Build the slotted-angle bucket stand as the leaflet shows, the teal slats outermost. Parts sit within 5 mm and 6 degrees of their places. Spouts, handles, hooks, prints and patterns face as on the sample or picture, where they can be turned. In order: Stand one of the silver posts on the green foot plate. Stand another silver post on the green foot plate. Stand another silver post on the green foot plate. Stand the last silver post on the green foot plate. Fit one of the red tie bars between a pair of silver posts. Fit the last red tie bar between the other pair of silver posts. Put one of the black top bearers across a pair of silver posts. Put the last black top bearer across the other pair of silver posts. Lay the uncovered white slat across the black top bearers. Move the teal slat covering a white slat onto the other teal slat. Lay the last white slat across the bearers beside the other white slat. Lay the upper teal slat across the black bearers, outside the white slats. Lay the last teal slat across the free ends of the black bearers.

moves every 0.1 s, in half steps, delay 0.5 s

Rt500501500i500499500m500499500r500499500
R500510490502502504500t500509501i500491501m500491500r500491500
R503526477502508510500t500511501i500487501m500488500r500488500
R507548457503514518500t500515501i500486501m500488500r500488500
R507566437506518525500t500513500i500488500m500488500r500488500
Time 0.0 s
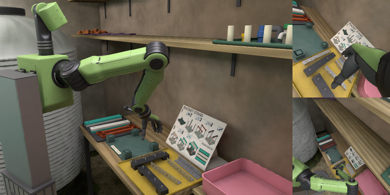C516 R500638543500600500561500580096t515488623i521606624m504606625r487607622e506531484

R507578424509522528500t500512500i500489500m500488500r500488500
R510578418509522528500t500513500i500489500m500488500r500488500
R508566427508520522500t500512500i500488500m500488500r500488500
R505548445507516516500t500511500i500488500m500488500r500488500
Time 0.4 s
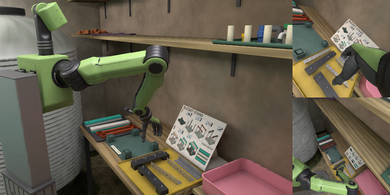C516 R500642540495600501563502577084t515497624i521595625m504597625r488597622e506534479

R502528468504510508500t500509500i500487500m500488500r500488500
R500512487500504503500t500509500i500488500m500488500r500488500
Rt500509500i500494500m500493500r500495500
Rt500505500i500496500m500495500r500494500
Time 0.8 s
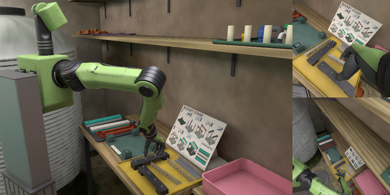C516 R501658524476597510573512567054t515513624i521580626m504582625r488582622e500550458

Rt500504500m500496500
Rt500501499i500497499m500499499
Rt501511497i500493498m500497499 B500500505
Rt500503499i500498499 B500500519
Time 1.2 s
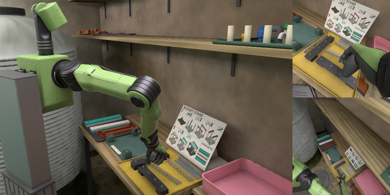C516 R501663518471595514576514563027t515525625i521565626m504567626r488567622e494557449

Rt501509498i500495499m500496500 B500500537
Rt501513496i499493498m500495499 B500500553
R501498506t499495502i500503501m500501501 B500500562
Rt499492503i500506502 B500500566
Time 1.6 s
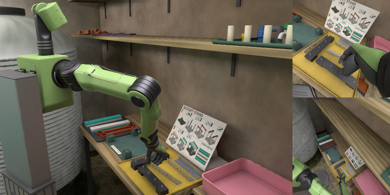C516 R501663518471595514576514563018t515530624i521562625m504563625r488563622e494557449

Rt499490503 B500500563
B500500555
Ri500501500 B500500541
B500500524
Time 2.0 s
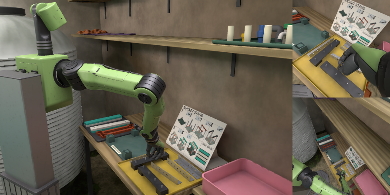C516 R499663532470595510569514571000t516542621i520555623m504559624r488563622e499557460

R500500497
R501502496
hold
R500500500
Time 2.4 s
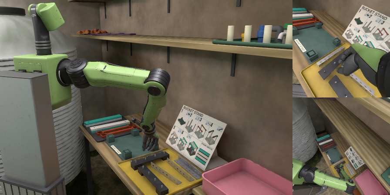C516 R493663553469595505555514582015t515532624i521562626m504562626r488563622e507557484

hold
hold
R512508492500504503500
R528518481502508507500
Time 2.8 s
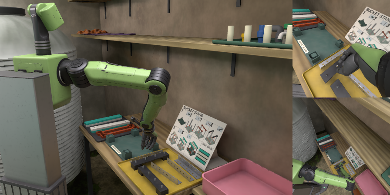C516 R492663556469595504553514584016t515532624i521562626m504562626r488563622e507557489

R548530466506512512500
R562536452507516513500
R569536443508520512500
R567532439508522512500
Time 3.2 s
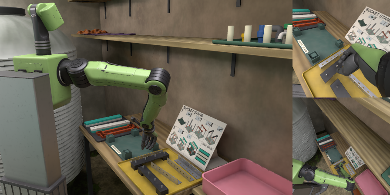C516 R492663556468595504553514584016t515532624i521562626m504562626r488563622e507557489

R560528438510520510500
R551524443509520508500
R540520453508516506500
R529514461506514505500
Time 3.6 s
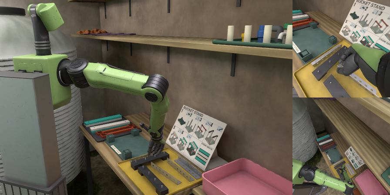C516 R503669548461591511560516579016t515532624i521562626m504562626r488563622e505562482

R517510475
R510506488502504501500
hold
R501500498500502500500
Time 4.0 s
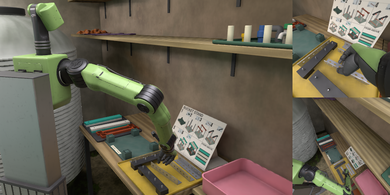C516 R515675536457587524570515570016t515532624i521562626m504562626r488563622e498570472

hold
hold
R499500502
hold
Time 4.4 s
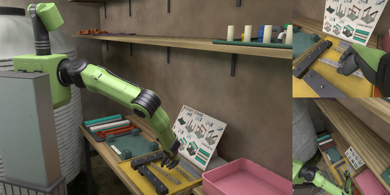C516 R519677531456585528573515567016t515532624i521562626m504562626r488563622e496574469

R499502502501500498500
R499508502499502494500
R500518503499504489500
R498530506498508480500
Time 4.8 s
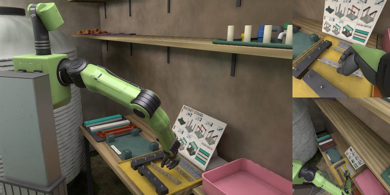C516 R519677531457585528573515566016t515532624i521562626m504562626r488563622e495574469

R494542508497512475500
R492542507500510477500
R493534505503506484500
R495522503503504493500
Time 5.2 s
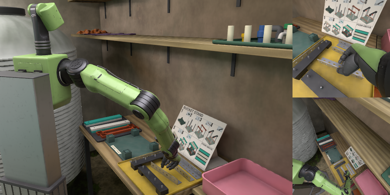C516 R519678532459587529574513566016t515532624i521562626m504562626r488563622e495575468

R496514502503504497500
R499508502
hold
hold
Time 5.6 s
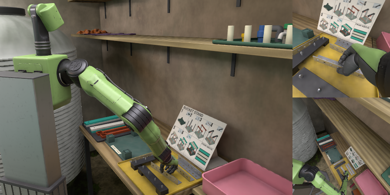C516 R518686533475592530580502561016t515532624i521562626m504562626r488563622e487586464

Rt500504500i500495500m500495500r500497500
Rt500505500i500494500r500496500
Ri500494500m500494500
R497500497500500500500t500504500i500494500m500494500r500496501
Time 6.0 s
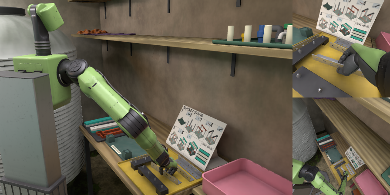C516 R518689534478592532581499559016t515532624i521562626m504562626r488562621e483591463

Rt500504500i500494500m500494500r500496501
Rt500504500i500495499m500495499
Rt500501500i500497499m500498499r500494500
Rt501511496i500493497m500496497r500492500
Rt502521491i499487495m501493496r499494500
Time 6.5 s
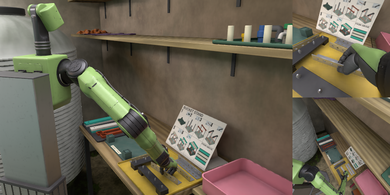C516 R518689534478592532581499559007t515536624i521557626m504557626r488558621e483591463

Rt504528486i498484492m501491495r500497499
Ri498485493m501492496r501496498
Rt504528487i499484493
Rr501496498
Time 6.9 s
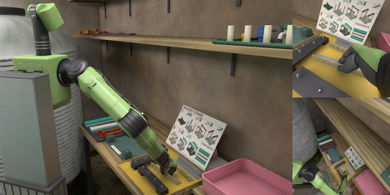C516 R518689534478592531580499559001t515538625i521553626m504553626r488554622e483591463

Rr500497499
Ri494486493
hold
hold
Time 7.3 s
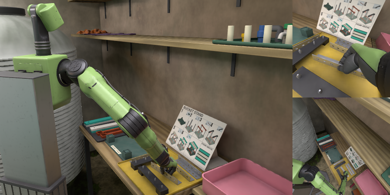C516 R518689534478593531580499560000t514539624i517551625m505552625r487552622e483591463

R497500497
R497490497e496490499
R497474497e496474499
R497456500i496485493m500493497r501496498e500458500
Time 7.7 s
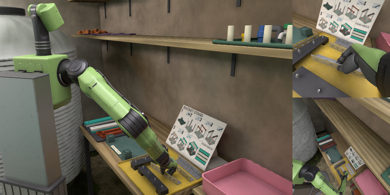C516 R518689534478592531580499559000t516538624i526550625m505551625r488551621e483591463

R497450500e503452500
R498450499i495483492r501496498e503452500
R500466500e503470500
hold
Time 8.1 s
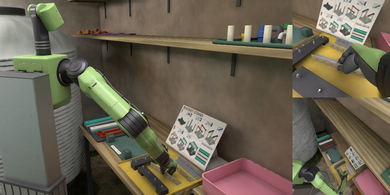C516 R518689534478592531581499559000t515538624i523551625m505551625r487551622e483591463

hold
hold
hold
hold
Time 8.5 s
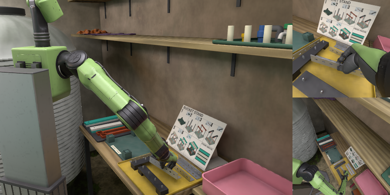C516 R518679533478592532581499559000t516539624i526551625m505551625r488552622e483581463

R508488509501492496500
R519478515500484490500
R530470527501478483500
R536466532502472478500
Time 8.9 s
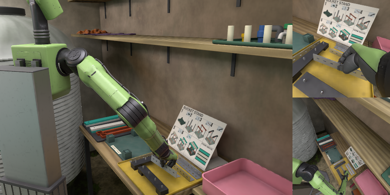C516 R518678533478592532581499559000t516539624i522552626m505551625r488550621e483580463

R536462534502470476500
R534462535503470474500
R531464532501472473500
R526466531501472473500
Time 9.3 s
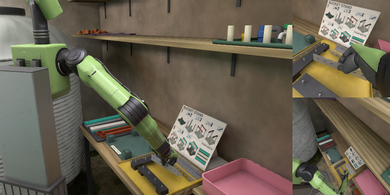C516 R520676535479593531577496563000t516539624i522552626m505551625r488550621e484579464

R523466532501472473500t503527487i497481491
R521470532501472473500
R519470533500472472500
R516472531500474472500
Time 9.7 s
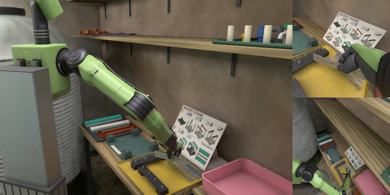C516 R528669542489595528560484578000t516539624i522552626m505551625r488550621e489576468

R512474533501474470500
R509476530502476468500
R505478529502476468500
R502480530501476470500
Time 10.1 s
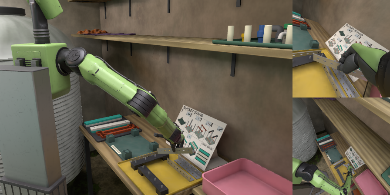C516 R534662548502596528538473588000t516540624i521553626m505551625r488550621e492574471

R498482532499478469500
R496484533501478467500
R491486534502480466500
R488488531502480466500
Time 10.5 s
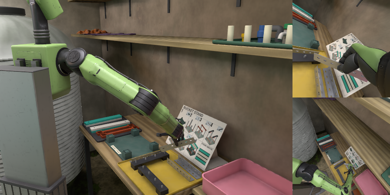C516 R537657555518594530514468594000t516540624i520553626m505551625r488550621e494573473

R484488533502482466500
R480490535502482466500
R476490537502482463500
R473492537502484463500
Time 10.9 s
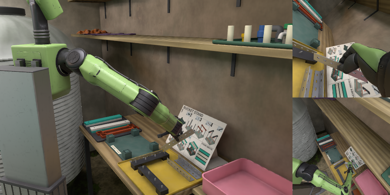C516 R538653561534588534490467594000t516540624i520553626m505551625r488550621e494575475

R467492538500486464500
R460492540502486463500
R455490540500486462500
R451488542500488462500t502526488m500494497
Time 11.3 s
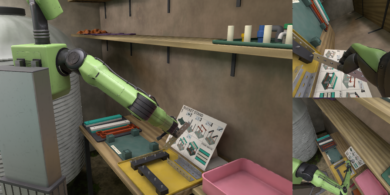C516 R536651569549577541470471591000t516540624i520553626m505551625r488550621e491579475

R445486546500490462500
R442482546499490463500
R450482537499492469500
R463484527499494476500
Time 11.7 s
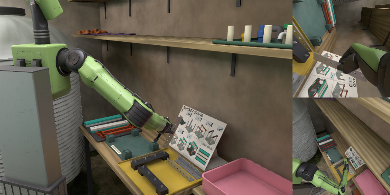C516 R530650577563561548453481586000t516540624i520553626m505551625r488550621e487587476

R479490514
hold
hold
hold
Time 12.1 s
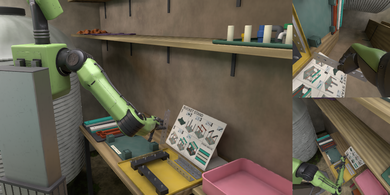C516 R519647587574543552443497582000t516540624i520553626m505551626r488550621e479597477

hold
Rt501526488r501496498
R497498503
R497498503501500498500
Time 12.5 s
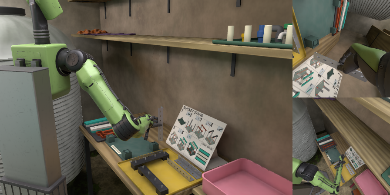C516 R514644590576535554441503581000t516540624i520553626m505551626r488550621e475601478

hold
hold
B500500505
B500500518
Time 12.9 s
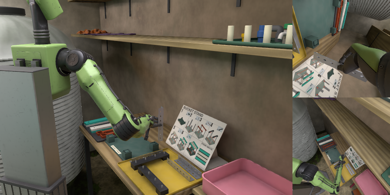C516 R514644590576535554441503581000t516540624i520553626m505551626r488550621e475601478

B500500531
R496496505 B500500534
B500500523
R497498500
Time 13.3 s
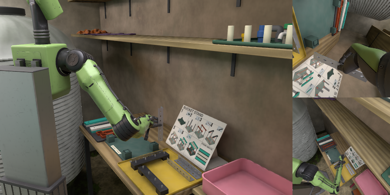C516 R514644590576535554441503581000t516540624i520553626m505551626r488550621e475601479

hold
Rt500525488r500497498
hold
hold
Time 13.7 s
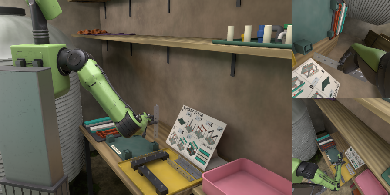C516 R507644601572535560435503576000t516540624i520553626m505551626r488550621e477601485

R497498500
hold
R498496499
hold
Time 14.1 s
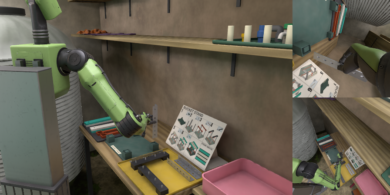C516 R507644602571535561434503575000t516540624i520553626m505551626r488550621e477601487

hold
hold
R498488499501496498500
R498480496501492498500
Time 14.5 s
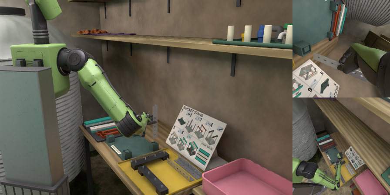C516 R507644601571535561434503575000t515540624i520553626m505551626r488550621e477601487

R498480496501492498500
R498484496
R498490499501498498500e510492498
R497496500e507502501
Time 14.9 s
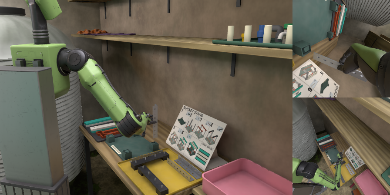C516 R507644602571535561434503575000t515540624i520553626m505551626r488550621e477601487

Re506504499
hold
hold
hold
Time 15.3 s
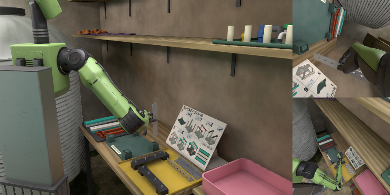C516 R507640601569534564431503572000t515540624i520553626m505551626r488550621e480596485

hold
hold
hold
hold
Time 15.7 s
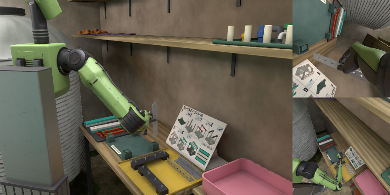C516 R507641601568534564430504572000t515540624i520553626m505551626r488550621e481596485

hold
Rt499525489
hold
hold
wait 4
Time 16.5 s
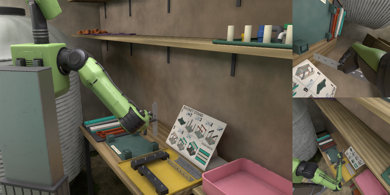C516 R507641601568534564430504572000t515540624i520553626m505551626r488550621e481596485

R508512486497500500500
R518524474494500501500
R516520480496500502500
hold
R499498502
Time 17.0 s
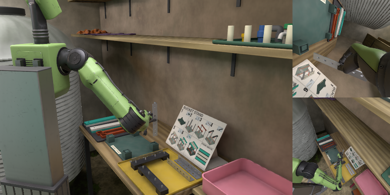C516 R507641601568534564430504572000t515540624i520553626m504551626r488550621e481596485

hold
B500500501
B500500507
B500500514
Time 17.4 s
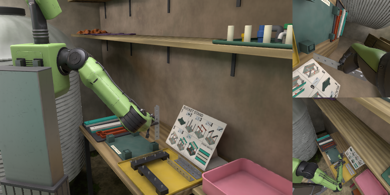C516 R510645597568537563430505572000t515540624i520552626m504551626r488551621e482594484

B500500515
hold
hold
hold
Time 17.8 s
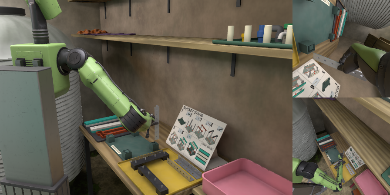C516 R509645597568537564430505572000t515540624i520552626m504551626r488551621e482594484

R500496497 B500500500
hold
hold
hold
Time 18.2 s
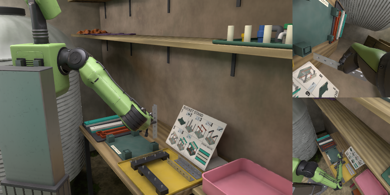C516 R506645602566537566428505569000t515540624i520552626m504552626r488551621e483594487

R497498500
hold
R497500500
R497506500501502498500
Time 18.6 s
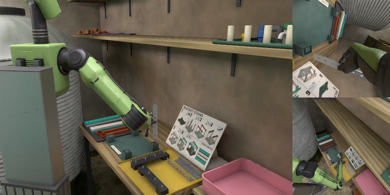C516 R507644601566537566428505569000t515540624i520552626m504551626r488551621e483594487

R499514502503504500500
R499522502503506500500
R499524502503508500500
R497518500
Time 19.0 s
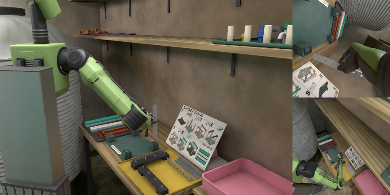C516 R506645601566537566428505569000t515540624i520552626m504551626r488551621e483594487

R497510500
R497504500
R499500502
hold
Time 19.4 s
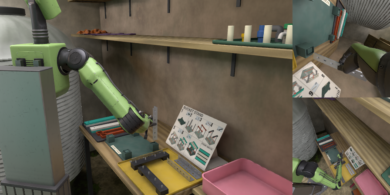C516 R507648601568536564430504571000t515540624i520552626m504552626r487551621e480598488

hold
hold
R497502500
R497514500e500516500
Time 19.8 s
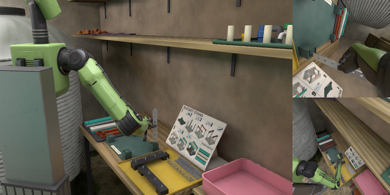C516 R506651601569536563431504573000t515540624i520552626m504551626r487551621e477601489

R499526502e502530501
R499528502e503532500
R500516503e500522503
hold
hold
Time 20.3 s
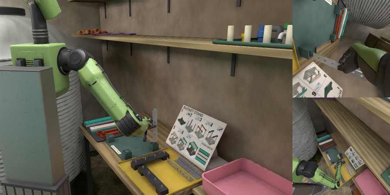C516 R506652601569536563431504573000t515540624i520552626m504551626r488551621e477601489

hold
hold
hold
R497504500e500506500
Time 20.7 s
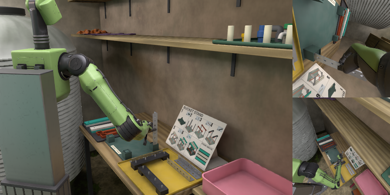C516 R507657601569536563431504573000t515540624i520552626m504552626r487551621e477606489

R497518500e500520500
R499532502e500536500
R499540502e502544501
R499534502e502538501
R499520502e499526502
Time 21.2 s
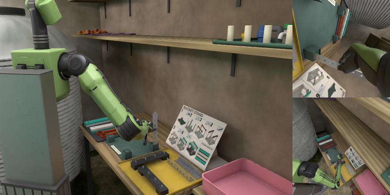C516 R507657601569536563431504573000t515540624i520552626m504551626r487551621e477606489

hold
hold
hold
hold
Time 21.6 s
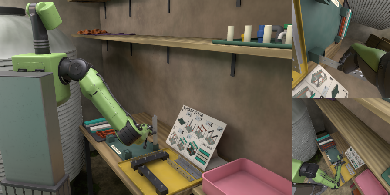C516 R506663601569536563431504573000t515540624i520552626m504551626r488551621e477613489

hold
R500500500t500513495i500490496m500497498r501498499
Rt500499500i500499500m500499500r500500501
R499500502t500498500i500501500m500502500r500502500
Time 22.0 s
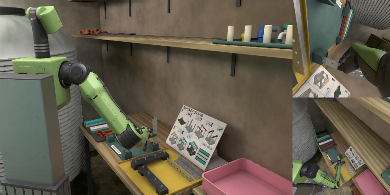C516 R506666601569536563431504573000t515540624i520552626m504551626r487551621e477616489

Rt500498500i499503500m500503500r500503500
Rt500498500i499505500m500504500r500504499
Rt500494500i500509500m500509500r500509500
Rt500493500i501506500
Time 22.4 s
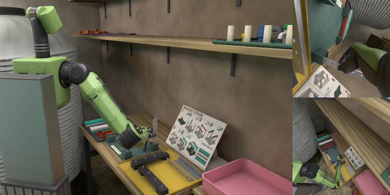C516 R506666601569536563431504573000t515539624i520553626m504552626r488551621e477616489

Rt500496500r500506501
Rt500501500
Rt500502500
hold
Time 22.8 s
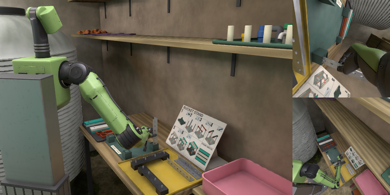C516 R506666601569536563431504573006t515536624i519557626m504555626r488554621e477616489

hold
hold
hold
R501502498
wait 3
R496492499497500503500
R491482495495500503500t500499500i500501500r500501500
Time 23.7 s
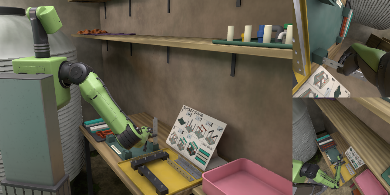C516 R506666601569536563431504573015t515532624i521561626m504562626r488561622e477616489

R483470483489498507500
R475466470483498512500r500501500
R481490457479504519500
R494520447478514524500
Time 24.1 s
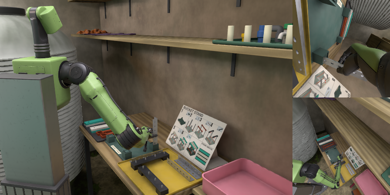C516 R506666601569536563431504573015t515532624i521561626m504562626r488561622e477616489

R509534448481522523500
R517534457484528520500
R526528467488530518500
R533522475491532518500
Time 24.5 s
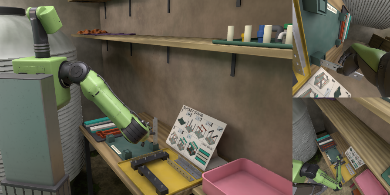C516 R502661597565547560431506572016t515531624i521562626m504562626r488562622e483608485

R539518483495534516500
R543516491497536513500
R545512498500536513500
R547506505503536513500
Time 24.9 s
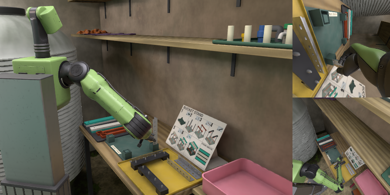C516 R505668586565564541443505582016t515531624i521562626m504562626r488563622e487601482

R547504509504536511500
R546502514505536509500
R538502513505530507500
R527500511505520504500
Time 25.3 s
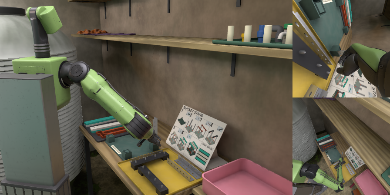C516 R513672581565573522465503594016t515531624i521562626m504562626r488563622e487602483

R512500507503510503500
R505498504
R502498501
hold
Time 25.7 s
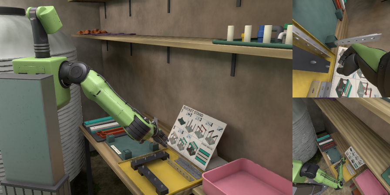C516 R523673583563577508491497600016t515531624i521562626m504562626r488563622e486606488

hold
R500490500e500490500
R500472500e500474500
R498458499e500460500
R497456500e500456500
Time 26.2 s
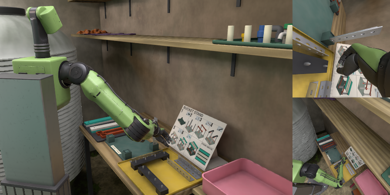C516 R526673584562578505498496600016t515531624i521562626m504562626r488563622e486608490

R499462502e497462500
R500476500e497476500
hold
hold
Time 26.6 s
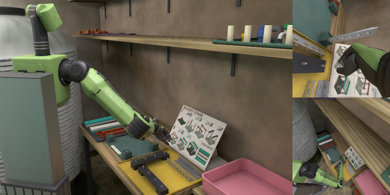C516 R526670584562578505497496600016t515531624i521562626m504562626r488563622e486605490

hold
hold
R499498502
R503500500500504500500
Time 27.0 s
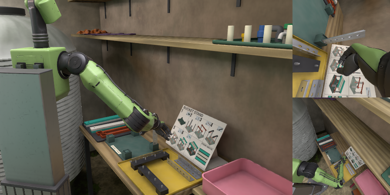C516 R526663584562578505497496600016t515531624i521562626m504562626r488563622e486597490

R511504496500508503500
R522508489501516506500
R532514482499526507500
R538518479499532507500
R539518477501534508500
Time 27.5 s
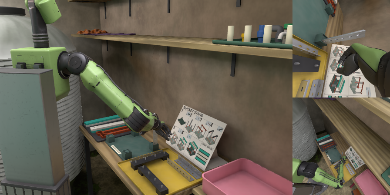C516 R526663584562578505497496600016t515531624i521562626m504562626r488563622e486597490

R537516476501536508500
R536516475501536508500
R535516472502534507500
R533514472502534507500
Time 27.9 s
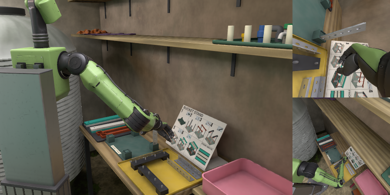C516 R530665581560580498509496599016t515531624i521562626m504562626r488563622e485598492

R531514471502536507500
R531514471503536505500
R529512470502534504500
R528512469502534504500
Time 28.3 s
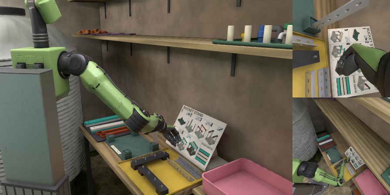C516 R537669575552584484535497594016t515531624i521562626m504562626r488563622e485600495

R526512467502534504500
R524512468503536503500
R522510466503536503500
R521510468502534501500
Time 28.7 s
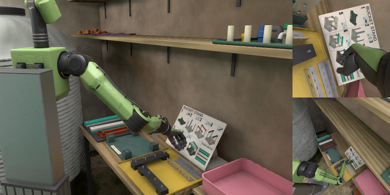C516 R544673569542587473558497581016t515531624i521562626m504562626r488563622e485602498

R515508471502528501500
R511504480502520501500
R507500488500510500500
R502500494500504500500
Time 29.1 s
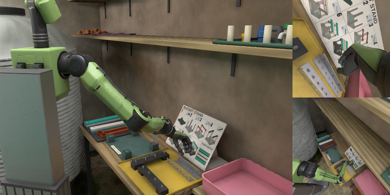C516 R549676561531589466577498564016t515531624i521562626m504562626r488563622e484603502

hold
hold
hold
hold
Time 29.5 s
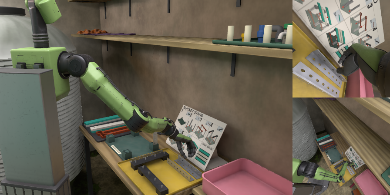C516 R552678556522589461589498546016t515531624i521562626m504562626r488563622e484603505

R501508498502500501500t500501500i500498500m500499500r500498500
R503520497503498503500t500505499i500495499m500498499
R502536494505498504500t500501500i500498500m500499500
R503546493503498505500t500501500m500499500
R502542494503498505500i500501500
R504530495503500503500
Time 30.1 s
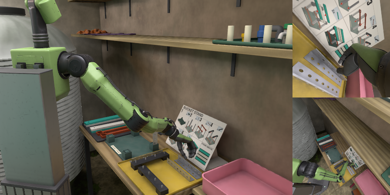C516 R552678555522589461589498545016t515531624i521562626m504562626r488563622e484603505

R501518496503500503500
R500512497
hold
hold
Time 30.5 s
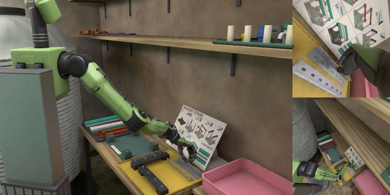C516 R553685554519591463589499546012t515533624i521559626m504561626r488561622e483606507

hold
Rt500505500i500495500m500495500r500495500
hold
Rt500505500i500494500m500494500r500494500
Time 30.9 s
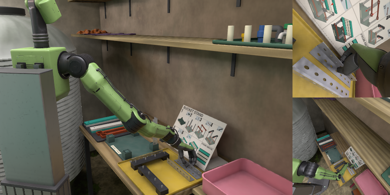C516 R553690553518592465589500546012t515533624i521560625m504560626r488561622e482607510

Rt500505500i500494500m500494500r500494500
Rt500504500
Rt501505498i500496498m500498499r500494500
Rt502516493i500492496m500497497r500497499
Rt503526487i499487493m500494495r501495498
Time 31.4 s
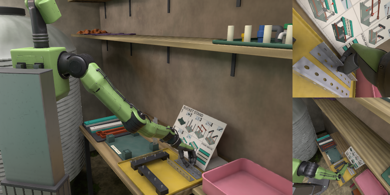C516 R553690553518592465589500546004t515537624i521556626m504556626r488556622e482607510

Rt503528487i499486493m500493496r501494497
Ri498485493r501495498
hold
hold
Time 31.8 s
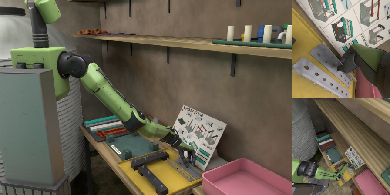C516 R553690553518592465589500546000t515538625i521552626m504553626r487552623e482607510

R500496500
R500492500
R500484500500500497500
R499472502501500496500
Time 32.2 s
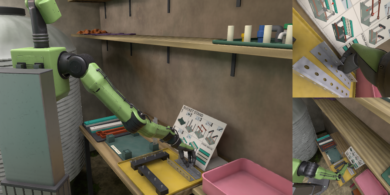C516 R553690553518592465589501546000t515540624i518552625m504553625r487552622e482607510

R499460502502502494500
R497452500502502491500i503483492
R496452502501500493500
R493466502501500496500t502526488m501496498r500498499
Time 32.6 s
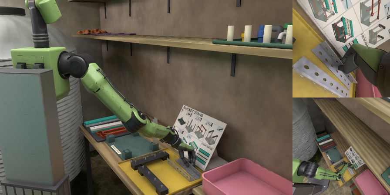C516 R553690553518592465589500546000t514540624i517553625m504552625r487551622e482607510

R496482502i499484493
R496494502500500500500
hold
R497498500
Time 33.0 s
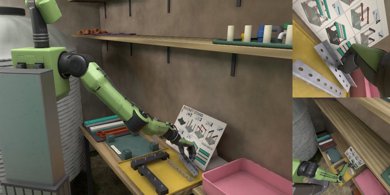C516 R554682553522591466589496546000t516540624i520554625m504551624r488548621e484604504

Rt498527487i495486494r501496498
hold
hold
Ri499483492
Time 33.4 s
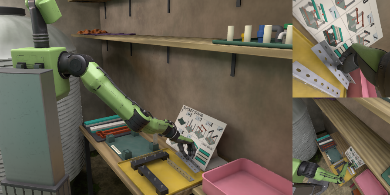C516 R553679553523591466589494546000t518539624i524553625m505551625r487549621e485602501

hold
R496496502
hold
hold
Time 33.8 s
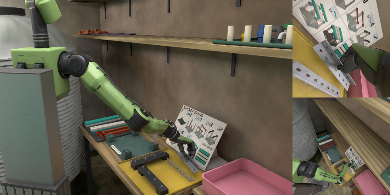C516 R553679553523591466589494546000t516540624i520554626m505551625r488548621e485602501

hold
R496492515506498499500
R496486530514498498500t498525488i499482492m500497498
R494476552524498499500
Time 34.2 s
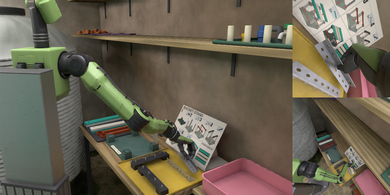C516 R553679553523591466589494546000t517541624i520554626m505551625r488547620e485602501

R495466567531496499500
R494456575535494498500t496527487i493487494m500497499r501495497
R493450576537494499500i493490496
R492446573536496500500
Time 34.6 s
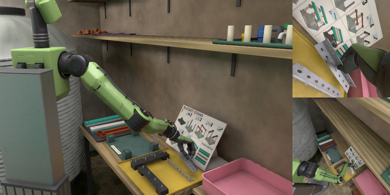C516 R553678555524592469588492546000t517541624i520554626m505551625r488547620e485602501

R492440573536496500500t499528487i499485493r501496498
R492434573537494502500t498526487i499482491r500498499
R492432571536494503500
R493428566534494502500
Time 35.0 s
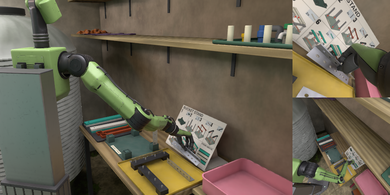C516 R553671570525596492587481546000t516538624i522551625m504552625r488550621e487600501

R494426562532492502500i494489495r501494497
R495438547524494502500
R495454532517496501500t499530486r502492496
R496474515
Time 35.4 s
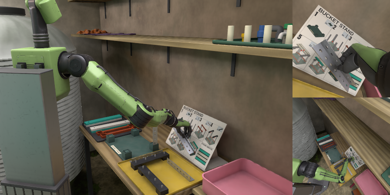C516 R552659587524595519586470542000t516539624i525552625m504552625r488549621e489598502

Rt500528487i499485493r501496498
hold
R498496499502500501500
hold
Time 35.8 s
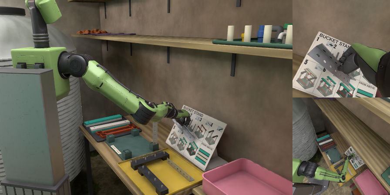C516 R551646599522590539584463539000t515538624i521552625m504552625r487549621e492594504

hold
hold
hold
R495496496
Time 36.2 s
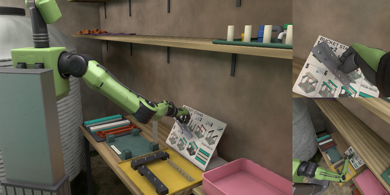C516 R551644600522589541584462538000t516539624i524552625m504552625r488549621e493593504

R495494496
hold
hold
Rt499527487i496485493m500498499r501494497
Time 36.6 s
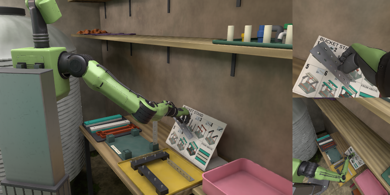C516 R551644601521589541584462538000t516539624i524552625m504552625r488550621e493593504

hold
Ri494484492 B500500505
B500500518
R497496500 B500500536
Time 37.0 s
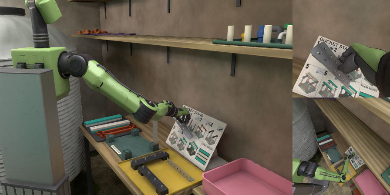C516 R551644600521589541584462538000t516539624i524552625m504552625r488550621e493593504

R495496503t500530486i495488493 B500500552
R493496505 B500500561
R493496502 B500500563
B500500556
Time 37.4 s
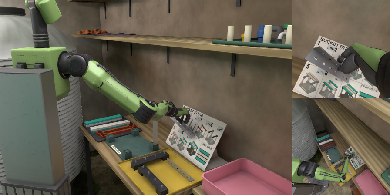C516 R550644602521589541584462539000t515537624i525548624m504551625r488550621e493593504

Rt501530486i495487494r502493496 B500500543
B500500525
R501496493
Rr500496498
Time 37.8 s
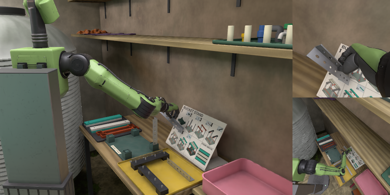C516 R534644628514589544577462551000t515537624i524549624m504551625r488550621e492593520

hold
hold
hold
hold
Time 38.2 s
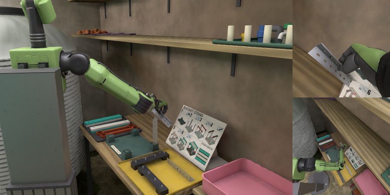C516 R519644644509589545571462560000t515538624i522552625m504551625r489548620e490594535

R488496506505498504500
R476498511510496510500
R460500521516492518500
R447502527522490523500
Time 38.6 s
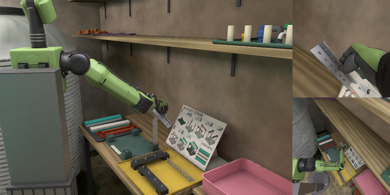C516 R520644643509589545571462559000t515539624i521552625m504551625r488548620e490593534

R442502528524490527500
R442500528524490527500
R443500526524492527500
R443500523523492529500
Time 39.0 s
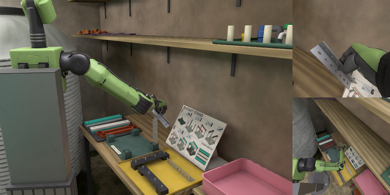C516 R517644645504587550572463559000t515539624i521552625m504551625r488549620e489594535

R441498522523492529500
R442498520521492528500
R444498519521492528500
R442498518523492529500
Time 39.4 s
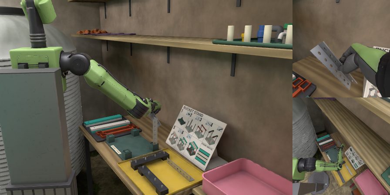C516 R504645652484575564574466558000t515539624i521552625m504552625r488549620e485600536

R446498516521492528500
R452498512518494525500
R465496508512496517500
R479498504507498511500
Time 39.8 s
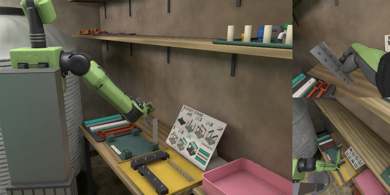C516 R491645658466559573577473557000t515539624i521552625m504552625r488549620e479606538

hold
R497496497
hold
hold
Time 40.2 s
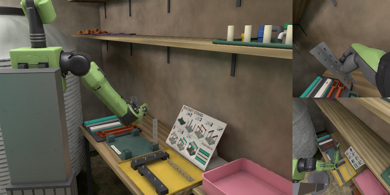C516 R480645661453540578579480558000t515539624i521552625m504552625r488549620e472611540

hold
hold
hold
R500494500
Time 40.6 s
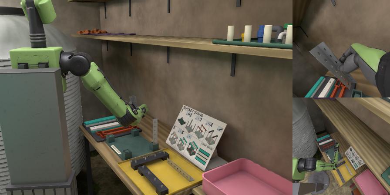C516 R478645662451538579579481558000t515539624i521552625m504552625r488549620e470612541

hold
hold
hold
R500502497500500503500
R500510497499502504500t503529487r501495497
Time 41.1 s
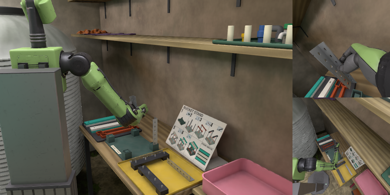C516 R478645662451538579579481558000t515539624i521552625m504552625r488549620e470612541

R498520496497504507500
R497526497496506512500
R497528497494508513500
R497524497494506511500r501496498
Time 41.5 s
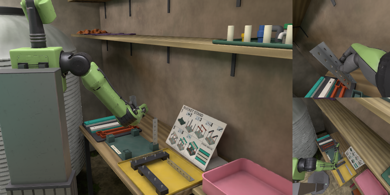C516 R479644662451538579579481558000t515539624i521552625m504552625r488549620e470612541

R498516496497504507500
R500506497
R500500497t503528486r500497498
hold
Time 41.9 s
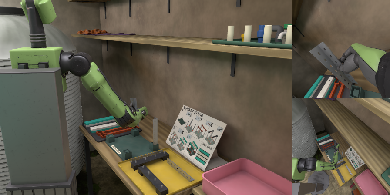C516 R478649662452536580582488556000t515539624i521552625m504552625r488549620e468614542

hold
hold
hold
hold
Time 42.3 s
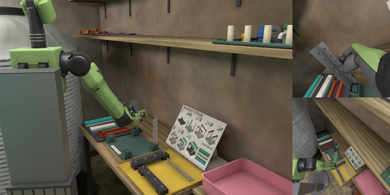C516 R478653661452536580584492554000t515540624i521552625m504552625r489550620e466615543

R498498499500500503500
R497498497501502506500
hold
hold
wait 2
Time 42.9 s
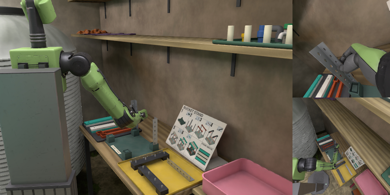C516 R478653661452536580584493554000t515540624i521553625m504552625r488551620e466615542

hold
hold
R498500499
R498510499e500512500
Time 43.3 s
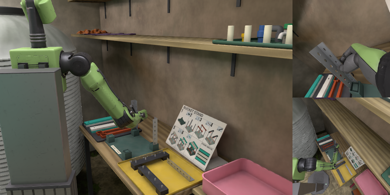C516 R478653661452535580585495553000t515540624i521553625m504552625r488551620e466615542

R498516499e501520498
R498512499e501518498
hold
hold
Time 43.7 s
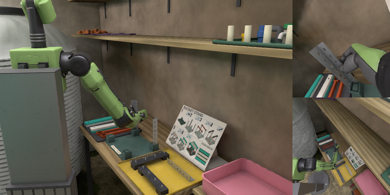C516 R478653661452535580585494553000t515540624i521553625m504552625r488551620e466615542

hold
hold
hold
R500502500
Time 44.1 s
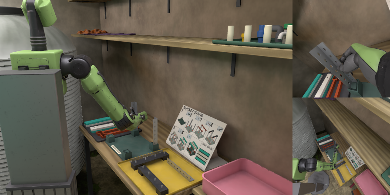C516 R478657661452535580585495553000t515540624i521553625m504552625r488551620e465618543

R500514497e501518498
R498528499i498483492r501497499e503534497
R500538497e504542498
R500532500e504538498
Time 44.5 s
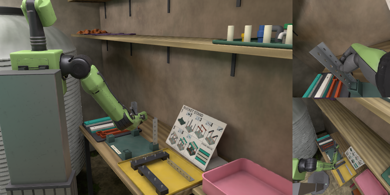C516 R478657661452535580585494553000t515540624i521553625m504552625r488551620e466618543

R500518500i496482491e503526500
hold
hold
Ri498483492
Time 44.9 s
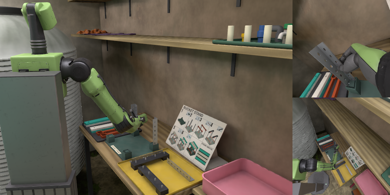C516 R478662661452535580585494553000t515540624i523552625m504553625r488551620e465622543

hold
hold
R498500499t501515494i498491496m500498499r500498499
Rt499500500i499500500m500500501r500499500
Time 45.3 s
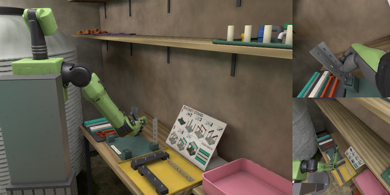C516 R478665662452535580585494553000t515540624i521552625m504553625r489552620e466627542

Rt499499500i499502500m500502500r500502500
Rt500498500i500503500m500503500r500503500
Rt500497500i500504500m500504500r500504500
Rt500494500i500507500m500507500r500507500
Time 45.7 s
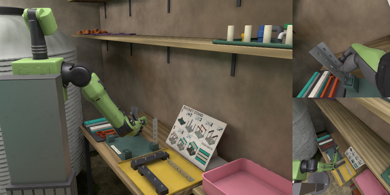C516 R478666661452535580585495553000t515540624i523552625m504553625r489552620e466627543

Rt500496500i499507500r500506501
Rt500497500i499504500r499505501
hold
hold
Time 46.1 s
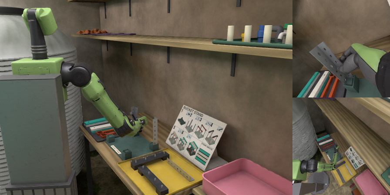C516 R478665661452535580585494553003t515537624i522555626m504555625r489554620e466627543

Ri500499500r500501500
hold
hold
hold
hold
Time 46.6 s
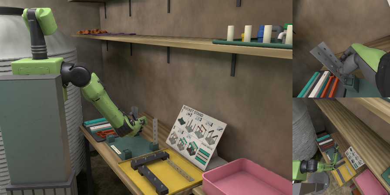C516 R478665661452535580585494553015t515532624i521562626m504561625r488561621e466627543

R500500500
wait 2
R503494497
R505486491498498499500t500499500i500501500m500501500r500501500
R513474477496498499500
R519470467493500502500
R515492466485508506500
R506522467475516508500
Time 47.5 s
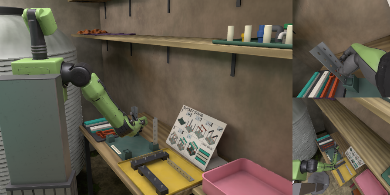C516 R478666661452535580585494553014t515532624i521561626m504561625r488562621e465627543

R502538466471520510500
R500540464473522511500
R497538462474524513500
R496534461476524511500
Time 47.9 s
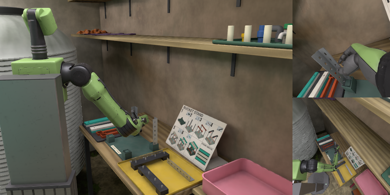C516 R480661657451537579584496554016t515531624i521562626m504562625r488563621e471624537

R495530458476526511500
R493526458477528512500
R489524460479528514500
R486522463483528515500
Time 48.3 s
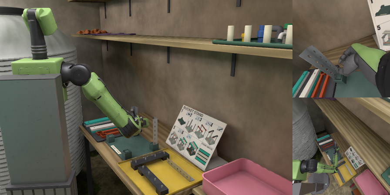C516 R482668650459549577591511541016t515531624i521562626m504562625r488563621e473624532

R484516466485530516500
R483510471487530516500
R482506481492524514500
R485504490497516510500
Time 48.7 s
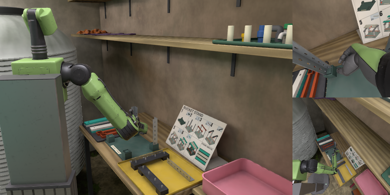C516 R481675641469559575595525519016t515531624i521562626m504562625r488563621e471625528

R493502497499508504500
hold
R500500500500500500500
hold
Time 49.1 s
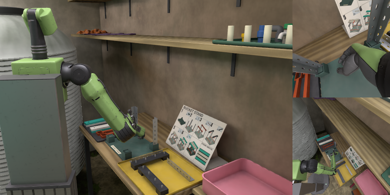C516 R479678634478564574593537495016t515531624i521562626m504562625r488563621e468627527

hold
R499490502e500490500
R500474500e499474502
R500458500e500460500
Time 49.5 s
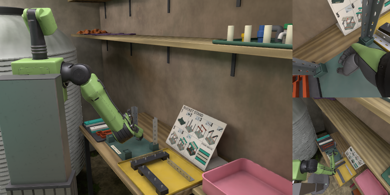C516 R477679632481564574590541487016t515531624i521562626m504562625r488563621e467628527

R498456499e500456500
R500464500e499462502
R500480500e499476502
hold
hold
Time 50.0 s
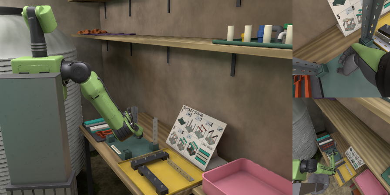C516 R477675632481564574590541487016t515531624i521562626m504562625r488563621e467626527

hold
hold
R503498490494508501500
R509496476492514501500
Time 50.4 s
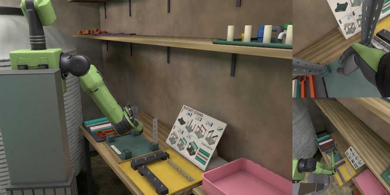C516 R477669632481564574590541488016t515531624i521562626m504562625r488563621e466618527

R513496462486522502500
R517502447480526499500
R520504439476530498500
R522506438477530497500
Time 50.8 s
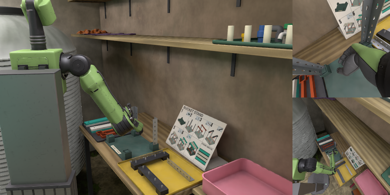C516 R477669632481565574590541487016t515531624i521562626m504562625r488563621e466618527

R521506435477530497500
R521508432478530495500
R520510431478530495500
R519512428477530494500
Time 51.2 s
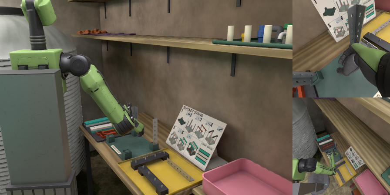C516 R481669622493573568586539467016t515531624i521562626m504562625r488563621e467617526

R518514427477530494500
R518514427477528494500
R519514425475528493500
R516516426475526493500
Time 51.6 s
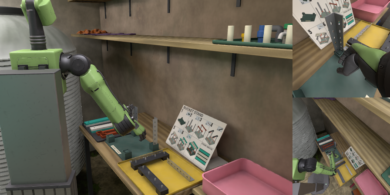C516 R486671608509583555577529443016t515531624i521562626m504562625r488563621e468616524

R513514433479524494500
R510510446482518493500
R508506465488512496500
R505504481494508498500
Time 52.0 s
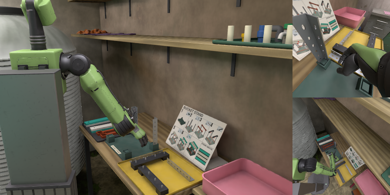C516 R490674592522590536564515424016t515531624i521562626m504562625r488563621e468616522

R501502493
hold
hold
R501512506497500503500t500498500i500502500m500502500r500502500
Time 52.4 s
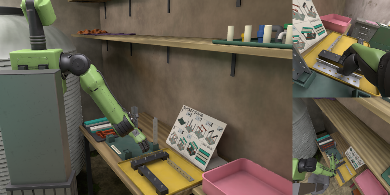C516 R493677578531593519551500414016t515531624i521562626m504562625r488563621e468617520

R500526510498500506500
R501534508498502506500
R502534507499502504500
R502526504500500503500
R502516501500500503500
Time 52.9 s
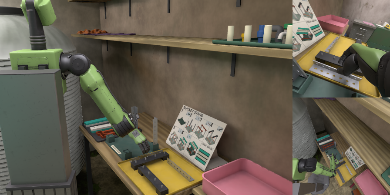C516 R494678576532593516549498413016t515531624i521562626m504562625r488563621e467617520

R501508498
Rr499501501
R501506498m500503501r499501501
R500506500r499501500
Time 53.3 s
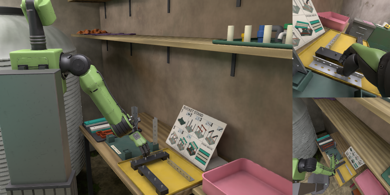C516 R494684578529595515548499412020t514529624i521564626m504564625r488565621e465619524

hold
hold
Rm499501500
hold
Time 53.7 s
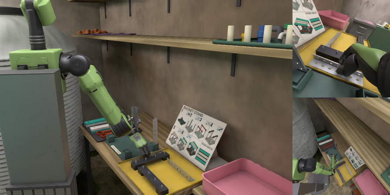C516 R494686578528595514548499412020t514529624i521564626m504563625r488564621e464619525

Rm499500500
R501506498
R501506496m499499501
R503506493503500500500
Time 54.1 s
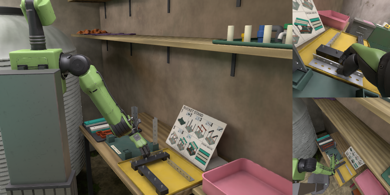C516 R494686578528595514548499412021t514529624i521564626m504566625r487565621e464619525

R506506489501500498500m500499501r501500500
R506506489501500498500m500499500
R506506489
Rm500502501
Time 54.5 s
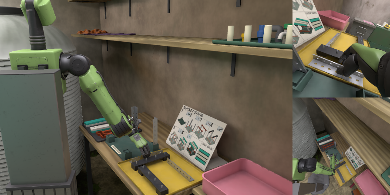C516 R494686578528595514548499412021t514529624i521564626m504566625r487565621e464619524

Rm500503501r500502501
R504506495503498500500m499504501r499503501
hold
R503506497m499504501r499503501
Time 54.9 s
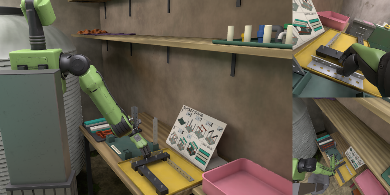C516 R495686576529595514548498412019t514529624i521564626m504562625r488564621e465618523

Rm500504501
Rm500504501
Rr500502501
hold
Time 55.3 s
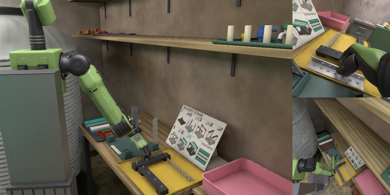C516 R495686576529595515549498413019t514529624i521564626m504562625r488564621e465618522

R501506498t501501500i500498500m500501501r500498500
R499506504502500501500t501507499i500495499m500498500r500497500
R497508510t501513497i499492498m500496499
R498514509503502503500t502516495i499491497m500494498r500498500
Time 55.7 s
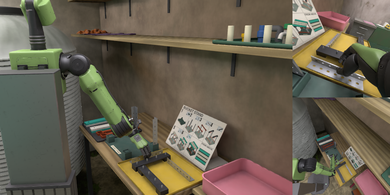C516 R495686575529595514549498413020t514529624i521564626m504564625r488566622e465618522

R500518503t500496501i500503501m500499500
R498518499500500503500t499490503
R500516497t499488503i501507502
R501510498t499495501i500502500
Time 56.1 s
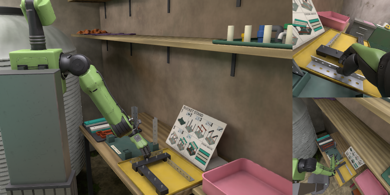C516 R495686576529595514549498413015t515533624i521561625m504565626r488564622e465618523

Rt500499500m500502501
R500502500t500502500m500503501
Rt500504500i500499500m500500501r500498500
Rt500506500i500496500m500495500r500495500
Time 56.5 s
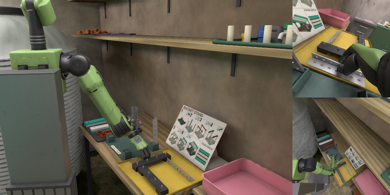C516 R495689577527595515548500412014t515533624i521561625m504561625r488563622e464619524

Rt500506500r500494500
Rt500506500i500495500m500494500r500494500
Rt500506500i500495500m500495500r500494500
Rt500505500i500495500m500495500r500494500
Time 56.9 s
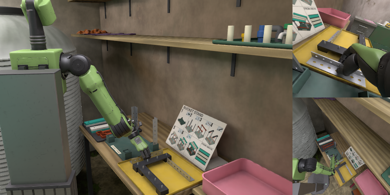C516 R495690577527595515548500412017t515531625i521562625m504562625r488563622e464619524

Rt500501500i500495500m500495500
Rt500505499i500498500m500498499r500494499
Rt501516494i500494497m500496497r500496498
Rt503527489i499489495m500494496r500495498
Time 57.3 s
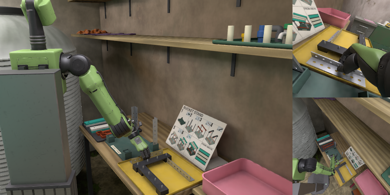C516 R495690577527595515548500412005t515537625i521558625m504556626r488557622e464619524

Rt504531485i499486493m501492495r501494497
R499498502m501492496
R499494502m501491496
R499484502500502497500i498485493
R499472502498500496500t503529486
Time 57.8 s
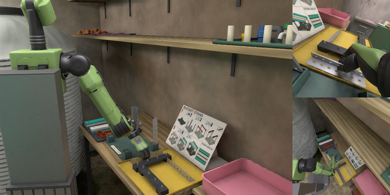C516 R495690576527595515548500413000t515539625i521553625m504554626r487553623e464619524

R497460500495500496500
R494450501495500496500
R494456501497500495500
R497472500i502483493m500493496r500499500
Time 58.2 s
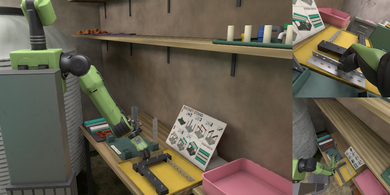C516 R495690577527595515549500413000t515541624i522554625m505554625r487553622e464619524

R500486500
hold
R497496500i494487494
Ri493491495m500494497r501495498
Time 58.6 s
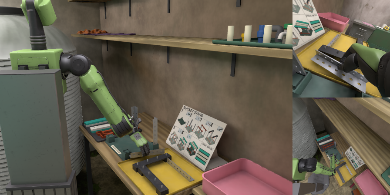C516 R495682577529595512549496413000t515541625i518554625m505552625r488549621e466618523

hold
Rt503531485i497487494
Ri498484493m501493497r500498499
R499490494497496500500
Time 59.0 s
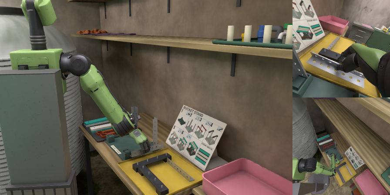C516 R495679577531594511549495413000t516539625i527550624m504552625r487552622e467617523

R503482487496488499500
R502470478494478501500
R501460473492468501500t502529486m500494497r500498499
R497456472487464503500
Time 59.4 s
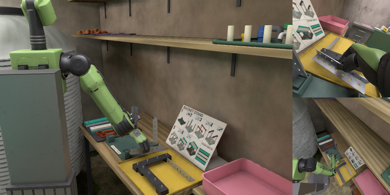C516 R495679577531594511549495413000t516541625i521554625m504552625r488549621e467617523

R494456475487464503500
R489458481487464503500
R487462484489462504500i503482492
R484466487488464506500
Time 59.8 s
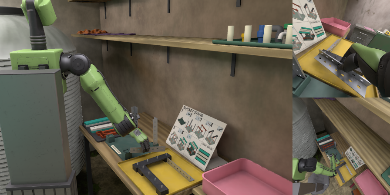C516 R495676574530595511556492418000t515541624i517555625m505552625r488548621e469615519

R482468488488464506500
R482470491488464506500
R479472494488464506500
R477474497488464506500
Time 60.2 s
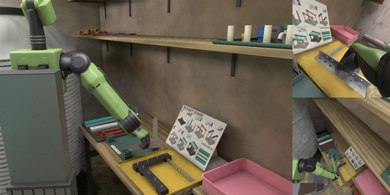C516 R494667569525596510576487436000t515541624i516555625m504552625r487548620e476608511

R476478498488464506500
R477480500488464506500t501529486m500495497
R476480501488464506500
R475482503488464506500
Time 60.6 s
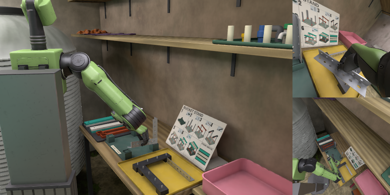C516 R491661566519598507591485461000t515541625i517555625m504552625r487548620e482600505

R473484504488464506500
R474486507488464506500
R474486510491464505500
R475488508491462505500
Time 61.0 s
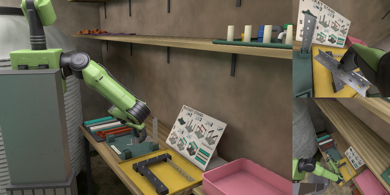C516 R486656566514599502598487488000t515541624i517555625m504552625r487548620e487594503

R474488510491462505500
R474490513491464505500t500528486i502481491m501496498
R475492516492462504500
R475492516492462504500i501482492
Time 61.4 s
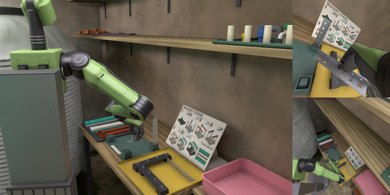C516 R481653567510599496598490516000t515541624i517555625m503552625r487548620e490589503

R476494517492462501500t499530486i497488495
R478494518493462502500i495493497r502494497
R478494521494462501500
R480496522494462501500i497488495
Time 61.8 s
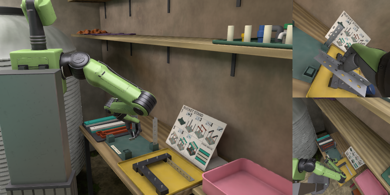C516 R476651569509599492590495543000t515541624i519555625m503552625r487548620e493584505

R480496525496462499500t499528486i498483492r500497499
R482496526497462497500
R482496529498462499500
R486496530500462497500i497484493r501496498
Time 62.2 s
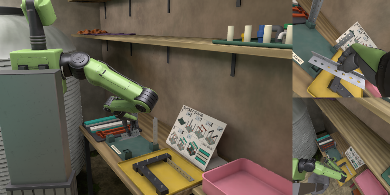C516 R472650572510599489575499567000t515540625i524553625m504552625r487551621e496581507

R488496531501462496500
R489494530501468496500
R490494522501476496500i500482492m501495498
R493496512501484498500
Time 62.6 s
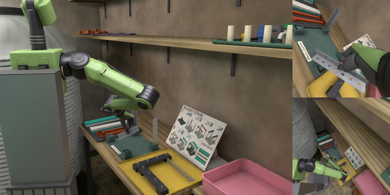C516 R469649578515598489553501585000t516541625i523555625m504553625r487549621e497579509

hold
hold
hold
hold
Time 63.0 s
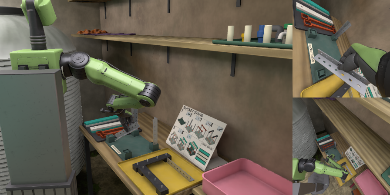C516 R466649584520598494528500596000t515542624i519555625m504552625r488548620e499577512

hold
hold
Rt498528486i501481491
R497498497498500499500
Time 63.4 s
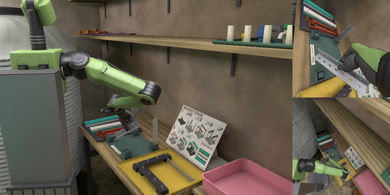C516 R466649586521598496521500598000t515542624i518555625m504552625r488548620e499576513

Ri500482492
Ri497487494m500496498
R498496499i496490496r501494497 B500500502
B500500512
Ri497487494r501494497 B500500528
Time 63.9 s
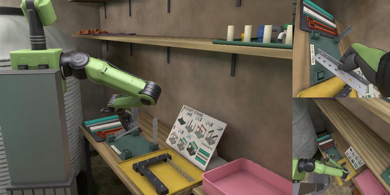C516 R466649586521598496522499598000t515541624i520555625m504552625r488548620e499576513

R497498500500500500500i497485493 B500500545
R496498502 B500500558
B500500566
R496496499i500483493m500496499 B500500569
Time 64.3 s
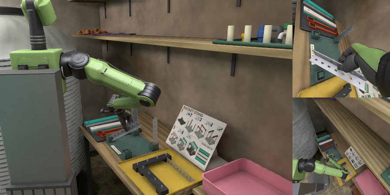C516 R466649586522598496521500598000t515540625i523554625m504553625r488550621e499577513

B500500567
B500500561
Rt498529486i496486494 B500500550
B500500534
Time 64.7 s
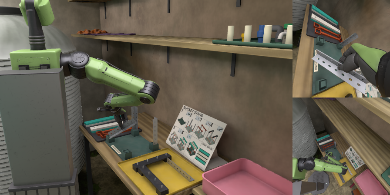C516 R456649596522598498510499600000t515541625i520555625m504553625r488549621e497577526

R501498498 B500500517
R503498497i499483493
Ri500482492
R500496497
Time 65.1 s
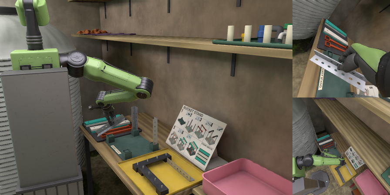C516 R437649609522598503490499600000t515540625i524553625m504553626r488550621e491578549

hold
hold
hold
Rt499528487i501481491
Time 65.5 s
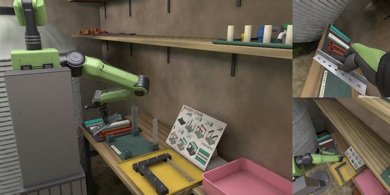C516 R430649613522598504483500599000t515541624i519555626m504552626r488548620e488577557

hold
Ri499482492
Ri495489495
R499496502500498500500
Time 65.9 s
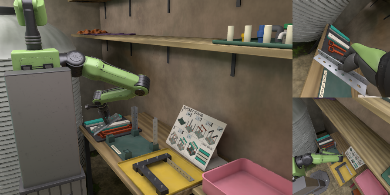C516 R431649613522598504484500599000t514541624i518555626m504552626r488548620e489577557

R495498506501492498500t500529486i501483492
R492500514503482497500
R487500523504472498500
R485500529505466497500i503479491m501496498r500498499
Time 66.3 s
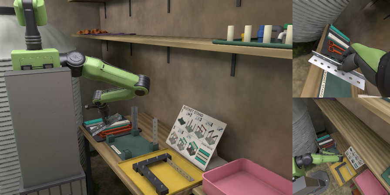C516 R431649613522598504484500599000t515539625i524552625m504552626r487550621e489577557

R483500530507464495500
R483498530507462495500
R483498527509462495500t498528486i499484493
R483498527509464495500i498487494
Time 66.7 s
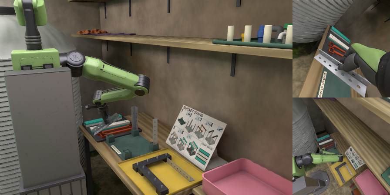C516 R430649614522597506477499597000t514542625i516555625m504552626r488547620e489576558

R484498526511464496500
R487498526511464496500
R488498524512464494500
R488496524512464494500
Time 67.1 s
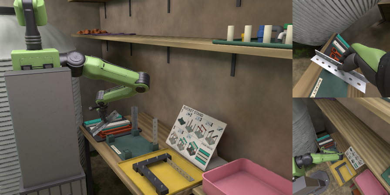C516 R427649621522596516453496588000t515540625i522553625m504552626r487549621e489573562

R488496521514466496500
R491496518515466494500i497485493r501495497
R493498518515466494500
R493496518517466495500
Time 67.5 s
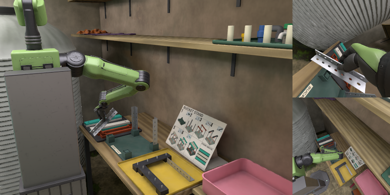C516 R424650628520594529431492572000t515541625i522554625m504553626r487549621e489572564

R493498518517468495500i500482492
R495498516517468495500
R497498513519468495500i502480491r501498499
R498496512521468496500
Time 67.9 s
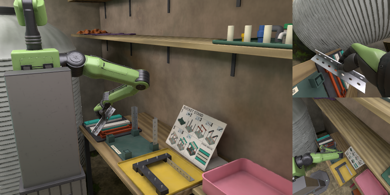C516 R422649633515589543414490550000t515541625i522554625m504553626r487549621e489571565

R501496508522470498500
R502498507524470496500i499483492
R505500504524472496500i498485493
R506500502525472497500
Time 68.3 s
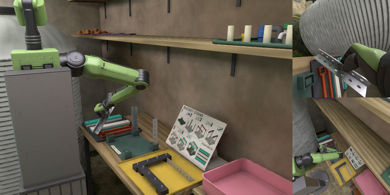C516 R421649637505583556404488527000t514542624i516555625m504552625r487547619e489571566

R508498499527472499500i499483493
R511498496528474500500
R512500492530478501500t498527487i500482492
R514502488530478501500i501480491
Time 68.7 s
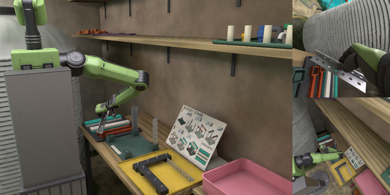C516 R421648640493572569401489502000t515541625i521554625m504553626r488549621e488572565

R517504485533480501500
R519506482533482501500
R519506477534486502500i497484493
R518506474532488502500i496487494
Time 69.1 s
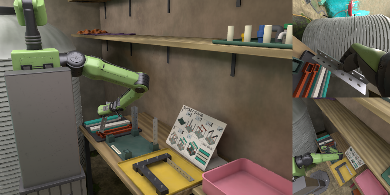C516 R422648641479558578402491480000t515542624i518555626m504553626r488548620e488575563

R515504478523492503500
R508502486514496501500t497527487i499482492
hold
Ri500480491
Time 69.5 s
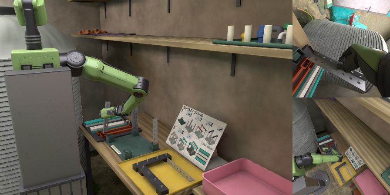C516 R426648638466538586407497464000t516541625i524554625m504553626r487550621e487580558

Ri503478490
hold
Ri497484493
Rt496526487i499483492
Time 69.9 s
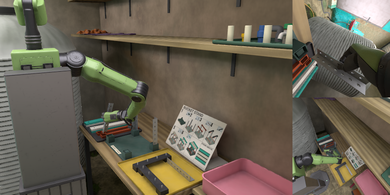C516 R429649634460522589409502458000t515542624i519556626m504553626r488548620e486584553

hold
hold
Ri500480491
R500498500
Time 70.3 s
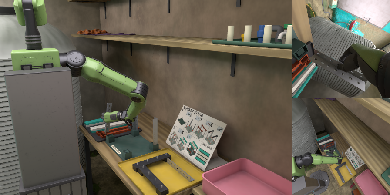C516 R429649634460522589409503458000t516542624i521555626m504553626r488550621e486584553

hold
hold
R500496500501496496500i499481492
R503494503500494490500
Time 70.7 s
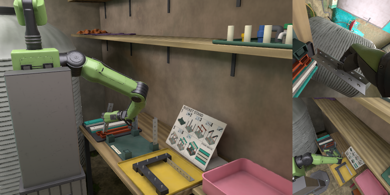C516 R429649634460522589409503458000t515542624i519556626m504553626r488548620e486584553

R505490504500488484500
R506486502499484482500i497485493
R503486503498482480500
R502488501497482482500
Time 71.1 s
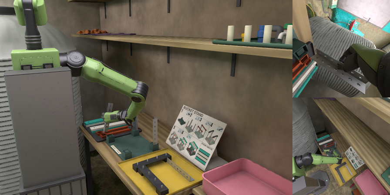C516 R429649634460522589409503458000t515542624i521556626m504553626r488549620e486584553

R499488502498484486500
R499492502500488487500
R497492500500490490500
R497494497499492492500
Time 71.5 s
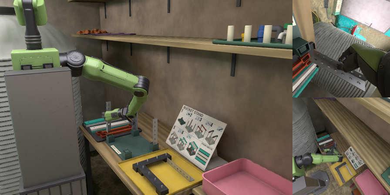C516 R430647634455526586413511451000t516541625i524554626m504553626r488550621e488577558

R497496497498494493500r501494497
R498496499499496494500
hold
hold
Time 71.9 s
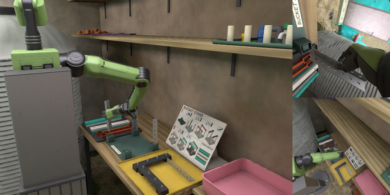C516 R430645635449533580421520442000t516541624i524555625m504553626r488550621e489568567

hold
hold
hold
hold
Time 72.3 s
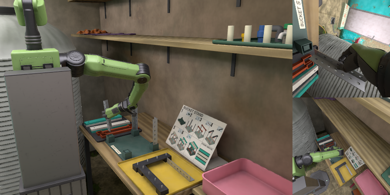C516 R429645634447537577425524438000t516541624i524555625m504553626r487550621e489563570

Rt495524489i496486494
Rt494522490i496487494m500496498
Rt494520491m500497498
Rt494519492i499485494r501496498
Rm500498499r501498499
Rt494518493
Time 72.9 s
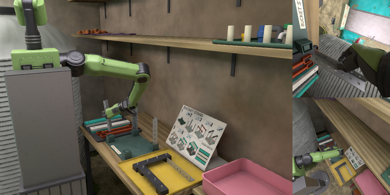C516 R429645634447537577426524438000t516541624i524555625m504553626r487550621e489563570

hold
Rt494518492i500486494r500498499
hold
Ri499486494
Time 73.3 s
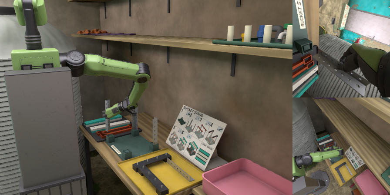C516 R429645634447537577426524438000t515541624i520556625m504553625r488547620e489563570

hold
Rt495518492i498488495r501496498
hold
hold
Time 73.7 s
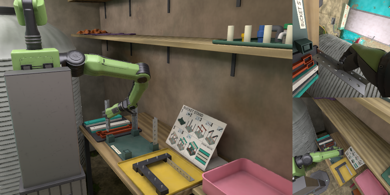C516 R429645634447537577426524438000t515541625i521556626m504553626r488548620e489563570

R498504499500504503500
R500510497501510506500
R499514494499516507500
R499514494499518507500
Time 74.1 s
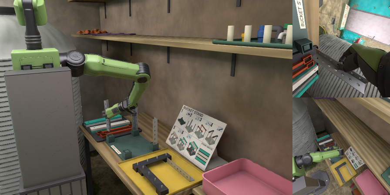C516 R429645634447537577426524438000t515541625i521555625m504553626r488549620e489563570

R498512496501514506500
R497506497500508503500
hold
hold
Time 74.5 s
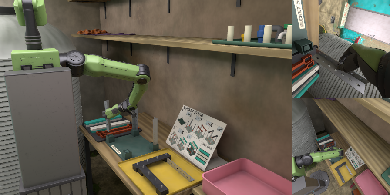C516 R429646634449536578423522440000t515541625i521555625m504553626r488548620e489566568

R498500499
hold
hold
hold
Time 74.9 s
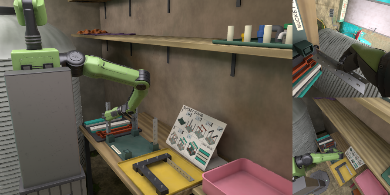C516 R430648634456534583417519448000t515541625i521555625m504553626r488548620e489571563

R498504499501502496500
R498506499502502494500
R498504499502500494500
hold
hold
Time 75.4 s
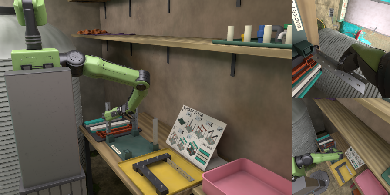C516 R430649634456534583416519448000t515541625i521555625m504553626r488548620e489571563

hold
hold
hold
R498504499e500506500
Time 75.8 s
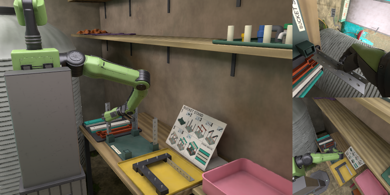C516 R430650634458535584417522449000t515541625i521555625m504553626r488548620e490571562

R498516499e500518500
R500528500e500532500
R499530502e499534502
R499520502e499524502
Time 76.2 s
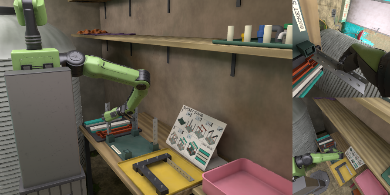C516 R430650634458535584417522449000t515541625i521555625m504553626r488548620e490571563

Re500510500
hold
hold
hold
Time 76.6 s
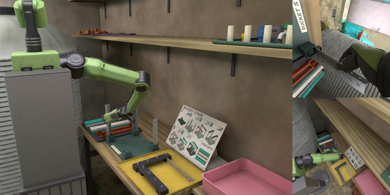C516 R430653633458535584417522449000t515541625i521555625m504553626r488548620e490574563

hold
R498504499e500506500
R498518499e500520500
R498532499e500536500
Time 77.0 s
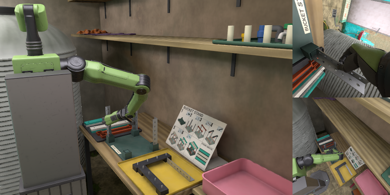C516 R430656634458535584417522449000t515541625i521555625m504553626r488548620e490577563

R500540500e500542500
R499536502e499540502
R497524500e499526502
hold
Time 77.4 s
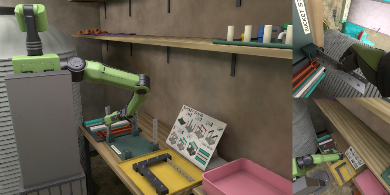C516 R430656634458535584417522449000t515541625i521555625m504553626r488548620e490577563

R498498499
hold
hold
R500500500t496513495i499490496m500498499r500498499
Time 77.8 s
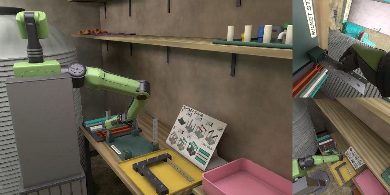C516 R430664634458535584417522449000t515541625i521555625m504553626r488548620e490585563

Rt499504499i500497499m500499500r500499500
R498500499t500499500i500501500m500501500r500501500
Rt500498500i500502500m500502500r500502500
Rt499497500i500503500m500504500r500504500
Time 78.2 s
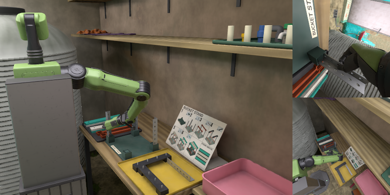C516 R430665634458535584417522449000t515541625i521555625m504553626r488548620e490586563

Rt499496500i500504500m500505500r500505500
Rt499493499i500506500m500507500r500509501
Rt500495499i500503500r500509501
hold
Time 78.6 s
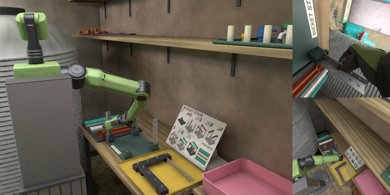C516 R429665634458535584417522449001t516539625i521556626m504553626r488549620e490586563

hold
Rr500502500
hold
hold
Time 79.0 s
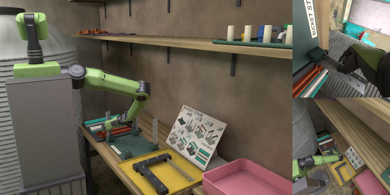C516 R429665634458535584417522449012t515534625i521561625m504560626r488556621e490586563

R503496497502496504500
R506492492504492508500
R510484485506484515500
R513476480511480519500i500501500m500501500r500501500
R513476480512482517500
R510480485510486513500
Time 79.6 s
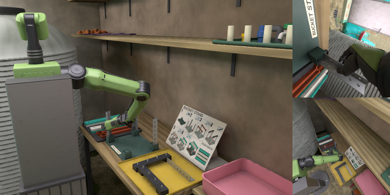C516 R429665634458535584417522449015t515532624i521561625m504562626r488562621e490586563

R505488491
hold
R500500500500500500500
hold
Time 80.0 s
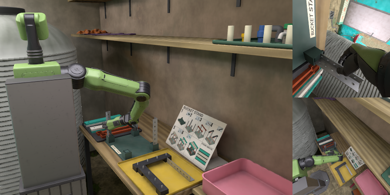C516 R431661631447527580421517442015t515532624i521561625m504562626r488562621e489586562

B500500499
B498500493
B495500482
B491500468
B487501455
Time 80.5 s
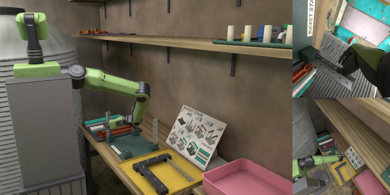C516 R432658628440520578423515438016t515532624i521562625m504563626r488563621e489587562

R504500495 B484501444
B482501436
B480501430
B479502425
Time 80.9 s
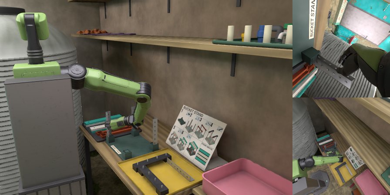C516 R437658626443520580421515440016t515532624i521562625m504563626r488563621e491587558

B479502422
B479502424
B479502429
B481501434
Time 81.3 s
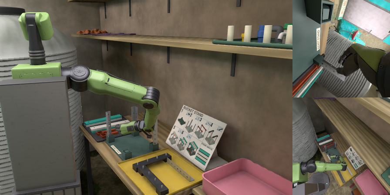C516 R459659607458520588412515455016t515532624i521562625m504563626r488563621e500587534

B483501441
B486501450
B489501461
B493501474
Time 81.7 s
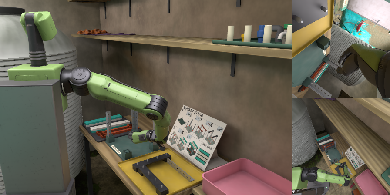C516 R482659578479520596404515476016t515532624i521562625m504563626r488563621e505587498

R499500504 B496500487
R498500506
hold
hold
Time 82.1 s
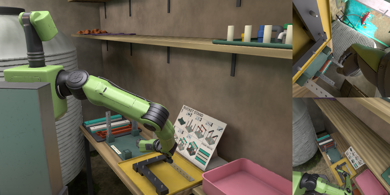C516 R495658553495520598401515492016t515532624i521562625m504563626r488563621e504587469

hold
hold
R501504508496506502500
R502512517490512502500
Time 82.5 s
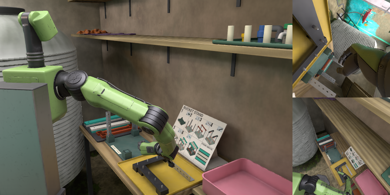C516 R496658548499520598401515496016t515532624i521562625m504563626r488563621e502587461

R504518527485520506500
R508522532481528508500
R512522533480532509500
R513520531480532509500
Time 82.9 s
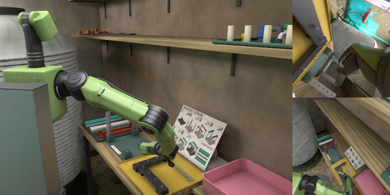C516 R496659549499520598401515496016t515532624i521562625m504563626r488563621e502587461

R513516528482532509500
R516516525484532510500
R518514522486534512500
R519512521486534512500
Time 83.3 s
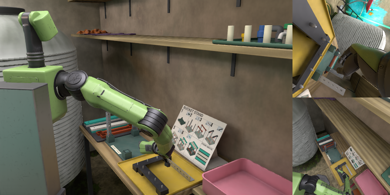C516 R498663554514532594401511511016t515532624i521562625m504563626r488563621e502589460

R519512518487534510500
R520508516488534511500
R522508515490534512500
R521506512490534512500
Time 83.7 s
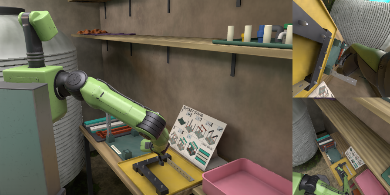C516 R503667560532545583406506533016t515532624i521562625m504563626r488563621e500592460

R521506509491536511500
R524506509493536512500
R523506506494536511500
R523504503494536511500
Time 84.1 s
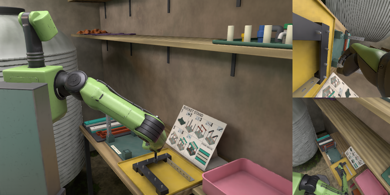C516 R508670563547556568417503555016t515532624i521562625m504563626r488563621e499595461

R523502503496536512500
R524502502497536513500
R524504499498536512500
R522502498497536510500
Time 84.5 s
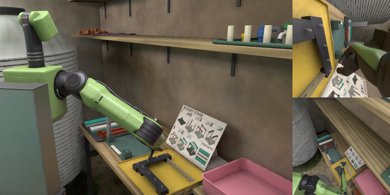C516 R513671564558564550434500575016t515532624i521562625m504563626r488563621e497599461

R524502496498536509500
R522502495500536510500
R523502493500536510500
R523500493500536510500
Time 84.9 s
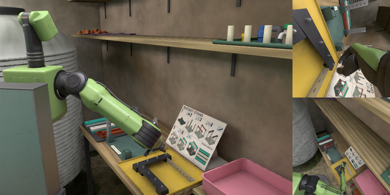C516 R518672563563571532457498590016t515532624i521562625m504563626r488563621e496602463

R522502492502538510500
R520502491502538510500
R519502489501536508500
R519502489501536508500
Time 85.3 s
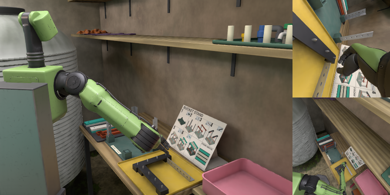C516 R523673562563576514482496598016t515532624i521562625m504563626r488563621e494606464

R518502487502538507500
R518502487504538508500
R517502485504536508500
R517502485502536507500
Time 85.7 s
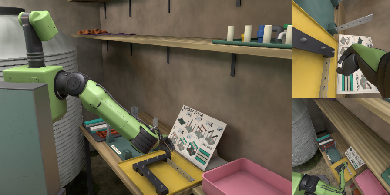C516 R528674559559581498510495599016t515532624i521562625m504563626r488563621e493609466

R515502484502538507500
R513504484502538507500
R513504484503538505500
R511504483503538505500
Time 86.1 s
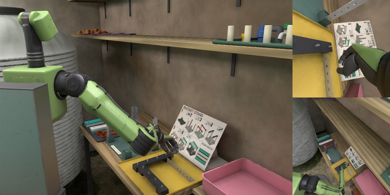C516 R531675555551585484537495593016t515532624i521562625m504563626r488563621e491613469

R509504482503536505500
R508504483502536504500
R505504484502534504500
R503504487502528504500
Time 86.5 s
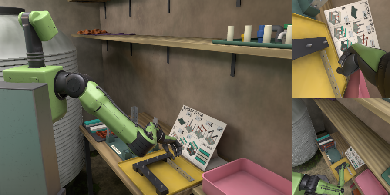C516 R534676552541587473562495579016t515532624i521562625m504563626r488563621e490616473

R502502488500522503500
R501500493502514501500
R501500496500506500500
R501500498
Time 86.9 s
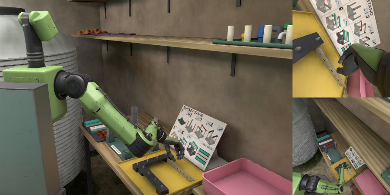C516 R536677548529589466581497559016t515532624i521562625m504563626r488563621e488619477

hold
R500500500500500500500
hold
hold
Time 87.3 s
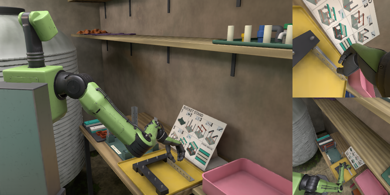C516 R535678546522590463588497547016t515532624i521562625m504563626r488563621e487620480

R500508500502500501500
R503522500503500503500
R503536500503500505500
R504544498503500505500
R503540497503500505500
R501532496
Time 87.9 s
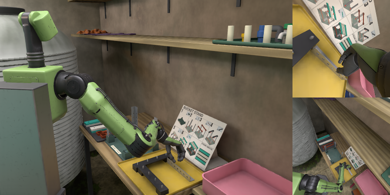C516 R536678546522590463588498547016t515532624i521562625m504563626r488563621e487621480

R500520497503500503500
R501512498
hold
hold
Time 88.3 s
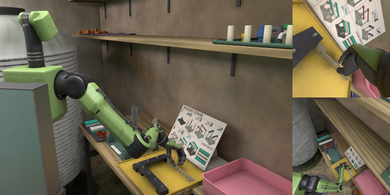C516 R536685545519592465589500546016t515532624i521562625m504563626r488563621e485623481

Rt500503500i500496500m500495499r500497500
Rt500504500i500495500m500494499r500496500
Ri500495500r500496500
Rt500503500i500495500m500496500r500496500
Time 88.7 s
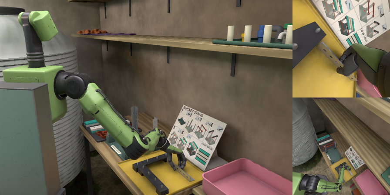C516 R537690545517593466589501546016t515532624i521562625m504563626r488563621e484624481

Rt500503500i500495500m500496500r500496500
Rt500503501i500494500m500496501r500496500
Rt500503500m500496500r500496500
Rt500504500i500498499m500501500r500496500
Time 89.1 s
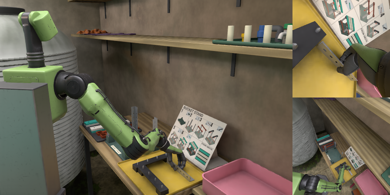C516 R537690545517593466589500546009t515534624i521559625m504558625r488560621e484624481

R498502499t500506498i500495498m500498499r500492500
Rt501517493i499490495m500495497
Rt503526488i498484493m501492496r500496498
Rt503528487i498484493r501494497
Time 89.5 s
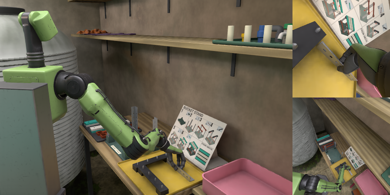C516 R537690545517593466589500546002t515537625i521554626m504554626r488555621e484624481

R498500499500500500500i500484493
Rr501495498
Ri503483493
hold
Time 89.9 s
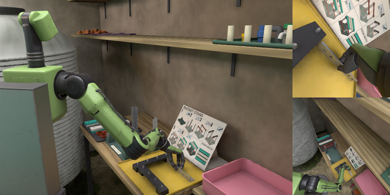C516 R537690545517593466589501546000t515539624i521552625m504552625r487551623e484624481

hold
R500496500
R500492500501500498500
R500480500501500496500
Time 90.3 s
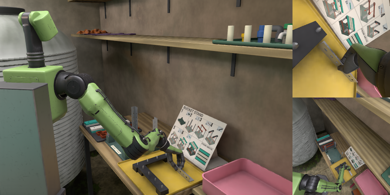C516 R536690545517593466588501547000t514539624i517552625m505552625r487551622e484624481

R500466500
R499454502501500493500
R496448502502500491500t502525488i501481491
R496458502
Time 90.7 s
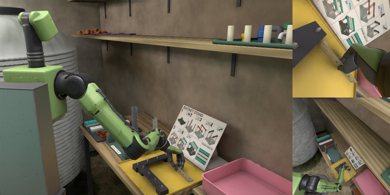C516 R536690545517593466588501547000t515539624i519552626m505552625r487551622e484624481

R496474502
R499486502501500498500
hold
R498496499500500500500
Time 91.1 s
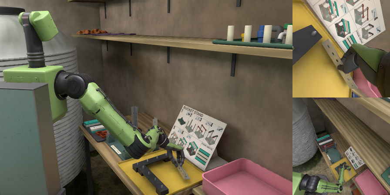C516 R537683545521592467588497547000t516540624i518553626m505552625r488549621e486622479

hold
hold
hold
R497490500
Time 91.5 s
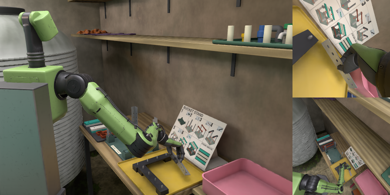C516 R537679545523592468588494546000t516540624i520553626m505552625r488550621e488619478

R497480500e500486503
R499464502t500525488r501496498e500468503
R499450502500500500500e502456501
R497440500e503452500
R498436499e504450498
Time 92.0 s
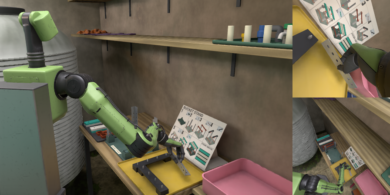C516 R537679545523592468588494546000t516540624i520553626m505552625r488550621e488619477

R498442499e504450498
R498450499e501454498
R498452499e500456500
R498448499e502454501
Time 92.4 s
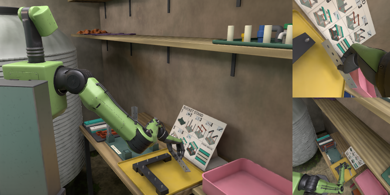C516 R537673545523592467588494546000t516540624i520553626m505552625r488550621e488613478

R497452500t499524489m500495498e500456500
R498464499e496462502
R498482499
hold
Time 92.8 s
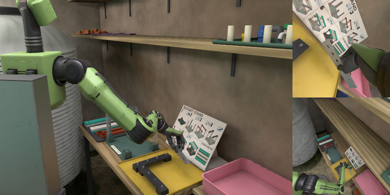C516 R537662545524592467588494546000t516540624i520553626m505552625r488550621e488603477

hold
R496498502506496499500
R493500502513490497500
R489506501521484499500
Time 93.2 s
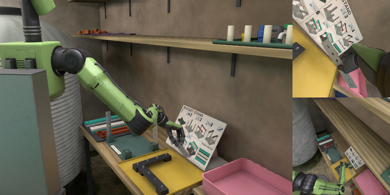C516 R537653545523592467588494546000t516540624i520553626m505552625r488550621e488593478

R484510500527480501500
R480514499528480507500
R480512499528478510500
R480510499526478513500
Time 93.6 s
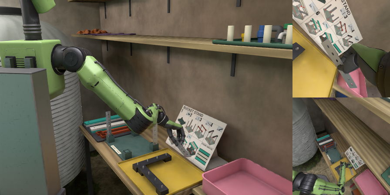C516 R537653545523592469588494547000t516540624i520553626m505552625r488550621e488593477

R480508497526478516500
R479506491523476519500
R482502488519476521500
R484498485518478522500
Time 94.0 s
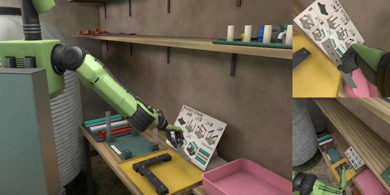C516 R534656546524596489581486556000t516540624i520553626m505552625r488550621e490587468

R488496483516478525500
R488492480514478527500
R490486477511478527500
R496480473507478529500
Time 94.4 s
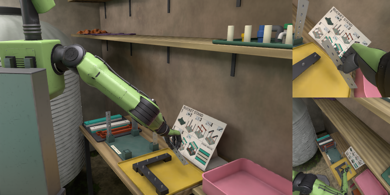C516 R530659546513599510573484567000t516540624i520553626m504552625r488549621e495577461

R500476472506478531500
R498474470506480531500
R495472468509480530500
R490472464515482530500
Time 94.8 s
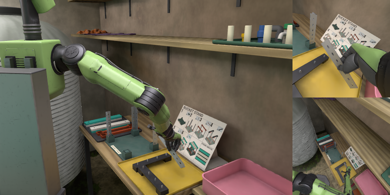C516 R526659542492597522564488576000t516540624i520553626m504552625r488549621e499567460

R486472463519484528500
R481470459519484528500
R481464459520484529500
R481460457523486529500
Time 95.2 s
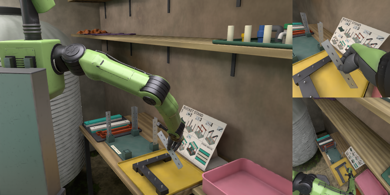C516 R525655536467591524553496585000t516540624i520553626m504552625r488549621e504558463

R481458457523486529500t499524489i499480491
R479456452521488528500
R478454451523488529500
R476452450523488529500i498483492m500496498r500497498
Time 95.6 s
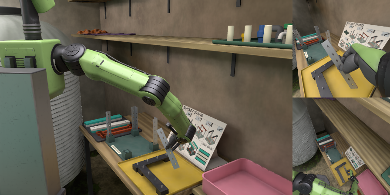C516 R522649528446579529542496591000t516540624i520553626m504552625r488549621e503559461

R476452450524488527500
R475454449526488526500
R473456450526490526500i501478489
R477464461521490522500i502476488r501500500
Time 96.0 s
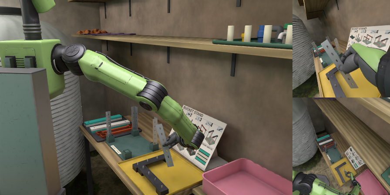C516 R518640519429561534535490593000t516540624i522553626m504552625r488549621e500564459

R481474472516494515500
R488486486508496509500i499481491
R497494495i498484493
hold
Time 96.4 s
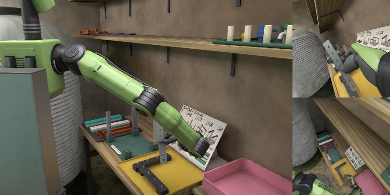C516 R513630508416540537531480593000t514541624i517554626m504551625r488547620e497569458

hold
hold
hold
R497498500
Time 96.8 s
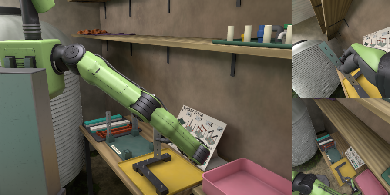C516 R509625502410526536529473592000t515539624i521552625m504552625r488550621e495573457

hold
hold
hold
Rt501525488r500498499 B500500503
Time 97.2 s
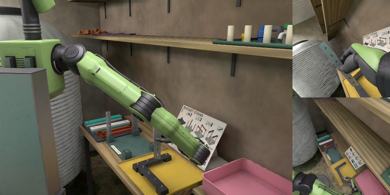C516 R509625502410525536529473592000t515539624i522552626m504552625r488550621e495573457

B500500511
B500500524
B500500537
R498496506 B500500549
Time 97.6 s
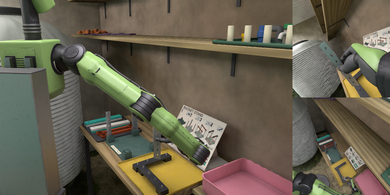C516 R509625502410525536529473592000t515539624i522552626m504552625r488550621e495573457

B500500558
B500500566
B500500571
R497498500 B500500576
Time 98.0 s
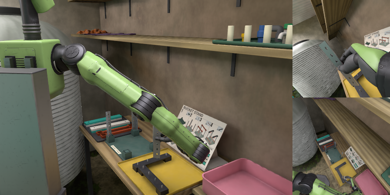C516 R508625506409525533526473593000t515540624i522552626m504552625r488550621e496573461

B500500578
B500500579
Rt502525489 B500500576
B500500573
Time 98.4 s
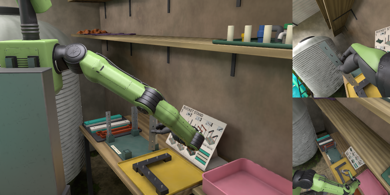C516 R503625527405525518510473596000t515540624i522552626m504552625r488550621e498573480

B500500566
B500500558
B500500548
B500500538
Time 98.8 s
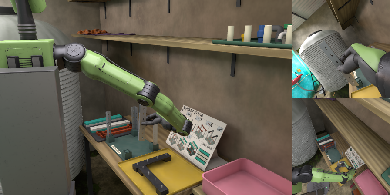C516 R490625553403525495488473596000t515540624i522552626m504552625r488550621e496573506

R503498497 B500500526
B500500513
R503498497
hold
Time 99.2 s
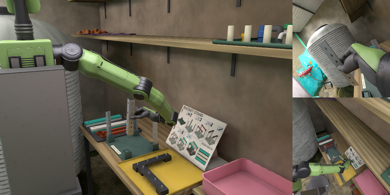C516 R474625573406525476470473591000t515540624i522552626m504552625r488550621e489573528

hold
hold
hold
R498498499
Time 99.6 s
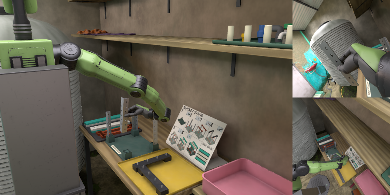C516 R466625580409525469462473588000t515540624i522552626m504552625r488550621e485573537

R498506499e500508500
R500520497e500524500
R500536500e500538500
R502550501e498546499
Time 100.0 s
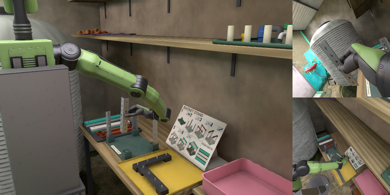C516 R466625580408525469462473589000t515540624i522552626m504552625r488550621e485573537

R502556501e500550497
R500552500t503525489i497483492e498548499
R500546500e500546500
R502546501e500544500
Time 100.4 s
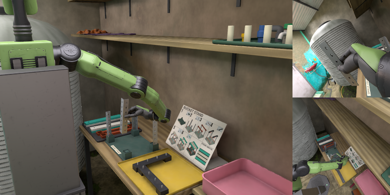C516 R466627579408525469462473589000t515540624i522552626m504552625r488550621e485575536

R502546501i494489495m500497498e500544500
R502546501i493492496r500495498e500544500
R502538501t502527488i494490496e500542503
R502526501i496484493m500497499e501534506
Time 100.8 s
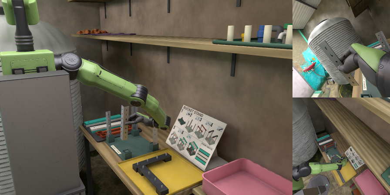C516 R466638579408526470463473589000t516539624i523552626m504552625r488550621e485585536

Ri498479490
Rt501523489
Ri494485493r501496498
hold
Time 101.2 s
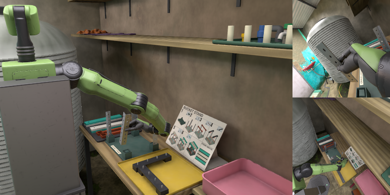C516 R466648579408526470463473589000t516539624i523552625m504552625r488551621e485595536

Ri497483492m500498499
hold
R501496498497498497500
R501496498492496494500i500479490
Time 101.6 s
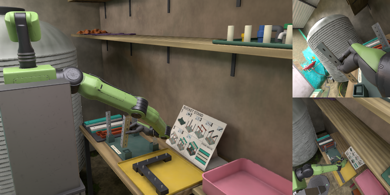C516 R467651580408525469462473589000t516539624i523551625m504552625r487551622e485600537

R503494500489496491500i501477489r500499500
R503494500488496490500
R501496498489494488500
R500498497490494490500i499479490r500497499
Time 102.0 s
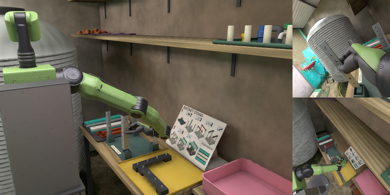C516 R466651580408525469462473589000t515540624i520553626m504551625r488549620e485600537

R500496497491496492500
R500496497491496492500
R501496498492496494500r501496498
R498498499495498496500
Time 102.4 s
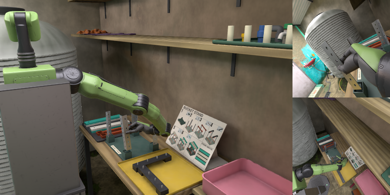C516 R467651579411528464458482589000t515540624i520553626m504552625r488548621e487595538

R498498499
hold
hold
R500496500500500500500
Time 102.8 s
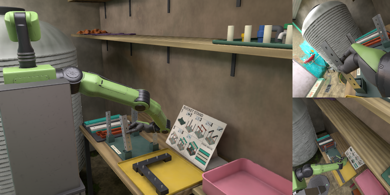C516 R467651579415531458454491588000t515540624i521553626m504552625r487548621e489590539

hold
hold
R500498500
hold
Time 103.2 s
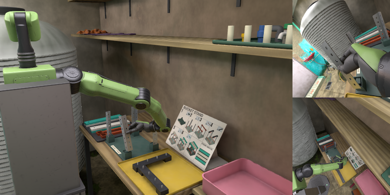C516 R468651579416532457453494588000t515540624i521553626m504552625r488548621e489589540

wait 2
Rt503520492i499482492m500499500r501496498
Rt502519493i499483493
Rt502517493i499484493m501500500
Ri500482492
Rt502516494r500498499
Rt502515494m500495497r500499500
Rr500501500
hold
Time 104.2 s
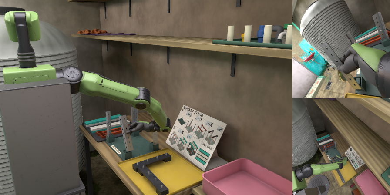C516 R468651579416532457453494588000t515540624i520554626m504552625r488548620e489589540

Ri503483493m500498499r500499500
Ri503484493r500499500
hold
hold
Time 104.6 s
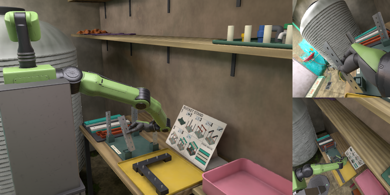C516 R468651579416532457453494588000t514539624i516553626m504551625r488546620e489589540

hold
hold
Rt504516495
hold
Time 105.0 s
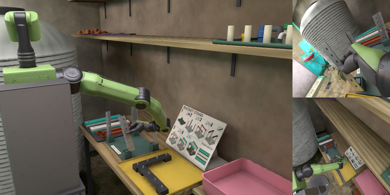C516 R468651579416532457453494588000t513539624i517553626m504551624r488547620e489589540

hold
R500492500503500505500
R500482500506500512500
R500474500511498519500
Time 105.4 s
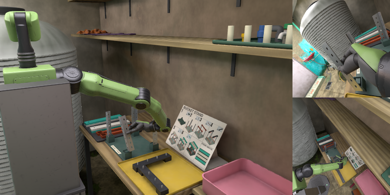C516 R468651579416532457453494588000t513539624i517553625m504551624r488547620e489589540

R500468497514498524500
R500470497513498526500
R499474494512498523500
R499480494507498516500t505516494i503485494
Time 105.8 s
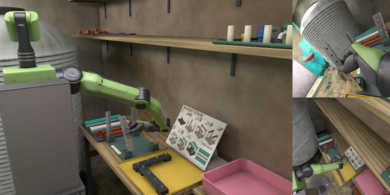C516 R468650579415531457453493588000t514539624i517553625m504551624r488547620e489590540

R500488497505498509500
R498494499
Rt503516494i501487494m500499499
hold
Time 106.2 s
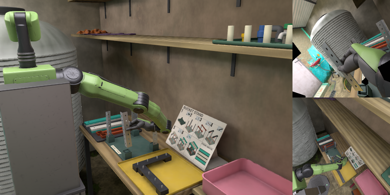C516 R468644579412521458454478586000t514538624i517553625m504551624r488546620e487595539

hold
R498496499i499489496
R497494500498498499500
R496492502497496497500
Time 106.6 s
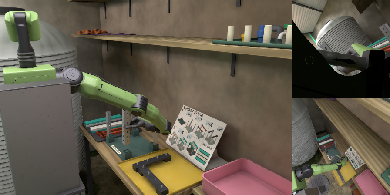C516 R468642578411516458455470584000t515538624i520553626m504551624r488547620e485598540

R496494502498496496500
hold
R500496500498500499500
hold
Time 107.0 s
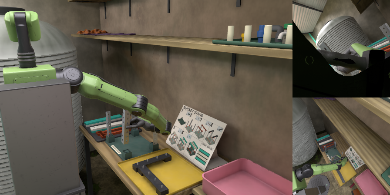C516 R468642578411516458455471584000t515538624i521553626m504551624r488547621e485598540

hold
R498498499
hold
hold
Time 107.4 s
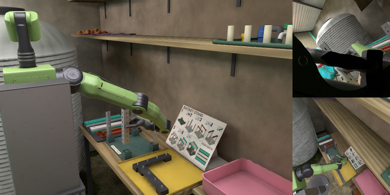C516 R467641578412517455452473584000t515539624i521553626m504551624r488547620e486596540

R498502499498502499500
R498508499497504495500
hold
hold
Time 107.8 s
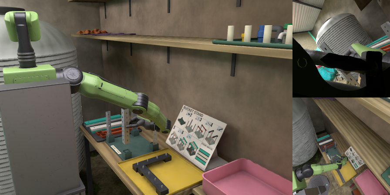C516 R468641579412517455452473584000t515539624i521553626m504551624r488547620e486596540

Ri499487495m500499500
hold
hold
R498502499
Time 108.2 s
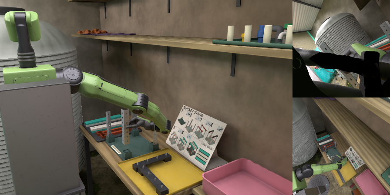C516 R467642578412518456453475585000t515539624i521553626m504551624r488547620e486596540

R498516499e500516500
R498532499e500534500
R500546500e500544500
R502550501e500546500
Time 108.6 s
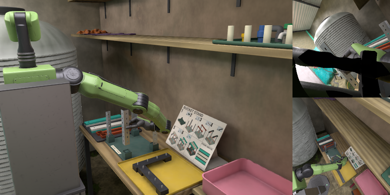C516 R467642579412518456453476585000t515539624i521553626m504551625r488547620e486595540

R502546501e500546500
R502534501e499540504
R500516500e500522503
hold
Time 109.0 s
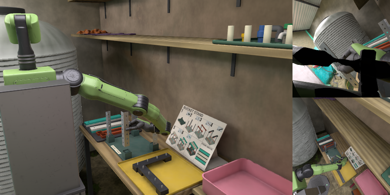C516 R467646578412519457453476585000t515539624i521553626m504551625r488547620e486599540

hold
hold
hold
hold
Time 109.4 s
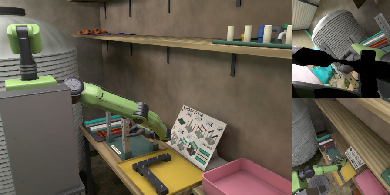C516 R467656578412518457453476585000t516539624i521553626m504551625r488547620e486609540

R500506500e500508500
R498520499e500524500
R500534500e500536500
R500540500e499542502
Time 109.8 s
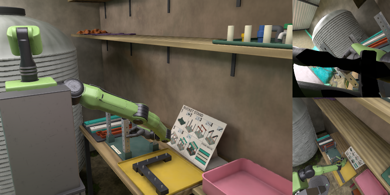C516 R467656578412519457453476585000t516539624i521553626m504551625r488547620e486609540

R500532500t501516494r500498499e500536503
R500516500e499520502
hold
hold
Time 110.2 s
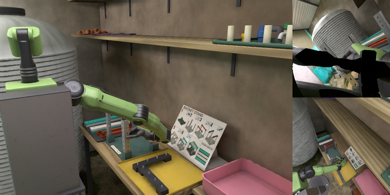C516 R467658578412519457453476585000t516539624i521553626m504551625r488547620e486611540

hold
hold
R498500499t501509497i499492497m501500500
Rt500502500i500499500m501500500r500499500
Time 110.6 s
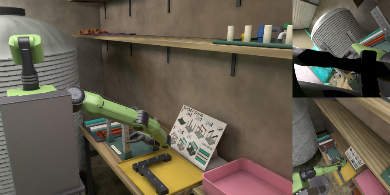C516 R467665579412518456453476585000t516539624i521553626m504551625r487547620e486618540

Rt500499500i500501500m500501500r500501500
Rt500498500i500502500m499503500r500503500
Rt500497500i500504500m499504500r500505500
Rt500494499i500512500m500508500r500508500
Rt500494500i500509499m500507501r500509500
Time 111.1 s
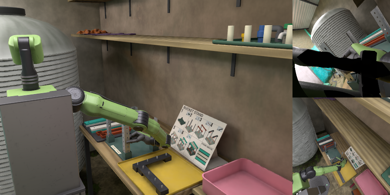C516 R467665578412518457453476585000t516538624i521553626m504551625r487547620e486618540

Rt500498500i500508499r500510501
Ri500503498m500503500
Ri500499500
Ri500497500m500501500
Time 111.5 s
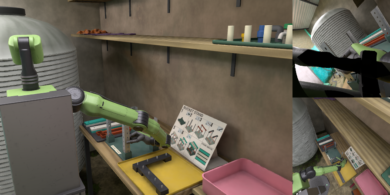C516 R467665578412518457453476585004t516536625i521556626m504554625r487549620e486618540

hold
hold
R503496503
R509492505
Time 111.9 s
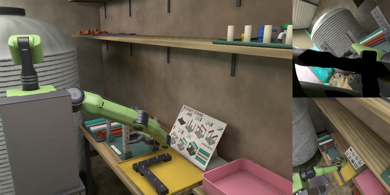C516 R467665578412518457453476585016t516532625i521565625m504561625r487560621e486618540

R515484510
R520478513
R520478513
R517482511498500499500
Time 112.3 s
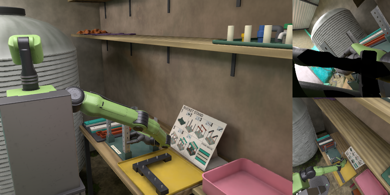C516 R467665578412518457453476585015t516532625i521562625m504562625r487562621e486618540

R511488506
hold
hold
hold
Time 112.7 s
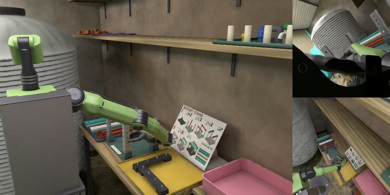C516 R470662580412518457453476585015t516532625i521562625m504562625r487562621e486618542

Rt499499500i500502501
Rt499489502i500513503m500507502r501496498
Rt499474502i501528503m501522503r502483484
Rt500463500i502534500m502533502r502477465
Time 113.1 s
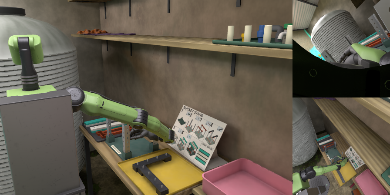C516 R473660582412519457453477585015t516532625i521562625m504562625r487562621e486617544

Rt501466496i502530496m502532499r502483455
Rm502525497r501494465
Rr500502481
Rt500496499r500502492
Rr500501496
hold
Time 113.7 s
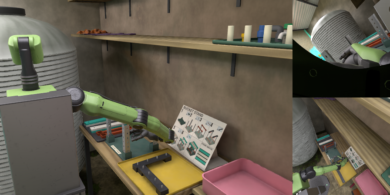C516 R473660582412519457453477585061t514509627i522588628m504582628r489544604e486617544

Rr500500499
hold
hold
hold
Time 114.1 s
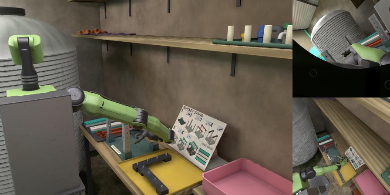C516 R473660582412519457453477585096t515488623i523604625m506606626r490540568e486617543

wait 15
R503498497507498498500t500514502i500492501m500492500
R505496494512494494500t500518502i500488501m500488500
R510494490519492489500t500516501i500490500m500489500
R513496487525490484500t500512500m500489500
R516496487529488483500t500512500i500495499m500488500
R516498487531486484500t500514500i500490500m500488500
R516498490530486485500t500513500i500489500m500488500
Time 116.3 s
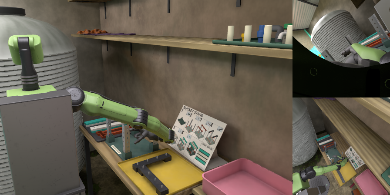C516 R473660582412520457453475585096t515490623i523602626m506605626r490540566e486617544

R515500491530486485500t500510500i500490500m500488500
R513502493530484485500t500502500i500489500m500488500
R513504493530484485500t500502500i500499500m500494500
R515504494530484485500t500499500i500499500m500499500
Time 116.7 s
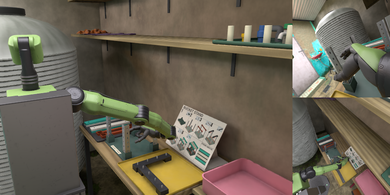C516 R476659579418536455444467576066t515509624i523591626m506589626r490540566e488612545

R515506497528484487500t500506499i500497499m500498499r500500499
R515508497528482487500t500502500m500498500r500501500
R517508498528482487500i500494500
R517510498528482487500i501500500
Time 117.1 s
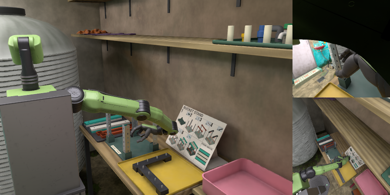C516 R480660577428555458433458561039t515522625i523577626m506574626r490540566e489606547

R516512500527482489500t500508499i500497500m500496499r500500499
R514510498523484490500t500501500i500498500m500499500r500499500
R510506500516490493500t500499500
R507504501508496496500m500502500
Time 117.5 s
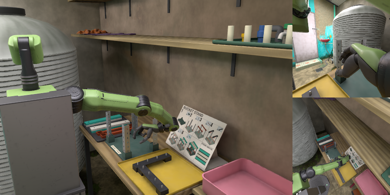C516 R483662577439570463422454543032t515525624i523573625m506570625r490540566e489601549

hold
hold
hold
hold
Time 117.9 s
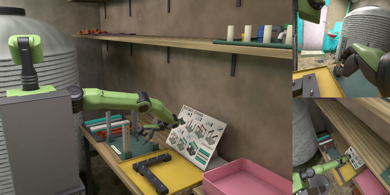C516 R487665577450581471414455523026t515528624i524570625m506568625r490541566e489597552

hold
hold
R498494499
R498482499e499484502
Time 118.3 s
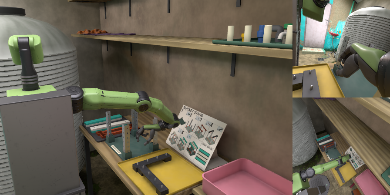C516 R488666577451583474413455520030t515524624i523570625m506569625r490540566e489597552

R497468500e499468502
R497454500e499458502
R498444499e499452504
R498442499e499452504
R498448499e499454502
R497450497501500498500e499454502
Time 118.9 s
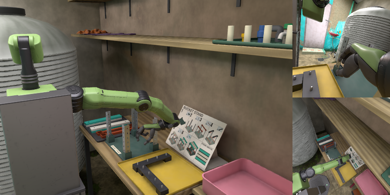C516 R488664577451583473413455520030t515524624i523570625m506570625r490540566e489595552

R497450497e499454502
R497452497e499454502
R497456497e500456500
R497466497e501456498
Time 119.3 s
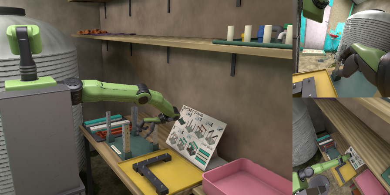C516 R488653577451583473413455520030t515524624i523570625m506570625r490540566e489586552

R498480499e501472498
hold
hold
hold
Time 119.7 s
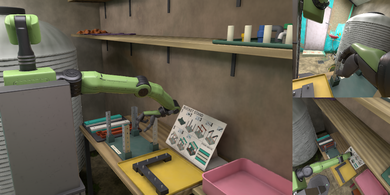C516 R488643577451583473413455519030t515524624i523570625m506570625r490540566e489576552

hold
hold
B500500505
B500500513
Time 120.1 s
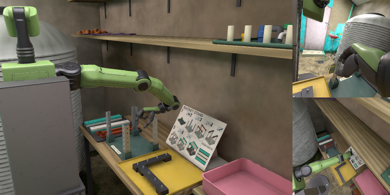C516 R488638577451583473413455519030t515524624i523570625m506570625r490540566e489570552

R499500502 B500500520
B500500515
B503500506
B511500499
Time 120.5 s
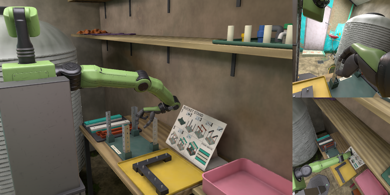C516 R488638577451583473413455519030t515524624i523570625m506570625r490540566e489570552

B522500497
B533500496
B542500496
B550500496
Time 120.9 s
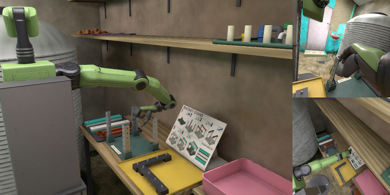C516 R484638582453583471412455516030t515524624i523570625m506570625r490540566e486570557

B557500496
B563500495
B566500494
B568499494
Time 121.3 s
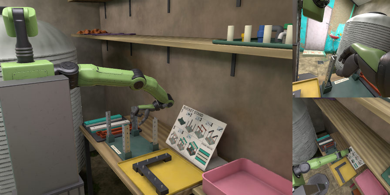C516 R480638589452583472412455516030t515524624i523570625m506570625r490540566e482570563

B569499495
B568500496
B565500497
B560500495
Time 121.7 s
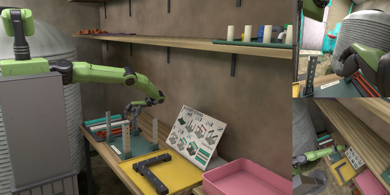C516 R467638609452583472412455517030t515524624i523570625m506570625r490540566e470570582

B554500495
B547500496
B539500497
B529500498
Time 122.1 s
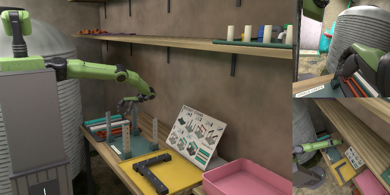C516 R454638633452583473412455519030t515524624i523570625m506570625r490540566e456570606

B519500499
hold
hold
hold
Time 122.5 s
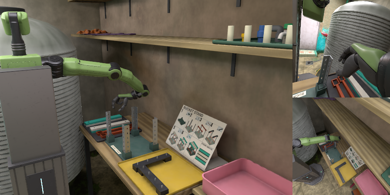C516 R444638652451583473413455520030t515524624i523570625m506570625r490540566e445570625

hold
hold
hold
hold
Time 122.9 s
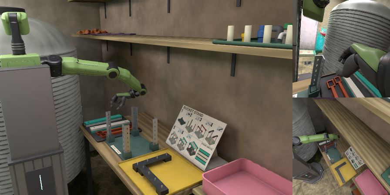C516 R441638657451583473413456520030t515524624i523570625m506570625r490540566e441570632

hold
R495512509499504494500
R490526522499508489500
R486542537498514480500
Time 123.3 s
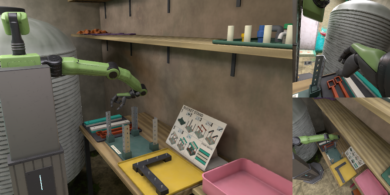C516 R441638657451583473413455520030t515524624i523570625m506570625r490540566e442570632

R482554547499520476500
R483560550499524476500
R485558547499526476500
R489556542499526476500
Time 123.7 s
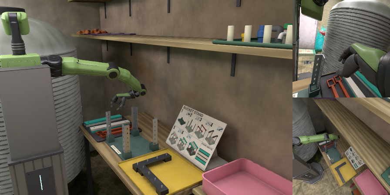C516 R440640658453584474412458522030t515524624i523570625m506570625r490540566e441570632

R491554539499528476500
R493550538499528479500
R495548535501530480500
R497546529499530482500
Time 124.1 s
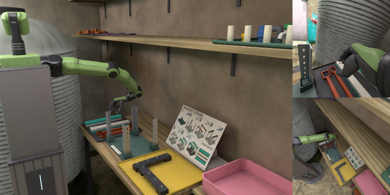C516 R437652668464591479411473536030t515524624i523570625m506570625r490540566e441570633

R501546524499532482500
R502544520501532483500
R502542517500532484500
R503538513498530486500
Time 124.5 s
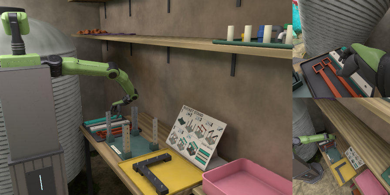C516 R436663676475595483416488553030t515524624i523570625m506570625r490540566e441570633

R502532510500528487500
R503524505502522491500
R503514503502514494500
R502506501
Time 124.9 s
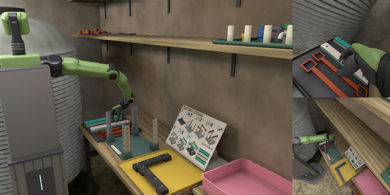C516 R436673681484598487430498572030t515524624i523570625m506570625r490540566e441572632

R500502500
hold
hold
hold
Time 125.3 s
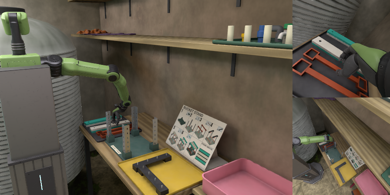C516 R437679683490599489445503583030t515524624i523570625m506570625r490540566e442574629

R499510502504500495500
R496522505509502489500
R493536505513504480500
R492542504518504474500
R494542501519504477500
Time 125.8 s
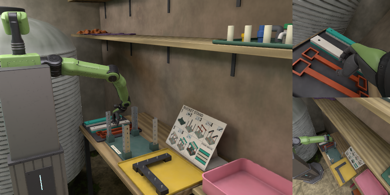C516 R437679683491599490446503584030t515524624i523570625m506570625r490540566e442574628

R497534500515504484500
R497526500512502492500
R497516500507502495500
R497508500
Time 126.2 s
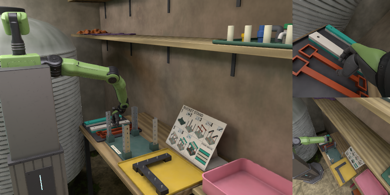C516 R437684684498600496447502585030t515524624i523570625m506570625r490540566e442577626

Rt500506500i500496500m500496500
hold
hold
Rt501508499i501496500m500496500
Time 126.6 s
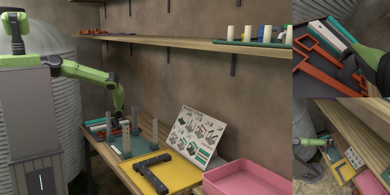C516 R436691684511599508450499586030t515524624i523570625m506569625r490540566e442585618

Rt501509499i501495500m500496500
Rm500496500
Rt500501500i500495500m500496500
Ri500495500m500496500
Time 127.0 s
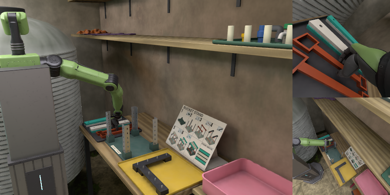C516 R436691685512599509450499587029t514523625i523567625m506566625r490540566e442586618

Ri500495500m500496501
Ri500494499m500496500
Ri500494500m500495500
Ri500494499m500500499
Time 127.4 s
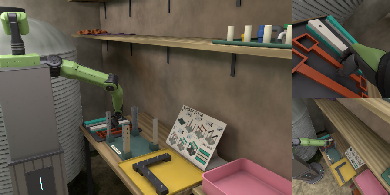C516 R435691685512599509450498587021t515528625i524564625m506562625r490540566e441586618

R506508489i500493499
Ri501492499
hold
Ri500492499
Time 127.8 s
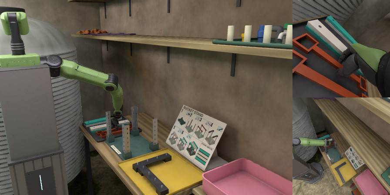C516 R435691686512599509450498587018t515527625i523561626m506557626r490540566e441586618

Rt500507498i499494498m500498499
Rt501517495i498490496m500494497r500501498
Rt502525492i497486494m499490495r500500497
Rt503527490i497484493m499488494r500500497
Rt503525491r500500497
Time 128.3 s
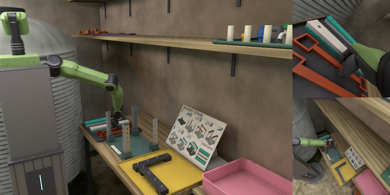C516 R435691686511599510450497587017t515527625i524559627m506558625r490540566e441586618

Rr500500497
Rr500500497
Rr500500497
hold
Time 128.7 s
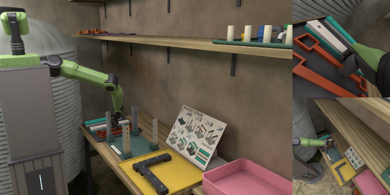C516 R435691687511599510450497587012t515532624i524559626m506558625r490540564e441587618

Rr500501497
hold
R507504485
R507490485r500501499e501482496
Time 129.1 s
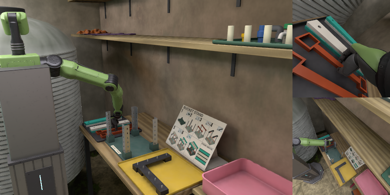C516 R435691686511599510450497587012t515532624i524559626m506558625r490540560e441587618

R507472488e501464496
R503454493e502450501
R498448496t502522492i497486495m499490495r500501499e502448504
R497458497t502524491i497485495m499489495e500460500
R498478499t503525490m499488494e500480497
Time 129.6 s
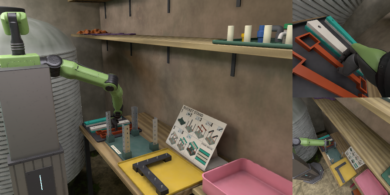C516 R435691686511599509450497587012t516532624i524559626m506558625r490541557e441586618

hold
Ri497484494
hold
hold
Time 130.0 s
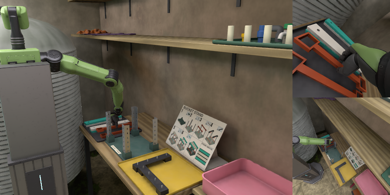C516 R436683684512599508450499587012t515532624i524558626m506558625r490542556e442578618

R487486510497502497500
R471474523495504496500
R448466535496506492500
R429460538497510487500
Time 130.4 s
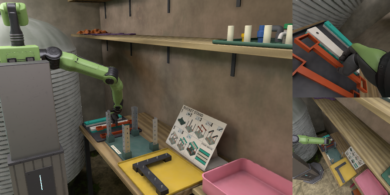C516 R436681684512599508450499587012t515532624i524558627m505558625r490543556e442575617

R420454536501512486500
R421452531507514488500
R425450529512516489500
R430446526517516488500
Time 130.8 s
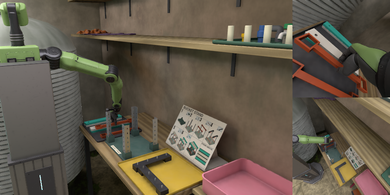C516 R433678687513599507451501587012t515532624i523558626m505558625r490543556e442572621

R437440527520518488500
R442434525520520491500
R446428523520522491500
R449428518520524491500
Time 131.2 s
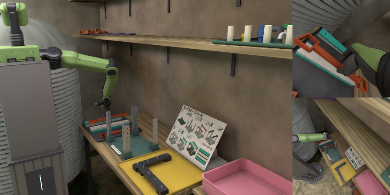C516 R418669694523597506459504591012t515532624i523558626m505558625r490543556e441564630

R450426514516524493500
R451426510512524494500
R462440506508520496500
R472458503504514498500
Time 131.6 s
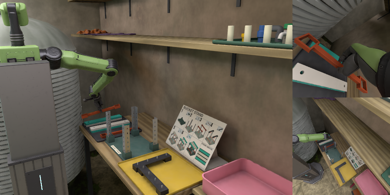C516 R405657700532594515472494596012t515532624i523558626m505558625r490543556e440566632

R487478500
R496492499
hold
hold
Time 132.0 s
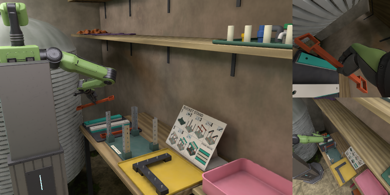C516 R394641703540589520489484598012t515532624i523558626m505558625r490543556e436580628

hold
B500500496
B500500488
B500500478
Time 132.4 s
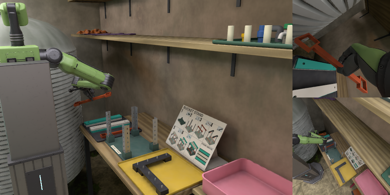C516 R391635704542589519495482598012t515532624i523558626m505558625r490543556e433587628

R503498497 B500500469
B500500460
B500500453
B500500446
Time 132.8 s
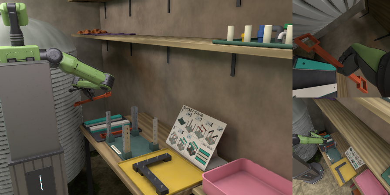C516 R391635704542589519495482598012t515532624i523558626m505558625r490543556e433587628

B500500440
R501500498500502500500 B500500433
B500500428
B500500424
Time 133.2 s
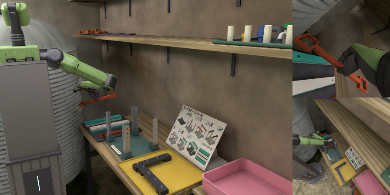C516 R403635698544589515503482598012t515532624i523558626m505558625r490543556e438586619

B500500421
B500500419
R498498499 B500500417
Rt502525490i497484493m500489495 B500500416
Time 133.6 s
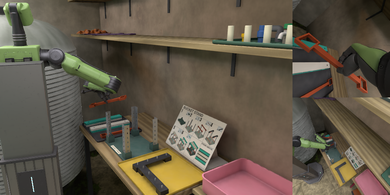C516 R426635684546589507521482596012t515532624i523558626m505558625r490543556e446586600

B500500416
B500500418
B500500420
B500500424
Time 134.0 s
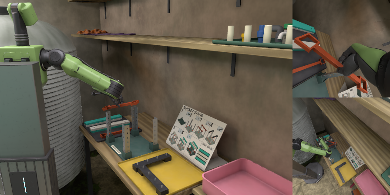C516 R451636660546589496543482589012t515532624i523558626m505558625r490543556e452586574

B500500428
B500500434
B500500439
R499498502 B500500446
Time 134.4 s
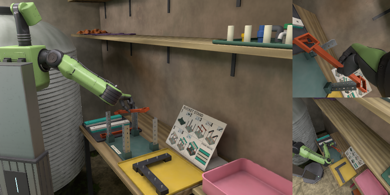C516 R471636628543589485563482575012t515532624i522558626m506558625r490543556e450586545

B500500453
R497498503 B500500461
B500500470
B500500479
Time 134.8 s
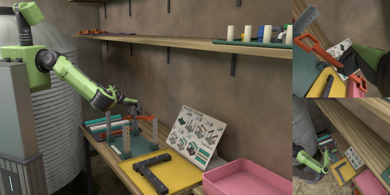C516 R482636598539589476578482560012t515532624i522558626m506558625r490543556e444586520

B500500487
R499498504
hold
hold
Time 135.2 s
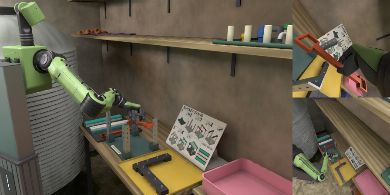C516 R485636576535589471586482548012t515532624i522558626m506558625r490543556e436586505

R500500500
hold
hold
R495492519503498500500
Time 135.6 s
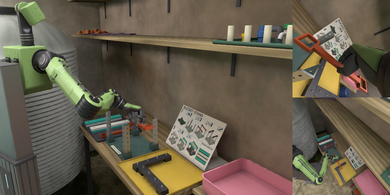C516 R485635570534589469588482544012t515532624i522558626m506558625r490543556e433587501

R490484541507494501500
R489474565513492500500
R492466583514492501500
R500464595516492503500
R508466599516492503500
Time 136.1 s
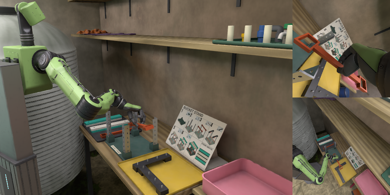C516 R485635570534589469588482544012t515532624i522558626m506558625r490543556e433587501

R516472598513494506500
R522478597511496509500
R523486598507496513500
R522492600505494517500t504525491i499485494
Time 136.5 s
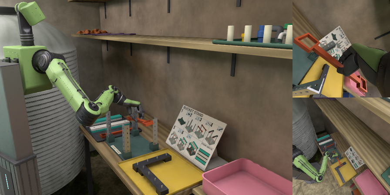C516 R484631583534591478586479547012t514532624i522558626m506558625r490543556e430599510

R519498598503494518500
R514502591501494518500
R508504576499494517500
R502504558499494514500
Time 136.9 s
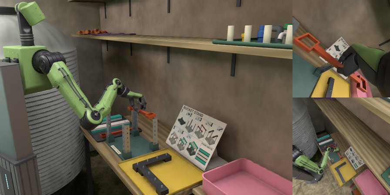C516 R487625604531594488585478549012t514532624i522558626m506558625r490543556e428613534

R500502536
R498500519502498504500
hold
R499498502
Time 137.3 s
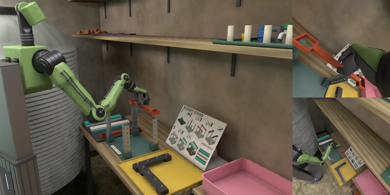C516 R491625625518598491585489552012t515531624i525557626m506558625r490543556e428615560

R500498500500500500500
Rt505526490
hold
hold
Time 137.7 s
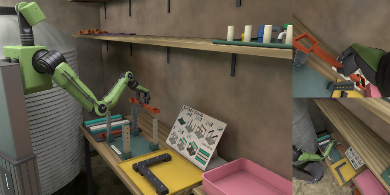C516 R491626634512599490584495554012t515531624i525557626m506558625r490543556e429613571

hold
hold
hold
hold
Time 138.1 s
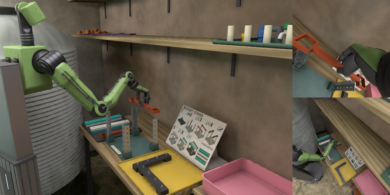C516 R491626634511599491584496554012t515531624i525557626m506558625r490543556e429613571

B497500505
B490500519
B481499536
B476499545
R493494499 B478499539
B487500523
R504502501
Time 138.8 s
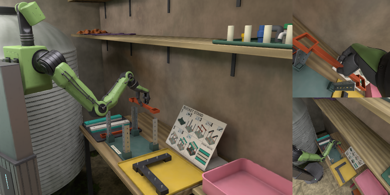C516 R491626635511599491584496554012t515531624i525557626m506558625r490543556e428613571

R509504502t505526490i496485494
hold
R497498500
hold
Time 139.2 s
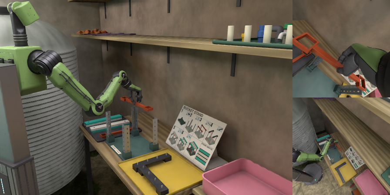C516 R476625644512599492577495563012t515531624i525557626m506558625r490543556e422613574

hold
hold
hold
hold
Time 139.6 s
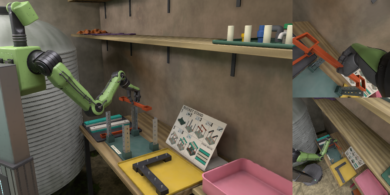C516 R476626646512599492576496564012t516531624i525557626m506558625r490543556e421613575

hold
R513498490501504498500
R531500481500510497500
R552506467498516499500
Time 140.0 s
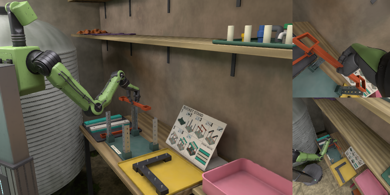C516 R475626645513599492576495564012t516531624i525557626m506558625r490543556e421613574

R561510459497520497500
R554512459496518499500
R538512466496514499500
R522508476497510500500
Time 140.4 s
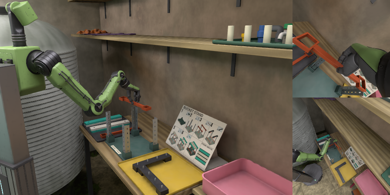C516 R476626645513599492577495564012t516531624i525557626m506558625r490543556e422612574

R511506486
hold
hold
R498498499500500500500
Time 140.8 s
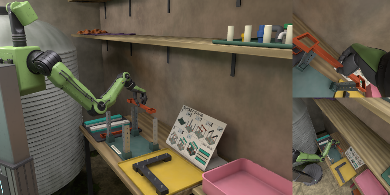C516 R487628637513599488584496553012t516531624i525557626m506558625r490543556e427610570

hold
hold
hold
R500504500
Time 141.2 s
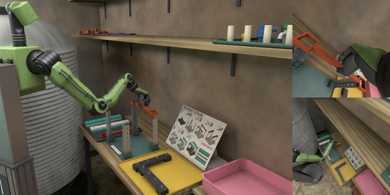C516 R491630634512598486587496549012t516531624i525557626m506558625r490543556e429609568

R499512502500498500500
R499520502
R499522502500496500500i496484493
R499516502
R499508502
hold
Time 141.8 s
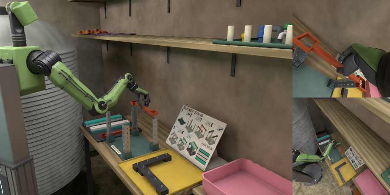C516 R491630633512598486587496549012t516531624i525557626m506558625r490543556e429609568

hold
hold
hold
hold
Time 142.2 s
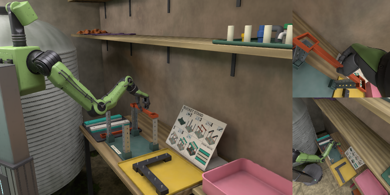C516 R491634634512598486586496551012t516531624i524557626m506558625r490543556e428610567

hold
R500502500
R500510500e502510501
R498516499e502518501
R498512499e502516501
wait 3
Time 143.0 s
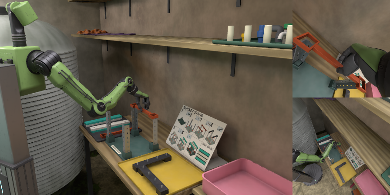C516 R491635634512598487586496551012t516531624i524557626m506557625r490543556e428610567

hold
hold
R500502500
R499512502e500512503
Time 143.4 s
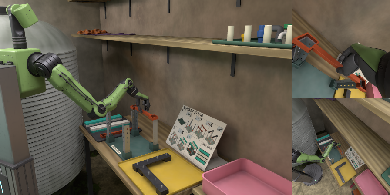C516 R491638634512598487586496551012t516531624i524557626m506558625r490543556e428613567

R497524500e500526503
R497536500e502538501
R500544500e500542500
R500552500e498544499
R500550500e498544499
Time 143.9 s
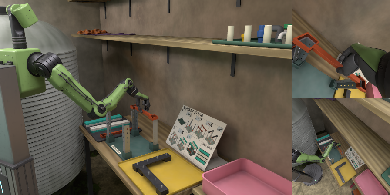C516 R491638634512598487586496551012t516531624i524557626m506558625r490543556e428613567

R498544499e500542500
R497540500e500542500
R499540502e502542501
R500540500e502542501
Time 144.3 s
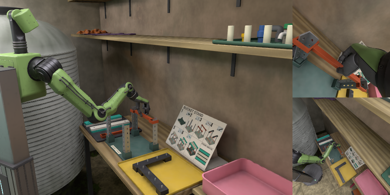C516 R491645634512598487586496551012t516531624i524557626m506558625r490543556e427620567

R500540500e502542501
R500540500e502542501
R497542500e500542500
R497540500e500540500
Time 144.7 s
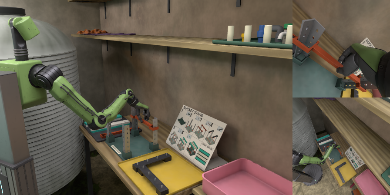C516 R491655634512598487586496551012t516531624i524557626m506558625r490543556e427630567

R500538500e502540501
R500540500e502542501
R500540500e502542501
R497534500e502540501
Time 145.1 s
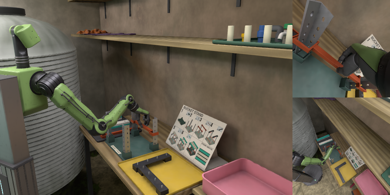C516 R491665634512598487586496551012t516531624i524557626m506558625r490543556e427639567

R499522502e503534503
R500510500
hold
hold
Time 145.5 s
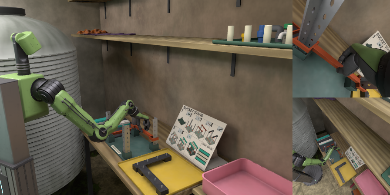C516 R491674634512598487586496551012t516531624i524557626m506558625r490543556e427648567

hold
hold
R498500499t503517495i498490497m500494498
R497500497t500503500i500498500m500499500
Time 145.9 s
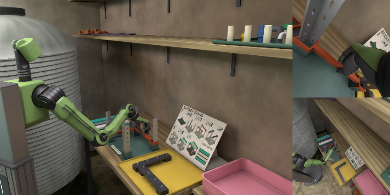C516 R491679634512598487586496551012t516531624i524557626m506558625r490543556e428655567

R495500496t500499500i500501500m500501500
R495502496t500498499i500502499m500502499
Rt500496499i499503499m500503499
R497500497t500494500i500507499m500506499r500499502
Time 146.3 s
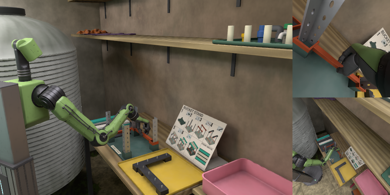C516 R491679634512598487586496551012t516531624i524557626m506558625r490543556e428655567

Rt500494500i500511499m500510500r500499505
Rt500497500i499509499r500499505
Ri499504500m500504500r500499505
Rr500499505
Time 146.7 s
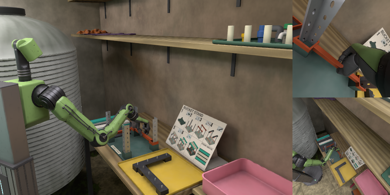C516 R490679633512598487586496551017t516529624i525561626m506561625r490543556e427655567

Ri500498500m500499500r500499505
hold
Ri500499500
R499494502
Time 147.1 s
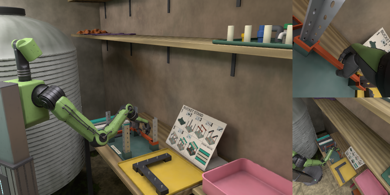C516 R490679633512598487586496551032t515524624i524571625m506570625r490542560e427655566

R499484502497500500500
R499464502
R498450499500504500500
R490454487506516502500
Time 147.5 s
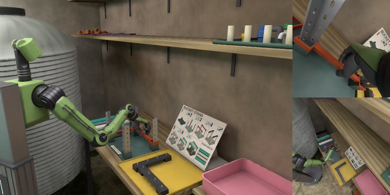C516 R490679633512598487586496551031t515524624i524569625m506570625r490540566e427655566

R479470475511526506500
R475484470512532507500
R477492471515534507500
R479496475515534507500
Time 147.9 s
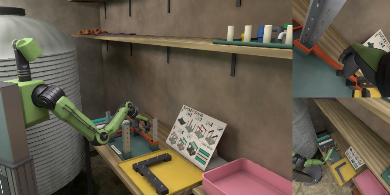C516 R490674633512598485586497551031t515524624i523569625m506570625r490540566e428654568

R479498475515532507500
R480498477513532506500
R482500478513534506500
R485502480513534506500
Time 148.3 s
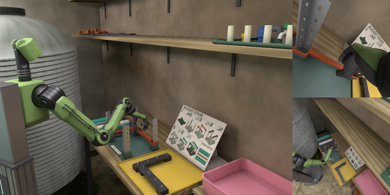C516 R485668629506599492594497533031t515524624i523569625m506570625r490540566e430653565

R488504483513534506500
R490506484513534506500
R490508484515534504500
R491510485515532504500
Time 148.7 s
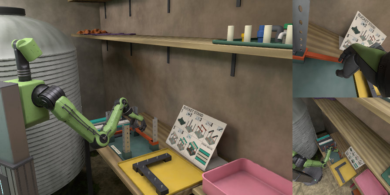C516 R481668624501600502600499509031t515524624i523569625m506570625r490540566e429655561

R496512486515532504500
R497512487515534504500
R499514489513534503500
R500516490513534503500
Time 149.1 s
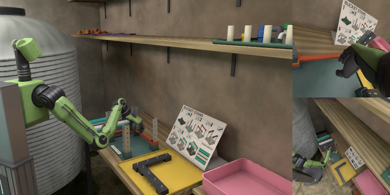C516 R478669621499599513599503484031t515524624i523569625m506570625r490540566e429655558

R502520491513534503500
R503522493513534503500
R505522494513534503500
R506524492513534503500
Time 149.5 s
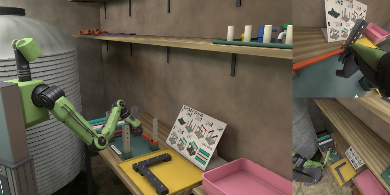C516 R477671618501597524592509461031t515524624i523569625m506570625r490540566e428656556

R508526493512532502500
R507522495510526500500
R505516497507520501500
hold
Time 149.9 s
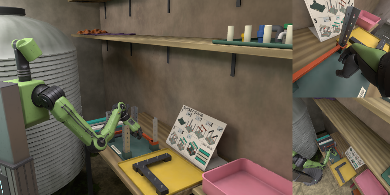C516 R478675617506594533579516441031t515524624i523569625m506570625r490540566e427657555

R500502500
R500500500
R500500500500500500500
hold
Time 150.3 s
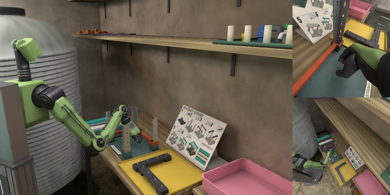C516 R480680616512591539564523427031t515524624i523569625m506570625r490540566e426658555

R500492500e500494500
R500478500e500480500
R500464500e500466500
R498454499e500458500
R498444499e503454503
R500448500e502454501
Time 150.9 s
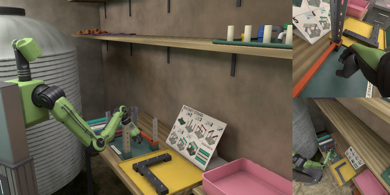C516 R480681616513591539562523425031t515524624i523569625m506570625r490540566e425658555

R500454500e500456500
R500456500e500456500
R500454500e500456500
R500454500e500456500
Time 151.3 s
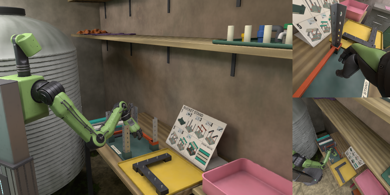C516 R480672616513591539562523425031t515524624i523569625m506570625r490540566e426652555

R500458500e500456500
R500458500e498456499
R500460500e498456499
R500466500e495458496
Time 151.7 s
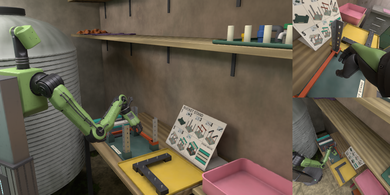C516 R480662616513591539562523425031t515524624i523569625m506570625r490540566e426642555

R498480499e497474497
hold
hold
R502500501
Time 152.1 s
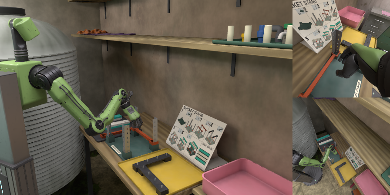C516 R480652616513591539562523425031t515524624i523569625m506570625r490540566e426632555

hold
hold
B500500502
B500500510
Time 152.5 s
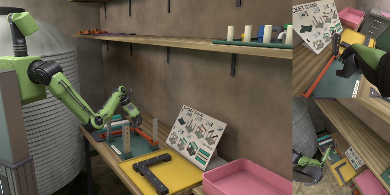C516 R480649615513591539562523425031t515524624i523569625m506570625r490540566e425626555

B500500523
B500500536
R497498503 B500500547
R497498503 B500500557
B500500566
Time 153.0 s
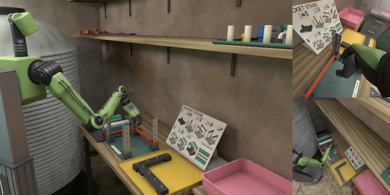C516 R480649616513591539562523425031t515524624i523569625m506570625r490540566e426627555

R499500502 B500500572
B500500576
B499500578
B499500578
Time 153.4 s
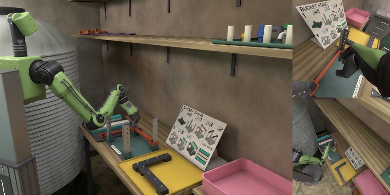C516 R474649630509591541569523431031t515524624i523569625m506570625r490540566e425627564

B500500576
B500500571
B499500564
B499500556
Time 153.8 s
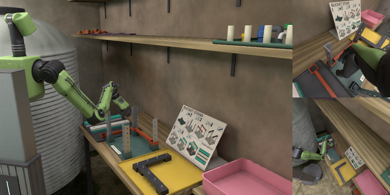C516 R455649658500591542582524447031t515524624i523569625m506570625r490540566e421627584

B500500546
B500500534
R500500500 B500500522
R501500498 B500500510
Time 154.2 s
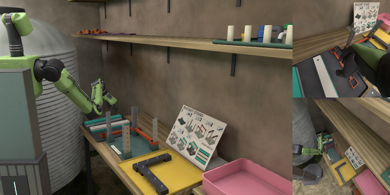C516 R429649684491591541591524467031t515524624i523569625m506570625r490540566e413627604

R503500497
R501500498
hold
hold
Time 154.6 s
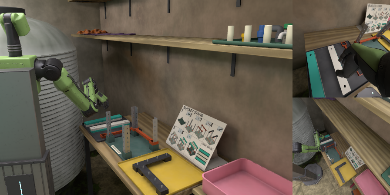C516 R410649696486591539595524480031t515524624i523569625m506570625r490540566e405627615

R511510496497508500500
R526522490496516499500
R542534483491524498500
R553544476487530497500
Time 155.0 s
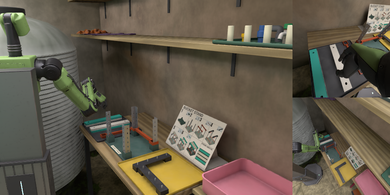C516 R408649697485591539596523482031t515524624i523569625m506570625r490540566e404627616

R557548474487534497500
R557546474487534497500
R558544472485534496500
R559544468485534496500
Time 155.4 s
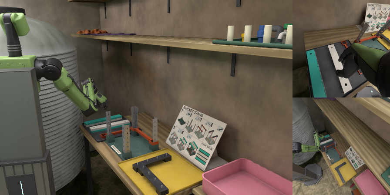C516 R410651697488592538594523476031t515524624i523569625m506570625r490540566e405626616

R556542465487534494500
R553540463487534494500
R550538460485534496500
R545536460484534495500
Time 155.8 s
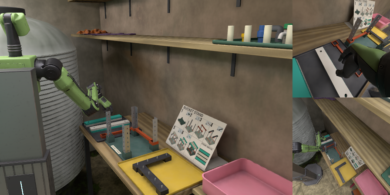C516 R422661691497595531586518453031t515524624i523569625m506570625r490540566e407625616

R540532460485530496500
R532526464488526496500
R521516474493518497500
R511510483496510499500
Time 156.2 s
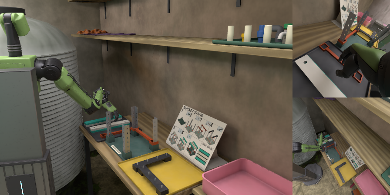C516 R434671684507598520572509431031t515524624i523569625m506570625r490540566e408623618

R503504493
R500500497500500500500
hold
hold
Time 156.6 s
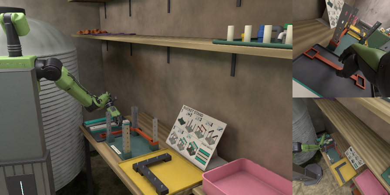C516 R443678675513599507555499416031t515524624i523569625m506570625r490540566e409621622

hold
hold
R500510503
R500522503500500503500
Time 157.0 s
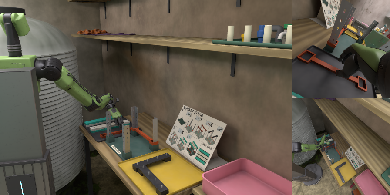C516 R445679673515599505551496414031t515524624i523569625m506570625r490540566e409620623

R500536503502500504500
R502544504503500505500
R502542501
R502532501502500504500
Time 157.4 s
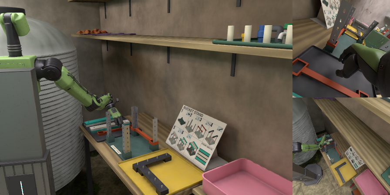C516 R445679673515599505551496414031t515524624i523569625m506570625r490540566e409620622

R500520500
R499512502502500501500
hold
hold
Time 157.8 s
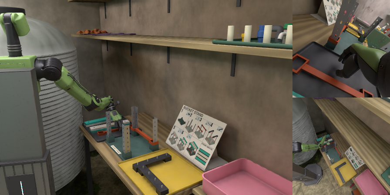C516 R445686674512599506551499414031t515524624i523569625m506570625r490540566e407620625

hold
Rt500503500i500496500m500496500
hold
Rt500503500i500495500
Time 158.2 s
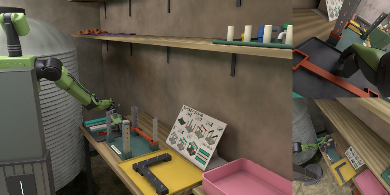C516 R445691674510599507551501414031t515524624i523569625m506570625r490540566e405619627

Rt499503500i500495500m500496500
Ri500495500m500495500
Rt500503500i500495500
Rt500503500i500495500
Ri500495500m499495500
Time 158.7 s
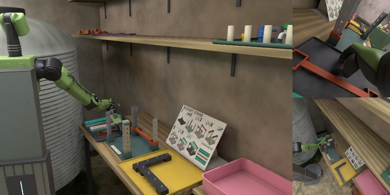C516 R445691674510599507551501414028t516526624i523567625m507569625r490540566e405619627

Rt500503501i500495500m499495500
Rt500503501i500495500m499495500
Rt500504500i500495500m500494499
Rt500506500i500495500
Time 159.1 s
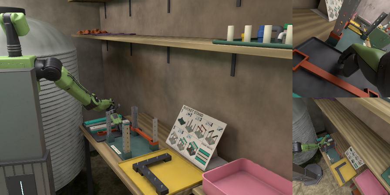C516 R445691673510599507551501414021t515529624i524561625m507567625r490540566e405619627

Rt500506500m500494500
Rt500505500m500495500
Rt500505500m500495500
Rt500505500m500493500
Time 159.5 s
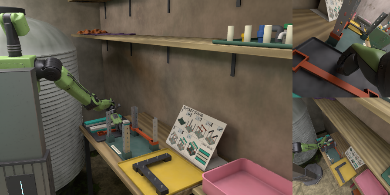C516 R445691673510599507551501414014t515532625i524555626m506566626r490540566e406619627

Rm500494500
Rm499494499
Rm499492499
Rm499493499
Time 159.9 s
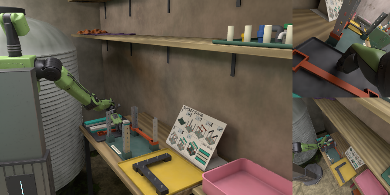C516 R445691673510599506551501414004t515538625i524550626m507562626r490540566e406619627

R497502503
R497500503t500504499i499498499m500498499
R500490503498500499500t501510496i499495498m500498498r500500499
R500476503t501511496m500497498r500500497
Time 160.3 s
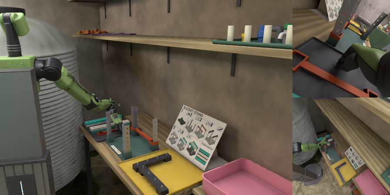C516 R445691673510599507551501414000t515541625i524551626m507558626r490540566e405619627

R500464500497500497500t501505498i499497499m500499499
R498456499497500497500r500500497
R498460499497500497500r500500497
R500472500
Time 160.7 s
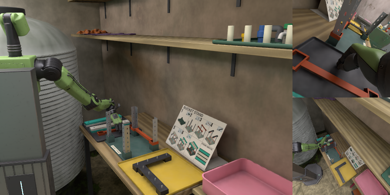C516 R445691674510599507551501414000t515542625i524551626m506553625r490540566e405619627

R500486500r500501498
hold
Rr500501500
hold
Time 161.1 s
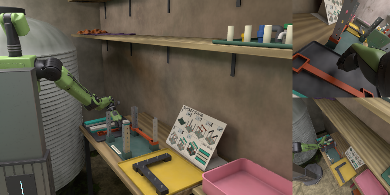C516 R445684674511599505551498414000t515544624i524551626m506553625r490540563e407619625

R500498500500500500500
hold
R500500500
hold
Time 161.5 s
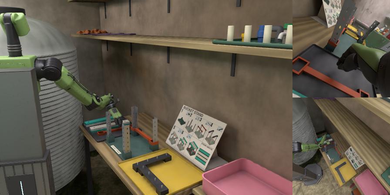C516 R445680674512599504551497414000t515544624i524551626m506553624r490542560e408619625

hold
R497500500
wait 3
R509498495498508499500t500502499i500499499m500501500
R519496489498516496500t500494500i501507500m500507500r500499503
R522494489499518494500t500484501i501514501m500514501r500499505
R519496489499516494500t500482500i501517501m500514501r500499505
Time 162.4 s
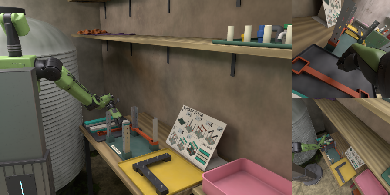C516 R445680674512599504551497414000t515544624i524551626m506553624r490542560e408619625

R511498493t500486500i499512500
Ri499506499m500504500
hold
R500498500
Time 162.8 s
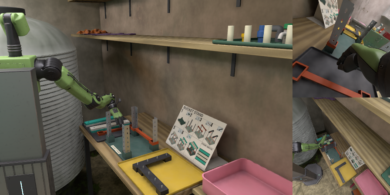C516 R448680673515599502545495411000t515541624i524554626m506557624r490541562e408618626

hold
hold
hold
R500498500
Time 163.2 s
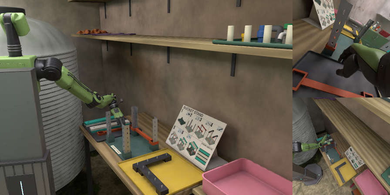C516 R450680672517599501540494408029t515525624i524569626m506569625r490540566e409616627

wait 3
B500500505
B500500519
B500500534
R496498502 B500500540
B500500530
B500500513
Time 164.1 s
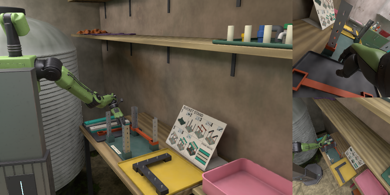C516 R450679672517599501540494408030t515524624i524569626m506569625r490540566e409616627

R504500495
R505502497
hold
hold
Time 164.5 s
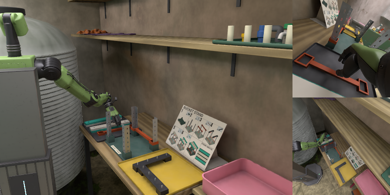C516 R438679683516599502548494413030t515524624i524569626m506569625r490540566e403616634

hold
hold
hold
hold
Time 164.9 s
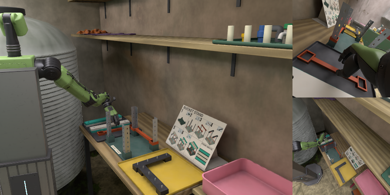C516 R437679683516599502549494413030t515524624i524569626m506569625r490540566e401616635

hold
hold
R500510500
R503522500500500503500
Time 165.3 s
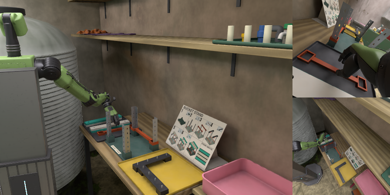C516 R437679684516599502549494413030t515524624i524569626m506569625r490540566e401616635

R504536501502500504500
R504546501503500505500
R503542500503500505500
R502530501503500505500
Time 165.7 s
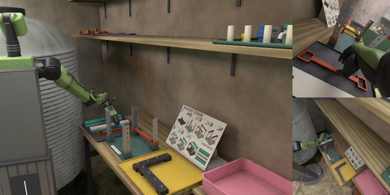C516 R437680684516599502549494413030t515524624i524569626m506569625r490540566e401616635

R500520500
R500512500
hold
R500504500
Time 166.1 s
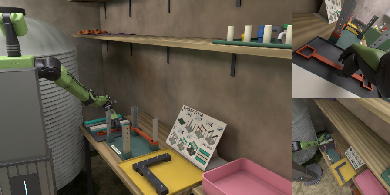C516 R438688683513599504549497413030t515524624i524569626m506569625r490540566e399615638

R500504500500500500500
Rt500505500i500495500m500496501
hold
Rt500505500i500494500
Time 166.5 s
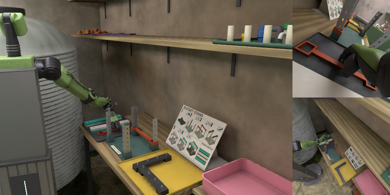C516 R438691684511599505549499413030t515524624i524569626m506569625r490540566e398614640

Rt500504500i500494500m500495500
Rt500504500i500494500m500494500
Rt500504500i500494500
Rt500499500i500498500m500494500
Rm500493499
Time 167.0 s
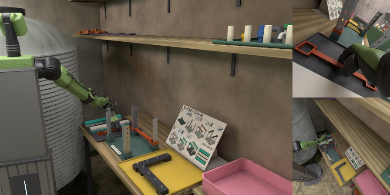C516 R438691683511599505549499413023t515528624i524565626m506567625r490540566e398614640

Rm500493499
Rm500493499
Rm499494500
Rm499493500
Rm499493499
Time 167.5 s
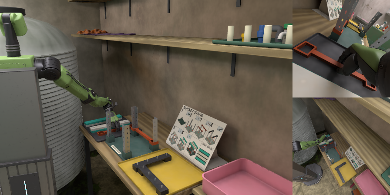C516 R438691683511599505549499413018t515530625i524560626m507566626r490540566e398614640

Rm500492499
Rm500491499
hold
Rm500492499
Rt501507499i499496499m499494497
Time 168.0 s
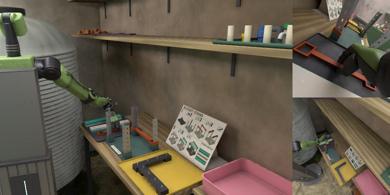C516 R438691683511599505549499413018t515529625i524560626m507562627r490540566e398614640

Rt501517495i498491497m499490494r500500498
Rt503526491i498487495m498486492r500500497
Rt503526490i498487495m499486493
Rr500500497
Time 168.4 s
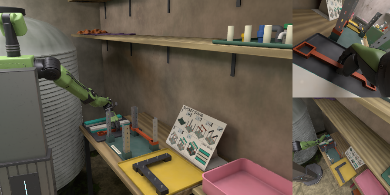C516 R438691683511599505549499413016t515528625i524559626m507559627r490540566e398614640

Rr500500497
hold
R500502503r500500497
R500500503
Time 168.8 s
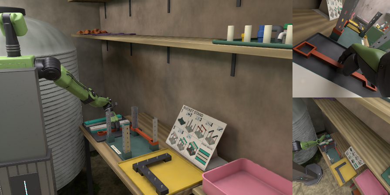C516 R438691683511599505549499413012t515531624i524558625m507558626r490540564e398614640

R500490503498500499500
R500478500497500497500r500501498
R500464500495500496500t501518494i498491496m498489495r500501498
R499454502495500496500i498491497
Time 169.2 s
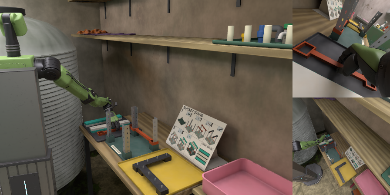C516 R438691683511599505549499413012t515531624i524557625m508558625r490541561e398614640

R499458502t502519493r500501499
R500472500496500499500t502522492i498489496m498488494r500501499
R498484499t503524491i497488495m498487494r500501499
Rt503525491i497487495m498486494r500501499
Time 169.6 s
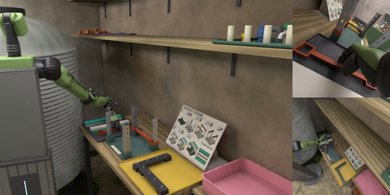C516 R438689684512599504549498413012t515531624i524557625m508558626r490541558e398614639

hold
hold
hold
hold
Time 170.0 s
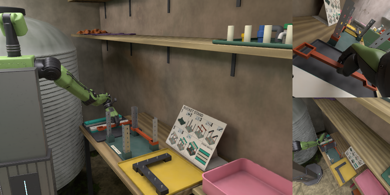C516 R438681684514599501549494413012t515531624i524557626m507558626r490542556e401615637

hold
R499492507503494500500
R500484516506484499500
R498474522507472501500
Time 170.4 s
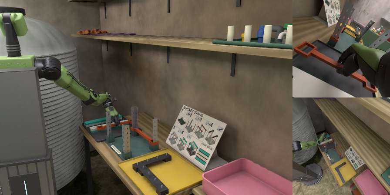C516 R438681684514599500549494413012t515531624i524557625m506557626r490543556e401615637

R496466525506466502500
R489462527505462504500
R482462526505460504500t502526490
R476462524505460504500
R472462521503462503500
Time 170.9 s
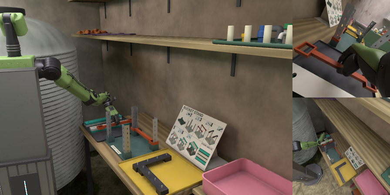C516 R438679685514599503553495416012t515531624i524557625m506557626r490543556e402615636

R469462519503462503500
R465462518500462503500
R461462517500462503500
R459462516500460503500
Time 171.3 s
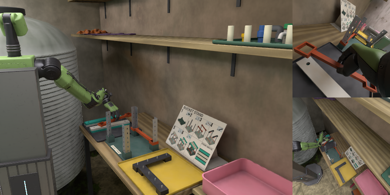C516 R436672691510599510574500433012t515531624i524557625m506557626r490543556e405618630

R459462513500460500500
R457462512500462500500
R455462508500462500500
R454462509498460499500
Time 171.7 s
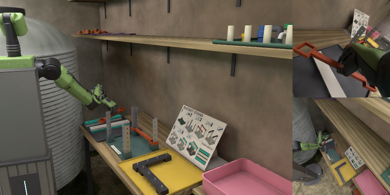C516 R429664695504599514590502457012t515531624i524557625m506557626r490543556e408619626

R454460506498460499500
R454460506498462499500
R453460504500462497500
R453460504498462496500
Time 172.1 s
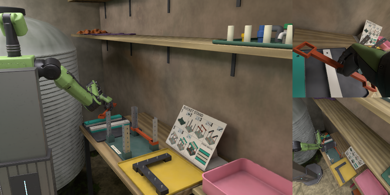C516 R420655698500599514599502485012t515531624i524557625m506557626r490543556e409620623

R455458502498462496500
R453456504499462494500
R455458502501462493500
R458458502501462493500
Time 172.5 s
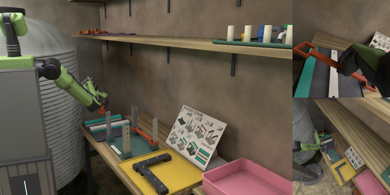C516 R411647700497599513599501514012t515531624i524557625m506557626r490543556e409621622

R459456500500462490500
R459456500500464490500
R466462501501470493500
R474474500502478494500
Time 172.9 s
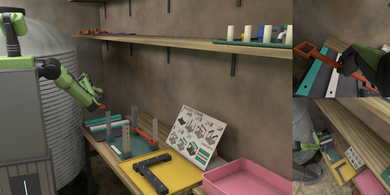C516 R401638700497599511591498541012t515531624i524557625m506557626r490543556e408622622

R487486500
hold
R500498500500500500500
hold
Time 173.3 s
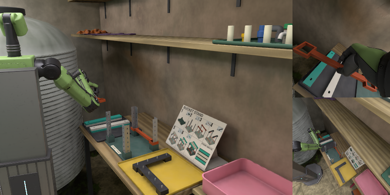C516 R393629700501599511576492565012t515531624i524557625m506557626r490543556e406622624

hold
B500500495
B500500488
B500500478
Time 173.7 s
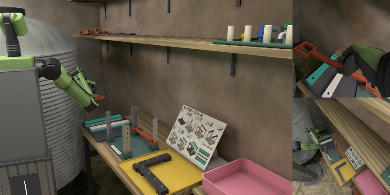C516 R390625700503599512569489572012t515531624i524557625m506557626r490543556e405622624

R501500498t501526491m500488494 B500500469
B500500460
B500500452
R500498497 B500500445
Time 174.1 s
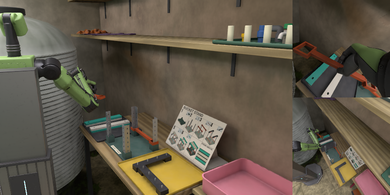C516 R391625700503599512569489571012t515531624i524557625m506557626r490543556e405622624

B500500439
R501498498 B500500433
B500500428
Rt503526490 B500500424
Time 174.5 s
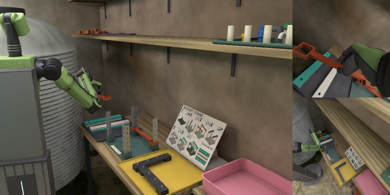C516 R405626693504599512576489564012t514531624i524557625m507558626r490543556e411622617

B500500420
B500500418
B500500416
B500500416
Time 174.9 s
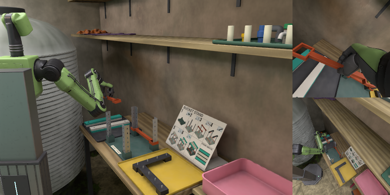C516 R429626676506599511587489549012t513531624i524556625m507558626r490543556e420622602

B500500417
Rt504526490 B500500419
B500500421
B500500424
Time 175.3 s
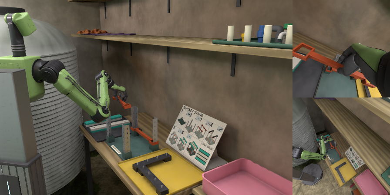C516 R455626650509599509596489527012t513531624i524557625m507558626r490543556e429622580

B500500429
B500500435
B500500442
B500500449
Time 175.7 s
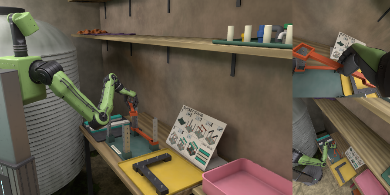C516 R474626616511599507599489503012t514531624i524557625m507558626r490543556e432622555

B500500456
B500500464
B500500473
R499498502 B500500482
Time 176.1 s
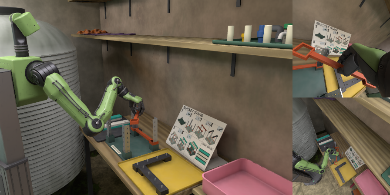C516 R484626585512599505598489482012t514531624i524557625m507558626r490543556e429622533

Rt505526490m498487493 B500500491
hold
R500500503
hold
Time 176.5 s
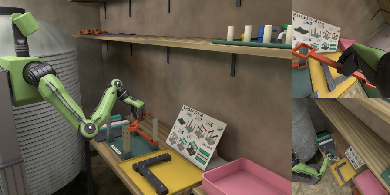C516 R486626566512599503595489470012t514531624i524557625m507558626r490543556e425622520

hold
R497498503
R491494518502494501500
R483492540504486501500
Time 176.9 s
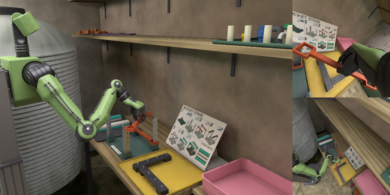C516 R486626562512599503594489468012t515531624i524557625m507557626r490543556e424622517

R470490566506476502500
R459488583507468503500
R454490586507464503500
R452494582506462502500
R449500577504462501500
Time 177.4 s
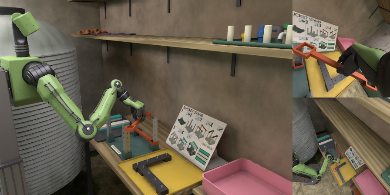C516 R486625564512599504595490470012t515531624i524557625m507557626r490543556e424623518

R447506573504462501500
R443512567502464501500
R441516560500464503500
R439520556499462502500
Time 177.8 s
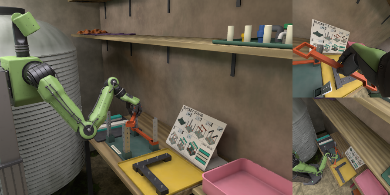C516 R478623580508599511599493490012t515531624i524557625m507557626r490543556e420627530

R439524551499464502500
R446526541499468502500t503526490m499488495
R455524530497474500500
R468516521499482502500
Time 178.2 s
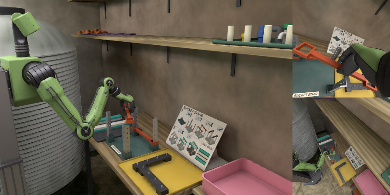C516 R467625595504599515598494518012t515531624i524557625m507557626r490543556e412632542

R481508511499490502500
R492502504500496500500
hold
R499500502
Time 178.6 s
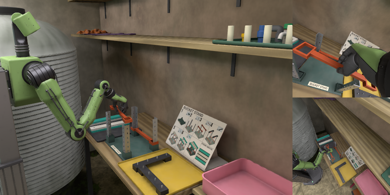C516 R454630605499599513590495543012t515531624i524557625m507557626r490543556e400637551

hold
hold
hold
hold
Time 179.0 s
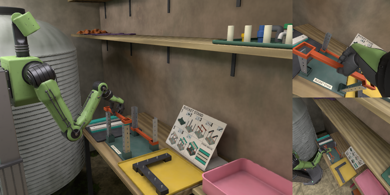C516 R450632608498599512586496551012t515531624i524557625m507558627r490543556e395638553

hold
R498498499
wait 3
R502490488500506500500
R503482477500510500500
R502486481501508498500
R501494493
hold
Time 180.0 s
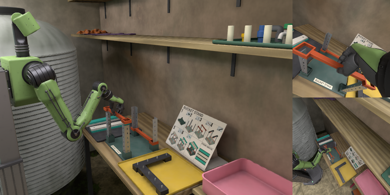C516 R450632608498599512586496551012t515531624i524557625m507558627r490543556e395638553

hold
hold
hold
B500500509
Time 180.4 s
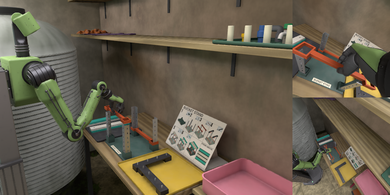C516 R450630605499599513588495546012t515531624i524557625m507558627r490543556e396638551

B500500521
B500500528
B500500520
hold
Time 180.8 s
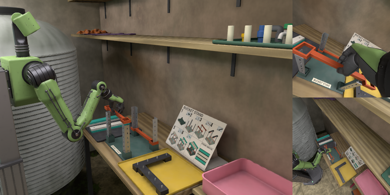C516 R450630605499599513588495546012t515531624i524557625m507558627r490543556e396638551

hold
R501500496 B500500500
R506504489499504502500
R511508483497508500500
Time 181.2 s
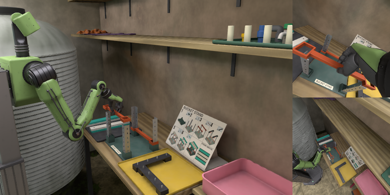C516 R448630610498599513586495551012t515531624i524557625m507558627r490543556e397638554

R512508482497508500500
R510508485497506500500
R505504491
hold
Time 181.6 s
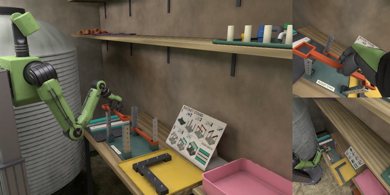C516 R447630612498599513585495552012t515531624i524557625m507558627r490543556e397638555

hold
hold
hold
R500506500
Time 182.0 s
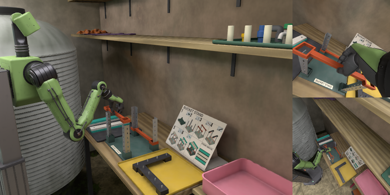C516 R449632609498599511588496547012t515531624i524557625m507558627r490543556e398638551

R499512502
R499512502500498500500
R500510503
hold
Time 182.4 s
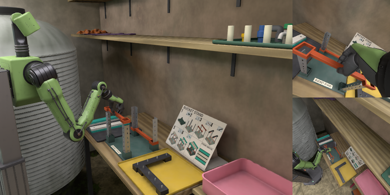C516 R449632608498599511588496547012t515531624i524557625m507558627r490543556e399638551

hold
hold
hold
hold
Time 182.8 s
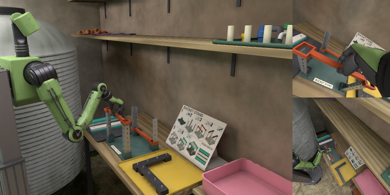C516 R449634609498599511588496548012t515531624i524557625m507558627r490543556e397638550

hold
R498502499
R498510499e500510500
R500514500e502518501
R500512500e503514503
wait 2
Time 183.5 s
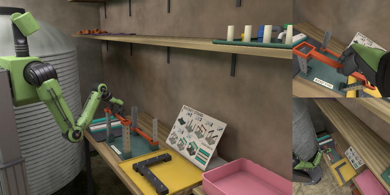C516 R449635609498599511588496548012t515531624i524557625m507558627r490543556e397639549

hold
R500502500
R500512500e502512501
R500524500e502526501
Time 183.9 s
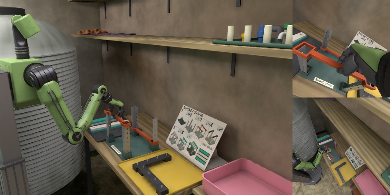C516 R449638609498599511588496548012t515531624i524557625m507558627r490543556e397641549

R500536500e502538501
R499544502e498542499
R499552502e495544496
R500548500e497544497
R500544500e498544499
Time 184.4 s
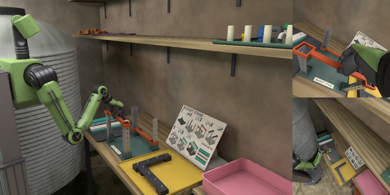C516 R449639609498599511588496548012t515531624i524557625m507558627r490543556e397642549

R500542500e500542500
R500538500e502542501
R498538499e502542501
R498540499e502542501
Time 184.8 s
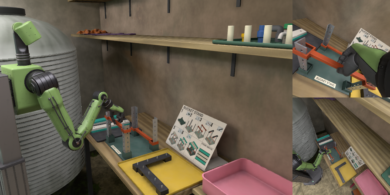C516 R449648609498599511588496548012t515531624i524557625m507558627r490543556e396651549

R500540500e502542501
R500542500e500542500
R499540502e502542501
R499542502e500542500
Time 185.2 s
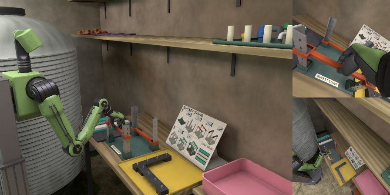C516 R449658609498599511588496548012t515531624i524557625m507558627r490543556e396660549

R500538500e502540501
R500540500e500540500
R500534500e503540503
R500526500e508538509
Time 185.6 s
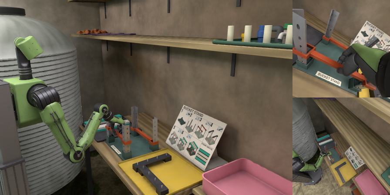C516 R449667609498599511588496548012t515531624i524557625m507558627r490543556e396669548

R500512500e507524508
hold
hold
hold
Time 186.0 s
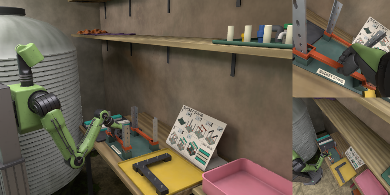C516 R449675609498599511588496548012t515531624i524557625m507558627r490543556e396678549

hold
Rt504525491
R498502499t502512497i499494498m499494498
R496502499t500499500i500501500m500501500
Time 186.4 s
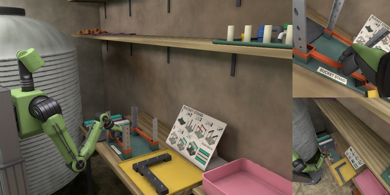C516 R450679609498599511588496548012t515531624i524557625m507558627r490543556e397683550

R496502499t500498500i500502500m500502500
R497502497t500497500i500503500m500503500
R497502497t500497500i500503500m500503500
Rt500493500i500509500m500511499r500499503
Rt500495500i500511499m500512498r500499505
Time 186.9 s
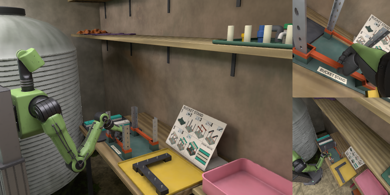C516 R449679609499599511588496548013t515530624i524557626m507558627r490543556e397683550

Rt500498500i500508500m499507499r500499505
Ri500503500r500499505
Ri500499500m500498500r500499505
Rr500499504
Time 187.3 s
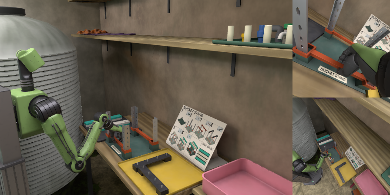C516 R449679608498599511588496548020t515527624i524562626m507562627r490543556e396683549

Rr500499503
R500498500
R500492500
R502480501
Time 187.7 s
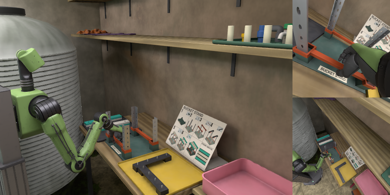C516 R449679608498599511588496548032t515524624i524571626m506571626r490541562e396683549

R504460501
R510442500500502497500t500496500i500504500m500504500
R535432498502504488500t500488500i500512500m500512500
R563430495502506481500t500488500i500512500
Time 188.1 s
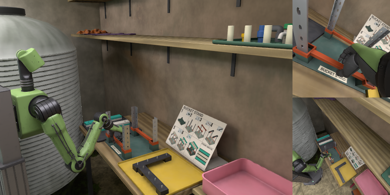C516 R449679608498599511588496548031t515524624i524569625m507570625r490540566e396683549

R579432491503508477500
R581432488503510474500
R582432484503510474500
R583430480503510474500
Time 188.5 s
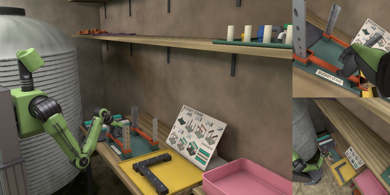C516 R450669608500599511588494547035t515522625i524571625m507572626r490540566e402681553

R583434474503512474500
R581436470503512474500
R582438466501512473500
R583442461501510473500
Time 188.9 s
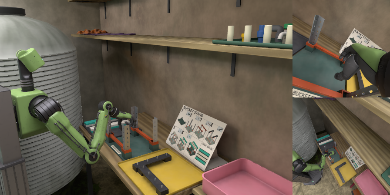C516 R468655607518598512588478541055t515512625i524582625m507582626r490540566e416674553

R584446457501510473500
R582450453499510473500
R581454447497510472500
R582458443497508472500
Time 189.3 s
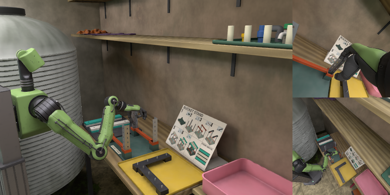C516 R486640601537592512586461533056t515512625i524582625m507582626r490540566e428666548

R583466438494506472500
R583474436491504472500
R582486430489500473500
R580494426484496472500
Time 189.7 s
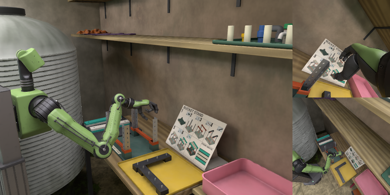C516 R504629592555583508579445527056t515512625i524582625m507582626r490540566e437658538

R574506424481492472500
R567516423479486475500
R556528427475480480500
R544536435473476486500
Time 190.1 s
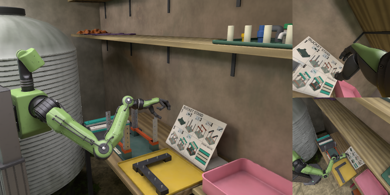C516 R523622579571571502568432527056t515512625i524582625m507582626r490540566e441650523

R530544444473474491500
R517548450473472496500
R508552455474470500500
R499554460476468504500
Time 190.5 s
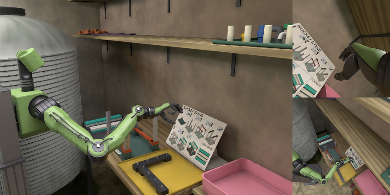C516 R539624562583556498552426543056t515512625i524582625m507582626r490540566e440641503

R489554463477468507500
R483554463477470510500
R476552466479472514500
R472550467479472517500
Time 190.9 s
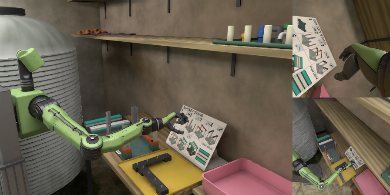C516 R545633550586551504537434566056t515512625i524582625m507582626r490540566e437628489

R468548469478470518500
R464550468479470519500
R461544469481472521500
R458542469481474523500
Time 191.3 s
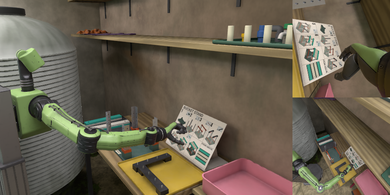C516 R542645543581557514523448583056t515512625i524582625m507582626r490540566e436617483

R455538469482476526500
R453538470482476526500
R453534470483476527500
R450530470483478527500
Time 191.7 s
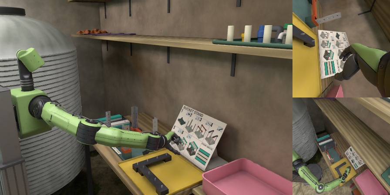C516 R535656536569570520509464593056t515512625i524582625m507582626r490540566e436608482

R449526471483478530500
R449524471483478530500
R449520471483480530500
R447516470485480532500
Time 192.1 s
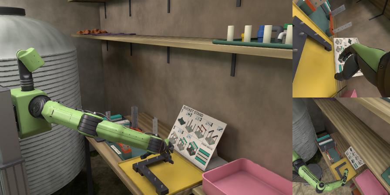C516 R525665529551583521497477597056t515512625i524582625m507582626r490540566e439601485

R446512472485482532500
R449510474485484532500
R458506482487486526500
R470502486491490518500
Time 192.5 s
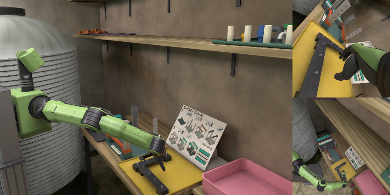C516 R513672523529594517485487598056t515512625i524582625m507582626r490540566e442597489

R483500492494496511500
hold
hold
hold
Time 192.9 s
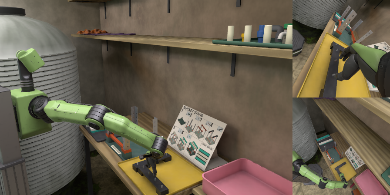C516 R501674516505599509474493596056t515512625i524582625m507582626r490540566e445596495

B500500505
B500500518
R497500503 B500500536
B500500552
R501500506500498500500 B500500561
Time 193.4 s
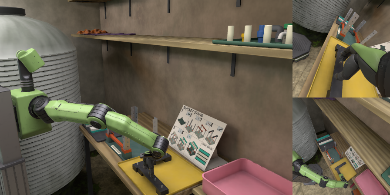C516 R498675515498600506472494596056t515512625i524582625m507582626r490540566e447596497

R501500506500498500500 B500500562
B500500556
B500500544
R498498496 B500500527
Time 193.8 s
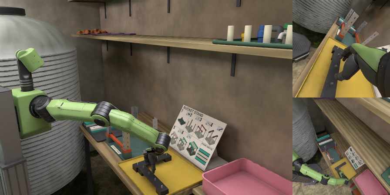C516 R500674526498600506465494594056t515512625i524582625m507582626r490540566e449596503

hold
R501500493
hold
R498500499
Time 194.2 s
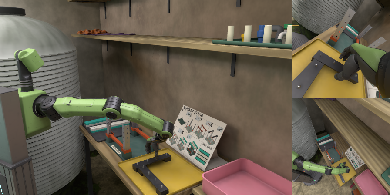C516 R503675558497600505449494586056t515512625i524582625m507582626r490540566e457596525

hold
hold
hold
R500510500500500497500
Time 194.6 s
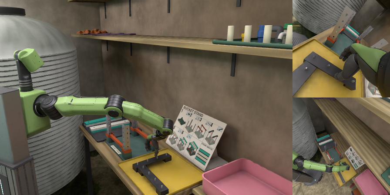C516 R503675562497600505446494584056t515512625i524582625m507582626r490540566e458596531

R499522502501502496500
R497536500502502491500
R499544502502502488500
R500542500500502487500
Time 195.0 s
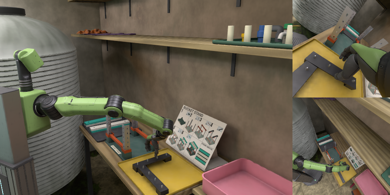C516 R503675562497600505446494584056t515512625i524582625m507582626r490540566e458596531

R500532500500502490500
R500520500501502493500
R500512500
hold
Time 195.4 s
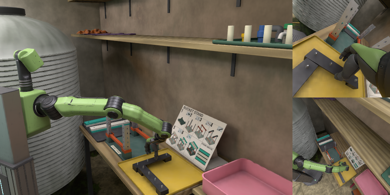C516 R503680562502600506447496585056t515512625i524582625m507582626r490540566e458597530

hold
Rt500505500i500496500m500495500
Rt500506500i500495500
Ri500495500m500495500
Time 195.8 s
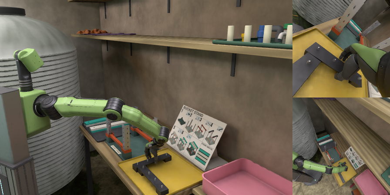C516 R503686562508599506448499585056t515512625i524582625m507582626r490540566e457598528

Rt500504500i500495500m500494500
Rt500504500i500495500m500495500
Rt500504500i500495500m500499500
Ri499498500m500497499
Rt501515497i499495499m499493498r500500498
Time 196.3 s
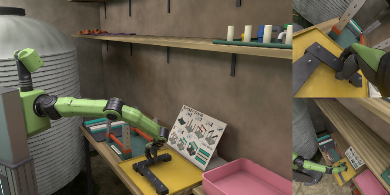C516 R503687562508599506448499585049t515515625i524579625m507578626r490540566e457599528

Rt502524494i498490498m499488496r500500497
Rt502526493i499488497m499487496
R499500502t502526493i499486497m500485496r500500497
Rr500500497
Rt502526493
Rr500500497
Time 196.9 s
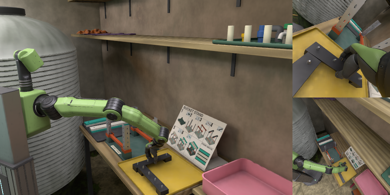C516 R503687562508599506448499585042t515518625i524574626m507574626r490540565e457599528

hold
hold
R500498500r500501498
R500492500e500490500
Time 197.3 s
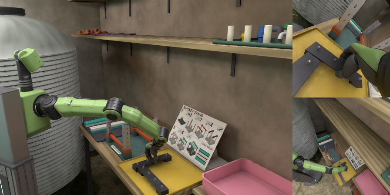C516 R503687562508599506448499585040t515519624i524574625m507574626r490540561e457599528

R500480500e500480500
R500468500r500501499e500468500
R499458502e500462500
R499448502e500456503
R499440502r500501499e500452503
R498444499e502454501
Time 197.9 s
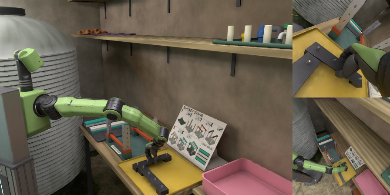C516 R503686562508599506448499585040t515519624i524574625m507574626r490541557e457598528

R496448499e500454500
R496454499e500456500
R497450500e500454500
R497450500e500454500
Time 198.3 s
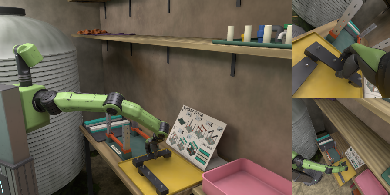C516 R503678562508599506448499585040t515519624i524574625m507574626r490542556e457590528

R497450500e500454500
R497452500e500456500
R497452500e500456500
R497452500e500456500
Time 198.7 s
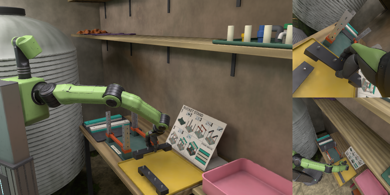C516 R503667562507600507448498585040t515519624i524574625m507574626r490543556e457580528

R497450500e500454500
R497450500e500454500
R497450500e500454500
R497452500e500454500
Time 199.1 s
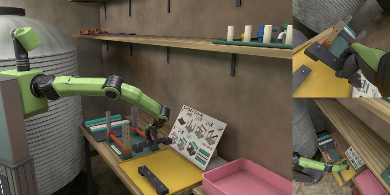C516 R503657562507600507448498585040t515519624i524574625m507574626r490543556e457570528

R497450500e500454500
R497450500e500454500
R498450499e500454500
R497454500e500456500
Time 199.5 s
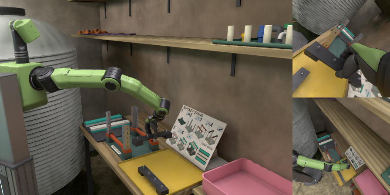C516 R503647562507600507448498585040t515519624i524574625m507574626r490543556e457560528

R497460500e500456500
R497470500e500464500
R498482499e500480500
R500492500
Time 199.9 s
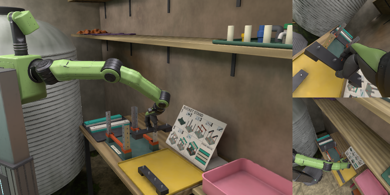C516 R503638562507600507448498585040t515519624i524574625m507574626r490543556e457550528

hold
hold
hold
hold
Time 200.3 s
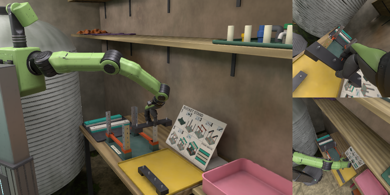C516 R503629562508599506448499585040t515519624i524574625m507574626r490543556e457541528

B500500499
B500500495
B500500490
B500500491
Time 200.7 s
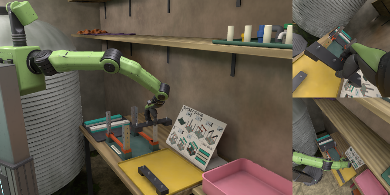C516 R503629562508599506448499585040t515519624i524574625m507574626r490543556e457541528

hold
hold
hold
hold
hold
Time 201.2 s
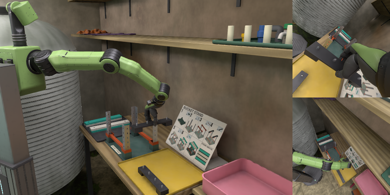C516 R503629560508599506449499586040t515519624i524574625m507574626r490543556e457541526

hold
R495494516503500500500
R488490537504498501500
R480486561507496501500
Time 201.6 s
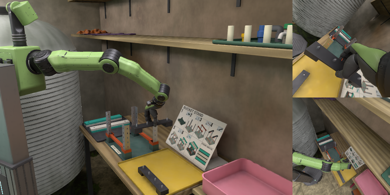C516 R503629559508599506450499586040t515519624i524574625m507574626r490543556e457541525

R471482577507496501500
R464482586506496502500
R458484587504498501500
R456492580501500498500
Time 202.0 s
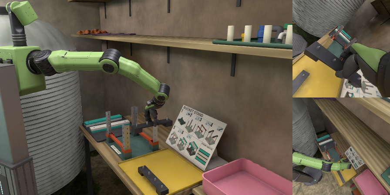C516 R503629560508599507450498586040t515519624i524574625m507574626r490543556e457540525

R456502570498502496500
R459508554495502496500
R467508538495502496500
R477508522497502497500
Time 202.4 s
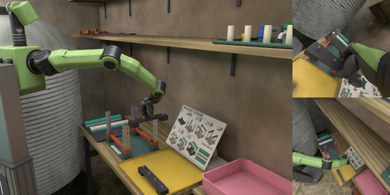C516 R497626575507599511447494585040t515519624i524574625m507574626r490543556e457536528

R487504510498502499500
R495500503
hold
hold
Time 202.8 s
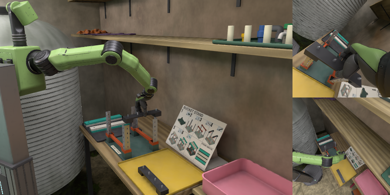C516 R488626590508599510448496585040t515519624i524574625m507574626r490543556e458531533

R497502500
R494506498501502498500
hold
hold
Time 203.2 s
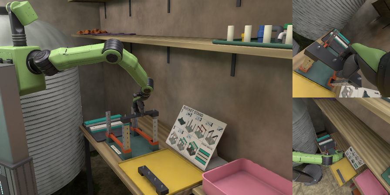C516 R485628593510599508449498586040t515519624i524574625m507574626r490543556e458530535

hold
hold
R500496503498500499500
R503496503
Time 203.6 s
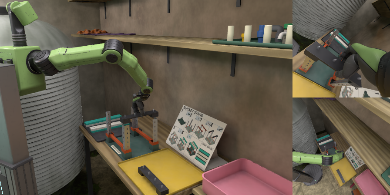C516 R485629593510599508449498586040t515519624i524574625m507574626r490543556e458531534

R502498501498500499500
hold
hold
hold
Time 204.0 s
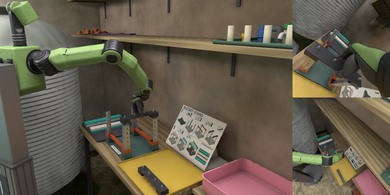C516 R485629593510599509449498586040t515519624i524574625m507574626r490543556e458531534

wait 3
R499502502
R499512502e500514500
R500522500e500524500
R500522500e500526500
R502512501e500514500
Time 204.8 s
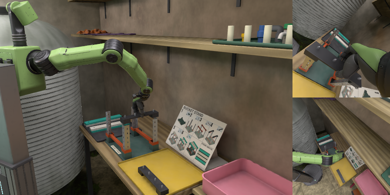C516 R485629593511599508449499586040t515519624i524574625m507574626r490543556e458531535

hold
hold
R497496500
hold
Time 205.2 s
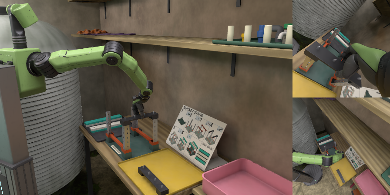C516 R485632593511599508449499586040t515519624i524574625m507574626r490543556e458533535

hold
R500508500e500508500
R499518502e500520500
R499522502e500524500
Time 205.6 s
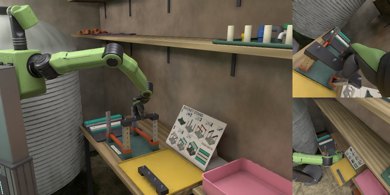C516 R485633593511599508449499586040t515519624i524574625m507574626r490543556e458535535

R499514502e500518500
hold
hold
hold
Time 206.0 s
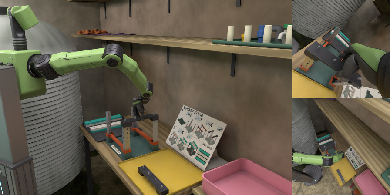C516 R485634593511599508449499586040t515519624i524574625m507574626r490543556e458536535

hold
Rt501525493i499488498m499486495
R500500500t500512498i500494499m499493498
R501500498t500499500i500501500m500500501
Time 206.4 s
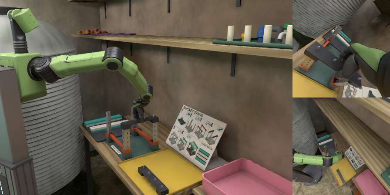C516 R485637593510599508449499586040t515519624i524574625m507574626r490543556e458539535

Rt500498500i500502500m500502500
R501500498t500498500i500503500m500503500
Rt500497500i500504500m500504499
Rt500493500i500508500m500508500r500499503
Ri499505500m500506500r500498506
Rt500496500m500504500r500497507
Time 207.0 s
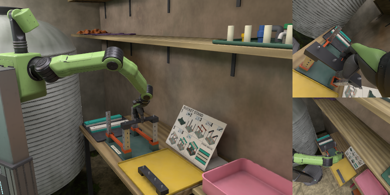C516 R485637593511599508449499586041t515518625i524574625m507574626r490543556e458539535

Rr500499506
Rr500500504
Rt501501500r500500503
hold
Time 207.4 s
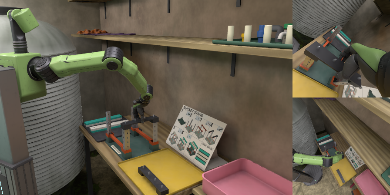C516 R485637593511599508449499586050t515514625i524579625m507579626r490543556e458539535

R500498500
R500492500500498503500
R500482500499498507500
R502464501499498514500
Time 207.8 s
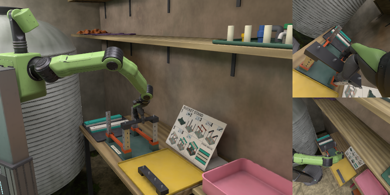C516 R485637593511599508449499586058t514510625i523582625m507583626r490540564e458539535

R507450498499498520500m500499500
R519450482504508521500
R532462464511520519500
R537480450513528518500m500500499
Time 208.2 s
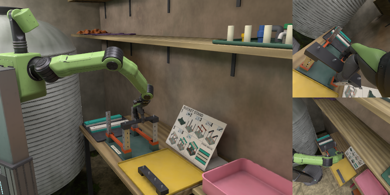C516 R485636593509599508449498586057t515511625i523582625m507583626r490540566e458539535

R537494445512532517500
R532508444507532516500
R526516442506532515500
R522528441502534514500
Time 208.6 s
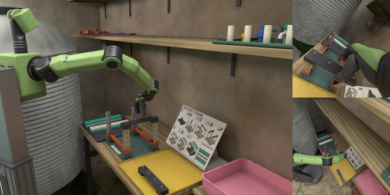C516 R488627591496599509453490587057t515511625i523582625m507582626r490540566e458538535

R519536438496534515500
R516544436492532514500
R514550434487532513500
R511554435483532512500
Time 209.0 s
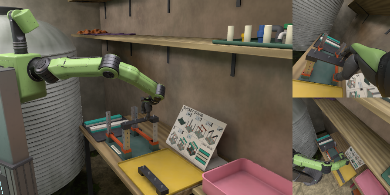C516 R495626579487597519476478594057t515511625i523582625m507582625r490540566e456546523

R509552438481530511500
R505542450485522506500
R503530464487514503500
R502516481493508502500
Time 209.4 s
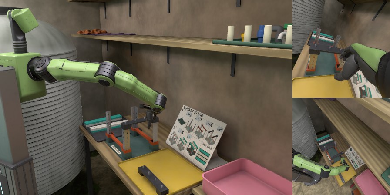C516 R499634565482596520502480598057t515511625i523582625m507582625r490540566e454553516

hold
hold
hold
B500500501
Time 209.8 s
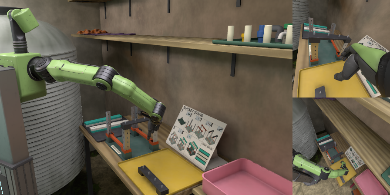C516 R500644553479597513521492597057t515511625i523582625m507582625r490540566e452557512

B500500509
B500500522
R500500503 B500500529
B500500521
hold
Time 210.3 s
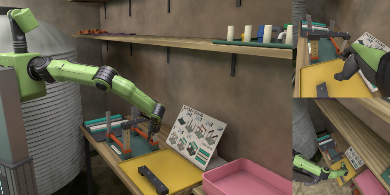C516 R500645552478597511524494597057t515511625i523582625m507582625r490540566e452558512

hold
R499500494500500500500
hold
hold
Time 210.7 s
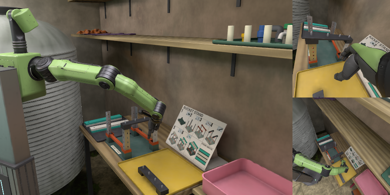C516 R500645562478597510518494598057t515511625i523582625m507583625r490540566e454558518

hold
hold
hold
R502510488497506500500
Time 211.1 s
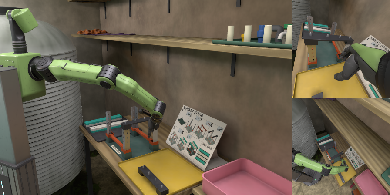C516 R500645562478597510518494598057t515511625i523582625m507583625r490540566e454558520

R503522477493514502500
R506536461490524502500
R507544449487530503500
R506548441486534504500
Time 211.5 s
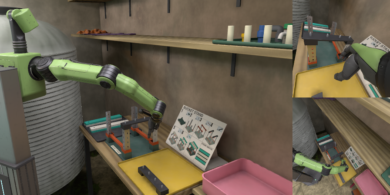C516 R500645562478597510518494598057t515511625i523582625m507583625r490540566e454558520

R505546440487536503500
R505544440487536500500
R502542440486534499500
R500542439487534500500
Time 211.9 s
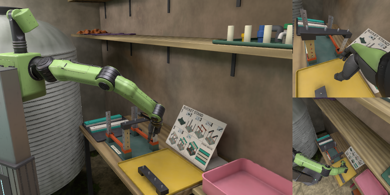C516 R501651556477597507530500595057t515511625i523582625m507583625r490540566e454559518

R500540436488536498500
R499538438488536498500
R498536439488534496500
R497532443488530496500
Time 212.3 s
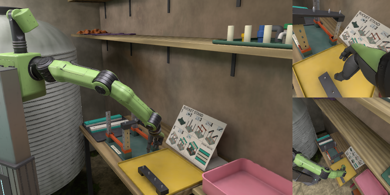C516 R502661543477597504554509584057t515511625i523582625m507583625r490540566e451563514

R496526451491526495500
R496516466494520498500
R497508482497512497500
R499504492498504499500
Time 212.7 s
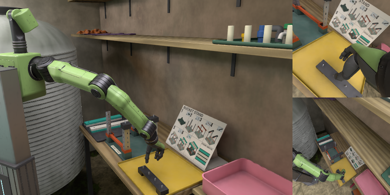C516 R502669530479598501574515566057t515511625i523582625m507583625r490540566e448566509

hold
hold
hold
hold
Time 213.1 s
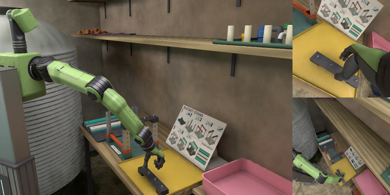C516 R502674520481598499584517551057t515511625i523582625m507583625r490540566e445568505

hold
hold
R499500502
hold
hold
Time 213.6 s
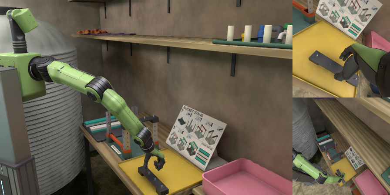C516 R502675520481598499585516551057t515511625i523582625m507583625r490540566e445568505

hold
R500508503497500495500
R500518503493502487500
R497530503486504479500
R496536502483504473500
R494538501487504474500
R496536499495502481500
R497528500499500489500
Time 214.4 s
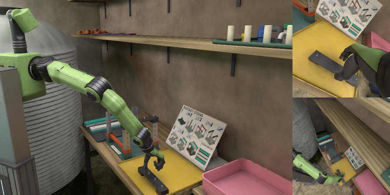C516 R502676520484599498585515550057t515511625i523582625m507583625r490540566e445568504

R497518500
R499510502501500498500
hold
hold
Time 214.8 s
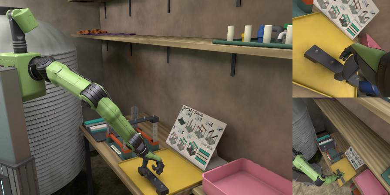C516 R502683520501599489588504547057t515511625i523582625m507583625r490540566e440574500

Rt500504500i500496500m500496500
Rt500505500i500495500m500495500
Ri500495500
Rt500504500i500495500m500495500
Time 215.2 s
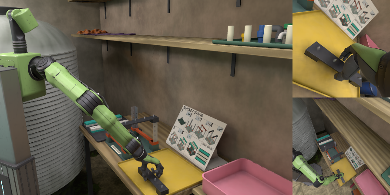C516 R501687520505599489588500547057t515511625i523582625m507583625r490540566e435581498

Rt500504500i500495500m500495500
Rt500504500i500495500
Rt499500500i501500500m500501500
Rt500509498i500496499m499497499r500500499
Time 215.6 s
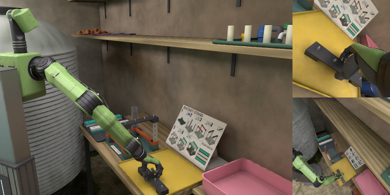C516 R501687520505599489588500547049t515515625i523578625m507579625r490540566e435582498

Rt501519496i499492498m499492498r500500497
Rt502526493i498487497m499488496
Rt502524494r500500497
Rt502525494i499486498m500487497r500500497
Ri499486497
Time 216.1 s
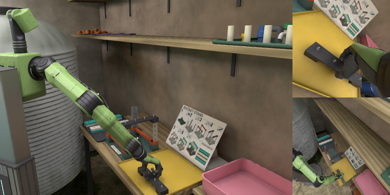C516 R501687520505599489588500547044t515517625i524575626m507575625r490540566e435581498

Rr500500497
hold
Rt502526493r500501497
hold
R500498500
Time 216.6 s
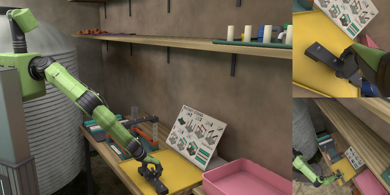C516 R501687520505599489588500547040t515520624i523574625m506574625r490540562e435582498

R500488500r500501499e500490500
R500472500e500474500
R499456502e502458501
R497450500r500501499e503450500
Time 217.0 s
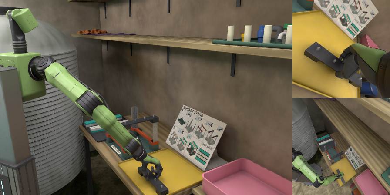C516 R501687520505599489588500547040t515519624i524573625m506573625r490541558e435582498

R497454500e500456500
R497470500e498472499
hold
R500498500
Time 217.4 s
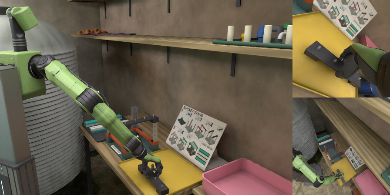C516 R502683520505599489588500547040t515519624i524573625m506574625r490542557e435579498

hold
R502496501
hold
R503494505501498498500
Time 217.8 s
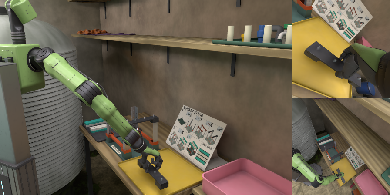C516 R501675520505599489588501547040t515519624i524573625m506574625r490543556e435570498

R516486515504494498500
R530474529508490496500
R548458546512486494500
R555444559513482493500
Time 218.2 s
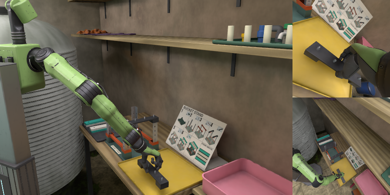C516 R502675520505599489588501547040t515519624i524573625m506574625r490543556e436570498

R555436565513480493500
R551432567513480493500
R546432568512478494500
R540430568511478493500
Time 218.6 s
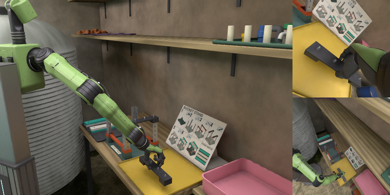C516 R506672524507600494586497551040t515519624i524573625m506574625r490543556e437569500

R535428572511478493500
R528426574508476493500
R522428574506474492500
R514428578505474494500
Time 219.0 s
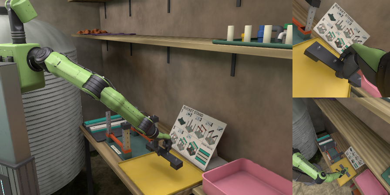C516 R518658539512599505577488563040t515519624i524573625m506574625r490543556e442566505

R507430580505474494500
R499432584502472494500
R491436585501472493500
R483440589498470493500
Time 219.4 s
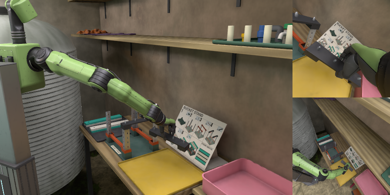C516 R525643554515598513564480574040t515519624i524573625m506574625r490543556e448559510

R471446590498470493500
R461452590495468493500
R451460586494468495500
R441468583492470494500
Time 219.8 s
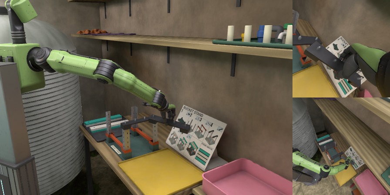C516 R526629572516597519547476585040t515519624i524573625m506574625r490543556e452551516

R430480580491470495500
R423488574490470497500
R415496568490470497500
R411502559490470497500
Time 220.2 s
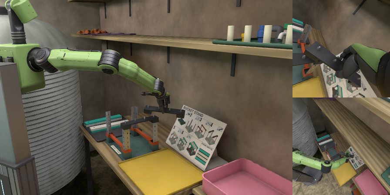C516 R520618591517597520525477594040t515519624i524573625m506574625r490543556e456541523

R404510549488472498500
R401514541488472498500t503526493m500487495
R400518532488474498500
R406518522487476500500
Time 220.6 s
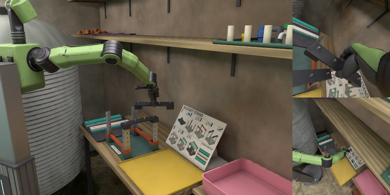C516 R505615607516597516503483599040t515519624i524573625m506574625r490543556e458532532

R423516513490480500500
R448510507494488501500
R475504503497494500500
hold
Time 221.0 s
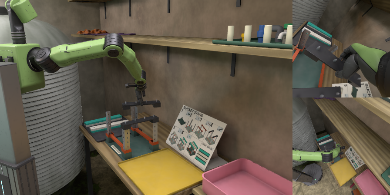C516 R484618617515598511482492598040t516519624i524573625m507573625r490543556e458524540

hold
R500498500
hold
hold
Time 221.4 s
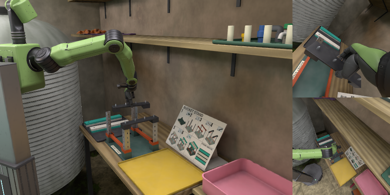C516 R470621619514599506471499596039t516519624i524573625m507573625r490543556e458520547

hold
hold
B500500502
B500500514
B500500532
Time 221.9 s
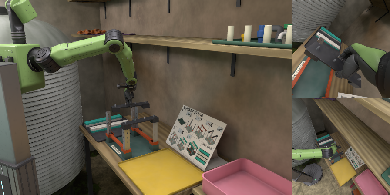C516 R470621619514599506470499595039t516519624i524573625m507573625r490543556e458520548

R496498505 B500500549
B500500557
Rt501526493m499488496 B500500557
B500500549
B500500533
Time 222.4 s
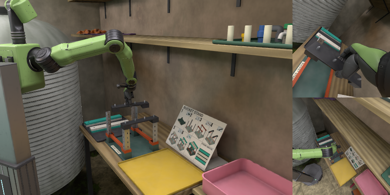C516 R468621622514599506468498595039t516519624i524573625m507573625r490543556e458520549

hold
R503498497
R503498497
hold
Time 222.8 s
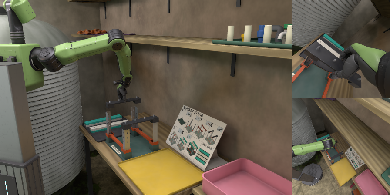C516 R455621645513599508453499588039t516519624i524573625m507573625r490543556e457520569

hold
hold
R500500497499500502500
R502502494497498503500
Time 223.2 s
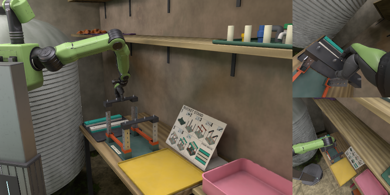C516 R452621649513599509449499586039t516519624i524573625m506573625r490543556e456520577

Rt500526493
R501498498
hold
hold
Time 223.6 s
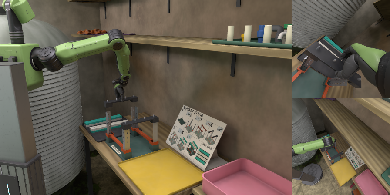C516 R452621649512599509449499586039t516519624i524573625m506573625r490543556e456520576

R497498500498500499500
hold
hold
hold
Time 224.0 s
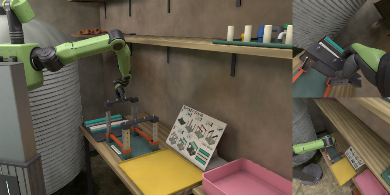C516 R453622648511599508449499586039t515519624i524573625m506573625r490543556e457521576

R500498500
R500498500500502500500
R500498503500504500500
hold
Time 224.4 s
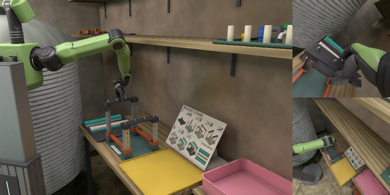C516 R452622648511599507449500586039t515519624i524573625m506573625r490543556e456520577

hold
hold
hold
hold
R500500500
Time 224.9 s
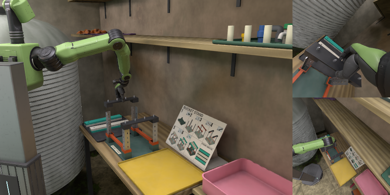C516 R453622648511599507450500587039t515519624i524573625m506573625r490543556e456520577

R500510500e501514498
R499526502e501530498
R499540502e500542500
R499544502e500544500
R499542502e500544500
R499528502e500532500
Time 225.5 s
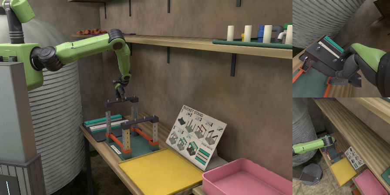C516 R453622648511599507450500587039t515519624i524573625m506573625r490543556e456520577

R499510502e500514500
Rt503526494
hold
hold
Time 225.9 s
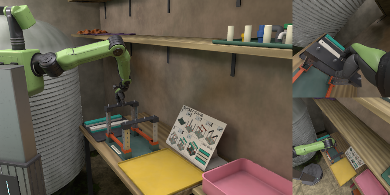C516 R453631648511599507450499587039t515519624i524573625m506573625r490543556e456528577

hold
R498502499
R498508499e500510500
R499518502e500522500
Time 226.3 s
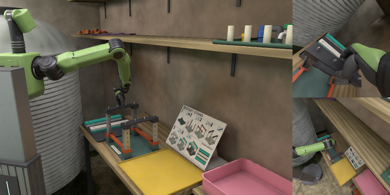C516 R453633648511599507450499587040t515519624i524573625m506573625r490543556e456532577

R499522502e500526500
R500514503e500516500
hold
R498500499
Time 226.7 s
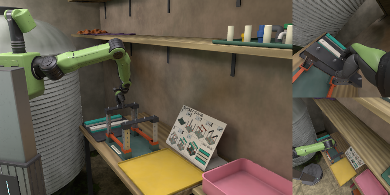C516 R453634648511599507450500587040t516519625i524573625m506573625r490543556e456532577

hold
hold
Rt501523495i499489498m500490497
Rt500510499i499495500m500496499
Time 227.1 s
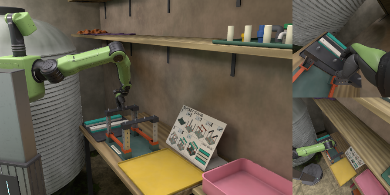C516 R453637649511599507450499587040t516519625i524573625m506573625r490543556e456536577

Rt500499500i500501500m500501500
Rt500498500i500502500m500502500
Rt500497500i500503500m500503500
Rt500497500i500504500m500504500
R500500500t500493500i500507500m500507500r500499504
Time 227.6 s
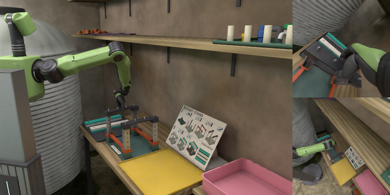C516 R453637648511599507450500587040t516519625i524573625m507573625r490543556e456536577

R500500500t500495500r500498506
Rr500498508
hold
Rr500500504
Rr500500502
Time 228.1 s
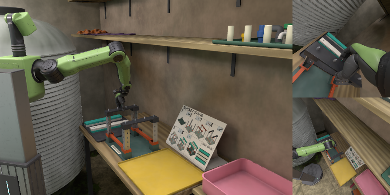C516 R453637648511599507450499587048t515515625i524577626m507578625r490543556e456536577

Rt500501500
hold
hold
R500494500499500504500
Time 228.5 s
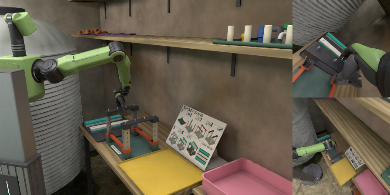C516 R453637648511599507450500587057t515510625i524582625m507583625r490540564e456536577

R500486503498498509500
R502468504496496517500
R507452501496494525500t500499500i500501500m500501500
R523448493499500530500
R541454481506508531500
R555466473510516529500
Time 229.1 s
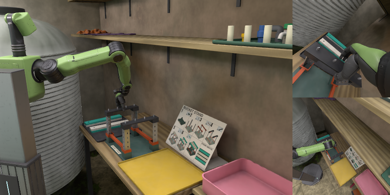C516 R453637648509599507450499587057t515511625i524582625m507583625r490540566e456536577

R564476465513520528500
R568482460511522527500
R572486455510522526500
R574490449510524523500
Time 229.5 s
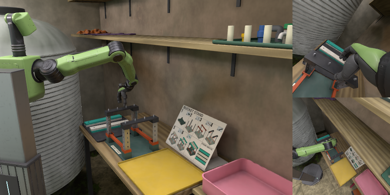C516 R455627648491599506450491586058t515511625i524583625m507583625r490540566e457535575

R576496443510526523500
R578500435505528522500
R575500432502526520500
R559500445502522514500
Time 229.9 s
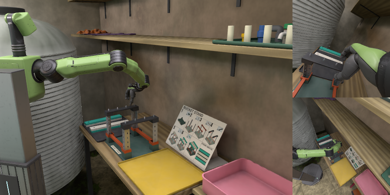C516 R469622641472594517467474590058t515510625i524583625m507583625r490540566e459545561

R539500462501516508500
R518500481499508504500
hold
hold
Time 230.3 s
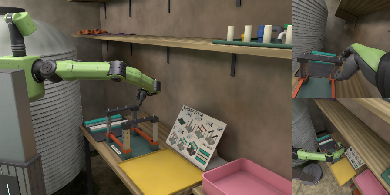C516 R485621628461587529490465593058t515510625i524583625m507583625r490540566e460557552

hold
R500500500 B500500502
B500500509
B500500520
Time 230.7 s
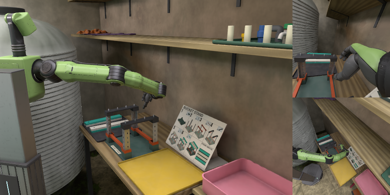C516 R492621621458585533501464593058t515510625i524583625m507583625r490540566e459562548

R497500503 B500500531
B500500541
B500500550
R497498503 B500500558
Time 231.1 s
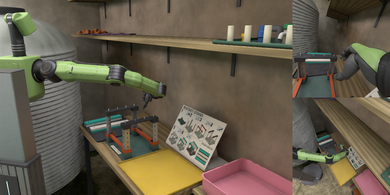C516 R492621622458585533501464593058t515510625i524583625m507583625r490540566e459561549

B500500564
B500500570
R497500500 B500500576
B500500579
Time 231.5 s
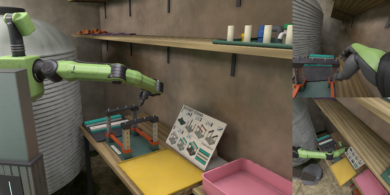C516 R484621638455585529491464593058t515510625i524583625m507583625r490540566e459561559

R497500500 B500500581
B500500582
B500500581
B500500579
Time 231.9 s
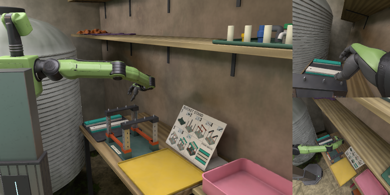C516 R465621666451585519473464589058t515510625i524583625m507583625r490540566e456561583

B500500576
B500500571
B500500565
B500500557
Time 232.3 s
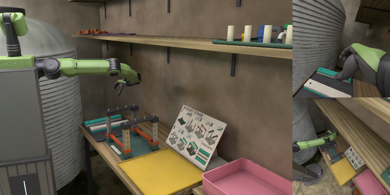C516 R435621696447585507453464580058t515510625i524583625m507583625r490540566e446561613

B500500549
B500500540
R503500500 B500500531
B500500521
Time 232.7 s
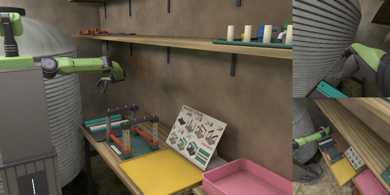C516 R401621715447585495436464568058t515510625i524583625m507583625r490540566e430561637

R504500498 B500500510
hold
hold
hold
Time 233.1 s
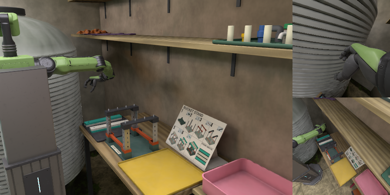C516 R378621724448585488427464558058t515510625i524583625m507583625r490540566e417561652

hold
hold
R509516495498502496500
R524534489495504493500
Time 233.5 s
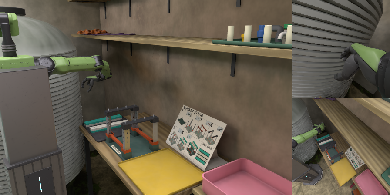C516 R374621725449585486426464556058t515510625i524583625m507583625r490540566e413561655

R539556483493508489500
R552570477493510484500
R558576472492512481500
R559576471492514481500
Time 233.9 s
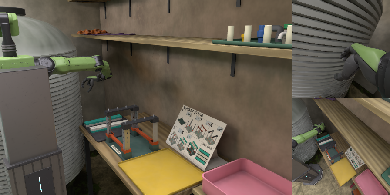C516 R375621725449585487426464557058t515510625i524583625m507583625r490540566e413561655

R561576469495514481500
R561574469495514481500
R563572466495516481500
R563570463496516479500
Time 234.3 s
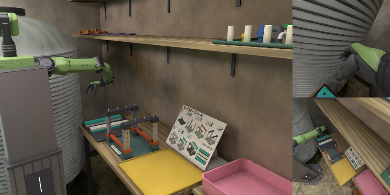C516 R384634721456589485427474563058t515510625i524583625m507583625r490540566e414564653

R564570462498516478500
R563568460499516479500
R558564460499516479500
R555556460499514479500
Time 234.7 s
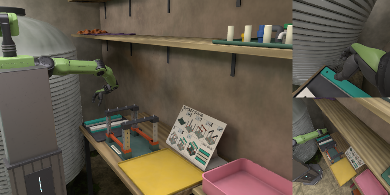C516 R398650714467593485431487572058t515510625i524583625m507583625r490540566e417568650

R546544465499512482500
R537534473500510487500
R521522483501506493500
R513514490499504494500
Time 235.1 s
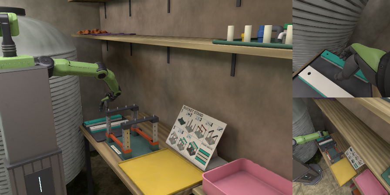C516 R412665706479597487439498580058t515510625i524583625m507583625r490540566e420572645

hold
hold
hold
hold
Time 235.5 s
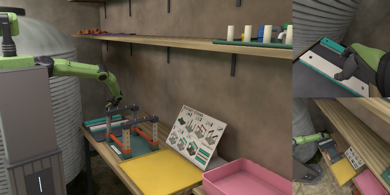C516 R421674699490599488446505584058t515510625i524583625m507583625r490540566e423574640

R498510499504500495500
R500522500508502491500
R500536500513504484500
R498544499516506480500
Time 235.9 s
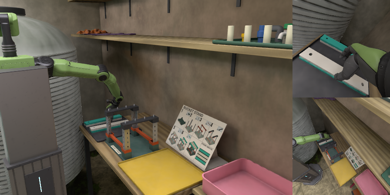C516 R423675698491599488448506585058t515510625i524583625m507583625r490540566e423575639

R498542499518504481500
R498532499514502486500
R498522499509502492500
R498514499507502495500
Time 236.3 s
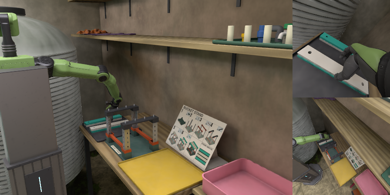C516 R423679699496600492449505586058t515510625i524583625m507583625r490540566e424576638

hold
hold
hold
Rt500504500i500495500m500495500
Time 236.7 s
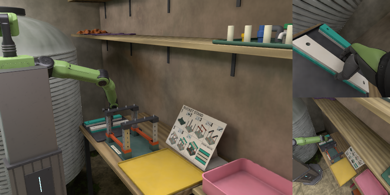C516 R423686699508600503451502587058t515510625i524583625m507583625r490540566e425581633

hold
Rt500504500i500495500m500495500
Rt500504500i500495500m500495500
Rt500504500i500495500m500495500
Rt500504500i500495500m500495500
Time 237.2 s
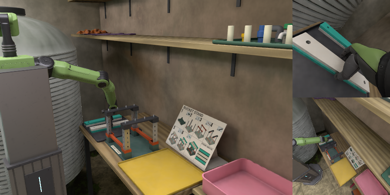C516 R423688699509599504452501588058t515510625i524583625m507583625r490540566e425584631

Rt500505499i500498499m500499499
Rt501515498i499494499m500495499r500500498
Rt502525494i499490498m499491497r500500497
Rt502526494i499488498m499488497
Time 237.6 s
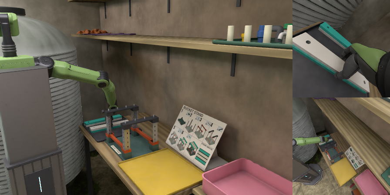C516 R423688699509599504452501588047t515515625i524577626m507577625r490540566e425584631

Rt502526493i499485497m499486496r500500497
Rt502525494r500500497
hold
Rt501526494r500500497
hold
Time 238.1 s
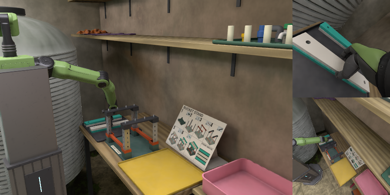C516 R423688699509599504452501588043t515518624i524576625m506576625r490540563e425584631

hold
R500496500r500501498
R500482500e500484500
R498466499e500466500
R498450499r500501499e499450504
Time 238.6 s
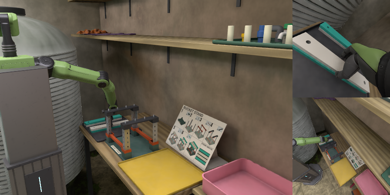C516 R423688699509599504452501588043t516517624i524575625m506575625r490540560e425584631

R500442497e500442510
R500440497e500442510
R498446499e501448506
R497452497e500454500
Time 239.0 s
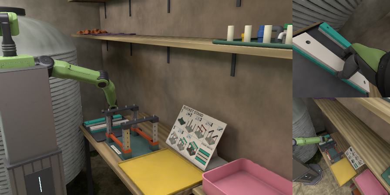C516 R423687699509599505452500588043t515517624i524575625m506575625r490541557e425582631

R498460496e499464494
R498474496e501478493
hold
R500500500
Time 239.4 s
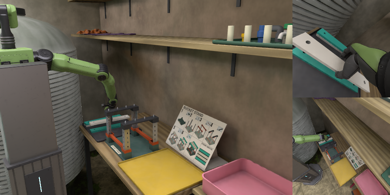C516 R423676699509600503452502588043t515517624i524575625m506575625r490542556e425571632

hold
hold
hold
R497498510504504495500
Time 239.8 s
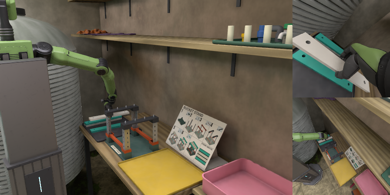C516 R423667699509599504452501588043t515517624i524575625m506575625r490542556e425563631

R494498523508512491500
R489498540513520484500
R486496550516524480500
R483488553518526478500
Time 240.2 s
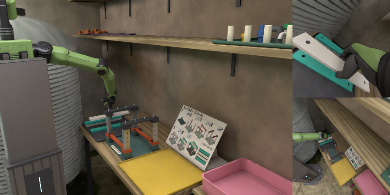C516 R423668699509599505452500588043t515517624i524575625m506575625r490542556e425563631

R480480553518528481500
R479472552518530481500
R479466552517530483500
R479456552517532483500
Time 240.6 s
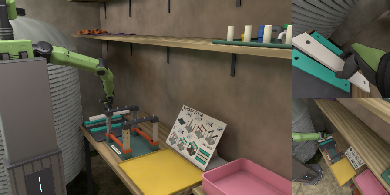C516 R422668703516598508459499591043t515517624i524575625m506575625r490542556e424565631

R477446554515532484500
R472434557516532487500
R470424560516534490500
R471418561515532494500
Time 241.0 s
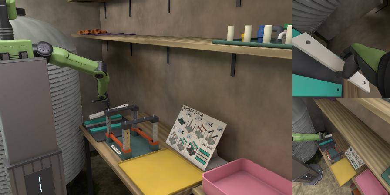C516 R419664715533593516478491597043t515517624i524575625m506575625r490542556e422569633

R473412563513530497500
R474410564512526502500
R477414561512520504500
R484428549511512506500
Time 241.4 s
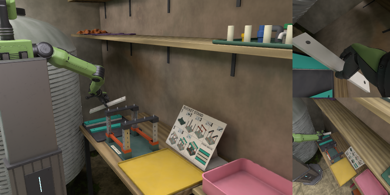C516 R414653726547587517500481598043t515517624i524575625m506575625r490542556e416575636

R491448534507508503500
R496470517
hold
R498498499502500501500
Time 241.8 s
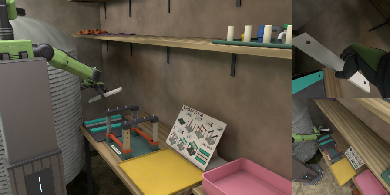C516 R408635740552585513521472594043t515517624i524575625m506575625r490542556e407580644

R498498499
hold
hold
hold
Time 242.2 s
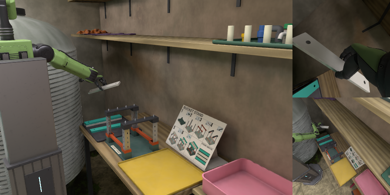C516 R406624748550586514529469590043t515517624i524575625m506575625r490542556e402580650

B498500498
B493500489
B486500477
R507498495500500500500 B478501463
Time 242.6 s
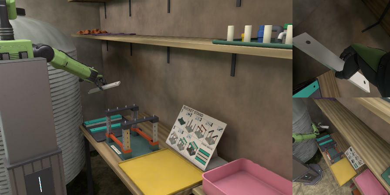C516 R406624748550586514529468590043t515517624i524575625m506575625r490542556e402579650

B471501452
B465502443
R502496494 B461502436
B457503429
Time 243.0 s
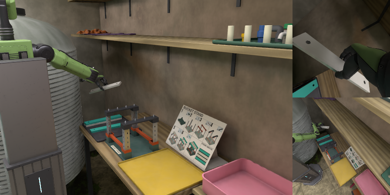C516 R410624746550586513531468590043t515517624i524575625m506575625r490542556e404579648

B454503425
B452504422
B451504422
B452503424
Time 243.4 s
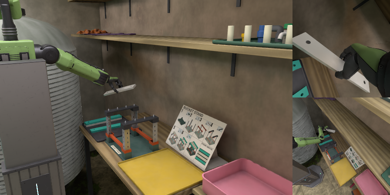C516 R446624721552586506544468584043t515517624i524575625m506575625r490542556e423579628

R497498497 B454503428
B458503431
B462503438
R497496503 B468502449
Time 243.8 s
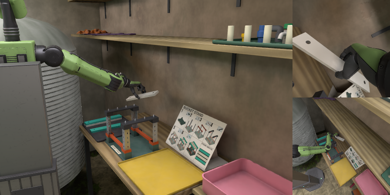C516 R491624673552585494562468572043t515517624i524575625m506575625r490542556e447579590

B474502460
R495498506 B481501470
R495498506 B488501481
R495498506
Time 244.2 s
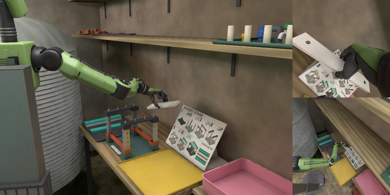C516 R523624619549586483576468557043t515517624i524575625m506575625r490542556e462579546

R498498506
hold
hold
hold
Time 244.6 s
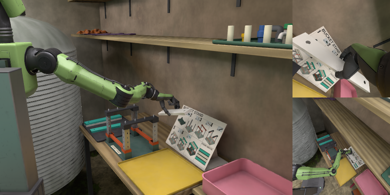C516 R535624589547586478581468548043t515517624i524575625m506575625r490542556e467579520

hold
hold
hold
R497498503
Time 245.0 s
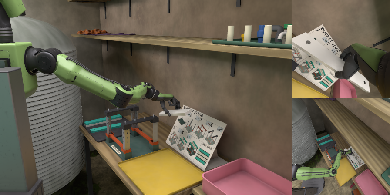C516 R535624589547586477582468548043t515517624i524575625m506575625r490542556e467579517

R491490511506500499500
R481480521516500500500
R467470535526500500500
R452462546532500502500
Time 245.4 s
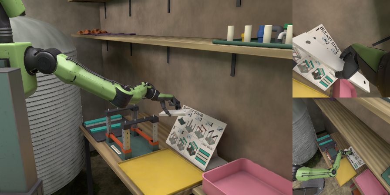C516 R535624588547586477582468548043t515517624i524575625m506575625r490542556e467579517

R439462551535500505500
R429468550532500508500
R418480547527502511500
R411490541520502516500
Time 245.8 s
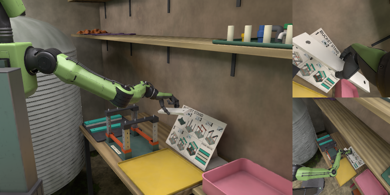C516 R533621591547587484582465545043t515517624i524575625m506575625r490542556e467579517

R407504536513502518500
R405512532505500519500
R406520527497498520500
R406524524488496521500
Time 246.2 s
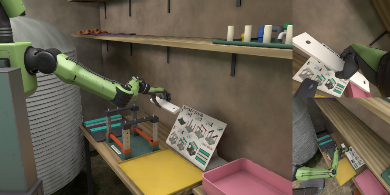C516 R519614602543590505584458536043t515517624i524575625m506575625r490542556e467579516

R404526523485492522500t503526494i498485497m500487496r499501499
R404524523482488522500
R410520523481486521500
R417516520482486519500
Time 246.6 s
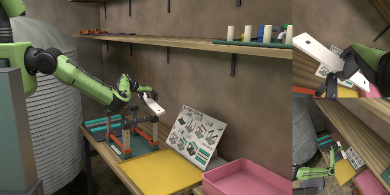C516 R499616610530595512589467532043t515517624i524575625m506575625r490542556e462587521

R431512516485486516500
R446508513488488511500
R464504510494492508500
R481500505496496505500
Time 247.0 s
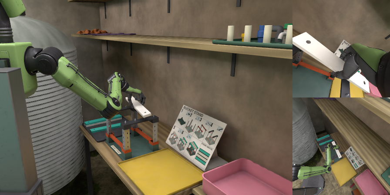C516 R479621614515599502590486540043t516517624i523575625m506575625r489543555e451597530

R490500502
hold
hold
R500498500
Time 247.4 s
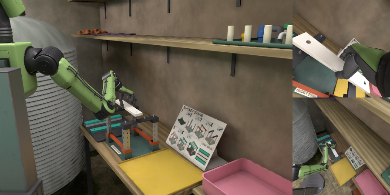C516 R465624617505600493587499549043t516517624i523575625m507575625r489543555e442602538

hold
hold
Rt501526494
R500500500
R497508500500498500500
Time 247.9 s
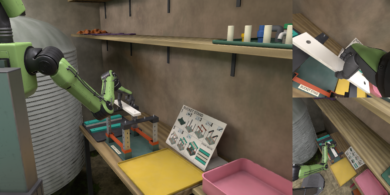C516 R463624617504600492586501550043t516517624i523575625m507575625r489543555e440602539

R496518499497496500500
R496518499
R497514500499498502500
hold
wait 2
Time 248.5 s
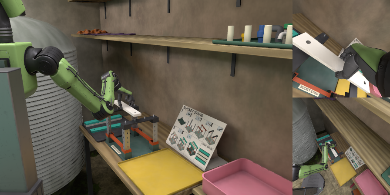C516 R463625617504600491586501551043t516517624i523575625m507575625r489543555e440603539

hold
hold
R500498497
hold
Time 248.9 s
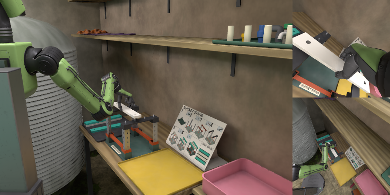C516 R463628617503599490585502552043t516517624i523575625m507575625r489543555e439603539

R500498500500500500500
R500498500
hold
R498500499
R500508500e500510500
R500520500e500522500
R500526500e500528500
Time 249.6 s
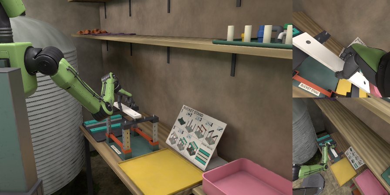C516 R463627617504599490585502552043t516517624i523575625m507575625r489543555e440603538

R499518502e500522500
hold
hold
R498498499t500526494m500487496
hold
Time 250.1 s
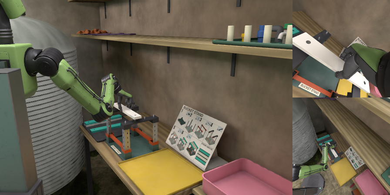C516 R463630617504599490585502552043t516517624i523575625m507575625r489543555e440606538

hold
R500502500
R498510499e500510500
R498516499e500518500
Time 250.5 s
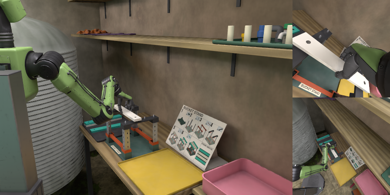C516 R463632617504599490585502552043t516517624i523575625m507575625r489543555e440608538

R499512502e500516500
R499502502
hold
hold
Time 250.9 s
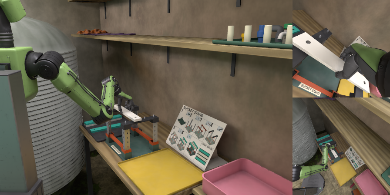C516 R463632617504599490585502552043t515517624i523575625m507575625r489543555e440608538

Rt500519496i499490498m500491497
Rt500506500i500497500m500497500
Rt500499500i500501500m500501500
Rt500498500i500502500m500502500
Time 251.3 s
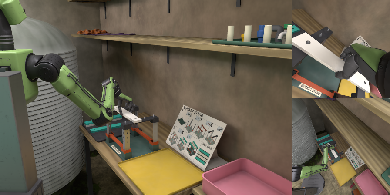C516 R463635617504599491585502552043t515517624i523574625m507575625r489543555e440611538

Rt500497500i500504500m500504500
Rt500497500
hold
Rt500499500i500501500r500498504
Rt500501500i500501500r501497506
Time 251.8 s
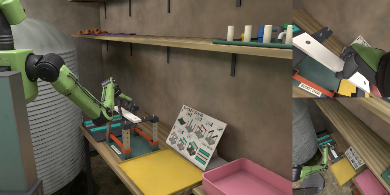C516 R463635617504599490585502552046t515515625i523576625m507576625r489543555e440611538

Rm499501500r501498508
hold
Rr500500504
Rr500500503
R500498500
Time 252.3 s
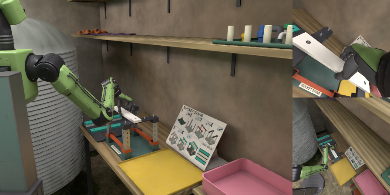C516 R463635617504599490585502552052t515512625i524579625m507579625r489543556e439611538

R500492500
R500482500
R501462498500500497500
R511450493497502495500t500497500i500504500m500504500
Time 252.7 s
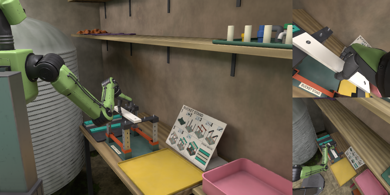C516 R463635617504599490585502552052t515513625i524580625m506580625r490541564e439611538

R540456479496508489500
R571470462495512483500i500503500m500503500
R587480452493512479500
R590482449492512478500
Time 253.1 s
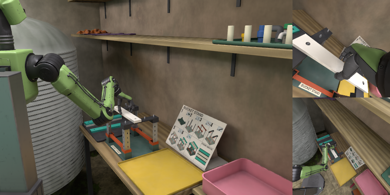C516 R463632617504599490585502552052t515513625i524580625m506580625r490541566e440610539

R588482448492512478500
R585478445490512477500
R583476441489510476500
R582476440488510477500
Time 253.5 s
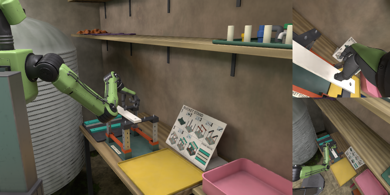C516 R473624612513598487588495547058t515510625i524583625m506583625r490541566e446606538

R580476439485510477500
R579474437483510476500
R575474435480508477500
R574474434478508477500
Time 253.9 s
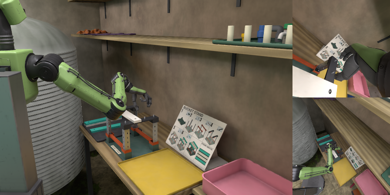C516 R492619600527594479590483540058t515510625i524583625m506583625r490541566e457598529

R571474431478508477500
R569474430475510477500
R566476427471510479500
R560478428469510481500
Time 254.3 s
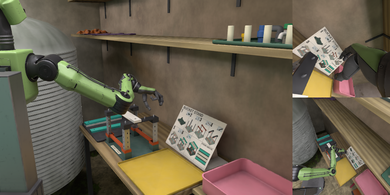C516 R510614587541585467589472536058t515510625i524583625m506583625r490541566e466588521

R555480429468508482500
R549482429467508484500
R545484428466510485500
R542486429466510485500
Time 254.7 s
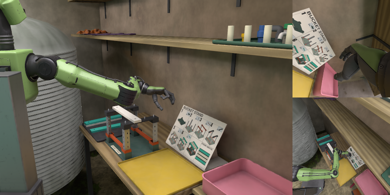C516 R526608571551570450586464536058t515510625i524583625m506583625r490541566e472576513

R539488429466510488500
R535488431466510488500
R531488430468512489500
R528488427466512491500
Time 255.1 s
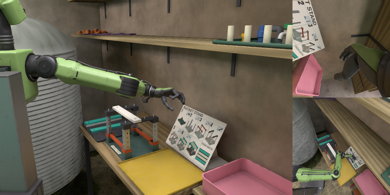C516 R538604555555549432583462540058t515510625i524583625m506583625r490541566e475566510

R525488425465514492500
R522486425465514492500
R520484424466514491500
R517482424466514491500
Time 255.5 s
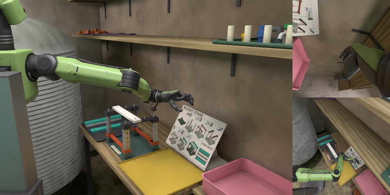C516 R546600540553524419583465543058t515510625i524583625m506583625r490541566e477560508

R515480424465514492500
R513478423467516494500
R510476424468516492500
R508474429469514493500
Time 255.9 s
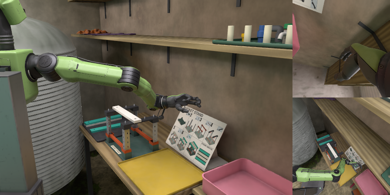C516 R551596523545499411585471543058t515510625i524583625m506583625r490541566e477558507

R505476443475512493500
R503482461483508496500
R499490482491504498500
hold
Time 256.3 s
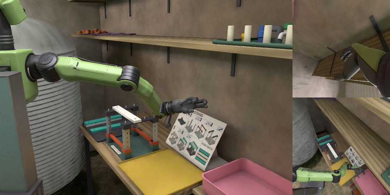C516 R554591507534474410588476540058t515510625i524583625m506583625r490541566e477557505

hold
hold
B501500501
B507500505
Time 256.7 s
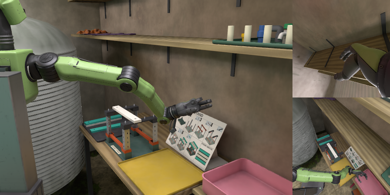C516 R555586496526458413590479537058t515510625i524583625m506583625r490541566e477557503

B517500512
B529500517
B541500519
B551500524
B557500531
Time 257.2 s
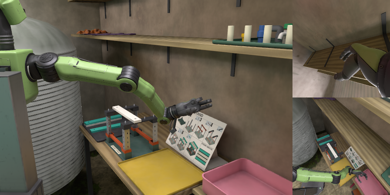C516 R555586496526458413590479537058t515510625i524583625m506583625r490541566e477557503

R497498503 B562501537
R497498503 B565501541
B566501542
B564501542
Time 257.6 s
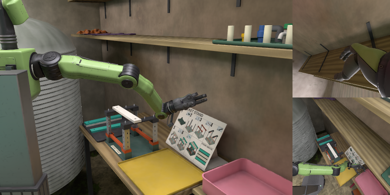C516 R554586521532458415587479543058t515510625i524583625m506583625r490541566e476557523

B560501541
B554501537
B545500532
B535500526
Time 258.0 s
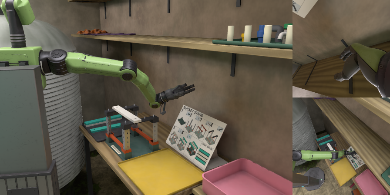C516 R549586572542458419582479553058t515510625i524583625m506583625r490541566e471557564

R502500491 B524500519
B513499511
R503500490 B503499507
B499499514
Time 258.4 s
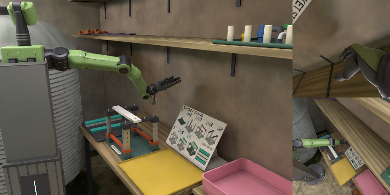C516 R538586622551458425575479563058t515510625i524583625m506583625r490541566e462557604

B499499527
R496498505 B500499540
B500499551
B500499560
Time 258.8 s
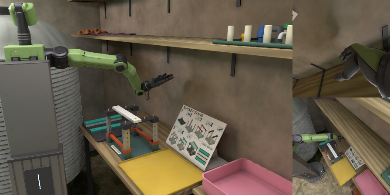C516 R531586644555458428571479567058t515510625i524583625m506583625r490541566e456557621

R497498500 B500499567
B500499572
R498498499 B500499576
B500499578
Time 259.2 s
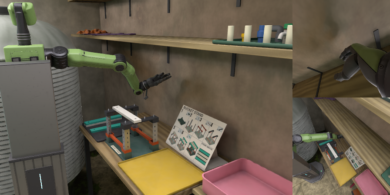C516 R527586654560458431567479571058t515510625i524583625m506583625r490541566e453557628

B500499578
B501499575
B501499571
B500499565
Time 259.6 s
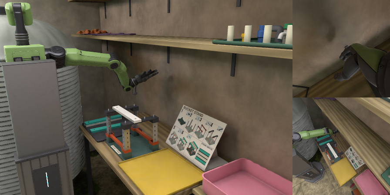C516 R506586689572458444552479583058t515510625i524583625m506583625r490541566e439557649

B500499557
B500499546
R503500497 B500499535
R504500498 B500499523
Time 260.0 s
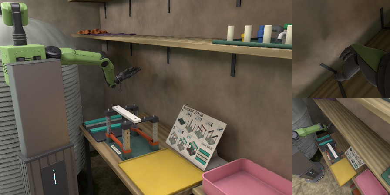C516 R474586724582458462532479592058t515510625i524583625m506583625r490541566e418557670

R505500497 B501499511
R505500497
hold
hold
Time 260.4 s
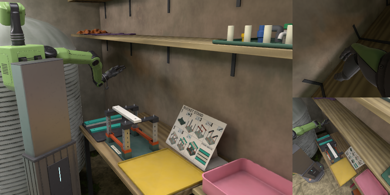C516 R445586745588458477515479596058t515510625i524583625m506583625r490541566e400557682

hold
R490514502496494505500 B500500500
R482532506491488511500
R472552509486482517500
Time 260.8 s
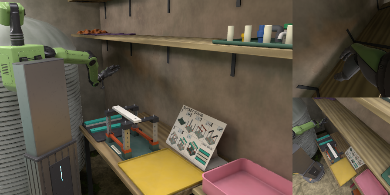C516 R438586749589458481511479597058t515510625i524583625m506583625r490541566e395557684

R465566508481478521500
R461574507480476522500
R460576501480476525500
R460578499480478528500
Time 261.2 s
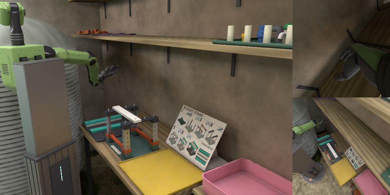C516 R438587749589459482510480597058t515510625i524583625m506583625r490541566e395557684

R460578496480480528500
R461576491480480528500
R462576487480482528500
R460574486479484529500
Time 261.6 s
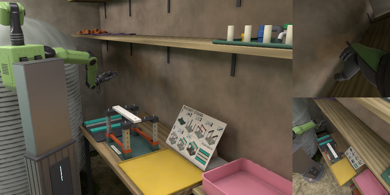C516 R431601752595470501497492600058t515510625i524583625m506583625r490541566e395557684

R460574483479484529500
R462572480479486529500
R464572478479488532500
R465570477479488532500
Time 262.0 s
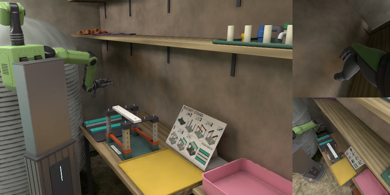C516 R423618752598491519482505598058t515510625i524583625m506583625r490541566e396557683

R466568475479488532500
R466564475479490532500
R466562475481492533500
R470558476480494535500
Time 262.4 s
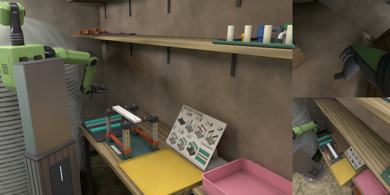C516 R414635748594515530468514594058t515510625i524583625m506583625r490541566e397558682

R473556476480496535500
R476552478481498533500
R478548480481498533500
R481544482480498535500
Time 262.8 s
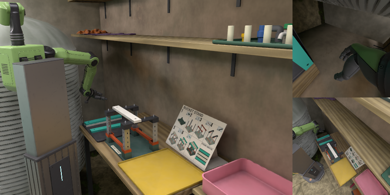C516 R406650743585541533457520588058t515510625i524583625m506583625r490541566e399558681

R487540484481500536500
R492534488482502535500
R496530489482502535500
R503524490482504535500
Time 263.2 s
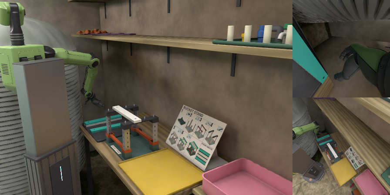C516 R400663738571565527449520584058t515510625i524583625m506583625r490541566e401560679

R512520492484506536500
R518512494484506536500
R526506493484506536500
R536498490485508534500
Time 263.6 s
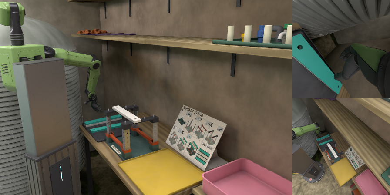C516 R396672734552584517444518581058t515510625i524583625m506583625r490541566e404562676

R541492487486508533500
R531490487490506525500
R519492489495504516500
R507496495
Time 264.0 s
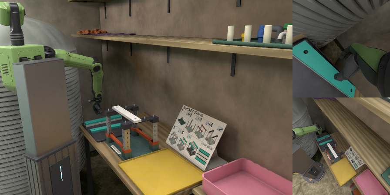C516 R397677732528596504443513581058t515510625i524583625m506583625r490541566e406566672

hold
hold
R500500500500500500500
hold
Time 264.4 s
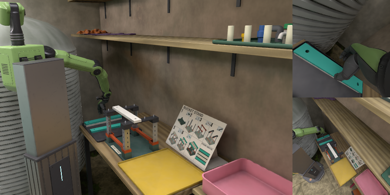C516 R404676729506600493445509583058t515510625i524583625m506583625r490541566e408571668

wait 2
R498510499504500498500
R498522499509500495500
R498536499513500493500
R498544499518502491500
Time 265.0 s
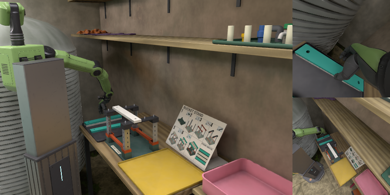C516 R405676729502600492445508583058t515510625i524583625m506583625r490541566e408572667

R500542497515502491500
R497532497509502495500
R498520499505500497500
R498512499504500498500
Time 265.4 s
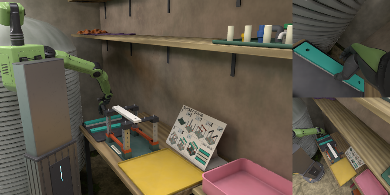C516 R405679729505600497445505584058t515510625i524583625m506583625r490541566e408574666

R500506500
hold
hold
Rt500504500i500496500m500496500
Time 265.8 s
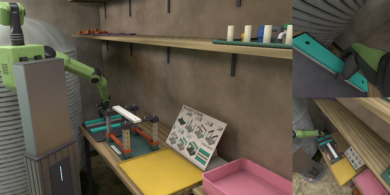C516 R405687729510599506447500585058t515510625i524583625m506583625r490541566e407583661

Rt500505500i500495500m500495500
Ri500495500
Rt500504500i500495500m500495500
Rt500504500i500495500m500495500
Rt499504500i500495500m500495500
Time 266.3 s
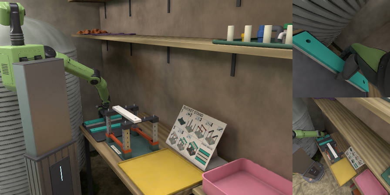C516 R405688729510599507447499584058t515510625i524583625m506583625r490541566e406585660

Ri500498500m500499500
Rt501514498i499494499m500495499r500500498
Rt502524495i499490498m500491497r500500497
Rt502527493i499488497m500489496
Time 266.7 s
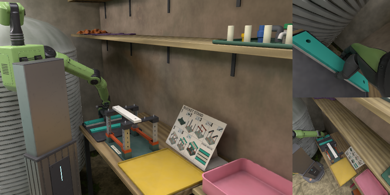C516 R405688729510599507447499585048t516515625i524578626m506578625r490541566e406585660

Rt502527493i499485497m500486496r500500497
Rr500500497
hold
Rr500500497
hold
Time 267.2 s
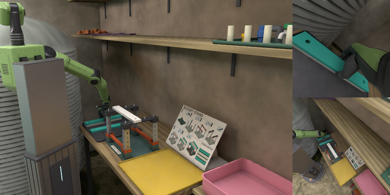C516 R405688729510599507447500585044t515517625i523576626m506576625r490541564e406585660

R500496500
R500490500498500499500t502527493r500501497
R499478502495500496500
R500468503491500495500
R499458504489500494500r500501499
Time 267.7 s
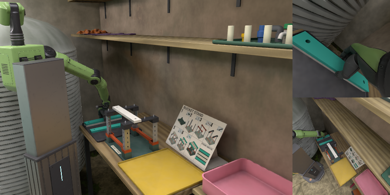C516 R405688729510599507447500585043t515518624i524575625m507575625r490541560e406585660

R497456503487500494500
R496466502488500496500
R496478499493500497500
hold
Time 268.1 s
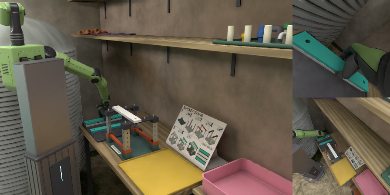C516 R405686729511599505447502585043t516518624i524575625m507575625r490541557e407582661

R500496500498500499500
hold
R500498500
hold
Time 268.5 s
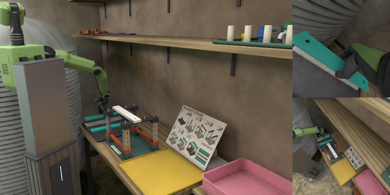C516 R405678729515599497447511584043t516518624i524575625m507575625r490542556e408570668

hold
R478506498503496500500
R455514495506490502500
R429516486505482504500
R414510477503474503500
R424504473500474500500
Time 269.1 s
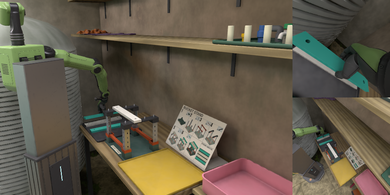C516 R405677729516599495447513584043t516518624i524575625m507575625r490542556e408568670

R448498476498480499500
R474496487
hold
R500498497499500502500
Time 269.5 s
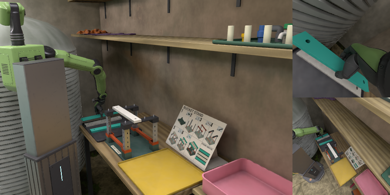C516 R396679728515599499441510580043t516518624i524575625m507575625r490542556e408570669

hold
hold
B500500499
Rt503527493r499501500 B500500491
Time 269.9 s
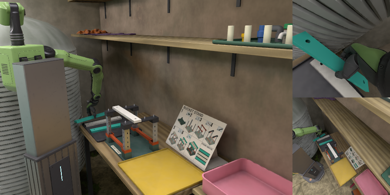C516 R384680724516599500430511571043t516518624i524575625m507575625r490542556e407568670

B500500476
R503500500 B500500459
B500500445
R504500498 B500500436
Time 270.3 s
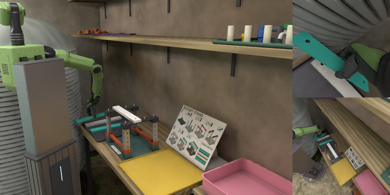C516 R384680723515599500430511571043t516518624i524575625m507575625r490542556e407568671

B500500430
B500500430
R500498500 B500500434
B500500444
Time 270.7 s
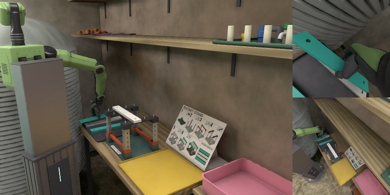C516 R397680719516599498436511576043t516518624i524575625m507575625r489543556e413568666

B500500456
R496498502 B500500472
B500500488
R495498503
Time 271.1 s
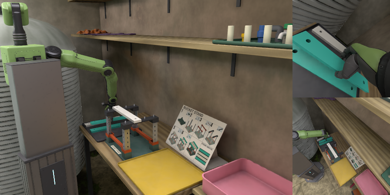C516 R427680704515599495453511588043t516518624i524575625m507575625r489543556e431568649

R496498502
hold
hold
R483498502500496500500
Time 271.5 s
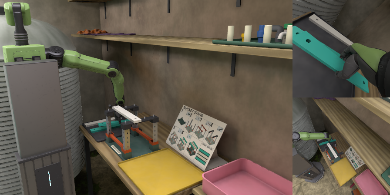C516 R442680693514599494463511592043t516518624i524575625m507575625r489543556e441568636

R464498507502492501500
R444504512509488502500
R435510514513486503500
R440514511513488503500
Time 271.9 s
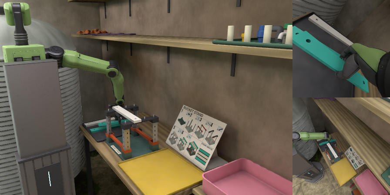C516 R441680694514599494463511592043t516518624i524575625m507575625r489543556e441568636

R455514508512494502500
R471512505509498502500
R483506505506498502500
R493502502
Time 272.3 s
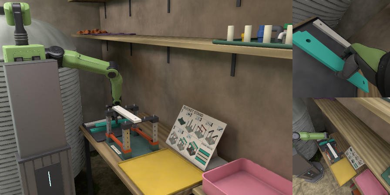C516 R433681696513599498457507590043t516518624i524575625m507575625r489543556e441569636

hold
hold
hold
hold
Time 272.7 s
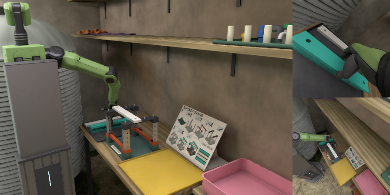C516 R424683698512599506453500588043t516518624i524575625m507575625r489543556e439577632

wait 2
R498504499
R498514499e500514500
R500524500e500524503
R500524503t501527493e502524504
R500514503e500514503
hold
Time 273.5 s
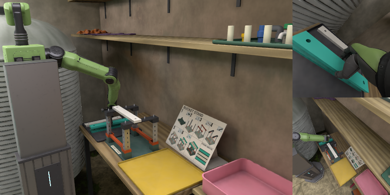C516 R424684698511599507453499588043t516518624i524575625m507575625r489543556e439578631

R500500497
hold
hold
Rt500515497i499492499m499493498
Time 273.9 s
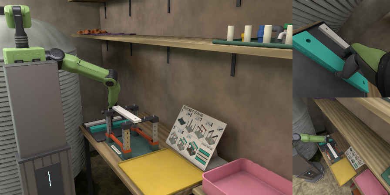C516 R424688698511599507453499588043t516518624i524575625m507575625r489543556e439582631

Rt500501500i500499500m500499500
Rt500499500i500501500m500501500
Rt500498500i500503500m500503500
Rt500497500i500504500m500504500
Rt500493500i500507500m500507500r500499502
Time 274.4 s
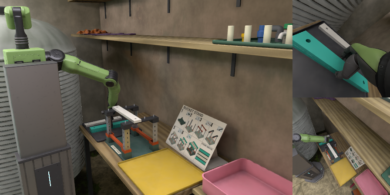C516 R424688698511599507453499588044t516517624i524575626m506575625r489543556e439582631

Rr501498505
Rt499496500r501497507
Rt499499500r501498507
Rt499501500r500499505
Rt500501500
hold
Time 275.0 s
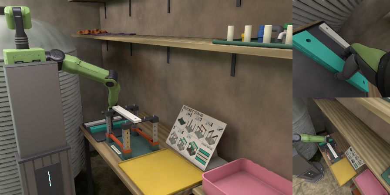C516 R424688698511599507453499588056t516511625i524582626m507582625r489543557e439583631

Rr500500501
hold
hold
R500496500497500500500
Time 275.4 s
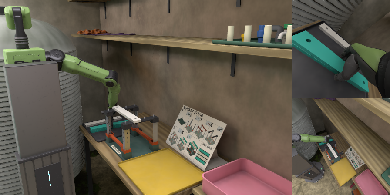C516 R424688698511599507453499588060t515509624i524584626m507584625r490540565e439583631

R502488501496500502500
R503474503491498505500
R503462505485498509500t500501500i500499500m500499500
R508458512482500513500
R519460518482504516500
R536470522491510518500
R546482519498516522500
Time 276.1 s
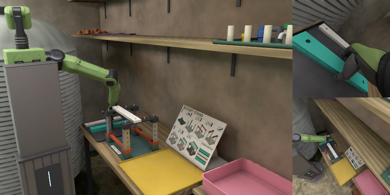C516 R424687698511599506453500588060t515509624i524584626m507584625r490540566e440581632

R536492506501514518500
R518500494502508514500
hold
R500502497
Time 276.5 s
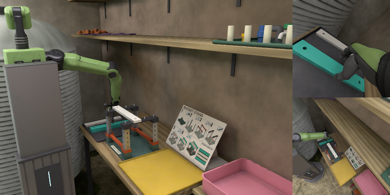C516 R426679700502600494453506588058t515510624i524583626m507583625r490540566e440570642

hold
hold
hold
hold
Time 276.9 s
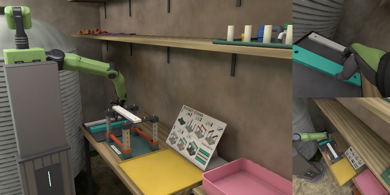C516 R433677702488599494460501592058t515510624i524583626m507583625r490540566e440572640

B500500504
B500500515
B500500532
R496498502 B500500549
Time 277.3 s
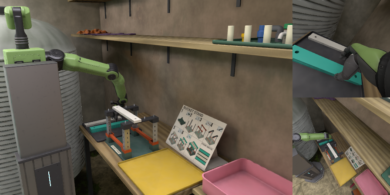C516 R433677701488599494461501592058t515510624i524583626m507583625r490540566e440573639

R495498503 B500500561
B500500568
R497498500 B500500570
B500500568
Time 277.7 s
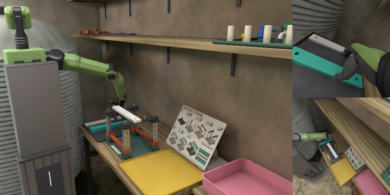C516 R429677704488599494458500591058t515510624i524583626m507583625r490540566e439573641

B500500560
B500500549
R501500498 B500500534
B500500517
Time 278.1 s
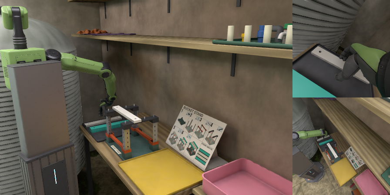C516 R403677718489599491442501582058t515510624i524583626m507583625r490540566e425573657

R504500498
hold
R503500500
R500500500
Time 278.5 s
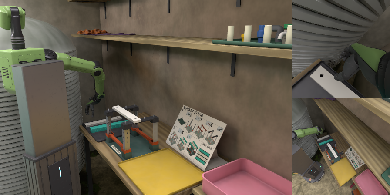C516 R377677726491599490429501571058t515510624i524583626m507583625r490540566e408573671

hold
hold
R517502501500504497500
R537504504501508496500
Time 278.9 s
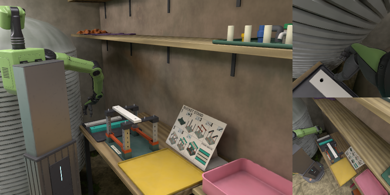C516 R375677727491599490428501570058t515510625i524583626m507583625r490540566e405573673

R562508506501512493500
R580510506500516490500
R586508505502516488500
R580506503502516488500
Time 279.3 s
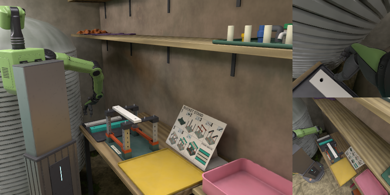C516 R375677727491599490428501570058t515510625i524583626m507583625r490540566e405573672

R564502500502512491500
R548500500501510493500
R530500501
R518500499500504497500
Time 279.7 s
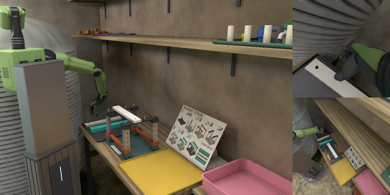C516 R389679728496599491436505577058t515510625i524583626m507583625r490540566e407574671

hold
hold
R499500502
hold
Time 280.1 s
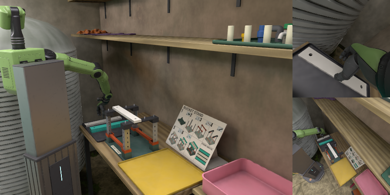C516 R402679729501600491443508582058t515510625i524583626m507583625r490540566e408575668

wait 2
R503514497505500497500t500503500i500499500m500499500
R507528495511502493500t500508500i500496500m500496500r500500498
R507536495512502492500t500503500i500498500m500498500r500500499
R504536498513502493500t500499500i499500500m499500500r500500501
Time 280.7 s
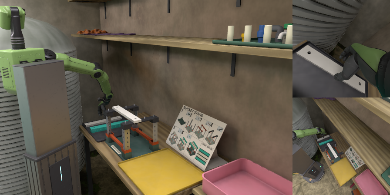C516 R404679729502600491444508582058t515510625i524583626m507583625r490540566e408575668

R501528498511502493500i500502500m500502500r500500501
R500516497507502495500i500501500m500501500
R498508499
hold
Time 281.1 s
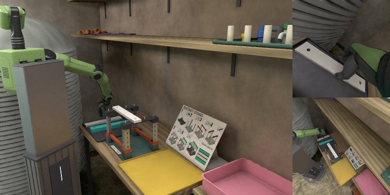C516 R405683728505600496445506583052t515515625i524581626m506581625r490540565e409578666

hold
hold
R502500494
R506500489499500502500
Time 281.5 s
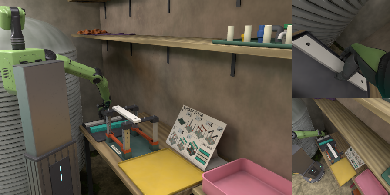C516 R405689728509600502446503584055t515512625i524582626m506582625r490540566e409584663

R508500486497500503500
R507502488
R505502491
hold
Ri500498500
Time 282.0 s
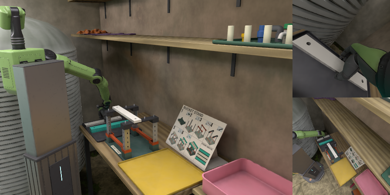C516 R406689728509600502446503584055t515512625i524582626m506582625r490540566e409584662

hold
Ri500497500
hold
R501498498m500498500
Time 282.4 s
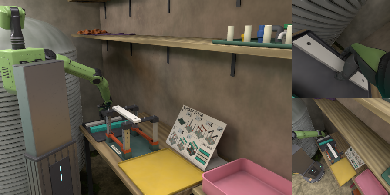C516 R407689726507600501446503584056t515512625i524583625m506583625r490540566e409585661

R497498503
R494496508501500498500i500497500
hold
R497498503i500501500m500501500
R500506500501500498500
R500512500504500498500
R498514499504500498500
R498514499504500498500
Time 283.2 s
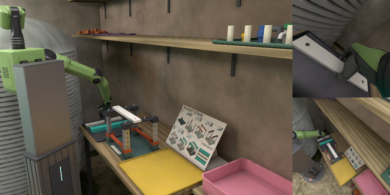C516 R406689727508600502446503584054t515512625i524580626m506581625r490540566e409584662

hold
hold
R500504500
Rt500504500i500496500m500497501
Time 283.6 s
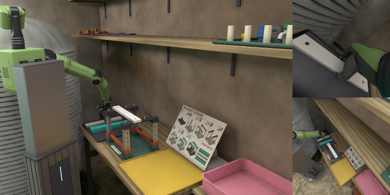C516 R406690727509600504446502584055t515512625i524581625m506582625r490540566e409586661

Rt500505500i500495500m500496501
Ri500495500m500496501
Rt500499500i500495500m500495500
Rt500499500i500495500m500499500
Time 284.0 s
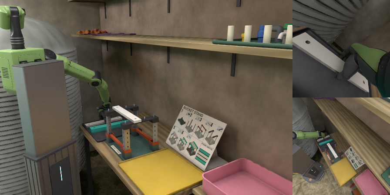C516 R406691727509599506446500584054t515512625i524581625m506580625r490540566e408588660

Ri500495500
R502504494t500506499i500498500m500497499
Rt501517498i499494499m500493498r500500498
Rt502525495i499489498m500488496r500500497
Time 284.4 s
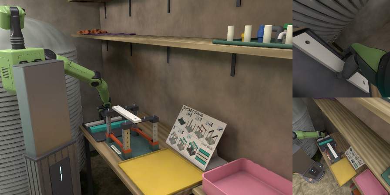C516 R406691728509599506446500584048t515514625i524578625m506576626r490540566e408588660

Rt502526495i499486498m500487496r500500497
Rt501526494i499487498m500484495r500500497
Rr500500497
Rr500500497
Rr500500497
hold
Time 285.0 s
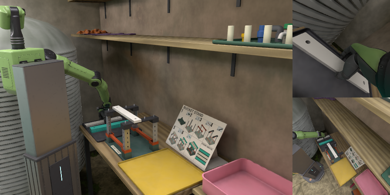C516 R405691728509599506446500584044t515517624i523576625m506575625r490540564e408589660

Rr500501497
hold
R502502494
R502492494r500501499e504486498
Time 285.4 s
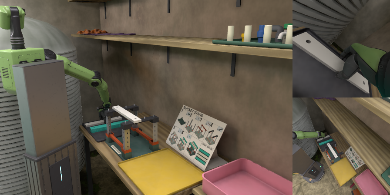C516 R406691728509599506446500584043t516517624i524575625m507575625r490540561e408589660

R502476494e504470498
R501458496e504454501
R498450496r500501499e502448501
R498454496e500454500
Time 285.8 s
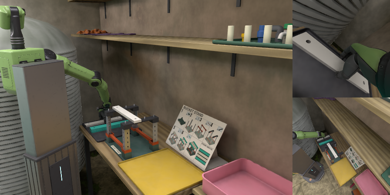C516 R406691728509599506446500584043t516517624i524575625m507575625r490541557e408589660

R498468499e500468500
hold
hold
hold
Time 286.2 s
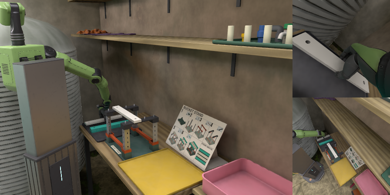C516 R406686727509599505446501584043t516517624i524575625m507574625r490542556e408583660

hold
hold
R503492513505498494500
R505488529510494488500
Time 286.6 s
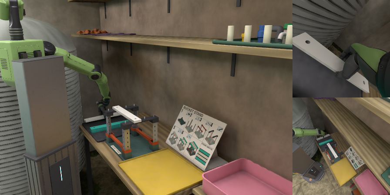C516 R406681727509599505446501584043t516517624i524575625m507574625r490543555e408577660

R508480547515488481500
R511472560518486474500
R511466566519486469500
R510462567519486469500
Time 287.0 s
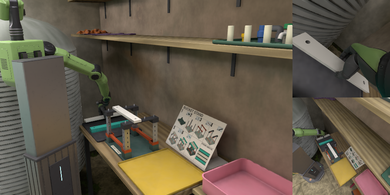C516 R406680727510599505446501584043t516517624i524575625m507574625r490543555e408577660

R511460566519488469500
R513458564518488468500
R514454563516490467500
R514450563516492467500
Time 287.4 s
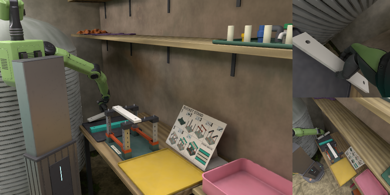C516 R409676739525595517439501579043t516517624i524575625m507574625r490543555e406576663

R515448561516492467500
R516446557516494464500
R516442554514498463500
R515440551513500464500
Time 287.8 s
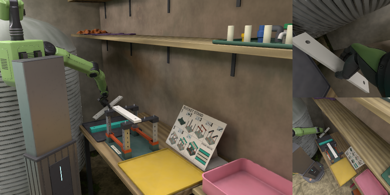C516 R412667753543584532433506574043t516517624i524575625m507574625r490543555e403574668

R516436547513502464500
R517436542510504465500
R515434535509506463500
R517432529509510463500
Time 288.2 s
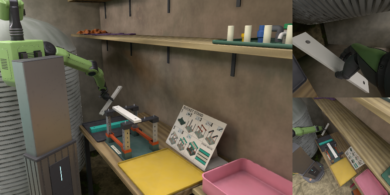C516 R416655766561567543432515572043t516517624i524575625m507574625r490543555e400572672

R517434521508514465500
R514436514506518467500
R512440502504522470500
R510444490504524473500
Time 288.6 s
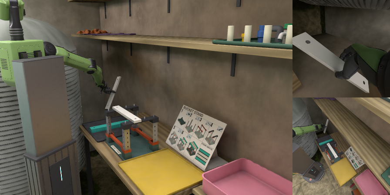C516 R421641776576545547439526575043t516517624i524575625m507574625r490543555e397569676

R508450481503528474500
R504456470502532478500
R498466458502534481500
R491474447504534485500
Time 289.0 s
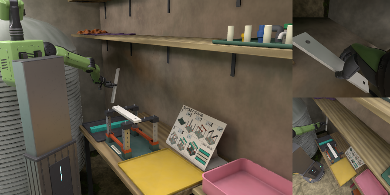C516 R425627780590521539456536582043t516517624i524575625m507574625r490543555e394567679

R486484437503536490500
R483490432503536493500t500526494i500489498m498484495
R482496439505530494500
R484496453505522497500
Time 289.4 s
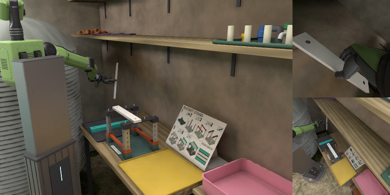C516 R427617775598504519481540590043t516517624i524575625m507574625r490543555e392567681

R490498474
R498498490500504500500
hold
hold
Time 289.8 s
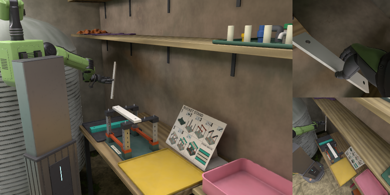C516 R424614761600496494507538592043t515517624i524575625m506574625r490543555e391569681

hold
B500500497
B500500491
B500500484
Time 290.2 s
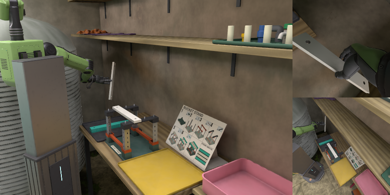C516 R422613756599495486515537592043t515517624i524575625m506574625r490543555e391570680

B500500478
B500500472
R503498497 B500500465
B500500459
B500500454
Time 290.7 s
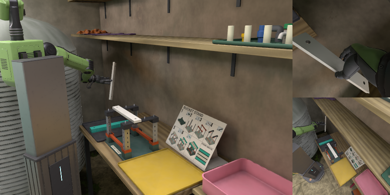C516 R424613755599495485516537592043t515517624i524575625m506574625r490543555e392570680

R501500498500502500500 B500500449
B500500444
B500500439
B500500435
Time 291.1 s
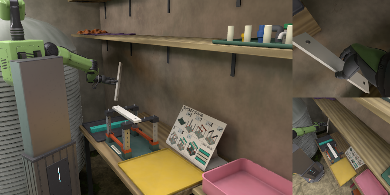C516 R438613748597496477523537590043t515517624i524575625m506574625r490543555e401570675

R500500497 B500500431
B500500427
B500500423
B500500421
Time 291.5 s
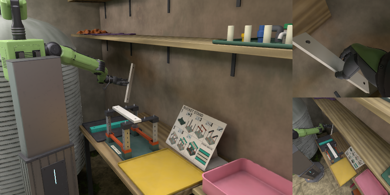C516 R464613731593496463536537586043t515517624i524575625m506574625r490543555e416570665

R500498500 B500500418
B500500416
B500500414
R498498499 B500500414
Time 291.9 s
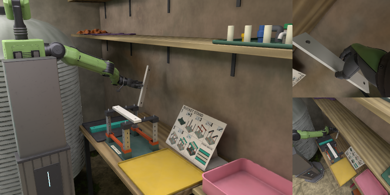C516 R495614702583496444553537576043t515517624i524575625m506574625r490543555e434570647

B500500413
R498498499 B500500413
B500500413
B500500414
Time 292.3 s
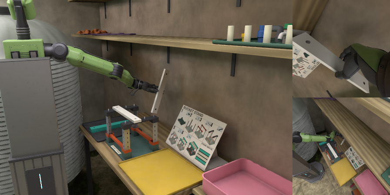C516 R522614661567496426570537561043t515517624i524575625m506574625r490543555e450570623

B500500415
B500500417
B500500420
B500500423
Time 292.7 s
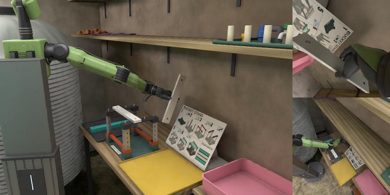C516 R539614612546496411583537542043t515517624i524575625m506574625r490543555e460570593

Rt499526494i499489498m500485496 B500500426
R497498503498500499500 B500500429
B500500434
B500500439
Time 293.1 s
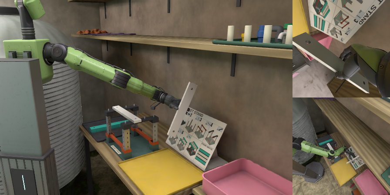C516 R544614560523496403591537520043t515517624i524575625m506574625r490543555e462570562

B500500443
B500500447
R499498502 B500500453
B500500459
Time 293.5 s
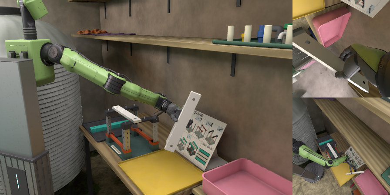C516 R536614515500496400593537499043t514517624i524575625m506575626r490543555e457570535

R500498503t502525494i498489498m500483495 B500500465
B500500471
B500500477
R499498504 B500500483
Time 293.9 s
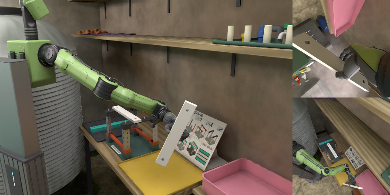C516 R524614482483495402591537483043t514517624i524575625m506575626r490543555e449570515

R501498506 B500500489
hold
R500498503500500500500
hold
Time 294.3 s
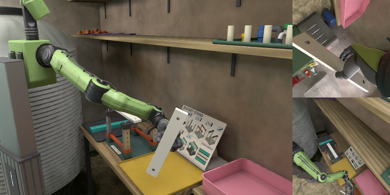C516 R514613463473495404589537473043t514517624i524575625m507575626r490543555e443570504

hold
hold
hold
R506496512503500493500
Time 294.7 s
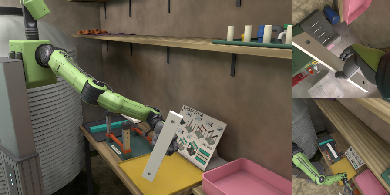C516 R510613457469496405588537470043t515517624i524575625m507574626r490543555e440570500

R513492526508500483500
R521486540512502476500
R527482550515502468500
R529478554518502465500
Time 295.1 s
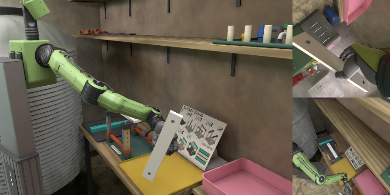C516 R510613457469496405588537470043t515517624i524575625m507574626r490543555e441570500

R527478555519502467500
R526480560519502467500
R524480560521502468500
R522480562521504468500
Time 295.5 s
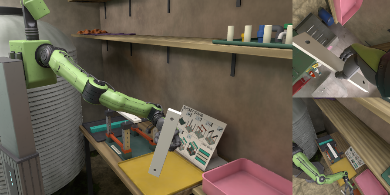C516 R513612463469506405592527471043t515517624i524575625m507574626r490543555e442570501

R521482566522502469500
R519484569524502470500t502526494
R516484572524502470500
R514486578527502470500
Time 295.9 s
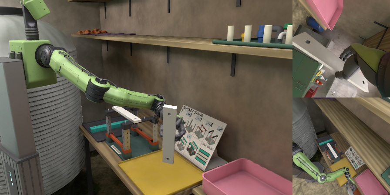C516 R520609476472527408596507472043t515517624i524575625m507574626r490543555e444569504

R511490586528500474500
R507494593530498478500
R504498601532496479500
R498504604531494484500
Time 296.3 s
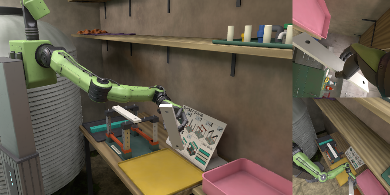C516 R524606490478548415595490470043t515517624i524574625m507574626r490543555e446569506

R493508605530492488500
R487510605528490494500
R482514606525486497500
R477516605523484500500
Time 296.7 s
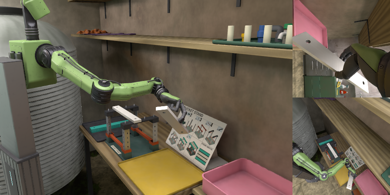C516 R527605509489568428592479467043t516517624i524574625m507574626r490543555e448572510

R476518604522484502500
R471518603522482505500
R466520603518480507500
R461518602517478508500
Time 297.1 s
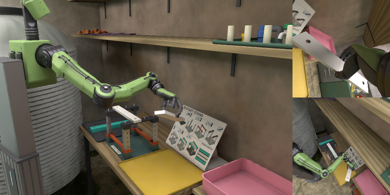C516 R526608532499583444593479468043t516517624i524574625m507574626r490543555e448579517

R458518600517476508500
R455518597514476508500
R452518598514474508500
R448516597514472508500
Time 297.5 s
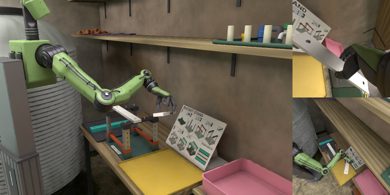C516 R520612555504591458596486478043t516517624i524574625m507574626r490543555e446587525

R445512597512472510500
R442510594512470510500
R438510594511470509500t500526494i500490499m498484495
R436508589511468509500
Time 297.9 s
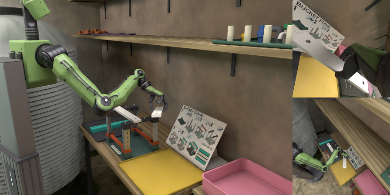C516 R511616576504595469600493494043t516517624i524574625m507574626r490543555e443596535

R433504587511468506500
R432502584511468506500
R433500580511468506500
R443496567509472505500
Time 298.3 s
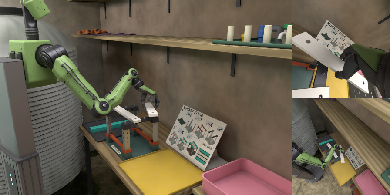C516 R499619596504598478599499516043t516517624i524575625m507574626r490543555e437603546

R453494552507478503500
R468496533504486501500
R483498517504492501500
R492500507
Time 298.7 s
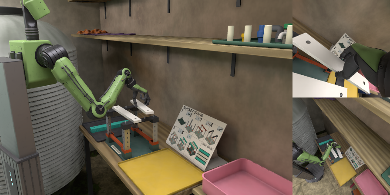C516 R485620614503599486592502539043t515517624i524575626m505574626r490543555e429610557

hold
hold
hold
R499504502
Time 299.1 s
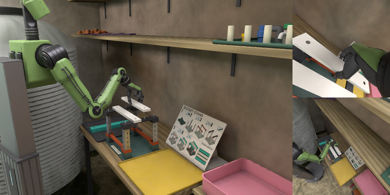C516 R477620624504600491586501551043t515517624i524575626m505574626r490543555e422613565

R499510502
R500520503
R500528503503500500500
R499530502
R497524500503498500500
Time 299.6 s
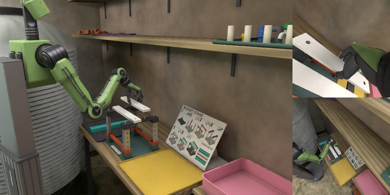C516 R476620625503600492586501552043t515517624i524575626m505574626r490543555e421614566

R499516502
R499508502
hold
R500500500
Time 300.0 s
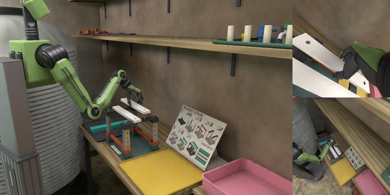C516 R477624625503600493585501552043t515517624i524575626m505574626r490543555e419615564

hold
hold
hold
R501498498500500500500
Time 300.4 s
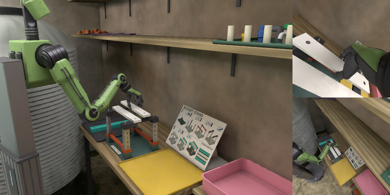C516 R476628625503600494585500553043t515517624i524575626m505574626r490543555e418616563

hold
R501498498
hold
R500498500500500500500
Rt499526494i499489498m500484495
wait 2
R500502500
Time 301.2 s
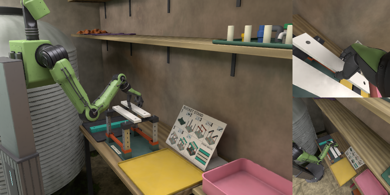C516 R477628625504600494585500552043t515517624i524575626m505574626r490543555e418616562

R500510500e502512501
R498520499e502522501
R498518499t502526494e502522501
hold
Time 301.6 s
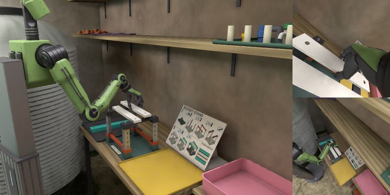C516 R477628625504600494585500552043t514517624i524574626m506574626r490543555e418616562

R500506500499500502500
hold
hold
hold
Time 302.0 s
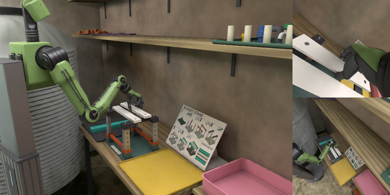C516 R477631625504600494585500552043t513517624i524574625m506574626r490543555e418618562

R500502500e497496497
R500492500t503526494e497486497
R500486500e497482497
R499488502
hold
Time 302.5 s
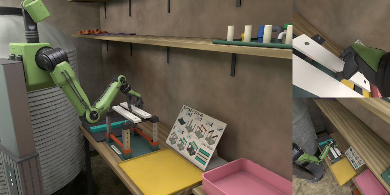C516 R477631625504600493585500552043t513517624i524574625m506574626r490543555e418619563

hold
R500498500
hold
hold
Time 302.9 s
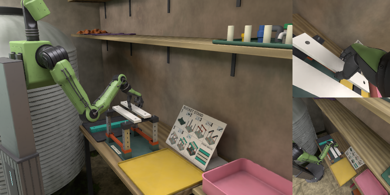C516 R477629625503600493585501552043t515517624i524574626m506574626r490543555e418616563

R500496500499502502500
R502492501499504504500
hold
hold
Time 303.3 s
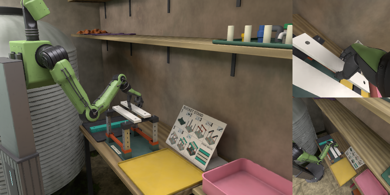C516 R477629625503600493585501552043t515517624i524574626m506574626r490543555e418616563

hold
hold
hold
hold
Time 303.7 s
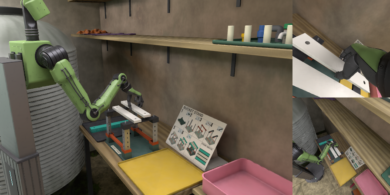C516 R477628625502600493586502551043t515517624i524574626m506574626r490543555e419616564

R499506502e500506500
R499516502e502516501
R498522499e502524501
R498518499e502520501
R500506500
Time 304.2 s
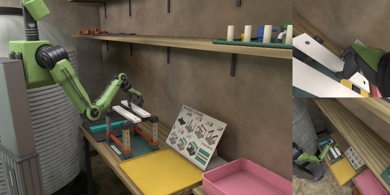C516 R477628625501600493586502551043t515517624i524574626m506574626r490543555e419616564

hold
hold
hold
Rt503526494
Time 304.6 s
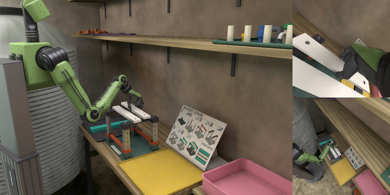C516 R477631625501600493586503551043t515517624i524574626m506574626r490543555e419619564

R500502500
R500506500e502506501
hold
hold
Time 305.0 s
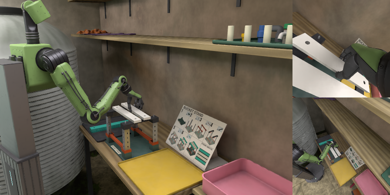C516 R477632625501600493586502551043t515517624i524574626m506574626r490543555e419620564

hold
hold
R500500500t501519497i499492499m500489497
Rt500505499i500498499m500497499
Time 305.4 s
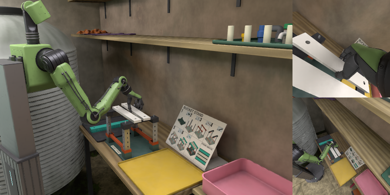C516 R477633625501600493586503551043t516516624i524574626m506574626r490543555e419620564

Rt500499500i500501500m500501500
Rt500498500i500502500m500502500
Rt500497500i500503500m500503500
Rt500497500i500504500m500503500
Ri500503500
Rt500501500m500502500r500498504
hold
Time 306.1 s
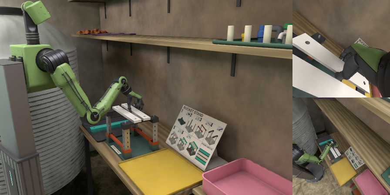C516 R477633625501600493586503551046t515514624i524575625m506575626r490543555e419621564

R502500501r500499505
R503500503r500499505
Rt500501500r500499505
hold
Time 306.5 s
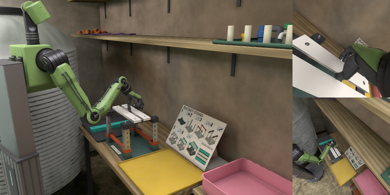C516 R477633625501600493586502551052t515512624i524579626m506578626r490543556e419621564

Rt500502500r500500501
hold
Rt499502500
hold
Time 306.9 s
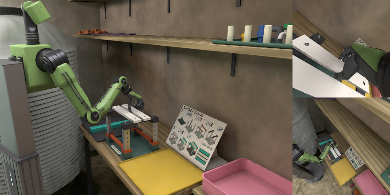C516 R477633625501600493586503551052t515513624i524579626m506579626r490540562e419620564

Rt499502500
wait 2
Rt500502500
hold
R503502500
Rt500503500
Rt500503499
R500500500
hold
R502498501
R502490501t500503500e502492501
R500488500e502486501
R500492500
hold
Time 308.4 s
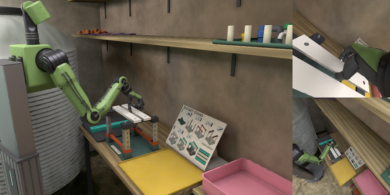C516 R477633625501600493586503551051t515514624i524579626m506579626r490540564e419620564

hold
R503498503
R505496504
R506494505
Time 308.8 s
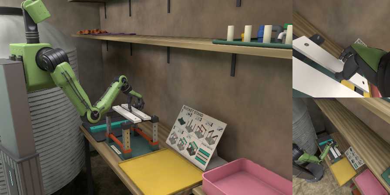C516 R478631625501600493586502551050t515515624i524579626m506579626r490540564e419619564

R506492505500500500500
R506490505t500502501
R506488502
R504490501
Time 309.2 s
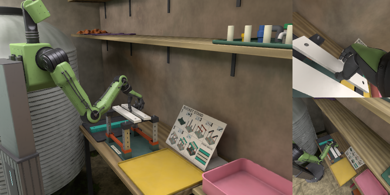C516 R478631626501600493586502551051t515514624i524579626m506579626r490540564e419619564

Rt500504500
hold
Rt500503499
hold
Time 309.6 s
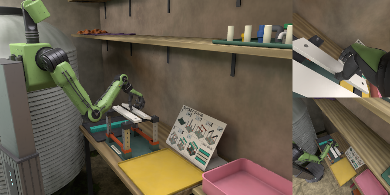C516 R479630626502600493586502551052t515513625i524579626m506579626r490540564e420618566

hold
R499504502
R496508499
R495512496
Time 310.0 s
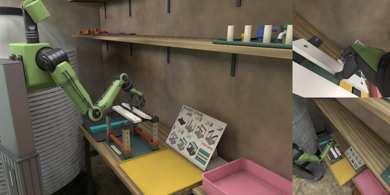C516 R479629626502600492586502550051t515514625i524579626m506579626r490540564e421617566

R497512497t500498500i500504500m500504500r500500501
R498506499t500495500i500506500m500506500
Rt500495500r500500502
R500500500t500496500
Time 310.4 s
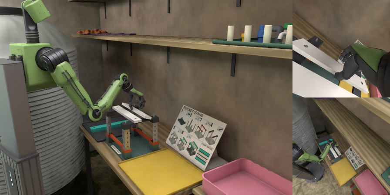C516 R479629626502600492586502551051t515514624i524579626m506579626r490540564e421618566

Rm500501499
hold
hold
hold
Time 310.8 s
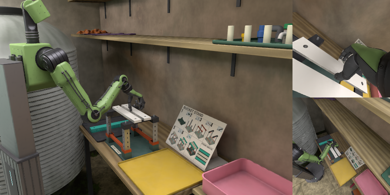C516 R478631626502600493586502551058t515511624i524584626m506584626r490540565e420618565

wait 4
R499492502
R500482500t500501500
R505470494502500494500t500506500i499497500m500497500r500500499
R511462486506502487500t500502500i500498500m500498500r499500500
R517468475512504479500t500507500i500496500m500497500r500500499
R522478466517502473500t500499500i501500500m500500501r500500501
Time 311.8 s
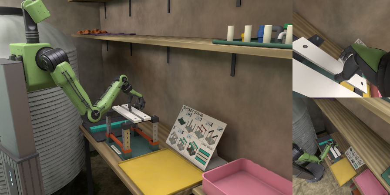C516 R478631626501600492586503551062t515508624i524585626m506585625r490540566e420618565

R516482467519498469500i500501500
R507480469521494468500i500501500m500501500
R491478472521490471500t500498500
R476478476521486474500
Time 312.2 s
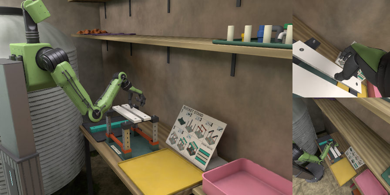C516 R480624624508600496587495550057t515512624i524583626m506583625r490540566e422618564

R458482479520480478500
R439490480519474482500
R419502479516470490500
R406516476511468499500
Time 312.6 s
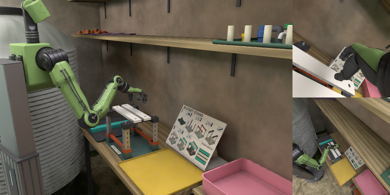C516 R484620618530595510582469549058t515511624i524583626m506583626r490540566e420618546

R406530470505472507500
R410542466500476513500
R419552458495482516500
R428558450488488518500
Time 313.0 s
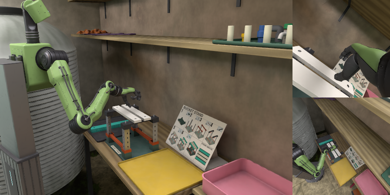C516 R474616614540587529567450555058t515511624i524583626m506584625r490540566e417614523

R440562444483494517500
R446566439481498518500
R452568436478502518500
R457568432475504516500
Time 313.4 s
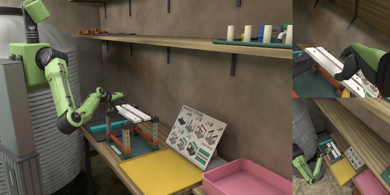C516 R454623608529588539558452566058t515510624i524583626m506584625r490540566e410604503

R462566429473506514500
R465564426473506514500
R466560424472506513500
R468556425472506513500
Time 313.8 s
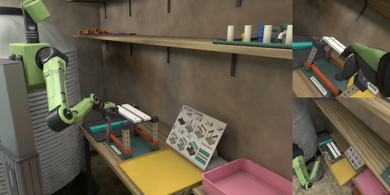C516 R441637596516595529560468573058t515510624i524583626m506584625r490540566e404596492

R472544439477506510500
R478530454484504507500
R487516474489502504500
hold
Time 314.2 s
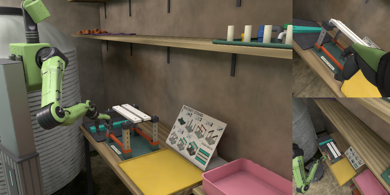C516 R432651580506599509566489574058t515510624i524583626m506584625r490540566e398592487

hold
hold
hold
hold
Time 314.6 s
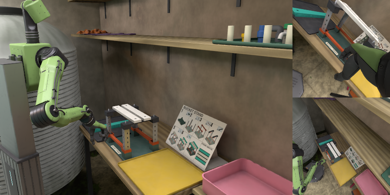C516 R427660567500600494569504572058t515510624i524583626m506584625r490540566e393589484

B500500503
B500500510
B500500519
B500500526
B500500533
B500500540
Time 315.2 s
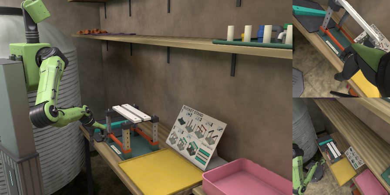C516 R427660567500600493569505572058t515510624i524583626m506584625r490540566e392589484

B500500547
B500500553
B500500559
B500500564
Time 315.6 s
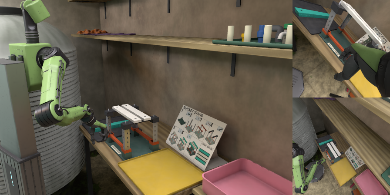C516 R427660572500600493565505576058t515510624i524583626m506584625r490540566e396589486

R499500502 B500500568
B500500573
B500500576
B500500580
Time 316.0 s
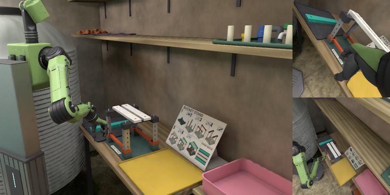C516 R425660585501600493553505585058t515510624i524583626m506584625r490540566e407589495

B500500582
R499500502 B500500584
B500500585
B500500586
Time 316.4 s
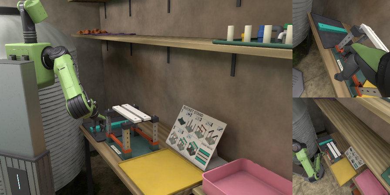C516 R420660602503600494534505594058t515510624i524583626m506584625r490540566e420589509

B500500586
B500500585
B500500583
B500500581
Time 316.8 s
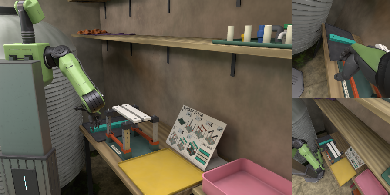C516 R410660621504600495510505599058t515510624i524583626m506584625r490540566e432589530

B500500578
B500500575
B500500570
B500500565
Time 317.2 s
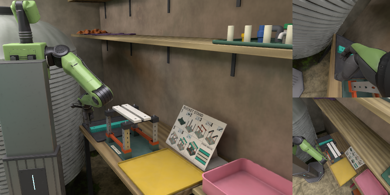C516 R395660637505600496485505599058t515510624i524583626m506584625r490540566e439589555

B500500560
B500500555
B500500548
B500500541
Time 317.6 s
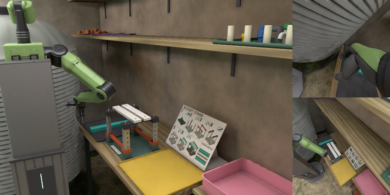C516 R378660647506600497463505593058t515510624i524583626m506584625r490540566e439589578

R500500500 B500500535
B500500528
B500500521
B500500513
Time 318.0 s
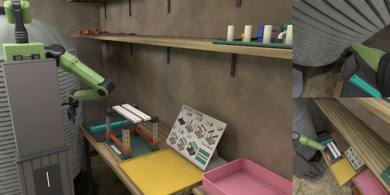C516 R364660653507600498447505585058t515510624i524583626m506584625r490540566e436589596

R502500501
hold
hold
hold
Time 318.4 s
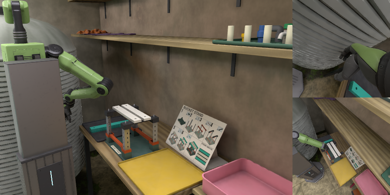C516 R355660655507600499439505579058t515510624i524583626m506584625r490540566e433589607

hold
R510510510
R525522523
R544536538499498502500
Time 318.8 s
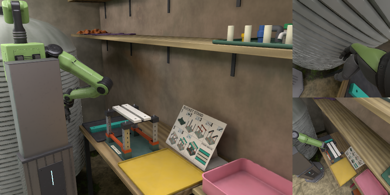C516 R354660655507600499438505578058t515510624i524583626m506584625r490540566e432589609

R560546550
R568546560497498500500
R570542559497500500500
R573536559497502500500
R576530559497502500500
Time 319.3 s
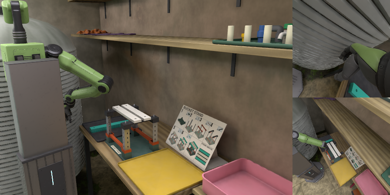C516 R357662657507600499438505578058t515510624i524583626m506584625r490540566e433586613

R579524558497504500500
R582520558496506502500
R583514556496506502500
R584508552496506502500
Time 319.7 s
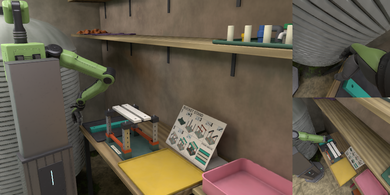C516 R371671669506600497437506578058t515510624i524583626m506584625r490540566e437576628

R588504547496508502500
R590500544497510500500
R588496537497510500500
R583492531496510502500
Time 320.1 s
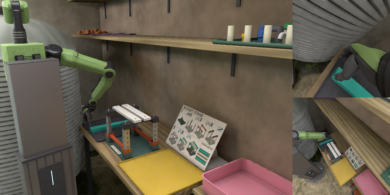C516 R388677681505600494439508579058t515510624i524583626m506584625r490540566e436569639

R569490522497508500500
R551492516499508502500
R532494508
R517496504500502500500
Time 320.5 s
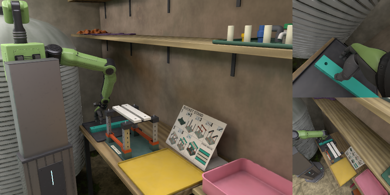C516 R406678692503600491444509582058t515510624i524583626m506584625r490540566e435565644

R509498502
hold
hold
hold
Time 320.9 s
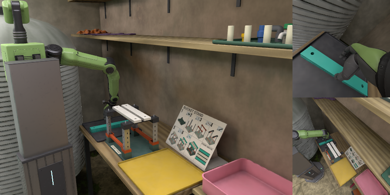C516 R421676697501599488449510585058t515510624i524583626m506584625r490540566e435564645

hold
hold
R496500499
hold
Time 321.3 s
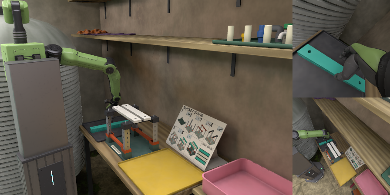C516 R424676698500599488450510586058t515510624i524583626m506584625r490540566e435564645

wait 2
R500508500505502497500
R500520500511502493500
R500534497516504490500
R497546497518504487500
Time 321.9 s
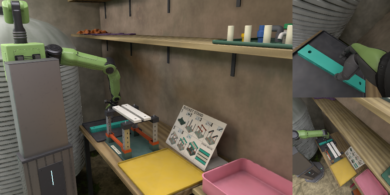C516 R423676697500599488450510586058t515510624i524583626m506584625r490540566e435564645

R495544496516504490500
R497534497512502494500
R498522499
R497512500504500498500
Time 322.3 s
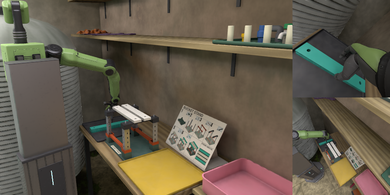C516 R424679698504600493451508587058t515510624i524583626m506584625r490540566e435567643

hold
R500502500
hold
Rt500505500i500495500m500495500
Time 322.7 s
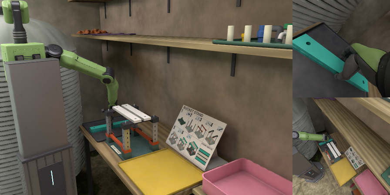C516 R423687697510599503453502588058t515510624i524583626m506584625r490540566e434578635

hold
Rt500505500i500495500m500495500
Rt500504500i500495500m500495500
Rt500504500i500495500m500495500
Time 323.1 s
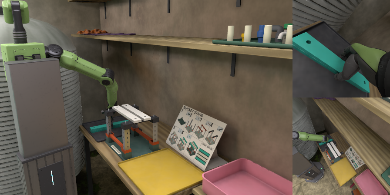C516 R423688698510599505453501588058t515510624i524583626m506584625r490540566e433581633

Rt500499500i500494500m500495500
Rt500505499i499497499m500498499r500500499
Rt501516497i499494498m500495498r500500497
Rt502527494i499491498m500491497
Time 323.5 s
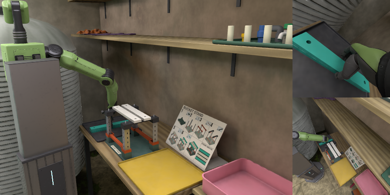C516 R423688698510599505453501588049t515515624i524578626m506579625r490540566e433581633

Rt502527494i499488498m500489497r500500497
Rt502526494i499486498m499487497r500500497
hold
Rr500500497
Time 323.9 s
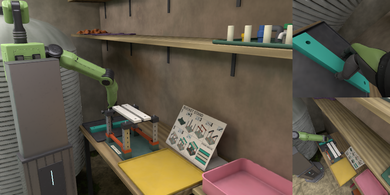C516 R423688698510599505453501588046t515515624i524575625m506575625r490540566e433581633

Rr500501497
R500496500
R500494500498500499500r500501497
R500486500496500499500
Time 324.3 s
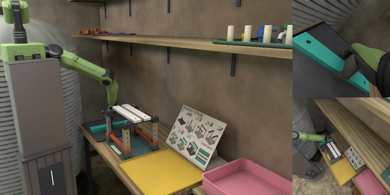C516 R423688698510599505453501588043t515517624i524575625m506575625r490540562e433581633

R502476501493500497500
R499464504489500494500r500501499
R499454504485500493500
R496458505487500494500
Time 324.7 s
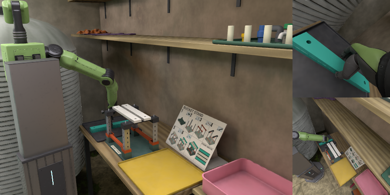C516 R423688698510599504453501588043t515517624i524575625m506575625r490541559e433580633

R496472502488500496500
R496486499
R498494499
hold
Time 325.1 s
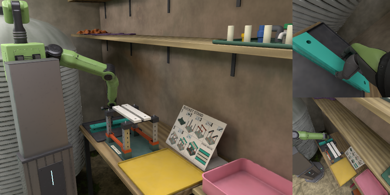C516 R423682698513599498453508588043t515517624i524575625m506575625r490542557e435573638

hold
hold
hold
R507500511504506495500
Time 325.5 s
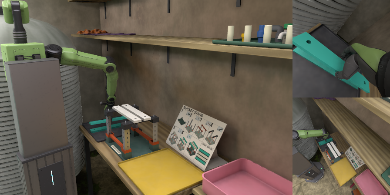C516 R423677698516598491454515587043t515517624i524575625m506575625r490542556e435563647

R517500521508512491500
R528500533512518489500
R534498540514524486500
R536496544517526483500
R533494545517528483500
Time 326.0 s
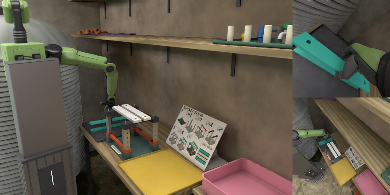C516 R423677698516598491454515587043t515517624i524575625m506575625r490542556e435563647

R529490544518528484500
R527486543517528485500
R522482543517528485500
R515478545517530485500
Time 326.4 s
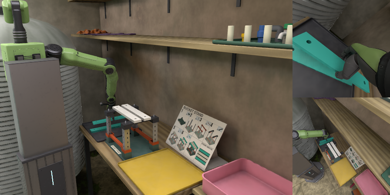C516 R429677704523597497466511594043t515517624i524575625m506575625r490542556e435566645

R507470549518530487500
R499462556519528489500
R487450564520526491500
R478440569521524493500
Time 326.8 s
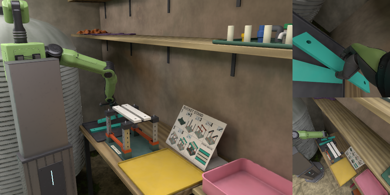C516 R436675714534594503487502599043t515517624i524575625m506575625r490542556e433571644

R466432571521520496500
R462428567520514498500
R458426561518508499500
R458424559517504501500
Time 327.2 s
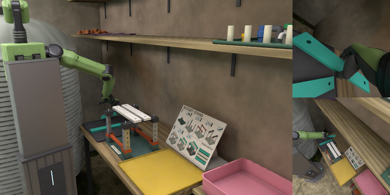C516 R438669724544590506508489599043t515517624i524575625m506575625r490542556e430576646

R456424555517500501500
R457426550516498503500
R465438541513498503500
R476456527509498502500
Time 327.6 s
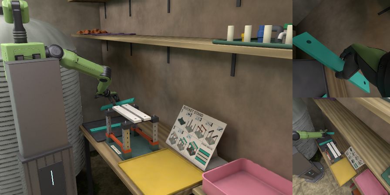C516 R432656739548587512523474594043t515517624i524575625m506575625r490542556e426578652

R487476513
hold
hold
hold
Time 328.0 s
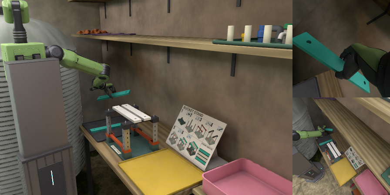C516 R423640751547586522524464590043t515517624i524575625m506575625r490542556e423575657

hold
hold
hold
R498498499501500498500
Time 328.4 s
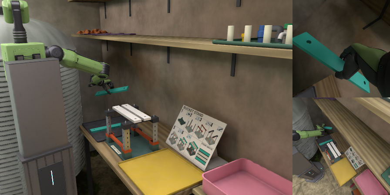C516 R420634755546585526524460589043t515517624i524575625m506575625r490542556e423574659

hold
R498498499
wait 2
Rt501526494m500488496r500501499 B500500495
B500500481
R501500498 B500500463
R504500495 B500500452
B500500453
R501498498 B500500465
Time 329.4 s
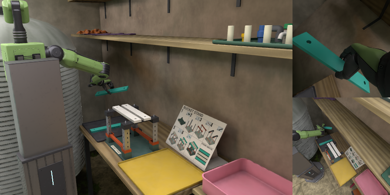C516 R420634755546585526524460589043t515517624i524575625m506575625r490542556e423574659

B500500483
R493498502 B499500492
R492498504 B497500487
R497498500500500500500 B494500474
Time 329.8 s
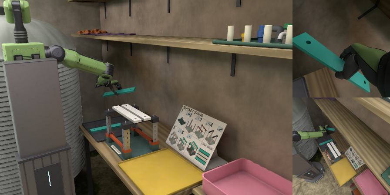C516 R440634745549585521533460585043t515517624i524575625m506575625r490543555e431573651

R505500494 B492500462
B490500452
B488501443
R498498499 B486501435
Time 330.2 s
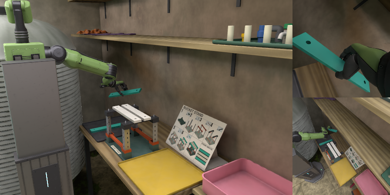C516 R450634739550585518538460584043t514517624i524575625m506575625r490543555e436573645

B485501430
B485501425
R501498496 B484501422
B483501420
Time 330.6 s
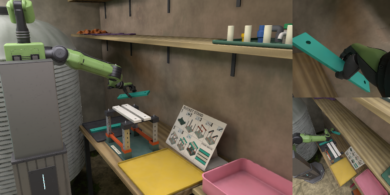C516 R471635722551585512548460578043t514517624i524575625m506575625r490543555e445573632

R498496499 B483501419
B484501420
B484501424
B485501429
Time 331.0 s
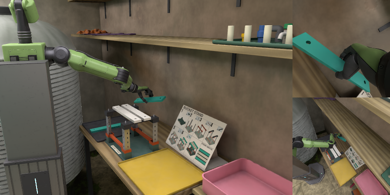C516 R503635684553585501563460566043t514517624i524575625m506575625r490543555e458573603

B486501435
B488501442
R497498503 B490501452
R496498505 B492501461
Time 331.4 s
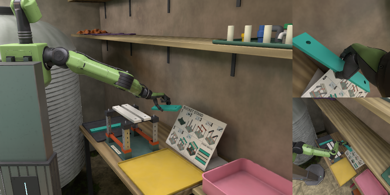C516 R529635636552585488577460550043t514517624i524575625m506575625r490543555e466573567

R498498506 B494501472
B496501483
R498498506
hold
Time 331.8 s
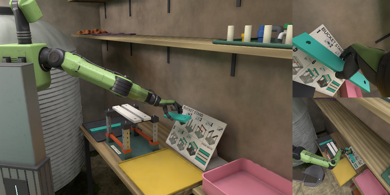C516 R540634594548585479585460534043t514517624i524575625m506575625r490543555e466573537

Rt503526494
hold
hold
R498498499
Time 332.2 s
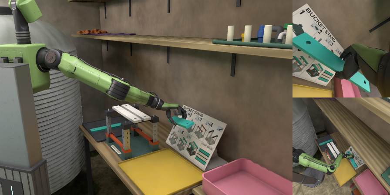C516 R543634577547585476587460528043t514517624i524575625m506575625r490543555e464573524

R498492499
R499480502e500480500
R499466502e499468502
R498460499e500462500
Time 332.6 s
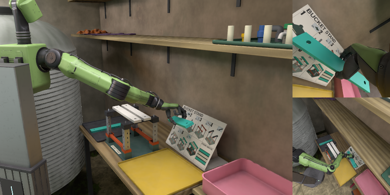C516 R542634579547585475587460528043t515517624i524575625m506575625r490543555e463573524

R498470499e500470500
hold
hold
hold
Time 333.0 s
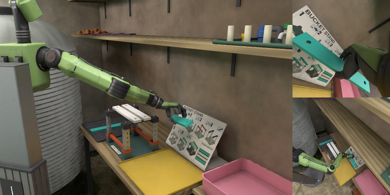C516 R543632579547585475587460528043t515517624i524575625m506575625r490543555e464572524

hold
hold
R488490518503498500500
R480482541508496499500
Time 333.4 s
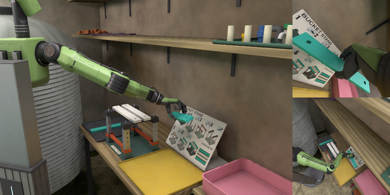C516 R542627578547585475587460528043t515517624i524575625m506575625r490543555e463566524

R469470565513494500500
R460462581516492500500
R454454586517492501500
R451450584517492501500
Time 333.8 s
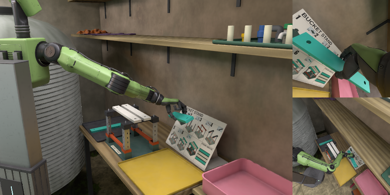C516 R542627579547585476587460528043t515517624i524575625m506575625r490543555e463566524

R448446581517492501500
R444446576517490501500
R442444572517490501500
R438442568517490501500
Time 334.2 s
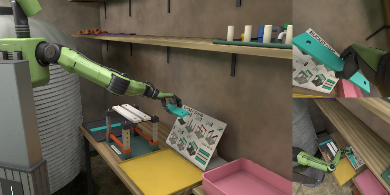C516 R536620593547587486586457528043t515517624i524575625m506575625r490543555e464567526

R433442564514490501500
R428442558514488501500
R423444551514488501500
R418446544513488503500
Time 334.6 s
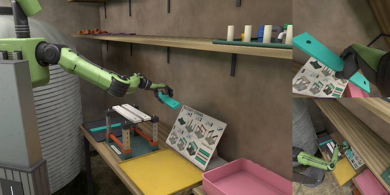C516 R524609611548588500584454528043t515517624i524575625m506575625r490543555e463571530

R409456537511488506500
R402468529507488508500
R398490515501488511500
R397510504497488513500
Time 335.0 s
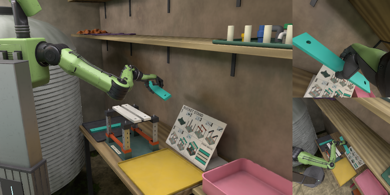C516 R510597624546588514583452529043t515517624i524575625m506575625r490543555e462575535

R405536490492488517500t501527494
R414556479486490517500
R423568471482492519500
R432574466479494519500
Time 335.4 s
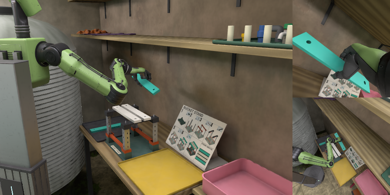C516 R490588632541588523582454533043t515517624i524575625m506575625r490543555e459582541

R439578461477496520500
R443578456475496518500
R447576455476498517500
R452572454479498517500
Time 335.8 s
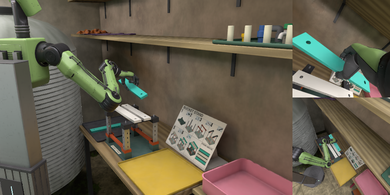C516 R470597629528594520584466543043t515517624i524575625m506575625r490543555e450593543

R460558460482498513500
R468544466486498512500
R479528478489500507500
R487514487493500505500
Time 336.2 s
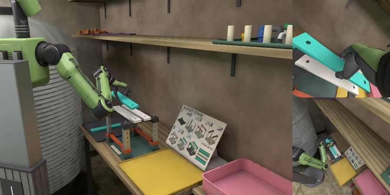C516 R457614619515599504586485550043t514517624i524575625m506575625r490543555e440601539

hold
R497500500
hold
hold
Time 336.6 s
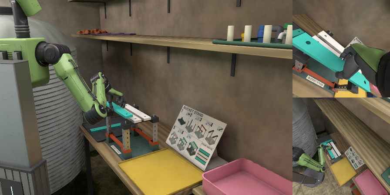C516 R449626610506599492586499551043t514517624i524575625m506575625r490543555e433606533

hold
hold
R500500500
hold
R500500500
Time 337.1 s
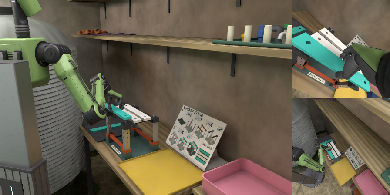C516 R448627609505599490586501551043t514517624i524575625m506575625r490543555e431606533

hold
Rt503527494
hold
R500500500
R500504500
R500506500502502501500
R500506500502504501500
R500506500
R500504500
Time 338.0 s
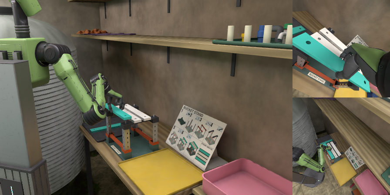C516 R448627609505599490586501551043t515517624i524575625m506575625r490543555e431606533

hold
hold
hold
R500506500e500508503
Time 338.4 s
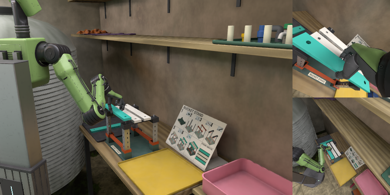C516 R449628609504599491586501550043t515517624i524575625m506575625r490543555e431606532

R499516502e500520503
R497522500e497524503
R497514500
hold
hold
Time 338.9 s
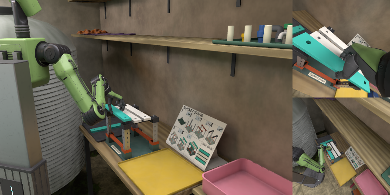C516 R449629609504599490587502550043t515517624i524575625m506575625r490543555e431606532

hold
R500498500
hold
R500502500
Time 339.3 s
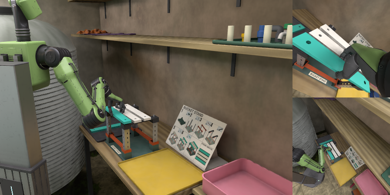C516 R449633609504599491587502550043t515517624i524575625m506575625r490543555e431610532

R499506502e499508504
R497506500
hold
R502504501499500502500
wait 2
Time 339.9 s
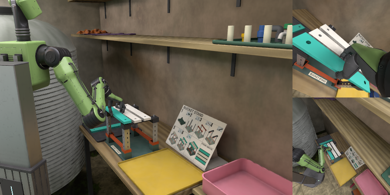C516 R449633609504599491587502550043t515517624i524575625m506575625r490543555e431610532

R497502500t502523495i498488497m500490497
R496504499t501510499i499495499m500496499
R494502498t500499500i500501500m500501500
R494502498t500498500i500502500m500502500
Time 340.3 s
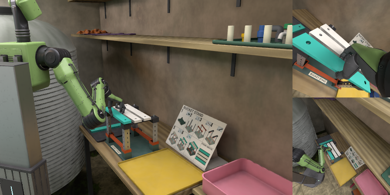C516 R449633609504599491587501550043t515517624i524574625m506574625r490543555e431611532

Rt500497500i500503500m500503500
R496502499t500497500i500502500
Rm500502500
hold
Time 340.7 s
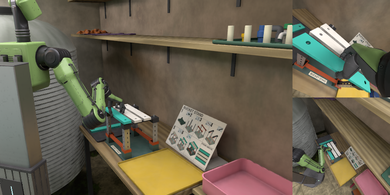C516 R449634609504599490586502550044t515516624i524575625m506575625r490543555e431611532

Rm500501500
hold
hold
R499498502
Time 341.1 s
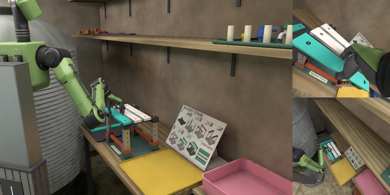C516 R448634609503599490586502550050t515514624i524579625m506578625r490543555e430611531

R499494502e499494502
R499490502e497488500
hold
R498496499m500499500
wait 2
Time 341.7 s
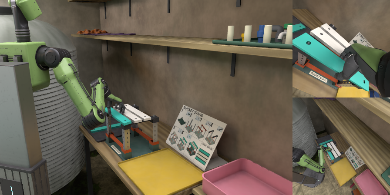C516 R448633609503599490587502550052t515513624i524580626m506579625r490543555e430611531

hold
R499492502
R500482500t500496500i500504500m500504500r500499502
R507464503499502494500t500497500r500499505
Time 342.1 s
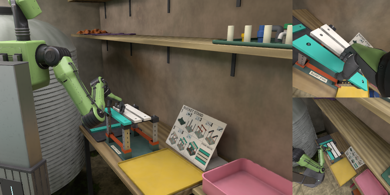C516 R448632609503599490587502550052t515513624i524580626m506580625r490543555e430610531

R524452509500502490500r500499505
R552456519503502484500r500499505
R581466524506504479500r500499505
R598472522506504477500r500499505
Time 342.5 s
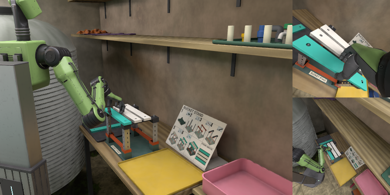C516 R448631609503599490587502550052t515513624i524579626m506579625r490543555e430610532

R604474517503502477500r500499504
R605474510499502476500t500501500r500499502
R605476500493504477500
R605482487488504477500
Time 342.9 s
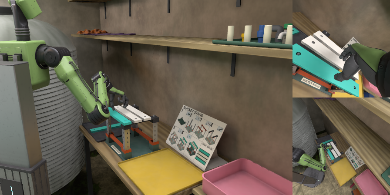C516 R456622612512599491587493548059t515510624i524583626m507583625r490542561e436607536

R604488476483504479500
R600496462477506481500
R594502450471506485500
R586510441468508489500
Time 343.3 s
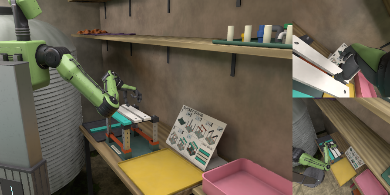C516 R478617615529595491586478546059t515510624i524583626m507583625r490540566e448597536

R578514432465508492500
R566518427463508496500
R557518423461508497500
R545520421462510500500
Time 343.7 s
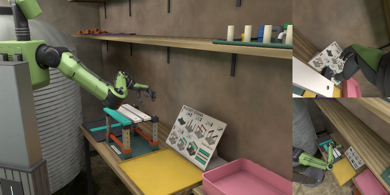C516 R501615609541588477584473547058t515510624i524583626m507583625r490540566e456587534

R538520420462510503500
R531522420462510506500
R524522419464510507500
R518522420462510508500
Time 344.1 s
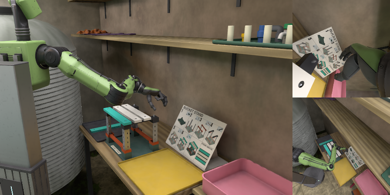C516 R517618593543577452586482548058t515510624i524583626m507583625r490540566e460581532

R514520422464508510500
R509514435472508509500
R504508454479506507500
R502504476
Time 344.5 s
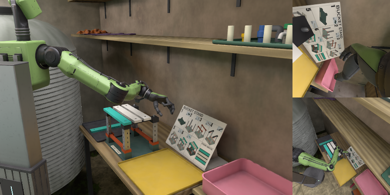C516 R524622575537561430589497545058t515510624i524583626m507583625r490540566e461579530

hold
R500498500500500500500
hold
B500500501
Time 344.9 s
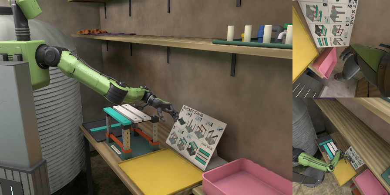C516 R527626560529545415592513538058t515510624i524583626m507583625r490540566e460578528

B502500506
B504500515
B506500526
R498500506 B508500535
B510500545
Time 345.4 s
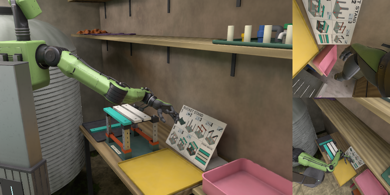C516 R527626558528542414592515537058t515510624i524583626m507583625r490540566e460578527

B512500553
R497498503 B513501560
B514501567
B515501571
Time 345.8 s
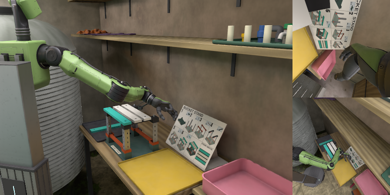C516 R527626570533543416589515542058t515510624i524583626m507583625r490540566e461578534

R499500502 B516501575
B516501578
B516501578
B515501576
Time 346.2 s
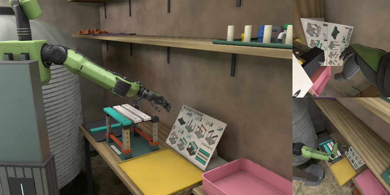C516 R520626608547543423581515557058t515510624i524583626m507583625r490540566e463578559

B514501573
B514501569
B513501564
B511501556
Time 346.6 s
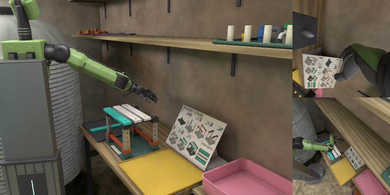C516 R502626654563543436565515574058t515510624i524583626m507583625r490540566e457578593

B509501547
B507501538
B505501528
R503500497 B502501518
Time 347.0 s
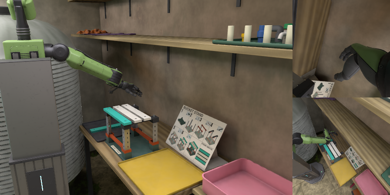C516 R476626693576543451548515587058t515510624i524583626m507583625r490540566e445578623

B501501511
R504500498 B500501517
B500501534
R496498502 B499501551
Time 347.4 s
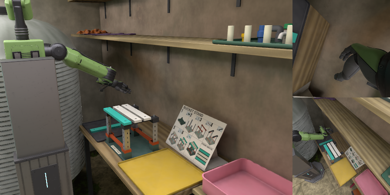C516 R457626712582543461536515592058t515510624i524583626m507583625r490540566e434578642

B499501560
B500501560
B500501551
B500501534
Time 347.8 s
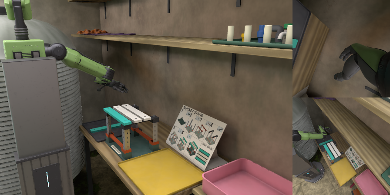C516 R451626717583543465532515593058t515510624i524583626m507583625r490540566e431578646

B499501514
R505502497
hold
hold
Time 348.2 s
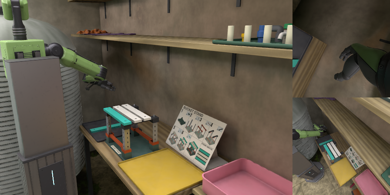C516 R423626734588542479516515598058t515510624i524583626m507583625r490540566e417578660

hold
hold
R500512500502494501500 B500500500
R501528498500486503500
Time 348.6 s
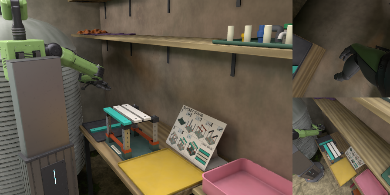C516 R417626737589542483512515598058t515510624i524583626m507583625r490540566e412578664

R499548494499476507500
R496562489501470511500
R494570482499468514500
R492572475495468519500
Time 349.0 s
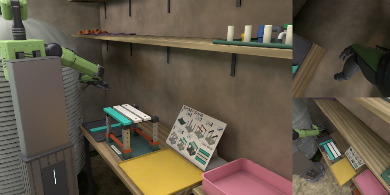C516 R417626737589543483511515598058t515510624i524583626m507583625r490540566e412578664

R491576467492470522500
R491574460491474524500
R491572454490476525500
R492568450487478528500
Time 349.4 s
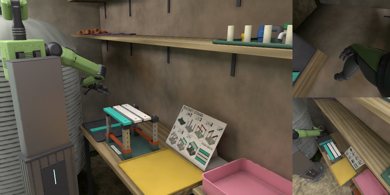C516 R417637736588548500493515599058t515510624i524583626m507583625r490540566e416577660

R494564444485482529500
R496560438485484529500
R499556435483488530500
R503550433482490532500
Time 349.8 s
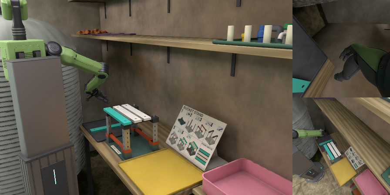C516 R415653729578561514470517594058t515510624i524583626m507583625r490540566e422574655

R506542435482492532500
R510536439482496532500
R514530444482500532500
R517524450482502532500
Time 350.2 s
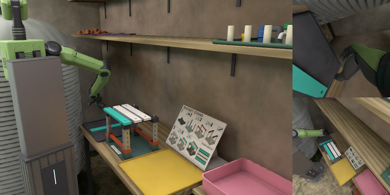C516 R413667718561578516454519587058t515510624i524583626m507583625r490540566e427570651

R523516459484506533500
R528510471486510533500
R534504489491512531500
R537498502495514529500
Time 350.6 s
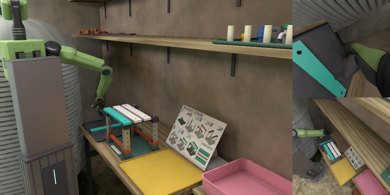C516 R414676704541591507446518582058t515510624i524583626m507583625r490540566e430567647

R528496507498510522500
R518496507500506513500
hold
R500498503500502500500
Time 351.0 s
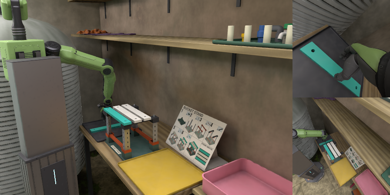C516 R419680696518598495446514583058t515510624i524583626m507583625r490540566e432566644

hold
R500500500
hold
hold
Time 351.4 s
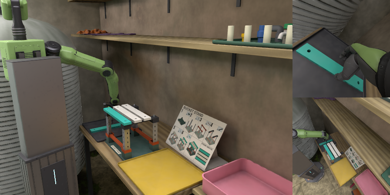C516 R424679697504600493450508586058t515510624i524583626m507583625r490540566e431568643

R500510500504500498500
R502522501508500496500
R501536498512502494500
R500546497515502494500
R498544499512502494500
R497534497509502495500
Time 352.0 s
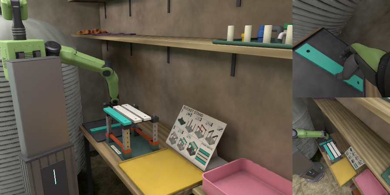C516 R424679697504600493451508587058t515510624i524583626m507583625r490540566e431568643

R498522499
R498512499
R500504500501500498500
Rt500505500i500495500m500495500
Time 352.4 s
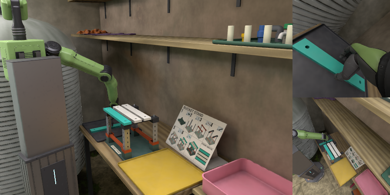C516 R424686698508600501452503587058t515510624i524583626m507583625r490540566e429577637

R501504498i500495500
Ri500495500m500495500
Rt500504500i500495500m500495500
Rm500495500
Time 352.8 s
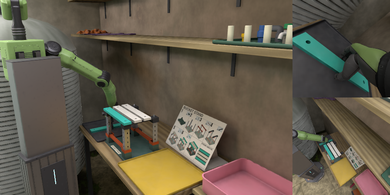C516 R423691698510599506452500588058t515510624i524583625m507583625r490540566e426584635

Rt500505500m500495500
Rm500495500
Rt501500500m500501500
Rm500501500
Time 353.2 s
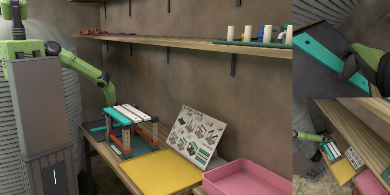C516 R423691698510599506452499588052t515513625i524580625m506578625r490540566e426584635

Rt501505499i500498500m500497499
Rt501516498i500493500m500492498r500500498
Rt502525496i499489499m499488497r500500497
Rt502527495i499486498m499486496
Ri499486498m499484495r500500497
Rt502525494m500482494r500500497
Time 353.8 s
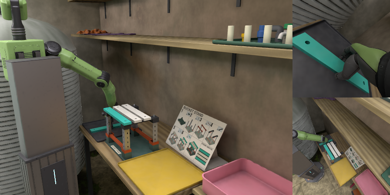C516 R423691698510599506452499588050t515513625i524580625m507575625r490540566e426584635

hold
R503502493t501525494r500500497
R505498494
R504490495494500498500r500501497
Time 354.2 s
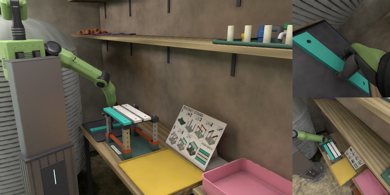C516 R423691698510599506452499588043t515517624i523576625m506575626r490540563e426584635

R503476497493500497500
R499462502491500495500
R497454503488500496500r500501498
R496458502488500496500
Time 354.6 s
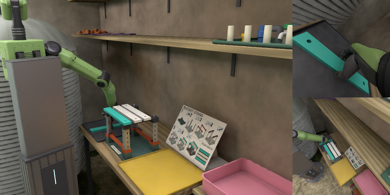C516 R423691698510599506452499588043t515518624i523576625m507575625r490540560e426584635

R497470500491500495500
R498484499
hold
R500498500500500500500
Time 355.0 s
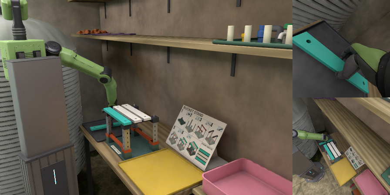C516 R424686698513599501452506588043t515517624i523575625m507574625r490541557e429578637

R500498500
hold
hold
R500492513501504496500
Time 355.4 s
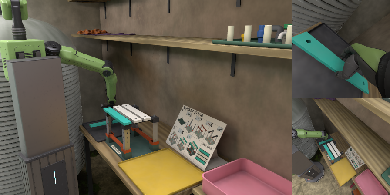C516 R423681698515599495453512587043t515517624i524575625m507574625r490542556e431568643

R500484528504508488500
R494472552508512481500
R486462571514516476500
R476456584519516477500
R469452586522514482500
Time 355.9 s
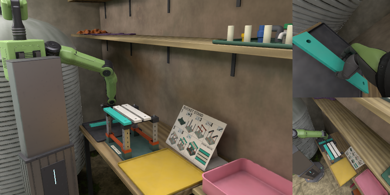C516 R424681698515599495453512587043t515517624i524575625m507574625r490542556e431568643

R466452583524512486500
R462450582524510489500t500526494i499491499r500501500
R460450581522508492500
R460448581522506495500
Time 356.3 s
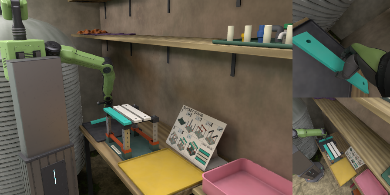C516 R423674711529596500463511592043t515517624i524575625m507574625r490542556e430564649

R459446580521508496500
R456444580521508496500
R455442579520508498500
R454442576517506501500
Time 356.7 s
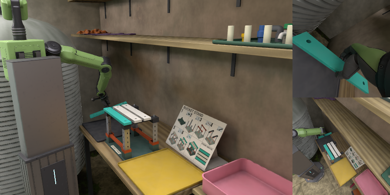C516 R416664729539591513472498596043t515517624i523575625m507574625r490543556e427564655

R451438574517506504500
R452440569515506504500
R461448555512504502500
R473462537509502502500
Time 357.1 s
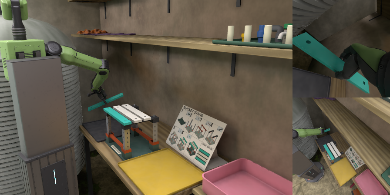C516 R407652746543587524477484596043t515517624i523575625m507574625r490543556e422568659

R485476519
hold
hold
hold
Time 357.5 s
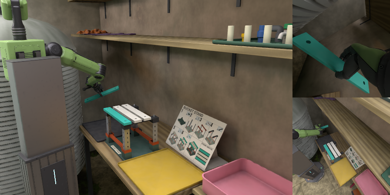C516 R397640761542585532482473595043t515517624i523575625m507574625r490543556e416575662

B500500499
B500500489
B500500474
R504500498 B500500464
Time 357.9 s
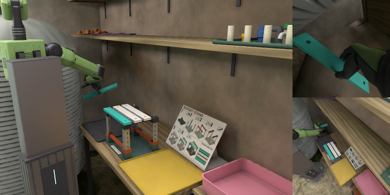C516 R395637765542584534483470594043t515517624i523575625m507574625r490543556e412577664

B500500467
B500500482
R494498501 B499500492
B498500490
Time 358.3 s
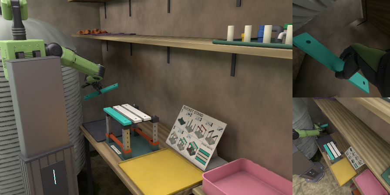C516 R398637764543584534485470594043t515517624i523575625m507574625r490543556e413577663

B497500480
R504498495 B496500470
B494500461
R505498497 B492500453
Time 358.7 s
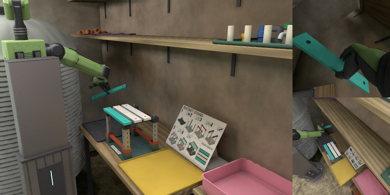C516 R414637758545584530492470595043t515517624i523575625m507574625r490543556e421577657

B491500446
B490501440
R500498497 B489501433
R503498497500502500500 B488501428
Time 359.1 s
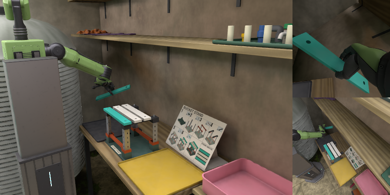C516 R427637752547584527499470595043t515517624i523575625m507574625r490543556e427577651

B488501424
B487501421
B487501419
B487501417
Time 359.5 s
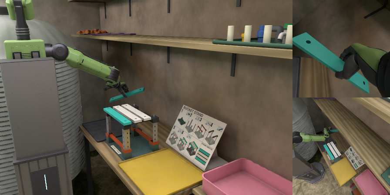C516 R458637732551584519515470594043t515517624i523575625m507574625r490543556e441577634

B487501417
R498498499 B486501417
B487501420
B487501422
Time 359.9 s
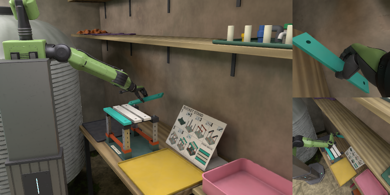C516 R496637696554584506536470588043t515517624i523575625m507574625r490543556e455577605

Rt499526494i500491498m499482494 B488501426
B489501430
B490501436
R497498503 B491501443
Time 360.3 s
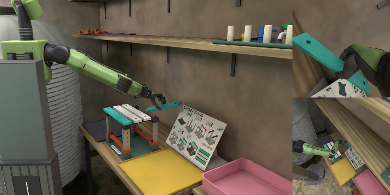C516 R525637649554584493557470577043t515517624i523575625m507574625r490543556e463577571

B492501450
B493501457
R499498504 B494501465
Rt502526494 B496501475
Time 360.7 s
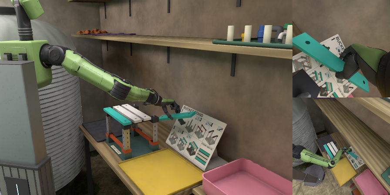C516 R540637602551584482572470562043t514517624i524574625m507574625r490543556e464577539

B497500484
R498500506 B499500492
hold
hold
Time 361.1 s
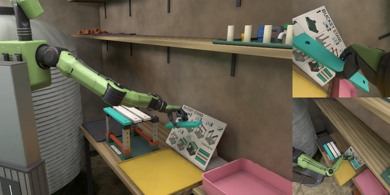C516 R545637571548584475580470551043t513517624i524574625m507574625r490543556e459577517

hold
hold
R492490519503500500500
R483480543506500499500
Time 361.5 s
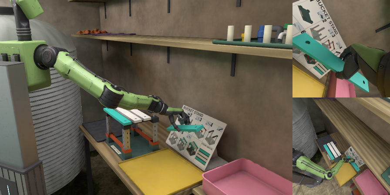C516 R545637562546584473582470548043t514517624i524574625m507574625r490543556e457577510

R470468569510500500500
R461460584513502500500
R456456590514502501500t503526494
R451454589513502503500
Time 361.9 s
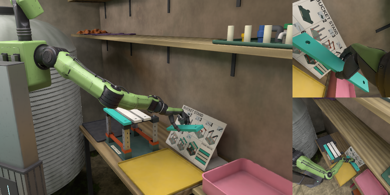C516 R545637562546584473583470548043t514517624i524574625m507574625r490543556e457578510

R448454587512502504500
R444454586512500507500
R440460585511500509500
R435466581510500513500
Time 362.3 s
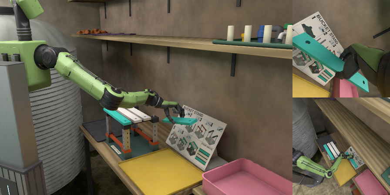C516 R539630578546586479583467545043t514517624i524574625m507574625r490543556e457581514

R430476580507498516500
R428488580505496519500
R426504579502494522500
R427516578500492526500
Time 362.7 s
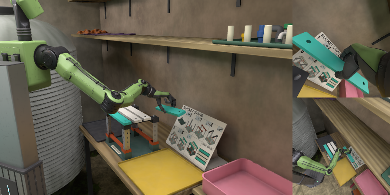C516 R527620596542590487585466541043t516517625i524575625m507574625r490543556e455588523

R428528573496488525500
R430534567494486523500
R440534552494488521500
R455528540496492515500
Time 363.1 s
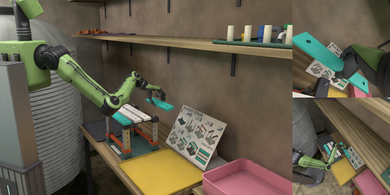C516 R512616614531595492588475541043t516517625i524575625m507574625r490543556e451597539

R469518526497494510500
R482510516498496506500t500526494
R492504507
hold
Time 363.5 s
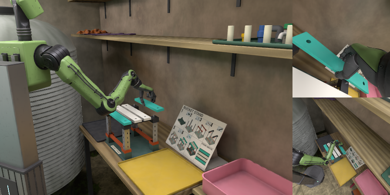C516 R497623628514599490587492549043t516517625i524575625m507574625r490543556e442603555

hold
hold
hold
hold
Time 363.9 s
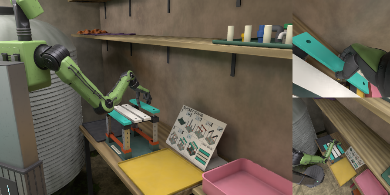C516 R491626633508599488585500553043t516517624i524575625m507574625r490543556e438605562

R499506502503500500500
R499512502
R497512500503500500500
R497508500503500500500
R500504500
hold
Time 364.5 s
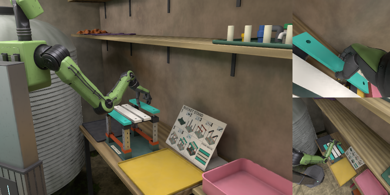C516 R491626633508599489585499553043t515517624i524575625m507574625r490543556e438605562

hold
hold
R499502502
R497510500e500512500
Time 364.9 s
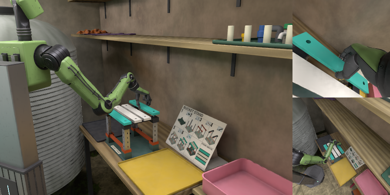C516 R490629633508599491585498552043t515517624i524575625m507574625r490543556e437606561

R498516499e500520500
R500512500e501516498
hold
hold
hold
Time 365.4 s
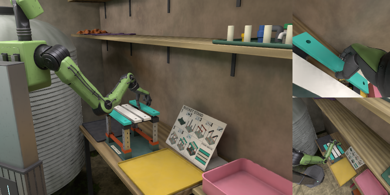C516 R491630634508599491585498553043t515517624i524575625m507574625r490543556e437606561

hold
R498502499
R500508500e500508500
R500510500e500512500
hold
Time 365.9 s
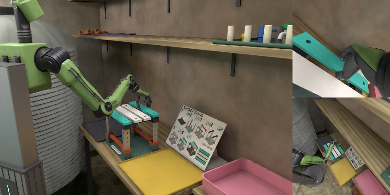C516 R491632633508599491585498553043t515517624i524575625m507574625r490543556e437609561

hold
hold
hold
Rt500525494i499492499m499483494
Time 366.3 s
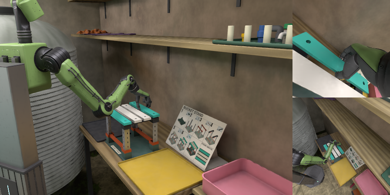C516 R491633633508599491585498553043t515517624i524575625m507574625r490543556e437609561

Rt500512499i499496500m500492498
Rt500499500i500501500m500500501
Rt500498500i500502500m500502500
Rt500498500i500503500m500503500
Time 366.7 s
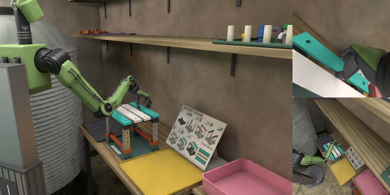C516 R491633633508599491585498552043t515517624i524575625m507574625r490543556e437610561

Rt500497500i500503500m500503499
hold
Ri501500500
Ri500499500
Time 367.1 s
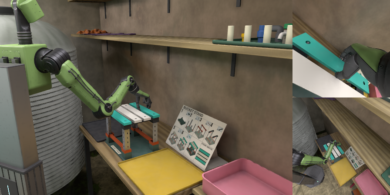C516 R491633633508599491585498552046t515515625i524576625m507575626r490543556e437610561

hold
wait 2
Rt500498499
hold
hold
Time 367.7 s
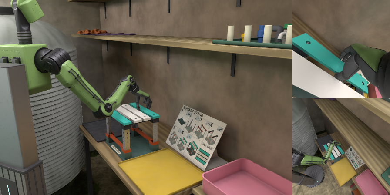C516 R491633633508599491585498552051t515513624i524578625m507578625r490543556e437610561

hold
Rt500497500
R500494500
R500488500e500490500
R500488500t501497501e500488497
Rt501499501m500501500r500500501
Rt500503501i500501500r500498505
Rr500499505
Rt500503500r500499505
Rr500499504
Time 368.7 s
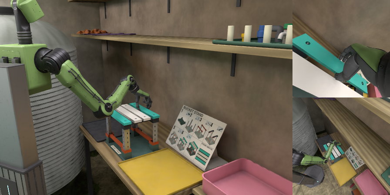C516 R491632634508599491585498552052t515511624i524578625m507578625r490543556e437609561

R500496500r500499504
R500490500r500499503
R502480501t499492500i500509500m500509500r500500502
R502468501498500499500t499484500i500517500m500517500
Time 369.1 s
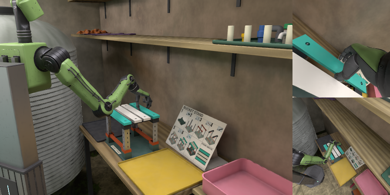C516 R491632633508599491585498552052t515512625i524578625m507579625r490541560e437608561

R494454495498502499500r500500501
R480446484498502499500
R466442472498500496500
R458444463497500497500
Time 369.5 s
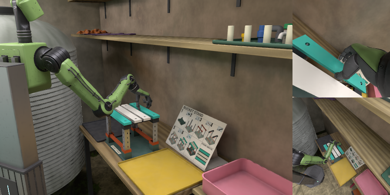C516 R491631633508599491585498552050t516514625i524578625m507579625r490540564e437608561

R458452463497502497500
R462462467
R470472473497500500500
R480482484497500500500
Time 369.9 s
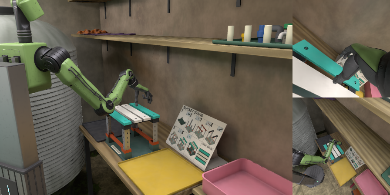C516 R489622632509599490586497552082t515499625i524595625m507595625r490540566e439607562

R489492491
hold
hold
hold
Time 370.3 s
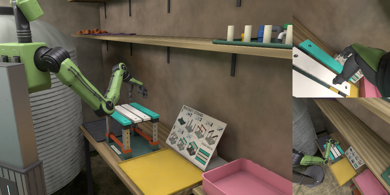C516 R481612625511599489586496551083t514498625i524595625m507596625r490540566e440607559

hold
hold
hold
hold
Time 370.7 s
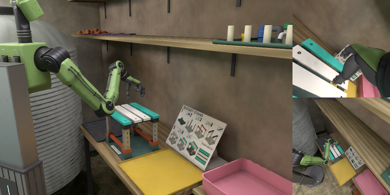C516 R478609622511599488586496551083t514498625i524595625m507596625r490540566e440607558

hold
hold
hold
hold
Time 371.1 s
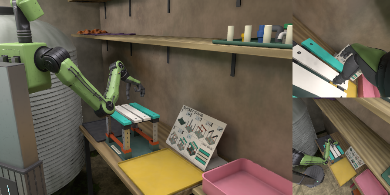C516 R478609622511599487586497551083t514498625i524595625m507596625r490540566e440607558

hold
hold
hold
hold
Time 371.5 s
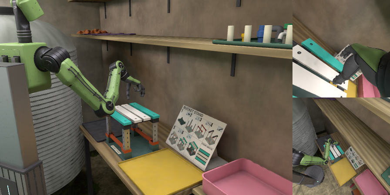C516 R478609622511599487586497551083t514498625i524595625m507596625r490540566e440607558

done
